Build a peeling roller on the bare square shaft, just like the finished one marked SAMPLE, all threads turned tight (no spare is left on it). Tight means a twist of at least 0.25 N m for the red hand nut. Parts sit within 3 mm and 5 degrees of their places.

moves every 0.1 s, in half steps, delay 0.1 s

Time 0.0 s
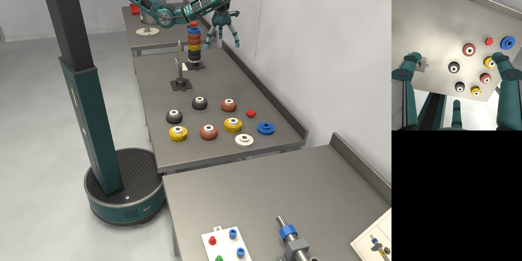C537 R532634606505600500501500400148t500416653i573542653m427542653e468599596

hold
B500500498
B500500493
B500500485
B500500476
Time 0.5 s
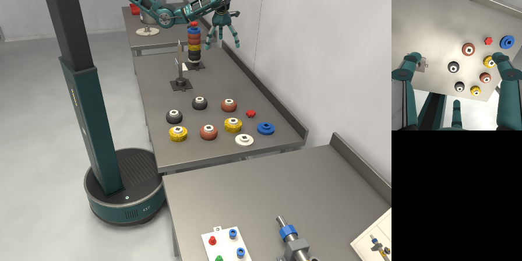C537 R532634604505600500499500400148t500416653i573542653m427542653e468599595

R500500497 B500500469
B500500463
B500500456
B500500450
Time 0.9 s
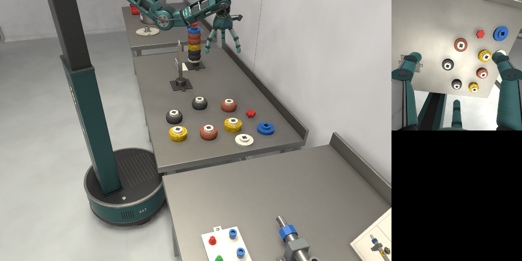C537 R533634589505600499489500401148t500416653i573542653m427542653e467599588

R499500498 B500500444
B500500438
B500500433
B500500429
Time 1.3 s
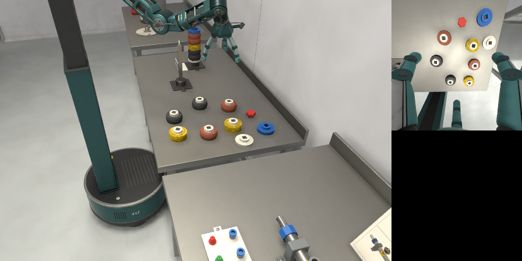C537 R529634562505600498472500404148t500416653i573542653m427542653e465599574

B500500426
B500500423
B500500421
B500500418
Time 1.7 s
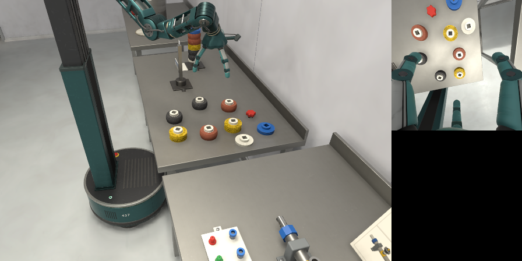C537 R518634530505600497451500413148t500416653i573542653m427542653e459599556

R499498498 B500500417
B500500417
B500500418
B500500419
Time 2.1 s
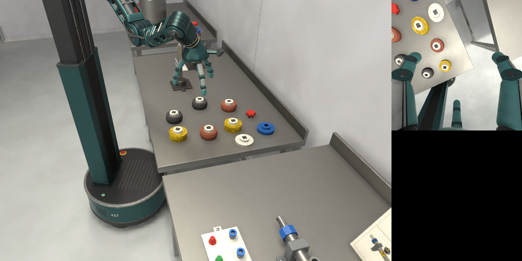C537 R498634498504600496430500428148t500416653i573542653m427542653e447599538

B500500419
B500500422
B500500426
B500500430
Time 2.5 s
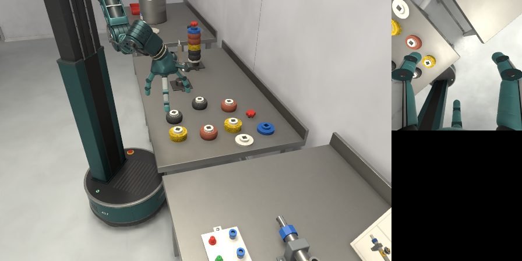C537 R472634473503600496415500447148t500416653i573542653m427542653e432599525

R501500502 B500500434
B500500438
B500500444
B500500451
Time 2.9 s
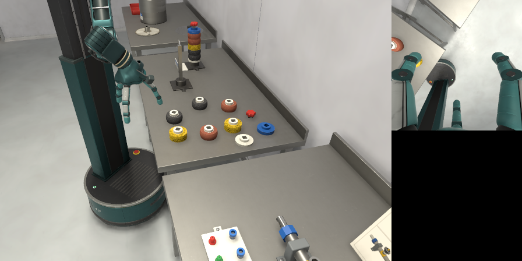C537 R447634458502600495406500465148t500416653i573542653m427542653e417599516

R501500502 B500500457
B500500463
R503500500 B500500470
B500500477
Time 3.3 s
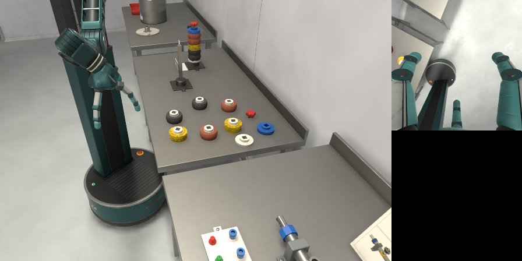C537 R429634452501600495403500477148t500416653i573542653m427542653e407599513

B500500485
R503500500 B500500492
B505500498
R501500502 B517500501
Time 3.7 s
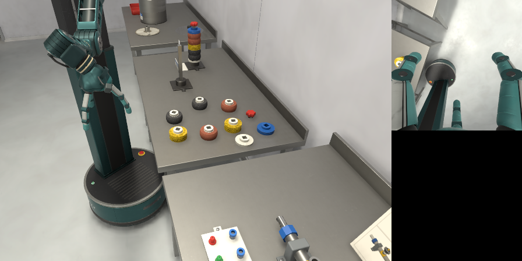C537 R424634450501600495402500481148t500416653i573542653m427542653e403599512

B529500501
B532500500
B523500500
hold
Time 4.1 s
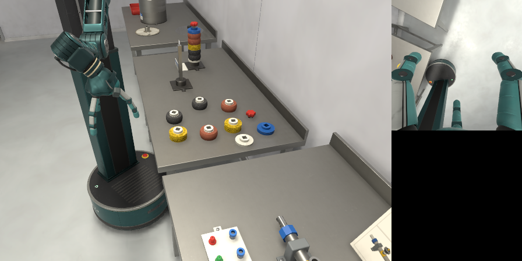C537 R433634442501600495402500481148t500416653i573542653m427542653e410599505

hold
hold
hold
hold
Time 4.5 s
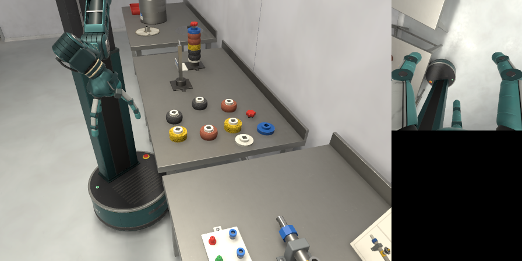C537 R432633443501600494402500481148t500416653i573542653m427542653e412599503

hold
hold
hold
hold
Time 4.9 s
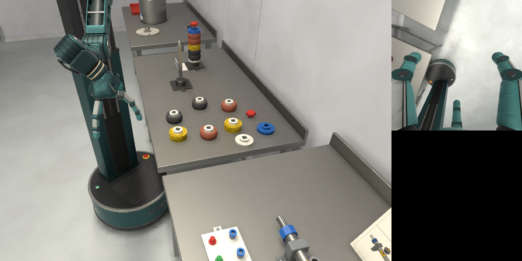C537 R434635441501600495402500481148t500416653i573542653m427542653e412599503

hold
R518512497490488497500t500504500i496498500m504498500
R540530490481474495500t500510500i492495500m508495500
R562544488470458493500t500512500i490494500m510494500
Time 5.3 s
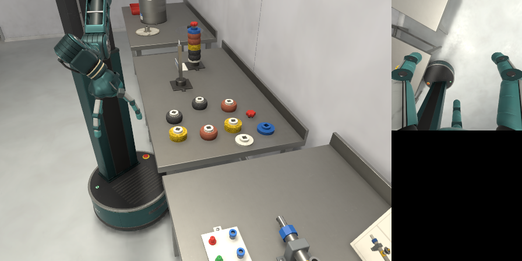C537 R436636441503599490403500474147t500418653i571541653m429541653e412600504

R576550490461444492500t500510500i491495500m509495500
R583548497455436494500t500507500i497498500m503498500
R586544500452432496500t500505500i497498500m503498500
R586540505454430502500t500498500i496498500m504498500
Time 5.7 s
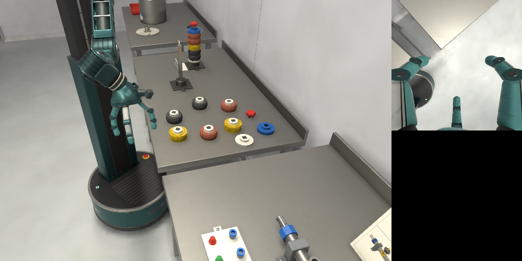C537 R453646439517592465423491437124t500431653i561535653m439535653e417606510

R586536510458428507500t500506502i482489501m518489501
R582530515461426512500t500499500i498499500m502499500
R576526520463426518500t500506500i493496500m507496500
R572520526466426521500t500499499i508504499m492504499
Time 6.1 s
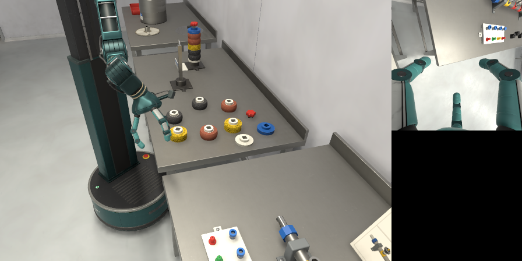C537 R472653441535581453467463413108t500433654i552530654m448530654e425609515

R570514532470424523500
R568512536474424525500t500498499
R566510538475424527500
R564506542478424527500
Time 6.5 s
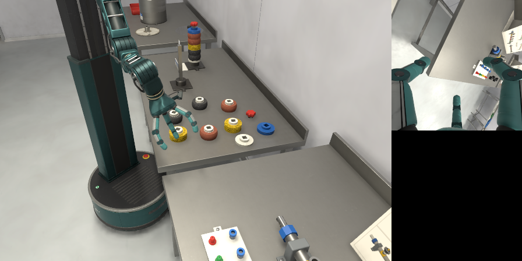C537 R487657448547578459526443422117t500433653i558533653m442533653e434608517

R562502546481422527500
R560500550483422528500
R561494554483424528500
R559490558485422526500
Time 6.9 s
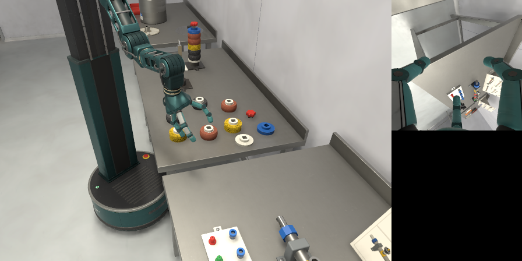C537 R501657459550583476574445461118t500433652i558534653m442534653e445603518

R559488561488422527500
R560486562487422525500
R561484567488420524500
R560482570489420521500
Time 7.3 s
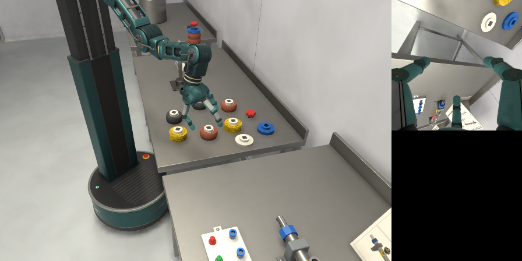C537 R514655473541591495590460517118t500433652i558534653m442534653e456599523

R562480571489418518500
R560480572489418518500
R560480575488418517500
R560480575489420516500
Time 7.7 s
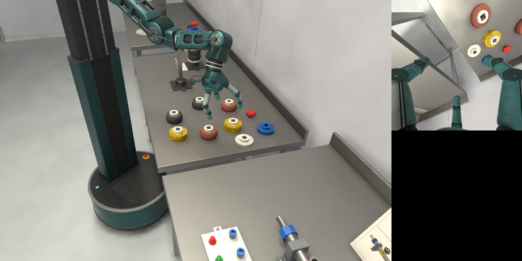C537 R527651489525596508566476571118t500433652i558534653m442534653e467594531

R561480577488418514500
R561480577487418512500
R558482576484420512500
R553480570484428509500
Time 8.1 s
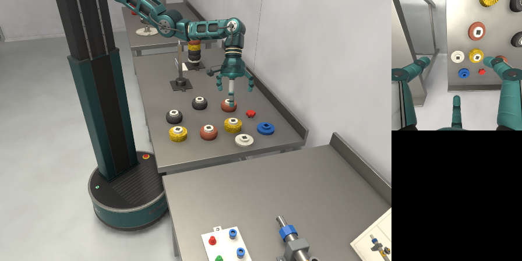C537 R539647506508599510514489599118t500433652i558534653m442534653e475591541

R547482562485436506500
R533488543488454504500
R519494525494472502500
R510496513498486501500
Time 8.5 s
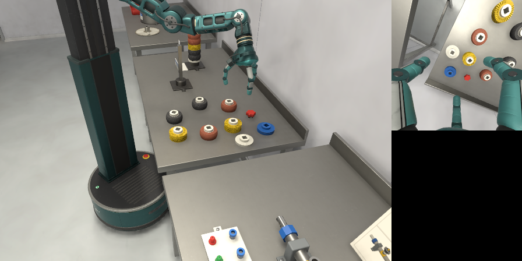C537 R548643517500600501472499596118t500433652i558534653m442534653e479589551

R505498506498494501500
hold
hold
R500498500
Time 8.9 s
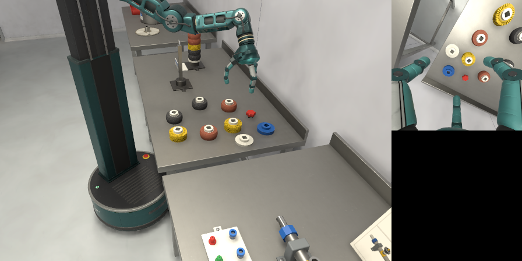C537 R549643518499600500468500595118t500433652i558534653m442534653e480589552

hold
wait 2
R500502500
R500510500e498512501
R500518500e498522501
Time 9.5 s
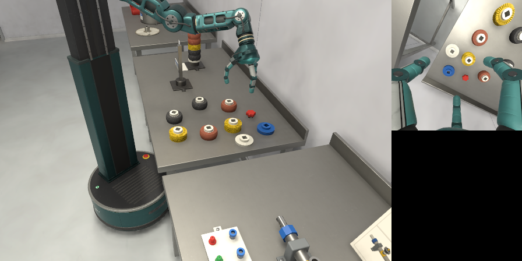C537 R549643518499600500468500595118t500433652i558534653m442534653e480589552

R500528500e498532501
R500536500e498538501
R500544500e498544501
R500552500e498546501
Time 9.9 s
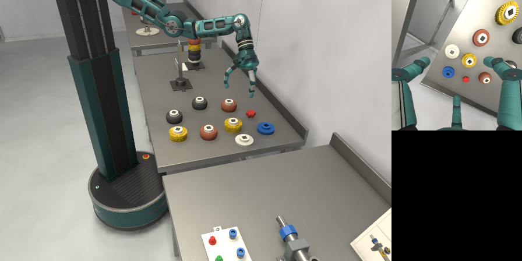C537 R549649519500600500468500595118t500433652i558534653m442534653e480595552

R500556500e498546501
R500552500e498546501
R500544500e498546501
R500544500e498546501
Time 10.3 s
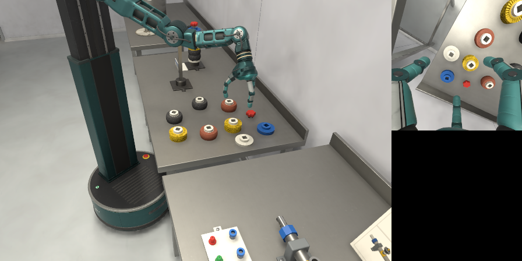C537 R549661519499600500468500595118t500433652i558534653m442534653e480605552

R500546500e500544500
R500544500e500544500
R502542499e500546500
R500544500e498546501
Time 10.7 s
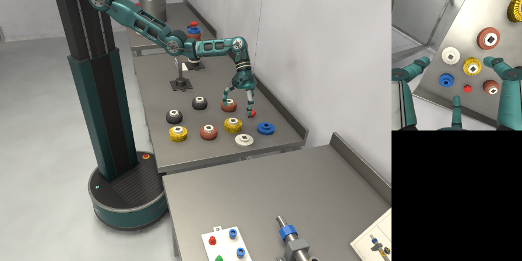C537 R549671519499600500468500595118t500433652i558534653m442534653e480615552

R500544500e498546501
R500542500e498546501
R500544500e500546500
R500546500e498546501
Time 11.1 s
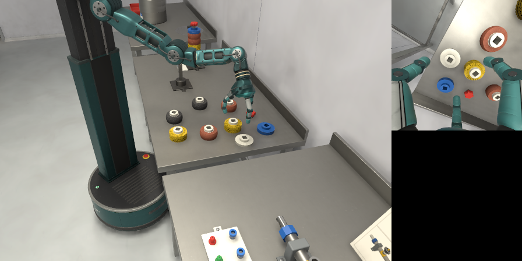C537 R549680519500600500468500595118t500433652i558534653m442534653e480625552

R500544500e500546500
R500544500e498546501
R500544500e498546501
R500546500e500546500
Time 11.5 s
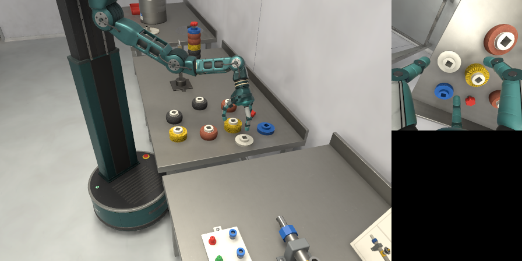C537 R549690519500600500468500595118t500433652i558534653m442534653e480635552

R500544500e500544500
R500540500e500544500
R500530500e500544500
R500520500e500528500
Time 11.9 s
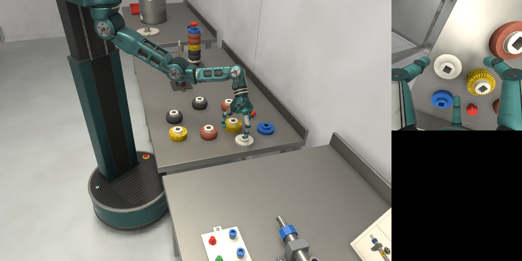C537 R549700519499600500468500595118t500433652i558534653m442534653e480645552

R500510500e500512500
Re498502501
hold
hold
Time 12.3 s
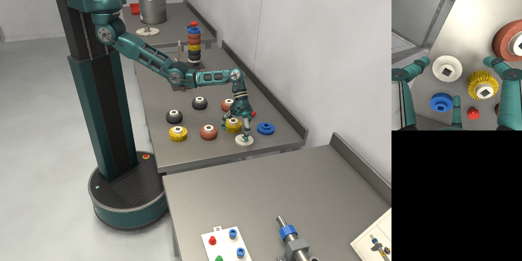C537 R549703519500600500468500595118t500433652i558534653m442534653e480649552

hold
Rt500498500i482490501m498501500
hold
Ri482490500
Ri484491499
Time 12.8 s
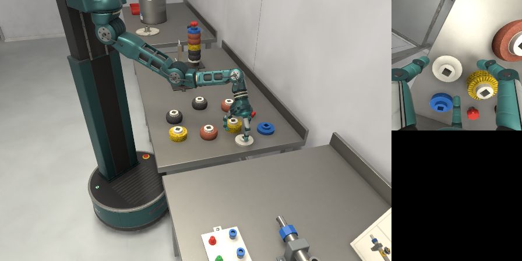C537 R549703519500600500468500595109t500431652i544525654m440534653e480649552

Ri488493499
hold
hold
hold
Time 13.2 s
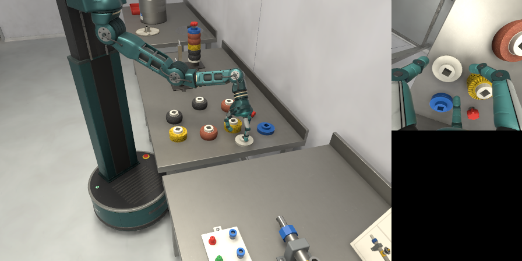C537 R549703519500600500468500595099t500431652i531518653m440535653e480649552

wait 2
R502518496500494500500
R504536492500488500500
R502546493
R500544497500496497500
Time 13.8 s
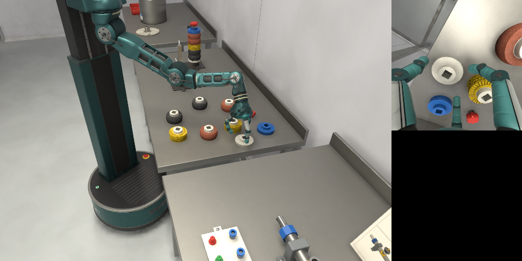C537 R549707518499600500464500593099t500431652i530518653m440535653e480649551

R502534499
R500524500
R500510500500500500500
hold
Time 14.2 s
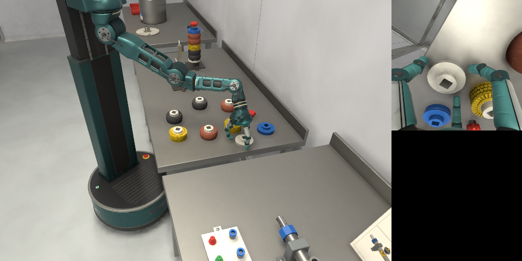C537 R550714517500600500462500592099t500431652i530518653m440535653e480649551

hold
Rt500514500m509495500
Rt500519500m517490501
hold
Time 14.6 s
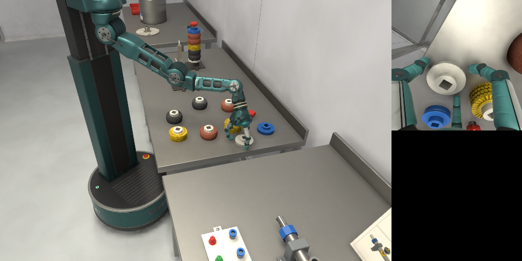C537 R550715517500600500462500592092t500437653i530518653m444532653e480649551

Rm513493500
Rt500505500m508495499
Rt500507500m511494498
Rt500510500m513493498
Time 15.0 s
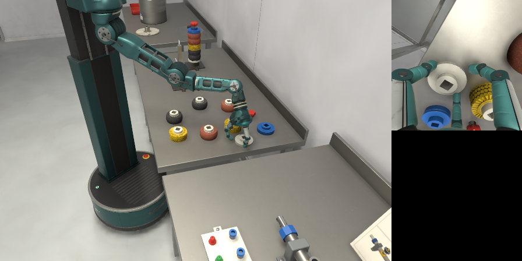C537 R550715517500600500462500592077t500447653i530518653m455526653e480649551

Rt500512499m515492498
Rt500513499m517490497
Rt500514498
Rt500516498
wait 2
R500494500e500492500
R500484500e500482500
R500472500e500472500
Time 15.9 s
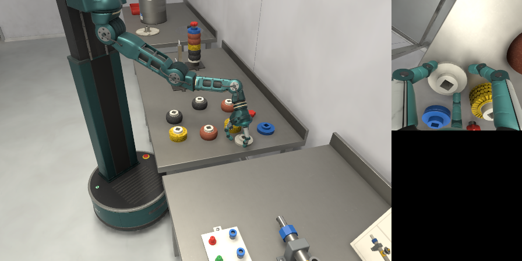C537 R550714517500600500462500592075t500449653i530518653m456526653e480649551

R500462500e500462500
R500452500e500458500
R500446500e498460501
R500448500e498462501
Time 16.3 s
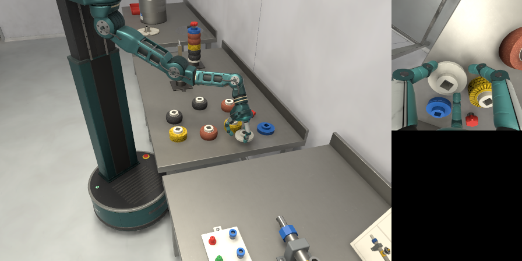C537 R550706517500600500462500592075t500449653i530518653m456526653e480641551

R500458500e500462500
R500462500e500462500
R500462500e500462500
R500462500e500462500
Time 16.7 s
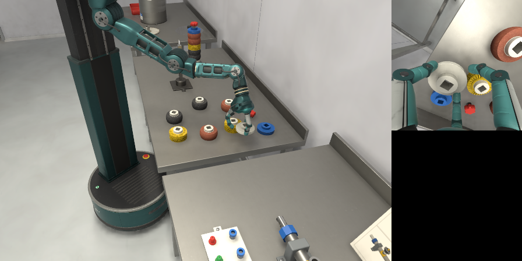C537 R550696517500600500462500592075t500449653i530518653m456526653e480633551

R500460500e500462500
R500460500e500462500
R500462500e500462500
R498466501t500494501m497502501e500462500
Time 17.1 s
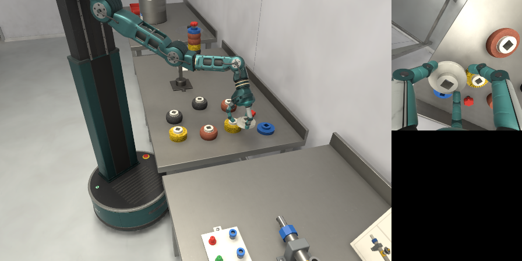C537 R550687517500600500462500592065t500456652i530518653m463521652e480624551

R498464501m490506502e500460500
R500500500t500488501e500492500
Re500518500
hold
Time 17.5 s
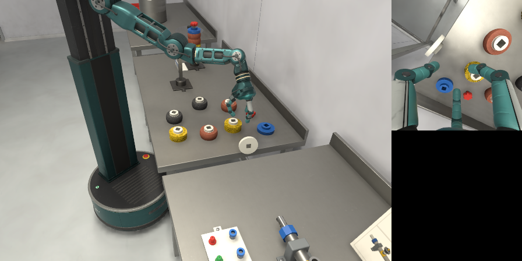C537 R550683518500600500462500592069t500451653i530518653m461522653e480618551

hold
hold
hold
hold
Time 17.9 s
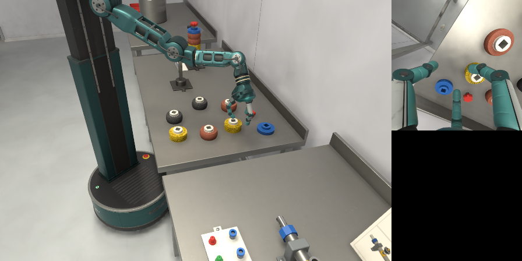C537 R550684517500600500462500592071t500450652i530518653m460523653e480620551

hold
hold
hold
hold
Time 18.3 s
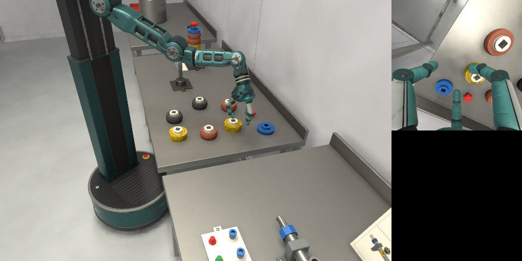C537 R550684517500600500462500592071t500450652i530518653m460523653e480620551

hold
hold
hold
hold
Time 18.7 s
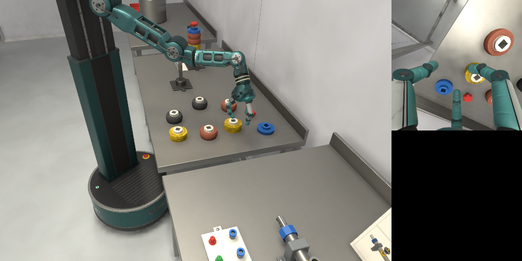C537 R550684518500600500462500592071t500450652i530518653m460523653e480620551

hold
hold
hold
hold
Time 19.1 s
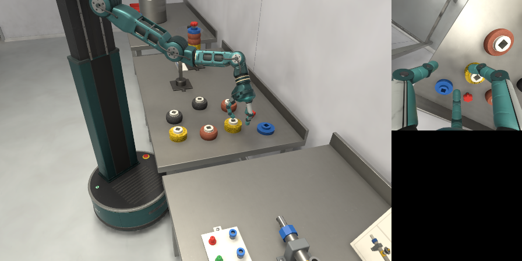C537 R550684518500600500462500592071t500450652i530518653m460523653e480620551

hold
R481498492500502500500t500504500i507504500
R457498483499504498500t500498500i515508500m495503500
R428502472499508496500t500492500i519511500m490506500
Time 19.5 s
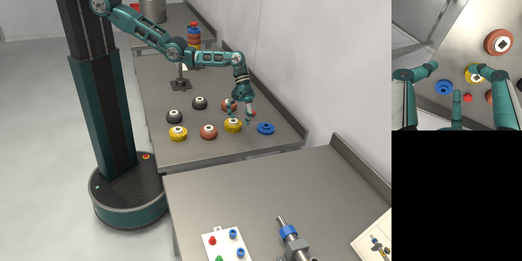C537 R549683517500600500462500593072t500450652i531518653m460523653e478622551

R409504466498512494500t500485500i519511500m486508500
R399508463498514494500t500483500i518510500m484509500
R397510463498514497500t500482500i517510500m484509500
R398510462498512497500t500482500i517510500m484509500
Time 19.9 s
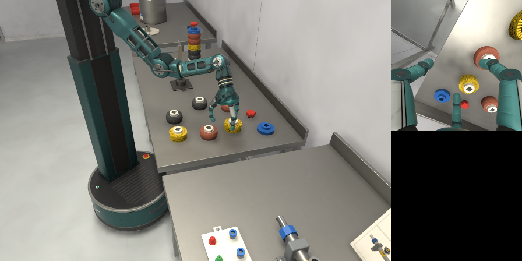C537 R530684510505600498470503595107t500438653i553530653m447531653e462641551

R400510461498512497500t500486500i515509499m485509499
R398512462498514497500
R398510462499514496500t500494500
R398510462499512496500
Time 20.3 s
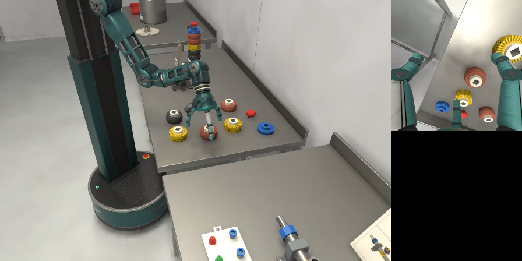C537 R508686502508600496480506598148t500419653i572542653m428541652e445652551

R400510461498512497500t500498500
R400512461496512495500
R401512462496514495500
R401510462498514497500
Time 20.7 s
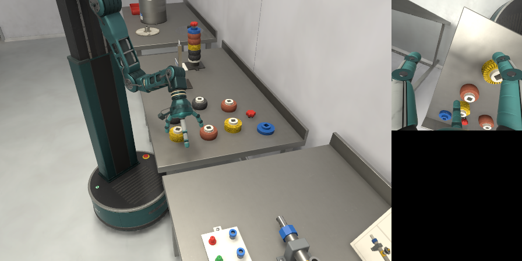C537 R486689493512599493489508599148t500415653i573542652m427542652e430658553

R401510462498512497500
R400510461496512495500
R400510461496514495500
R401510462496514495500
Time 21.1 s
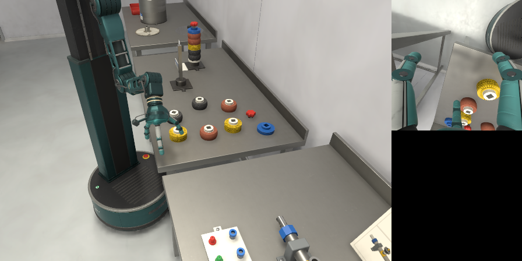C537 R464691484515598490499510600148t500415653i573542652m427542652e419661556

R398512462498514497500
R398510462498512497500
R402510464496512495500
R409510466496512495500
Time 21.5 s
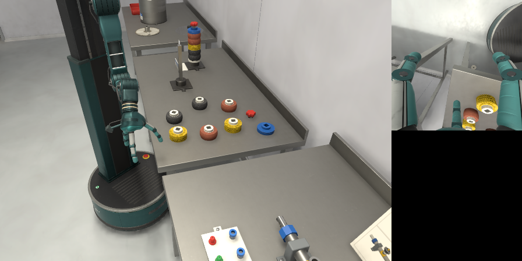C537 R442693476518598487510511599148t500415653i573542652m427542652e412662559

R420508471498512497500
R443506478499508498500
R465504487497504500500
R481502492
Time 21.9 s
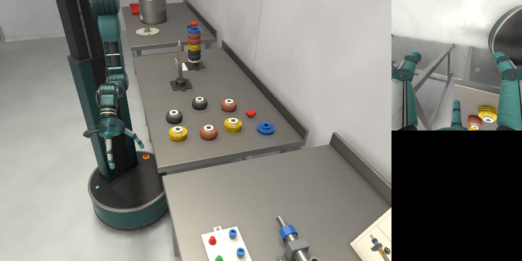C537 R425695469520597484518512598148t500415653i573542652m427542652e409662558

R490500497500502500500
hold
hold
R500500500
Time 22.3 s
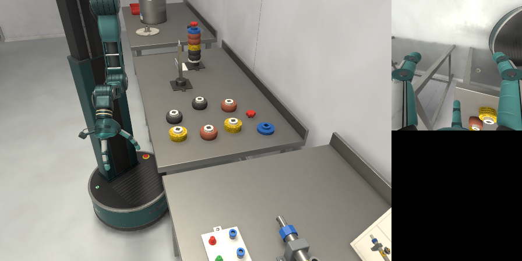C537 R422695468520597483519513597148t500415653i573542652m427542652e409662558

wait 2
B499500503
B498500508
R500500500 B497500514
B495500519
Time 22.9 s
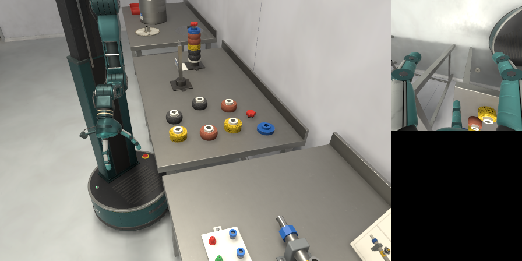C537 R423695469520597484518513598148t500415653i573542652m427542652e409662558

B493500525
B492500531
B491500535
R501500502 B489500540
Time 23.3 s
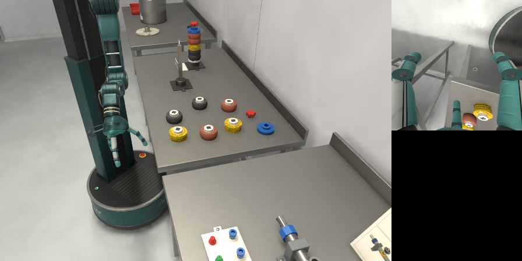C537 R430695474522597485510513599148t500415653i573542652m427542652e409662561

B488500545
B487499550
B486499555
B484499558
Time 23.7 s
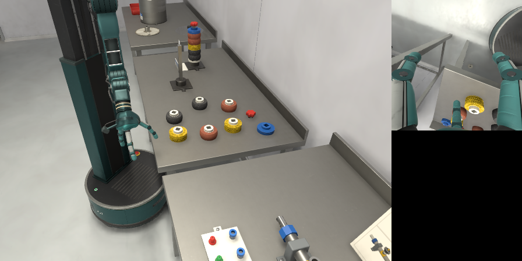C537 R441695484523597489496513599148t500415653i573542652m427542652e408662567

R500500500 B483499562
B482499566
B482499569
B481499572
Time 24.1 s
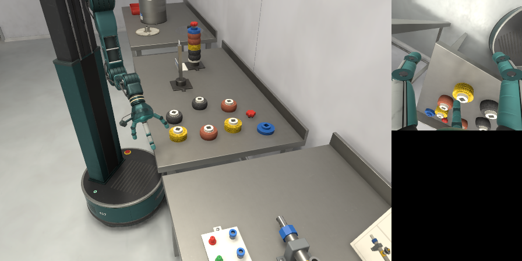C537 R454695500525597493476513596148t500415653i573542652m427542652e405662574

B480498576
B479498578
R501498502 B479498579
B478498581
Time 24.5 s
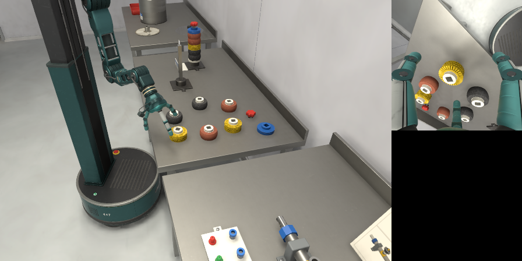C537 R465695522526597499455513588148t500415653i573542652m427542652e400662583

R500500500 B478498583
B478498583
B478498584
B477498584
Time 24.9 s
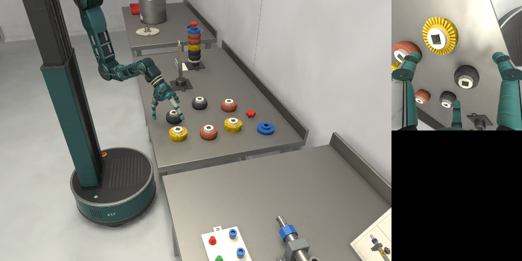C537 R471695548525597506434513574148t500415653i573542652m427542652e393662590

B477498585
B478498584
B478498583
B478498582
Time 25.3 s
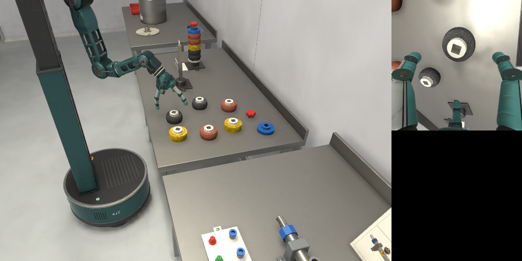C537 R469695575523597512417513554148t500415653i573542652m427542652e383662596

B478498581
B479498579
B480498577
B481498573
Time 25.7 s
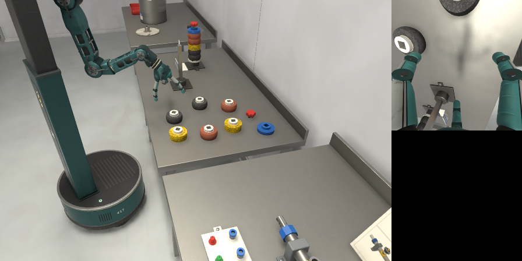C537 R462695600519597517406513532148t500415653i573542652m427542652e373662598

B481498571
B482498567
B483498564
B484498561
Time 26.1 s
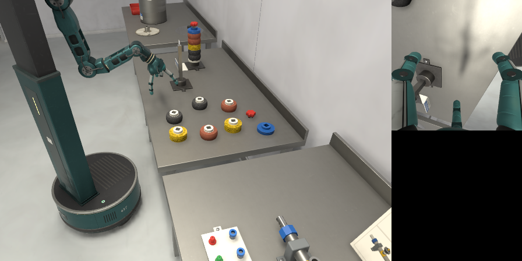C537 R450695619515597521401513511148t500415653i573542652m427542652e363662598

R502500499 B485498556
B486498551
B487499547
B489499543
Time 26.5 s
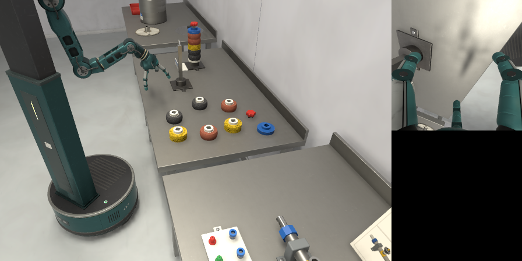C537 R439695632511597523401513494148t500415653i573542652m427542652e356662597

B490499539
B491499535
B493499529
B494499524
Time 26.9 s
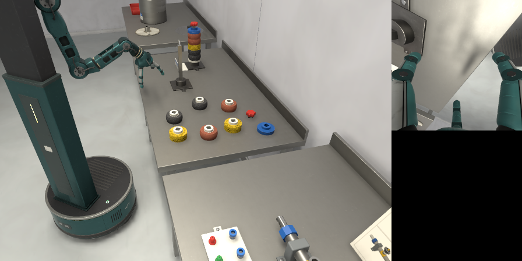C537 R430695639508597525402513483148t500415653i573542652m427542652e351662595

R502500499 B496499519
B497499513
B498499508
B498499501
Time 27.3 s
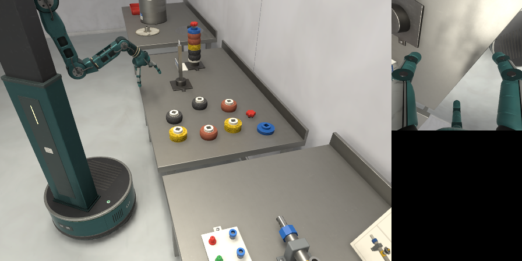C537 R426695642507597525403513478148t500415653i573542652m427542652e349662594

B496499493
B490499483
B484499471
R501498494 B478500458
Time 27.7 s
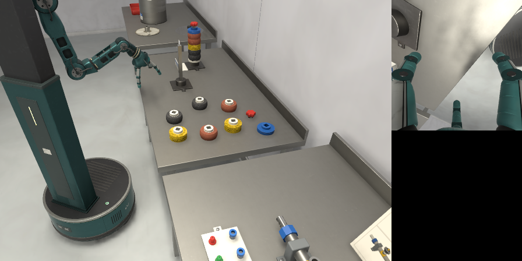C537 R426695638508597525403513480148t500415653i573542652m427542652e349662592

B473501447
B469501437
R499500498 B465502430
R499500498 B461503423
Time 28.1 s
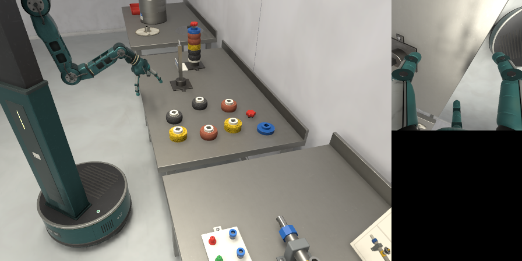C537 R430695612511597524401513494148t500415653i573542652m427542652e347662579

B457504417
R498498497 B455504415
B453505414
B452505414
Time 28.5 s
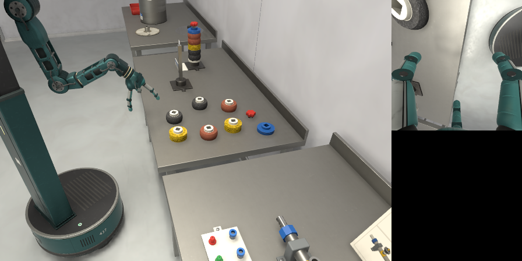C537 R430695571516597521402513516148t500415653i573542652m427542652e342662559

B451505414
B452505417
B453505419
B455505424
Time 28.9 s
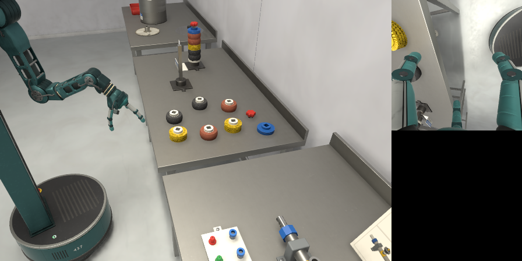C537 R418695527521597516409513541148t500415653i573542652m427542652e330662537

B458505430
B461504437
B466504446
B470503453
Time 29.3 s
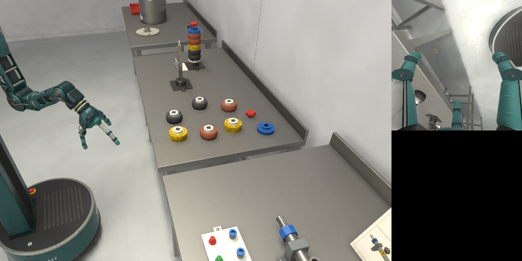C537 R399695493524596511420513559148t500415653i573542652m427542652e315662521

B475503462
R502500503 B480502470
B485502478
B491502487
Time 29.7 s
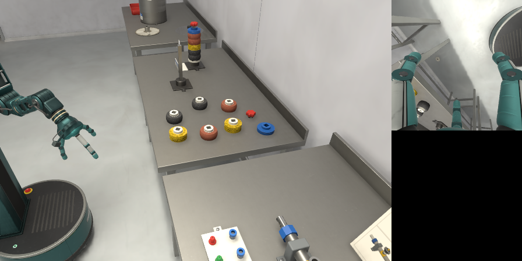C537 R386695477525596508428513568148t500415653i573542652m427542652e304662514

R502502503
hold
hold
hold
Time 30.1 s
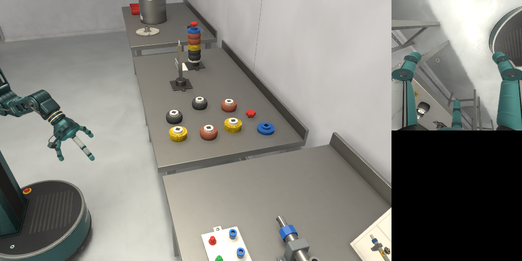C537 R384695475525597508428513569148t500415653i573542652m427542652e302662513

hold
hold
hold
hold
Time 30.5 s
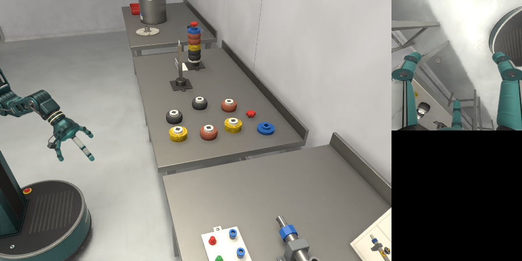C537 R384695475525597508429513569148t500415653i573542652m427542652e302662513

R502502503t500501499i499499500m501499500 B500500500
R510508520t500506499i494497500m506496500
R520516540500502503500t500512500i490494500m511494500
R534526562500504503500t500512500i490494500m511494500
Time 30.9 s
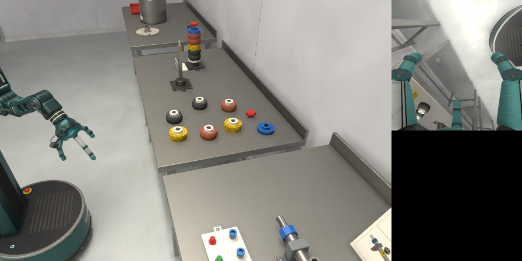C537 R386697478525597508429513569144t500419652i570540653m431540652e302662513

R545532579500504503500t500510500i491495500m505497500
R549536588498504504500t500506500i496498500m505497500
R551538590498506504500t500500501i499499500m502499500
R552538591500506503500t500502502i489494501m514492501
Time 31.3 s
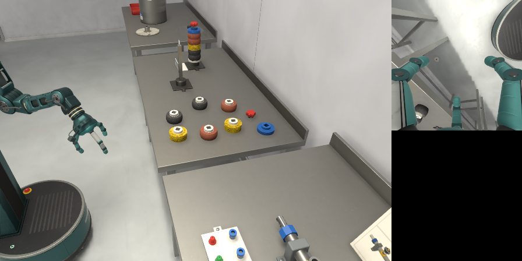C537 R395704495522597506431511571122t500431652i560535653m440535652e306662515

R549538591500504503500t500497500i498499500m501499500
R549538591500504503500t500502499
R549536588501504504500t500502499
R547534582501504504500
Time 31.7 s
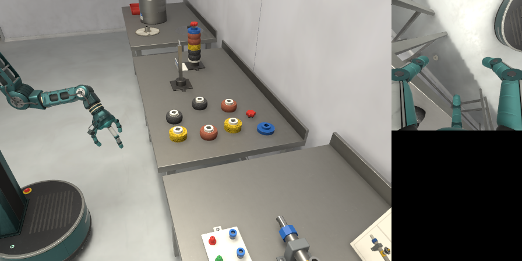C537 R406712515519598504433510574117t500431653i557533653m443533653e316659520

R541530574500504503500t500501500
R528520554
R517512532500502500500
R509506516
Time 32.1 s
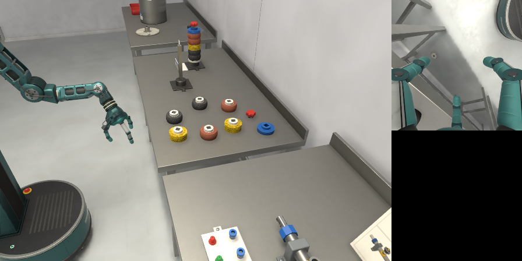C537 R414718529517598503435509575118t500433653i558533653m442534652e328654526

R504504509
R502502503
hold
hold
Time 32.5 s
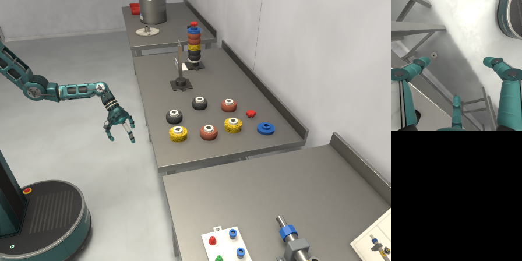C537 R415719531517598503435509576118t500433653i558533653m442534652e330653528

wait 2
R500506500
R500514500e501512502
R500518500e500524500
R500524500e500530500
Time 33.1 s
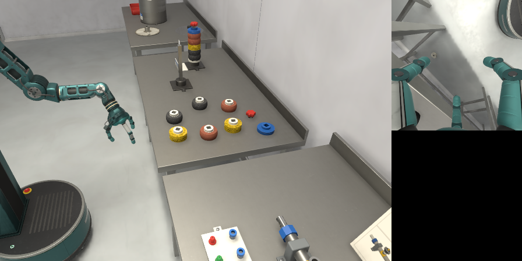C537 R415720531517598503435509576118t500433653i558533653m442534652e331653528

R500530500e501532502
R500538500e501536502
R500542500e503538500
R500548500e503538500
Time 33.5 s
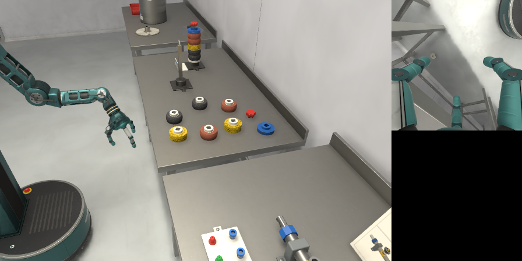C537 R415727531517598503435509576118t500433653i558533653m442534652e330661528

R500546500e503538500
R500542500e501538502
R500538500e501538502
R500536500e500538500
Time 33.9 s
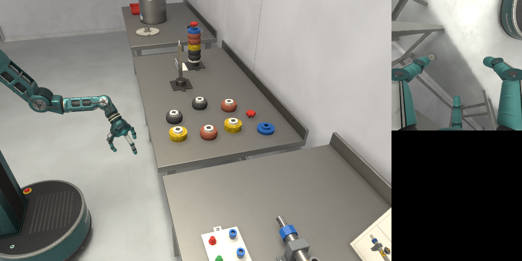C537 R415737531517598503435509576118t500433653i558533653m442534652e331669528

R500534500e500538500
R500538500e501538502
R500538500e501538502
R500536500e500538500
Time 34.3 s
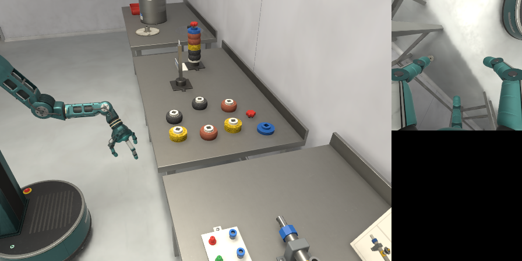C537 R415746531517598503435509576118t500433653i558533653m442534652e331677528

R500534500e500538500
R500536500e500538500
R500540500e501538502
R500542500e501538502
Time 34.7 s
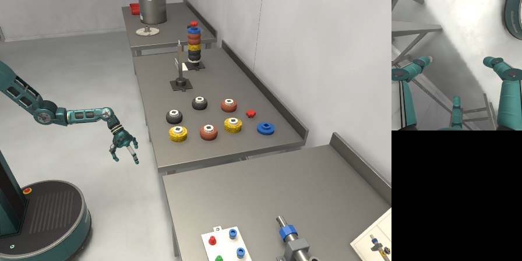C537 R415754531517598503435509576118t500433653i558533653m442534652e331686528

R500540500e501538502
R500534500e500538500
R500534500e500538500
R500536500e500538500
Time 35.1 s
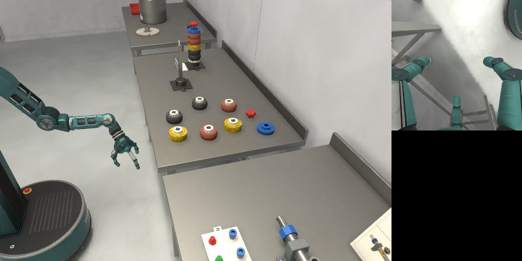C537 R415762531517598503435509576118t500433653i558533653m442534652e331694528

R500538500e500538500
R500538500e501538502
R500540500e501538502
R500540500e501538502
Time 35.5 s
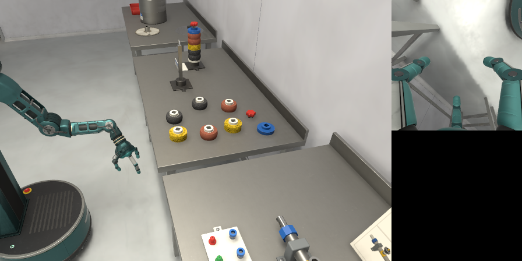C537 R415771531517598503435509576118t500433653i558533653m442534652e331702528

R500534500e500538500
R500534500e500538500
R500538500e500538500
R500538500e500540500
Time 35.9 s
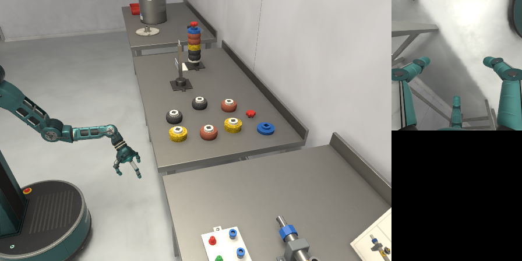C537 R415779531517598503435509576118t500433653i558533653m442534652e331711528

R500540500e500540500
R500540500e500540500
R500540500e500540500
R500540500e500540500
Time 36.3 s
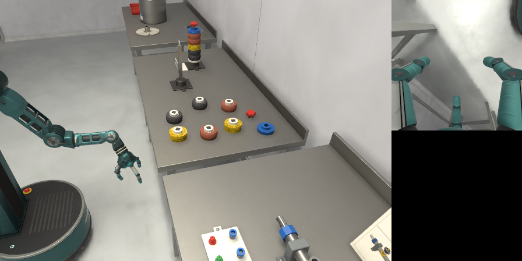C537 R415788531517598503435509576118t500433653i558533653m442534652e331719528

R500538500e500540500
R500538500e500540500
R500538500e500540500
R500540500e500540500
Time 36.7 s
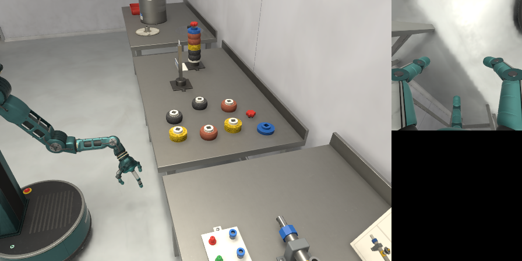C537 R415796531517598503435509576118t500433653i558533653m442534652e331728528

R500542500e500540500
R500540500e500540500
R500538500e500540500
R500538500e500540500
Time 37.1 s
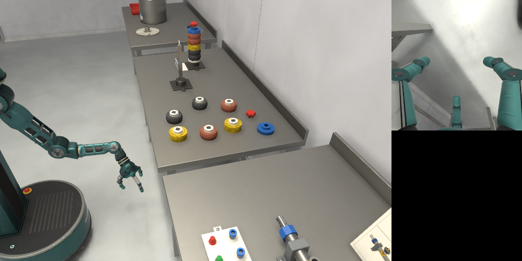C537 R415805531517598503435509576118t500433653i558533653m442534652e331737528

R500540500e500540500
R500540500e500540500
R500534500e500540500
R500526500e497542500
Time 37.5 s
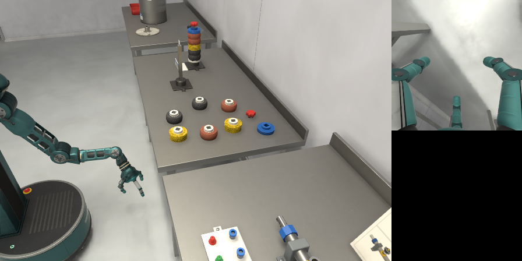C537 R415814531517598503435509576118t500433653i558533653m442534652e331746528

R497520500e497530500
R497514500e500516500
R500508500e503506500
Re503502500
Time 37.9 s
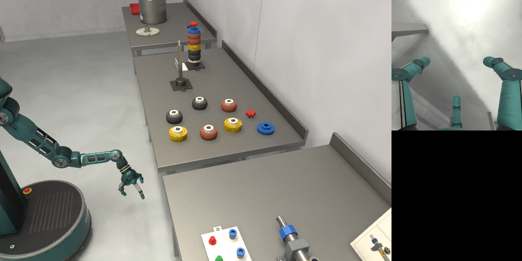C537 R415818531517598503435509576118t500433653i558533653m442534652e330752528

hold
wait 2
R500502500
R500510500e503510500
R500518500e503520500
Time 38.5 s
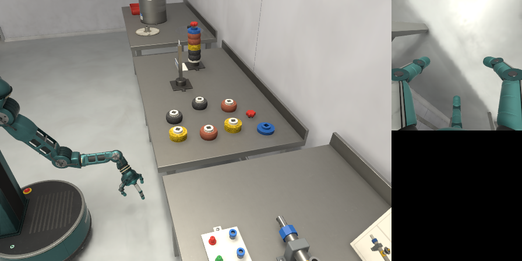C537 R415819531517598503435509576118t500433653i558533653m442534652e330752528

R500526500e501528502
R500534500e501534502
R500542500e503538500
R500548500e503538500
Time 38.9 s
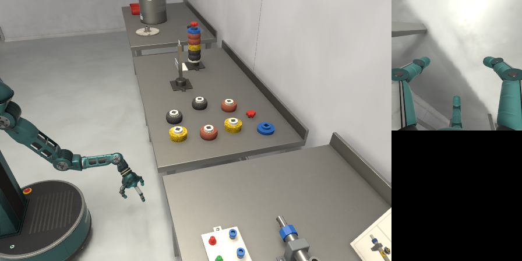C537 R415825531517598503435509576118t500433653i558533653m442534652e330758528

R500546500e503538500
R500542500e503538500
R500538500e501538502
R500536500e500538500
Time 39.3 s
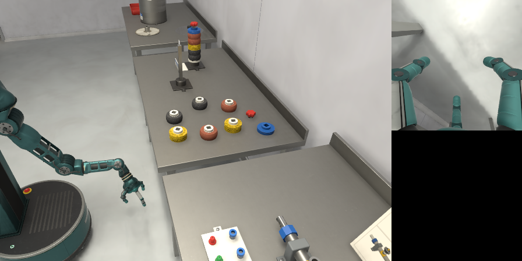C537 R415835531517598503435509576118t500433653i558533653m442534652e331766528

R500538500e500538500
R500538500e501538502
R500536500e500538500
R500536500e500538500
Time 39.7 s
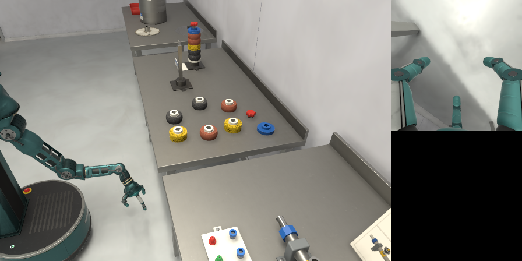C537 R415843531517598503435509576118t500433653i558533653m442534652e331775528

R500538500e500538500
R500538500e500538500
R500536500e500538500
R500536500e500538500
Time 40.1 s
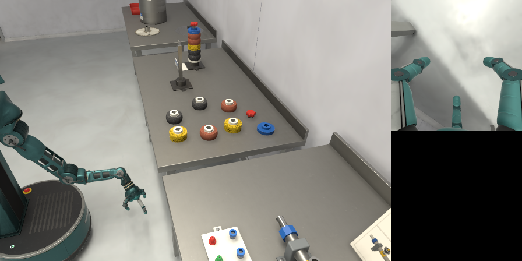C537 R415851531517598503435509576118t500433653i558533653m442534652e331783528

R500540500e503538500
R500540500e503538500
R500538500e500538500
R500536500e500538500
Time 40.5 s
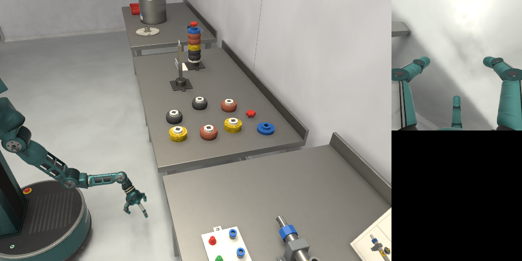C537 R415860531517598503435509576118t500433653i558533653m442534652e331791528

R500538500e500538500
R500536500e500538500
R500536500e500538500
R500538500e500538500
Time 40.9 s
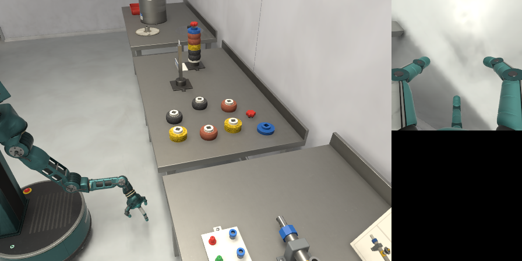C537 R415868531517598503435509576118t500433653i558533653m442534652e331800528

R500540500e501538502
R500538500e501538502
R500536500e500538500
R500536500e500538500
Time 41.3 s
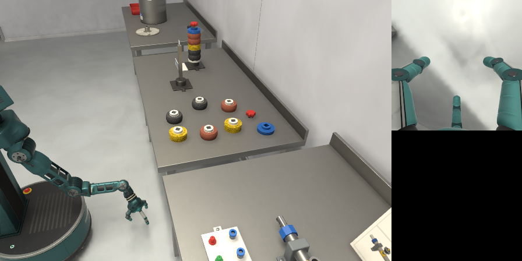C537 R415877531517598503435509576118t500433653i558533653m442534652e331808528

R500536500e500538500
R500532500e500540500
R500524500e497540500
R499516498e500526500
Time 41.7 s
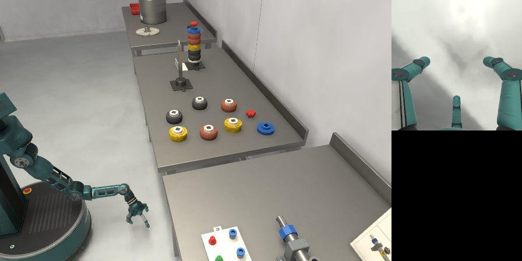C537 R415884531517598503435509576118t500433653i558533653m442534652e331817528

Re500508500
R500502500
hold
hold
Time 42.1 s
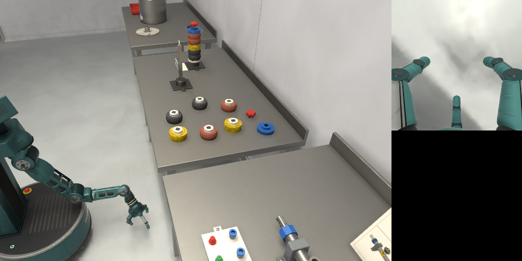C537 R415886531517598503435509576118t500433653i558533653m442534652e330820528

hold
B502500500
B508500500
B516500499
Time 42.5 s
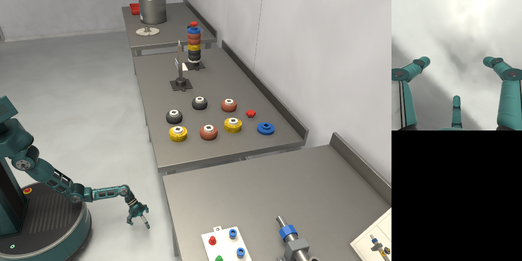C537 R416886531517598503435509576118t500433653i558533653m442534652e331820528

B524500498
B532500498
B540500498
B547500497
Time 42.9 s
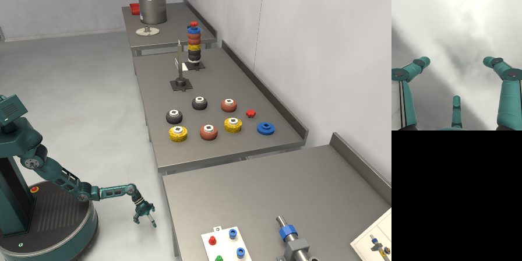C537 R427886533517598503435509576118t500433653i558533653m442534652e340820530

B553500497
B558500497
B562500497
B565500497
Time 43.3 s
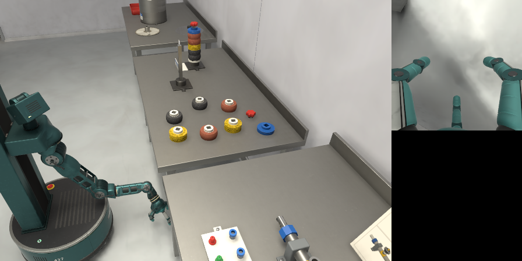C537 R451886538517598503436509576118t500433653i558533653m442534652e362820535

B568500497
B569500497
B570500497
B570499497
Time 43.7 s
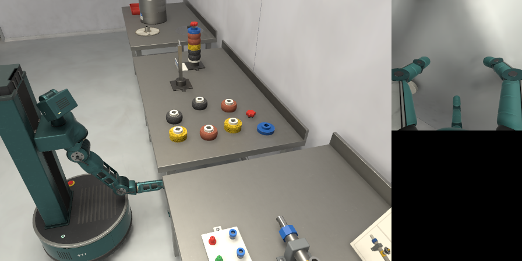C537 R480886544517598503436509577118t500433653i558533653m442534652e391820541

B568499497
B565500499
B561500500
B557500498
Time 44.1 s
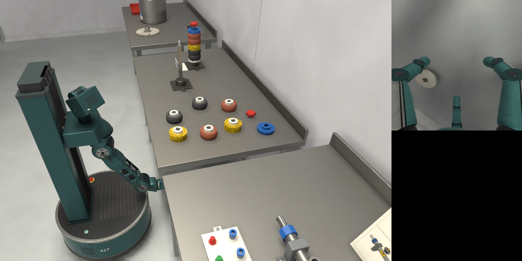C537 R509886549517598503437509577118t500433653i558533653m442534652e421820548

B552500497
B545500498
B539500498
B532500499
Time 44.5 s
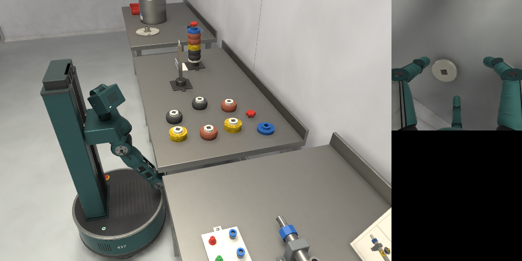C537 R530886553517598503438509578118t500433653i558533653m442534652e443820552

B524500499
B515500499
hold
hold
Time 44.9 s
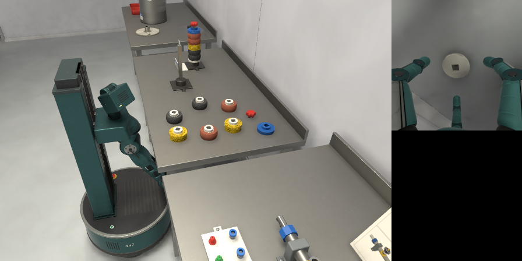C537 R539886554517598503438509578118t500433653i558533653m442534652e454820554

hold
hold
Ri495497500
Ri482490501
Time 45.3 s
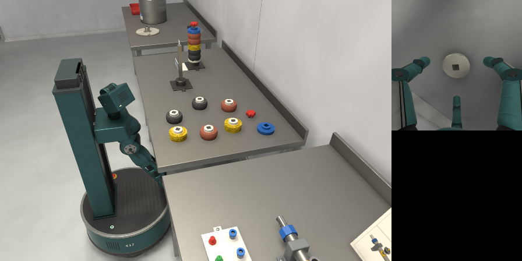C537 R539886554517598503438509578118t500433653i558533653m442534652e454820554

hold
Ri483490500
Ri485491499
Ri486492499
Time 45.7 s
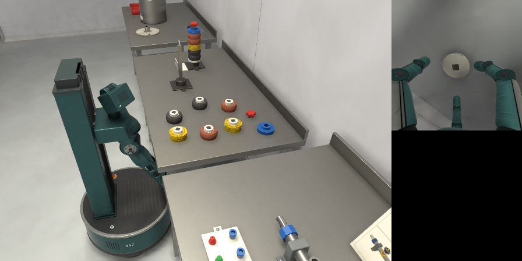C537 R539886554517598503438509578104t500433653i539523653m442534652e454820554

hold
hold
hold
hold
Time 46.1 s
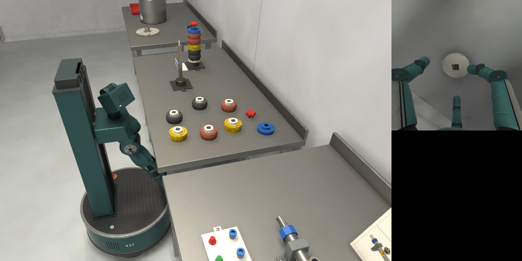C537 R539886554517598503438509578095t500433653i528516653m442534652e454820554

hold
R494518502500502500500
R486538505
R486552508500502503500
R490556510500504503500
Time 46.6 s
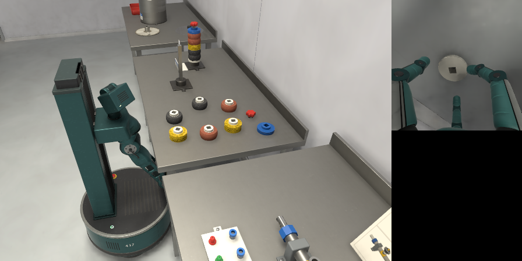C537 R537892555517599503439509579095t500433653i528516652m442534652e454820555

R496548505
R501536502
R506524501
R503518500
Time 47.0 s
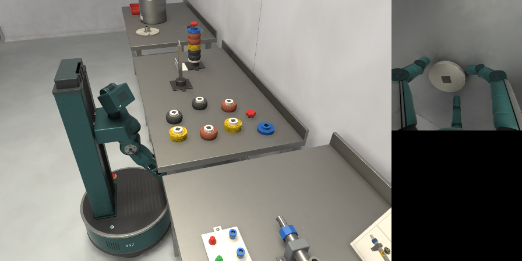C537 R537901556516599502440508579095t500433653i528516652m442534652e458817556

R501510502
hold
R500500500
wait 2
R503500500
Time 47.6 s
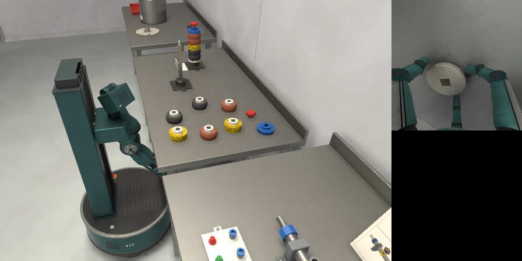C537 R537903556516599502440508579095t500433653i528516652m442534652e461816557

R504502502
R504502502
hold
Ri499500500
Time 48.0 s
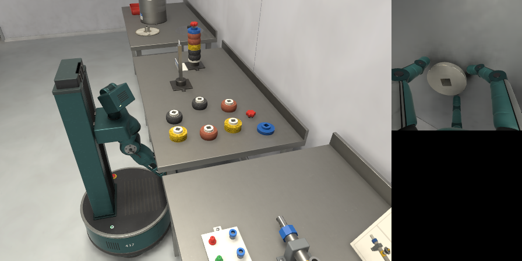C537 R538904556516599502440508579095t500433653i528516652m442534652e462815557

Ri499499500
Rt500515500m510494500
Rt500517500m517490501
Rm516491500
Rm511494500
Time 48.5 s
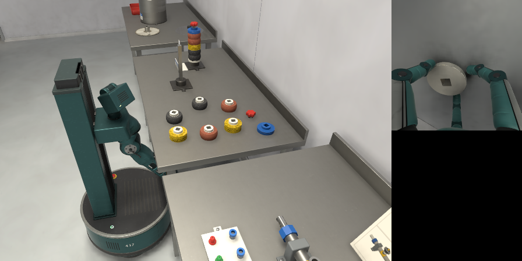C537 R538904556516599502440508579077t500446653i527516652m452527653e462815557

Rt500505499m508495499
Rt500507499m512493498
Rt500510499m516491498
Rt500512499m517490497
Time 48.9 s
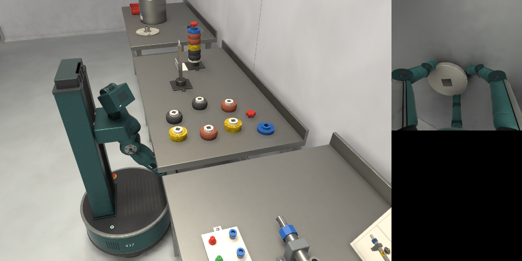C537 R538904556516599502440508579073t500447652i527515652m456525652e462815557

Rt500514499i500500501m517490497
Rt500516499m517490497
hold
hold
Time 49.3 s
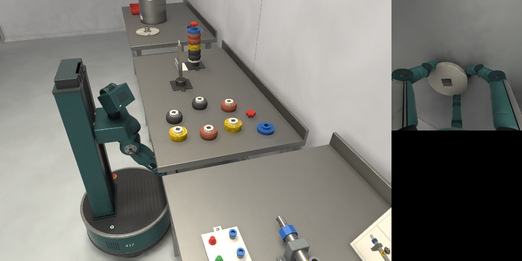C537 R538904556516599502440508579072t500448653i527515653m457525652e462815557

R500486500
R500468500
R499446498500500497500t500503499i500500499m506496499
R497426500501500494500t500504499m509495499
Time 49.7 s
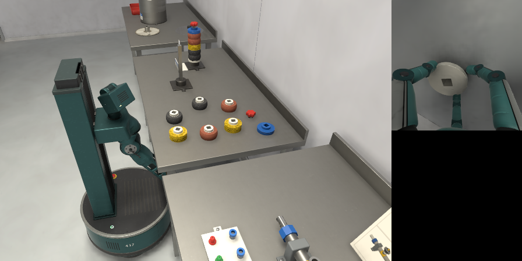C537 R538899556516599502440508579072t500448653i527515653m456525653e459816557

R496410501501502494500t500506498m513493498
R496402501500502493500t500509499m516491498
R494398499501502492500t500512499m517490497
R494396499501502492500t500515499m517490497
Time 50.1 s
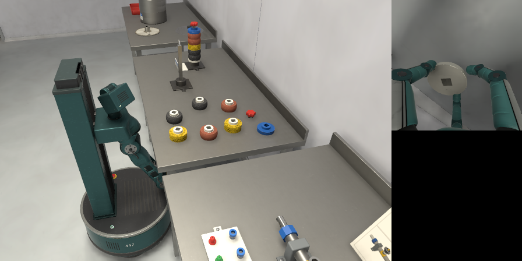C537 R537879556522598502441511580073t500446652i527515652m458524653e450822555

R494394499501502492500
R494396499501502492500
R494396499501502492500t500504500m503498500
R497396500501502492500t500507500m505497499
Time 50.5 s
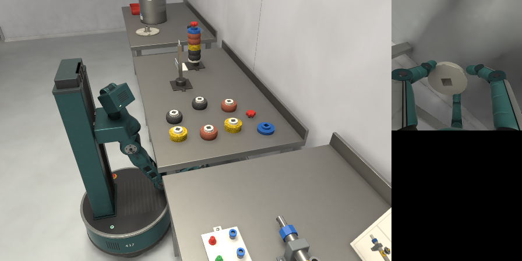C537 R535856556528596503443514581072t500447652i527515652m458525653e447823554

R497396500500502493500t500510500m508496499
R497396500500502493500t500513500m511493498
R496404501501502492500t500514500m515491497
R497420500501502494500t500515499m517490497
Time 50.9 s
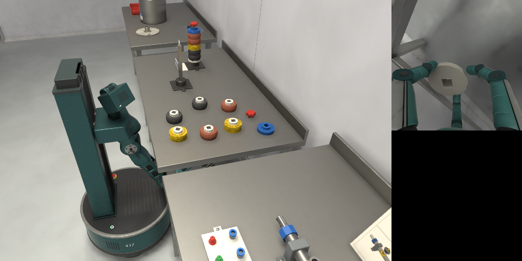C537 R534833556534594503446518582073t500449653i527515652m455526653e452821556

R497444500500502497500
R500464500
R500480500500500497500
R500490500
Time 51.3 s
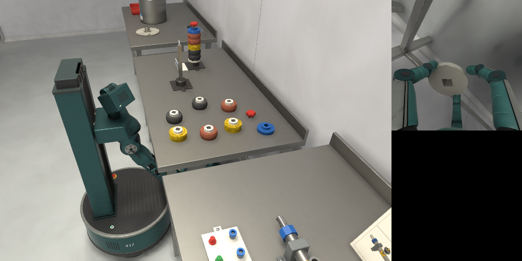C537 R534822556537593503447518583072t500449653i527515652m455526653e457818557

R500496500500500500500
hold
hold
hold
B498500499
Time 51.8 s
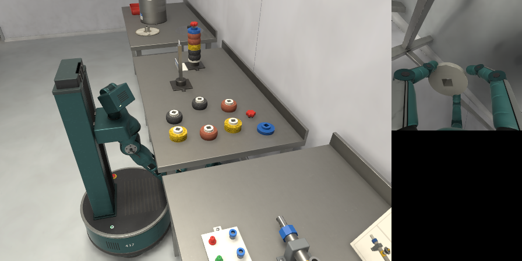C537 R534822556537593503447519583072t500449653i527515652m455526653e457818558

B492500499
B484500500
B475500500
B467500500
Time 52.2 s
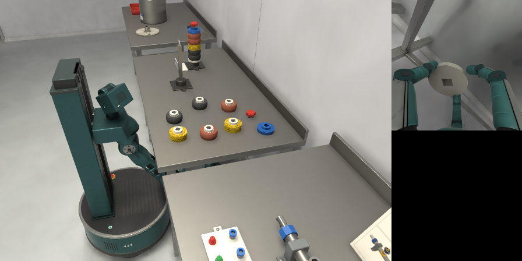C537 R530822555537593503447519583072t500449653i527515652m455526653e454818557

B459500500
B452500500
B446500500
B441500500
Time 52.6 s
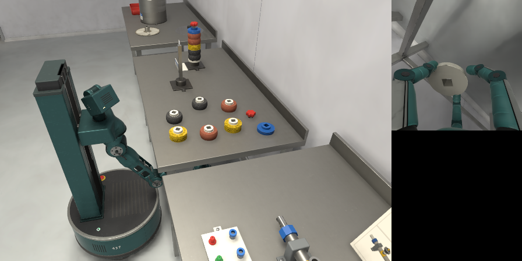C537 R514822552537593503447519583072t500449653i527515652m455526653e437818553

B437500500
B434500500
B431500500
B430500500
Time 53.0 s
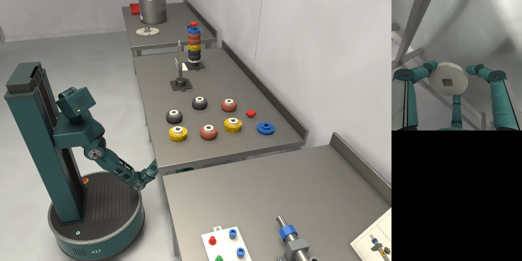C537 R487822546537593503447519583072t500449653i527515652m455526653e410818548

B431500500
B432500500
B434500500
B437500500
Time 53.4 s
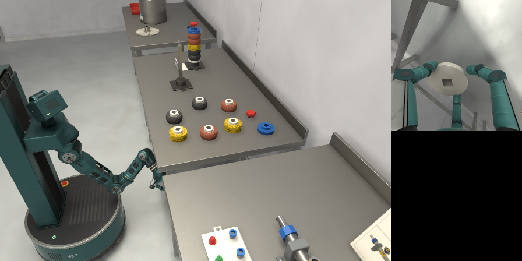C537 R457822540537593503447519583072t500449653i527515652m455526653e381818541

B442500500
B448500500
B455500500
B461500500
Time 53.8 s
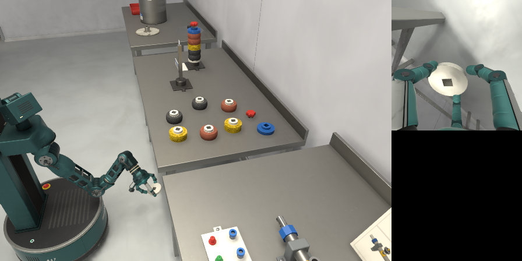C537 R432821534537593503447519583072t500449653i527515652m455526653e355818536

B468500500
B476500500
B486500500
B494500500
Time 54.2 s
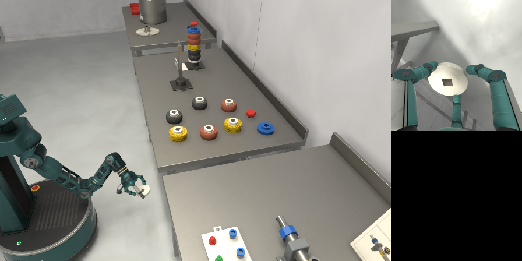C537 R417821531537593503447519583072t500449653i527515652m455526653e341818533

hold
hold
hold
R500496500
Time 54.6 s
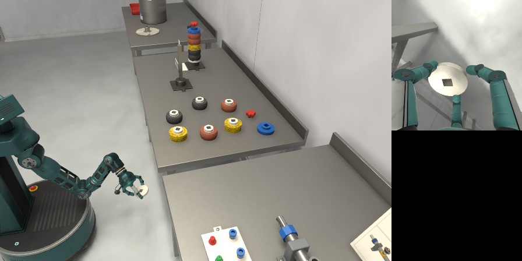C537 R416822531537593503447519583072t500449653i527515652m455526653e340818533

R500490500e500492500
R500484500e499484498
R500478500e497478500
R500472500e499472498
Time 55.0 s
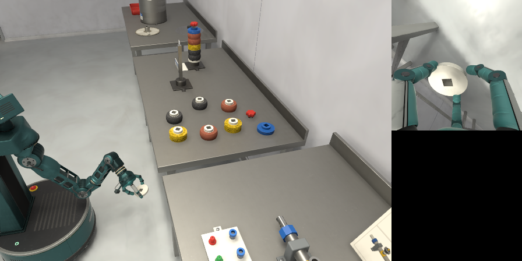C537 R416820531537593503447519583072t500449653i527515652m455526653e340816533

R500466500e500466500
R500460500e500462500
R500454500e503458500
R500448500e506456501
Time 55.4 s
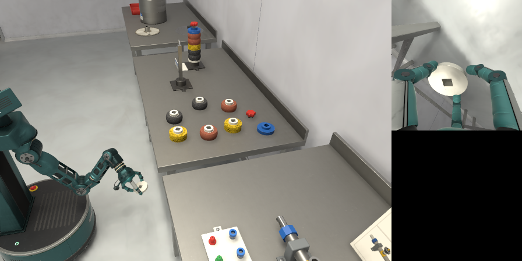C537 R416812531537593503447519583072t500449653i527515652m455526653e340808533

R500452500e504458502
R500456500e503460500
R500460500e500460500
R500460500e497460500
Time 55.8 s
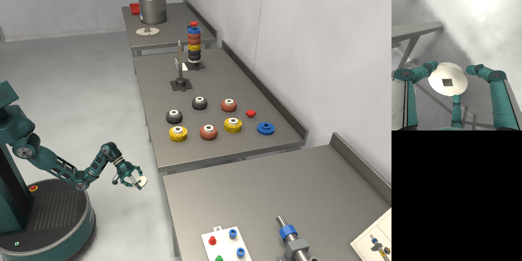C537 R416802531537593503447519583072t500449653i527515652m455526653e341799533

R500460500e497458500
R500458500e499458498
R500458500e500458500
R500456500e500458500
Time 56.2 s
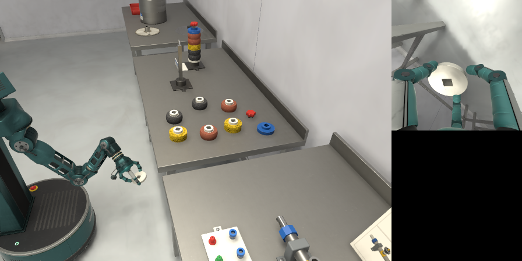C537 R416793531537593503447519583072t500449653i527515652m455526653e341790533

R500454500e500458500
R498456501e500458500
R498458501e500460500
R500460500e500460500
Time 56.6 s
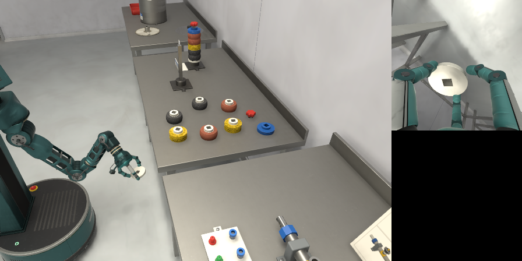C537 R416783531537593503447519583072t500449653i527515652m455526653e341780533

R502460499e500460500
R499460498e499460498
R499460498e499460498
R500460500e500460500
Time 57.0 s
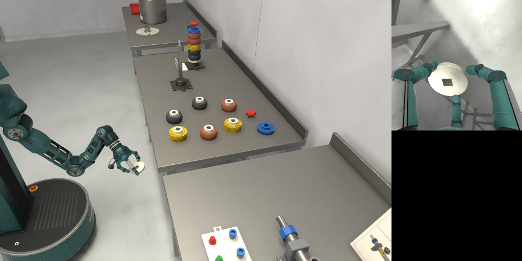C537 R416775531537593503447519583072t500449653i527515652m455526653e341772533

R500460500e500460500
R500456500e501458502
R500458500e500458500
R500456500e500458500
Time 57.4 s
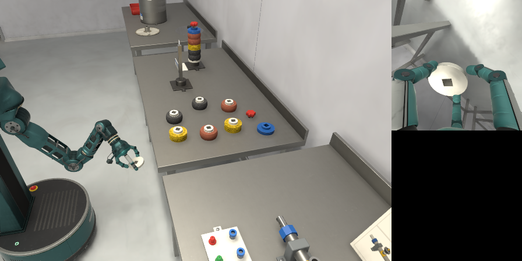C537 R416766531537593503447519583072t500449653i527515652m455526653e341763533

R498458501e500460500
R500460500e500460500
R500458500e500460500
R500460500e500460500
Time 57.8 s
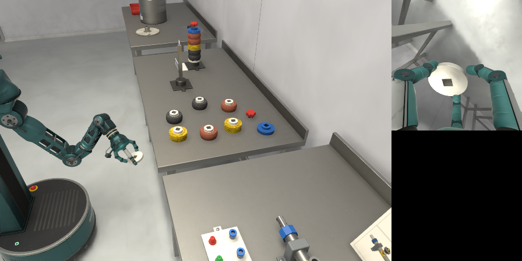C537 R416757531537593503447519583072t500449653i527515652m455526653e341754533

R500460500e500460500
R500460500e500460500
R500458500e500460500
R500458500e500460500
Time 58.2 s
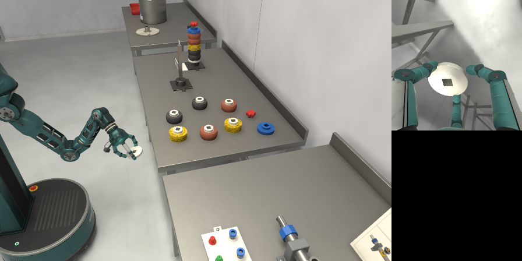C537 R416748531537593503447519583072t500449653i527515652m455526653e341745533

R500460500e500460500
R500460500e500460500
R500460500e500460500
R500460500e500460500
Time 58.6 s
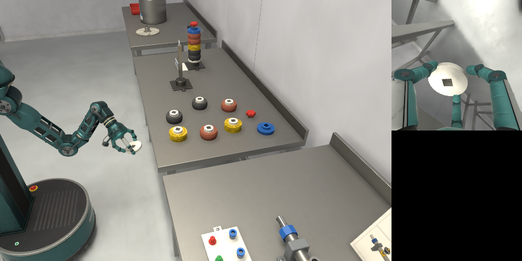C537 R416739531537593503447519583072t500449653i527515652m455526653e341736533

R500460500e500460500
R500460500e500460500
R500460500e500460500
R500462500e497462500
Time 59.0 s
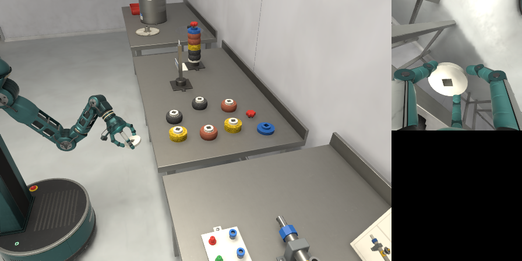C537 R416730531537593503447519583072t500449653i527515652m455526653e341727533

R498468501e494464499
R498474501e492468499
R500482500e496478498
R499488498e499488498
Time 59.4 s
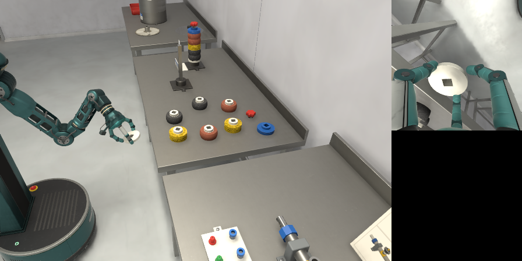C537 R416723531537593503447519583072t500449653i527515652m455526653e340719533

hold
R500496500
hold
hold
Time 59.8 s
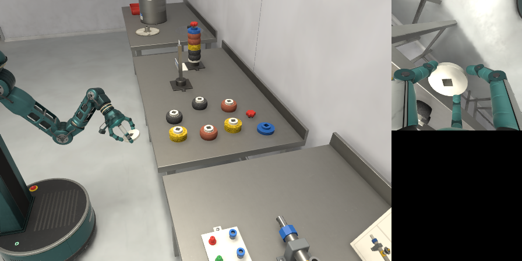C537 R416722531537593503447519583072t500449653i527515652m455526653e339718533

hold
R500496500
R500488500e500488500
R500474500e500474500
R500460500e500462500
R500452500e503456500
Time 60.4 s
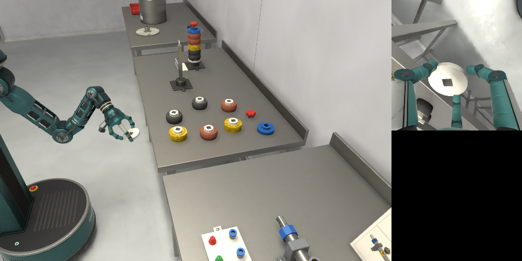C537 R416719531537593503447519583072t500449653i527515652m455526653e340715533

R500446500e506454501
R500448500e506454501
R500454500e503458500
R500458500e500460500
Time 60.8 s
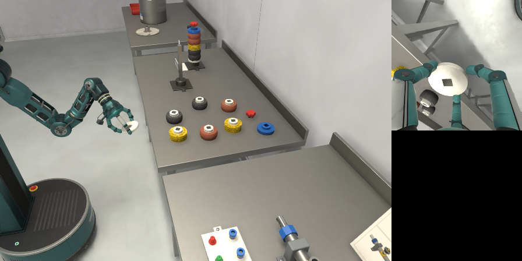C537 R416708531537593503447519583072t500449653i527515652m455526653e341705533

R500460500e500460500
R500460500e500460500
R499460498e499462498
R499462498e497462500
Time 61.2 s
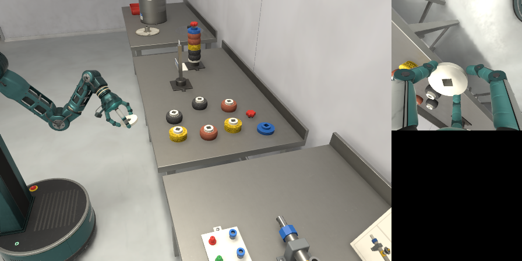C537 R416699531537593503447519583072t500449653i527515652m455526653e341696533

R500460500e498460501
R498458501e500458500
R498460501e497460500
R500472500e492464499
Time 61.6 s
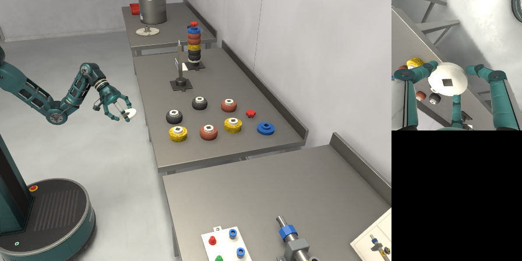C537 R416690531537593503447519583072t500449653i527515652m455526653e341687533

R500484500e493478498
hold
hold
hold
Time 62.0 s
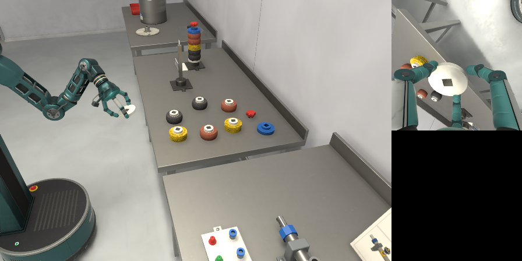C537 R416686531537593503447519583072t500449653i527515652m455526653e339682533

hold
hold
B501500500
B507500501
B515500501
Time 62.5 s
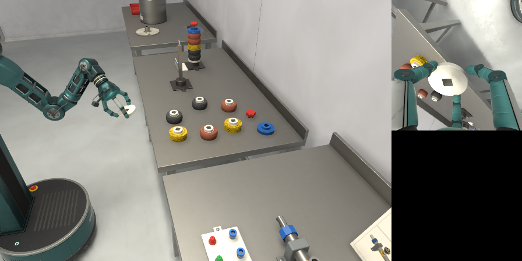C537 R416686531537593503447519583072t500449653i527515652m455526653e340682533

B524500502
R506502501 B532500503
B539500503
B546500504
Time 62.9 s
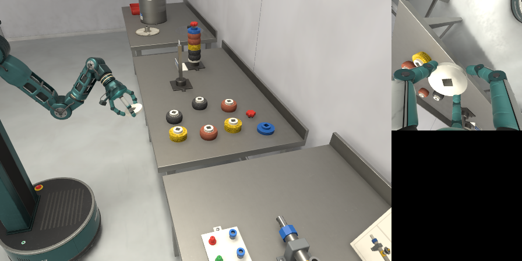C537 R425686534537593503447519582072t500449653i527515652m455526653e349682535

B552500504
B557500505
B561500505
B565500506
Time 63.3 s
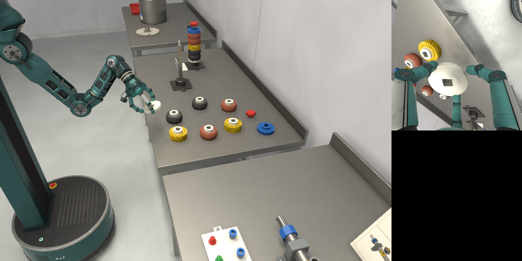C537 R447686540537593504446519582072t500449653i527515652m455526653e371682541

B568501506
B569501506
B570500504
B570500504
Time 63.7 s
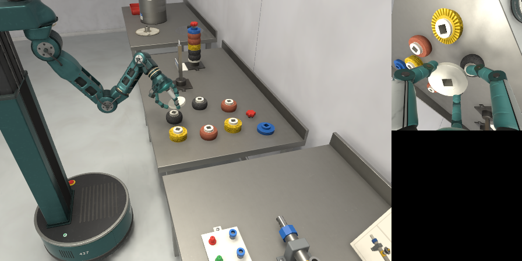C537 R476686550537593504444519581072t500449653i527515652m455526653e399682549

B569501506
B567501506
B563500504
B559500503
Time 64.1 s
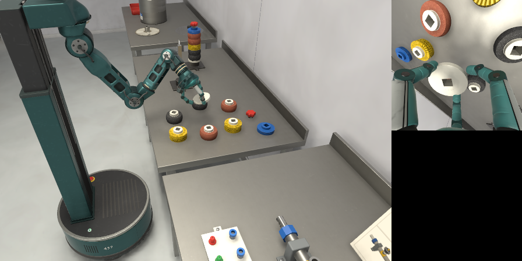C537 R505686560537593505443519580072t500449653i527515652m455526653e428682557

B554500504
B549500504
B542500504
B535500504
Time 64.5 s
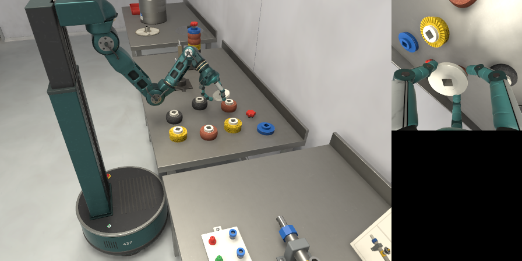C537 R528686567537593505442519579072t500449653i527515652m455526653e452682564

B528500502
B520500501
B511500501
hold
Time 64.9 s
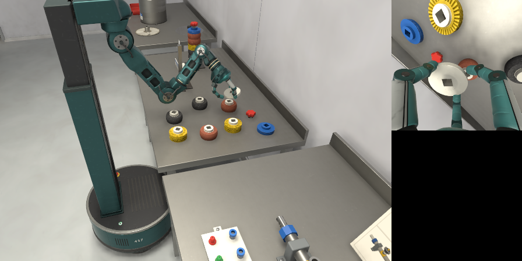C537 R540686572537593505441519579072t500449653i527515652m455526653e464682568

hold
hold
hold
hold
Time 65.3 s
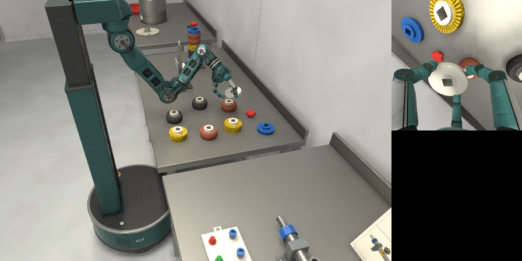C537 R541686572537593506441519579072t500449653i527515652m455526653e465682568

R509502516506502498500
R517502535514506495500
R523504553521510491500
R531506567527512489500
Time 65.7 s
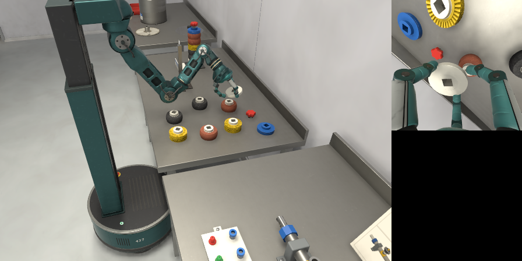C537 R543687576538592509443516581072t500449653i527515652m455526653e465682569

R532508576530512490500
R531508577532514489500
R528504577533516490500
R527502578534514492500
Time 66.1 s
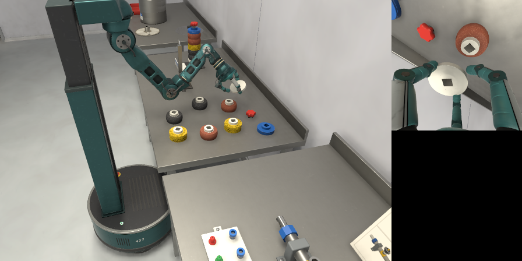C537 R550688592547585524452501588072t500449653i527515652m455526653e466680573

R524504575534514492500
R521506574534514495500
R519504571535512496500
R515502569535512496500
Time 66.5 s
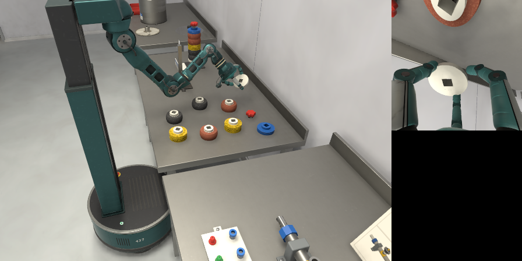C537 R556689609555574539462481591072t500449653i527515652m455526653e467678577

R512502566536512498500
R510502566534512499500
R509502561534512502500
R506504558535510503500
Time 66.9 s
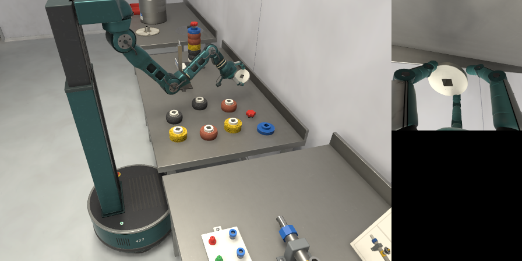C537 R559690625560561551470458586072t500449653i527515652m455526653e468677581

R504504555536510505500
R502502552535510506500
R499500548533510507500
R498500547534510509500
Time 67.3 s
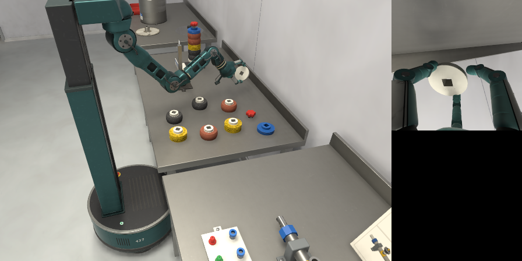C537 R560690637563548561479435573072t500449653i527515652m455526653e468676583

R497500545534508509500
R497500542533508510500
R496500538534508512500
R495500536532508513500
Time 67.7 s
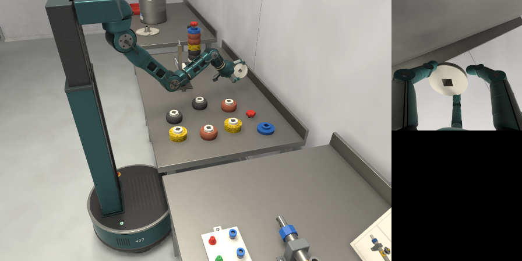C537 R560690648565536567489417555072t500449653i527515652m455526653e468675584

R493500533532508513500
R494498532534508515500
R495500529532508516500
R495498526532508516500
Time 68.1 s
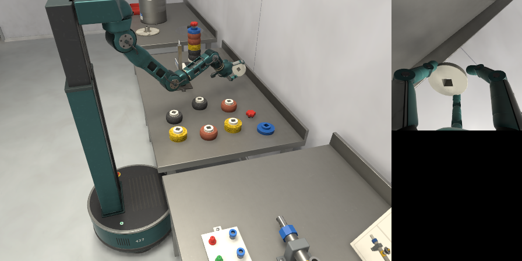C537 R559690656566525571501405533072t500449653i527515652m455526653e467675585

R492498526531508517500
R493498523531508517500
R493496520531506517500
R493498518531506517500
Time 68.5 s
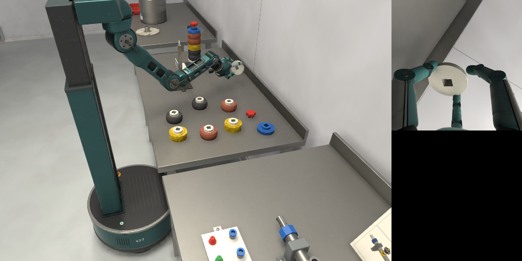C537 R557689662568517571515401509072t500449653i527515652m455526653e467675585

R493498518532508519500
R493496518532508519500
R492496516529506518500
R494496515529506518500
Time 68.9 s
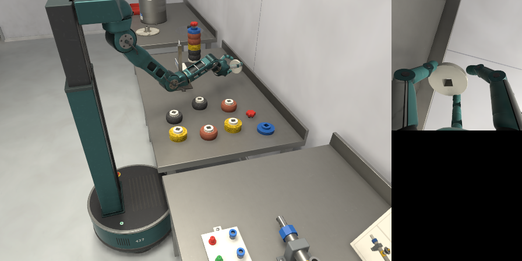C537 R556689666571509570528405484072t500449653i527515652m455526653e466676585

R492496513532506519500
R491498512532506519500
R488498511530506520500
R487498512530506520500
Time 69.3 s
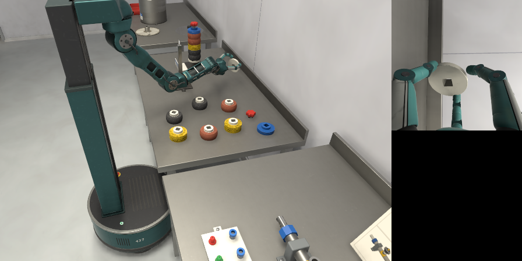C537 R555688669573504568540417461072t500449653i527515652m455526653e465676585

R484500512531504517500
R481502515531504517500
R471504517532502516500
R462508519531502514500
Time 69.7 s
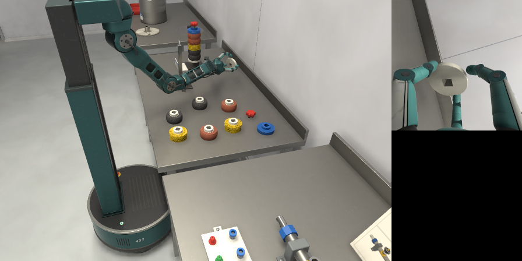C537 R551688671576499565549435442072t500449653i527515652m455526653e463678585

R466520515523500507500
R476532511514500502500
R488536504506500501500
R496536501
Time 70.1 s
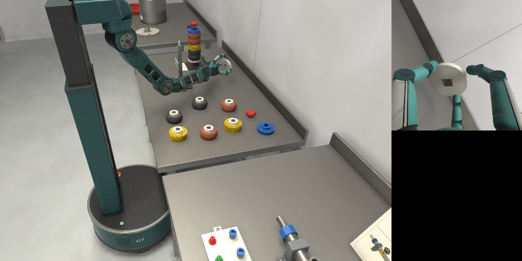C537 R544692675577493564552449431072t500449653i527515652m455526653e459681584

R500532500500500500500
R500524500
R500516500
R500510500
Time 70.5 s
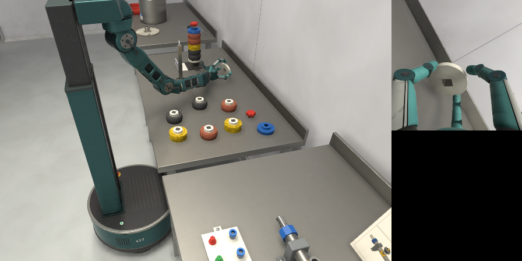C537 R544699675577493564552450431072t500449653i527515652m455526653e459680585

hold
hold
hold
R500506500
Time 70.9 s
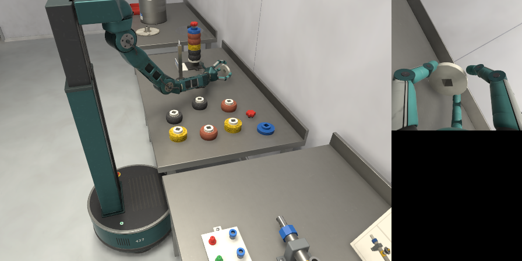C537 R544700675577493564552450431072t500449653i527515652m455526653e459680585

R499512498
R499512498
R496508498
R495504496498500501500
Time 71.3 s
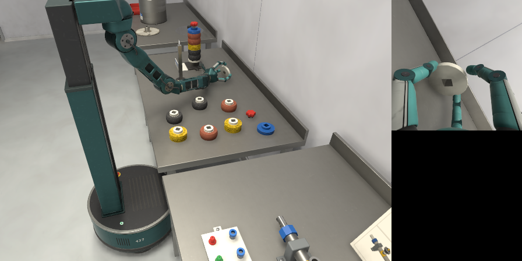C537 R544703675577493564552450431072t500449653i527515652m455526653e460679586

R492502493
R492500493500500503500
R494500495500500503500
R494500495497500502500
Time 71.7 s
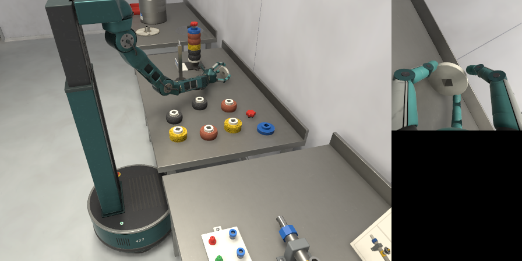C537 R542703674577495564553450432072t500449653i527515652m455526653e458681584

R494502495497500502500
R495502496
R496500498498500504500
R498502497
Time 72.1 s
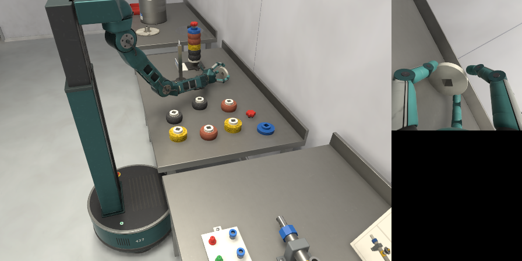C537 R541704673577497564554450432072t500449653i527515652m455526653e457682583

R498502497497500502500
R498504497497500502500
R498504497498500504500
R498506497498500504500
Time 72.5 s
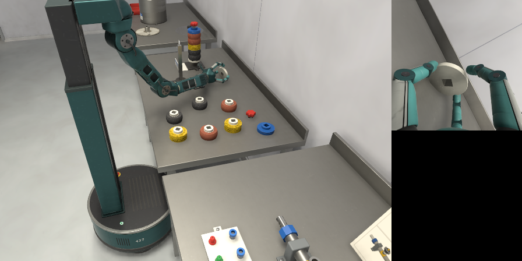C537 R541704672577500564555450433072t500449653i527515652m455526653e456683582

R496506498497500502500
R496506498497500502500
R499506498
hold
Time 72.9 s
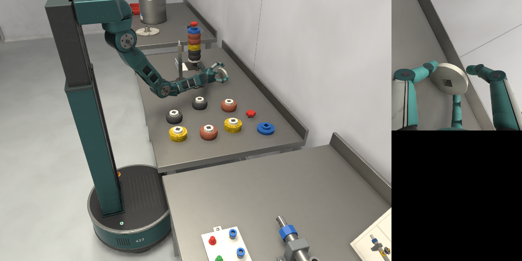C537 R540704672577502564556450434072t500449653i527515652m455526653e455683582

hold
R498506497t500501498m508495499
R492506493m512493499
R491508492t500502497m516491498
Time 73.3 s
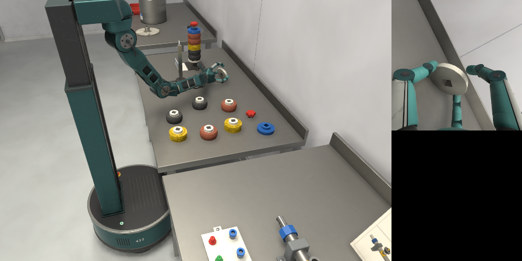C537 R540704671577502564556450434073t500448653i527515652m456526653e455683582

R492504493t500506498m516491498
R492502493t500511498m517490497
R492502493498500501500t500517500
R494502495
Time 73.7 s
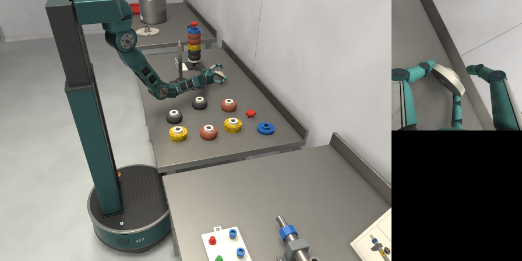C537 R538705670577503564556450434072t500444651i527515652m460523653e453685580

R495504496498500504500
R495504496t500509501m501499499
R498504497497500502500t500512501m502499499
R499502498495500504500t500515501m505497499
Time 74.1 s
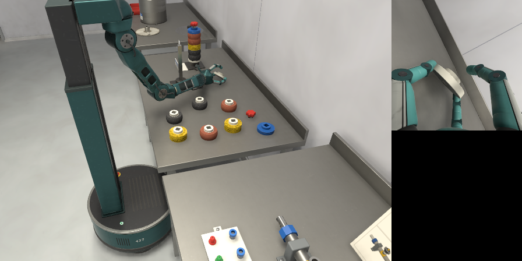C537 R537706669577505564557450435073t500447653i527515652m456525653e452685579

R499500498t500516499m510494498
R499500498498500504500m516491498
R499502498498500504500t500511497m518490498
R500500500497500502500
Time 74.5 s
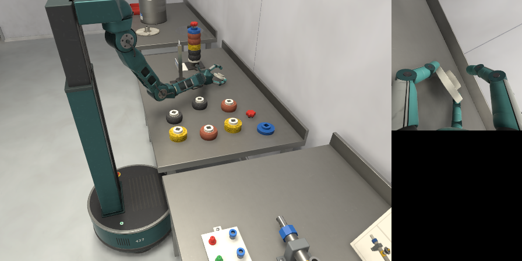C537 R536706669577509564559450436072t500452654i527515652m453527652e452686579

R499502498497500502500
R497502500498500504500
R499502498498500504500
R500500500498500504500
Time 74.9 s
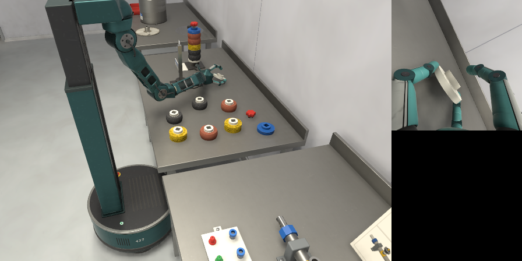C537 R536707668577512563560450437072t500451653i527515652m454527652e452686579

R500500500498500504500
R500502500497500502500
R500502500497500502500
R500500500496500505500
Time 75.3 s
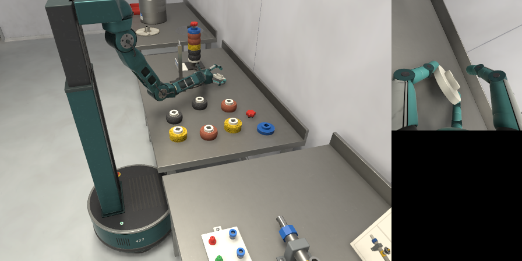C537 R536707668576515563561450438072t500451653i527515652m454527652e452685579

R499502498
R499502498498500504500
R499502498497500502500
R500500500497500502500
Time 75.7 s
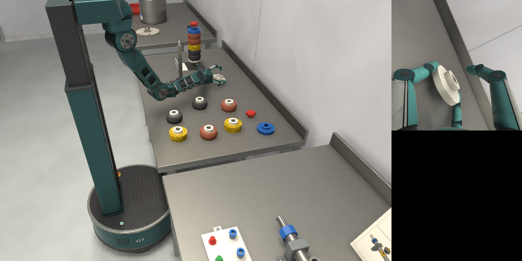C537 R536707668576518563562451439072t500451653i527515652m454527652e452685579

R498502501498500504500
R498500501498500504500
R500500500497500502500
R500500500497500502500
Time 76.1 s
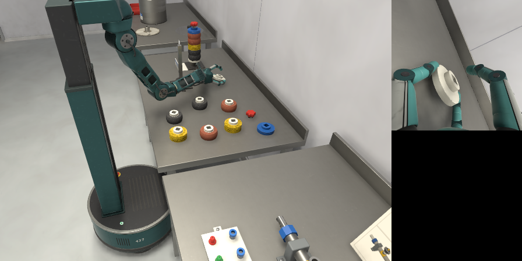C537 R536708668575521562563451440072t500451653i527515652m454527652e452685579

R500502500498500504500
R500502500498500504500
R500502500498500504500
R500502500497500502500
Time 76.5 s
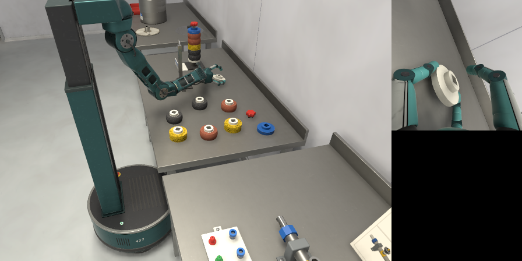C537 R536708668575524562564452441072t500451653i527515652m454527652e453685580

R500502500497500502500
R500502500498500504500
R500500500498500504500
R502500499
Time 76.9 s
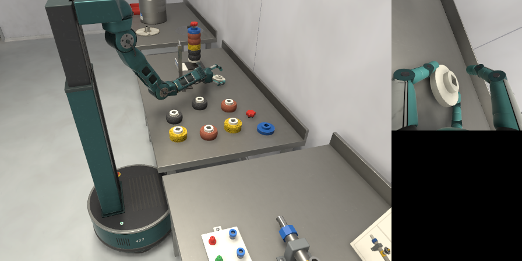C537 R535709668574527562566452442072t500451653i527515652m454527652e453685580

hold
R500500500
hold
Rt500487500i504502500m489506500
Rt500476497m484509498
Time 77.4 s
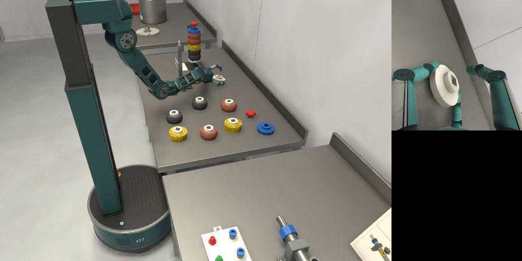C537 R536709668574527561566452442072t500451653i527515652m454527652e454684580

Rt500474497m482510498
Rt500481497m488507498
Rt500490499m497502500
Rt500497501m503498501
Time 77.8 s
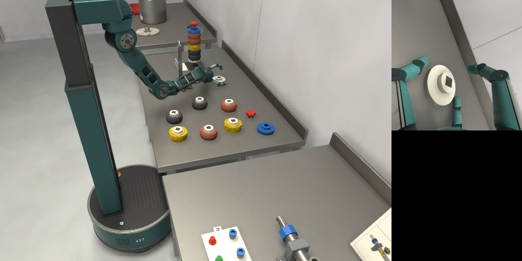C537 R536708668574527561566452441101t500429651i530517652m439535651e454684580

Rt500502503m509495503
Rt500506504m509495502
R500508500497500500500t500507504m504498501
Rt500507502m500500499
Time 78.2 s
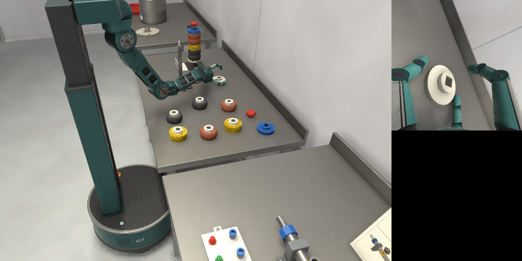C537 R535708668574527562566453442096t500430653i530518652m445532653e454684580

Rt500504500m498501499
Rt500498496
Rt500493494
R500498500t500493494m498501500
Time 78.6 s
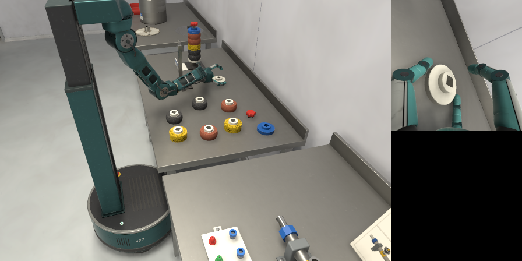C537 R536708668574527562566452442091t500437655i530518652m445532653e454684580

R500486500t500487494
R500470500t500486497
R500456500t500498502
R500468500t500508504
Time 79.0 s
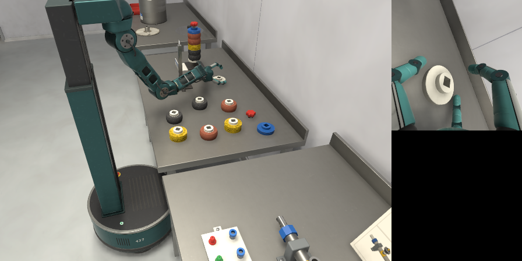C537 R536705668574528561566452442100t500425647i530518652m444533653e454684580

Rt500512504
hold
R500496500
R500478503499498498500
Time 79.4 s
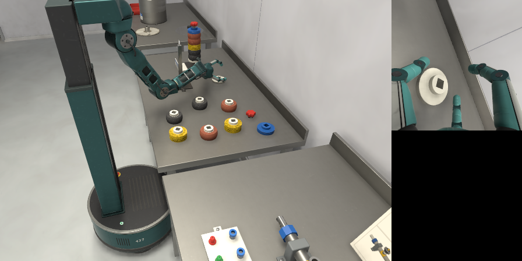C537 R536701668574528561566452442095t500433652i530518652m444533653e454684581

R502466506496494495500
R505468514489482486500
R506476521485472476500
R507478525480464470500
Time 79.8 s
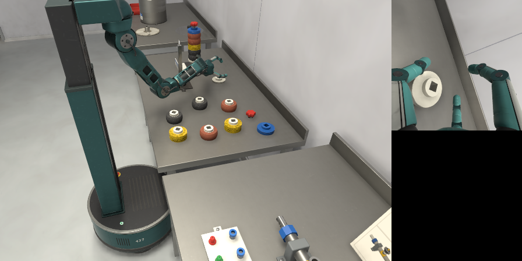C537 R536696670571526565567446448094t500434652i530518652m444533653e456683582

R505480526479460469500
R502478526479458469500
R498478524480458467500
R497478520480458467500
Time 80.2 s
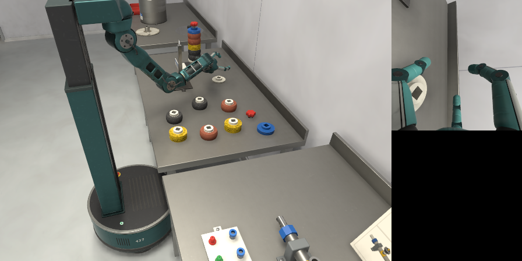C537 R536691676556522580562425477094t500434652i530518652m443533653e464677586

R496480515481458469500
R495482514481458469500
R496484511480458467500
R496484505479458466500
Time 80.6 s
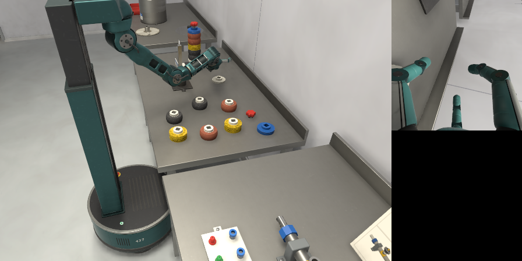C537 R535687680533523591544411507094t500434652i530518652m443533653e471670590

R497486502479460466500
R496490501479460466500
R497494500477460467500
R499496496475462467500
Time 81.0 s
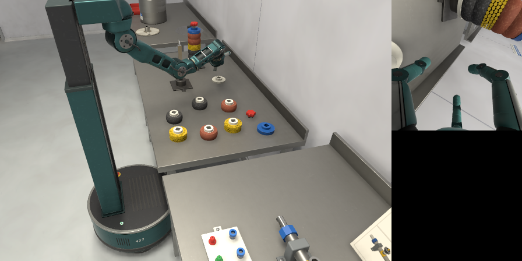C537 R533684681511532594514406531094t500434652i530518652m443533653e477662594

R500498493475462467500
R500500490473462465500
R500504487472464466500
R501506484469466469500
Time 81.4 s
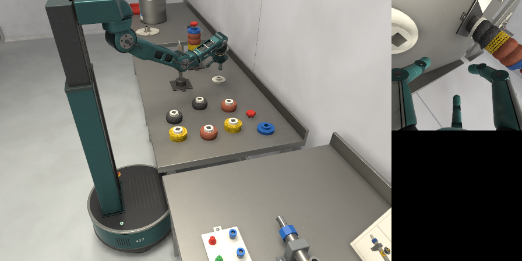C537 R533684679494549587478415547094t500434652i530518652m443533653e481654598

R501504484469464469500
R499506483468464471500
R500508480467466473500
R500506480464466472500
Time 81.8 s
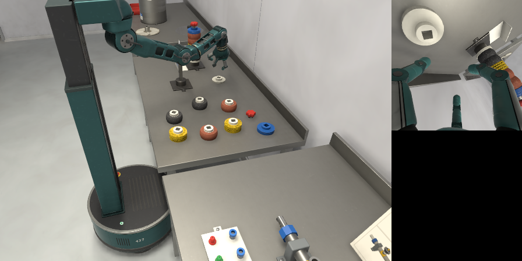C537 R533686675486570570446435554094t500434652i530518652m443533653e481648603

R497506480464464472500
R495506481463464475500
R493506480462466476500
R491502482460466477500
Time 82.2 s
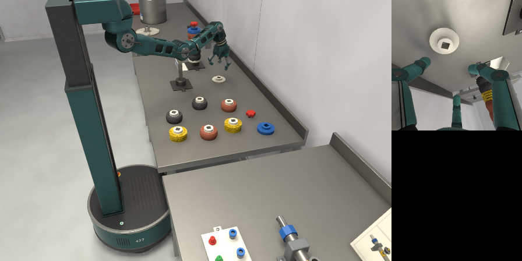C537 R532688669487589544421464550094t500434652i530518652m443533653e479644608

R491500482461468479500
R489498483463470481500
R489498486468474484500
R493496490477482490500
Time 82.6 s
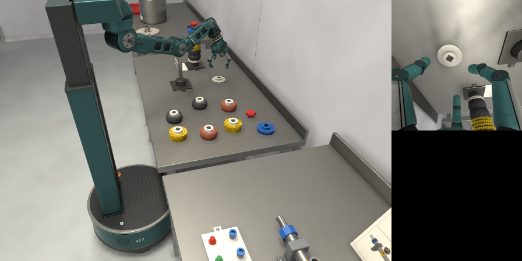C537 R531689664495599514407490535094t500434652i530518652m443533653e474642614

R497498492485490494500
R498498497492494496500
hold
R499500498
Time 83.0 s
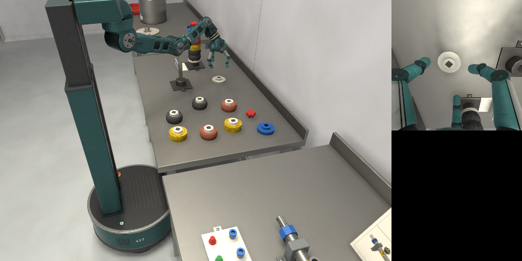C537 R530688662500600500403500526094t500434652i530518652m443533653e472642616

hold
hold
hold
R500506500e500504500
R500520500e500520500
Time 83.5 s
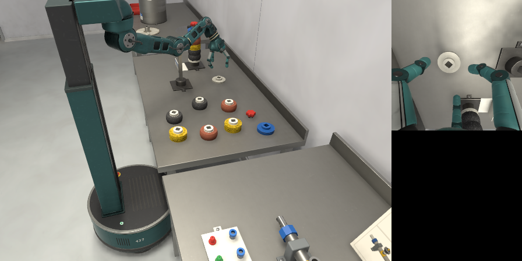C537 R530688662500600500403500526094t500434652i530518652m443533653e472642616

R500538500e500536500
R500548500e500542500
R501548502e500540500
R500544500e500540500
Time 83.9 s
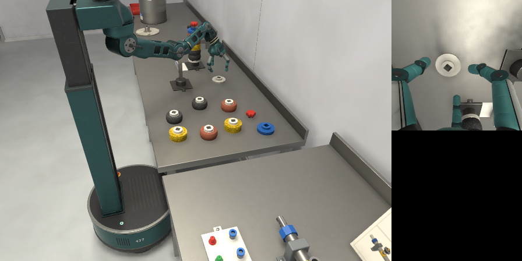C537 R530696662500600500403500526094t500434652i530518652m443533653e472649616

R500534500e500538500
R500520500e501532502
hold
R500498500
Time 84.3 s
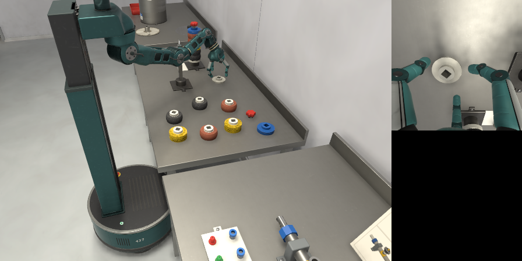C537 R530703662500600500403500526094t500434652i530518652m443533653e472657616

hold
hold
R502504499
R505520504499494498500
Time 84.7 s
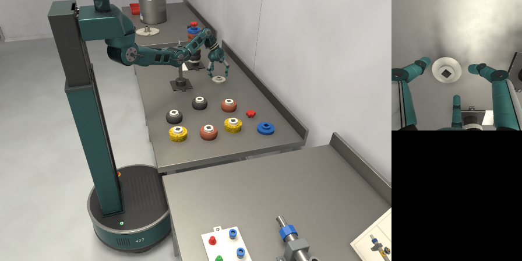C537 R530703662500600500403500526094t500434652i530518652m443533653e472657616

R508538507499490498500
R506544505500492500500
R504542502
R503532500
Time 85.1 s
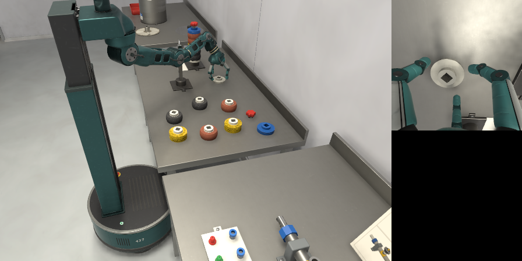C537 R531710663500600500402500521094t500434652i530518652m443533653e472657616

R500522500
hold
R500504500
hold
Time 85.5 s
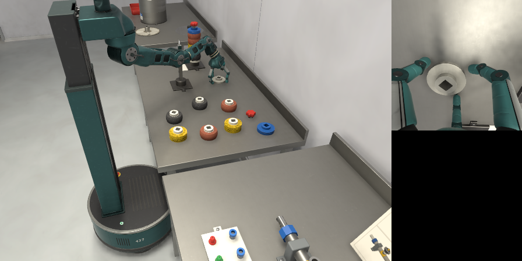C537 R531715663500600500402500521094t500434652i530518652m443533653e472658616

hold
Rt500516501m508495500
Rm516491500
Rt500513500i499500501
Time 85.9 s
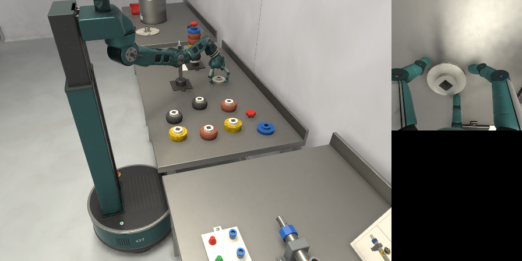C537 R531715663500600500402500521092t500437652i530518652m444532653e472657616

Rt500506500m510494500
Rt500506499m511494499
Rt500509498m515492498
Rt500511498
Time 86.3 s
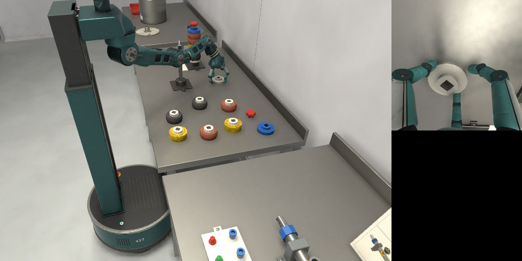C537 R531715663500600500402500521077t500447653i530517653m455526653e472657616

Rt500514498i501500499
Rt500516498
Rt500518498
hold
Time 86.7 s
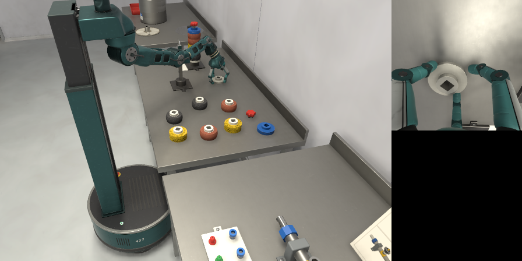C537 R531715663500600500402500521076t500448652i530517652m455526653e472657616

R500500500
hold
R500494500
R500486500e501484502
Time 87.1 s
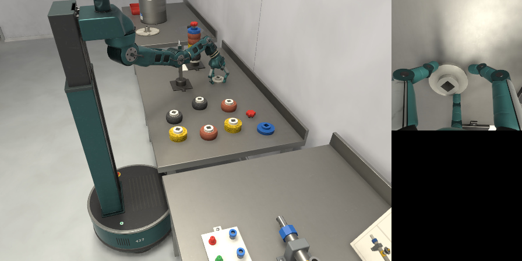C537 R531715663500600500402500521076t500451652i530518652m453527653e472658616

R500476500e501470502
R500468500e500464500
R499462498e500462500
R500452500e500456500
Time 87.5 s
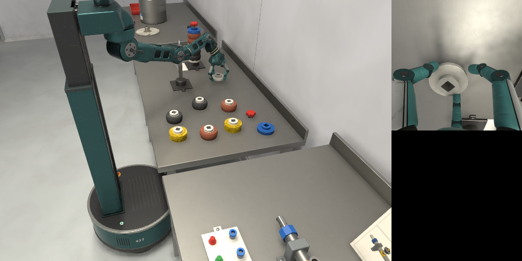C537 R531709663500600500402500521076t500451652i530518652m453527653e472652616

R500444500e501454502
R500442500e500454500
R499448498e500456500
R500454500e500454500
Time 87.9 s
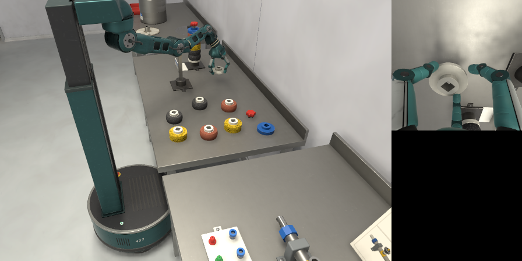C537 R531697663500600500402500521076t500451652i530518652m453527653e472642616

R500458500e501454502
R500456500e500456500
R500456500e500456500
R500456500e500456500
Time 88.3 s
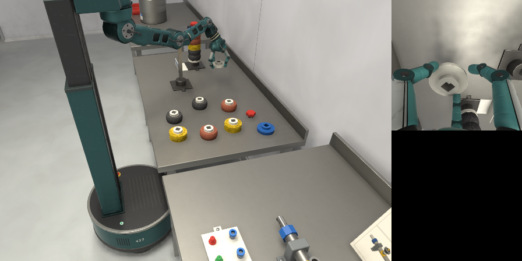C537 R531688663500600500402500521076t500451652i530518652m453527653e472633616

R500454500e500456500
R499454498e500458500
R499456498e500456500
R500456500e500454500
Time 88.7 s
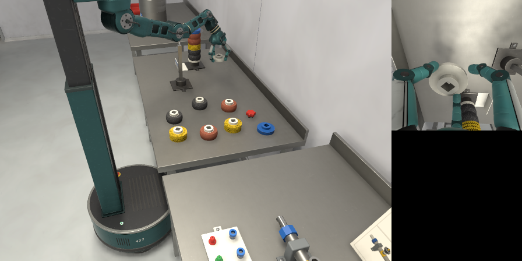C537 R531678663500600500402500521076t500451652i530518652m453527653e472623616

R500452500e501454502
R500454500e500456500
R500458500e500456500
R500458500e500456500
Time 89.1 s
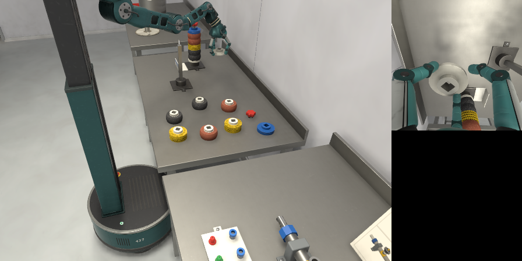C537 R531668663500600500402500521076t500451652i530518652m453527653e472613616

R502454499e500456500
R500454500e500456500
R499458498e500458500
R499458498e500456500
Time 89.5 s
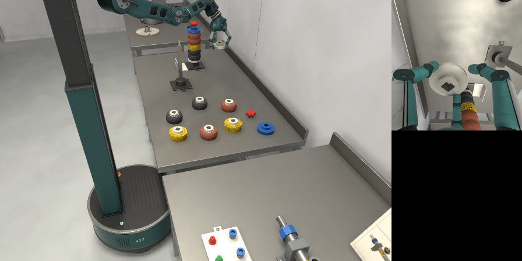C537 R531658663500600500402500521076t500451652i530518652m453527653e472603616

R500462500e500456500
R500468500e500458500
R500476500e500472500
R500486500e500486500
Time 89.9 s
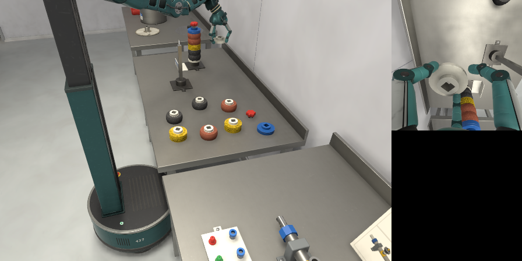C537 R531651663500600500402500521076t500451652i530518652m453527653e472594616

Re500498500
hold
hold
hold
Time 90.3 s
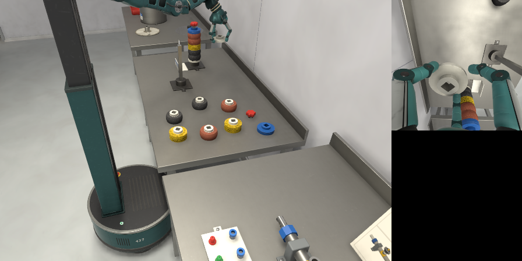C537 R531650663500600500402500521076t500451652i530518652m453527653e472592616

R496478498500494500500
R486458495500488500500
R467452490500482500500
R446450486498476501500
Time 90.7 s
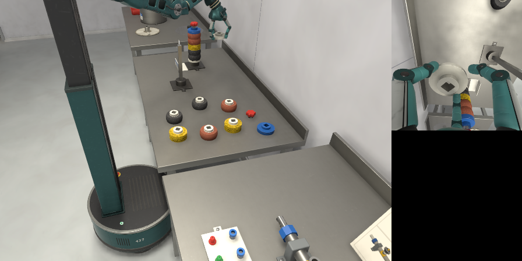C537 R529644663500600500401500515076t500451652i530518652m453527653e471595615

R429458479498472501500
R413472475498468501500
R401488472498466501500
R398498472498466501500
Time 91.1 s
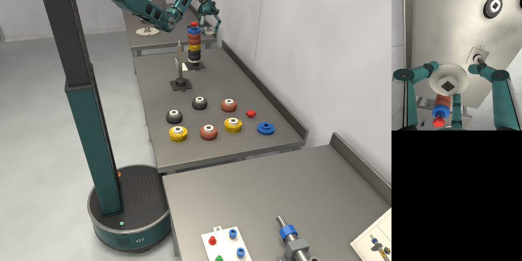C537 R513636658501600500400501493076t500451652i531518652m453527653e463609611

R398506472497466502500
R398510472498466504500
R405512474498466504500
R415514477498470501500
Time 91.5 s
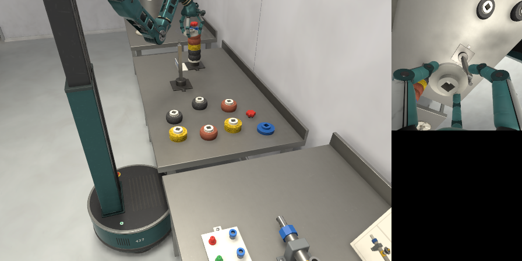C537 R490638652500600499405500467076t500451652i531518652m453527653e451623604

R433512481498478501500
R454508489500484503500
R474504495500492503500
R488502497498496501500
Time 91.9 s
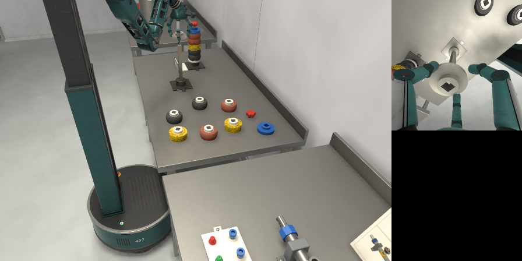C537 R477640648500600499412499453076t500451652i531518652m453527653e443629599

R496502498498498501500
hold
hold
hold
R503512500500496500500
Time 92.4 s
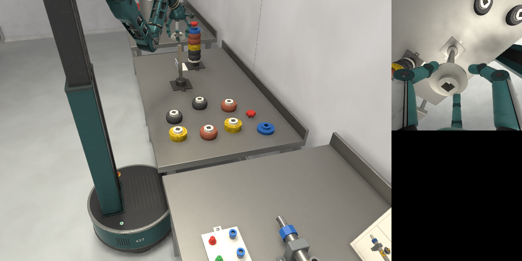C537 R476640648499600498412499452076t500451652i531518652m453527653e442630599

R506528501501492502500
R504542499
R502548499
R500542500
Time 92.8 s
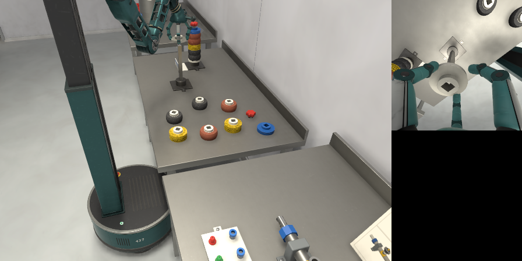C537 R477646648499600498414498449076t500451652i531518652m453527653e441632595

R498532501
R500530500
R499536498
R498538497510500500500
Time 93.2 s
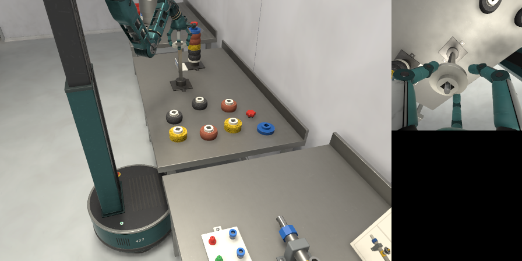C537 R477654648499600499414498449076t500451652i531518652m453527653e440634591

R498540497520500500500
R498542494528500501500
R498542494536500501500
R498542497537500499500
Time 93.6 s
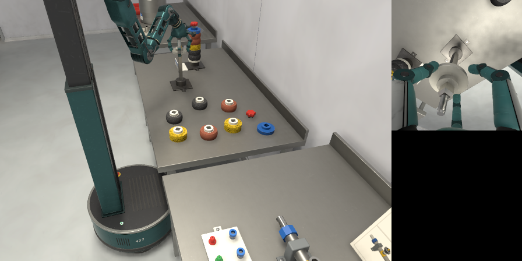C537 R477663648499599511414505449076t500451652i531518652m453527653e436639582

R498546497536500501500
R498558497528500501500
R498574497520500500500
R497590500
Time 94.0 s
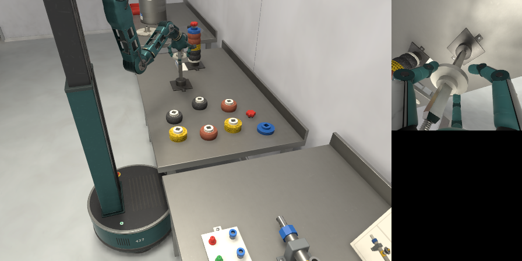C537 R477674648498594535414517452076t500451652i531518652m453527653e430643566

R497598500
R497598500
R499592498
R497572500
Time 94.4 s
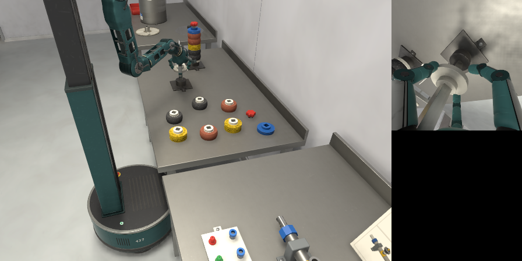C537 R477694648498592539414518453076t500451652i531518652m453527653e427644562

R497548500
R497534500
R497526500
R497514500
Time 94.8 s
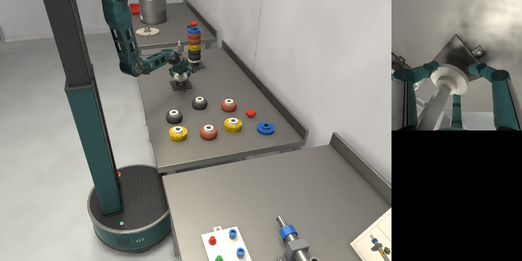C537 R477706648499592539414519453076t500451652i531518652m453527653e428644563

hold
hold
Rt500480499i516509501m487508499
Rt500474497m482510498
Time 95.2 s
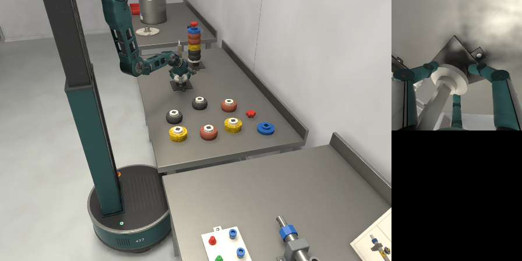C537 R477708648499592539414519453076t500451652i531518652m453527653e428644563

Rt500474497i516509501
Rt500484497i510505499m488507498
Rt500498501m499501500
Rt500504502m503498501
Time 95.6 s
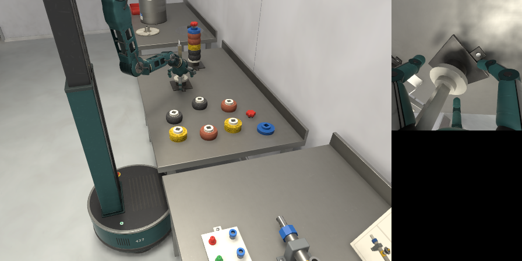C537 R477708648498592539414519453121t500423649i548528653m436537651e428644563

Rt500507503
Rt500505502m503498501
Rt500503501
hold
hold
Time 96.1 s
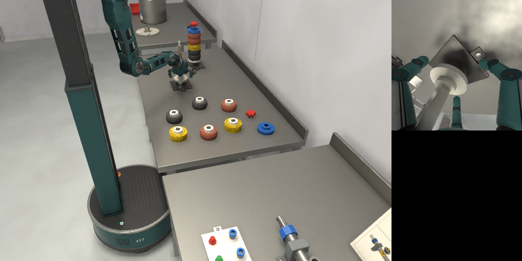C537 R477708648498592539414519453115t500430653i550529652m440535652e428644563

R501500479
R501500459
R501500449500508500500
R504498446500516500500
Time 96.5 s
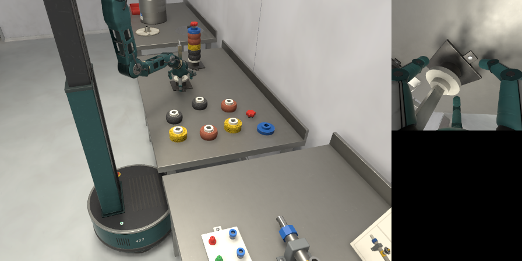C537 R477708642499592539414519453114t500431653i550529652m440535652e426644560

R510496440498526501500
R516492438497532500500
R520488437496534501500
R524486439497534502500
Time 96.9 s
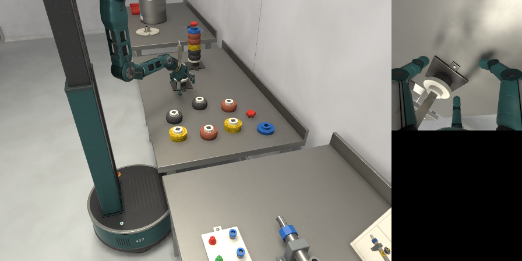C537 R480706629506592537406518471115t500431653i550529652m440535652e420644552

R528486441497534500500
R531486441497534500500
R531486441496534501500
R532484443496534501500
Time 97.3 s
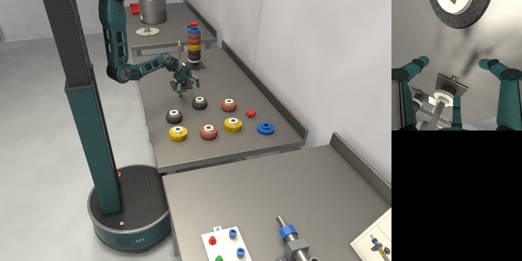C537 R486703616515593533401517497115t500431653i550529652m440535652e416644548

R533486445497534500500
R536486445497534500500
R536486445496534501500
R534486446496534501500
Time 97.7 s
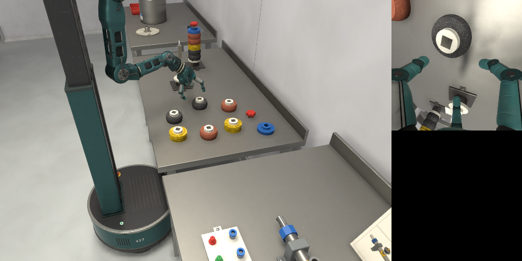C537 R494700603522594527404516522114t500431653i550529652m440535652e415644548

R531488451496530501500
R527488459497526500500
R519492473498518501500
R512496483498510501500
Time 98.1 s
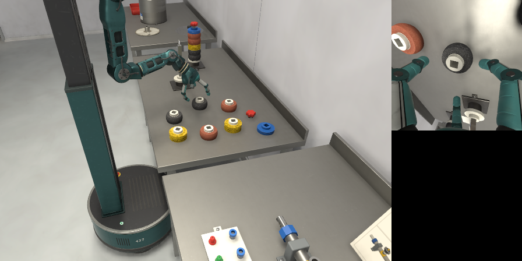C537 R501697593526594520411516542114t500431653i550529652m440535652e416644550

R506498491497506500500
R502498496499504498500
hold
R500500500
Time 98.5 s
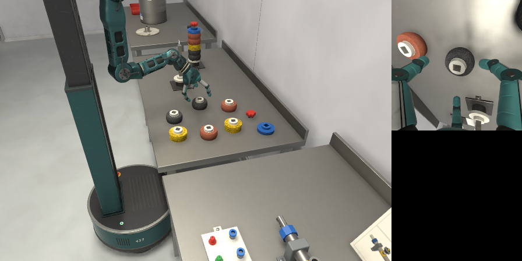C537 R502697591527594518412517545114t500431653i550529652m440535652e417644551

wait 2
R500522500t500507500i495497500m505497500
R500544500
R500552500
R501552502t500504500i495497500m505497500
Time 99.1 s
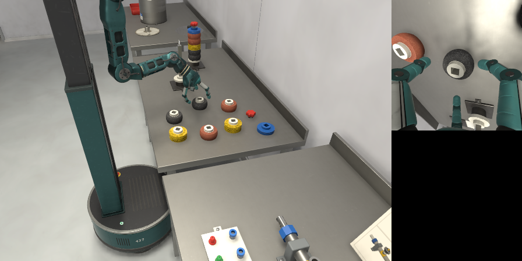C537 R502702591527595518412517545106t500436653i547527652m443533652e417644551

R500542500i495497500m505497500
R500526500t500503500m505497500
R500512500t500504500i496498500m505497500
Rt500505500i496498500m505497500
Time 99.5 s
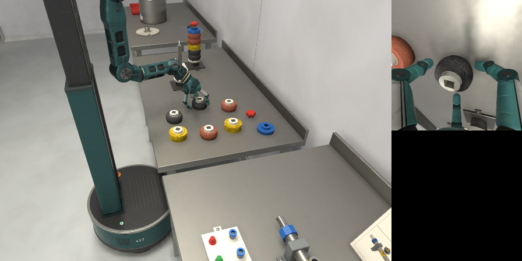C537 R502711591527594518412517545096t500440653i542524652m449530652e418644552

Rt500505500i496498500m505497500
Rt500504500i496498500m505497500
Rt500504500i496498500m505497500
Rt500505500i496498500m505497500
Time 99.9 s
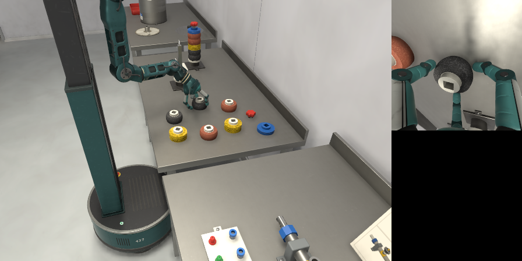C537 R502711591527594518412517545085t500445653i538522652m454527652e418644552

Rt500499500i496498500m501500500
Rt500499500i496498500
Rt500506499i493496498m508495499
Rt500520497i479488493m523487495
Rt500531493i467481484m536479488
Rt500533492i465480482m539477485
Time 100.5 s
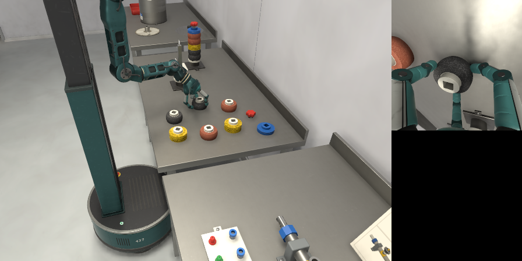C537 R502711591527595518412517545077t500448652i533519652m457525652e418644552

hold
hold
Ri467481483
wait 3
R500492500
R500480500e500482500
R500464500e500464500
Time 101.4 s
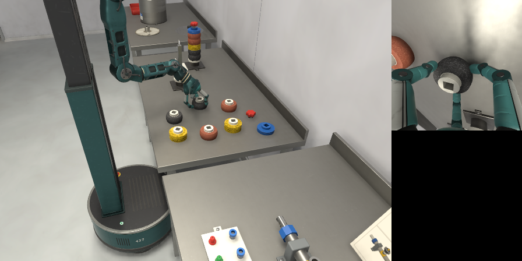C537 R502710591527595518412516545076t500449652i532518651m457525652e418644552

R500452500e500456500
R500446500e499458498
R500448500e499458498
R500460500e500458500
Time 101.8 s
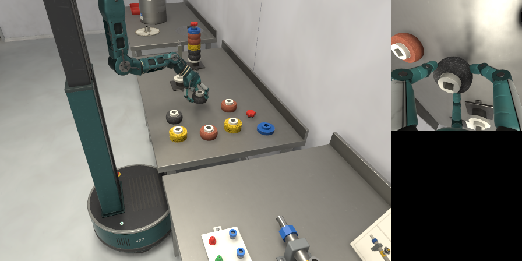C537 R502700591527595518412517545076t500449652i532518651m457525652e418636552

R499478498e501468502
hold
hold
Rt500531493i466482483
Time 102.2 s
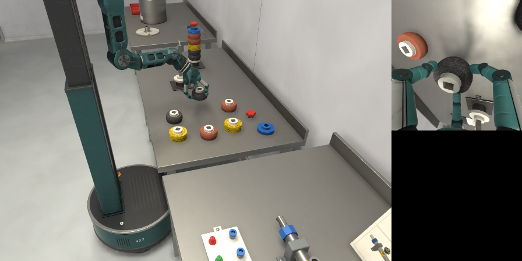C537 R502696591527595518412516545076t500449652i532518651m457525652e418629552

Ri466482483
Ri466482483
R498486504i466482484
R494470512500498500500i466482484
R488450524500496500500i466482484
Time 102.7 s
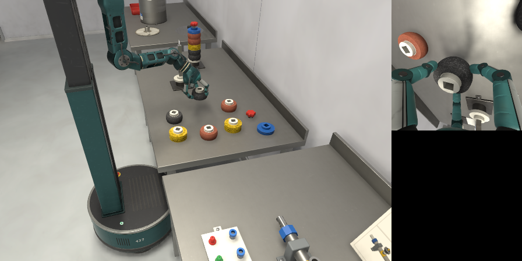C537 R502695591527595518412517545076t500449652i532518651m457525652e418630552

R483430538500494500500i466483483
R480420550500492500500i466483483
R477416555501492502500i466483483
R475416557501492502500i466483483
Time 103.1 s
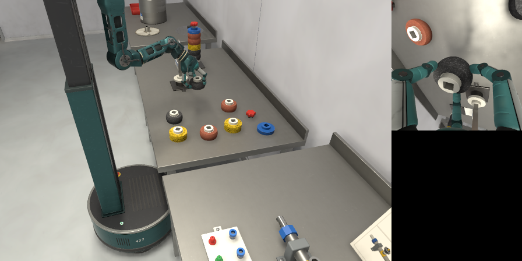C537 R499682599526595519411517542076t500449652i532518652m457525652e419630551

R476416558500490500500i466483483
R476416558500490500500i466483483
R475416559501492502500i466483483
R475418559501492502500i466483483
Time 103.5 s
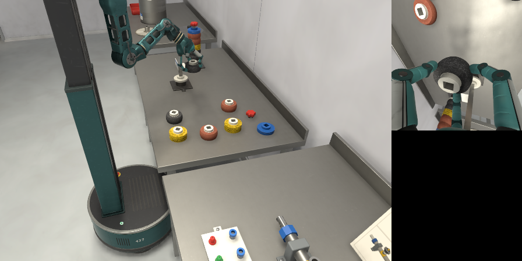C537 R493663612525595521408517536076t500449652i532518652m457525652e423630556

R474418562500492500500i466483483
R473420563500492500500i466483483
R470424566500492500500i466483483
R466434571501492502500i466483483
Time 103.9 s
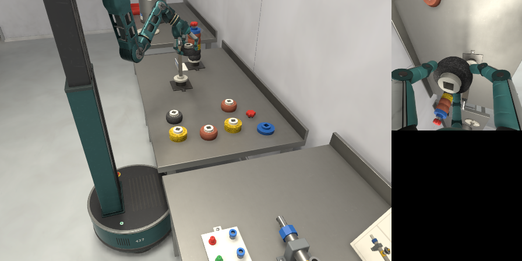C537 R487646625524595522406516530076t500449652i532518652m457525652e430628568

R464446578501492502500i466483483
R462466579500492500500i466483483
R463488573502492499500i466484483
R470502556503494500500i466484483
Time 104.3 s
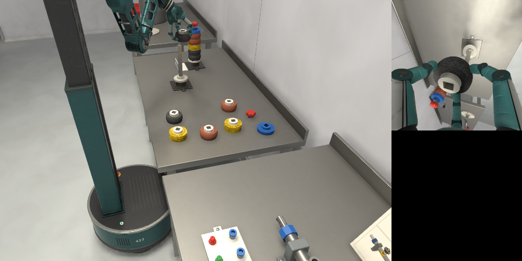C537 R479635642522595523404516525076t500449652i532518652m457525652e432624584

R481506535i466484483m540478485
R489504518500498500500i466484483m540478485
R494502509500498500500i466484483m540478485
Ri465484483m540478485
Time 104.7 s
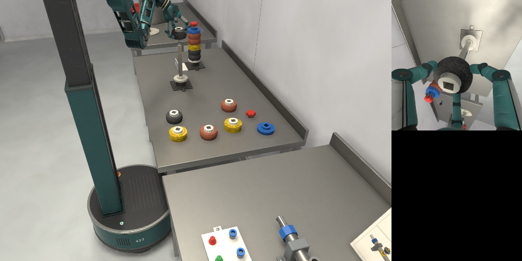C537 R474636651521595524404516522076t500449652i532518652m457525652e431622588

R498498501i465484484m540478485
Ri465484484m540478485
Ri465484483m540478485
Ri465484483m540478485
Ri465484483m540478485
Ri465484483m540478485
R500498497i465484483m540478485
Ri465485483m540478485
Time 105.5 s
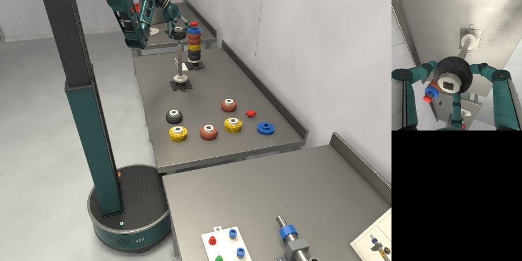C537 R474637651521595524404516521076t500449652i532518652m457525652e431622589

R499498498i465485483m540478485
Ri465485484m540478485
Ri465485484m540478485
R499500498i465485483m540478485
R499514498498498501500i465485483m540478485
R500532500498496501500i465485484m540478485
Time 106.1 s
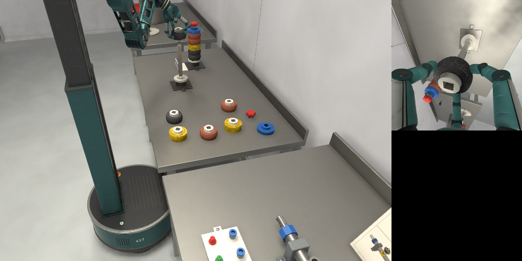C537 R474637651521595524404516521076t500449652i532518652m457525652e431622588

R502542499i465485484m540478485
R500542497i465485484m540478485
R499534498500500500500i465485484m540478485
R499526498i465485483m540478484
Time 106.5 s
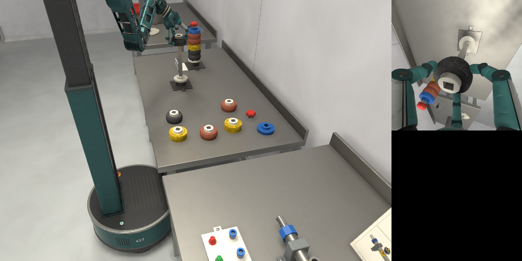C537 R474647651520595524403515520076t500449652i532518652m457525652e430624584

R499524498i465485483m540478484
R500528500i465485483m540478484
R500530500i465485483m540478484
R499530498i465485484
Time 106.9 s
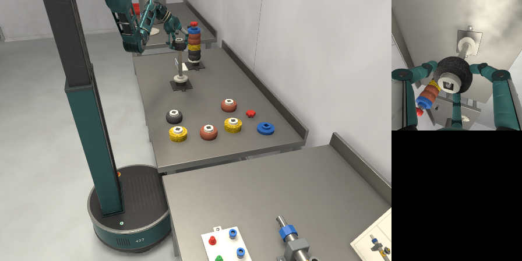C537 R474653651520595524403515520076t500449652i532518652m457525652e430625582

R496516498i465485484m540478484
Ri465485484m540478484
R497498500i465486484m540478484
Ri465486484m540478484
Ri486495496
Ri515509501
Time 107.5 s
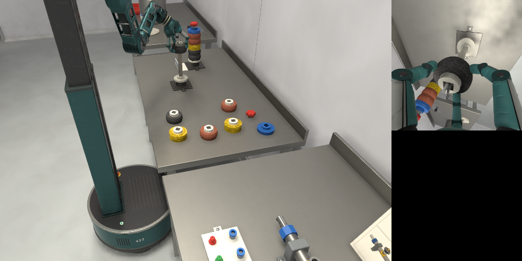C537 R474656651520595524403515520076t500449652i532518652m457525652e429625581

Ri517510501
Ri518510501
R496498495i514508499
Ri503502499
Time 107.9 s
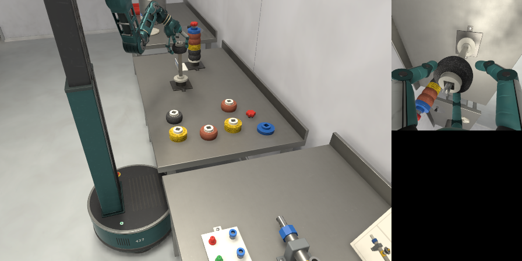C537 R475656652520595524403515520086t500448652i546527653m458524652e429625581

Ri497498499
hold
hold
hold
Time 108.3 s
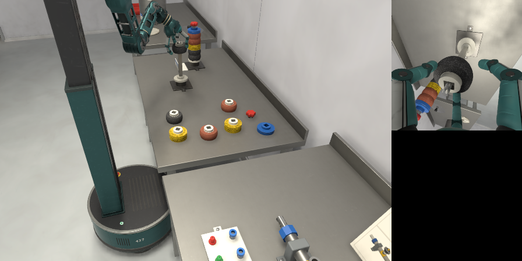C537 R475656652520595524403515520088t500448652i548528652m458524652e429625581

R495512496505500496500
R495530496510500493500
R496550495515500486500
R496566495519500483500
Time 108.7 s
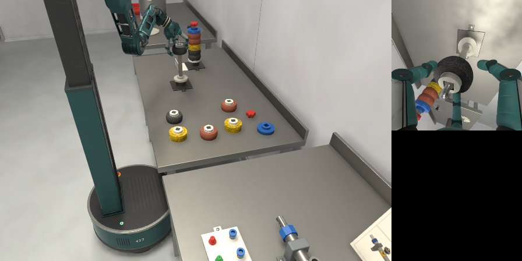C537 R475660652522594527404517521087t500448652i547527652m458524652e428626578

R496578495515500486500
R496584495
R496590495502498499500
R496590495
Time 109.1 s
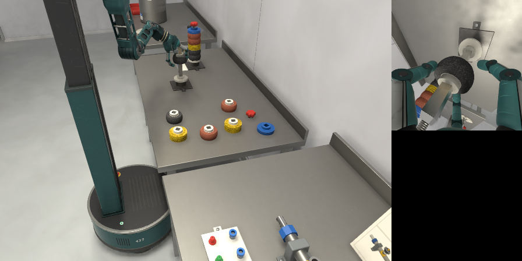C537 R475675652531588536406524523087t500449652i547527652m458524652e426628571

R496580495
R496568495
R496550495
R496534495
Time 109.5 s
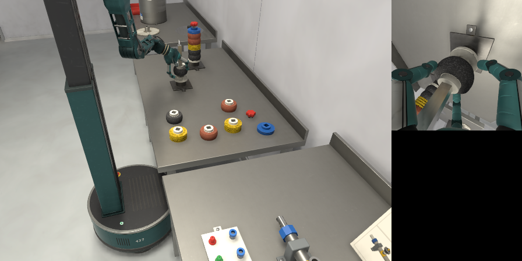C537 R475693652530588536405523522087t500449652i547527652m458524652e426628573

R496524495
R496520495
R496512495
hold
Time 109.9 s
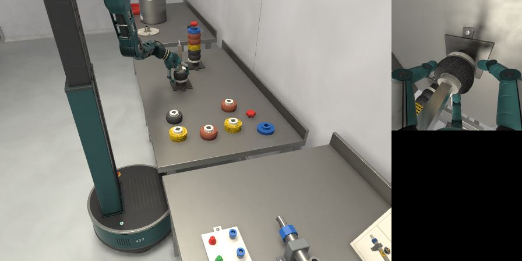C537 R475699652530588536405523522087t500448652i547527652m458524652e427627575

hold
R496502495t500483500i503502501m491505501
Rt500476497m483510499
Rt500474496
R499502498t500481497m482510498
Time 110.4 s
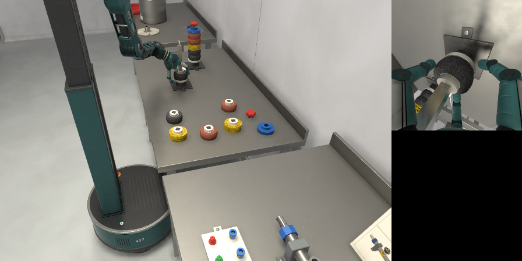C537 R474699651530588536405524522099t500438652i549528653m454527652e427627575

Rt500498501m491505500
Rt500506503i500500499m497501501
Rt500509503m502499501
Rt500506502
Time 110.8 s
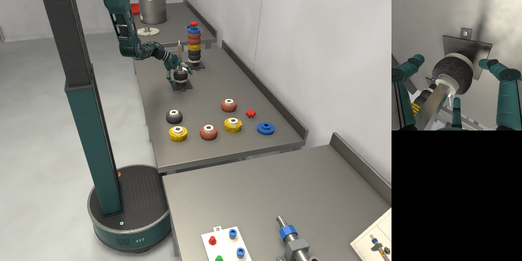C537 R474700651530588536405524522121t500425651i550529653m437536651e427627575

hold
hold
R488500484
R473500468500502500500
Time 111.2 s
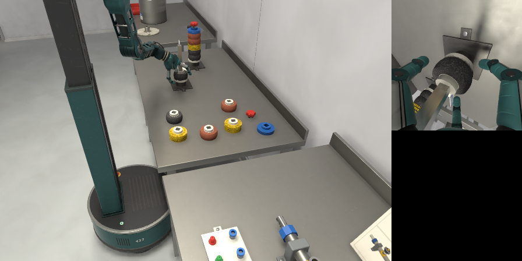C537 R474700651530588536405524522115t500431653i550529652m440535652e427627575

R463500455501512502500
R458500449500522503500
R458502444500528503500
R459504443498534504500
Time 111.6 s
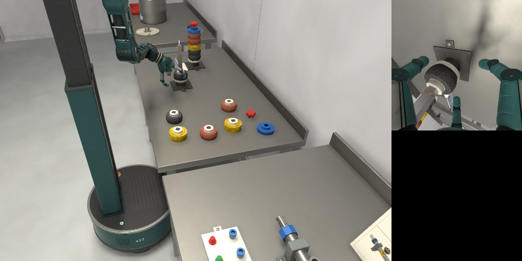C537 R466700640533588533408523533115t500431653i550529652m440535652e424629567

R464506439499536506500
R470504435499536506500
R484506429499536506500
R496506428499536506500
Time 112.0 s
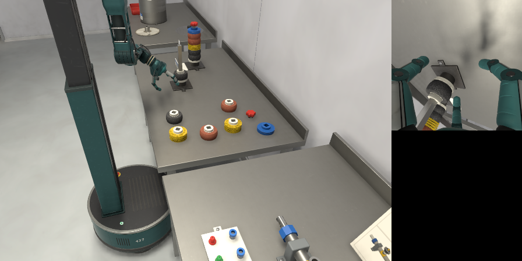C537 R459700626538590523420520556115t500431653i550529652m440535652e422629562

R506506428496536505500
R510504430496534505500
R515502431499534506500
R517498429500536503500
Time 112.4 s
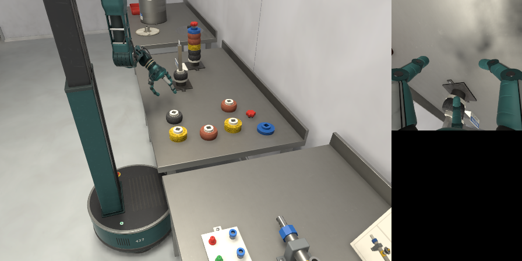C537 R460702610539591512436518575115t500431653i550529652m440535652e422630556

R516496428498536504500
R515494431498536504500
R516494432498536504500
R515494431498534504500
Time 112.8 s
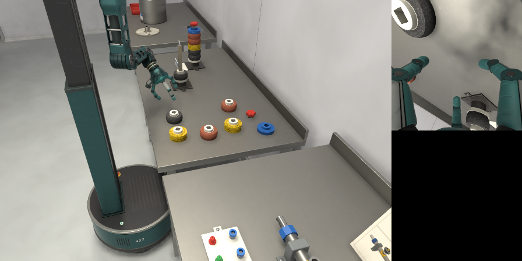C537 R463701594538592501459516590115t500431653i550529652m440535652e421630549

R515492431498534504500
R514492429500536503500
R514492429500536503500
R515492431498534504500
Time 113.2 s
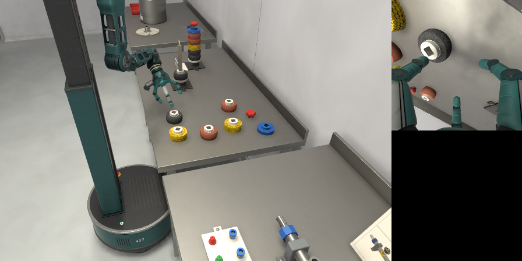C537 R466699579534594491484515598115t500431653i550529652m440535652e418629544

R514492436498532504500
R510492444500528503500
R507494462498520501500
R505496476497512500500
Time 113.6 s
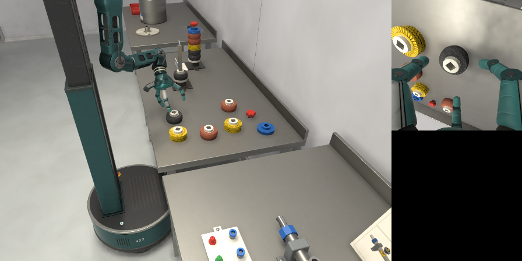C537 R469697565528595484506515599115t500431653i550529652m440535652e413628543

R503498488497506500500
R502500493
R502500499500502500500
R500500500
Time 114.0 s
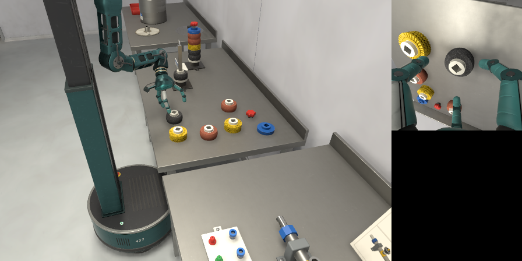C537 R469697563527595482510516598115t500431653i550529652m440535652e412628544

hold
hold
R499520498500494500500t500505500i495497501m506497501
R500542497500488500500
R500552500t500505500i495497500
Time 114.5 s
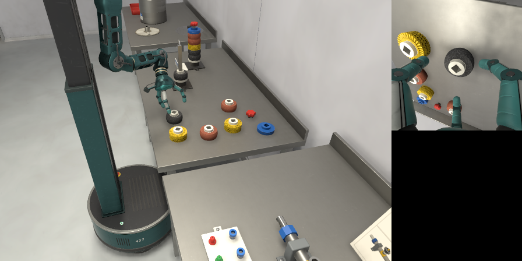C537 R469699563527595482509516598113t500431653i549528652m441534652e412628544

R500552500t500504500i496498500m504498500
R500540500t500504500i496498500m503498500
R500526500t500504500i496498500m503498500
Rt500505500i496498500m504498500
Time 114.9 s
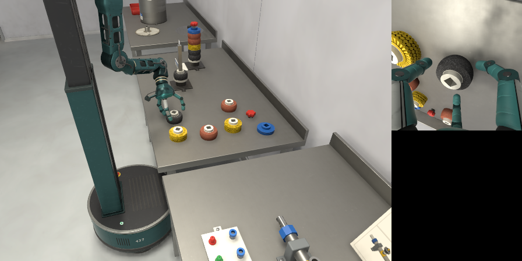C537 R469709562528595483505516599100t500438653i544525653m446531653e414629546

R500502500t500505500i496497500m504498500
Rt500505500i496497500m504498500
Rt500504500i496497500m504498500
Rt500504500i495497500m504498500
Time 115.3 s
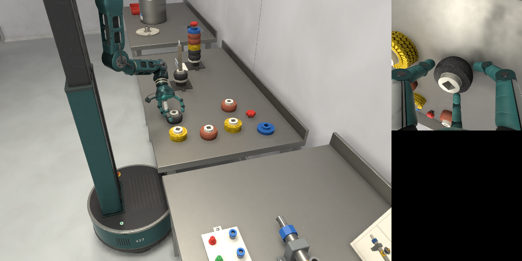C537 R469711562528595483505516599090t500443653i539523653m450529653e415629546

Rt500505500i495497500m504498500
Rt500505500i495497500m504498500
Rt500499500i495497500m500500499
Rt500501500i498499500m501499500
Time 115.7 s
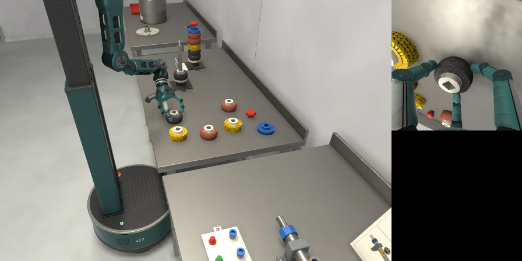C537 R469711562528595483505516599081t500447653i534520653m453527653e415629546

Rt500513498i485491495m516491498
Rt500526495i472484487m531482492
Rt500533491i464479480m540477486
R500500500
Rt500532492i466480482m538478487
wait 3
R500498503
hold
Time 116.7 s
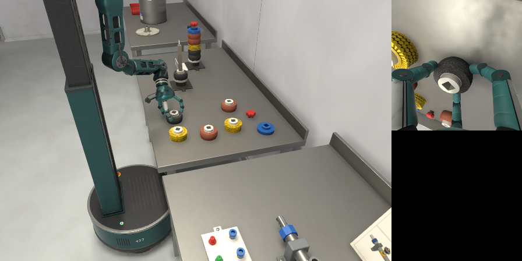C537 R469711562528595483505516599076t500449652i531518652m456526652e415629546

R501500502
hold
hold
R500484500500498500500
R501468504500496500500m537477487
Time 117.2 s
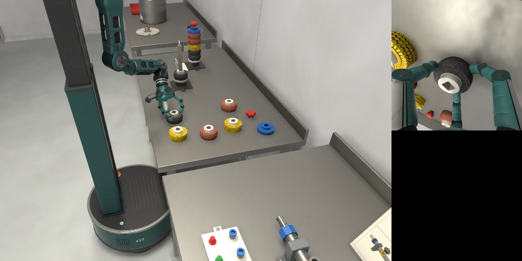C537 R469711563528595483505516599076t500449652i531518652m456526652e415629546

R504460515499486498500m537477487
R505454526499476498500m537477487
R509452536500470500500m537477487
R511450542500466500500m537477487
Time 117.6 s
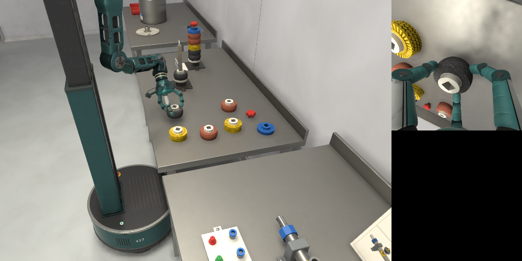C537 R470703566530595486495516599076t500449652i531518652m456526652e413629543

R511448544500464500500i467480482m537476487
R510448543500464500500i467480482m537476487
R510450543500464500500i467480482m537476486
R510450543500464500500i467480482m537476486
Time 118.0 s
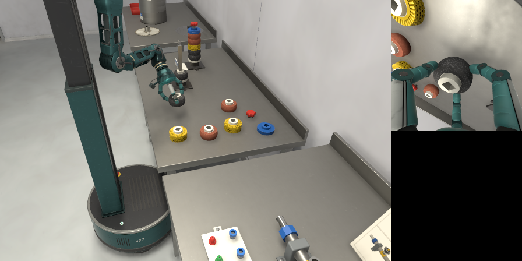C537 R473692576532595494469516594076t500449652i531518652m456526652e413628541

R511448544502464499500i467480482m537476486
R509450546502464499500i467480482m537476487
R511450544499464498500i467480482m537476486
R511448544500464500500i467480482m537476486
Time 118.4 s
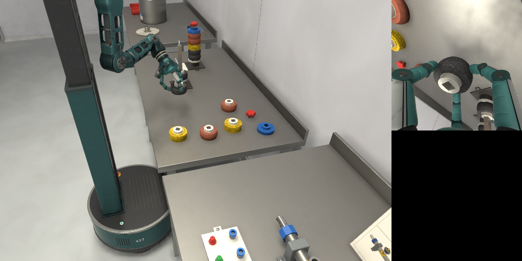C537 R475681585532595503445516582076t500449652i531518652m456526652e414628541

R509448546502464499500i467480483m537476487
R509450546502464499500i467480483m537476487
R511448544502464499500i467480483m536476487
R510448543500464500500i467480482m536476486
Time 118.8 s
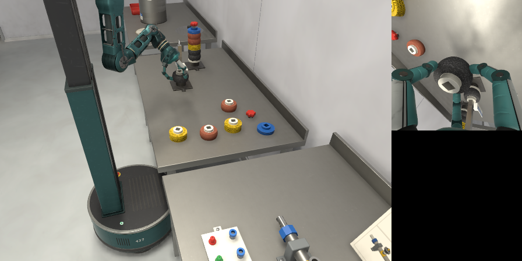C537 R477670596530595512424516563076t500449652i531518652m456526652e416629543

R508448544500464500500i467480482m536475486
R508446544502464499500i467480483m536475487
R507446542502464499500i467480483m536475487
R507446542502464499500i467479483m536475487
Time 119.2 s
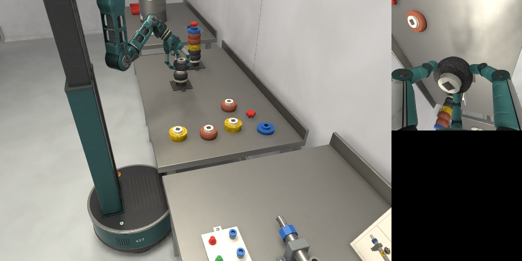C537 R479659606525595519410516540076t500449652i531518652m456526652e418629547

R504446542500464500500i467479483m536475487
R503446543500464500500i467479483m536475487
R502448546502464499500i467479483m536475487
R502450546503466500500i467479482m536475486
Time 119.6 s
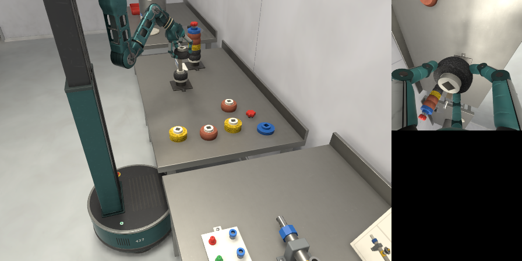C537 R480647615519595525402516514076t500449652i531518652m456526652e422630555

R500454550501466502500i467479482m536475486
R497458555500464500500i467479482m536475486
R495468559502464499500i467479483m536475487
R492476562502464499500i467479483m536475487
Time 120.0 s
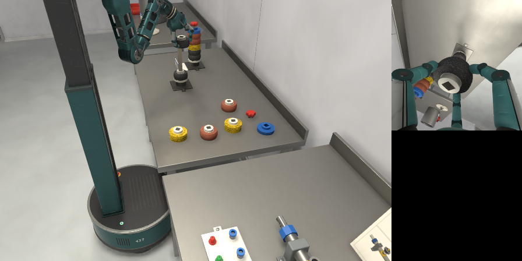C537 R480638627511595529402515487076t500449652i531518652m456526652e429629565

R491486564501464502500i467479483m536474487
R491496564501464502500i467479482m536474486
R495502559503468500500i467479482m536474486
R496504551502472499500i467479482m536474486
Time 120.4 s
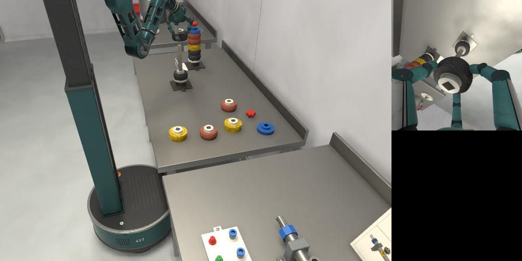C537 R478635641502595531409515460076t500449652i531518652m456526652e434627574

R497504535502480499500i467479483m535474487
R497504522503488500500i467479483m535474487
R497502510501494502500i468479482m535474486
R498498504i468479482m535474486
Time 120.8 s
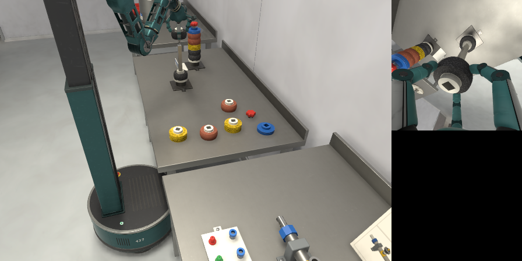C537 R477637650497595532417515446076t500449652i531518652m456526652e437625578

R500498500502498499500i468479483m535474487
R500498500i468479483m535474487
Ri468479483m535474487
Ri468479483m535474487
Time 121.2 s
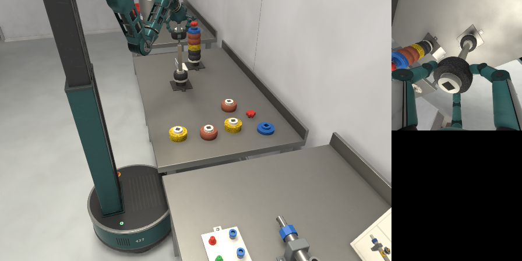C537 R477637651497595532418516445076t500449652i531518652m456526652e437625578

Ri468479483m535474487
Ri468479483m535474487
Ri468479483m535474487
R500498497i468479483m535473487
Ri468479483m535473487
R499498498i468479483m535473487
Ri468479483m535473486
Ri468479483m535473486
R499506498i468479483m535473486
R499524498i468479483m535473486
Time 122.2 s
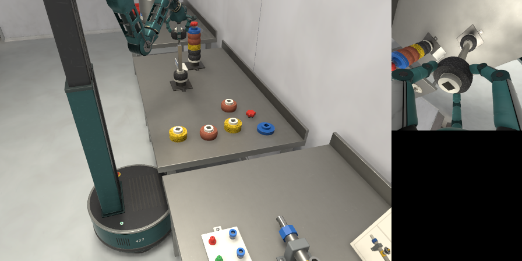C537 R477637650497595532418516445076t500449652i531518652m456526652e437625578

R499538498498500501500i468479483m535473486
R500542500i469479483m535473486
R500538500i469479483m535473486
R500530497i469479483m535473486
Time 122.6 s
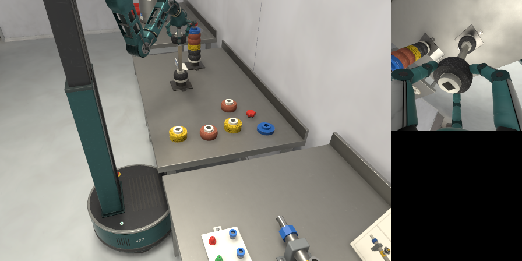C537 R477644650496595531418515445076t500449652i531518652m456526652e435626575

R500526497i469479483m535473486
R500526500i469479483m535473486
R500530500i469479484m535473487
R500530500i469479484m535473487
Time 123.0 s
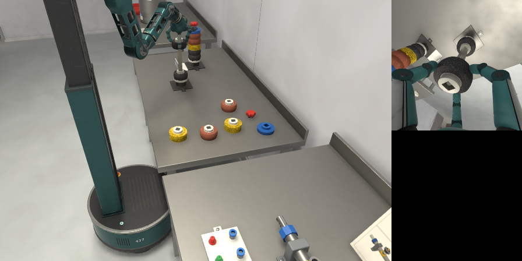C537 R477651650496595531418515445076t500449652i531518652m456526652e433627572

R499524498i469479484m535473487
Ri469479484m535473487
Ri469479484m535473487
Ri469479484m535473487
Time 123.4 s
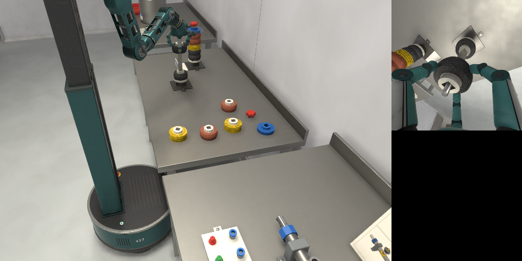C537 R477657650496595531418515445076t500449652i531518652m456526652e432628570

Ri469479484m535473486
Ri469479484m535473486
Ri489492496m538478487
Ri514508501
Ri515509501
Ri517510501
Ri512507499
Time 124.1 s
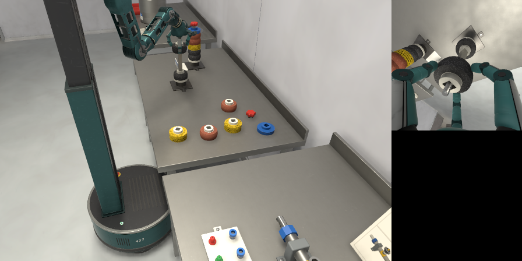C537 R477656651496595531418515445081t500449652i539523653m456525652e432628570

Ri502501499
Ri497498499
hold
hold
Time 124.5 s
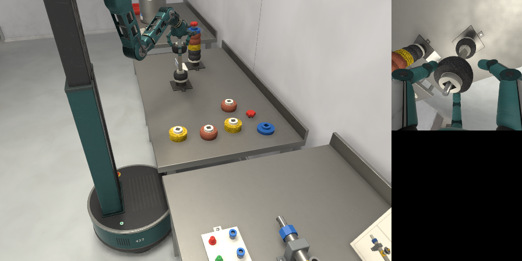C537 R477656651496595531418515445088t500449652i548527652m456525652e432628570

hold
R499514496507500500500
R499532496513500500500
R499554496521500501500
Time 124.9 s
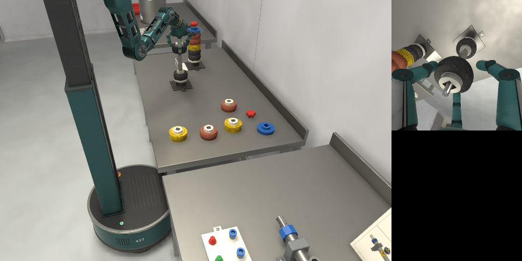C537 R477657651496594533418516445086t500449652i545526652m456525652e431628569

R499570496527500502500
R500580493518502501500
R500584493
R498582494
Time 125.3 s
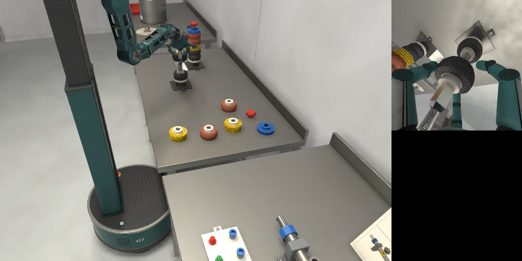C537 R477671651495588547418523448085t500450652i545526652m456525652e427629561

R498572494
R498552494
R500534493
R500524493
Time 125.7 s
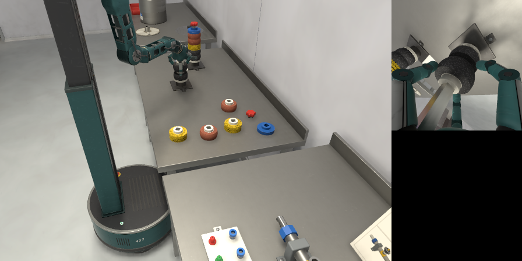C537 R477686651495588547418523448085t500450652i545526652m456525652e427629561

R498520494
R498514494501500502500
hold
hold
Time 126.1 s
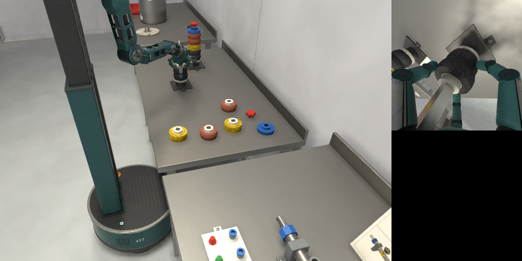C537 R477690651495588547418523448085t500450652i545526652m457525652e428629562

Rt500506500i505503500m515491498
Rt500479499m482510499
Rt500474497
Rt500474496m482510498
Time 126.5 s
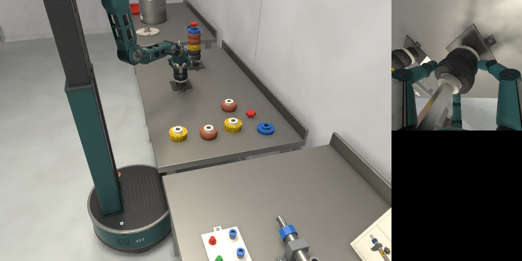C537 R477690651495588548418523448090t500446652i548528652m456525652e427629562

R502502499t500487498m487507498
Rt500501502m496502500
Rt500507503m501500501
Rt500508502
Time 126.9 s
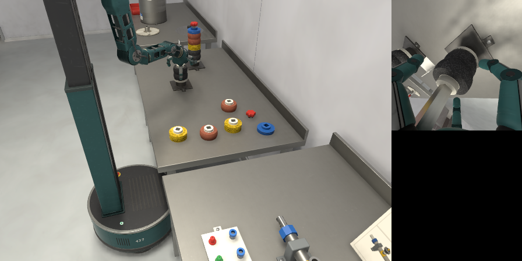C537 R477691650495588548418523448123t500422650i550529652m437537651e427629562

Rt500505501
Rm502499501
hold
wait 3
R501500479
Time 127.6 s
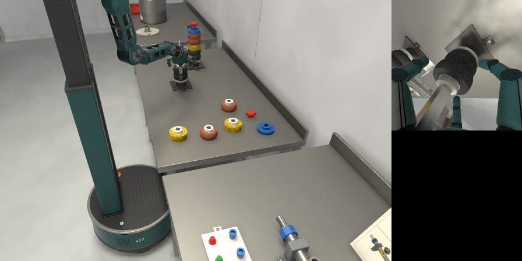C537 R477691650495588547418523448114t500431652i550529652m440535653e427629562

R505500456500502500500
R505500441498512501500
R506498435498522501500
R510498430498530501500
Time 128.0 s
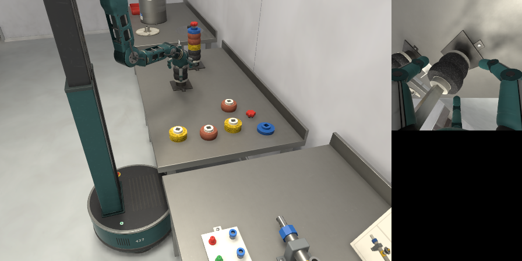C537 R478691642496588547416523451114t500431652i550529652m440534653e424630557

R514498429497534502500
R520498430497536502500
R524496432497536502500
R526494432497534502500
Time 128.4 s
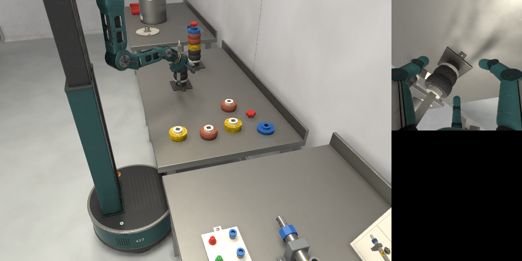C537 R481690627506589546406521473114t500431652i550529652m440534653e417629548

R532494436497534502500
R537492439497536502500
R540490440497536502500
R542492440496536501500
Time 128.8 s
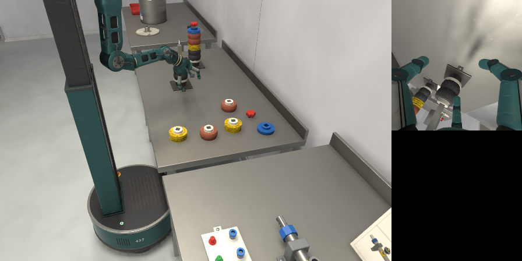C537 R488689612516590541402518499114t500431652i550529652m440534653e412629546

R544490442496536501500
R545490443497536502500
R546490445497536502500
R546490445497534502500
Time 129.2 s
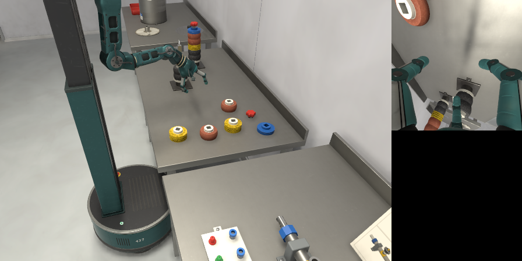C537 R497687599525591534405516526114t500431652i550529652m440534653e412629548

R545490443497534502500
R545490443497536502500
R546490445497536502500
R545490443497536502500
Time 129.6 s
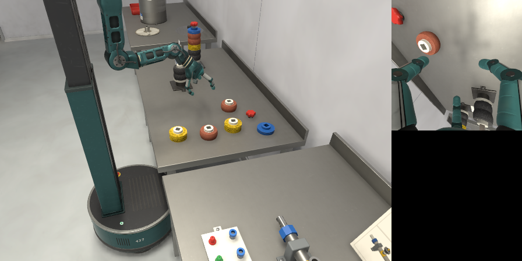C537 R508684586531592525415515550114t500431652i550529652m440534653e416629551

R545490443497536502500
R546490445495534504500
R546490445495536504500
R545490443497536502500
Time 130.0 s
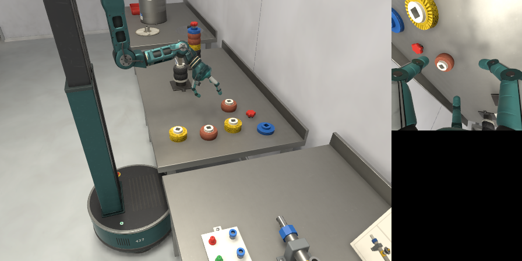C537 R518682574534593515430514570114t500431652i550529652m440534653e424630555

R545490443497536502500
R546490445497536502500
R546488445497536502500
R546490445497534502500
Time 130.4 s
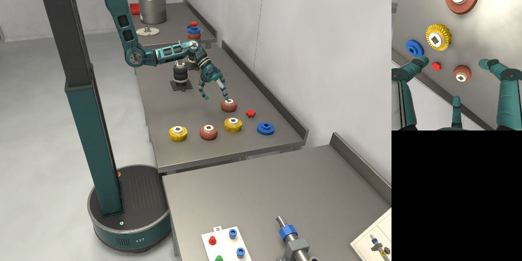C537 R528680561535594504452514587114t500431652i550529652m440534653e435629558

R546490445495534504500
R541490449497532502500
R536492458497528502500
R524494469497520502500
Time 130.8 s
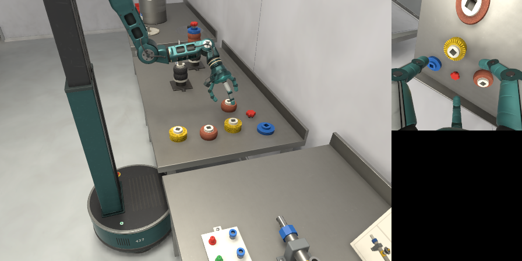C537 R538678549532594493475515596114t500431652i550529652m440534653e449625559

R515496481498512501500
R507498490
R504498495500504500500
hold
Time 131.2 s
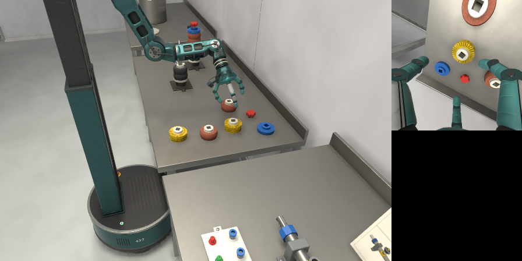C537 R541677544530595489485516598114t500431652i550529652m440534653e456623559

hold
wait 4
R501500502
hold
hold
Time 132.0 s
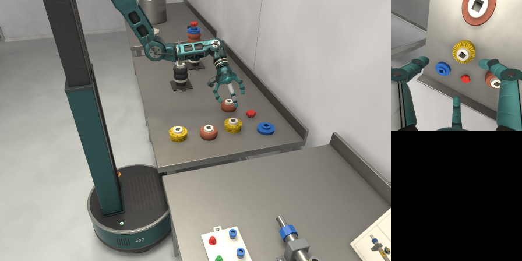C537 R542677543530595489487516598114t500431652i550529652m440534653e457622559

hold
R500504500
R500516500e497518500
R500532500e497536500
R500546500e497544500
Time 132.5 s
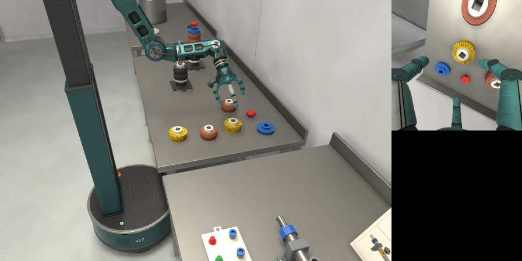C537 R542679544530595489487516598114t500431652i550529652m440534653e457624559

R500554500e498542501
R500550500e498542501
R500542500e498542501
R500540500e498542501
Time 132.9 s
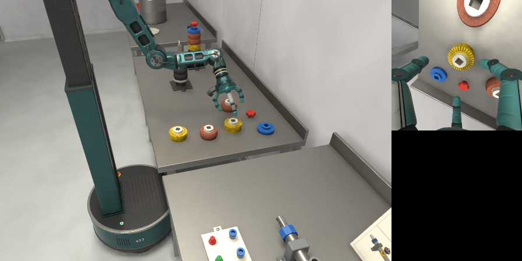C537 R542690543530595489487516598114t500431652i550529652m440534653e457633559

R500536500e497542500
R500522500e497536500
hold
hold
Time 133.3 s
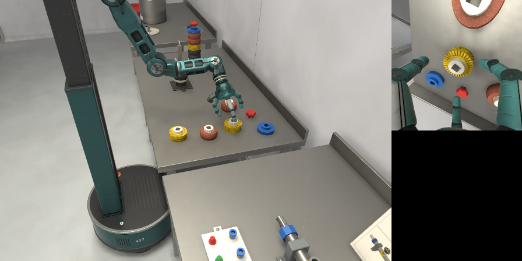C537 R542697543530595489487516598114t500431652i550529652m440534653e456642559

hold
hold
hold
R500522500t500507500i495497500m504498500
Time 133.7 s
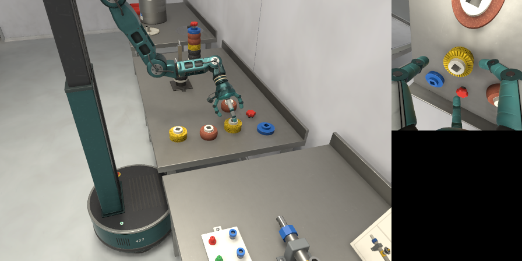C537 R542697543530595489487516598114t500431652i550529652m440534653e456642559

R500544500499498498500
R500554500t500506500
R500552500t500504500i495497500m504498500
R500540500t500503500i495497500m504498500
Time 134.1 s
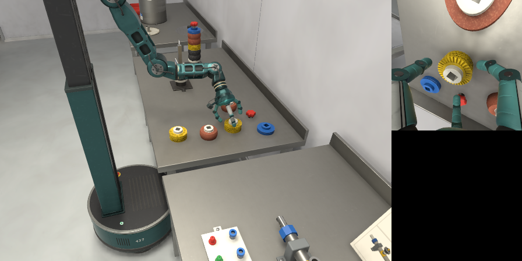C537 R542706543531594489486516598104t500437652i545526652m444532653e457642559

R500526500t500503500m504498500
R500512500t500504500i496498500m504498500
Rt500505500i496498500m504498500
R500500500i496498500m504498500
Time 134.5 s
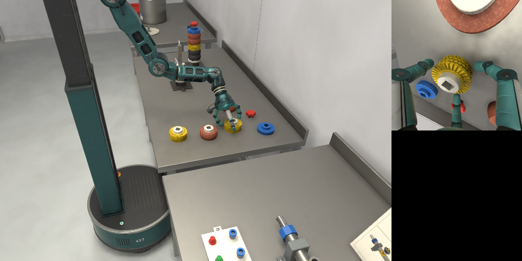C537 R542711543531594489486517598094t500442652i541523652m448530653e458641559

Rt500504500i496498500m504498500
Rt500505500i496498500m504498500
Rt500505500i496498500m504498500
Rt500499500i496498500m504498500
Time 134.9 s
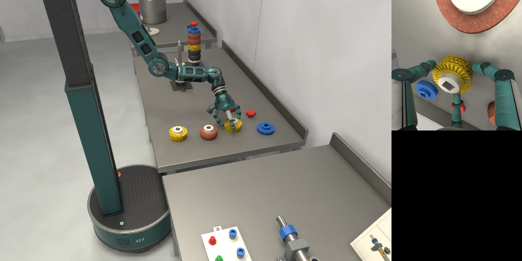C537 R542711543531594489486517598084t500447652i536521652m452527653e458641559

Ri496498500m504498500
Ri496498500m499500500
Rt500507500i494496499m507496500
Rt500520498i480488493m522487496
Rt500531494i468482484m536479489
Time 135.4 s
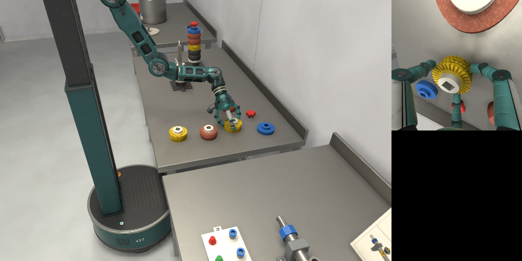C537 R542711543531594489486516598081t500446652i533519653m454527653e458641559

Rt500533492i465480481m539477486
hold
R500496500t500531492i467481482
R498484501
R496468505500496500500
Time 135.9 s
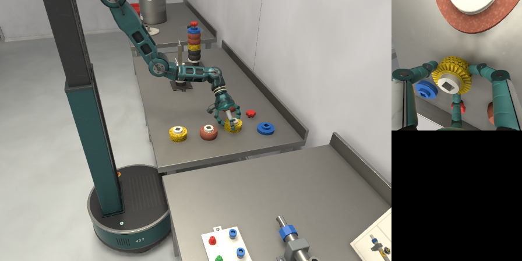C537 R542711543531594489486517598075t500449652i530517652m455526652e458641559

R487454522500486500500
R476446541500478500500
R467440555500470500500
R463436563500466500500
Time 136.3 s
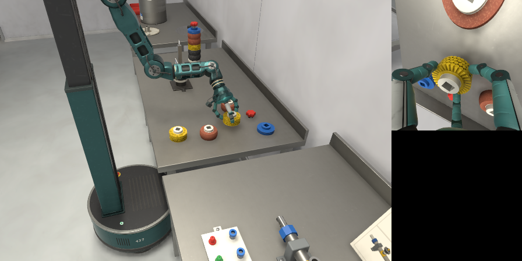C537 R539702548532594492477516596075t500450652i530517652m455526652e452644559

R462434566500464500500
R462434566500462500500
R461436567500464500500
R461436567500464500500i467482483m540478486
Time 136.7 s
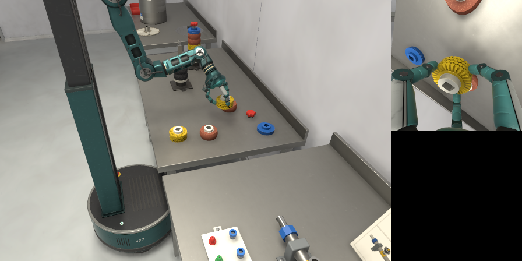C537 R531687563533594500452517586075t500450652i530517652m455526652e441647560

R462436569501464502500
R462438569501464502500i467482483
R462442572500462500500i467482483m540478486
R458448577502462499500i467483483m540478486
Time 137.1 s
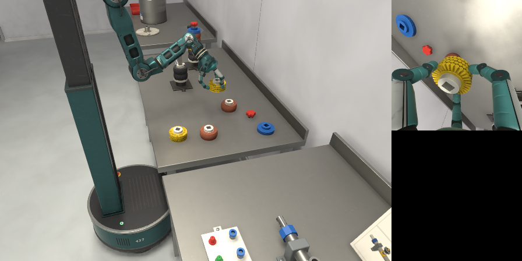C537 R522673578532594508431517570075t500450652i530517652m455526652e436648561

R455454579503464500500i467483483m540478486
R452460579501464502500i467483483m540478486
R451462580501464502500i467483483m540478486
R451462580501464502500i467483483m540478486
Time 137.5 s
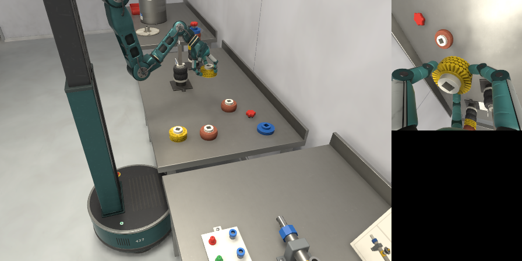C537 R512663595529594517414517548075t500450652i530517652m455526652e435648563

R451462580501464502500i467483483m540478486
R451462580501464502500i467483483m540478486
R451462580502464499500i467483483m540478486
R451462580502464499500i467483483m540478486
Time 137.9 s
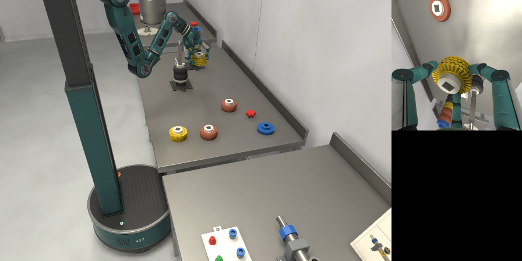C537 R501655613523594524404517523075t500450652i530517652m455526652e436647568

R449462579501464502500i467483483m540478486
R449460579501462502500i467483483m540478486
R449460579501464502500i466484483m540478486
R451462578501466502500i466484483m540478486
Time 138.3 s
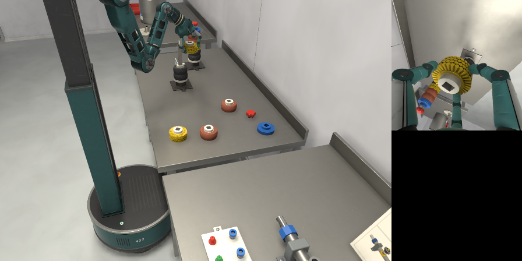C537 R489646630515594529402517496075t500450652i530517652m455526652e438645577

R453466571501468502500i466484483m540478486
R460470560500470500500i466484483m540478486
R462474556504476502500
R458480557508482504500
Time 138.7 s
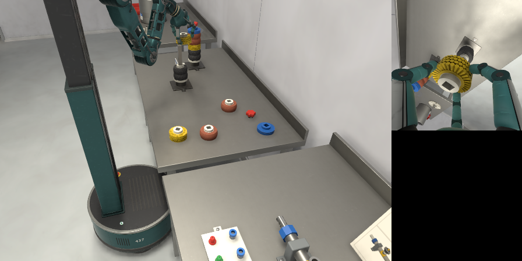C537 R482639642510595529405518474076t500448652i532519652m457525653e440641587

R461498555508488504500i465480482m524486489
R464506552
R477526540502494506500t500528494m512493496
Rm504498500
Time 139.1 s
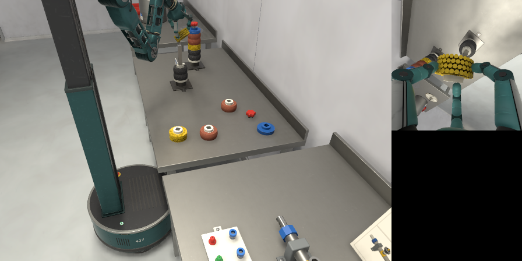C537 R478632646509594533408520468056t500451651i536521652m484509644e441638593

R494536525
R493536523500498510500
hold
hold
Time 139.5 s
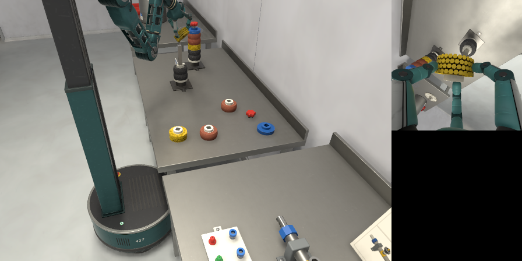C537 R478632647509594533408520467053t500451651i536521652m488507643e441638593

Rt500526495i464479485m497502503
Rt500521497i469482489m492505505
Rt500518498i474485491m488507505
Rt500515499i476486493m487508505
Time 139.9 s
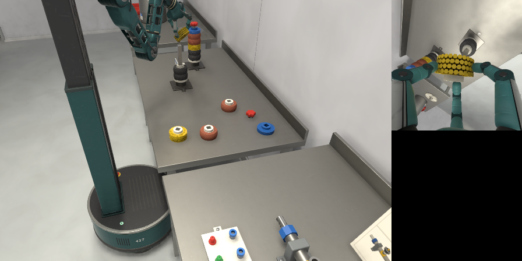C537 R477632647509594533408520467055t500451651i536521652m487508645e441638593

Rt500513499i478487494m486508505
Rt500514499i480489495m491505503
Rt500515499i482489496m494503501
Rt500515499i482490496
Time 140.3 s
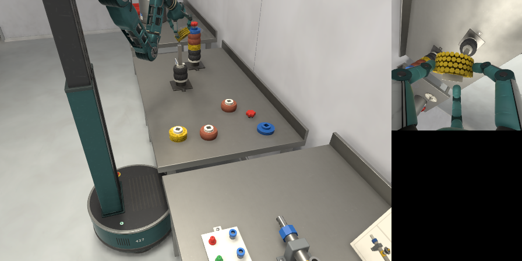C537 R478633648508594532408520467069t500446652i536521651m473516650e441638593

Ri483490497m497502501
Rt500515500i484491497
R489528518m498501501
hold
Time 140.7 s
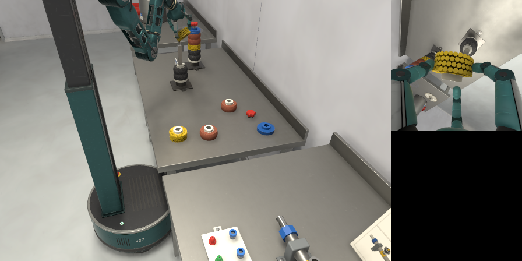C537 R477634648508594533408520467073t500444652i537521652m469518651e441638593

R488528517t500516499
R488530517m499501500
R488530517
R486530518
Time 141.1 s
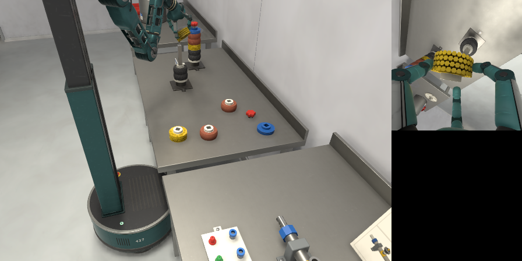C537 R477634649508594533408520467075t500442652i536521651m468518651e440639592

R486532518
hold
R490520507
hold
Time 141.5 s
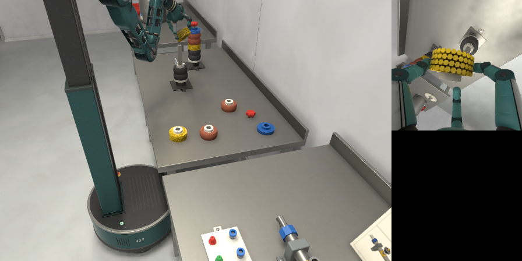C537 R477636650508594533408519467078t500438651i536521651m468519651e440639592

hold
hold
R495510504
R500502500t500522500i484491497m501499500
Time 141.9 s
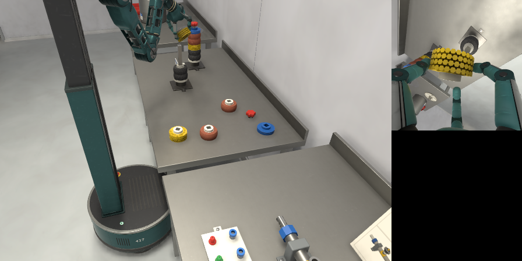C537 R477636650508594533408519466078t500438651i536521652m468519651e439639592

R508490491501500502500
R518478481502502499500
R525480473502504499500t500518499i481489495m501500499
R525496471504508502500
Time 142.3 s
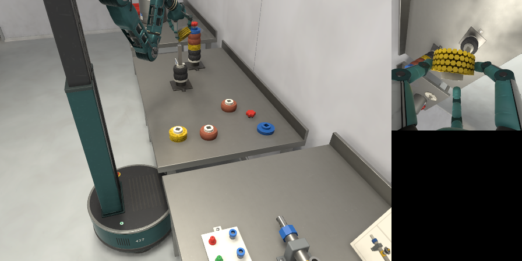C537 R478633649507594533408519466077t500442652i539523653m469518651e442638592

R528528461508516507500
R532554453511524512500t500517499i479490494
R533570447514528512500i479490494
R533576445514528512500i479490494
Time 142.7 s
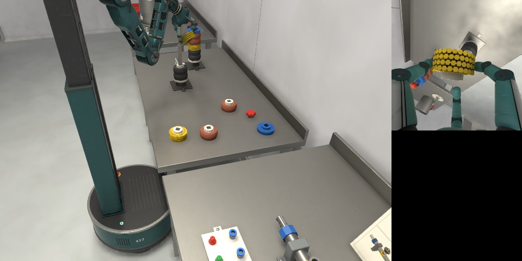C537 R484638641507592538404516478076t500442652i539523653m469518650e442642584

R533578445514530512500i479490494
R533580445514530512500i479491494
R532580446514530512500i479491494
R530580447514530512500i478491494
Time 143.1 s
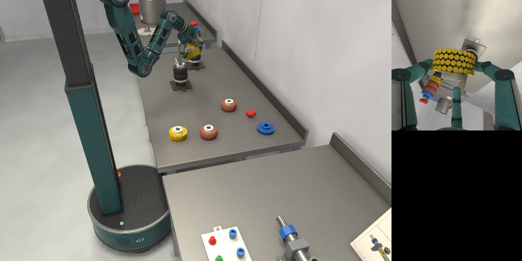C537 R492655629507588546400508501076t500442652i539522653m469518650e434648567

R530582450514530512500i478492494
R526584452514530512500i478492494
R518590461512530513500i478492494
R511594472512530513500i478492494
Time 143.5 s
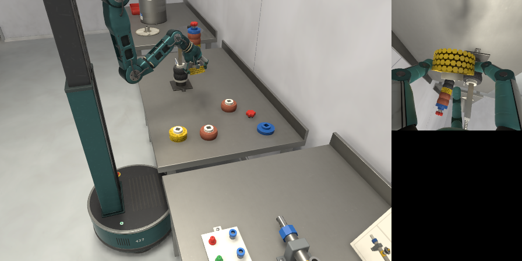C537 R499673618510583554403496524076t500442652i539523653m469518650e425650557

R507588482513528510500i478493494
R502576489510524510500t501517499i477493494
R501554492508518507500t501517499i477493494
R501534494505512504500t501517499i477494494
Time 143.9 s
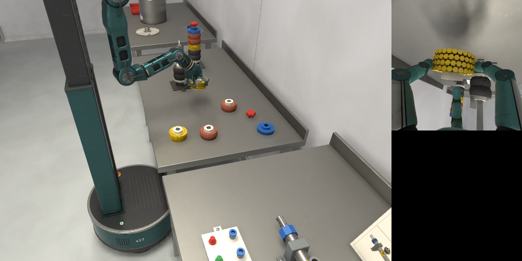C537 R500692614514579560411484542076t500442652i539523653m469518650e420650553

R500518497501506502500t501517499i477494494
R500508497t501517499i477494494
R502502499t501517499i477494494
Rt501517499i476495494
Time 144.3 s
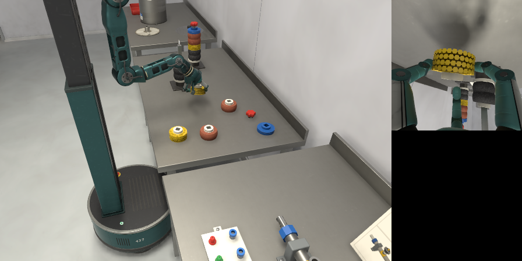C537 R500697613516578561414481547076t500442652i539523653m469518650e419650553

Rt501517499i476495494
Rt501517499i476495494
R500502500t501517499i476496494
R500516500t501517499i476496494
R500528500t501517499i476496494
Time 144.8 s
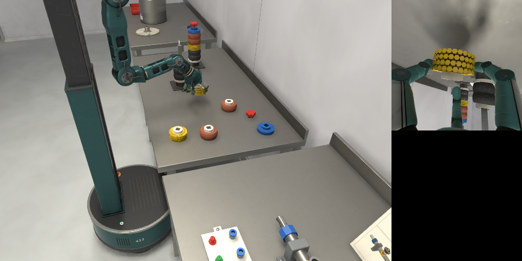C537 R501698613516578561413481546076t500442652i539523653m469518650e419650553

R500532500t501517499i476496494
R499530498t501517499i476496494
R498524494t501516499i476496494
R497520490500502500500t501516499i476496494
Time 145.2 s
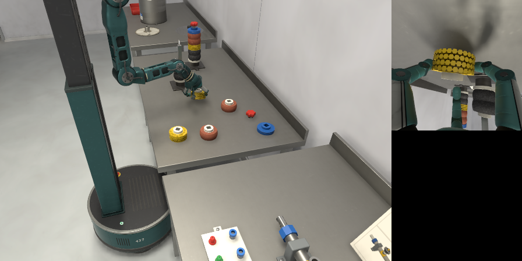C537 R501705613516578561413481546076t500442652i539523653m469518650e420650553

R499518488t501517499i476496494
R498516491t501517499i476496495
R499510496t501517499i476496495
Rt501517499i477496495
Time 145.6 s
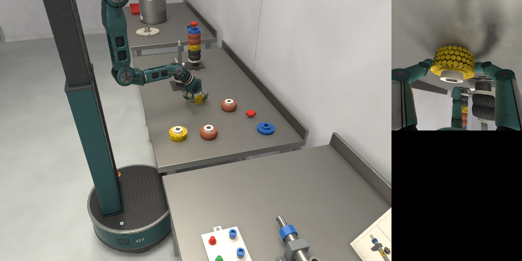C537 R500708611516578561414481547076t500441652i538522652m469518650e419650553

Rt501517499i477496495
Rt501517499i477496495
Rt500492499i504503500m493504501
Rt500490499i507504501
Rt500490498m493504501
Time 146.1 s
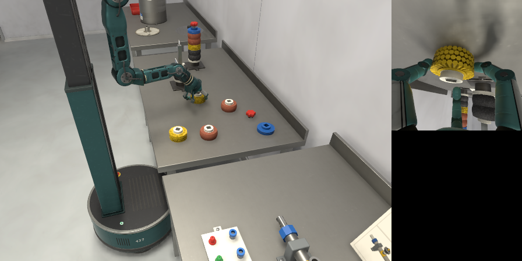C537 R500709611516578560414481547081t500438652i539522652m466519651e419650553

Rt500491499i507504501m493504501
R500500500t500497501i507504500m493504501
Rt500501501i506504499m493504500
Rt500501501i505503499m493504500
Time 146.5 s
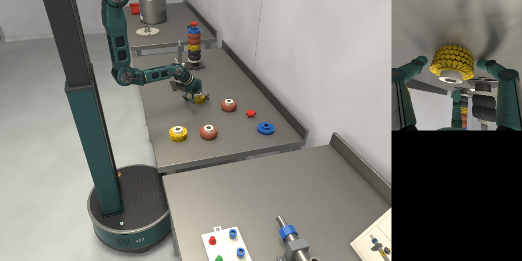C537 R500709611516578560414481547100t500429651i548528653m458524652e419650553

Rt500499501m493504500
Rt500499501m493504500
Rt500498501m493504500
Rt500497500i501501500m493504500
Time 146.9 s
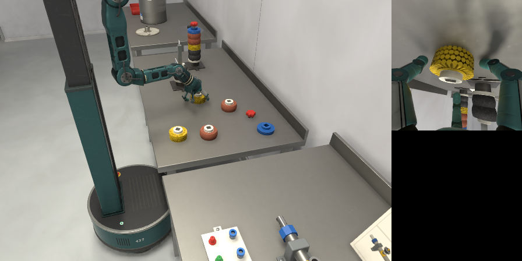C537 R500709611516578560414481547109t500429653i551529653m450529652e419650553

Ri502501500
Rm496503500
R500498500m496502500
R500480500i502501500
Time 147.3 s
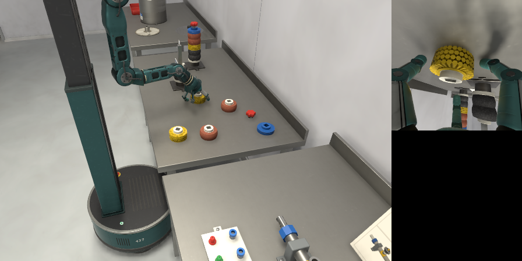C537 R500709611516578560414481547116t500426652i552530653m444532652e419650553

R501458502500498500500t500501500i501500500m497502500
R500436510490494497500i499500500
R498420517480488493500t500502500
R498408517476484491500
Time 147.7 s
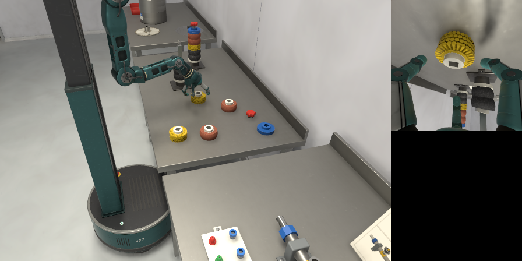C537 R500698612516581557412485545118t500427652i553530653m441534652e419650553

R500406507473482491500
R503428480474484492500t500501500
R505458454477486493500
R506504448477486493500
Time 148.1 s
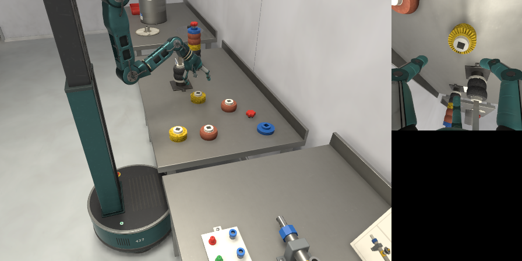C537 R500681610516589542407499536117t500428652i552530653m441534652e424650556

R504544462477486493500
R500566490477486493500
R498570514480488493500
R499554521485490494500
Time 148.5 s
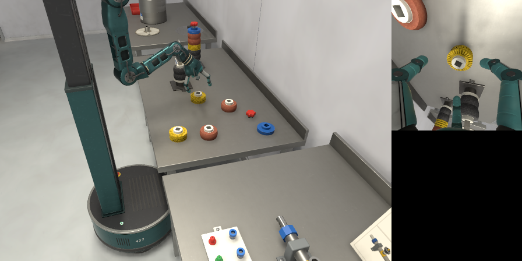C537 R501691604517595527404510525117t500429652i552530653m441534652e421650554

R499532518491494494500
R498516511495498496500
R498508504497498500500
hold
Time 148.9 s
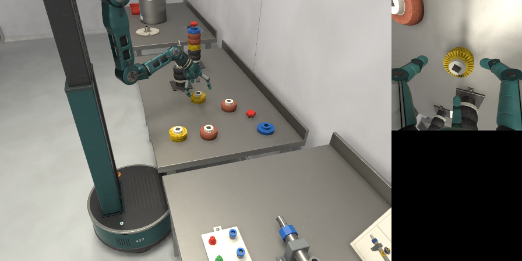C537 R501697607519596522403515520117t500429652i552530653m441534652e423650555

hold
hold
R500522500t500509500i496498500m505497500
R499544498500502500500
R499552498i496498500
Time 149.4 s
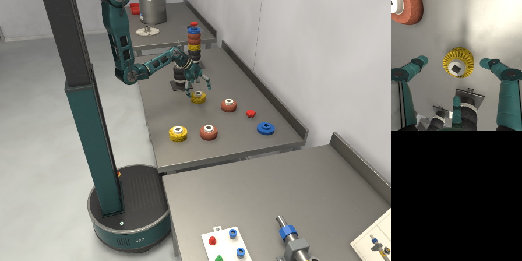C537 R501699607518596521403514520115t500430653i552530653m441534652e423650555

R500552500t500504500i496498500m505497500
R501540502i496498500m505497500
R500526500t500503500i496498500m505497500
R498512501t500504500i496498500m505497500
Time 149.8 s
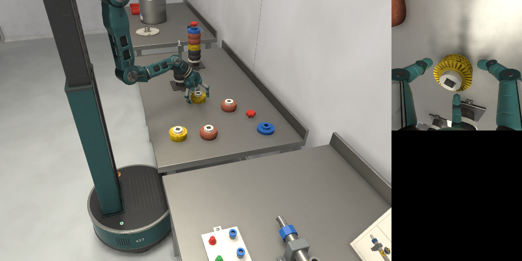C537 R501710607519596521403514521101t500438653i547527653m448530652e423650555

Rt500504500i496497500m505497500
R500502500t500504500i496497500m505497500
Rt500504500i496498500m505497500
Rt500504500i496498500m505497500
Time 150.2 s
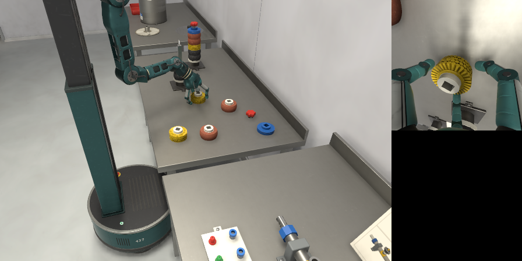C537 R500711607519596521403514521090t500443652i542524652m453527652e423650555

Rt500504500i496498500m504497500
Rt500505500i496498500m500500501
Rt500499500i496498500m499500500
Rt500499500i496498500
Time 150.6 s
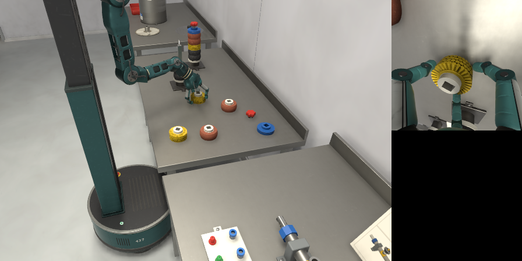C537 R500712607519596521403514521083t500446653i538522652m456525652e423650555

Ri496498500
Ri496498500
Ri499500500
Rt500512499i487492496m515492498
Rt500524496i474485489m529483492
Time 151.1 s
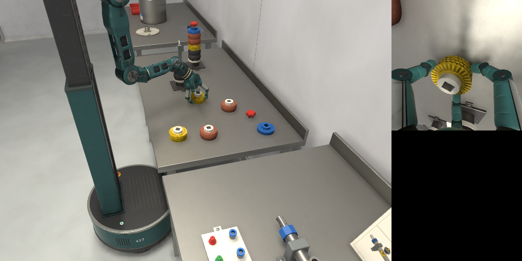C537 R500712607519596521403514521081t500445653i534520652m455526652e423650555

Rt500533492i464479481m539477485
Ri466480482m538478486
Ri467481483
hold
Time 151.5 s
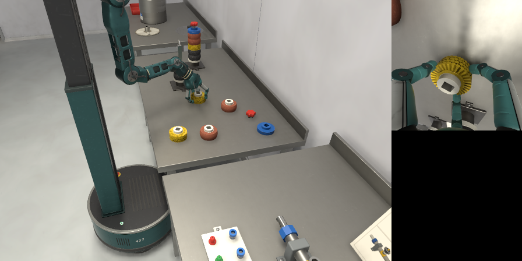C537 R500712607519596521403514521075t500448652i531518651m458524652e423650555

hold
R500480503500498500500
R498456504
R494432515500494500500
R489414526500490500500
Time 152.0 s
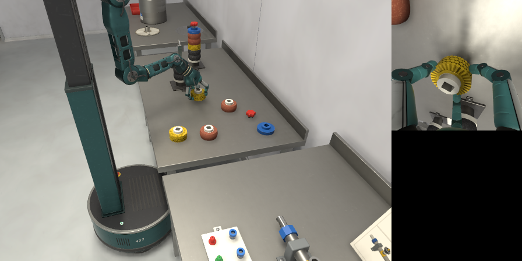C537 R500705607518596521403514519075t500448652i531518651m458524652e423650555

R485404534500488500500
R484400535500486500500
R485400536500486500500
R486400538501486502500
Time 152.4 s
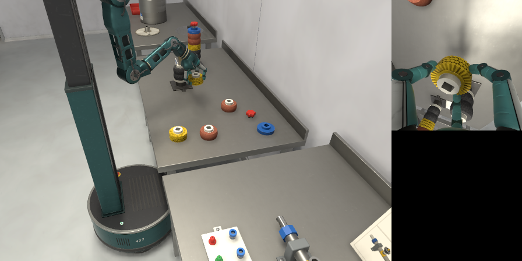C537 R497684615517596523402515510075t500448652i531518651m458524652e425650557

R486398538501486502500
R485400536498486501500
R485400539498486501500
R484400542500486500500
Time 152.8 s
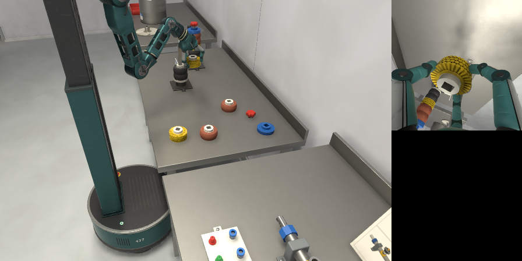C537 R493662623514596525401515500075t500448652i531518651m458524652e432648566

R481404545501488502500
R475408549501488502500
R465422559500486500500
R456438568498486501500
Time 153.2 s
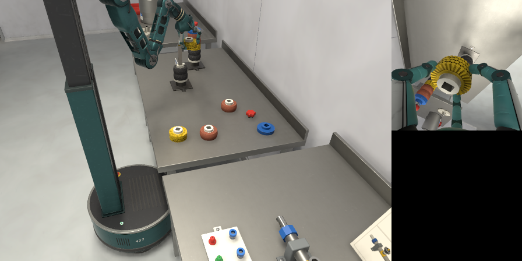C537 R488642633512596526402515490075t500448652i531518651m458524652e441643581

R450466570498488501500
R448492564500490500500
R462506546500492500500
R478506527
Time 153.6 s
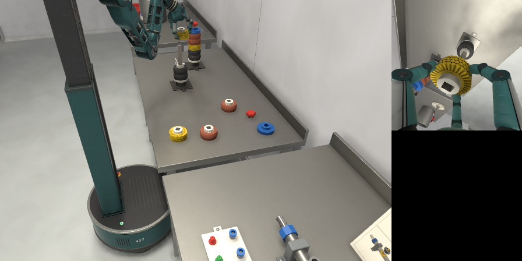C537 R478636648509596526403515481075t500448652i531518651m458524652e440638594

R488506514503498500500
R495504506
Rm536478486
Rm536477486
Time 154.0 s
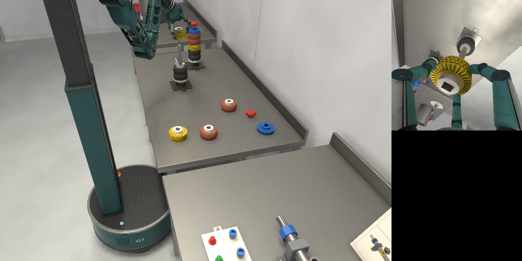C537 R475637651509596527403515480075t500448652i531518651m458524652e438638595

Rm536477486
Rm536477486
Rm536477486
Rm536477486
R497508500500498500500m536477486
R497526500498498501500m536477486
R500538500m536477486
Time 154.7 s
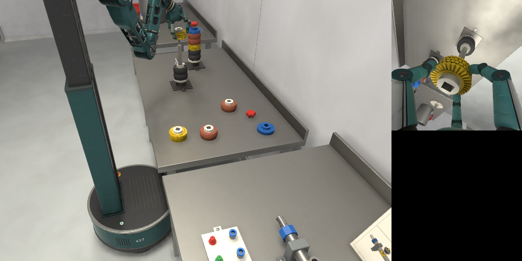C537 R475638651509596527403515480075t500448652i531518651m458524652e438638594

R502544499m536477486
R500542500i468481484m536477487
R499532498i468481484m536477487
R499526498m536477486
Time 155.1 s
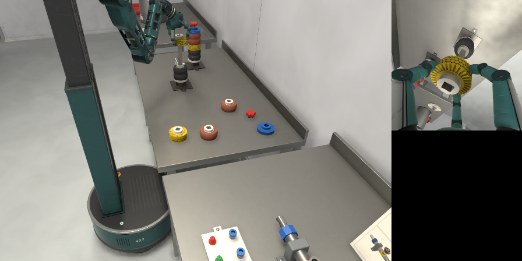C537 R475647651508596526403514479075t500448652i531518651m458524652e436641589

R500528500i468481484m536477486
R500532500i468481484m536477486
R500534500m536477486
R500524500i468481484m536477487
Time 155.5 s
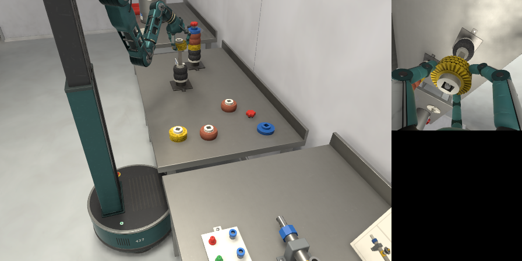C537 R475654651508596526403514479075t500448652i531518651m458524652e434643585

R499510498i468481484m536477486
Ri468481484m536477486
Ri468481484m536477486
Ri468481484m536477486
Ri510506500
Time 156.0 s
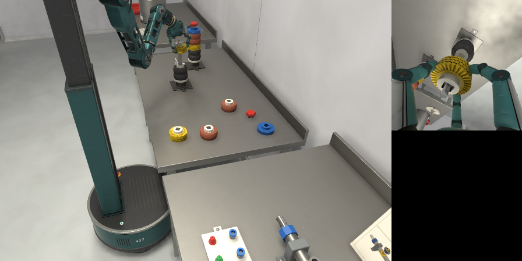C537 R475657651508596526403514479075t500448652i531518651m458524652e434644583

Ri515509501
Ri516509501
R499500498i516509500
Ri505503499
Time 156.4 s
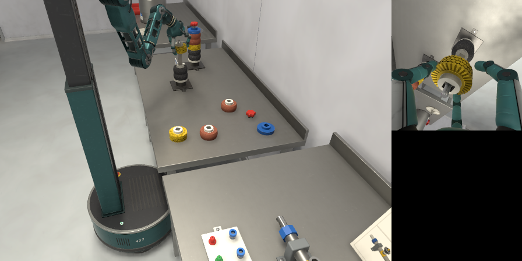C537 R475657651508596526403514479085t500448652i545526653m458524652e434644583

Ri499499499
hold
hold
hold
hold
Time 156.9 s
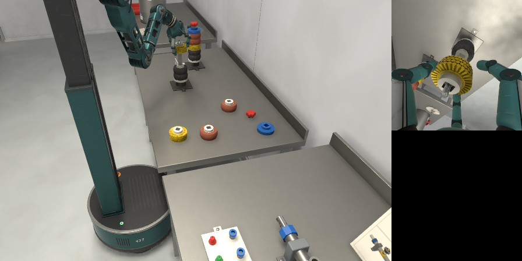C537 R475657651508596527403514479086t500448652i546526652m458524652e434644583

R498514497506500498500
R498530497515500496500
R498548497524500492500
R498564497528500491500
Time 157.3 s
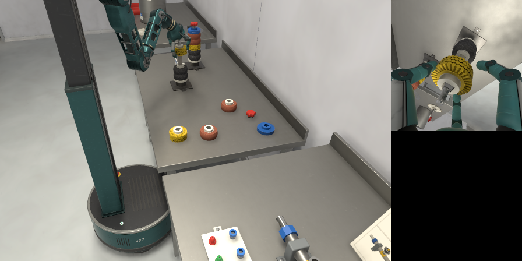C537 R476662651510594533404518480085t500449652i545526652m458524652e432646578

R498574497521500494500
R498574497512500496500
R498560497506500498500
R498542497
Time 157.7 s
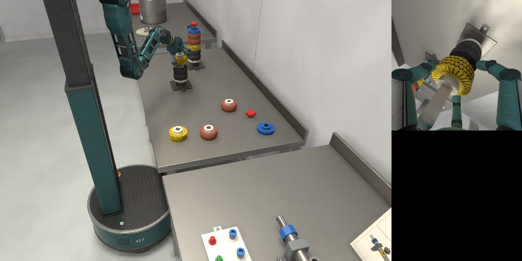C537 R476677651514588545404524483085t500448652i545526652m458524652e426649565

R498530497
R498524497
R498514497
hold
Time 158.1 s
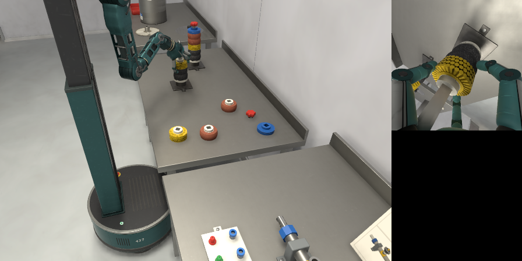C537 R476682651514588546404524483085t500449652i545526652m458524652e425649562

hold
Rt500482499i506504501m489507500
Rt500475497m483510499
Rt500474496
Rt500483497m482510498
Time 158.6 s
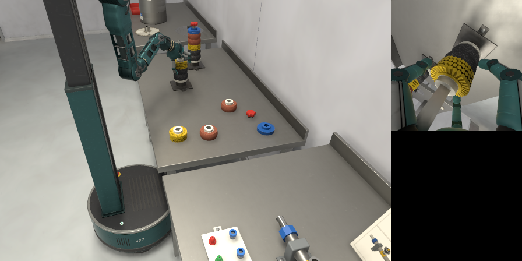C537 R475683651514588546404524483107t500432651i550529653m449529652e425649562

Rt500498502m493504500
Rt500506503m499501501
R500500500t500509503m503498502
hold
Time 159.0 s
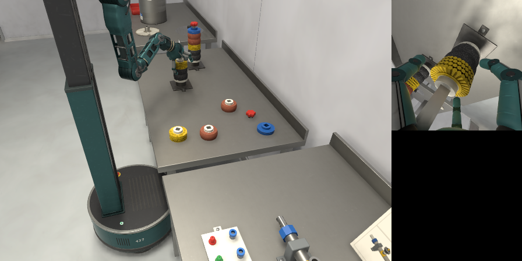C537 R475683651514588546404524483119t500426651i551530653m439535651e425649562

Rt500503501
hold
hold
R494500479
R489500456500502500500
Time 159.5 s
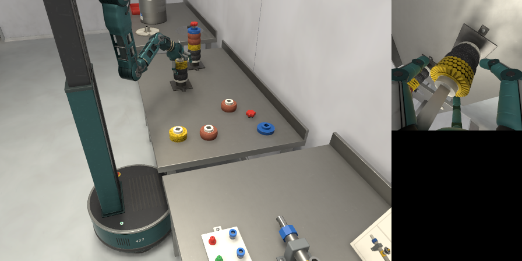C537 R475683651514588546404524483114t500431652i551530653m441534653e425649562

R487500430498512501500
R489500410498524504500
R505504404498532504500
R525506403497536502500
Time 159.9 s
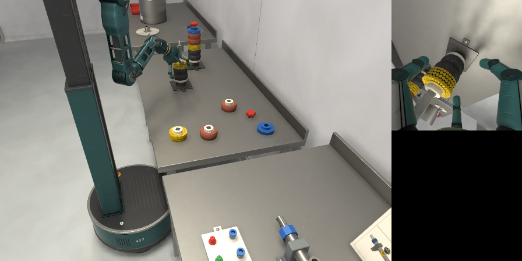C537 R473683634518588543403522495114t500431652i551530653m441534653e420650551

R542510410497536502500
R554512416498536504500
R560512417498536504500
R560512417495536504500
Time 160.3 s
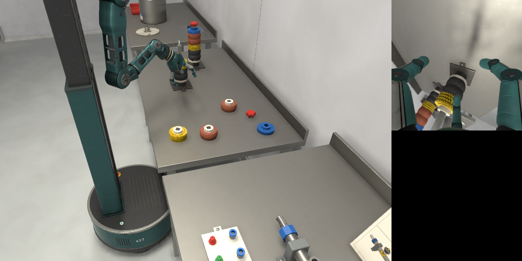C537 R483685614526590536404519521114t500431652i551530653m441534653e415649543

R556514415495536504500
R550514414497536502500
R545516411497536502500
R540516407497536502500
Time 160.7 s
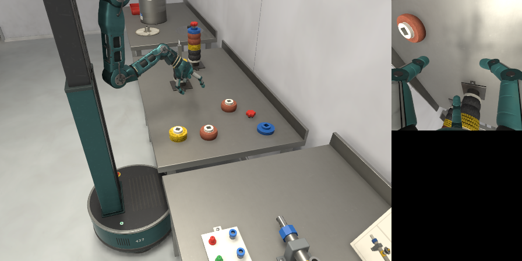C537 R494688595532591527413517546114t500431652i551530653m441534653e411648545

R533516405495536504500
R529514403495538504500
R529514403497538502500
R528514401497536502500
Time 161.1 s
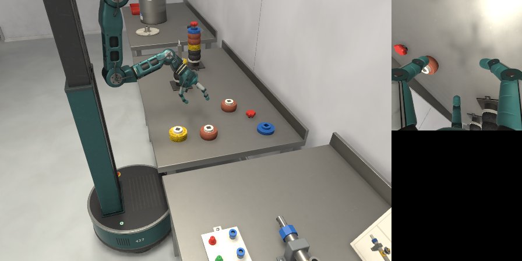C537 R501692573535592516428516568114t500431652i551530653m441534653e409648548

R526512402495536504500
R525512403495536504500
R526512402495536504500
R526512402495536504500
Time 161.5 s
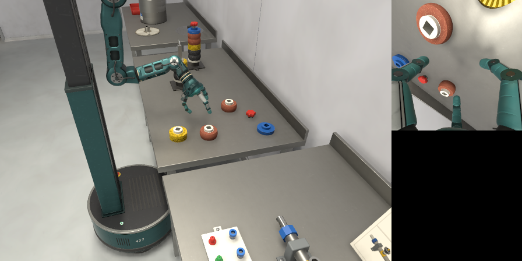C537 R507694551535594505448515584114t500431652i551530653m441534653e412649552

R524510409495532504500
R519510423497528502500
R515506444497522502500
R509502466498514501500
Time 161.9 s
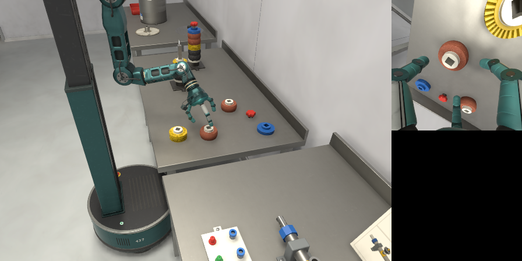C537 R511697533533594496468515594114t500431652i551530653m441534653e420650555

R505500481498506501500
R503502490498502501500
hold
hold
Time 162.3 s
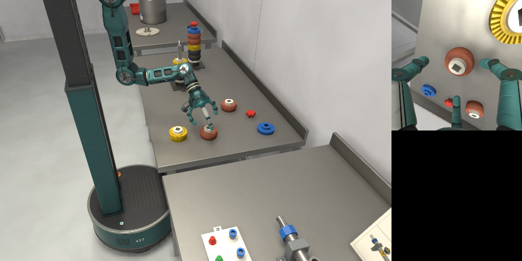C537 R512697529531595493473516595114t500431652i551530653m441534653e423650554

hold
R500520497499502498500t500507500i496498500m504498500
R501542494
R501554494i496498500m504498500
R500552497t500504500i496498500m504498500
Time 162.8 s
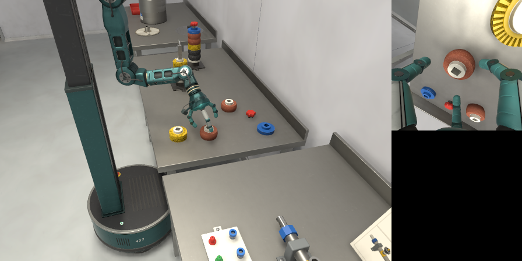C537 R512702528532595493473516595107t500436653i549528653m444532653e423650554

R500540500i496498500m504498500
R500526500t500503500i496498500m504498500
R500512500t500504500i496498500m504498500
Rt500504500i496497500m504498500
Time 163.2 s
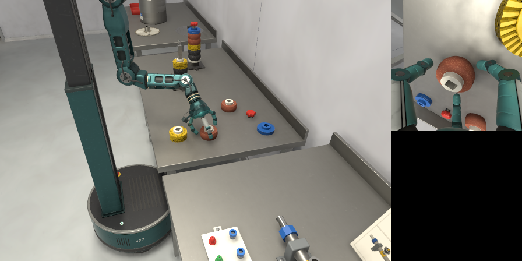C537 R512711528532594493474516595099t500440652i545526652m448530653e424650554

Rt500504500i496497500m504498500
Rt500504500i496498500m504498500
Rt500504500i496498500m504498500
Rt500505500i496498500m504498500
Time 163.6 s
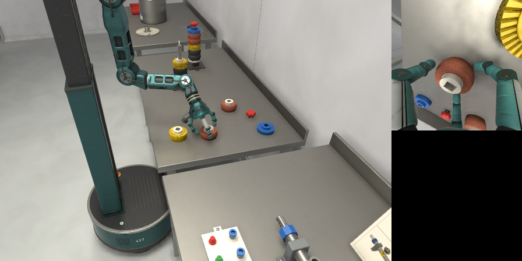C537 R512711528532595493474516595089t500444652i540523652m452528653e424650554

Rt500505500i496498500m504498500
Rt500505500i496498500m499500500
Rt500505500i501500500
Rt500506499i492496498m509495499
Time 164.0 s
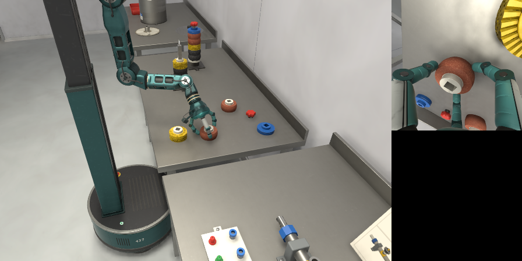C537 R512711528532594492474517595082t500450653i537522652m453527653e424650554

Rt500517497i478487493m525486495
Rt500528493i465480485m538478488
Rt500531492i464479483m540477486
hold
Ri465481484
hold
Ri465481484
R503498500
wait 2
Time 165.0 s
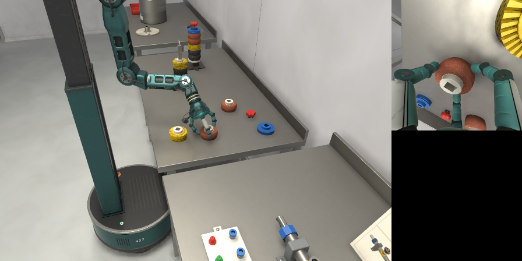C537 R512711528532595493473516595076t500452652i534520652m455526652e424650554

hold
R498480501500498500500i465481484
R496462508500496500500i465482484
R493450530500488500500i466482484m541477486
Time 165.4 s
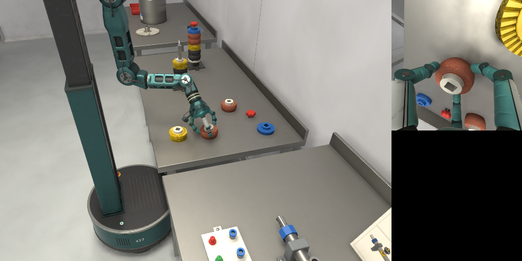C537 R512708528532595493473516595076t500453652i534520652m455526652e424650554

R486444554500478500500i466482484
R480436573500470500500i466482484
R477434583502468499500i466482484
R477434585502466499500i466483484
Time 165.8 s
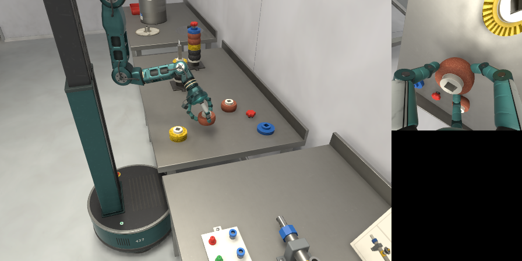C537 R509696541532595498456517588076t500453652i534520652m455526652e418650554

R477434585500466500500i465483484
R479434589500466500500i465483484
R479436589501466502500i465483484
R479440591501466502500i465483484
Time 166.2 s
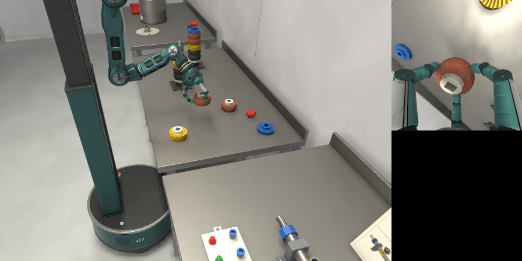C537 R504682560532595506436517575076t500453652i534520652m455526652e414649552

R479444594503466500500i465483484
R475450597503466500500i465483484
R473452596500464500500i465484484
R471452597500464500500i465484484
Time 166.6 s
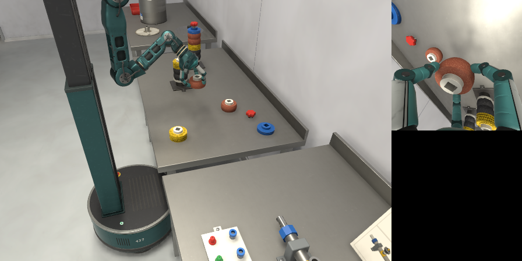C537 R499670581529595514419517556076t500453652i534520652m455526652e417649552

R469454599503466500500i465484484
R471454597503466500500i465484484
R471452597501466502500i465484484
R471452597501466502500i465484484
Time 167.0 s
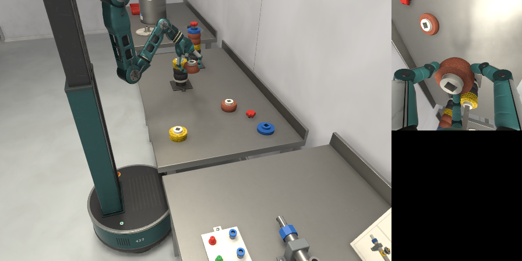C537 R493660602525595521407517533076t500453652i534520652m455526652e425650557

R469452599501466502500i465484484
R468452597501466502500i465484484
R470450596503466500500i465485484
R470450596503466500500i465485484
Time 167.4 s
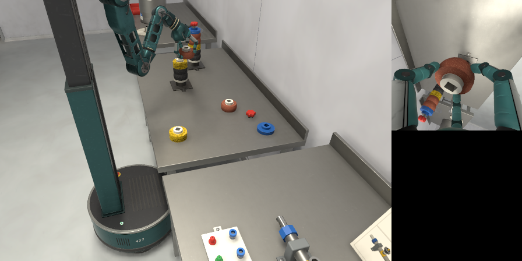C537 R486650623518595526402516509076t500453652i534520652m455526652e433647570

R470452593500466500500i465485484m540476485
R472454589500468500500i465485484
R475460579501472502500i465485484
R479468561504478502500i465480483m539478486
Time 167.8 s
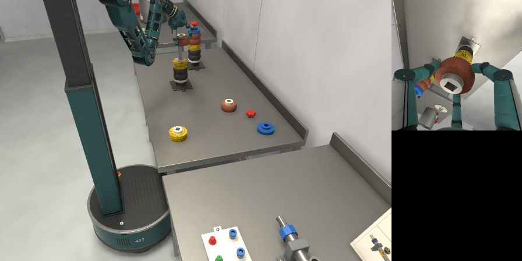C537 R480641641512596527402516485076t500452652i535520651m456525653e438642586

R476474564510484500500
R475494559508490501500t500526492m525486489
R474498558510492503500
hold
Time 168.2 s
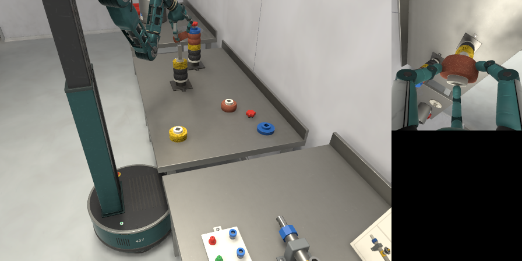C537 R479634645510595529404518477059t500461650i544525651m479512647e440638594

Rt500514496i461477487m499501502
Rt500509499i465480491m492505506
R498532537t500504500i471483494m487508506
R498532534t500499502i476486497m484509506
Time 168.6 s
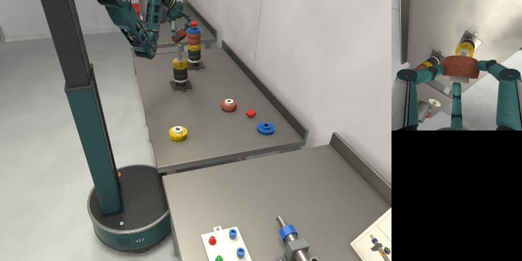C537 R477633647511595528405518476056t500463649i545526651m483510647e440637596

Rt500495502i481489499m483510504
Rt500494502i483490500m485508503
hold
hold
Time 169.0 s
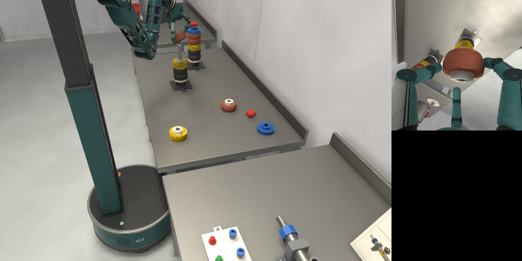C537 R476636649508596528405516474084t500457652i557533651m465520652e440638595

R509510518507502500500
hold
hold
hold
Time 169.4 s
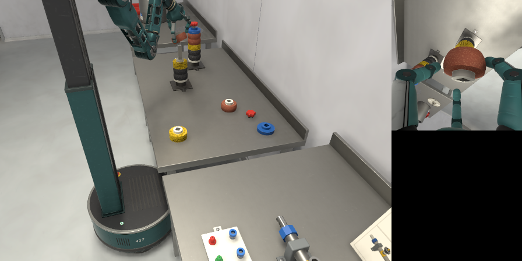C537 R476636648508596528404515475088t500455652i558533651m462522652e440638594

R502504509498500501500
hold
hold
hold
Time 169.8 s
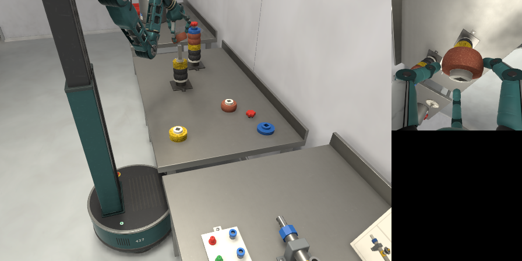C537 R476636648507596525404513475085t500455652i555532652m462522652e440637595

hold
Rt500505500
Rt500507500i485491500
hold
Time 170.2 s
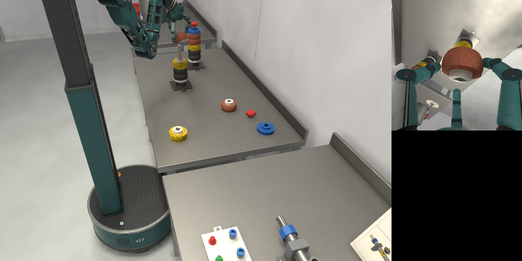C537 R476636648507596526404514475084t500456652i554531652m462522652e440637595

Rt500507500
Rt500507500
Rt500507500
Rt500507499i487492501
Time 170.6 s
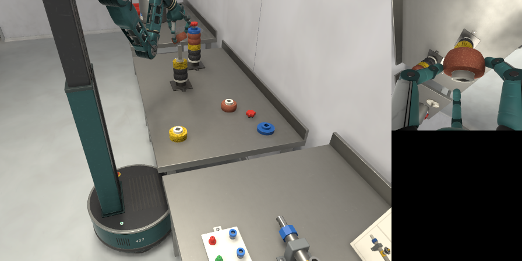C537 R476636648507596526404514475083t500461653i557533652m462522652e440637595

Rt500509499
hold
hold
hold
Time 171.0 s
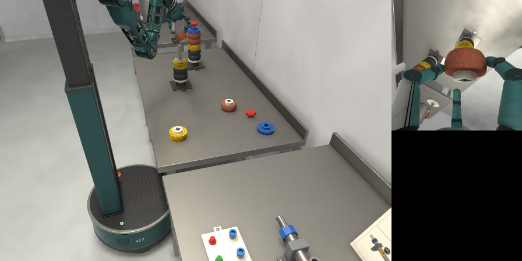C537 R477636649507596527404514475082t500465653i560534651m462522652e440637595

R502508506
R505510504
R505510504
R506510505
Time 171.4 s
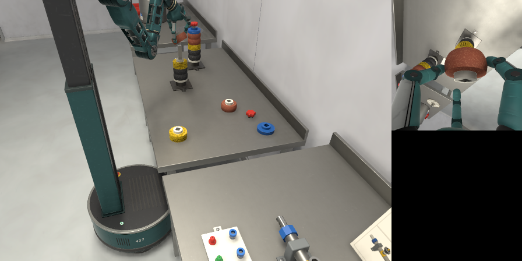C537 R477636649507596527404514475082t500465653i560535651m462522652e440637595

R506510505
R506510505
R508510504
R508510504
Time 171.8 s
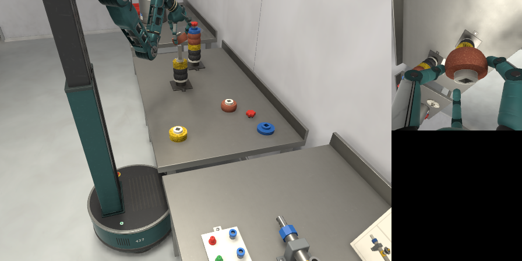C537 R478638648507596527404514475082t500466653i560535651m462522652e440638594

R504508505
hold
hold
R502506506
R504508505
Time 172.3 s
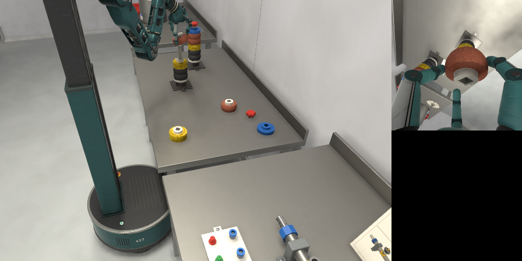C537 R479638648507596527404514475082t500466653i560535651m462522652e441638593

R505510506
R505512506
R505512506
R505510506
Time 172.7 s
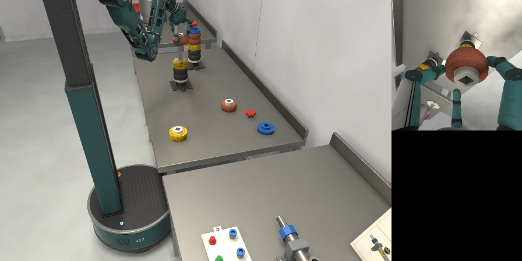C537 R480640648507596527404514474082t500466653i561535651m462522652e441639592

R503510508
R503510508
R504510505
R504510505
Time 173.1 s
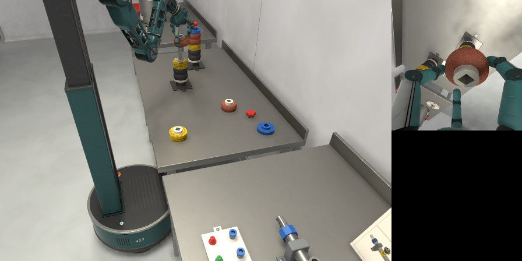C537 R481642648507596527404514474082t500466653i561535651m462522652e441639591

R502508506
R501506504
hold
hold
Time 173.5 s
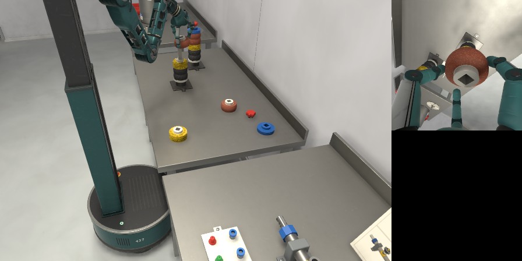C537 R481643648507596527404514474082t500466653i561535651m462522652e440640590

hold
R498502504
R494502505
R490502507
R490502507
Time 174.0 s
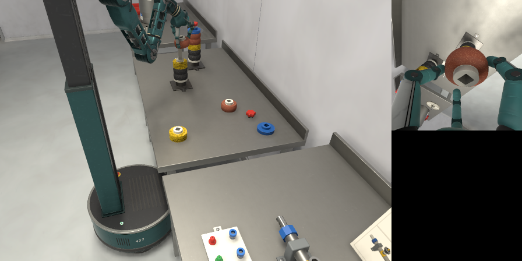C537 R481643648507596527404514475083t500466653i561535651m462522652e440640590

R489500508
R487500510
R489500508
R490502507
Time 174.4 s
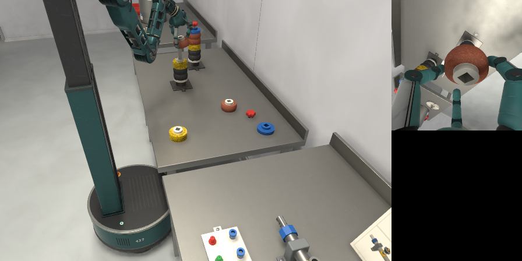C537 R479643649507596527404514475084t500465653i561535651m462522652e439640590

R493502508
hold
hold
R498500504
R500500497
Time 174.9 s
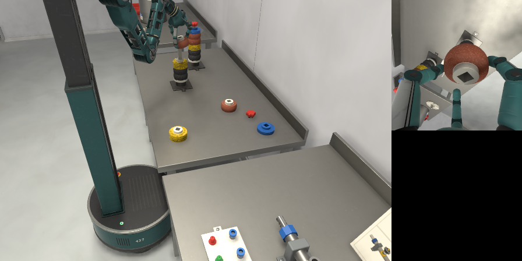C537 R478643649507596527404514475084t500464654i561535651m462522652e439640590

R505502484
R512504463
R524518436501506502500t500506498
R534538419500510507500t500505497
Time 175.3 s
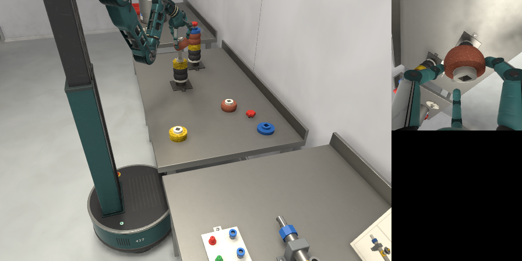C537 R480644645507596528404515475079t500465653i555532652m462522652e439641587

R539564425500512510500t500500499
R538582444499514508500t500498500i498499500
R521558471t500497501
R507520492t500498501
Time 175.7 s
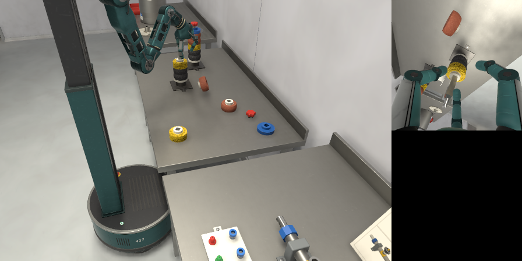C537 R487656630504596527402509483068t500469651i544526653m462522652e437646573

hold
R500500500500500500500
hold
hold
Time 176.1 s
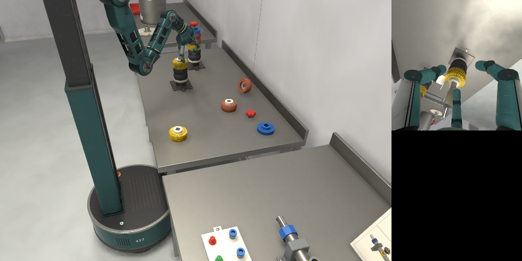C537 R488659629504596527402509484069t500467652i544525653m462522652e436647571

hold
hold
hold
hold
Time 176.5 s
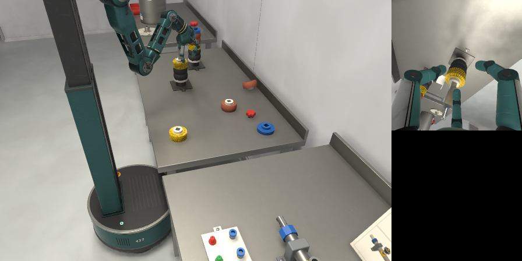C537 R488659629504596527402508484069t500467652i544525653m462522652e436647571

hold
hold
hold
hold
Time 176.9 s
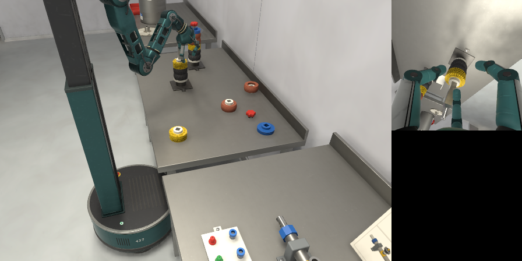C537 R488659629504596527402509484069t500467652i544525653m462522652e436647571

hold
R517488492500506500500t500490500i494496500m501499500
R538476487502512499500t500484500i499499500m496502500
R566470488500520497500t500484500i501500500m495503500
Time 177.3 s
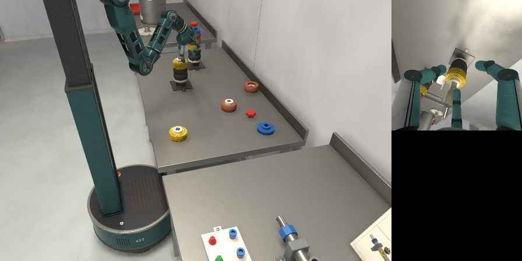C537 R490658628504596527401508486069t500466652i543525653m462522652e437647572

R586470490500528497500
R598470496499534496500
R602474503499534496500
R603476507501534494500
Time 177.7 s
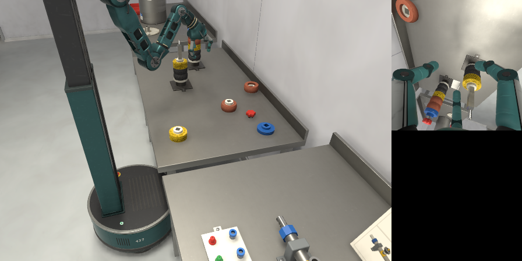C537 R507651626512596526401510505083t500450652i543525653m457525652e447642578

R602478505501534494500
R602478505501534494500
R603478510501534494500
R603478510501534494500
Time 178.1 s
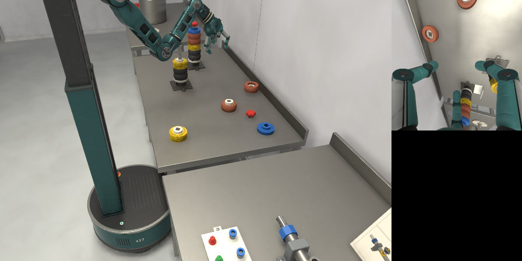C537 R530646627520595522406513530084t500450652i543525653m457525652e461633586

R603480510501534494500
R604480511501536494500
R601480511501534494500
R594482511501530494500
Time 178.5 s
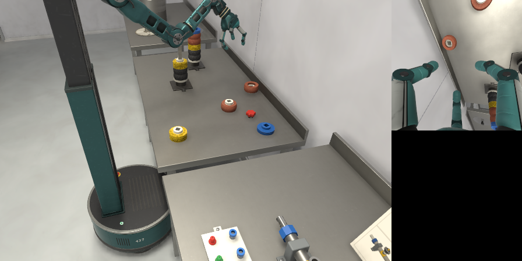C537 R553642629528595516417515554084t500450652i543525653m457525652e475619594

R582484508501528494500
R558488506501520494500
R535492503500512497500
R518496504500506497500
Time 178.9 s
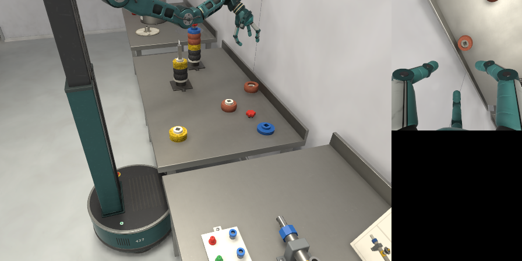C537 R571639630533594510430517569084t500450652i543525653m457525652e486599599

R510496503
hold
hold
hold
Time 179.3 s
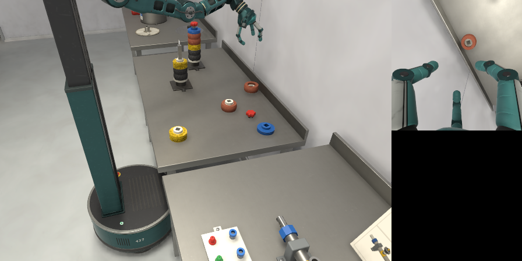C537 R573638631535593510432518571084t500450652i543525653m457525652e488594600

hold
hold
R498502501
hold
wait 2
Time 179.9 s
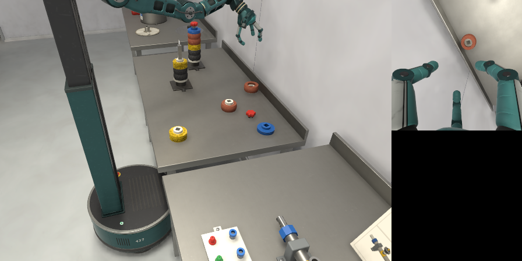C537 R573638631535593510432518571084t500450652i543525653m457525652e488595600

R500502500
R500510500e501506502
R500518500e501516502
R500528500e501528502
R500536500e500534500
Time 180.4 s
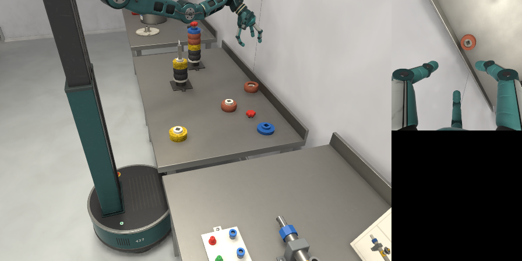C537 R573640631535593509432518571084t500450652i543525653m457525652e488596600

R500544500e500536500
R500540500e500534500
R500536500e500534500
R500532500e501534502
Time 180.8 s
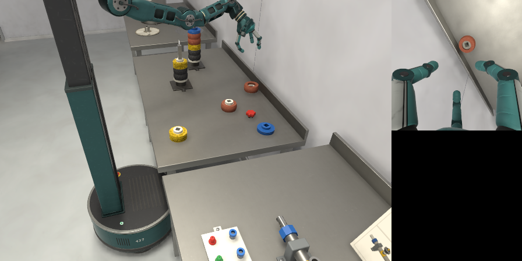C537 R573649631535593509432518571084t500450652i543525653m457525652e487604600

R499534498e503536500
R500532500e501534502
R500536500e501534502
R500532500e501532502
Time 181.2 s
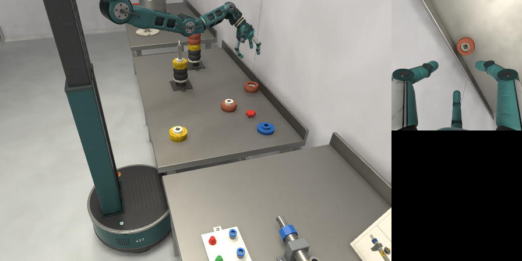C537 R573657631535593509432518571084t500450652i543525653m457525652e487612600

R500530500e501530502
R500532500e501532502
R500532500e501534502
R500534500e501534502
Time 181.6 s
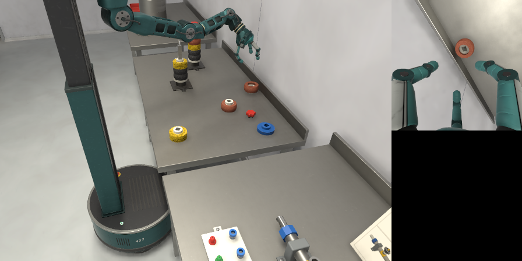C537 R573664631535593510432518571084t500450652i543525653m457525652e487619600

R500534500e501534502
R499532498e503536500
R499534498e503536500
R500536500e501532502
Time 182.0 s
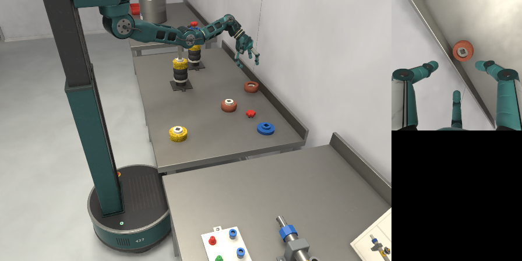C537 R573671631535593509432518571084t500450652i543525653m457525652e487626600

R500532500e501530502
R500528500e501530502
R500530500e501530502
R500530500e501530502
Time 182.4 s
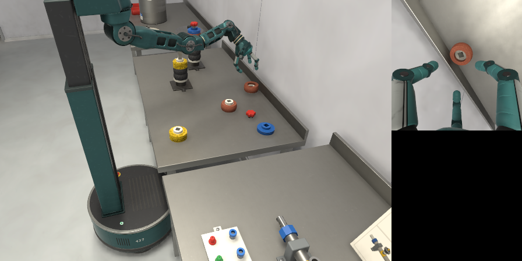C537 R573679631535593509432518571084t500450652i543525653m457525652e487633600

R500530500e501530502
R500530500e501530502
R500530500e501532502
R500532500e501534502
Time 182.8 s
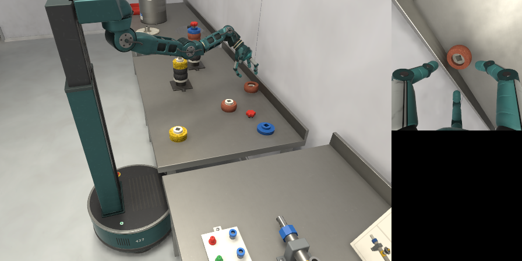C537 R573685631535593509432518571084t500450652i543525653m457525652e487640600

R500534500e501534502
R500536500e500534500
R500532500e500532500
R499530498e501532502
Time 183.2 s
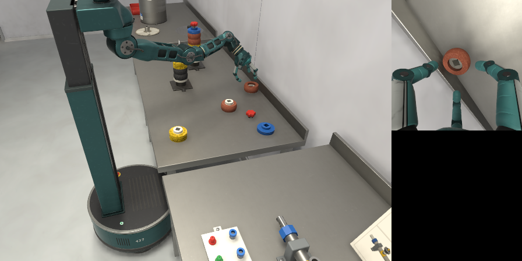C537 R573693631535593510432518571084t500450652i543525653m457525652e488648600

R499524498e501530502
R500516500e501526502
Re502514503
hold
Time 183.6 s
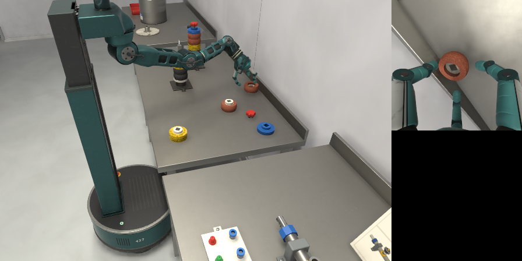C537 R573698631535593509432518571084t500450652i543525653m457525652e488654600

hold
R499502498
hold
Rt500485500i489493500m488507500
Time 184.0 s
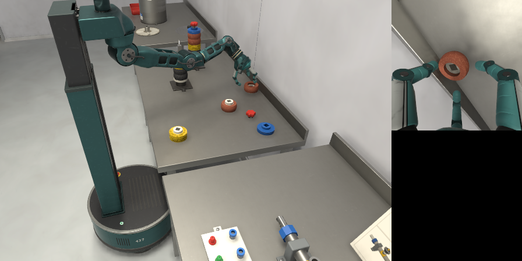C537 R573698631535593510432518571084t500450652i543525653m457525652e488655600

Ri487492500m487508500
hold
hold
hold
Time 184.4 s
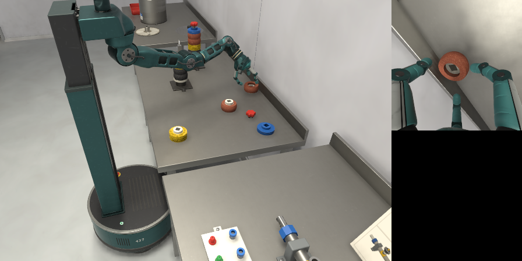C537 R573698631535593510432518571093t500436652i533519653m446531653e488655600

hold
hold
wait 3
R502520499500502500500
R502540499
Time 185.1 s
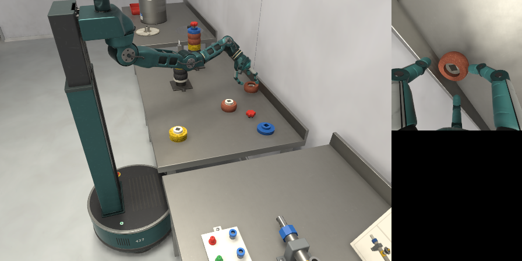C537 R573699631535593510432518571093t500435652i530518653m444532652e488655600

R502550499
R500548500
R500538500
R500524500
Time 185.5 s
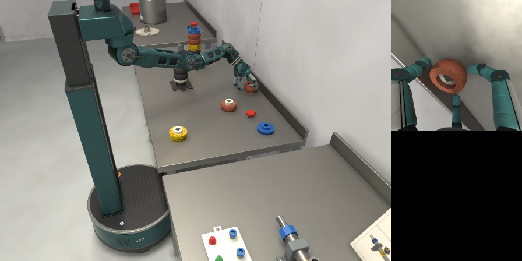C537 R573709631535593509433518572093t500435652i530518653m444532652e488655600

R500510500500500500500
hold
R500500500
hold
Rt500515500m509495500
Rt500519500m518490500
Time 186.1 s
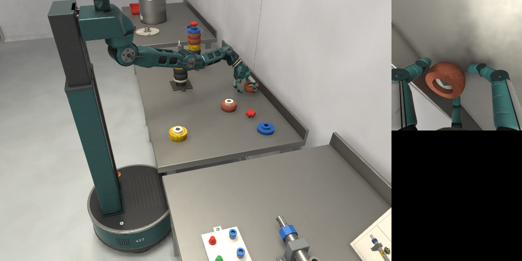C537 R573711631535593509433518572093t500435652i530518653m444532652e488654600

Rm517490500
Rt500511500m513492500
Rt500516499m517490499
Rt500518498m517490498
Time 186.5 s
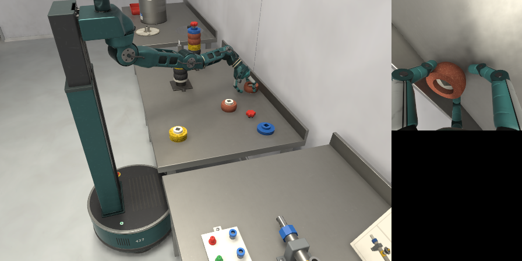C537 R574711631535593509433518572079t500447653i530518653m452527653e488654600

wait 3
Rt500516498
hold
hold
R498494501
R496486501
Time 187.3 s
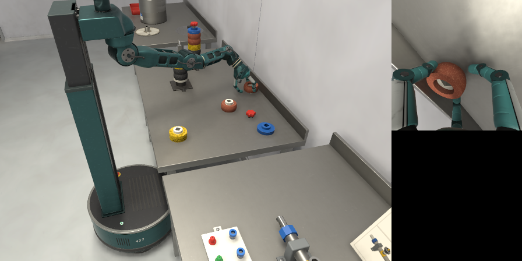C537 R573711631535593509433518572078t500449653i530518653m452528653e488654600

R493476498
R490470497
R492476499
R496488498500500500500
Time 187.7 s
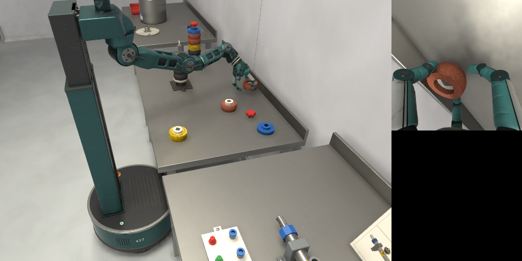C537 R572707630534593509433518572078t500449653i530518653m452528653e486658600

hold
hold
hold
hold
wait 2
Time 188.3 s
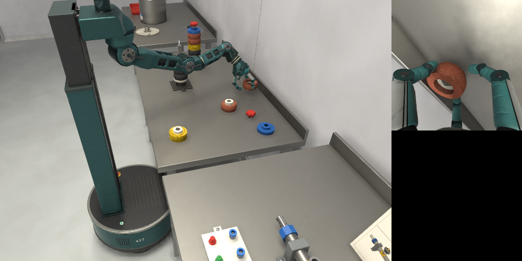C537 R571706630534594509433518572078t500449653i530518653m452528653e486659600

R501496502
hold
hold
hold
R500494500
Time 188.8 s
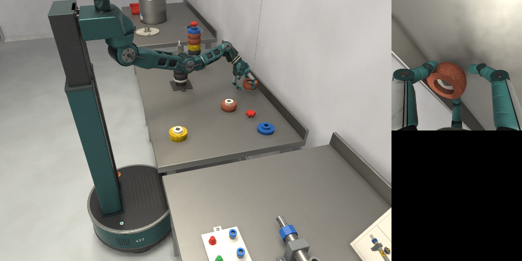C537 R572706630534594509433518572078t500449653i530518653m452528653e486658600

R500488500e500492500
R499478498e500482500
R499468498e499474498
R499462498e500466500
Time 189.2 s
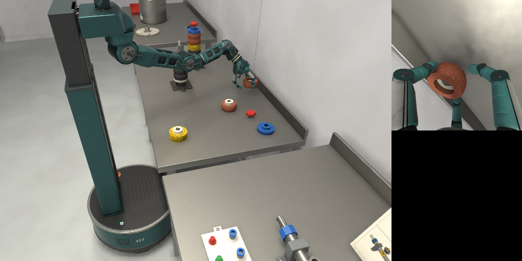C537 R572703630534594509433518572078t500449653i530518653m452528653e486656600

R500452500e500460500
R500444500e500458500
R500448500e500460500
R500458500e500462500
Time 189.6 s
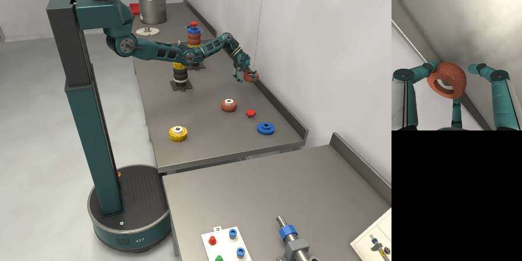C537 R572693630534594509433518572078t500449653i530518653m452528653e486647600

R499460498e500464500
R499458498e497462500
R498456501e498458501
R498456501e500458500
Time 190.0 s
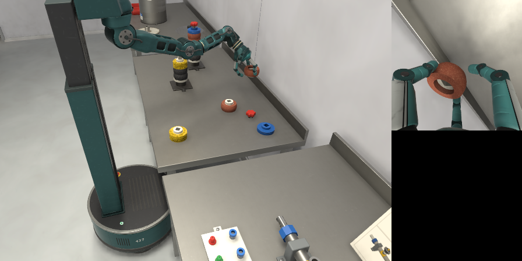C537 R572684630534594509433518572078t500449653i530518653m452528653e486639600

R500454500e500460500
R500456500e500462500
R499462498e500464500
R499460498e499462498
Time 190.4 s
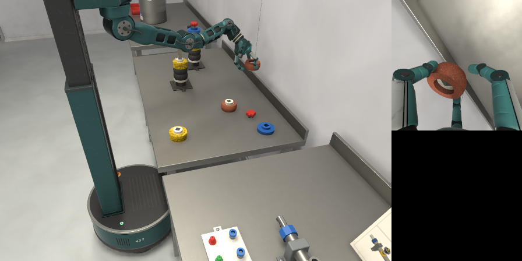C537 R572675630534594509433518572078t500449653i530518653m452528653e487630600

R500456500e500460500
R500458500e500462500
R498458501e500462500
R497458500e498462501
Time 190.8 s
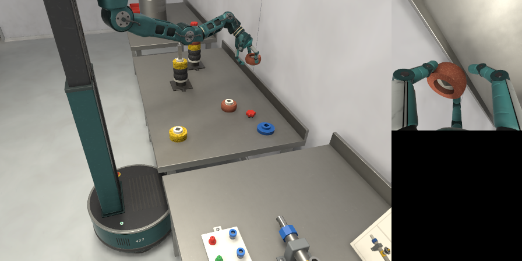C537 R572666630534594509433518572078t500449653i530518653m452528653e486621600

R499454498e500460500
R499456498e500460500
R500456500e500460500
R500458500e500460500
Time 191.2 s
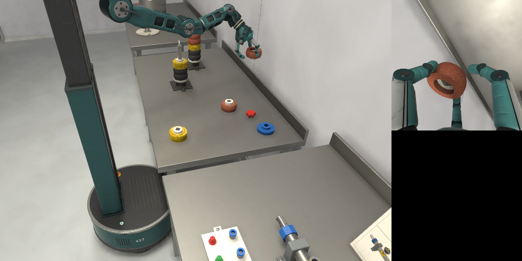C537 R572657630534594509433518572078t500449653i530518653m452528653e486612600

R500456500e500460500
R500458500e500462500
R497464500e500466500
R497474500e497466500
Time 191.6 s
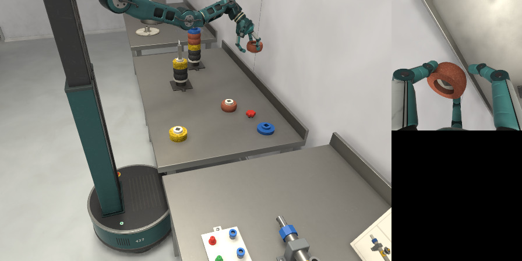C537 R572649630534594509433518572078t500449653i530518653m452528653e487603600

R500484500
hold
hold
hold
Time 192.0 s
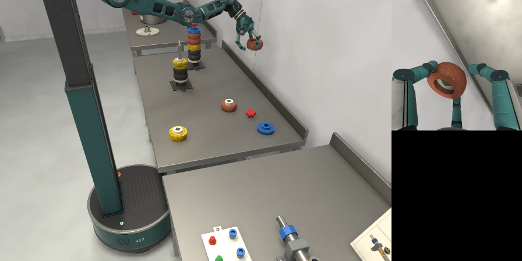C537 R572647630534594509433518572078t500449653i530518653m452528653e486598600

hold
hold
R488502497510506503500
R477512493520514507500
R468524487528522514500
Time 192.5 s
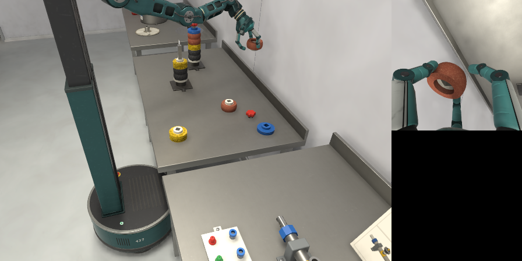C537 R571647630533594511434515573078t500449653i530518653m452528653e486600599

R462532486536528521500
R455536487541530524500
R450536488542528526500
R449538489543526527500
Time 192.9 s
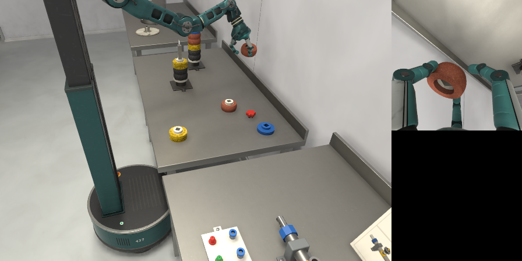C537 R563654628524593529450486585078t500449653i530518653m452528653e484610592

R449540489545526526500
R450540488545526526500
R452540486543526527500
R454538485543526527500
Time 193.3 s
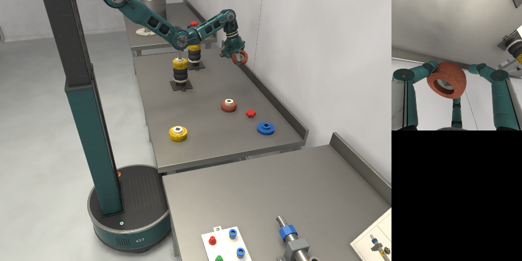C537 R551663627515582555473450582078t500449653i530518653m452528653e480622582

R454538485543526527500
R454538485543526527500
R455536484542526529500
R456534485542526529500
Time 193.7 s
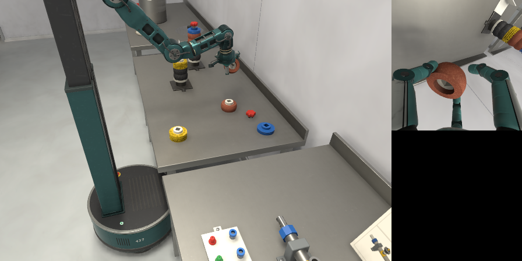C537 R541671624514563576502423564078t500449653i530518653m452528653e472632571

R456532485542526529500
R456530485540526530500
R456528485540526530500
R454530485540526530500
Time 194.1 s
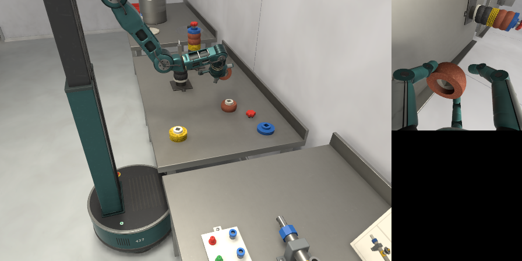C537 R532678622519541589531411534078t500449653i530518653m452528653e462640563

R452528486539526531500
R450530488540526533500
R448532487541526531500
R442534486540524530500
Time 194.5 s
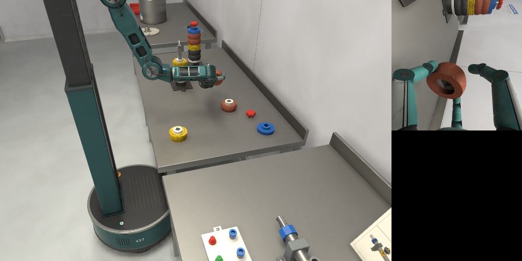C537 R522684619531519593556417498078t500449653i530518653m452528653e450645558

R436538486540524530500
R434538485538524527500
R436538486534524525500
R452528489523518517500
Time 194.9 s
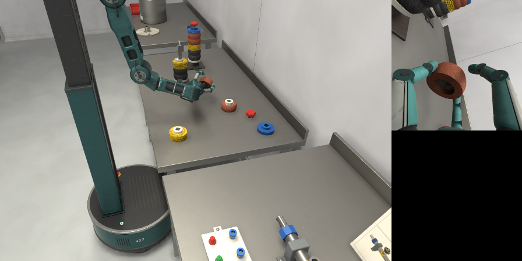C537 R509692616546500589569437464078t500449653i530518653m452528653e437649555

R468518491514510509500
R484508495509506506500
R493504498
R497502500501500502500
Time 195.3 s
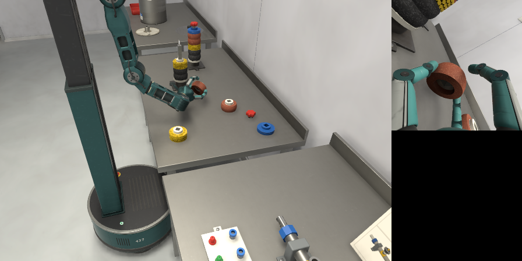C537 R501697614556494583570449449078t500449653i530518653m452528653e431649555

hold
hold
R500510500
R500524500
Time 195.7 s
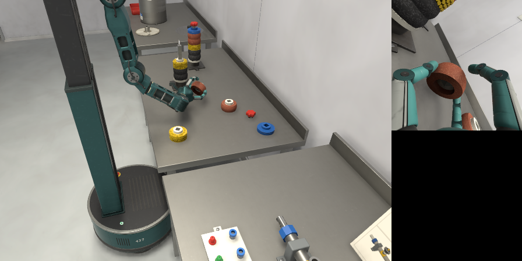C537 R501697614556494583570450449078t500449653i530518653m451528653e431649555

R499522498498500501500
R499510496497500502500
R495504494494500505500
R494502492491500504500
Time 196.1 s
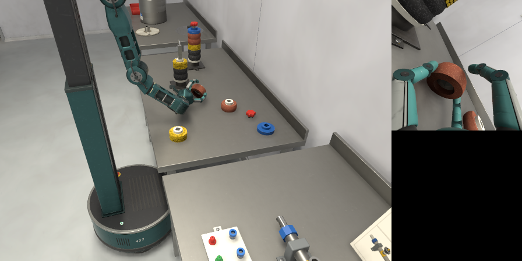C537 R501701613556495583571450450078t500449653i530518653m451528653e434649555

R494502492491500504500
R496502495492500506500
R498502497490502507500
R498502497490500507500
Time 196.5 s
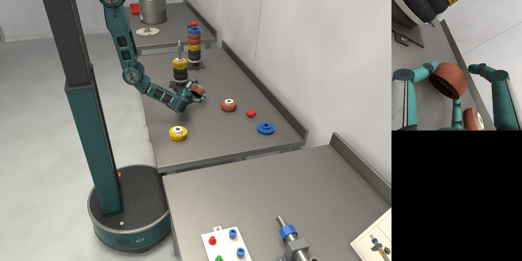C537 R500701612556502583572450453078t500450653i530518653m451528653e430650555

R496502498492500506500
R496502498491500504500
R496502498491500504500
R499502498492500506500
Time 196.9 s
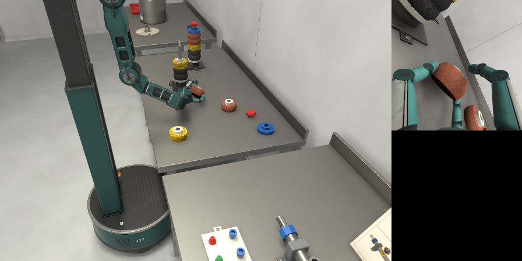C537 R500702611556510582575450456078t500450653i530518653m451528653e426650555

R499502498492500506500
R499502498492500506500
R499502498492500506500
R499502498492500506500
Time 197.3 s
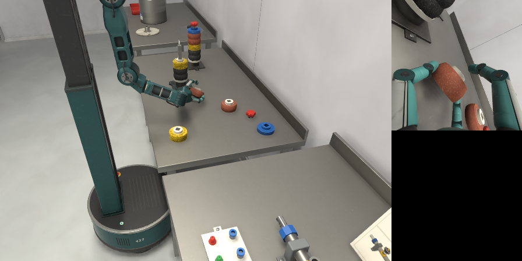C537 R499703610555518581577451459078t500450653i530518653m451528653e424650554

R499502498492500506500
R499502498491500504500
R497502500491500504500
R499504498492500506500
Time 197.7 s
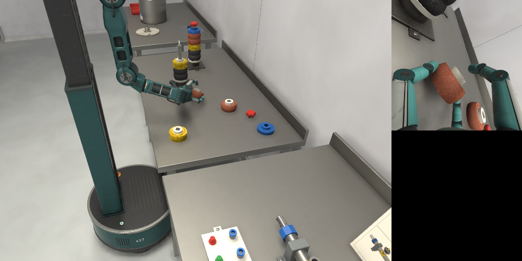C537 R499703610554526580579451462078t500450653i530518653m451528653e423650554

R500502500492500506500
R500502500492500506500
R500502500492500506500
R500502500492500506500
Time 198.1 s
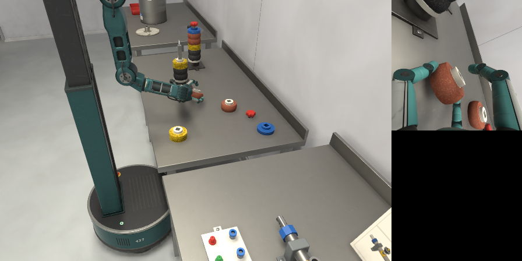C537 R499704610553533578581453465078t500450653i530518653m451528653e422650554

R500502500492500506500
R500502500489500506500
R501502502491500504500
R500502500492500506500
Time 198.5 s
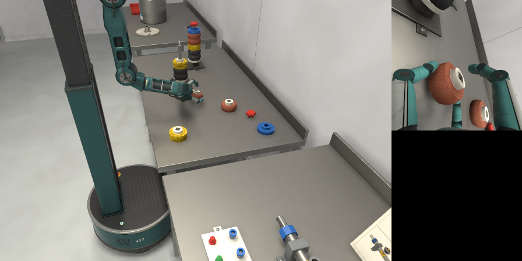C537 R498705610551541576583454468078t500450653i530518653m451528653e422650554

R502502499492500506500
R500502500492500506500
R500502500492500506500
R500502500492500506500
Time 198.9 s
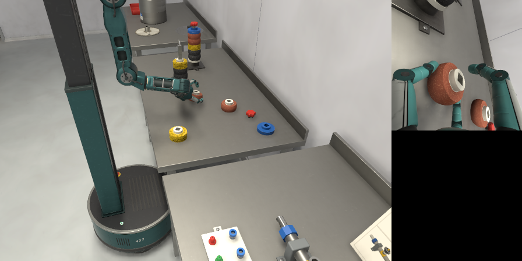C537 R498706609550547573585456471078t500450653i530518653m451528653e423650555

R500502500492500506500
R500504500492500506500
R500504500491500504500
R501502502491500504500
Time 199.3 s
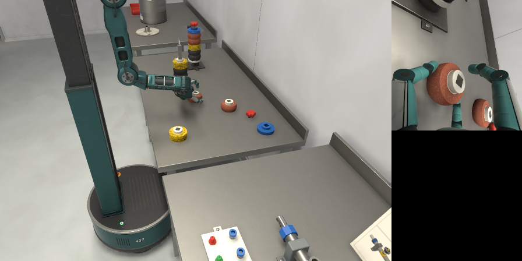C537 R498707609547554570587458473078t500450653i530518653m451528653e424650555

hold
hold
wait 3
R497500500
hold
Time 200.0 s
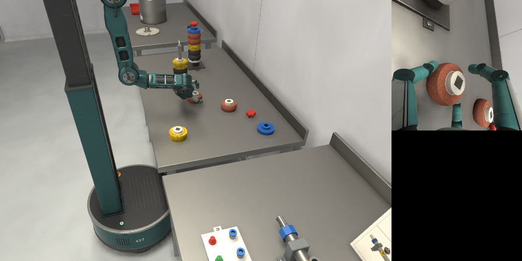C537 R499708609546557567588459475078t500450653i530518653m451528653e425650555

hold
R500500500
hold
Rt500490500i511507500m491505500
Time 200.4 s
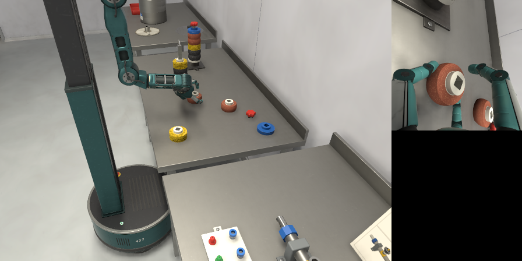C537 R498708609546557567588459475078t500450653i530518653m451528653e424650555

Rt500477498i516509501m487508499
Rt500474497i516509501m484509498
R500502500t500479496i514508499m489506498
Rt500494500i508505499m499500500
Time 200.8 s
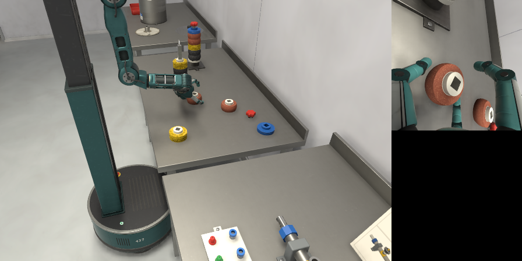C537 R498708609546557568588459475109t500431652i543525654m441534652e424650555

Rt500503502m504498501
Rt500506504m505497501
R500502500500500500500t500509505
Rt500510504
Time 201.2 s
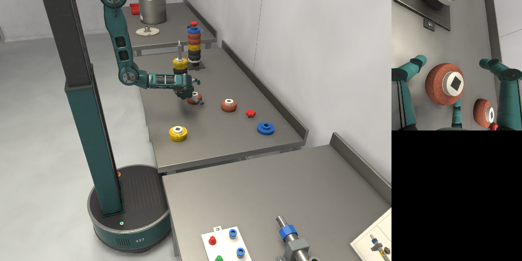C537 R498708609546558568588459475118t500427652i551529653m440535652e425650555

Rt500509502m501499500
Rt500503499
Rt500497497
Rt500494497
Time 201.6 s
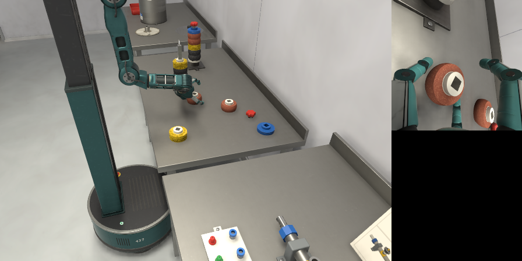C537 R498708609546558568588459475110t500438656i551530653m442534652e425650555

R500496500t500495498
R499476498t500497499
R496456495500498500500
R495448494498494497500
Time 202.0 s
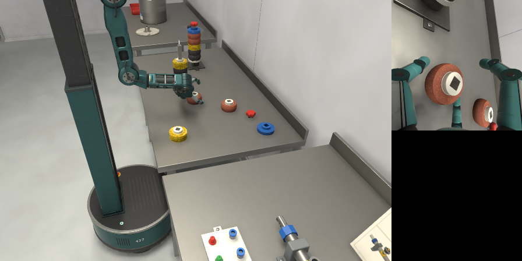C537 R498706609546558568588459475113t500432653i551530653m442534652e424650555

R494448495491486492500
R484454502484468482500
R473460508475452474500
R463468511471444469500
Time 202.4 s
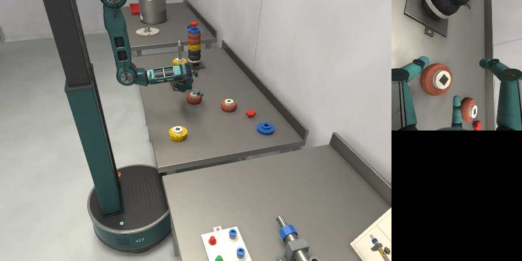C537 R496695609541559569587452490114t500431653i551530653m442534652e423650555

R456476511470442467500
R448486512470442467500
R447494510470442470500
R448500507470444470500
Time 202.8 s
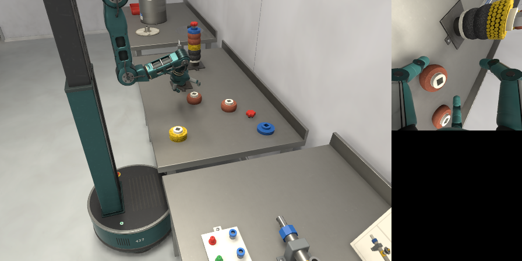C537 R486690611526567570567435537114t500431653i551530653m442534652e422650554

R448508502470442467500
R454518489470442467500
R463524478471444469500
R477530470471444469500
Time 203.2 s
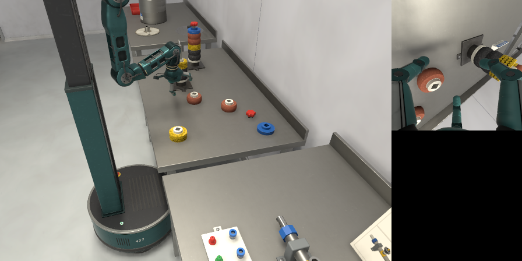C537 R475692611514577562526437573114t500431653i551530653m442534652e418650551

R493532465470442467500
R517528469469442469500
R535522476469444469500
R548510491470444467500
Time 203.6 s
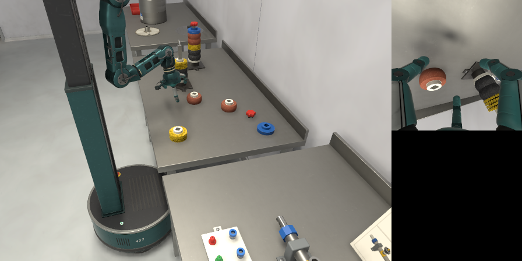C537 R473698603510587548476455586114t500431653i551530653m442534652e414649547

R553502500469442466500
R553496507470444467500
R552492513470444467500
R548488516474448469500
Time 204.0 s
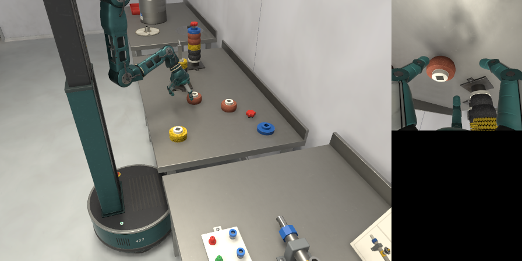C537 R484700602514594532433486573114t500431653i551530653m442534652e418650550

R541488514477454473500
R528492511483466481500
R519496508490478487500
R511496504496488491500
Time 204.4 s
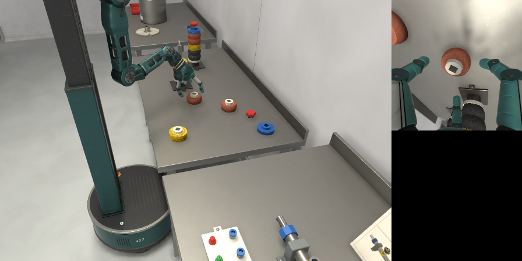C537 R493698605523595521412512545114t500431653i551530653m442534652e420650552

R504498502
R501498502499498498500
R500500500
hold
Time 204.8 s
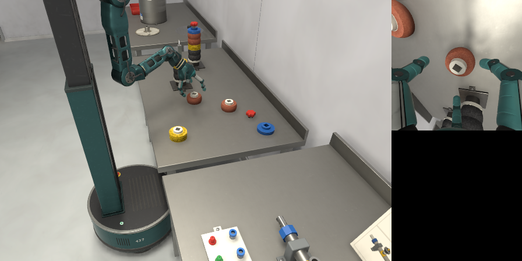C537 R495697605526594520410516539114t500431653i551530653m442534652e420650552

hold
R500520500t500506500i498499500m503498500
R500542500t500508500i496498500m505497500
R500554500
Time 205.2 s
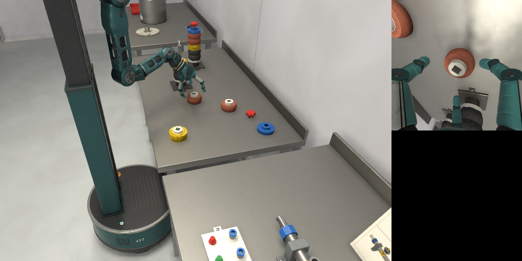C537 R495700605526595520409516539111t500434653i551529653m443533652e420650552

R500552500t500504500i496498500m505497500
R500540500t500502500i496498500m505497500
R500526500t500502500i496498500m505497500
R499512498t500503500i496498500m505497500
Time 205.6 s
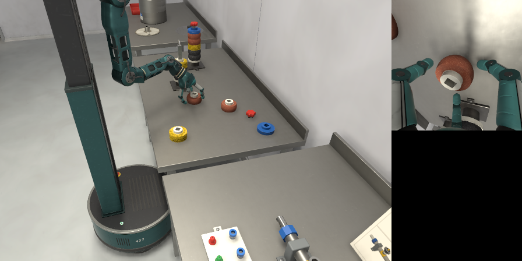C537 R495710605526595520409516539099t500440653i546527653m449529652e420650552

Rt500504500i496497500m505497500
R500502500t500504500i496497500m505497500
Rt500504500i496498500m505497500
Rt500504500i496498500m505497500
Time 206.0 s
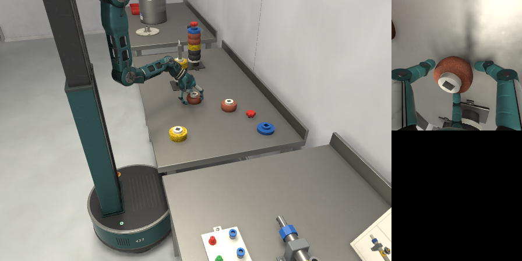C537 R495711605526595520409516539088t500444653i541524652m454526652e420650552

Rt500505500i496498500m500500501
Rt500505500i496498500
Rt500499500i496498500m499500500
Rt500499500i496498500
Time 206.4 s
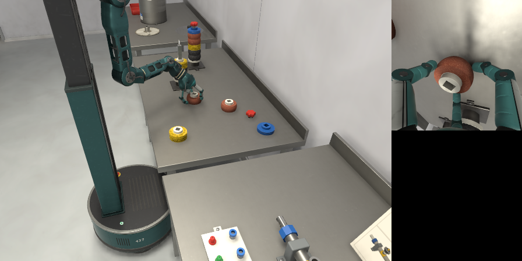C537 R495711605526594520410517539082t500448653i537521652m454526653e420650552

Ri496498500
Rt500506500i494496499m507496500
Rt500518497i480488493m522487496
Rt500530493i467481485m535480489
Rt500532492i464479482m539478486
hold
Rm539478486
Ri466481483
R501496502
hold
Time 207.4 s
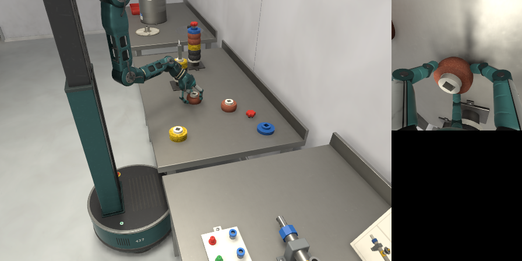C537 R495711605526595520409516539076t500450652i533519652m456525652e420650552

hold
hold
R499476498
R498450501500496500500
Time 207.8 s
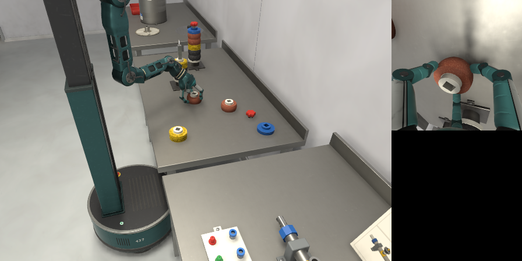C537 R495711605526595520409516539076t500450652i533519652m456525652e420650552

R498424507500488500500
R495404514500482500500
R494396522500480500500
R492398529500480500500
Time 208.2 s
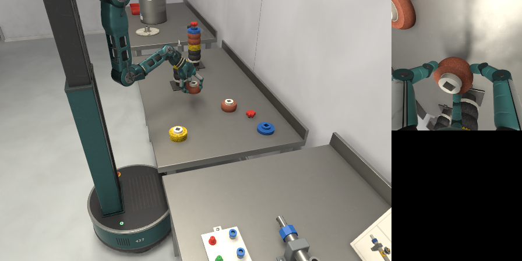C537 R494693607524595522406516530076t500450652i533519652m456525652e419650552

R491398534500478500500
R488398537500478500500
R489398538500478500500
R487400540501478502500
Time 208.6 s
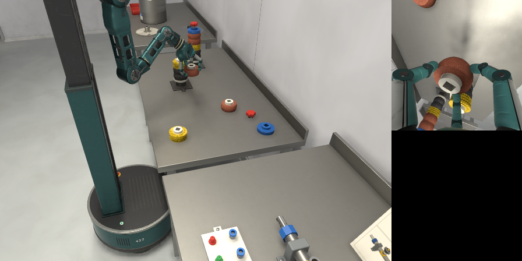C537 R492671615520595525403517515076t500450652i533519652m456525652e424650557

R487400542501478502500i466482483m539478485
R485402546500478500500i466482483
R482406552500478500500i466482483
R478412557500478500500i466482483
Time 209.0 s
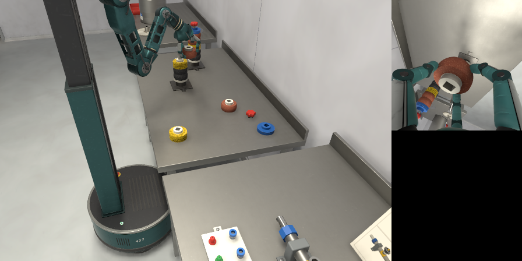C537 R489650624515595528401517498076t500450652i533519652m456525652e434648570

R471424567500480500500i466482483
R464440578501480502500i466482483
R461468580501480502500i466482483
R463492571502482499500i466482483
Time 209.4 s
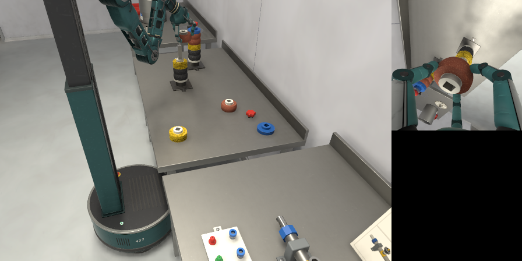C537 R482635640510595530403516483076t500450652i533519652m456525652e442641588

R472502549502488499500i466483483
R482506529501494502500i466483483
R491504514501496502500i466483483
R496502508i466483483
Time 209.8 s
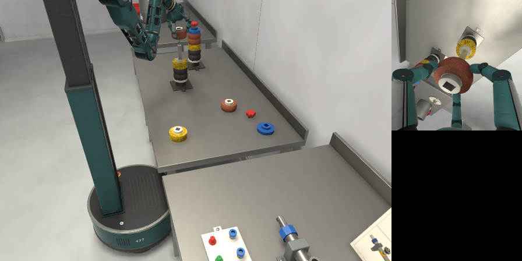C537 R476636650508595531404516475076t500450652i533519652m456525652e440639593

Ri466483483
Ri466483483
R499498498502500499500i466483483
Ri466483483
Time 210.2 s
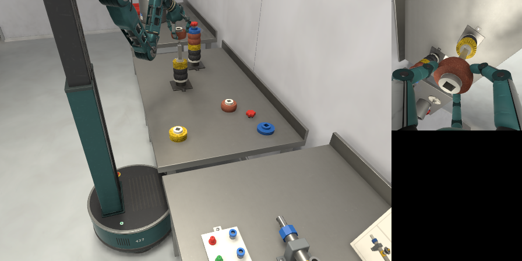C537 R476637651508595531405516474076t500450652i533519652m456525652e439639594

R500500497i465483483m539478485
R502516499i465483483m539478485
R500534500498498501500i465483483m539478485
R499544498i465483483m539478485
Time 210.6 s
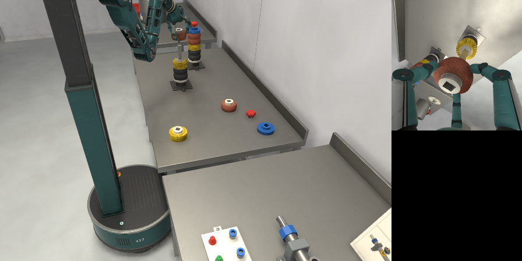C537 R476640651508595531405516474076t500450652i533519652m456525652e439639592

R499544498i465483483m539478485
R499536498i465484483m539478485
R499528498i465484483m539478485
R499532498i465484483m539478485
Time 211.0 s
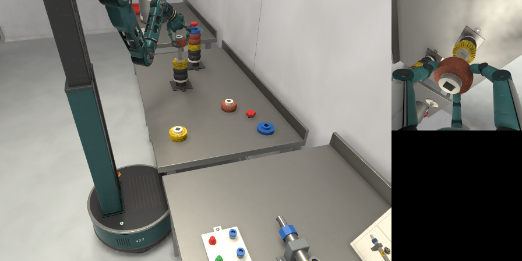C537 R476649651507595531405516473076t500450652i533519652m456525652e436643586

R500544500i465484483m539478485
R500564500i465484483m539478485
R500576500i465484483m539478485
R497564500i465484483m539478485
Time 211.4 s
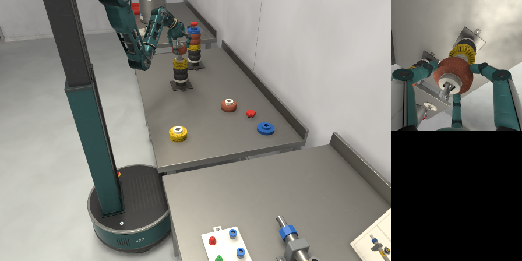C537 R476661651507595530405516473076t500450652i533519652m456525652e433645580

R497544500i465484483m539478485
R500530500i465484483m539478485
R500522500i465484483m539478485
R499510498i465484483m539478485
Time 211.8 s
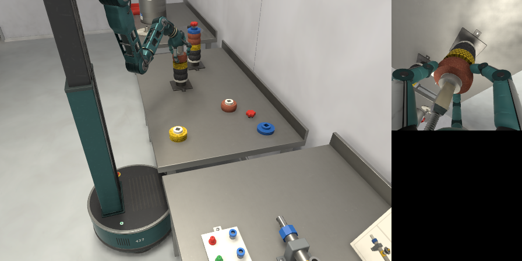C537 R476670651507595530405516473076t500450652i533519652m456525652e431647574

Ri465484483m539478485
Ri465485484m539478485
Ri465485484m539478485
Rt500504500i486494496m516491498
Rt500477498i517510502m483510499
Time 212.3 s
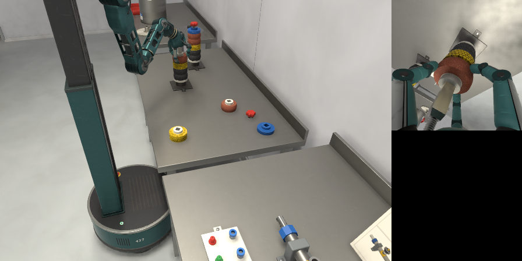C537 R476671651507595531405516473076t500450652i533519652m456525652e431647574

Rt500474497m482510499
Rt500474496i518510501m482510498
R500502500t500489499i515509498m488507498
Rt500502502i507504498m499501500
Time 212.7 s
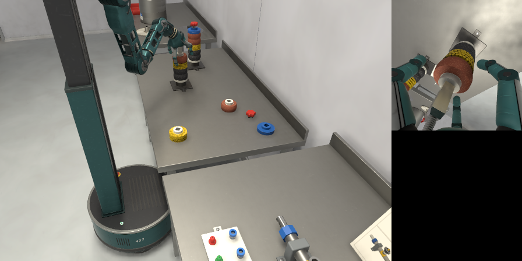C537 R476671651507595531405516473118t500424649i549528654m440535652e431647574

Rt500507503i502501499m503498501
Rt500507502i498499500
R500500500t500504501
hold
hold
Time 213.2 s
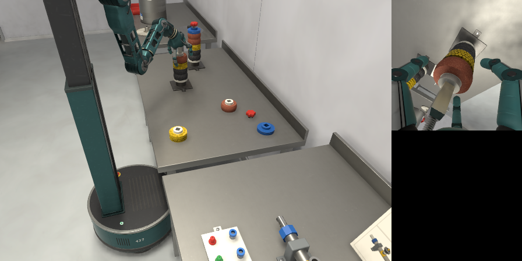C537 R476671651507595531405516474116t500430652i552530652m441534652e431647574

R495500481
R490500457500502500500
R487500440500512500500
R488500431500522500500
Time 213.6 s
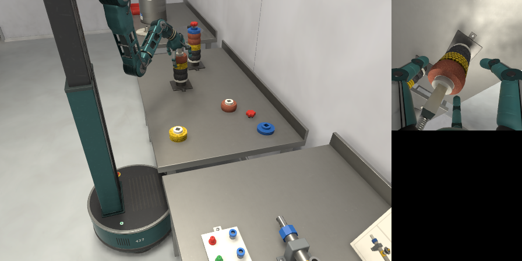C537 R475671645508595531404516475115t500430652i552530652m441534652e429648570

R490504424499530498500
R497508420499534498500
R511514422498534501500
R528520424498536501500
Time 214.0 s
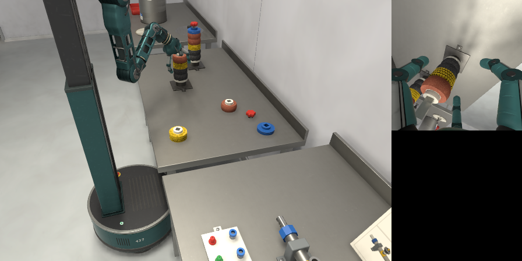C537 R473673628515595528401516498115t500430652i552530652m441534652e424650558

R542524433500536500500
R554526442500536500500
R561526451499536498500
R567526459499536498500
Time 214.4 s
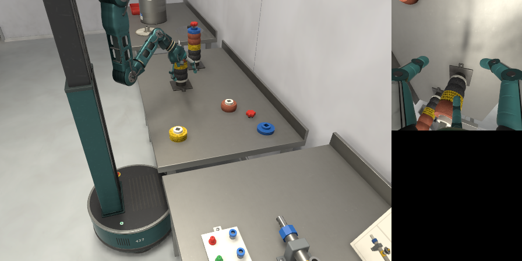C537 R483678613521595524404516525115t500430652i552530652m441534652e421650552

R569526462499536498500
R572526466499536498500
R573526467499536498500
R574524469500538500500
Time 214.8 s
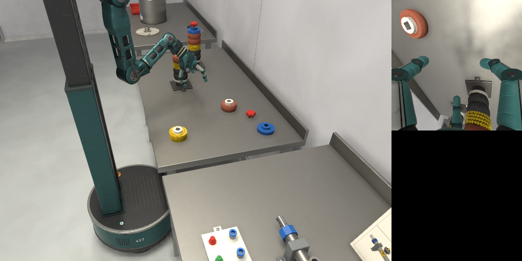C537 R499684605527595516415516550115t500430652i552530652m441534652e424650557

R574524469499538498500
R574524469499536498500
R575524470499536498500
R574522472499536498500
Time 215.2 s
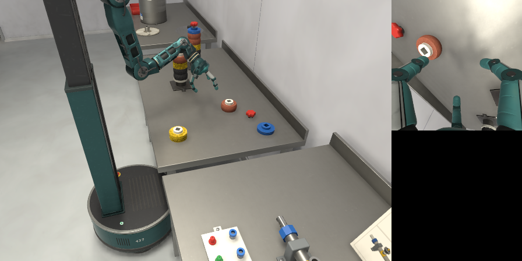C537 R516689597531595508432516571115t500430652i552530652m441534652e433649564

R574522472499536498500
R574522472502536499500
R568520474502532499500
R560518477499528498500
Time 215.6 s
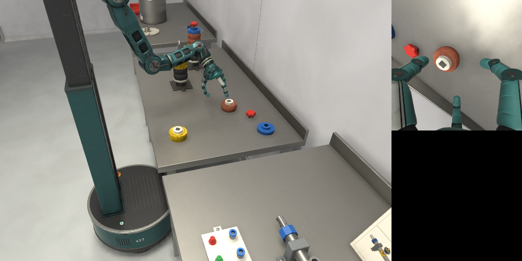C537 R532694591532595500454516587115t500430652i552530652m441534652e447644571

R542512483499520498500
R526506491500512500500
R512504496500506500500
R506502498500504500500
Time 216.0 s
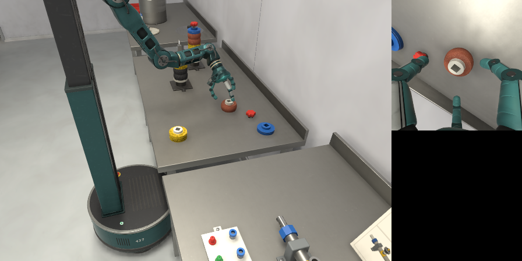C537 R540697588532595495466516593115t500430652i552530652m441534652e458640574

hold
hold
R500500500
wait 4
R499500498
hold
hold
hold
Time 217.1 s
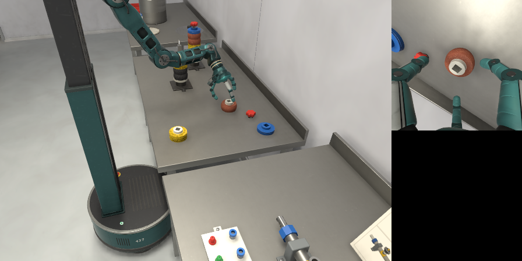C537 R541697587532595495467516593115t500430652i552530652m441534652e459639575

R500522500t500506500i495497500m505497500
R500544500
R501552502m505497500
R501550502t500504500i496497500m505497500
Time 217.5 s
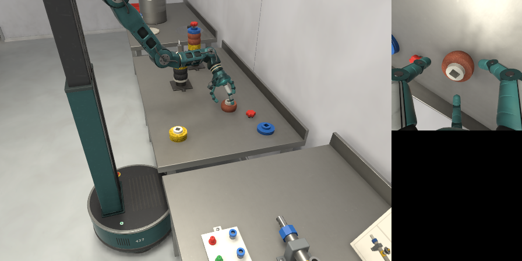C537 R541704587532595495467516593106t500435652i548528652m445532652e460638575

R500538500t500504500i496497500m505497500
R500526500t500504500i496497500m505497500
R500512500t500504500i496497500m505497500
Rt500505500i496497500m505497500
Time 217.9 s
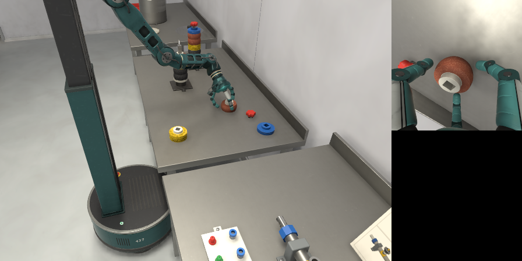C537 R541711587532595495467516593095t500440652i543525652m450529652e462637577

Rt500505500i496498500m505497500
Rt500504500i496498500m505497500
Rt500504500i496498500m505497500
Rt500505500i496498500m500500501
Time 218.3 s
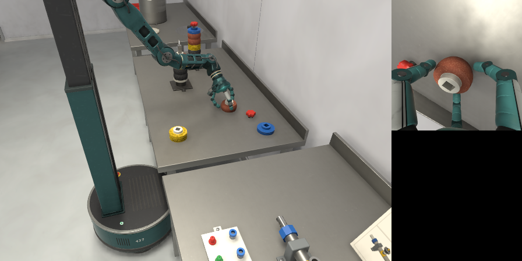C537 R541711587532595495467516593085t500445652i539523652m455526652e462637577

Rt500505500i496498500m499500500
Rt500499500i496498500
Rt500499500i496498500
Ri496498500
Rt500501500i499500500
Rt500513499i486492496m516491498
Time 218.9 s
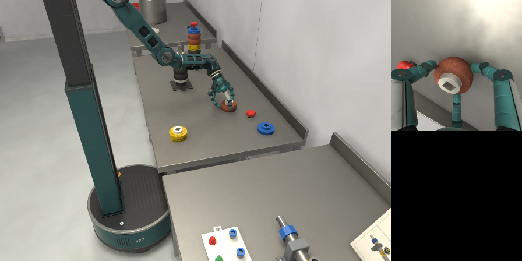C537 R541711587532595495467516593082t500446652i534520652m454527652e462637577

Rt500525496i473484489m530483493
Rt500533492i464479481m540477486
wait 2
R503498500i466481482
hold
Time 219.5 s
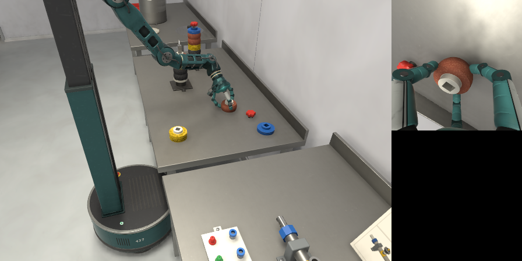C537 R541711587532595495467516593076t500450652i532518652m456526652e462637577

R503498500
hold
hold
hold
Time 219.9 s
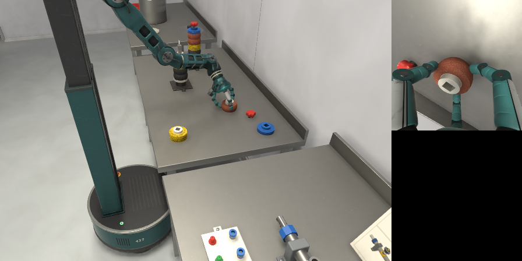C537 R541711587532595495467516593076t500450652i532518652m456526652e463636577

R498476501499498498500
R498452501499492498500
R494428505500480500500
R484408509500472500500
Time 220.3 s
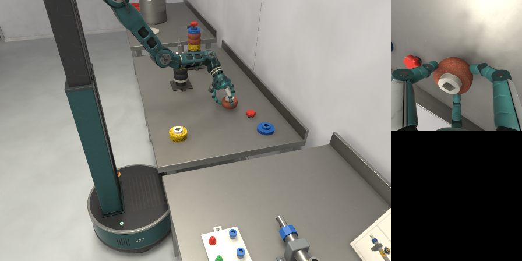C537 R541705588532595496463517591075t500450652i532518652m456526652e460638576

R476402518500466500500
R471404527502464499500i466482483
R465408534502464499500
R462412539500464500500
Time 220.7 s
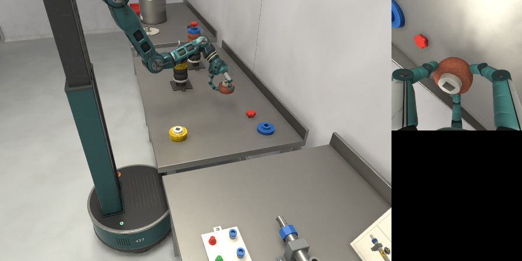C537 R535684592532595505441516579075t500450652i532518652m456526652e451643571

R457416543500464500500
R457416545500464500500
R454418548500464500500
R452422549502464499500
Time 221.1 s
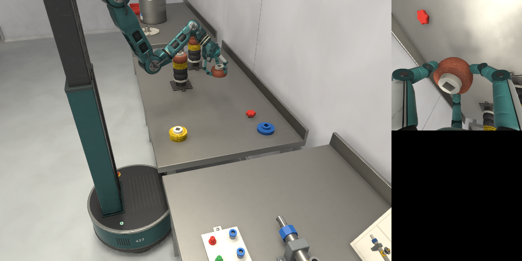C537 R526666602530595513422517560075t500450652i532518652m456526652e447644571

R450426553502462499500i466482483
R448428554500462500500i466482483
R445432557501464502500i466482483
R443436561501464502500i466482483
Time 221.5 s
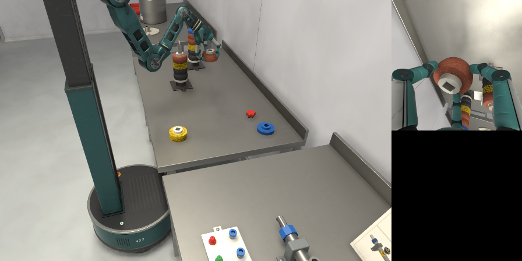C537 R514650613525595520408517536075t500450652i531518652m456526652e447644575

R440442563501464502500i466482483
R437450566501464502500i466482483
R432458569503464500500i466482483
R429466569502464499500i466483483
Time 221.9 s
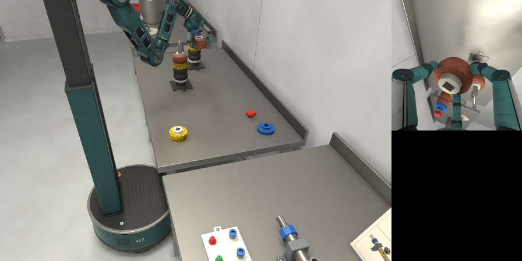C537 R501639627518595526402516510075t500450652i532518652m456526652e448641583

R428478570500464500500i466483483
R429488569501464502500i466483483
R434498562501466502500i466483483
R443504554501472502500i466483483
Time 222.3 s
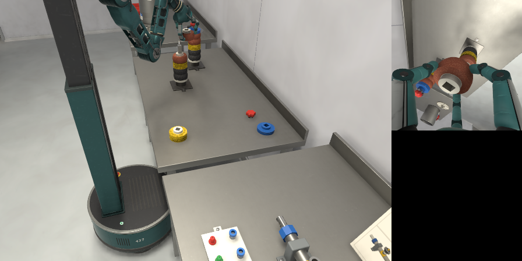C537 R485635642511595530403516483075t500450652i532518652m456526652e444639590

R459506539501480502500i466483483
R475504524503488500500i466483483
R488502511503494500500i466483483
R494500505500496500500i466483483
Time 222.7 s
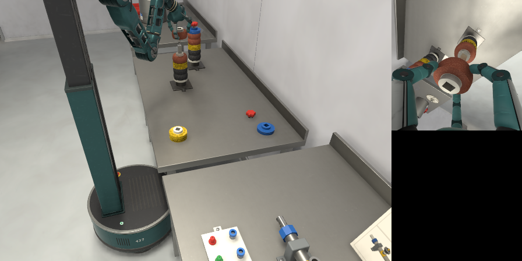C537 R477637650506595532406516470075t500450652i532518652m456526652e440639592

R496500501500498500500i466483483
Ri466483483
Ri466483483
Ri466483483
Ri466483483
Ri466484483
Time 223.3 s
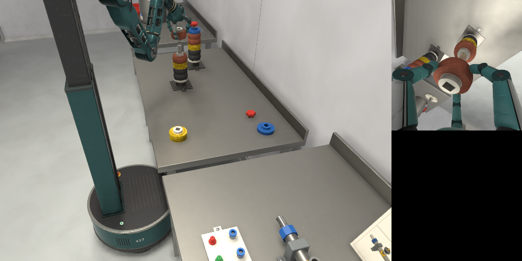C537 R476637651506595532406516469075t500450652i532518652m456526652e440639592

Ri466484483
R499498498i466484483
Ri466484483
Ri466484483
Ri466484484m539478486
Ri466484484
R499508498i465484484
R499526498500498500500i465484483
R499540498498498501500i465484483
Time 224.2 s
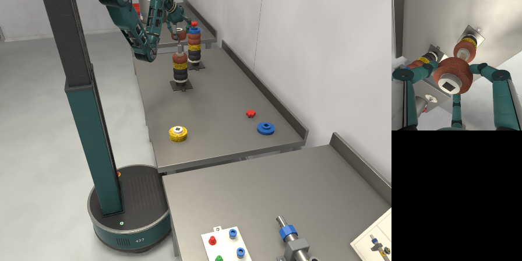C537 R476639650506595532406516469075t500450652i532518652m456526652e440639592

R500544497i465484483
R500540500i465484483
R500532500i465484484
R499530498i465485484
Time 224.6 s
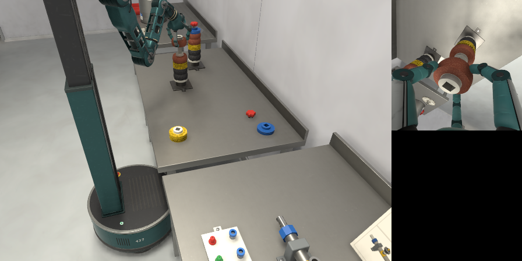C537 R476648651505595531406515468075t500450652i531518652m456526652e437643586

R499538498i465485483
R499544498i465485483
R499542498i465485483
R499534498i465485483
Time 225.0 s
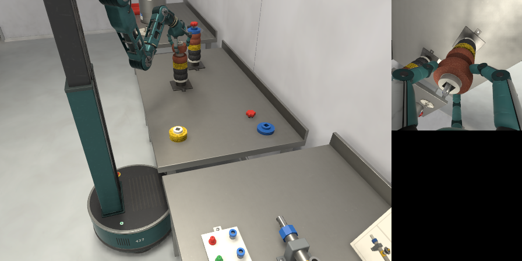C537 R476657650505595531406515468075t500450652i531518652m456526652e434645580

R499526498i465485483
R499516498i465485483
Ri465485483
Ri465485484
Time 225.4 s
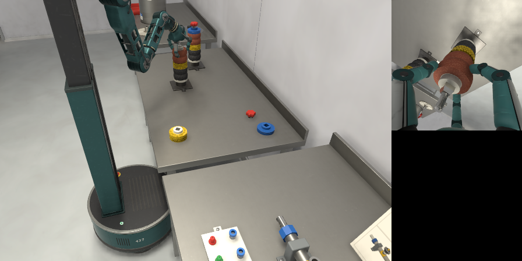C537 R476662650505595531406516468075t500450652i531518652m456526652e433646577

Ri465485484
Rt500530492i465485484m540478485
Rt500482499i511507501m490506500
Rt500474497i517510502m482510499
Rt500474497i517510502
R500502500t500482497i518510500m483510497
Rt500500501i517510498m496503499
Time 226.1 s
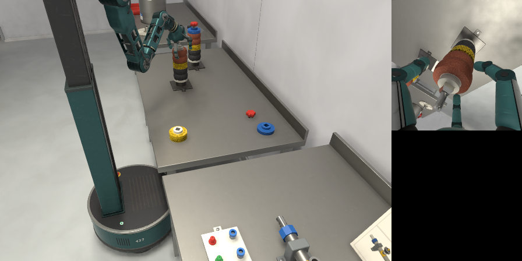C537 R476662650505595531406515468110t500428650i544525654m443533652e433646577

Rt500507503i511506499m502499501
Rt500509503m505497502
R500500500t500506502
hold
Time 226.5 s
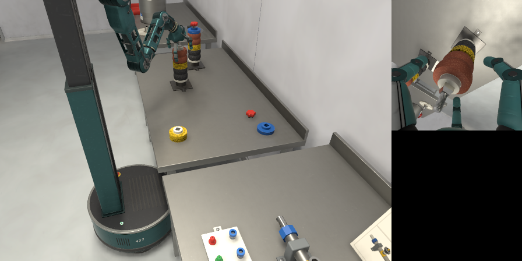C537 R476663650505595531406515468122t500430652i559534653m440535652e433646577

Ri499500500
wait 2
R496500478
R494500452500502500500
R500498424498508501500
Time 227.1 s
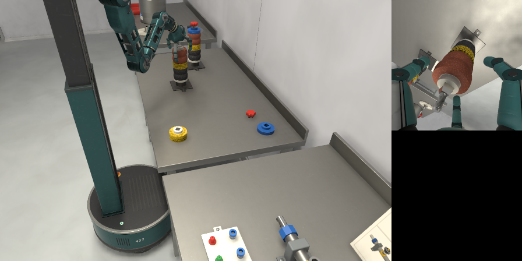C537 R476663649505595531406515468119t500432653i558534653m442534653e432647575

R509494406497512502500
R528490401495516504500
R547488406492518503500
R563486414492518503500
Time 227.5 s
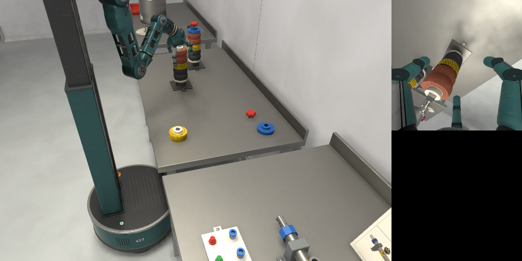C537 R478661630506595529404513476119t500432653i558534653m442534653e429649565

R572484420494518505500
R578482423494518505500
R580482427492518503500
R581482431492520503500
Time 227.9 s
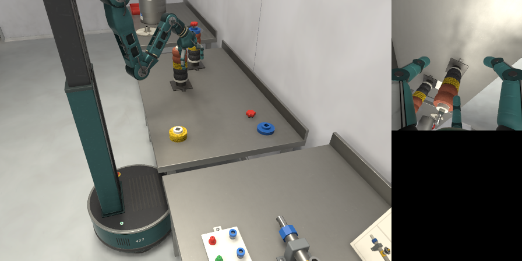C537 R493658611506597524401509489119t500432653i558534653m442534653e434648565

R584480431492520503500
R584482431494518502500
R585482433494518502500
R585482433492518503500
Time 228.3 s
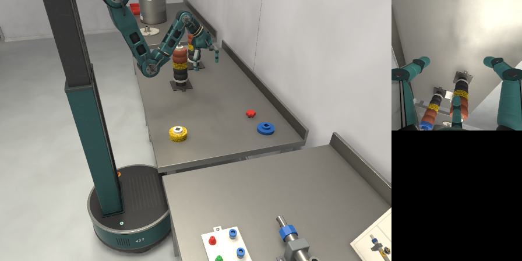C537 R511654596506598519400506503119t500432653i558534653m442534653e447645566

R583482434492518503500
R585480433494520502500
R585480433494520502500
R585480433494518502500
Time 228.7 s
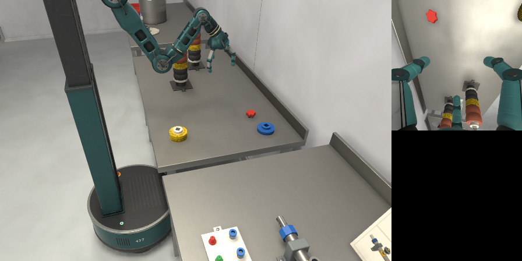C537 R530650581505599514401503516119t500432653i558534653m442534653e463639564

R583482434494518502500
R583482434494518502500
R584480436494518502500
R584480436494518502500
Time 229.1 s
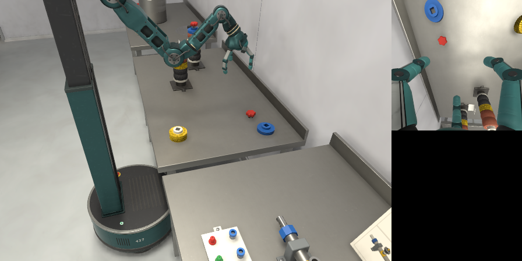C537 R548646566504600509405501530119t500432653i558534653m442534653e477629560

R586480435494518502500
R586480435494520502500
R584480436493518500500
R578482441493516500500
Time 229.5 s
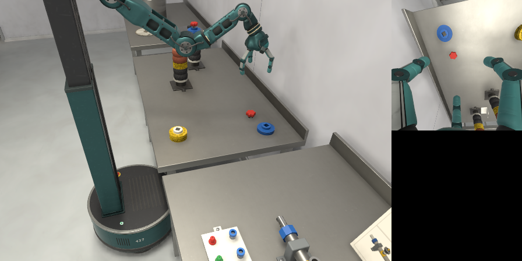C537 R567642551501600505410499543119t500432653i558534653m442534653e492614555

R568484448494516499500
R549488465497512500500
R531492479497506500500
R518496491
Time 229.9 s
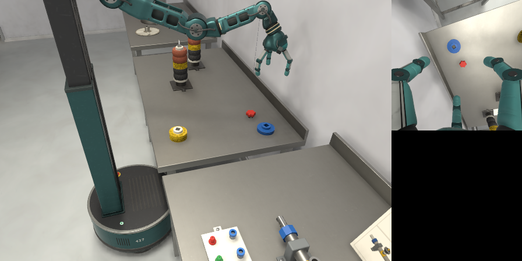C537 R581639540499600501415499553119t500432653i558534653m442534653e502595551

R509498496499502498500
R506498498
hold
hold
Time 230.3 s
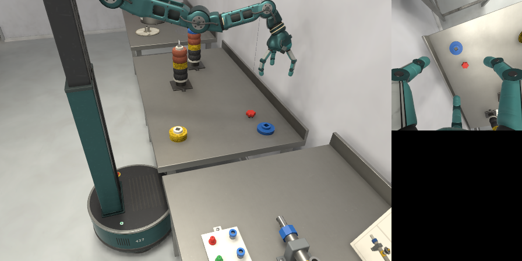C537 R584638538500600500416500554119t500432653i558534653m442534653e504590550

hold
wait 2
R500500503
hold
hold
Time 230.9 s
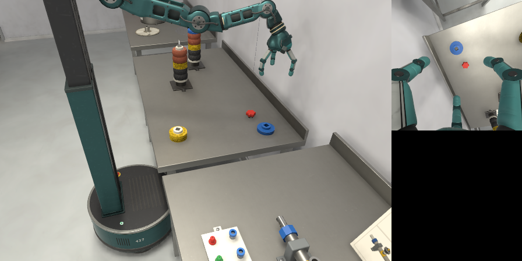C537 R584638538500600500416500554119t500432653i558534653m442534653e504590551

hold
R498502501
R498510501e498512501
R500518500e498520501
R500526500e500528500
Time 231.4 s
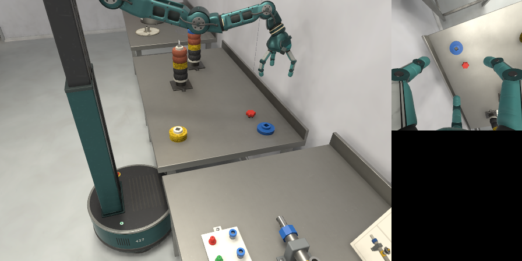C537 R584640538500600500416500554119t500432653i558534653m442534653e504591551

R502534499e500534500
R500542500e500542500
R500548500e498546501
R500556500e498548501
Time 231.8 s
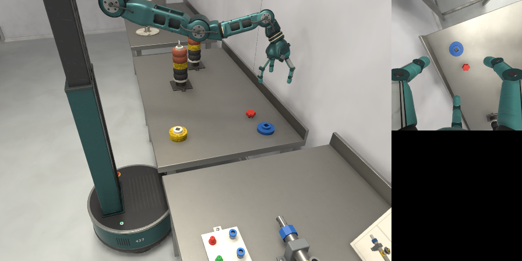C537 R584648538500600500416500554119t500432653i558534653m442534653e504598551

R500554500e498548501
R500544500e498546501
R500544500e498546501
R500544500e498544501
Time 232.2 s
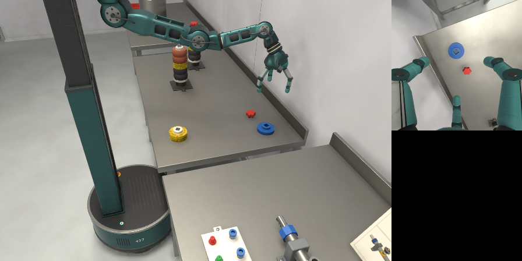C537 R584659538500600500416500554119t500432653i558534653m442534653e504609551

R500540500e500542500
R501542502e500544500
R501546502e498546501
R500546500e498546501
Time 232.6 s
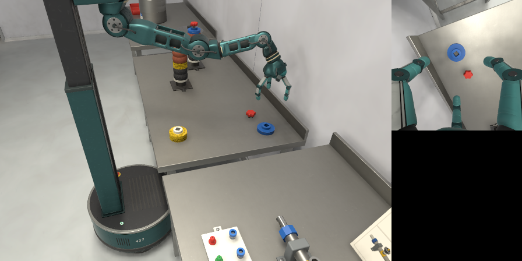C537 R584669538500600500416500554119t500432653i558534653m442534653e504618551

R500544500e500546500
R500544500e500546500
R500542500e500544500
R500544500e500546500
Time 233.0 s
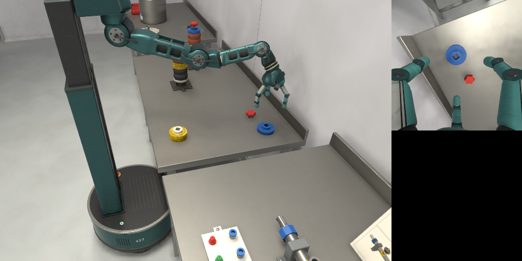C537 R584679538500600500416500554119t500432653i558534653m442534653e504628551

R500544500e500546500
R500544500e500546500
R500546500e500546500
R500546500e498546501
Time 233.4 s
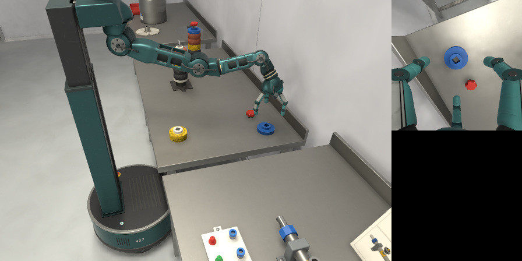C537 R584689538500600500416500554119t500432653i558534653m442534653e504638551

R500546500e498546501
R500544500e500546500
R500538500e500544500
R500530500e500540500
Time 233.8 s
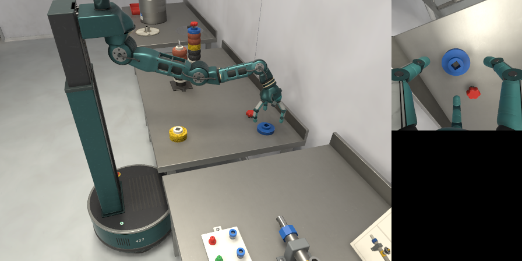C537 R584699538500600500416500554119t500432653i558534653m442534653e504648551

R500522500e500530500
R500514500
hold
hold
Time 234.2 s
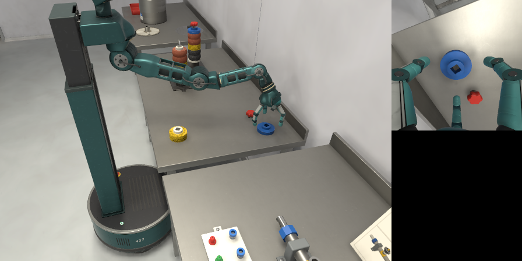C537 R584703538500600500416500554119t500432653i558534653m442534653e504655551

hold
hold
hold
R500518500t500503500i497498500m503498500
R500536500t500504500i496498500m504498500
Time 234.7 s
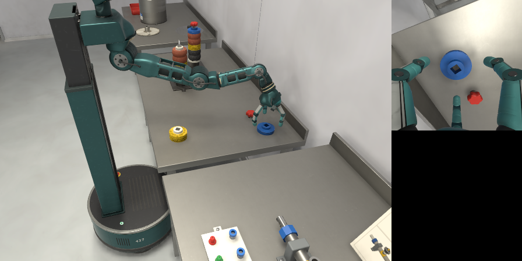C537 R584703538500600500416500554118t500432653i558534653m442534653e504654551

R500542500i496498500
R500540500499500498500t500503500i496498500m504498500
R500530500i496498500m504498500
R500520500t500502500i496498500m504498500
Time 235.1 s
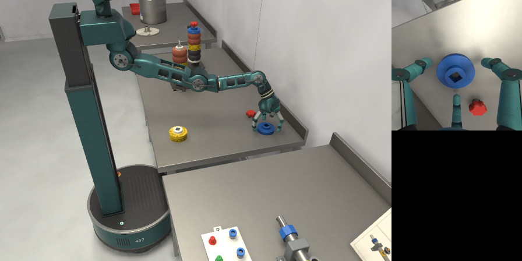C537 R584712538500600500416500554109t500437653i554531653m446531653e503657551

R500510500t500503500i496498500m504498500
Rt500503500i496498500m504498500
Rt500504500i496498500m504498500
Rt500503500i496498500m504498500
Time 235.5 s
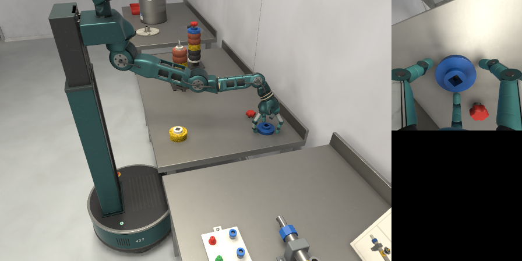C537 R584714538500600500416501554100t500440653i549529653m450529652e503657551

Rt500503500i496498500m504498500
Rt500503500i496498500m504498500
Rt500503500i496498500m504498500
Rt500503500i496498500m504498500
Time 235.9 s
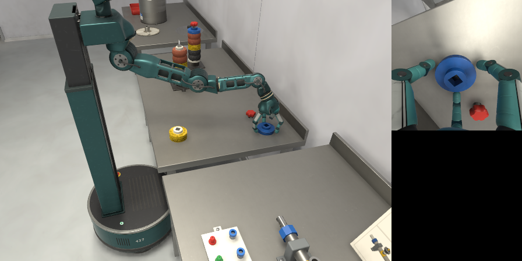C537 R584714538500600500416501554091t500444653i545526653m455526652e503657551

Rt500504500i496498500m504498500
Rt500504500i496498500m504498500
Rt500505500i496497500m504497500
Rt500505500i496497500m504497500
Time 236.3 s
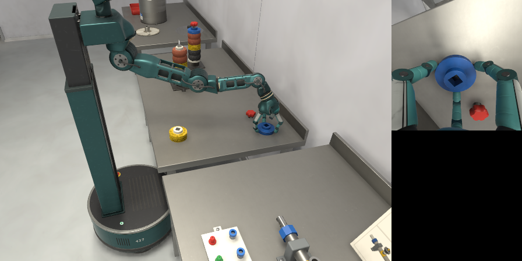C537 R584714538500600500416501554082t500448653i541524653m459524653e503657551

Rt500505500i496497500m504497500
Rt500505500i500500499m501500500
Rt500507499i491495498m509495498
Rt500519496i476486493m524486493
Rt500529492i463479485m536479485
Rt500531490i463478483m537479483
R500500500
Ri464479484
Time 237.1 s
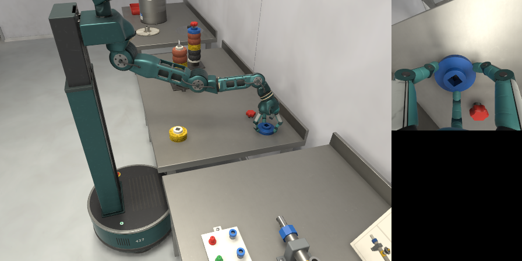C537 R584714538500600500416501554072t500453652i537521652m463521652e503657551

Rt500531491
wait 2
R500498500
R500492500e500492500
R500480500e500480500
R500472500e500472500
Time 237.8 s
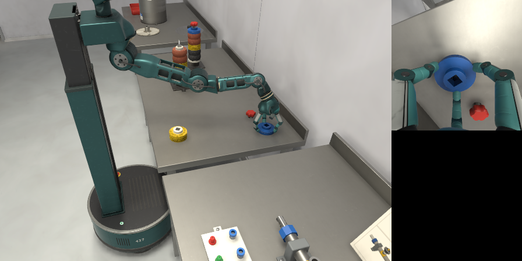C537 R584713538500600500416500554072t500453652i537521652m463521652e503657551

R498464501e500466500
R498456501e500460500
R500448500e500456500
R499446498e500456500
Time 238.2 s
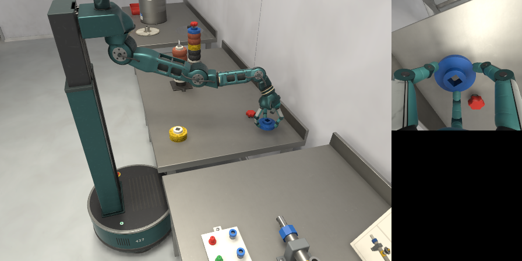C537 R584705538500600500416501554072t500453652i537521652m463521652e503649551

R500448500e500456500
R500456500e500456500
R500458500e500456500
R500458500e500458500
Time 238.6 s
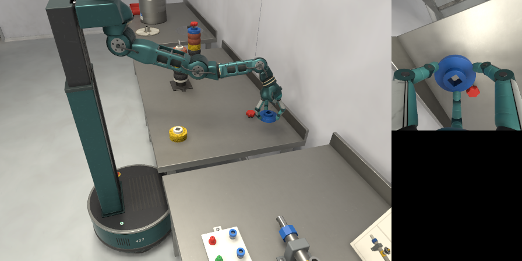C537 R584694538500600500416501554072t500453652i537521652m463521652e503640551

R500460500e500458500
R498460501e500458500
R498456501e500458500
R500454500e500456500
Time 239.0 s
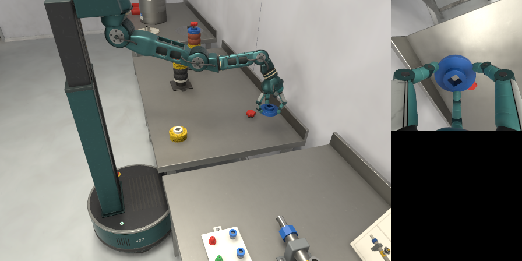C537 R584685538500600500416500554072t500453652i537521652m463521652e503630551

R500454500e500456500
R499456498i465478484m535479484e500456500
R499456498e500456500
R500456500i465478484m535478484e500454500
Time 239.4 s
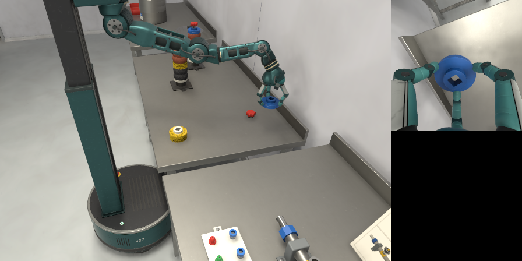C537 R584675538500600500416501554072t500453652i537521652m463521652e503621551

R500454500i465478484m535478484e500454500
R498456501i465478484m535478484e500456500
R498454501i465478484m535478484e500456500
R500454500i465478484m535478484e500454500
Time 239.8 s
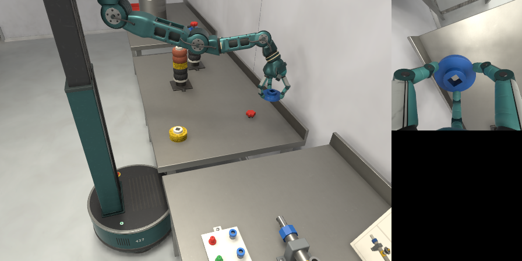C537 R584666538500600500416500554072t500453652i537521652m463521652e503611551

R500452500i465478484m535478484e502452499
R500454500i465478484m535478484e500454500
R500458500i465478484m535478484e500456500
R500464500i465478484m535478484e500456500
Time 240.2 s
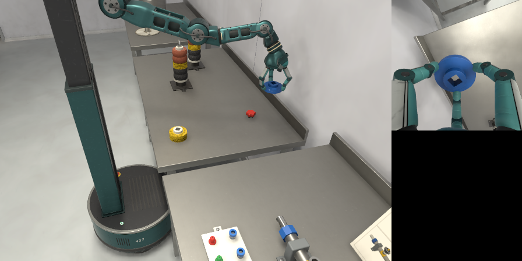C537 R584656538500600500416500554072t500453652i537521652m463521652e503601551

R500470500i465478484m535478484e500460500
R500478500i465478484m535478484e500474500
Ri465478484m535478484
Ri465478484m535478484
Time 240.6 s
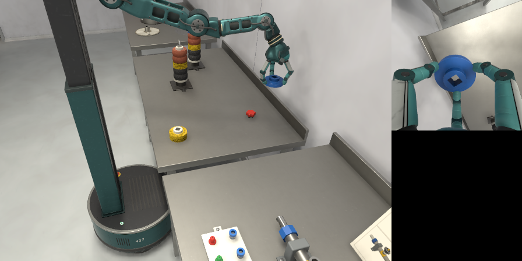C537 R584649538500600500416501554072t500453652i537521652m463521652e503593551

Ri465478484m535478484
R500496500i465478484m535478484
Ri465478484m535478484
Ri466477484m535478484
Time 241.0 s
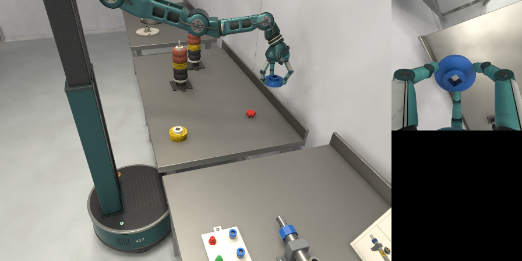C537 R584649538500600500416501554072t500453652i537521652m463521652e503593551

R497486502500498500500i466477484m534478484
R495466506500494500500i466477484m534478484
R487450525500488500500i466477484m534478484
R474442552500482500500i466477484m534478484
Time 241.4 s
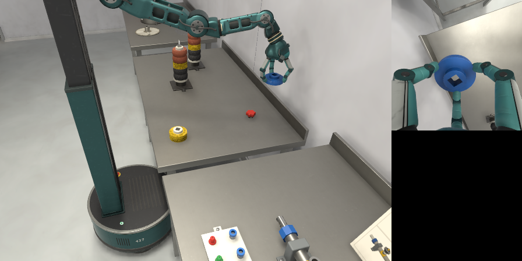C537 R583646539500600500415501552072t500453652i537521652m463521652e502594551

R460452573498480501500i466477484m534477484
R450466586498478501500i466477484m534477484
R446480591501478502500i466477484m534477484
R446486591501478502500i466477484m534477484
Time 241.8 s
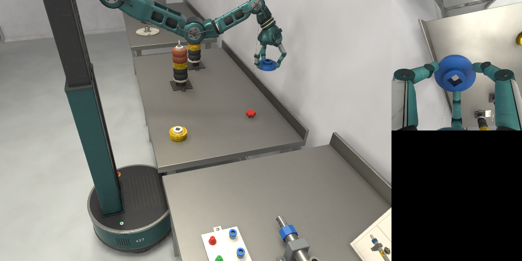C537 R576636553501600499408501539072t500453652i537521652m463521652e498604558

R443490591501478502500i466477484m534477484
R443494591500476503500i466477484m534477484
R443496591500476503500i466477484m534477484
R441496590501478502500i466477484m534477484
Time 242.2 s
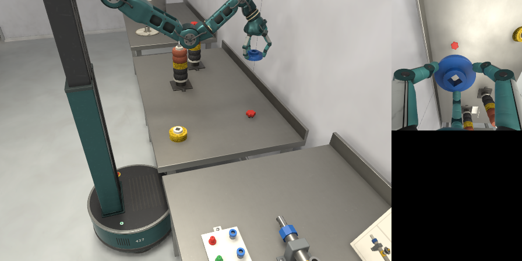C537 R564633573501600499403501523072t500453652i537521652m463521652e492612567

R439494589501478502500i466477484m534477484
R440494586501478502500i466477484m534477484
R439496584501478502500i466477484m534477484
R436496584498478501500i466477484m534477484
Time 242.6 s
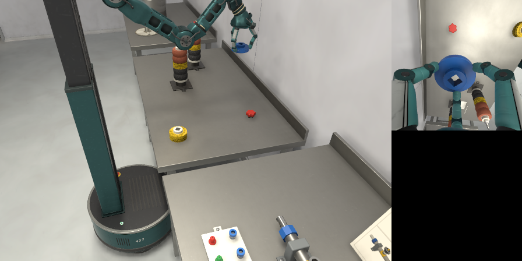C537 R551633592501600500400501506072t500453652i537521652m463521652e485618577

R435496582498478501500i466477484m534477484
R433498581501478502500i466477484m534477484
R429500579501478502500i466477484m534477484
R426500574501478502500i466476484m534477484
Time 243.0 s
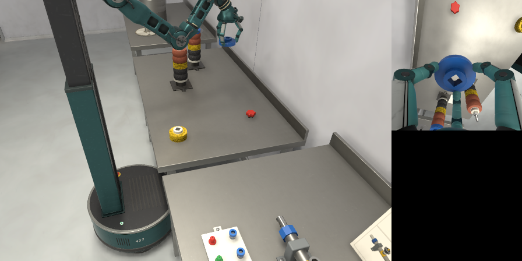C537 R536632611501600499401501489072t500453652i537521652m463521652e478621586

R423500571500478500500i466476484m534477484
R422504569500478500500i466476484m534477484
R419506569501478502500i466476484m534477484
R416508564501478502500i466476484m534477484
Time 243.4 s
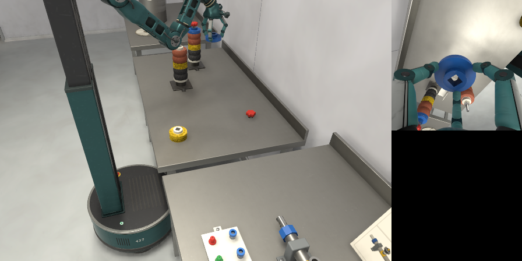C537 R520633627501600499404501472072t500453652i537521652m463521652e469624594

R415508560500478500500i466476484m534477484
R414510555498478501500i466476484m534477484
R411512555500478503500i466476484m534476484
R409514552501478502500i466476484m534476484
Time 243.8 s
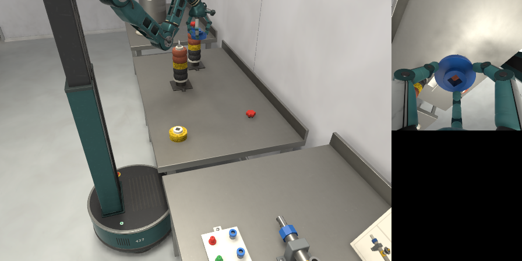C537 R501635640501600499410501457072t500453652i537521652m463521652e458628600

R414514545501478502500i466476484m534476484
R422514539501480502500i466476484m534476484
R441512528500486500500i466476484m534476484
R462508516500492500500i467476484m534476484
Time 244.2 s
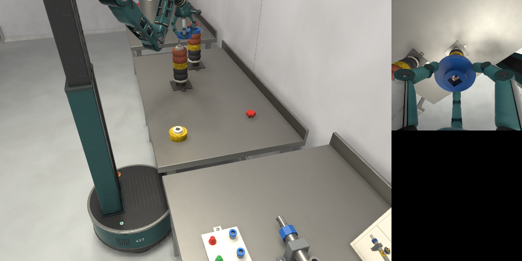C537 R482638651501600500418500443072t500453652i537521652m463521652e447630603

R479504509501496502500i467476484m534476484
R489502506501496502500i467476484m534476484
R494500502i467476484m534476484
Ri467476484m534476484
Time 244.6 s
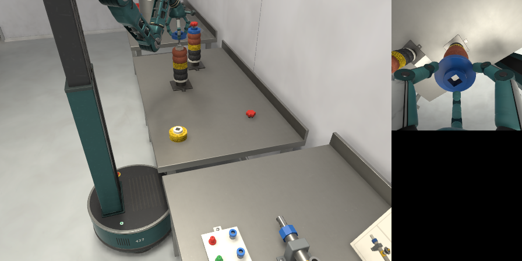C537 R476639653501600500421500439072t500453652i537521652m463521652e444631603

Ri467476484m534476484
Ri467476484m533476484
Ri467476484m533476484
Ri467476484m533476484
Ri467476484m533476484
R502498499i467476484m533476484
Ri467476484m533476484
Ri467476484m533476484
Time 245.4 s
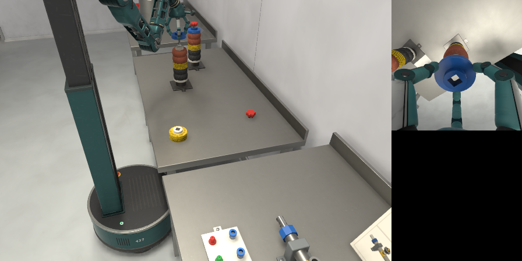C537 R476639653500600500421500438072t500453652i537521652m463521652e444631603

Ri467476484m533476484
Ri467476484m533476484
R499502498i467476485m533476484
R499518498i467476485m533476484
R500532500500502500500i467476485m533476484
R500542500i467476484m533476484
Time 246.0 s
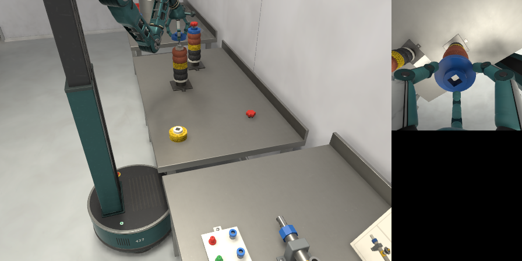C537 R476642653500600500421500439072t500453652i537521652m463521652e443632602

R500544500i467476484m533476484
R500536500i467476485m533476484
R499526498i467475485m533476484
R500522500i467475485m533476484
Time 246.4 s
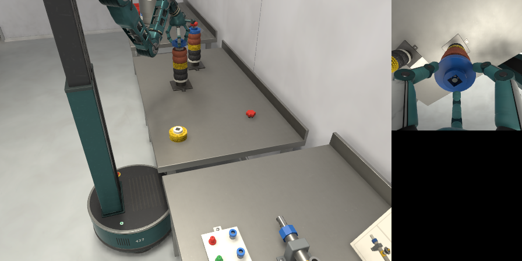C537 R476651653500600500421500439072t500453652i537521652m463521652e441636597

R500522500i467475485m533476484
R500520500i467475485m533476484
R500516500i467475485m533476484
R499510498i467475484m533476484
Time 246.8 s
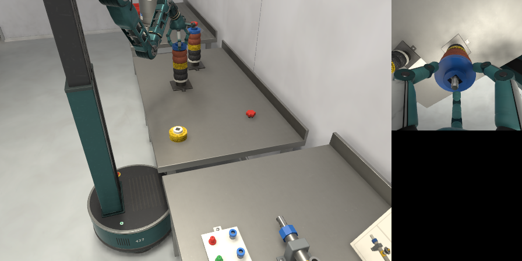C537 R476655653500600500421500439072t500453652i537521652m463521652e440637595

Ri467475485m533476484
Ri467475485m533476484
Ri467475485m533476484
Rt500500499i491492498m508493498
Rt500475498i517510500m483510500
Rt500474497
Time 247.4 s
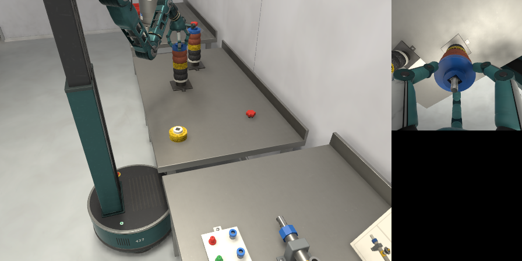C537 R476656653500600500421500439074t500451652i537521652m463521652e440638594

Rt500474496i518510500m482510500
Rt500497500i514508499m487508499
Rt500509503i504502500m496502500
R500500500t500513503i499500500m501500500
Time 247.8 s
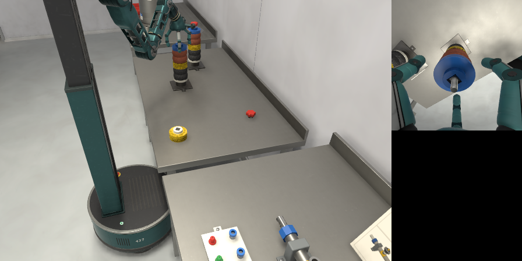C537 R476656653500600500421500439119t500427650i556533652m444532652e440638594

R500500500
Ri497498500
hold
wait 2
R500496500t500498500i499499500m501499500
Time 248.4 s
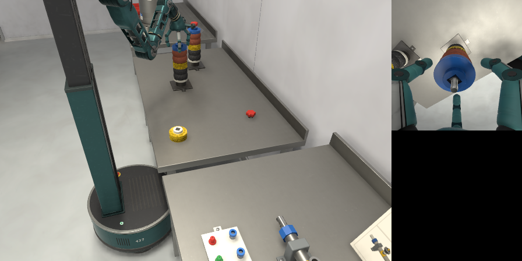C537 R476656653500600500421500439108t500438652i554531652m446531652e440638594

R500478500t500504500i494497500m506497500
R502456499t500510500i489494500m511494500
R513436490500508500500t500512500i489494500m511494500
R529426478500516500500t500509500i495497500m505497500
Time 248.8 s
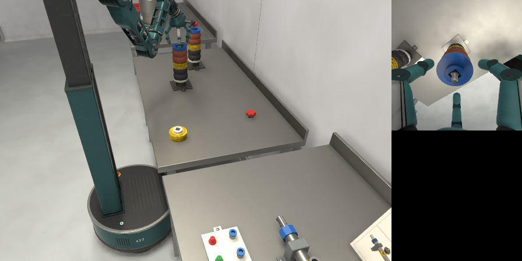C537 R476649653501600500420501440094t500444652i547527652m453527652e441636596

R551440458500520500500t500506500i496498500m504497500
R571466441500522500500t500504500
R580490434498524501500t500504500i492495499m508495499
R582506433498524501500t500501500i499499500m501499500
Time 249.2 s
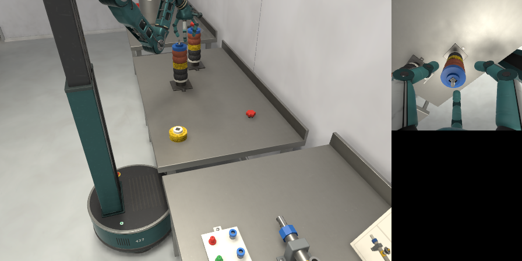C537 R488639643501600501412501453080t500452652i542524652m458524652e449632599

R582516433499522498500
R579522432499522498500
R578528433499522498500
R576530435500522500500
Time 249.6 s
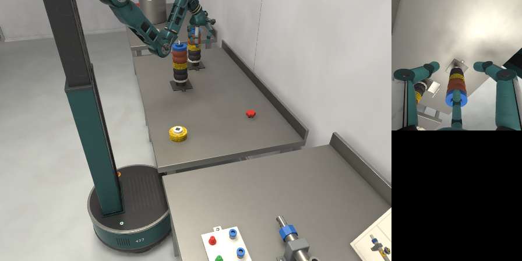C537 R506642628500600500405500469078t500452652i540523652m459524652e457633592

R578532433500522500500
R576534432499524498500
R575536433499524498500
R572536433500522497500
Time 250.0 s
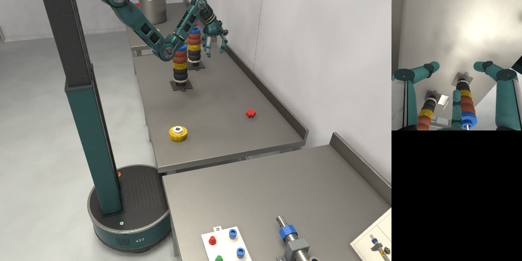C537 R523650613500600500401500486078t500452652i541524652m459524652e463634583

R572536433500522497500
R571538431500522500500
R571538431500522500500
R571540431499522498500
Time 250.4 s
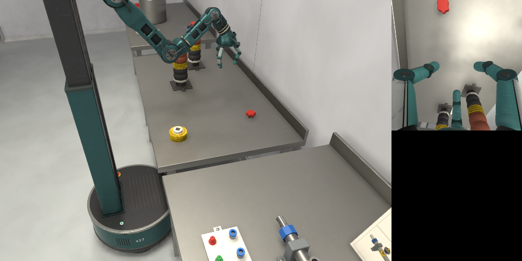C537 R539658598499600500400499503078t500452652i541524652m459524652e468633576

R570540430500524497500
R568540431500524497500
R568540431499522498500
R569540432499522498500
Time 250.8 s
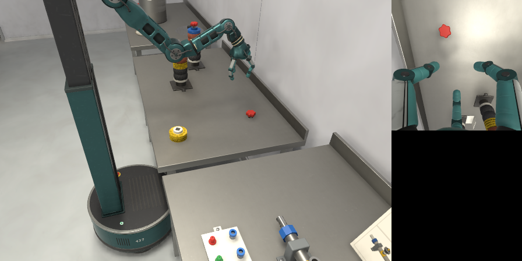C537 R554667582499600500402499521078t500452652i541524652m459524652e475630570

R564536439500520497500
R556532448500518497500
R539522463499514498500
R524512479499508498500
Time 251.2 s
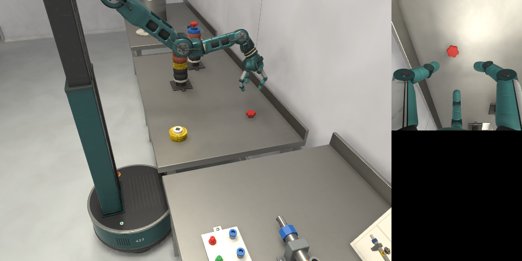C537 R567675569499600500406499535078t500452652i541524652m459524652e485621565

R514506489
R506502495499502498500
hold
R501500502
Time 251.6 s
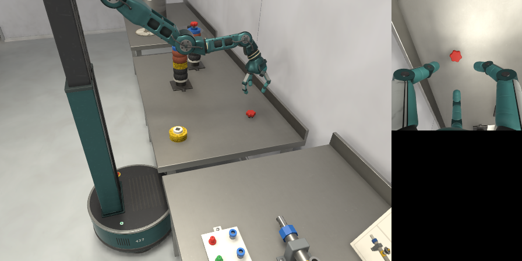C537 R570677567499600500407500538078t500452652i541524652m459524652e488618564

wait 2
R500500500
hold
R500504500
R500514500e499516498
R500530500e497534500
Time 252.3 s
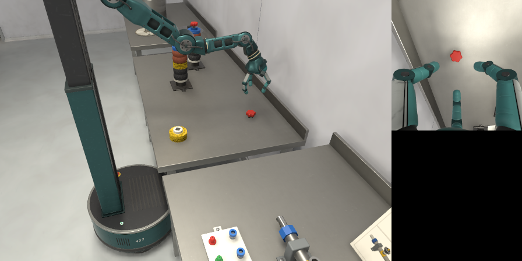C537 R570677567500600500407500538078t500452652i541524652m459524652e488618564

R500544500e497544500
R500552500e500544500
R500552500e500544500
R500546500e500544500
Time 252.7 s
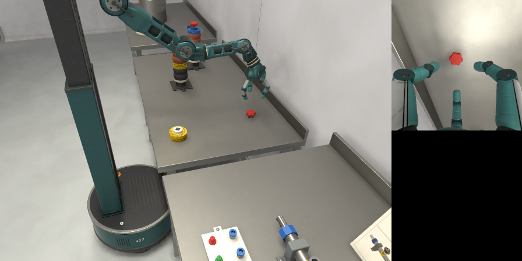C537 R570686567500600500407500538078t500452652i541524652m459524652e488626564

R500544500e500544500
R500542500e500544500
R500542500e500544500
R500536500e499544498
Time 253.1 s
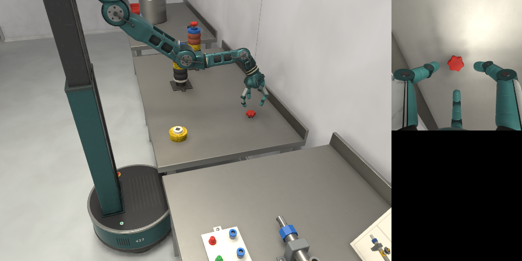C537 R570696567500600500407500538078t500452652i541524652m459524652e488636564

R500522500e499536498
hold
hold
hold
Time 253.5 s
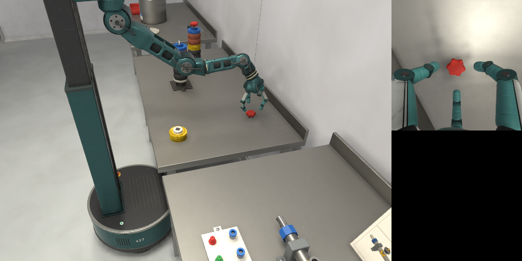C537 R570702567500600500407500538078t500452652i541524652m459524652e488643564

hold
hold
R501512502500492500500t500504500i496498500m504498500
R501522502502486499500t500505500
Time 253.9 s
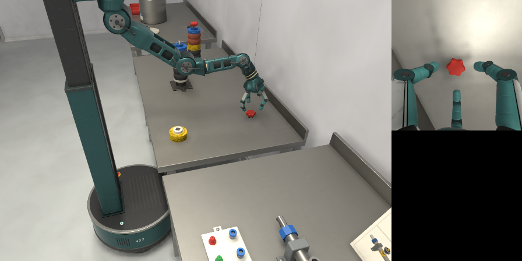C537 R570702567500600500407500537078t500452652i541524652m459524652e488643564

R500534500502486499500i496498500m504498500
R500540500500490500500t500504500i496498500m504498500
R500534500500494500500t500504500i496498500m504498500
R501522502t500504500i496498500m504498500
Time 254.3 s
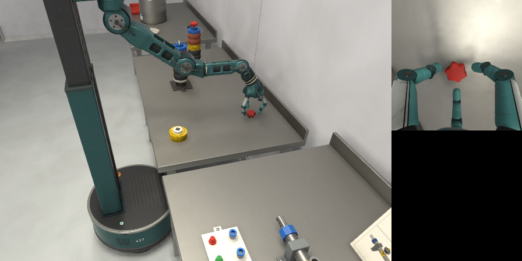C537 R570709567500600500404500528068t500458652i536521652m463521652e488643563

R500512500t500504500i496498500m504498500
Rt500504500i496498500m504498500
Rt500504500i496498500m504498500
Rt500504500i496498500m504498500
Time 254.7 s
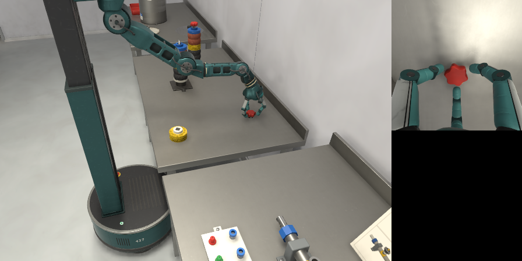C537 R570711567500600500404500528058t500463652i532518652m468519652e489642563

Rt500504500i496498500m504498500
Rt500504500i496498500m504498500
Rt500504500i496498500m504498500
Rt500504500i496498500m504498500
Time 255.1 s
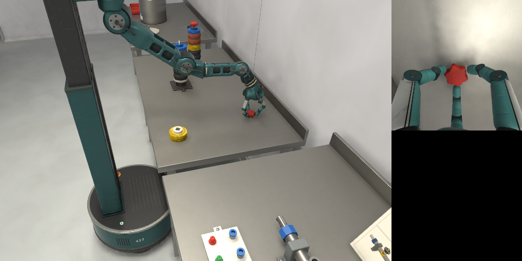C537 R570711567500600500404500528048t500468652i528516652m472516652e488642563

Rt500504500i496498500m504498500
Rt500499500i501500500m504498500
Rm504498500
Rt500506498i492495497m507496497
Rt500519494i478487490m520488490
Rt500528488i466481480m531482480
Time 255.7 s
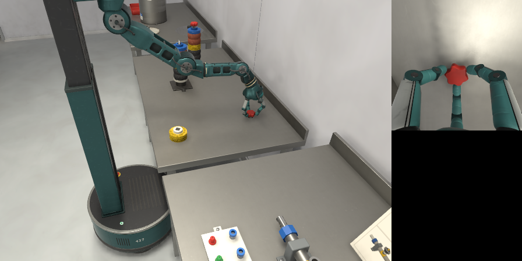C537 R570711567500600500404500528043t500468652i527515652m477514653e488642563

Rt500529486i465480478m533481478
hold
hold
hold
R500496500
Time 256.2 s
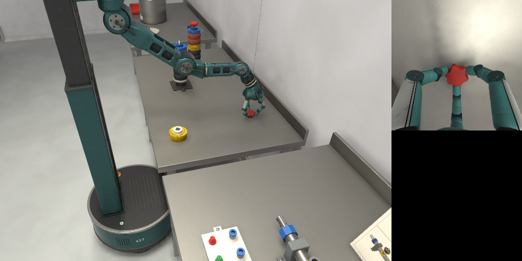C537 R570711567500600500404500528039t500471652i525514652m478513651e488643563

R500488500e500488500
R500478500e500476500
R500466500e500464500
R500458500e500460500
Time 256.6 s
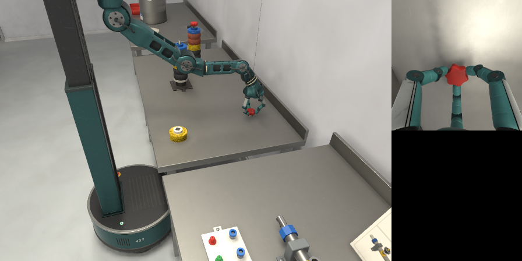C537 R570708567500600500404500528039t500471652i525514652m478513651e488640563

R500448500e497462500
R500450500e497464500
R500456500e498462501
R500464500e500460500
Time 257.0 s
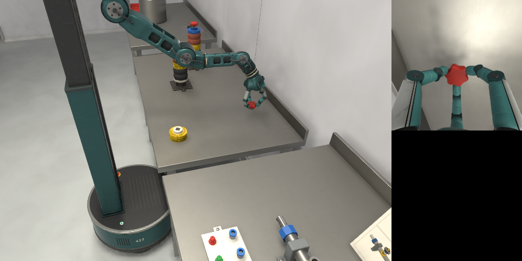C537 R570697567500600500404500528039t500471652i525514652m478513651e488632563

R500462500e500462500
R500462500e500462500
R500464500e500462500
R500464500e500462500
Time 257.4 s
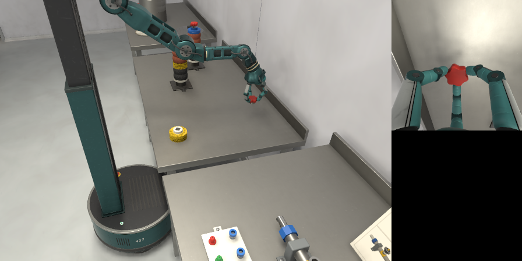C537 R570689567500600500404500528039t500471652i525514652m478513651e488623563

R500460500e498464501
R500460500i465481478m532482479e497464500
R498464501e498462501
R500464500i465481478e500460500
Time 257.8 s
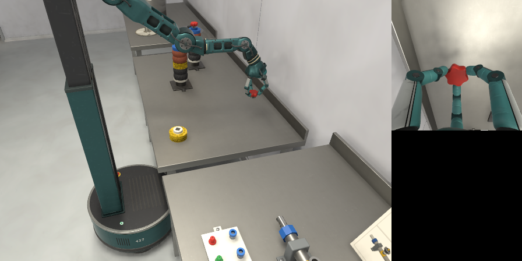C537 R570681567500600500404500528039t500471652i525514652m478513651e488615563

R500462500i465481478e500462500
R500462500i465481478e500464500
R500464500i465481478e498464501
R500464500i465481478e500464500
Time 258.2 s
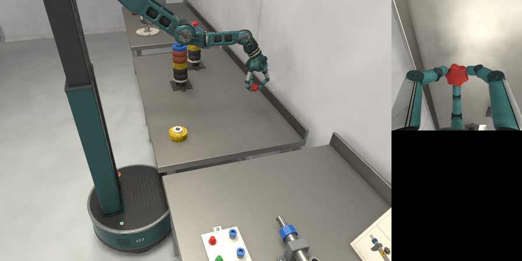C537 R570673567500600500404500528039t500471652i525514652m478513651e488607563

R500464500i465482478m532482479e500464500
R500466500i465482478m532482479e498464501
R500470500i465482478m532482479e500462500
R500480500i465482478m532482479e500464500
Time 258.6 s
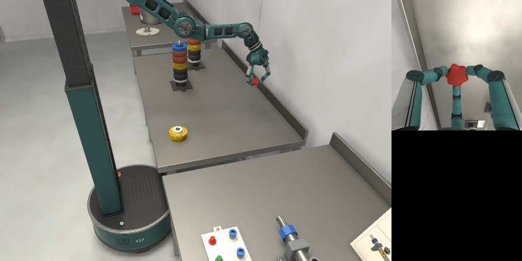C537 R570665567500600500404500528039t500471652i525514652m478513651e488599563

Ri465482478m532482479e500480500
R500498500i465482478m532482479
Ri464482478m532482479
Ri464482477m532482479
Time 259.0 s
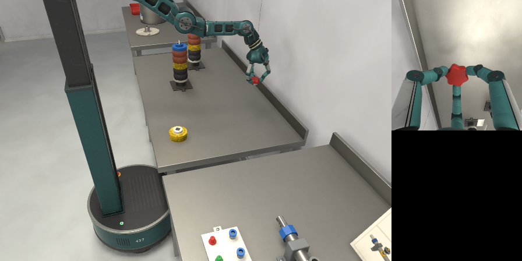C537 R570664567500600500404500528039t500471652i525514652m478513651e489594563

Ri464482477m532482479
R497494500i464482477m532482479
R497476502500496500500i464482478m532482479
R492458509500490500500i464482478m532482479
R474444532500484500500i464482477m532482479
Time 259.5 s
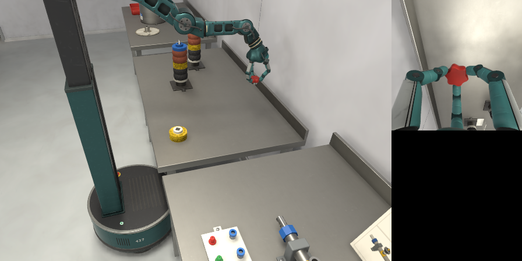C537 R570662568500600500404500527039t500471652i525514652m478513651e488596563

R456440554500480500500i464482477m532482479
R441448568500478500500i464482477m532482479
R434460575500476500500i464482478m532482480
R429470579500476503500i464482478m532482480
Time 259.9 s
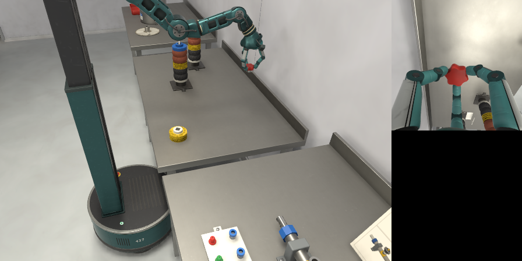C537 R561650578501600500401501513039t500471652i525514652m478513651e480604566

R428476577500476503500i464483478m532482480
R427478576500476503500i464483477m532482479
R424480575501476502500i464483478m532482480
R424480575501476502500i464483478m532483480
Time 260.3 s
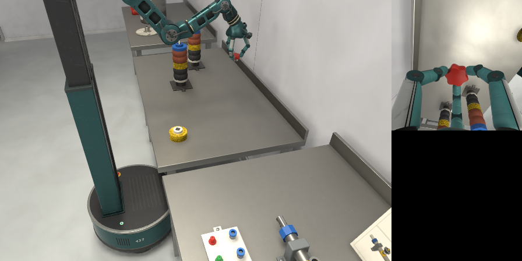C537 R546644594501600500400501495039t500471652i525514652m478513651e470610572

R423480574500476503500i464483478
R421480575500476503500i464483478m532483480
R422482572501478502500i464483478m532483480
R420484571501478502500i464483478m532483480
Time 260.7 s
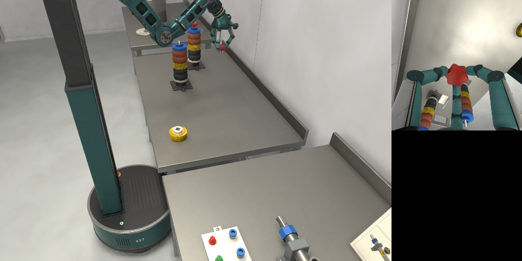C537 R529639611500600500403500477039t500471652i525514652m478513651e462614577

R420484571501476502500i464483478m532483480
R419486569501476502500i464483478m532483480
R418488570501476502500i464483478m532483480
R416492569500476503500i464483478m532483480
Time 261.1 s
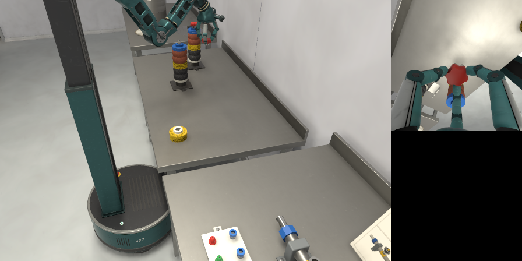C537 R511636626500600501408500460039t500471652i525514652m478513651e454616583

R416494569498476501500i464483478m532483480
R417498566500478500500i464483478m532483480
R417502566501478502500i464483478m532483480
R422506559501478502500i464483478m532483480
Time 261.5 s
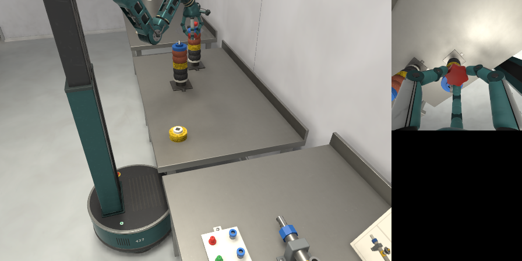C537 R493635641500600500417500444039t500471652i525514652m478513651e447616588

R433508551501480502500i464483478m532483480
R451508535501486502500i463483477m532483480
R471504522501492502500i463484477m532483480
R486502511i463484477m532483480
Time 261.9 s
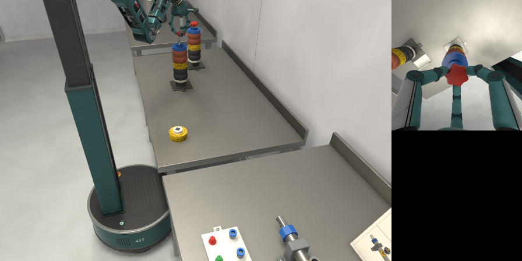C537 R478636652500600500426500433039t500471652i525514652m478513651e441616592

R492500506i463484478m532483480
R497500502i463484478m532483480
R500500500500498500500i463484477m532483480
Ri463484477m532483480
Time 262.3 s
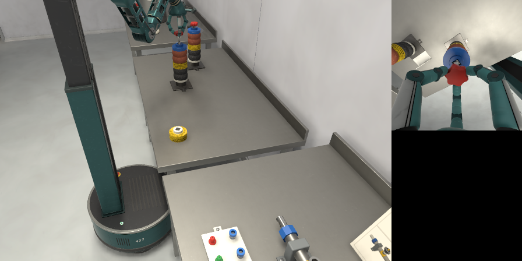C537 R476637654499600500427500432039t500471652i525514652m478513651e440616592

Ri463484477m532483480
R500502500i463484478m532483480
R499512498502500499500i463484478m532483480
R499522498i463484478m532483480
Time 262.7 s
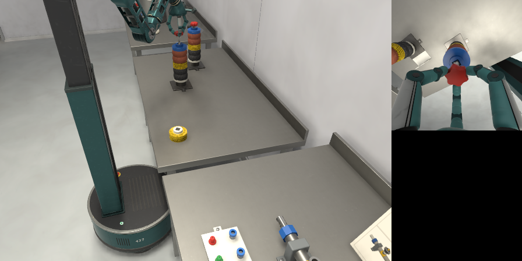C537 R476637654499600500428500431039t500471652i525514652m478513651e440616592

R499526498i463484477m532483480
R500524500i463484477m532483480
R499524498i463484478m532483480
R500530500497502500500i464484478m533483479
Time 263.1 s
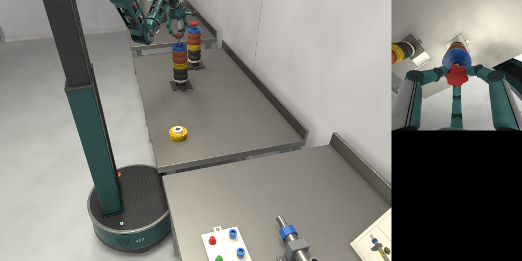C537 R476641654500600502428501431039t500471652i524514651m478513651e439617590

R500530500497506502500
R502530499497512502500
R503528500497522502500
R501526502498530504500
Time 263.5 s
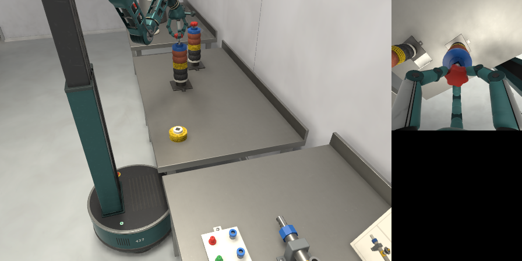C537 R476641654502600502425503434039t500471651i524514650m478513651e438617590

R498504501501532502500
R497500500500534500500
R498500501498532501500
R498500501498526501500
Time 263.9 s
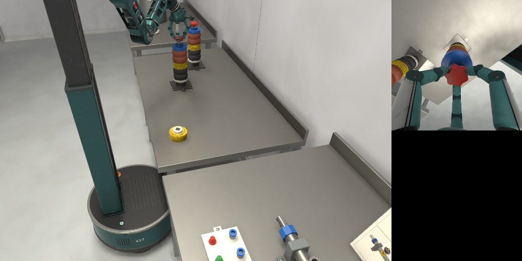C537 R476644654501600501411501454039t500471651i524514651m478513651e438617591

R498500501500518500500
R497500500500512500500
hold
hold
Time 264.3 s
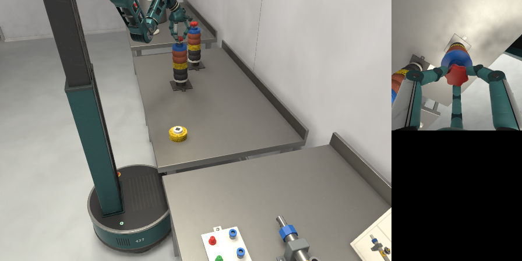C537 R476644654500600501406501467039t500471651i524514651m478513651e437616593

R497500500500502500500
hold
hold
Rt500522491i473484486m525486486
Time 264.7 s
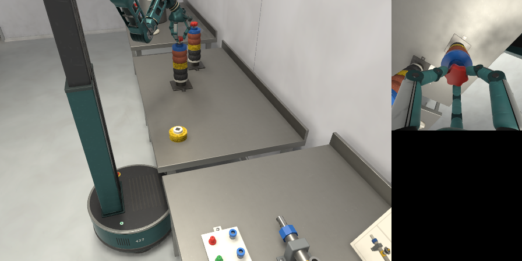C537 R476644654501600501405501469040t500471652i525514651m478513652e437616593

Rt500508498i490494497m509495497
Rt500499500i500500501m500500501
R500502497t500499500i501500500m499501500
R505502494498500501500t500499499i501501499m499501499
R510500490t500499499i502501499m499501499
R514500489t500495500i505503500m495503500
R515500486t500492501i507504501m492505500
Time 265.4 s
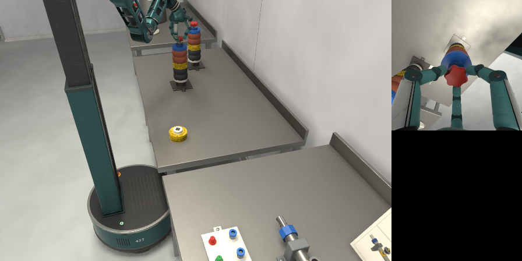C537 R477644653500600501405500469045t500469651i526515651m473515652e438616593

R516498485m492504500
R519498488i504502501m495503500
R524500499m499501499
R533500510499500498500
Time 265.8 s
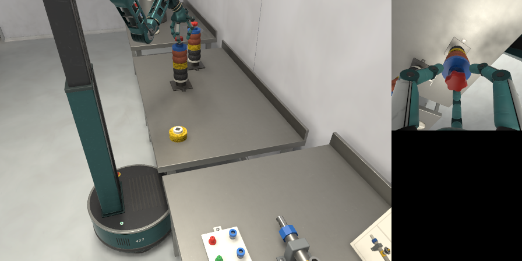C537 R480644651500600501405500468065t500461652i533519652m460523653e439617591

R539500508i501501500m506496499
R540500497m509495499
R538500484m511494499
R530500470m513493499
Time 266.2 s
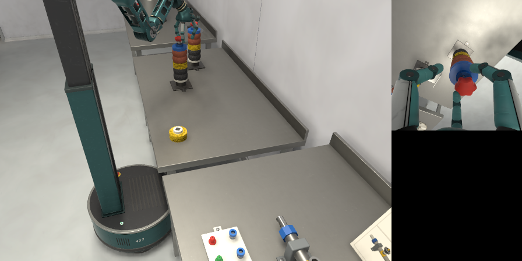C537 R487644653500600500405500468069t500461652i534520653m457525652e442615593

R516500458m514492499
R501500452m514492498
R483500455m508496499
R473502465m502499500
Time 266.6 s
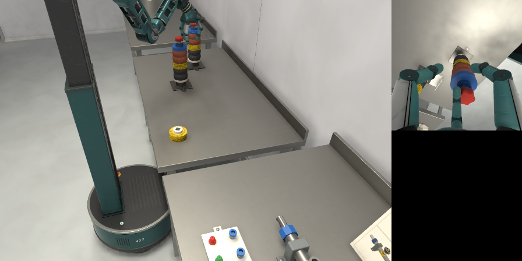C537 R492644646500600501405501470059t500461652i534520652m471517651e444616590

R469502479m499501501
R467502490m495503501
R467502503498500501500m493504502
R468502511m491505502
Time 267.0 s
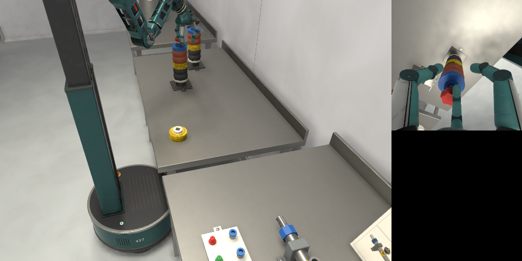C537 R485644640501600501405501469057t500461652i534520652m473515651e439620585

R470502523m489506502
R477502535m488507502
R492502546m487508502
R510502550m488507502
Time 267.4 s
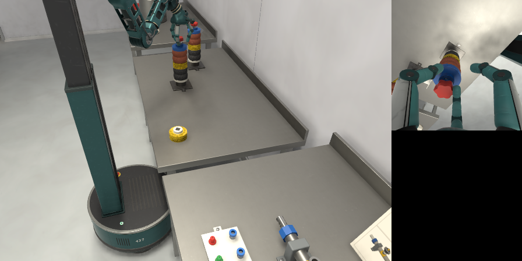C537 R479644643500600500405500468059t500461652i534520652m471517651e437619586

R528502547m492505502
R535502533m498501501
R539500515m502499500
R537498502m505497500
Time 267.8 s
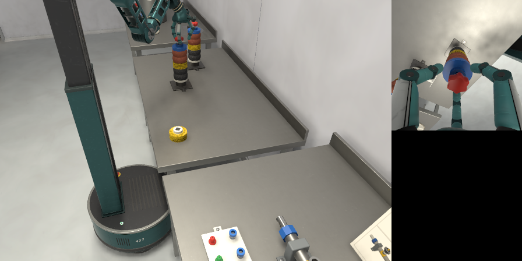C537 R482645652500600499405500468069t500461652i534520652m457525654e440616592

R532498489m507496499
R530498480m510494499
R523500467m513493498
R513500458m516491498
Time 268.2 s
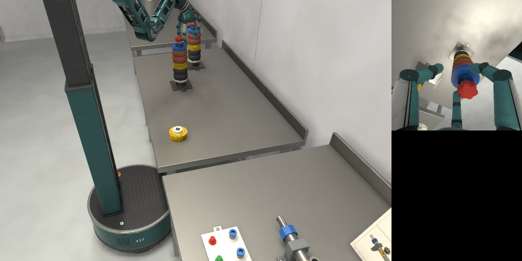C537 R489644651500600500405500469071t500461652i534520652m454526654e444615593

R497500450m516491497
R478500449m513493497
R465502461
R463502478m501500500
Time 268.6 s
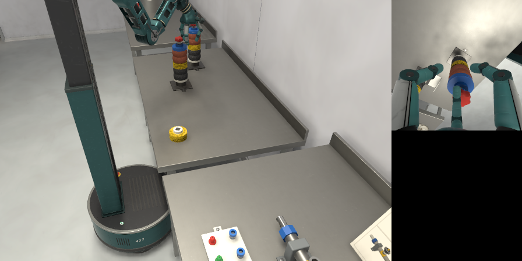C537 R491644643500600500405500470058t500461652i534520652m472516651e443617588

R465502497m495503502
R469502509m494504502
R471502517m492505502
R474502525m489506502
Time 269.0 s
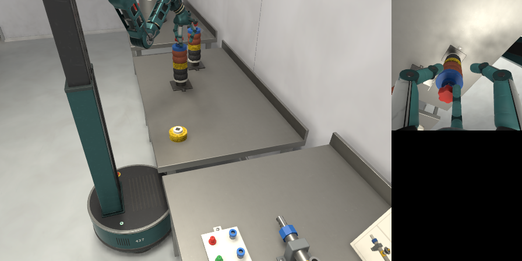C537 R483644640500600500405500469056t500461652i534520652m474515650e438620585

R483502538m487507503
R496504548m486508503
R513502553m485509503
R533502553m487508503
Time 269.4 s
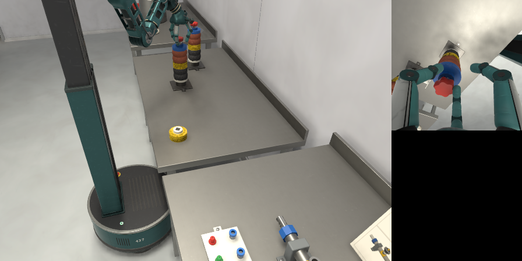C537 R477644644499600499405499467059t500461652i534520652m470517651e438619588

R544506535
R544502515m501500500
R536498495m505497499
R528494484m508495499
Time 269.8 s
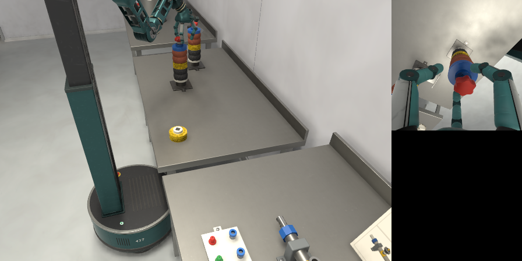C537 R486645653500600499405499468070t500461652i534520652m456525654e442615593

R521498474m510494499
R519500465m513492498
R508500454m516491497
R491500449m513492497
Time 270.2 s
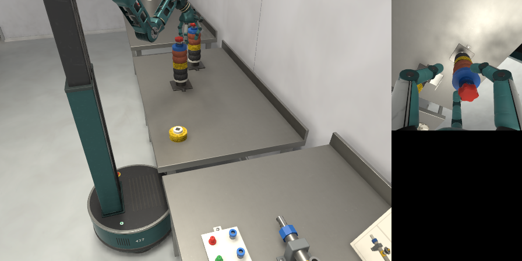C537 R491645650501600500405501470069t500461652i534520652m458524654e444615592

R474500452m508495498
R465500467
R462502486m499501501
R463504501m495503502
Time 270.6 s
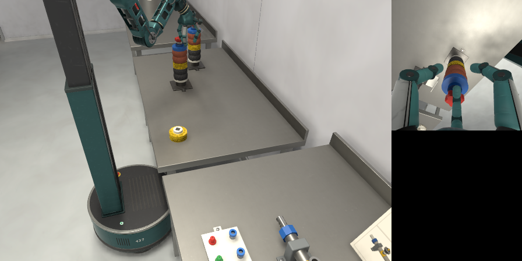C537 R488644640500600501405500469058t500461652i534520652m472516650e441619586

R468502511m494503502
R472502519m491505502
R479502531m489507503
R487502542m487508503
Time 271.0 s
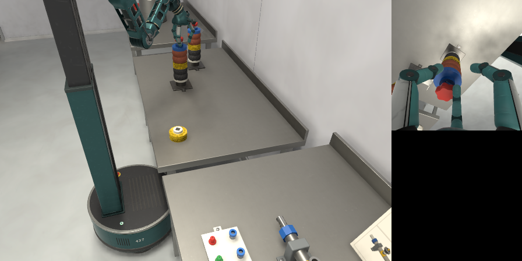C537 R481645641500600500405500469056t500461652i534520652m474515650e438620585

R501502547m486508503
R514500548m485509503
R521504534
R518504517m498501500
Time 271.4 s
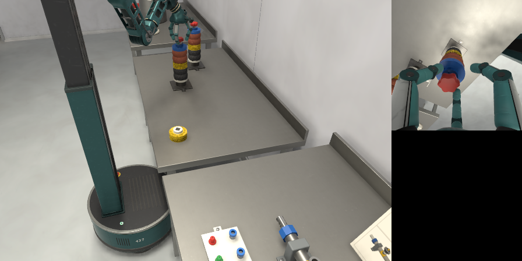C537 R478645648500600500405500468067t500461652i534520652m460523654e438618590

Rm504497499
Rm507496499
Rm510494498
Rm511493498
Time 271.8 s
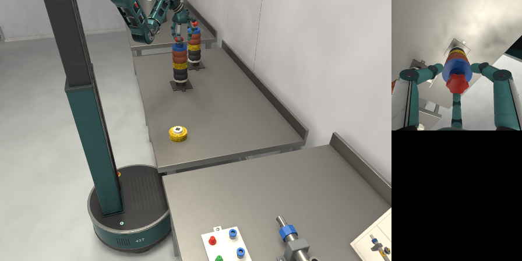C537 R481645650500600500405500469069t500461652i534520652m457525654e439617591

R504500502m512493498
R518500507m512493498
R530498510m512493498
R536498505m513492497
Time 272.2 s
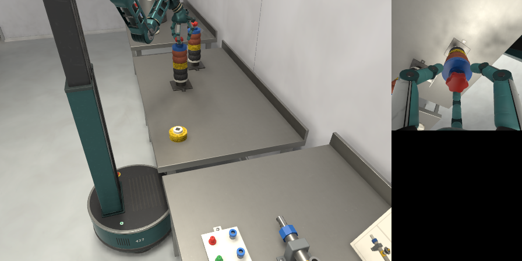C537 R481645652500600500405500468067t500461652i534520652m460523653e439616592

R539500495m514492497
R538500484m515491497
R533500470m516491497
R520500460m514492497
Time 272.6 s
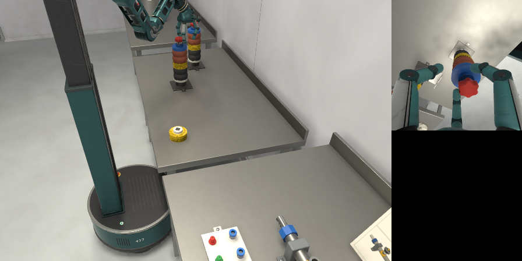C537 R488645653500600500405500469065t500461652i534520652m463521653e443615593

R506498458m505497499
R492498463m495503501
R484500469m492505502
R477502477m491505502
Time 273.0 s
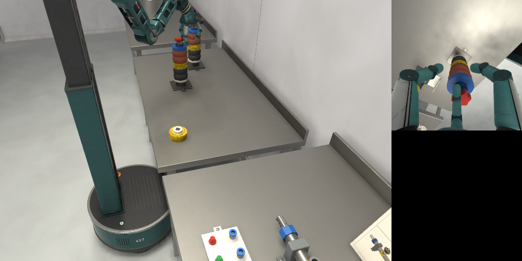C537 R490645644500600500405500469056t500461652i534520652m475515650e443617588

R471504485m492505502
R464504492m491505502
R461504502m489506502
R463502518m489506502
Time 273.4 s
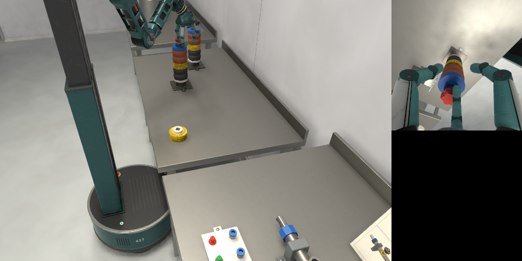C537 R485645640500600501405500469058t500461652i534520652m472516651e439620584

R471502532m489506502
R486502541m490506502
R498502544m491505501
R514502545
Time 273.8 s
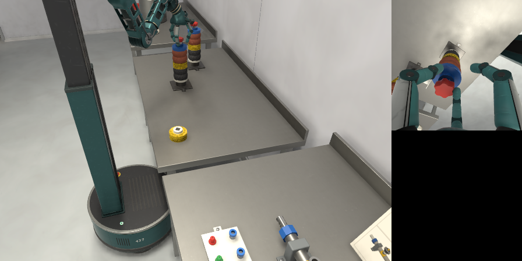C537 R478645644500600500405500468064t500461652i534520652m464521653e437619586

R523502537m499500500
R529500525m503498500
R532498513m506497500
R533498500m507496499
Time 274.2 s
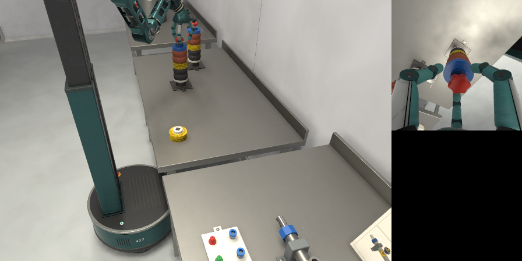C537 R482646652500600500405500468069t500461652i534520652m457525653e440616592

R534500492m510494499
R533500480m512493499
R526500468m514492498
R513502458m515491498
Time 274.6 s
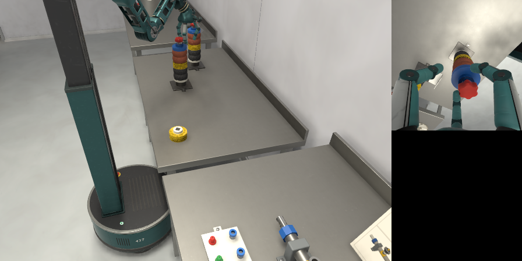C537 R489645652500600500405500469070t500461652i534520652m457525654e443615593

R495502451m513492497
R482500456m507496498
R472500466m501499499
R468502481m498501501
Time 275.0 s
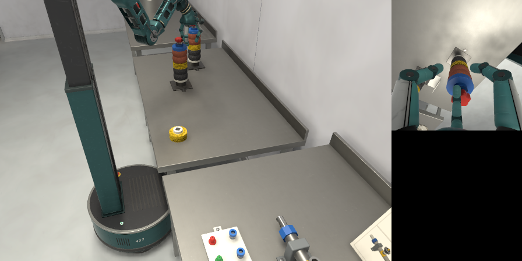C537 R490645643500600501405500469057t500461652i534520652m473516651e442618588

R467502493m494503502
R467502503m493504502
R467502510m490506502
R471502517m488507503
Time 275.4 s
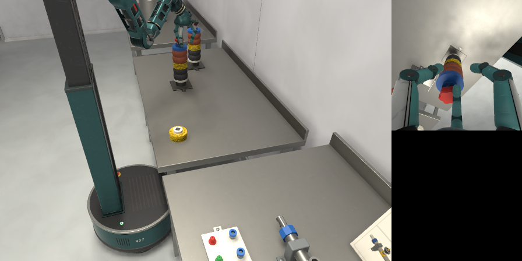C537 R483645640500600500405500469056t500461652i534520652m474515650e439620584

R480502523m488507503
R491502524m488507502
R497504520m490506501
hold
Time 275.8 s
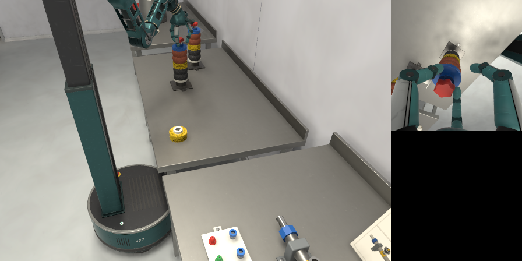C537 R478645643500600500405500468062t500461652i534520652m466520653e437620586

Rm497502500
hold
Rm502499500
R502498503m504498500
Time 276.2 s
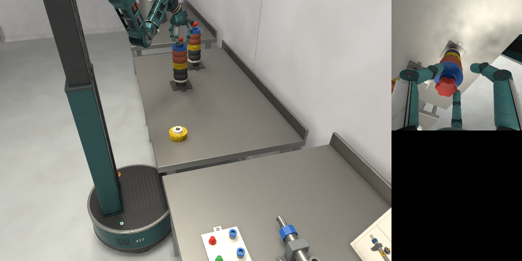C537 R478646644500600500405500468068t500461652i534520652m459524653e437619586

R502500506m505497500
R503500510m506496500
R502500513m507496499
R505500514m507496499
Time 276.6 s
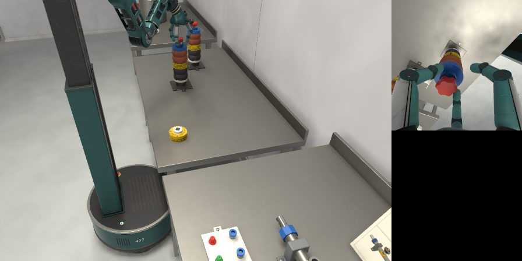C537 R478646645500600500405500468066t500461652i534520652m461523653e437619587

R508500514m507496499
R510500513m508496499
R511500512
R513498510m509495498
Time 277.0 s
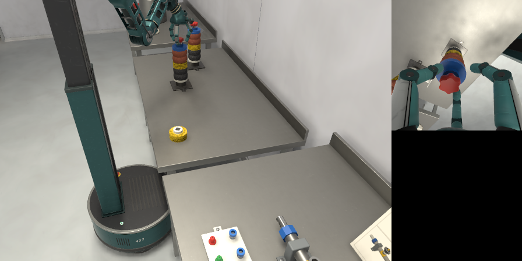C537 R478646648500600500405500468066t500461652i534520652m462522653e438618589

R513498510m510494498
R514500509m511494498
R516500508m512493497
R516500505m513493497
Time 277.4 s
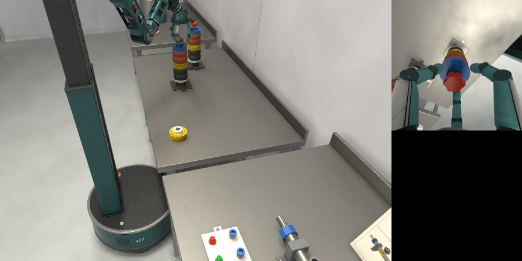C537 R479646650500600500405500468066t500461652i534520652m461522653e439617591

R517500502m514492497
R518498501m514492497
R517498499m515491496
R519500498
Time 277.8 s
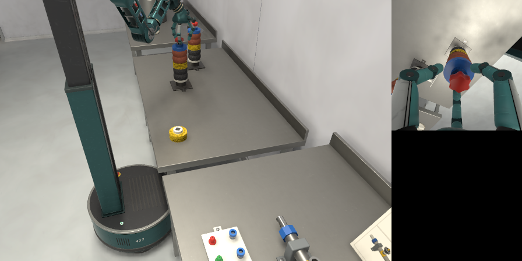C537 R481646652500600500405500468066t500461652i534520652m462522653e440616592

R518500497m516491496
R518498494m517490496
R517498492
R516500491m517490495
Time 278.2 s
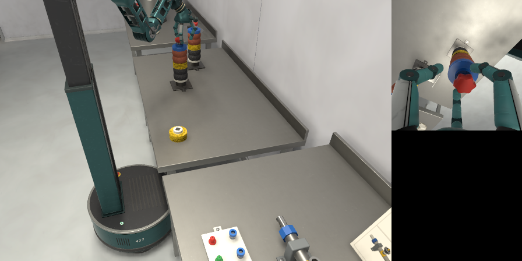C537 R484646654500600500405500469065t500461652i534520652m463522653e441615593

R516500488m517490495
R514498485
R511498484
R508498484m510494496
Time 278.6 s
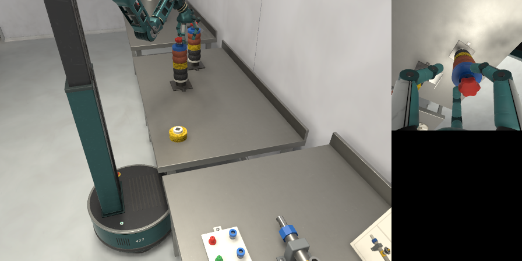C537 R487646654501600500405501470059t500461652i534520652m470517652e442615594

R506498485m505497498
R506500488m499500500
R506502491m495503502
R507502492m492504503
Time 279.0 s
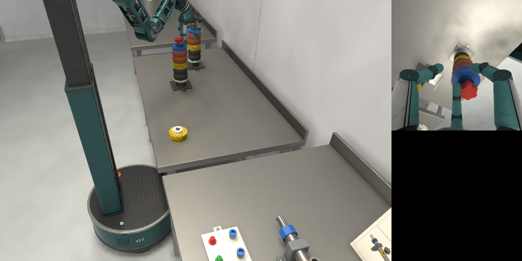C537 R489645651500600500405500469052t500461652i534520652m479512648e443615593

R506502491m491505503
R504502489m490506503
R503502488m490506503
R500502487m491505502
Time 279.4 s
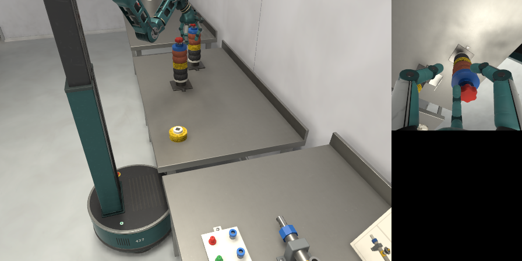C537 R491646650500600500405500469058t500461652i534520652m472516651e444615592

R498502487m492504502
R495502484m493504501
R492502483
R491504484
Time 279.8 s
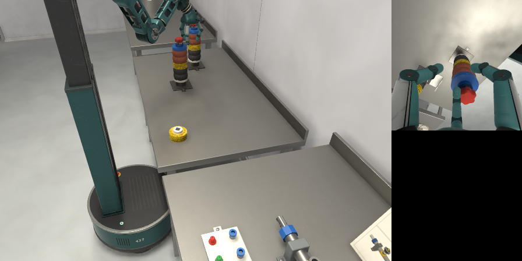C537 R492645647500600501405500470062t500461652i534520652m467519652e444616590

R490504487m493504501
R489504488
hold
Rm492505501
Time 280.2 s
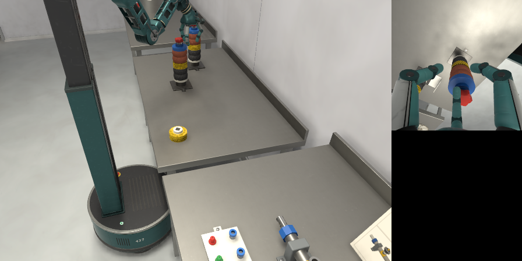C537 R492645645500600501405500470061t500461652i534520652m468519652e443617589

hold
Rm491505502
R493500500m496502501
R496486498t500504500i495497499m503498500
R497470500499494498500t500507499i491495498m508495498
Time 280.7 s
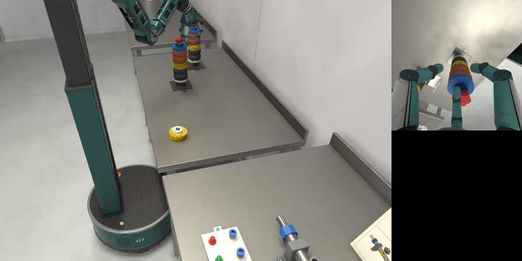C537 R492645644500600500405500469061t500461652i534520652m467519652e443617589

R490470507499486498500t500509498i489493497m512493497
R481484515500478500500t500498500i502501500m498501500
R470494520500470500500i506503502
R461498525500464500500i507504502
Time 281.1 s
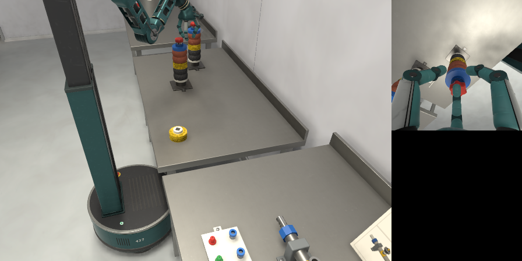C537 R488640646501600500409501458048t500466651i527516651m473515651e443616590

R458500527500462500500
R459502526500464500500
R464506522501470502500
R471512517501474502500
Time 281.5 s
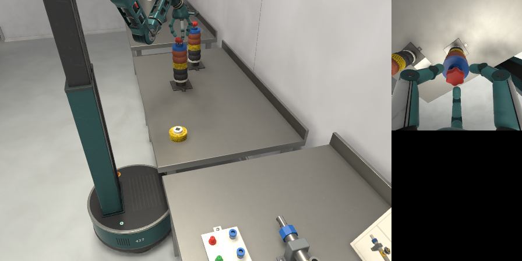C537 R480640652501600500424500435058t500462652i532519652m468519652e441617590

R484522509500484500500
R495530504
R500520500
R500506500
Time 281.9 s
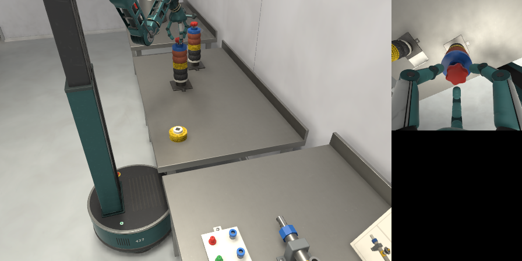C537 R476645654500600500431500428059t500462652i532519652m468519652e439618589

hold
R500500500
Rt500502500i498499500m502499500
Rt500504500i496498500m504498500
Rt500504500
Rt500504500i496498500m504498500
Rt500504500i496498500m503498500
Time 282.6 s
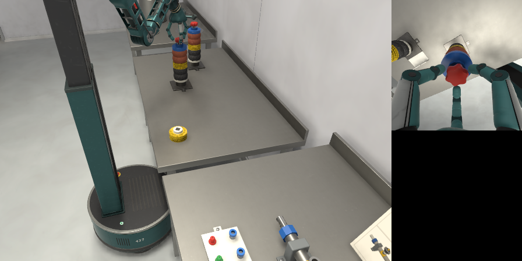C537 R476646654500600500431500428052t500465652i530517652m471517652e439618588

Rt500504500i496498500m503498500
Rt500504500i496498500m503498500
Rt500504500i499500500m503498500
Rt500499500m503498500
Rt500501500i498499499m501500500
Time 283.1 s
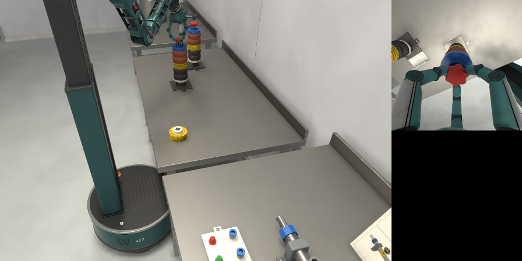C537 R476646654500600500431500428044t500469653i527515653m475514652e439618588

Rt500511496i484491494m513492495
R500500500500506500500t500523490i472484485m525485486
R500500500500516500500t500530485i464479477m533481478
R500498500500526500500t500528486i466480478
R500498500500534500500
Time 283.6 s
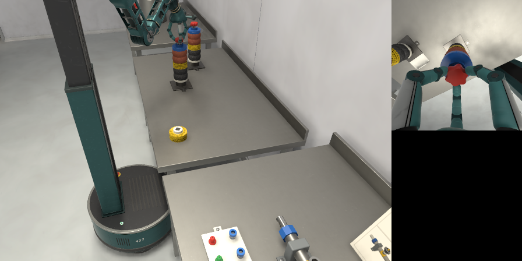C537 R477646654500600500425500434039t500472652i524514652m477513651e438618589

R500498500500536500500
R500498500500536500500
R500498500500536500500
R500498500500536500500
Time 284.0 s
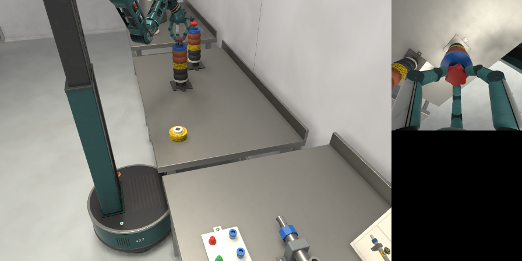C537 R477646654500600500410500456039t500472651i524514652m477513651e438617591

R500498500500538500500
R500498500500538500500
R500498500500536500500
R499498498500536500500
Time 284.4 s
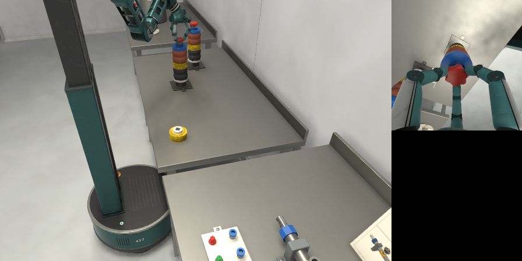C537 R477646654500600500401500483039t500472651i524514652m477513651e438616594

R499498498500536500500
R500498500500534500500
R499498498500526500500
R499498498500516500500
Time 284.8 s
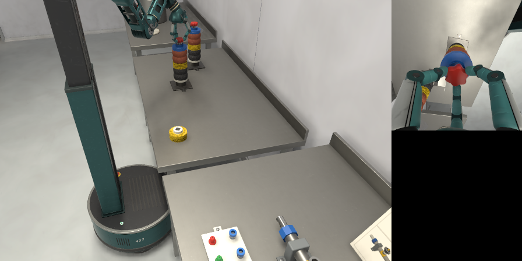C537 R477646654500600500400500509039t500472651i524514652m477513651e438613598

R499498498500508500500
hold
hold
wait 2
R499498498500508500500
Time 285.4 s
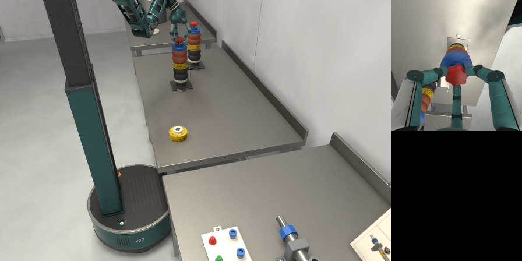C537 R477646654500600500401500514039t500472651i524514652m477513651e438613599

R499498498500516500500
R499498498500524500500
R499498498500528500500
R499498498500524500500
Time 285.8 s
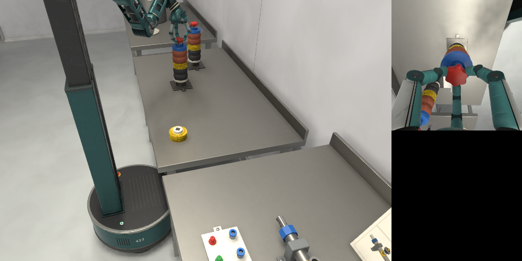C537 R477646654500600500403500525039t500472651i524514652m477513651e439612600

R499498498500516500500
R499498498500508500500
hold
hold
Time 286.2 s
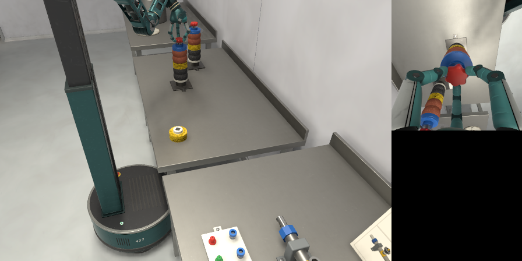C537 R477646654500600500407500537039t500472651i524514652m477513651e439610602

Rt500514495i482489492m518490492
Rt500501500i499500500m501500500
Rt500499500i501500500m499500500
Rt500499500i501501500m499501500
Rt500499499i501501499m499501499
Rt500498500i502501500m499501500
R500498500500492500500t500493500i506504500m493504500
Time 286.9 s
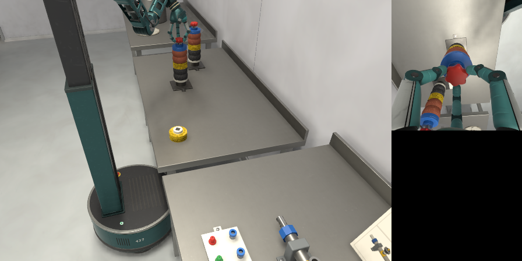C537 R477646654500600500407500537045t500469652i526515652m474515652e439610602

R500498500500484500500t500492500
R500500500500478500500t500495500
R500500500502470499500
R500500500502466499500
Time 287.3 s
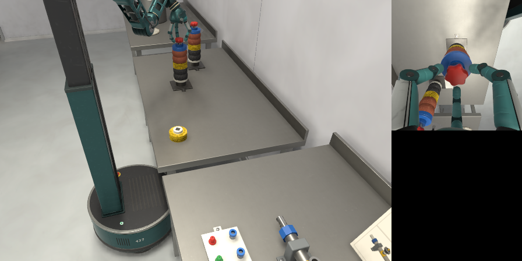C537 R477645654500600500403500524059t500462652i532519652m468519652e439611601

R499500498500466500500
R500500500500466500500
R500500500500464500500
R500500500500464500500
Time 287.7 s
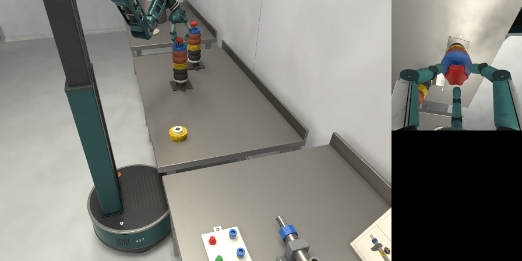C537 R476646654501600500400501497059t500462652i532519652m467519652e438614597

R500500500500464500500
R500500500501466502500
R500500500501466502500
R502500499500464500500
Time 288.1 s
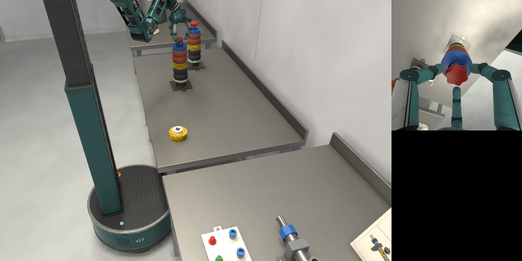C537 R476645654500600500404500471059t500462652i532519652m467519652e438616594

R502500499500464500500
R500500500502466499500
R499500498502466499500
R499500498500466500500
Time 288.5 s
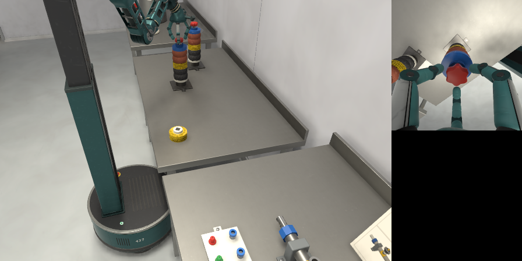C537 R477646654501600500416501446059t500462652i532519652m467519652e438617591

R500500500500468500500
R500500500501476502500
R500500500501484502500
R500500500500492500500
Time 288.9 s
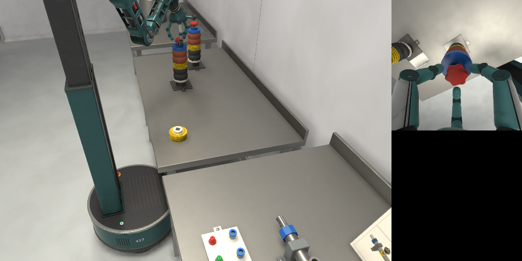C537 R476646654500600500429500429059t500462652i532519652m467519652e438618588

R500500500
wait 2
Rt500504500i496498500m504498500
hold
Ri496498500
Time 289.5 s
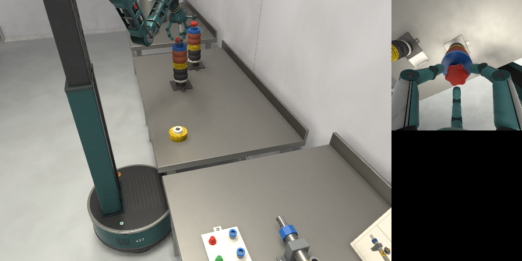C537 R476646654500600500431500428056t500464652i531518652m469518652e439618588

Rt500504500i496498500m503498500
Ri496498500m503498500
Rt500504500i496498500m503498500
Rt500504500i496498500m503498500
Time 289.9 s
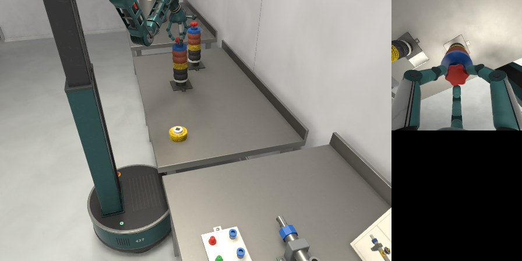C537 R476646654500600500431500428047t500468652i527516652m473516652e439618588

Ri501500500m503498501
Rt500499501m503498501
Rt500498500m504498500
R500500500500508500500t500510497i485491495m512493495
R502500499500516500500t500522491i472484486m525486486
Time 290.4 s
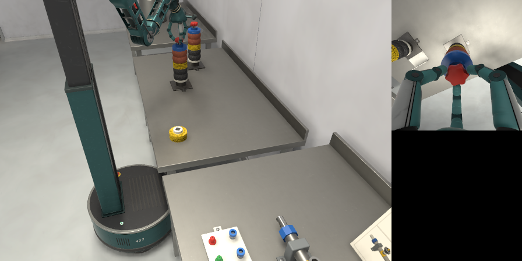C537 R476646654500600500430500428044t500468653i527516653m476514653e439618588

R502500499500526500500t500530486i464479477m534481477
R500500500500534500500i466480478
R500498500500538500500
R500498500500538500500
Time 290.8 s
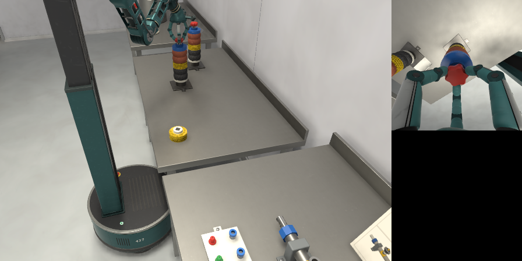C537 R476646654500600500417500445039t500472652i524514652m477513652e438618590

R500498500500538500500
R500498500500538500500
R500498500500538500500
R500498500500538500500
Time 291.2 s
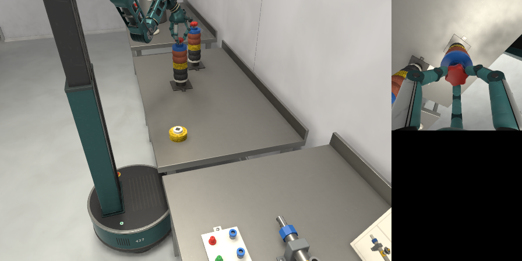C537 R476646654500600500404500470039t500472652i524514652m477513652e437616593

R500498500500538500500
R500498500500536500500
R500498500500528500500
R499498498500520500500
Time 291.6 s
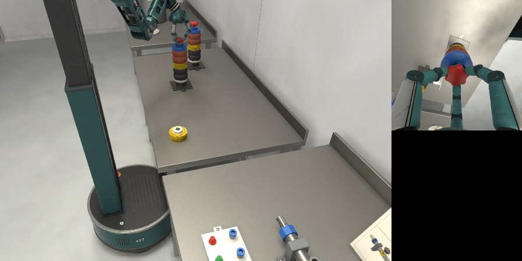C537 R477646654500600500400500496039t500472652i525514652m477513652e438615596

R499498498500512500500
hold
hold
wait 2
R499498498500508500500
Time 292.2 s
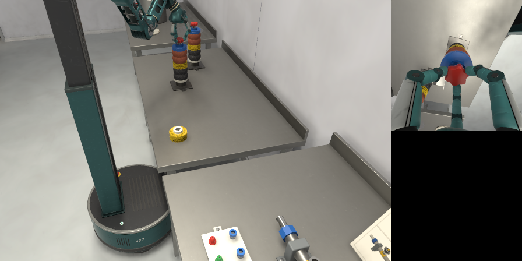C537 R477646654501600500400501502039t500472652i524514652m477513652e438614597

R499498498500516500500
R499498498500526500500i466482478
R499498498500532500500i466482478
R499498498500534500500i466482478
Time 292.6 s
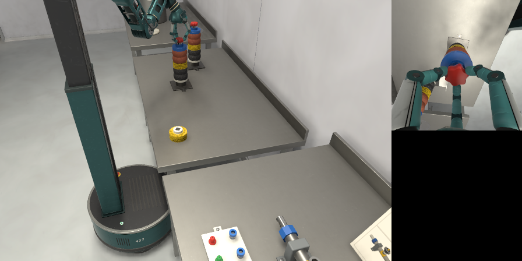C537 R477646654501600500401501512039t500472652i524514652m477513652e438613598

R499498498501532502500i466482479
R499498498500526500500i466482479
R499498498500518500500i466482479
R499498498500510500500i465482479
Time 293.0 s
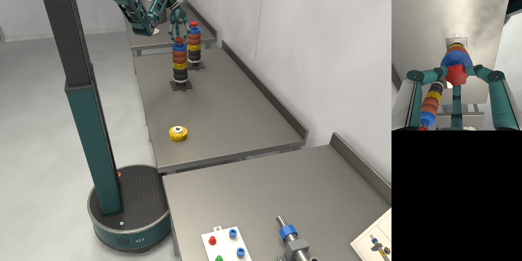C537 R477646654501600500405500533039t500472652i524514652m477513652e439611601

Ri465482479m532481479
Ri465482479
Ri465482479
Rt500521491i473486486m525485486
Rt500507497i490495496m509495496
Rt500499500i500500501m499500500
Rt500499500i501501500
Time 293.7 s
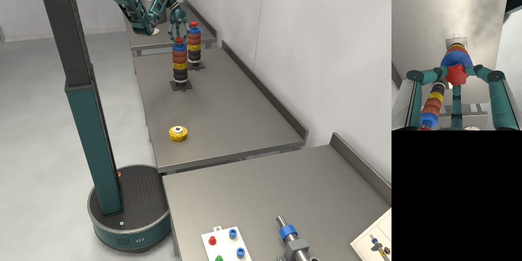C537 R477646654501600500406500535040t500471652i525514652m477514652e439611602

R499498498500504500500t500499500i501501500m499501500
Rt500499500i502501500m499501500
R500500500500500500500t500495500i505503500m494503500
R500500500500492500500t500492500i506503500m492505500
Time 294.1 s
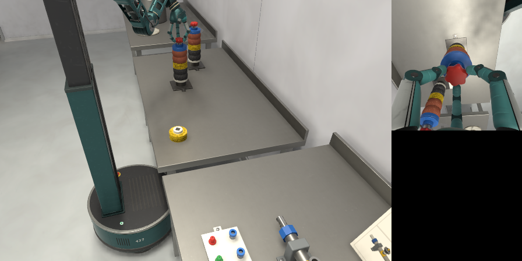C537 R476646654501600500407500537045t500468652i527515652m474515652e439611602

R500500500500486500500t500494500i505503500m494504500
R500500500500478500500t500498500
R500500500500470500500
R502500499500466500500
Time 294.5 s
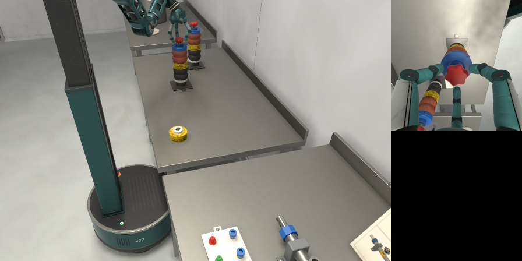C537 R476646654500600500403500524059t500462652i532518652m467519652e439611601

R502500499500464500500
R500500500501464502500
R499500498500464500500
R499498498500466500500
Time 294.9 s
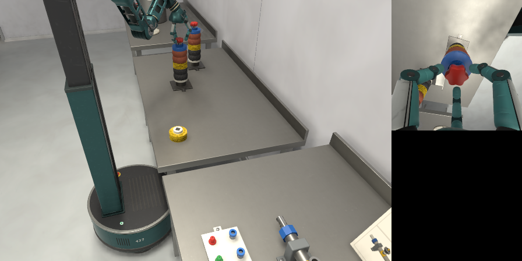C537 R477646654500600500400500497059t500462652i532519652m467519652e438614597

R500500500500466500500
R500500500500464500500
R500500500502464499500
R500500500503466500500
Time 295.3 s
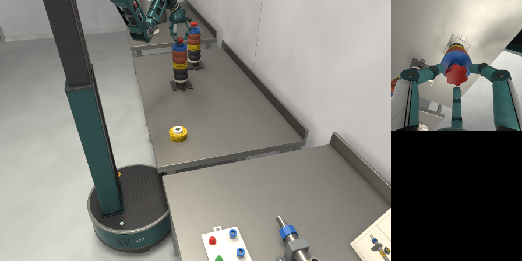C537 R476645654500600500405500470059t500462652i532519652m467519652e438616594

R500500500501466502500
R500500500500464500500
R502500499500464500500
R502500499500466500500
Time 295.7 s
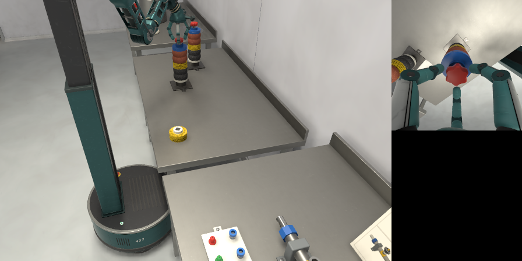C537 R476646654500600500416500445059t500462652i532519652m467519652e438617591

R500500500500470500500
R500500500500476500500
R500500500500484500500
hold
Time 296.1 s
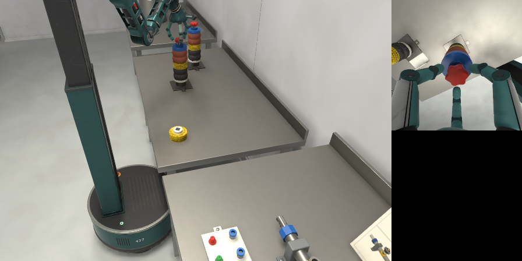C537 R477646654500600500429500429059t500462652i532519652m467519652e438618589

R500500500501498502500
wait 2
Rt500502500i498499500m502499500
Rt500504500i496498500m504498500
Rt500504500
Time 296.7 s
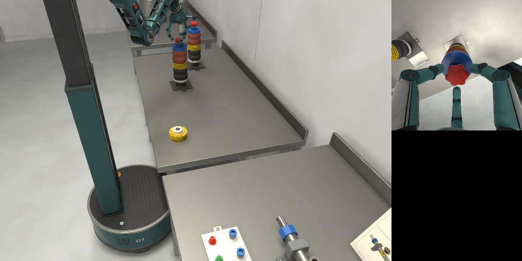C537 R477646654500600500431500428058t500463652i532518652m467519652e439618588

Rt500504500i496498500m504498500
Rt500504500i496498500m504498500
Rt500504500i496498500m504498500
Rt500504500i496498500m504498500
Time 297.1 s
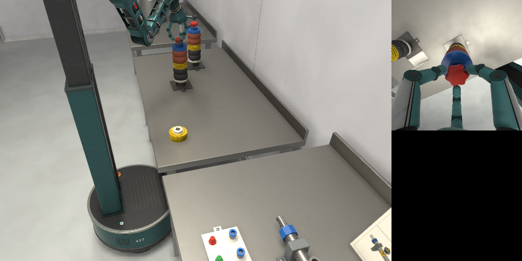C537 R477646654500600500431500428048t500468652i528516652m472516652e439618588

Rt500504500i501500500m504498500
Rt500499500m504498500
Rt500506498i492495497m507496497
R500500500500506500500t500517493i477487489m520488490
R500500500500514500500t500527487i466481480m531482480
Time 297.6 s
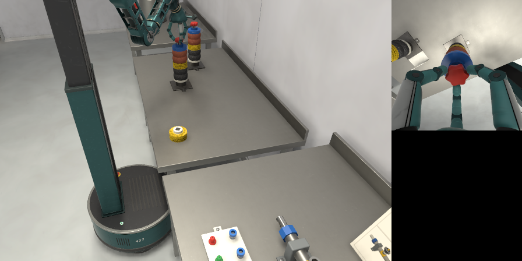C537 R476646654500600500431500428043t500470652i527516652m475514653e439618588

R500498500500522500500t500529486i465480478m533481478
R500498500500530500500
R500498500500534500500t500527487
R500498500499532498500
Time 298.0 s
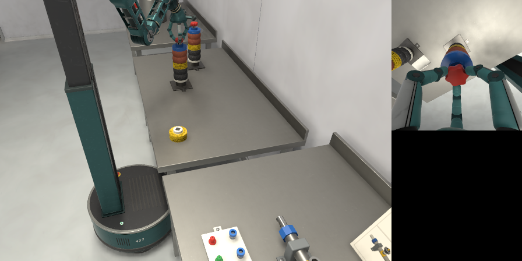C537 R477646654500600500421500439039t500472651i525514652m477513651e438618589

R499498498499526498500
R499498498500520500500
hold
hold
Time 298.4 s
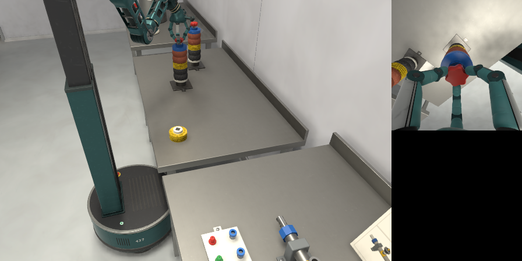C537 R477646654500600500412500453039t500472651i525514652m477513651e438617591

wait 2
Rt500514495i482489492m518489492
R499496498t500499500i499500500m501500500
Ri501500500m499500500
R500498500500506500500t500499500i501501500m499501500
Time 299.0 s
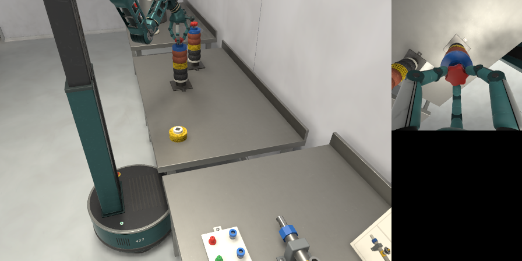C537 R477646654500600500411500454042t500470652i526515652m476514652e438617591

R500500500500504500500t500499499i501501499m499501499
R500496500t500498500i502501500m498501500
R499480498t500491500i508504500m491505500
R497462492504502499500t500485500i512507500m487508500
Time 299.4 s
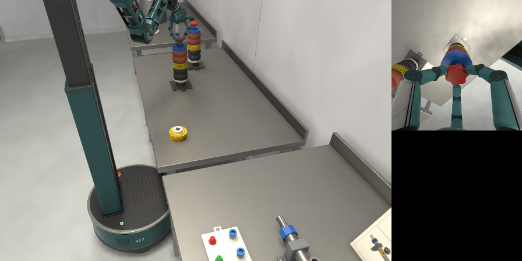C537 R477645654500600500410500456046t500468652i528516652m474515652e438617592

R491452469512506499500t500482500i515509500m483510500
R485454441518508497500t500481500i516509500m483510500
R480478417520510497500t500482500i517510500m483510500
R477508407520512497500t500482500i517510500m483510500
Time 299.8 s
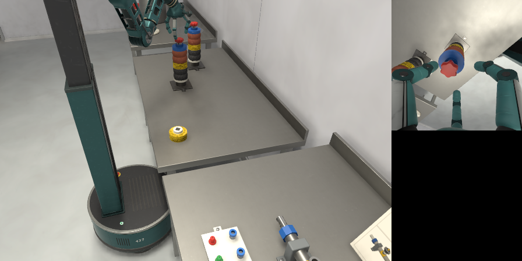C537 R474635646502599510408506460087t500447652i544525652m456526652e436619587

R477532407520512497500t500484500i517510500m483510500
R481546412520510497500t500482500i516510500m484509500
R482546423519508498500t500483501i516509500m484509500
R484538439516508498500
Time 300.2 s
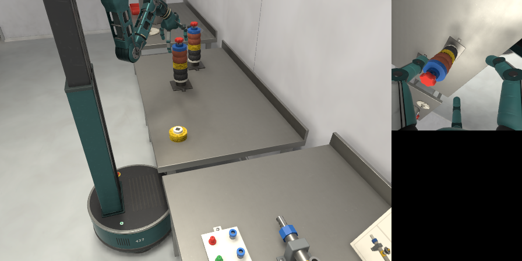C537 R470642626506596526406514470133t500425652i565537653m435537653e426627562

R490528457510506497500t500494500
R493518475506504498500t500498500
R498510487503502500500
R501506494
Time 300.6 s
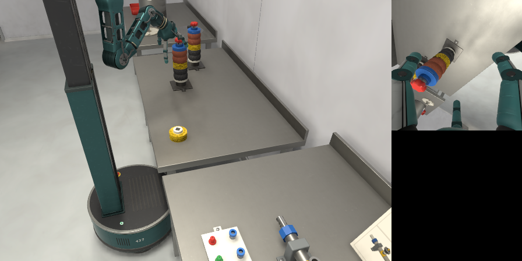C537 R467648618508594533405517475148t500416653i573542652m427542652e416626545

R500502497500500500500
hold
hold
hold
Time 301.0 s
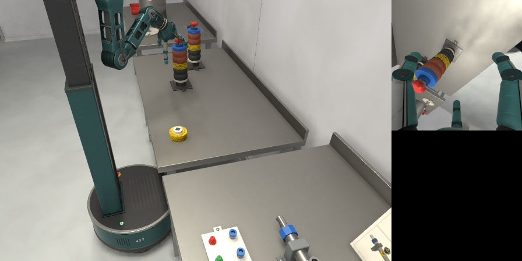C537 R468648617508594533405517475148t500415653i573542653m427542652e415626543

hold
hold
hold
hold
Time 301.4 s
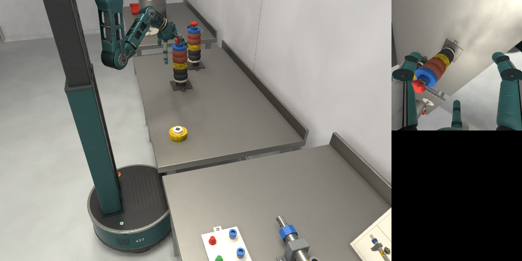C537 R468648617508594533405517475148t500415653i573542653m427542652e415626543

hold
hold
hold
hold
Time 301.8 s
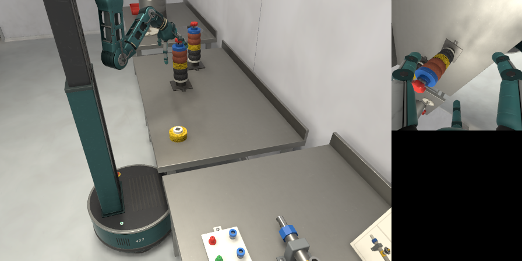C537 R468648617508594533405517475148t500415653i573542653m427542652e415626543

done
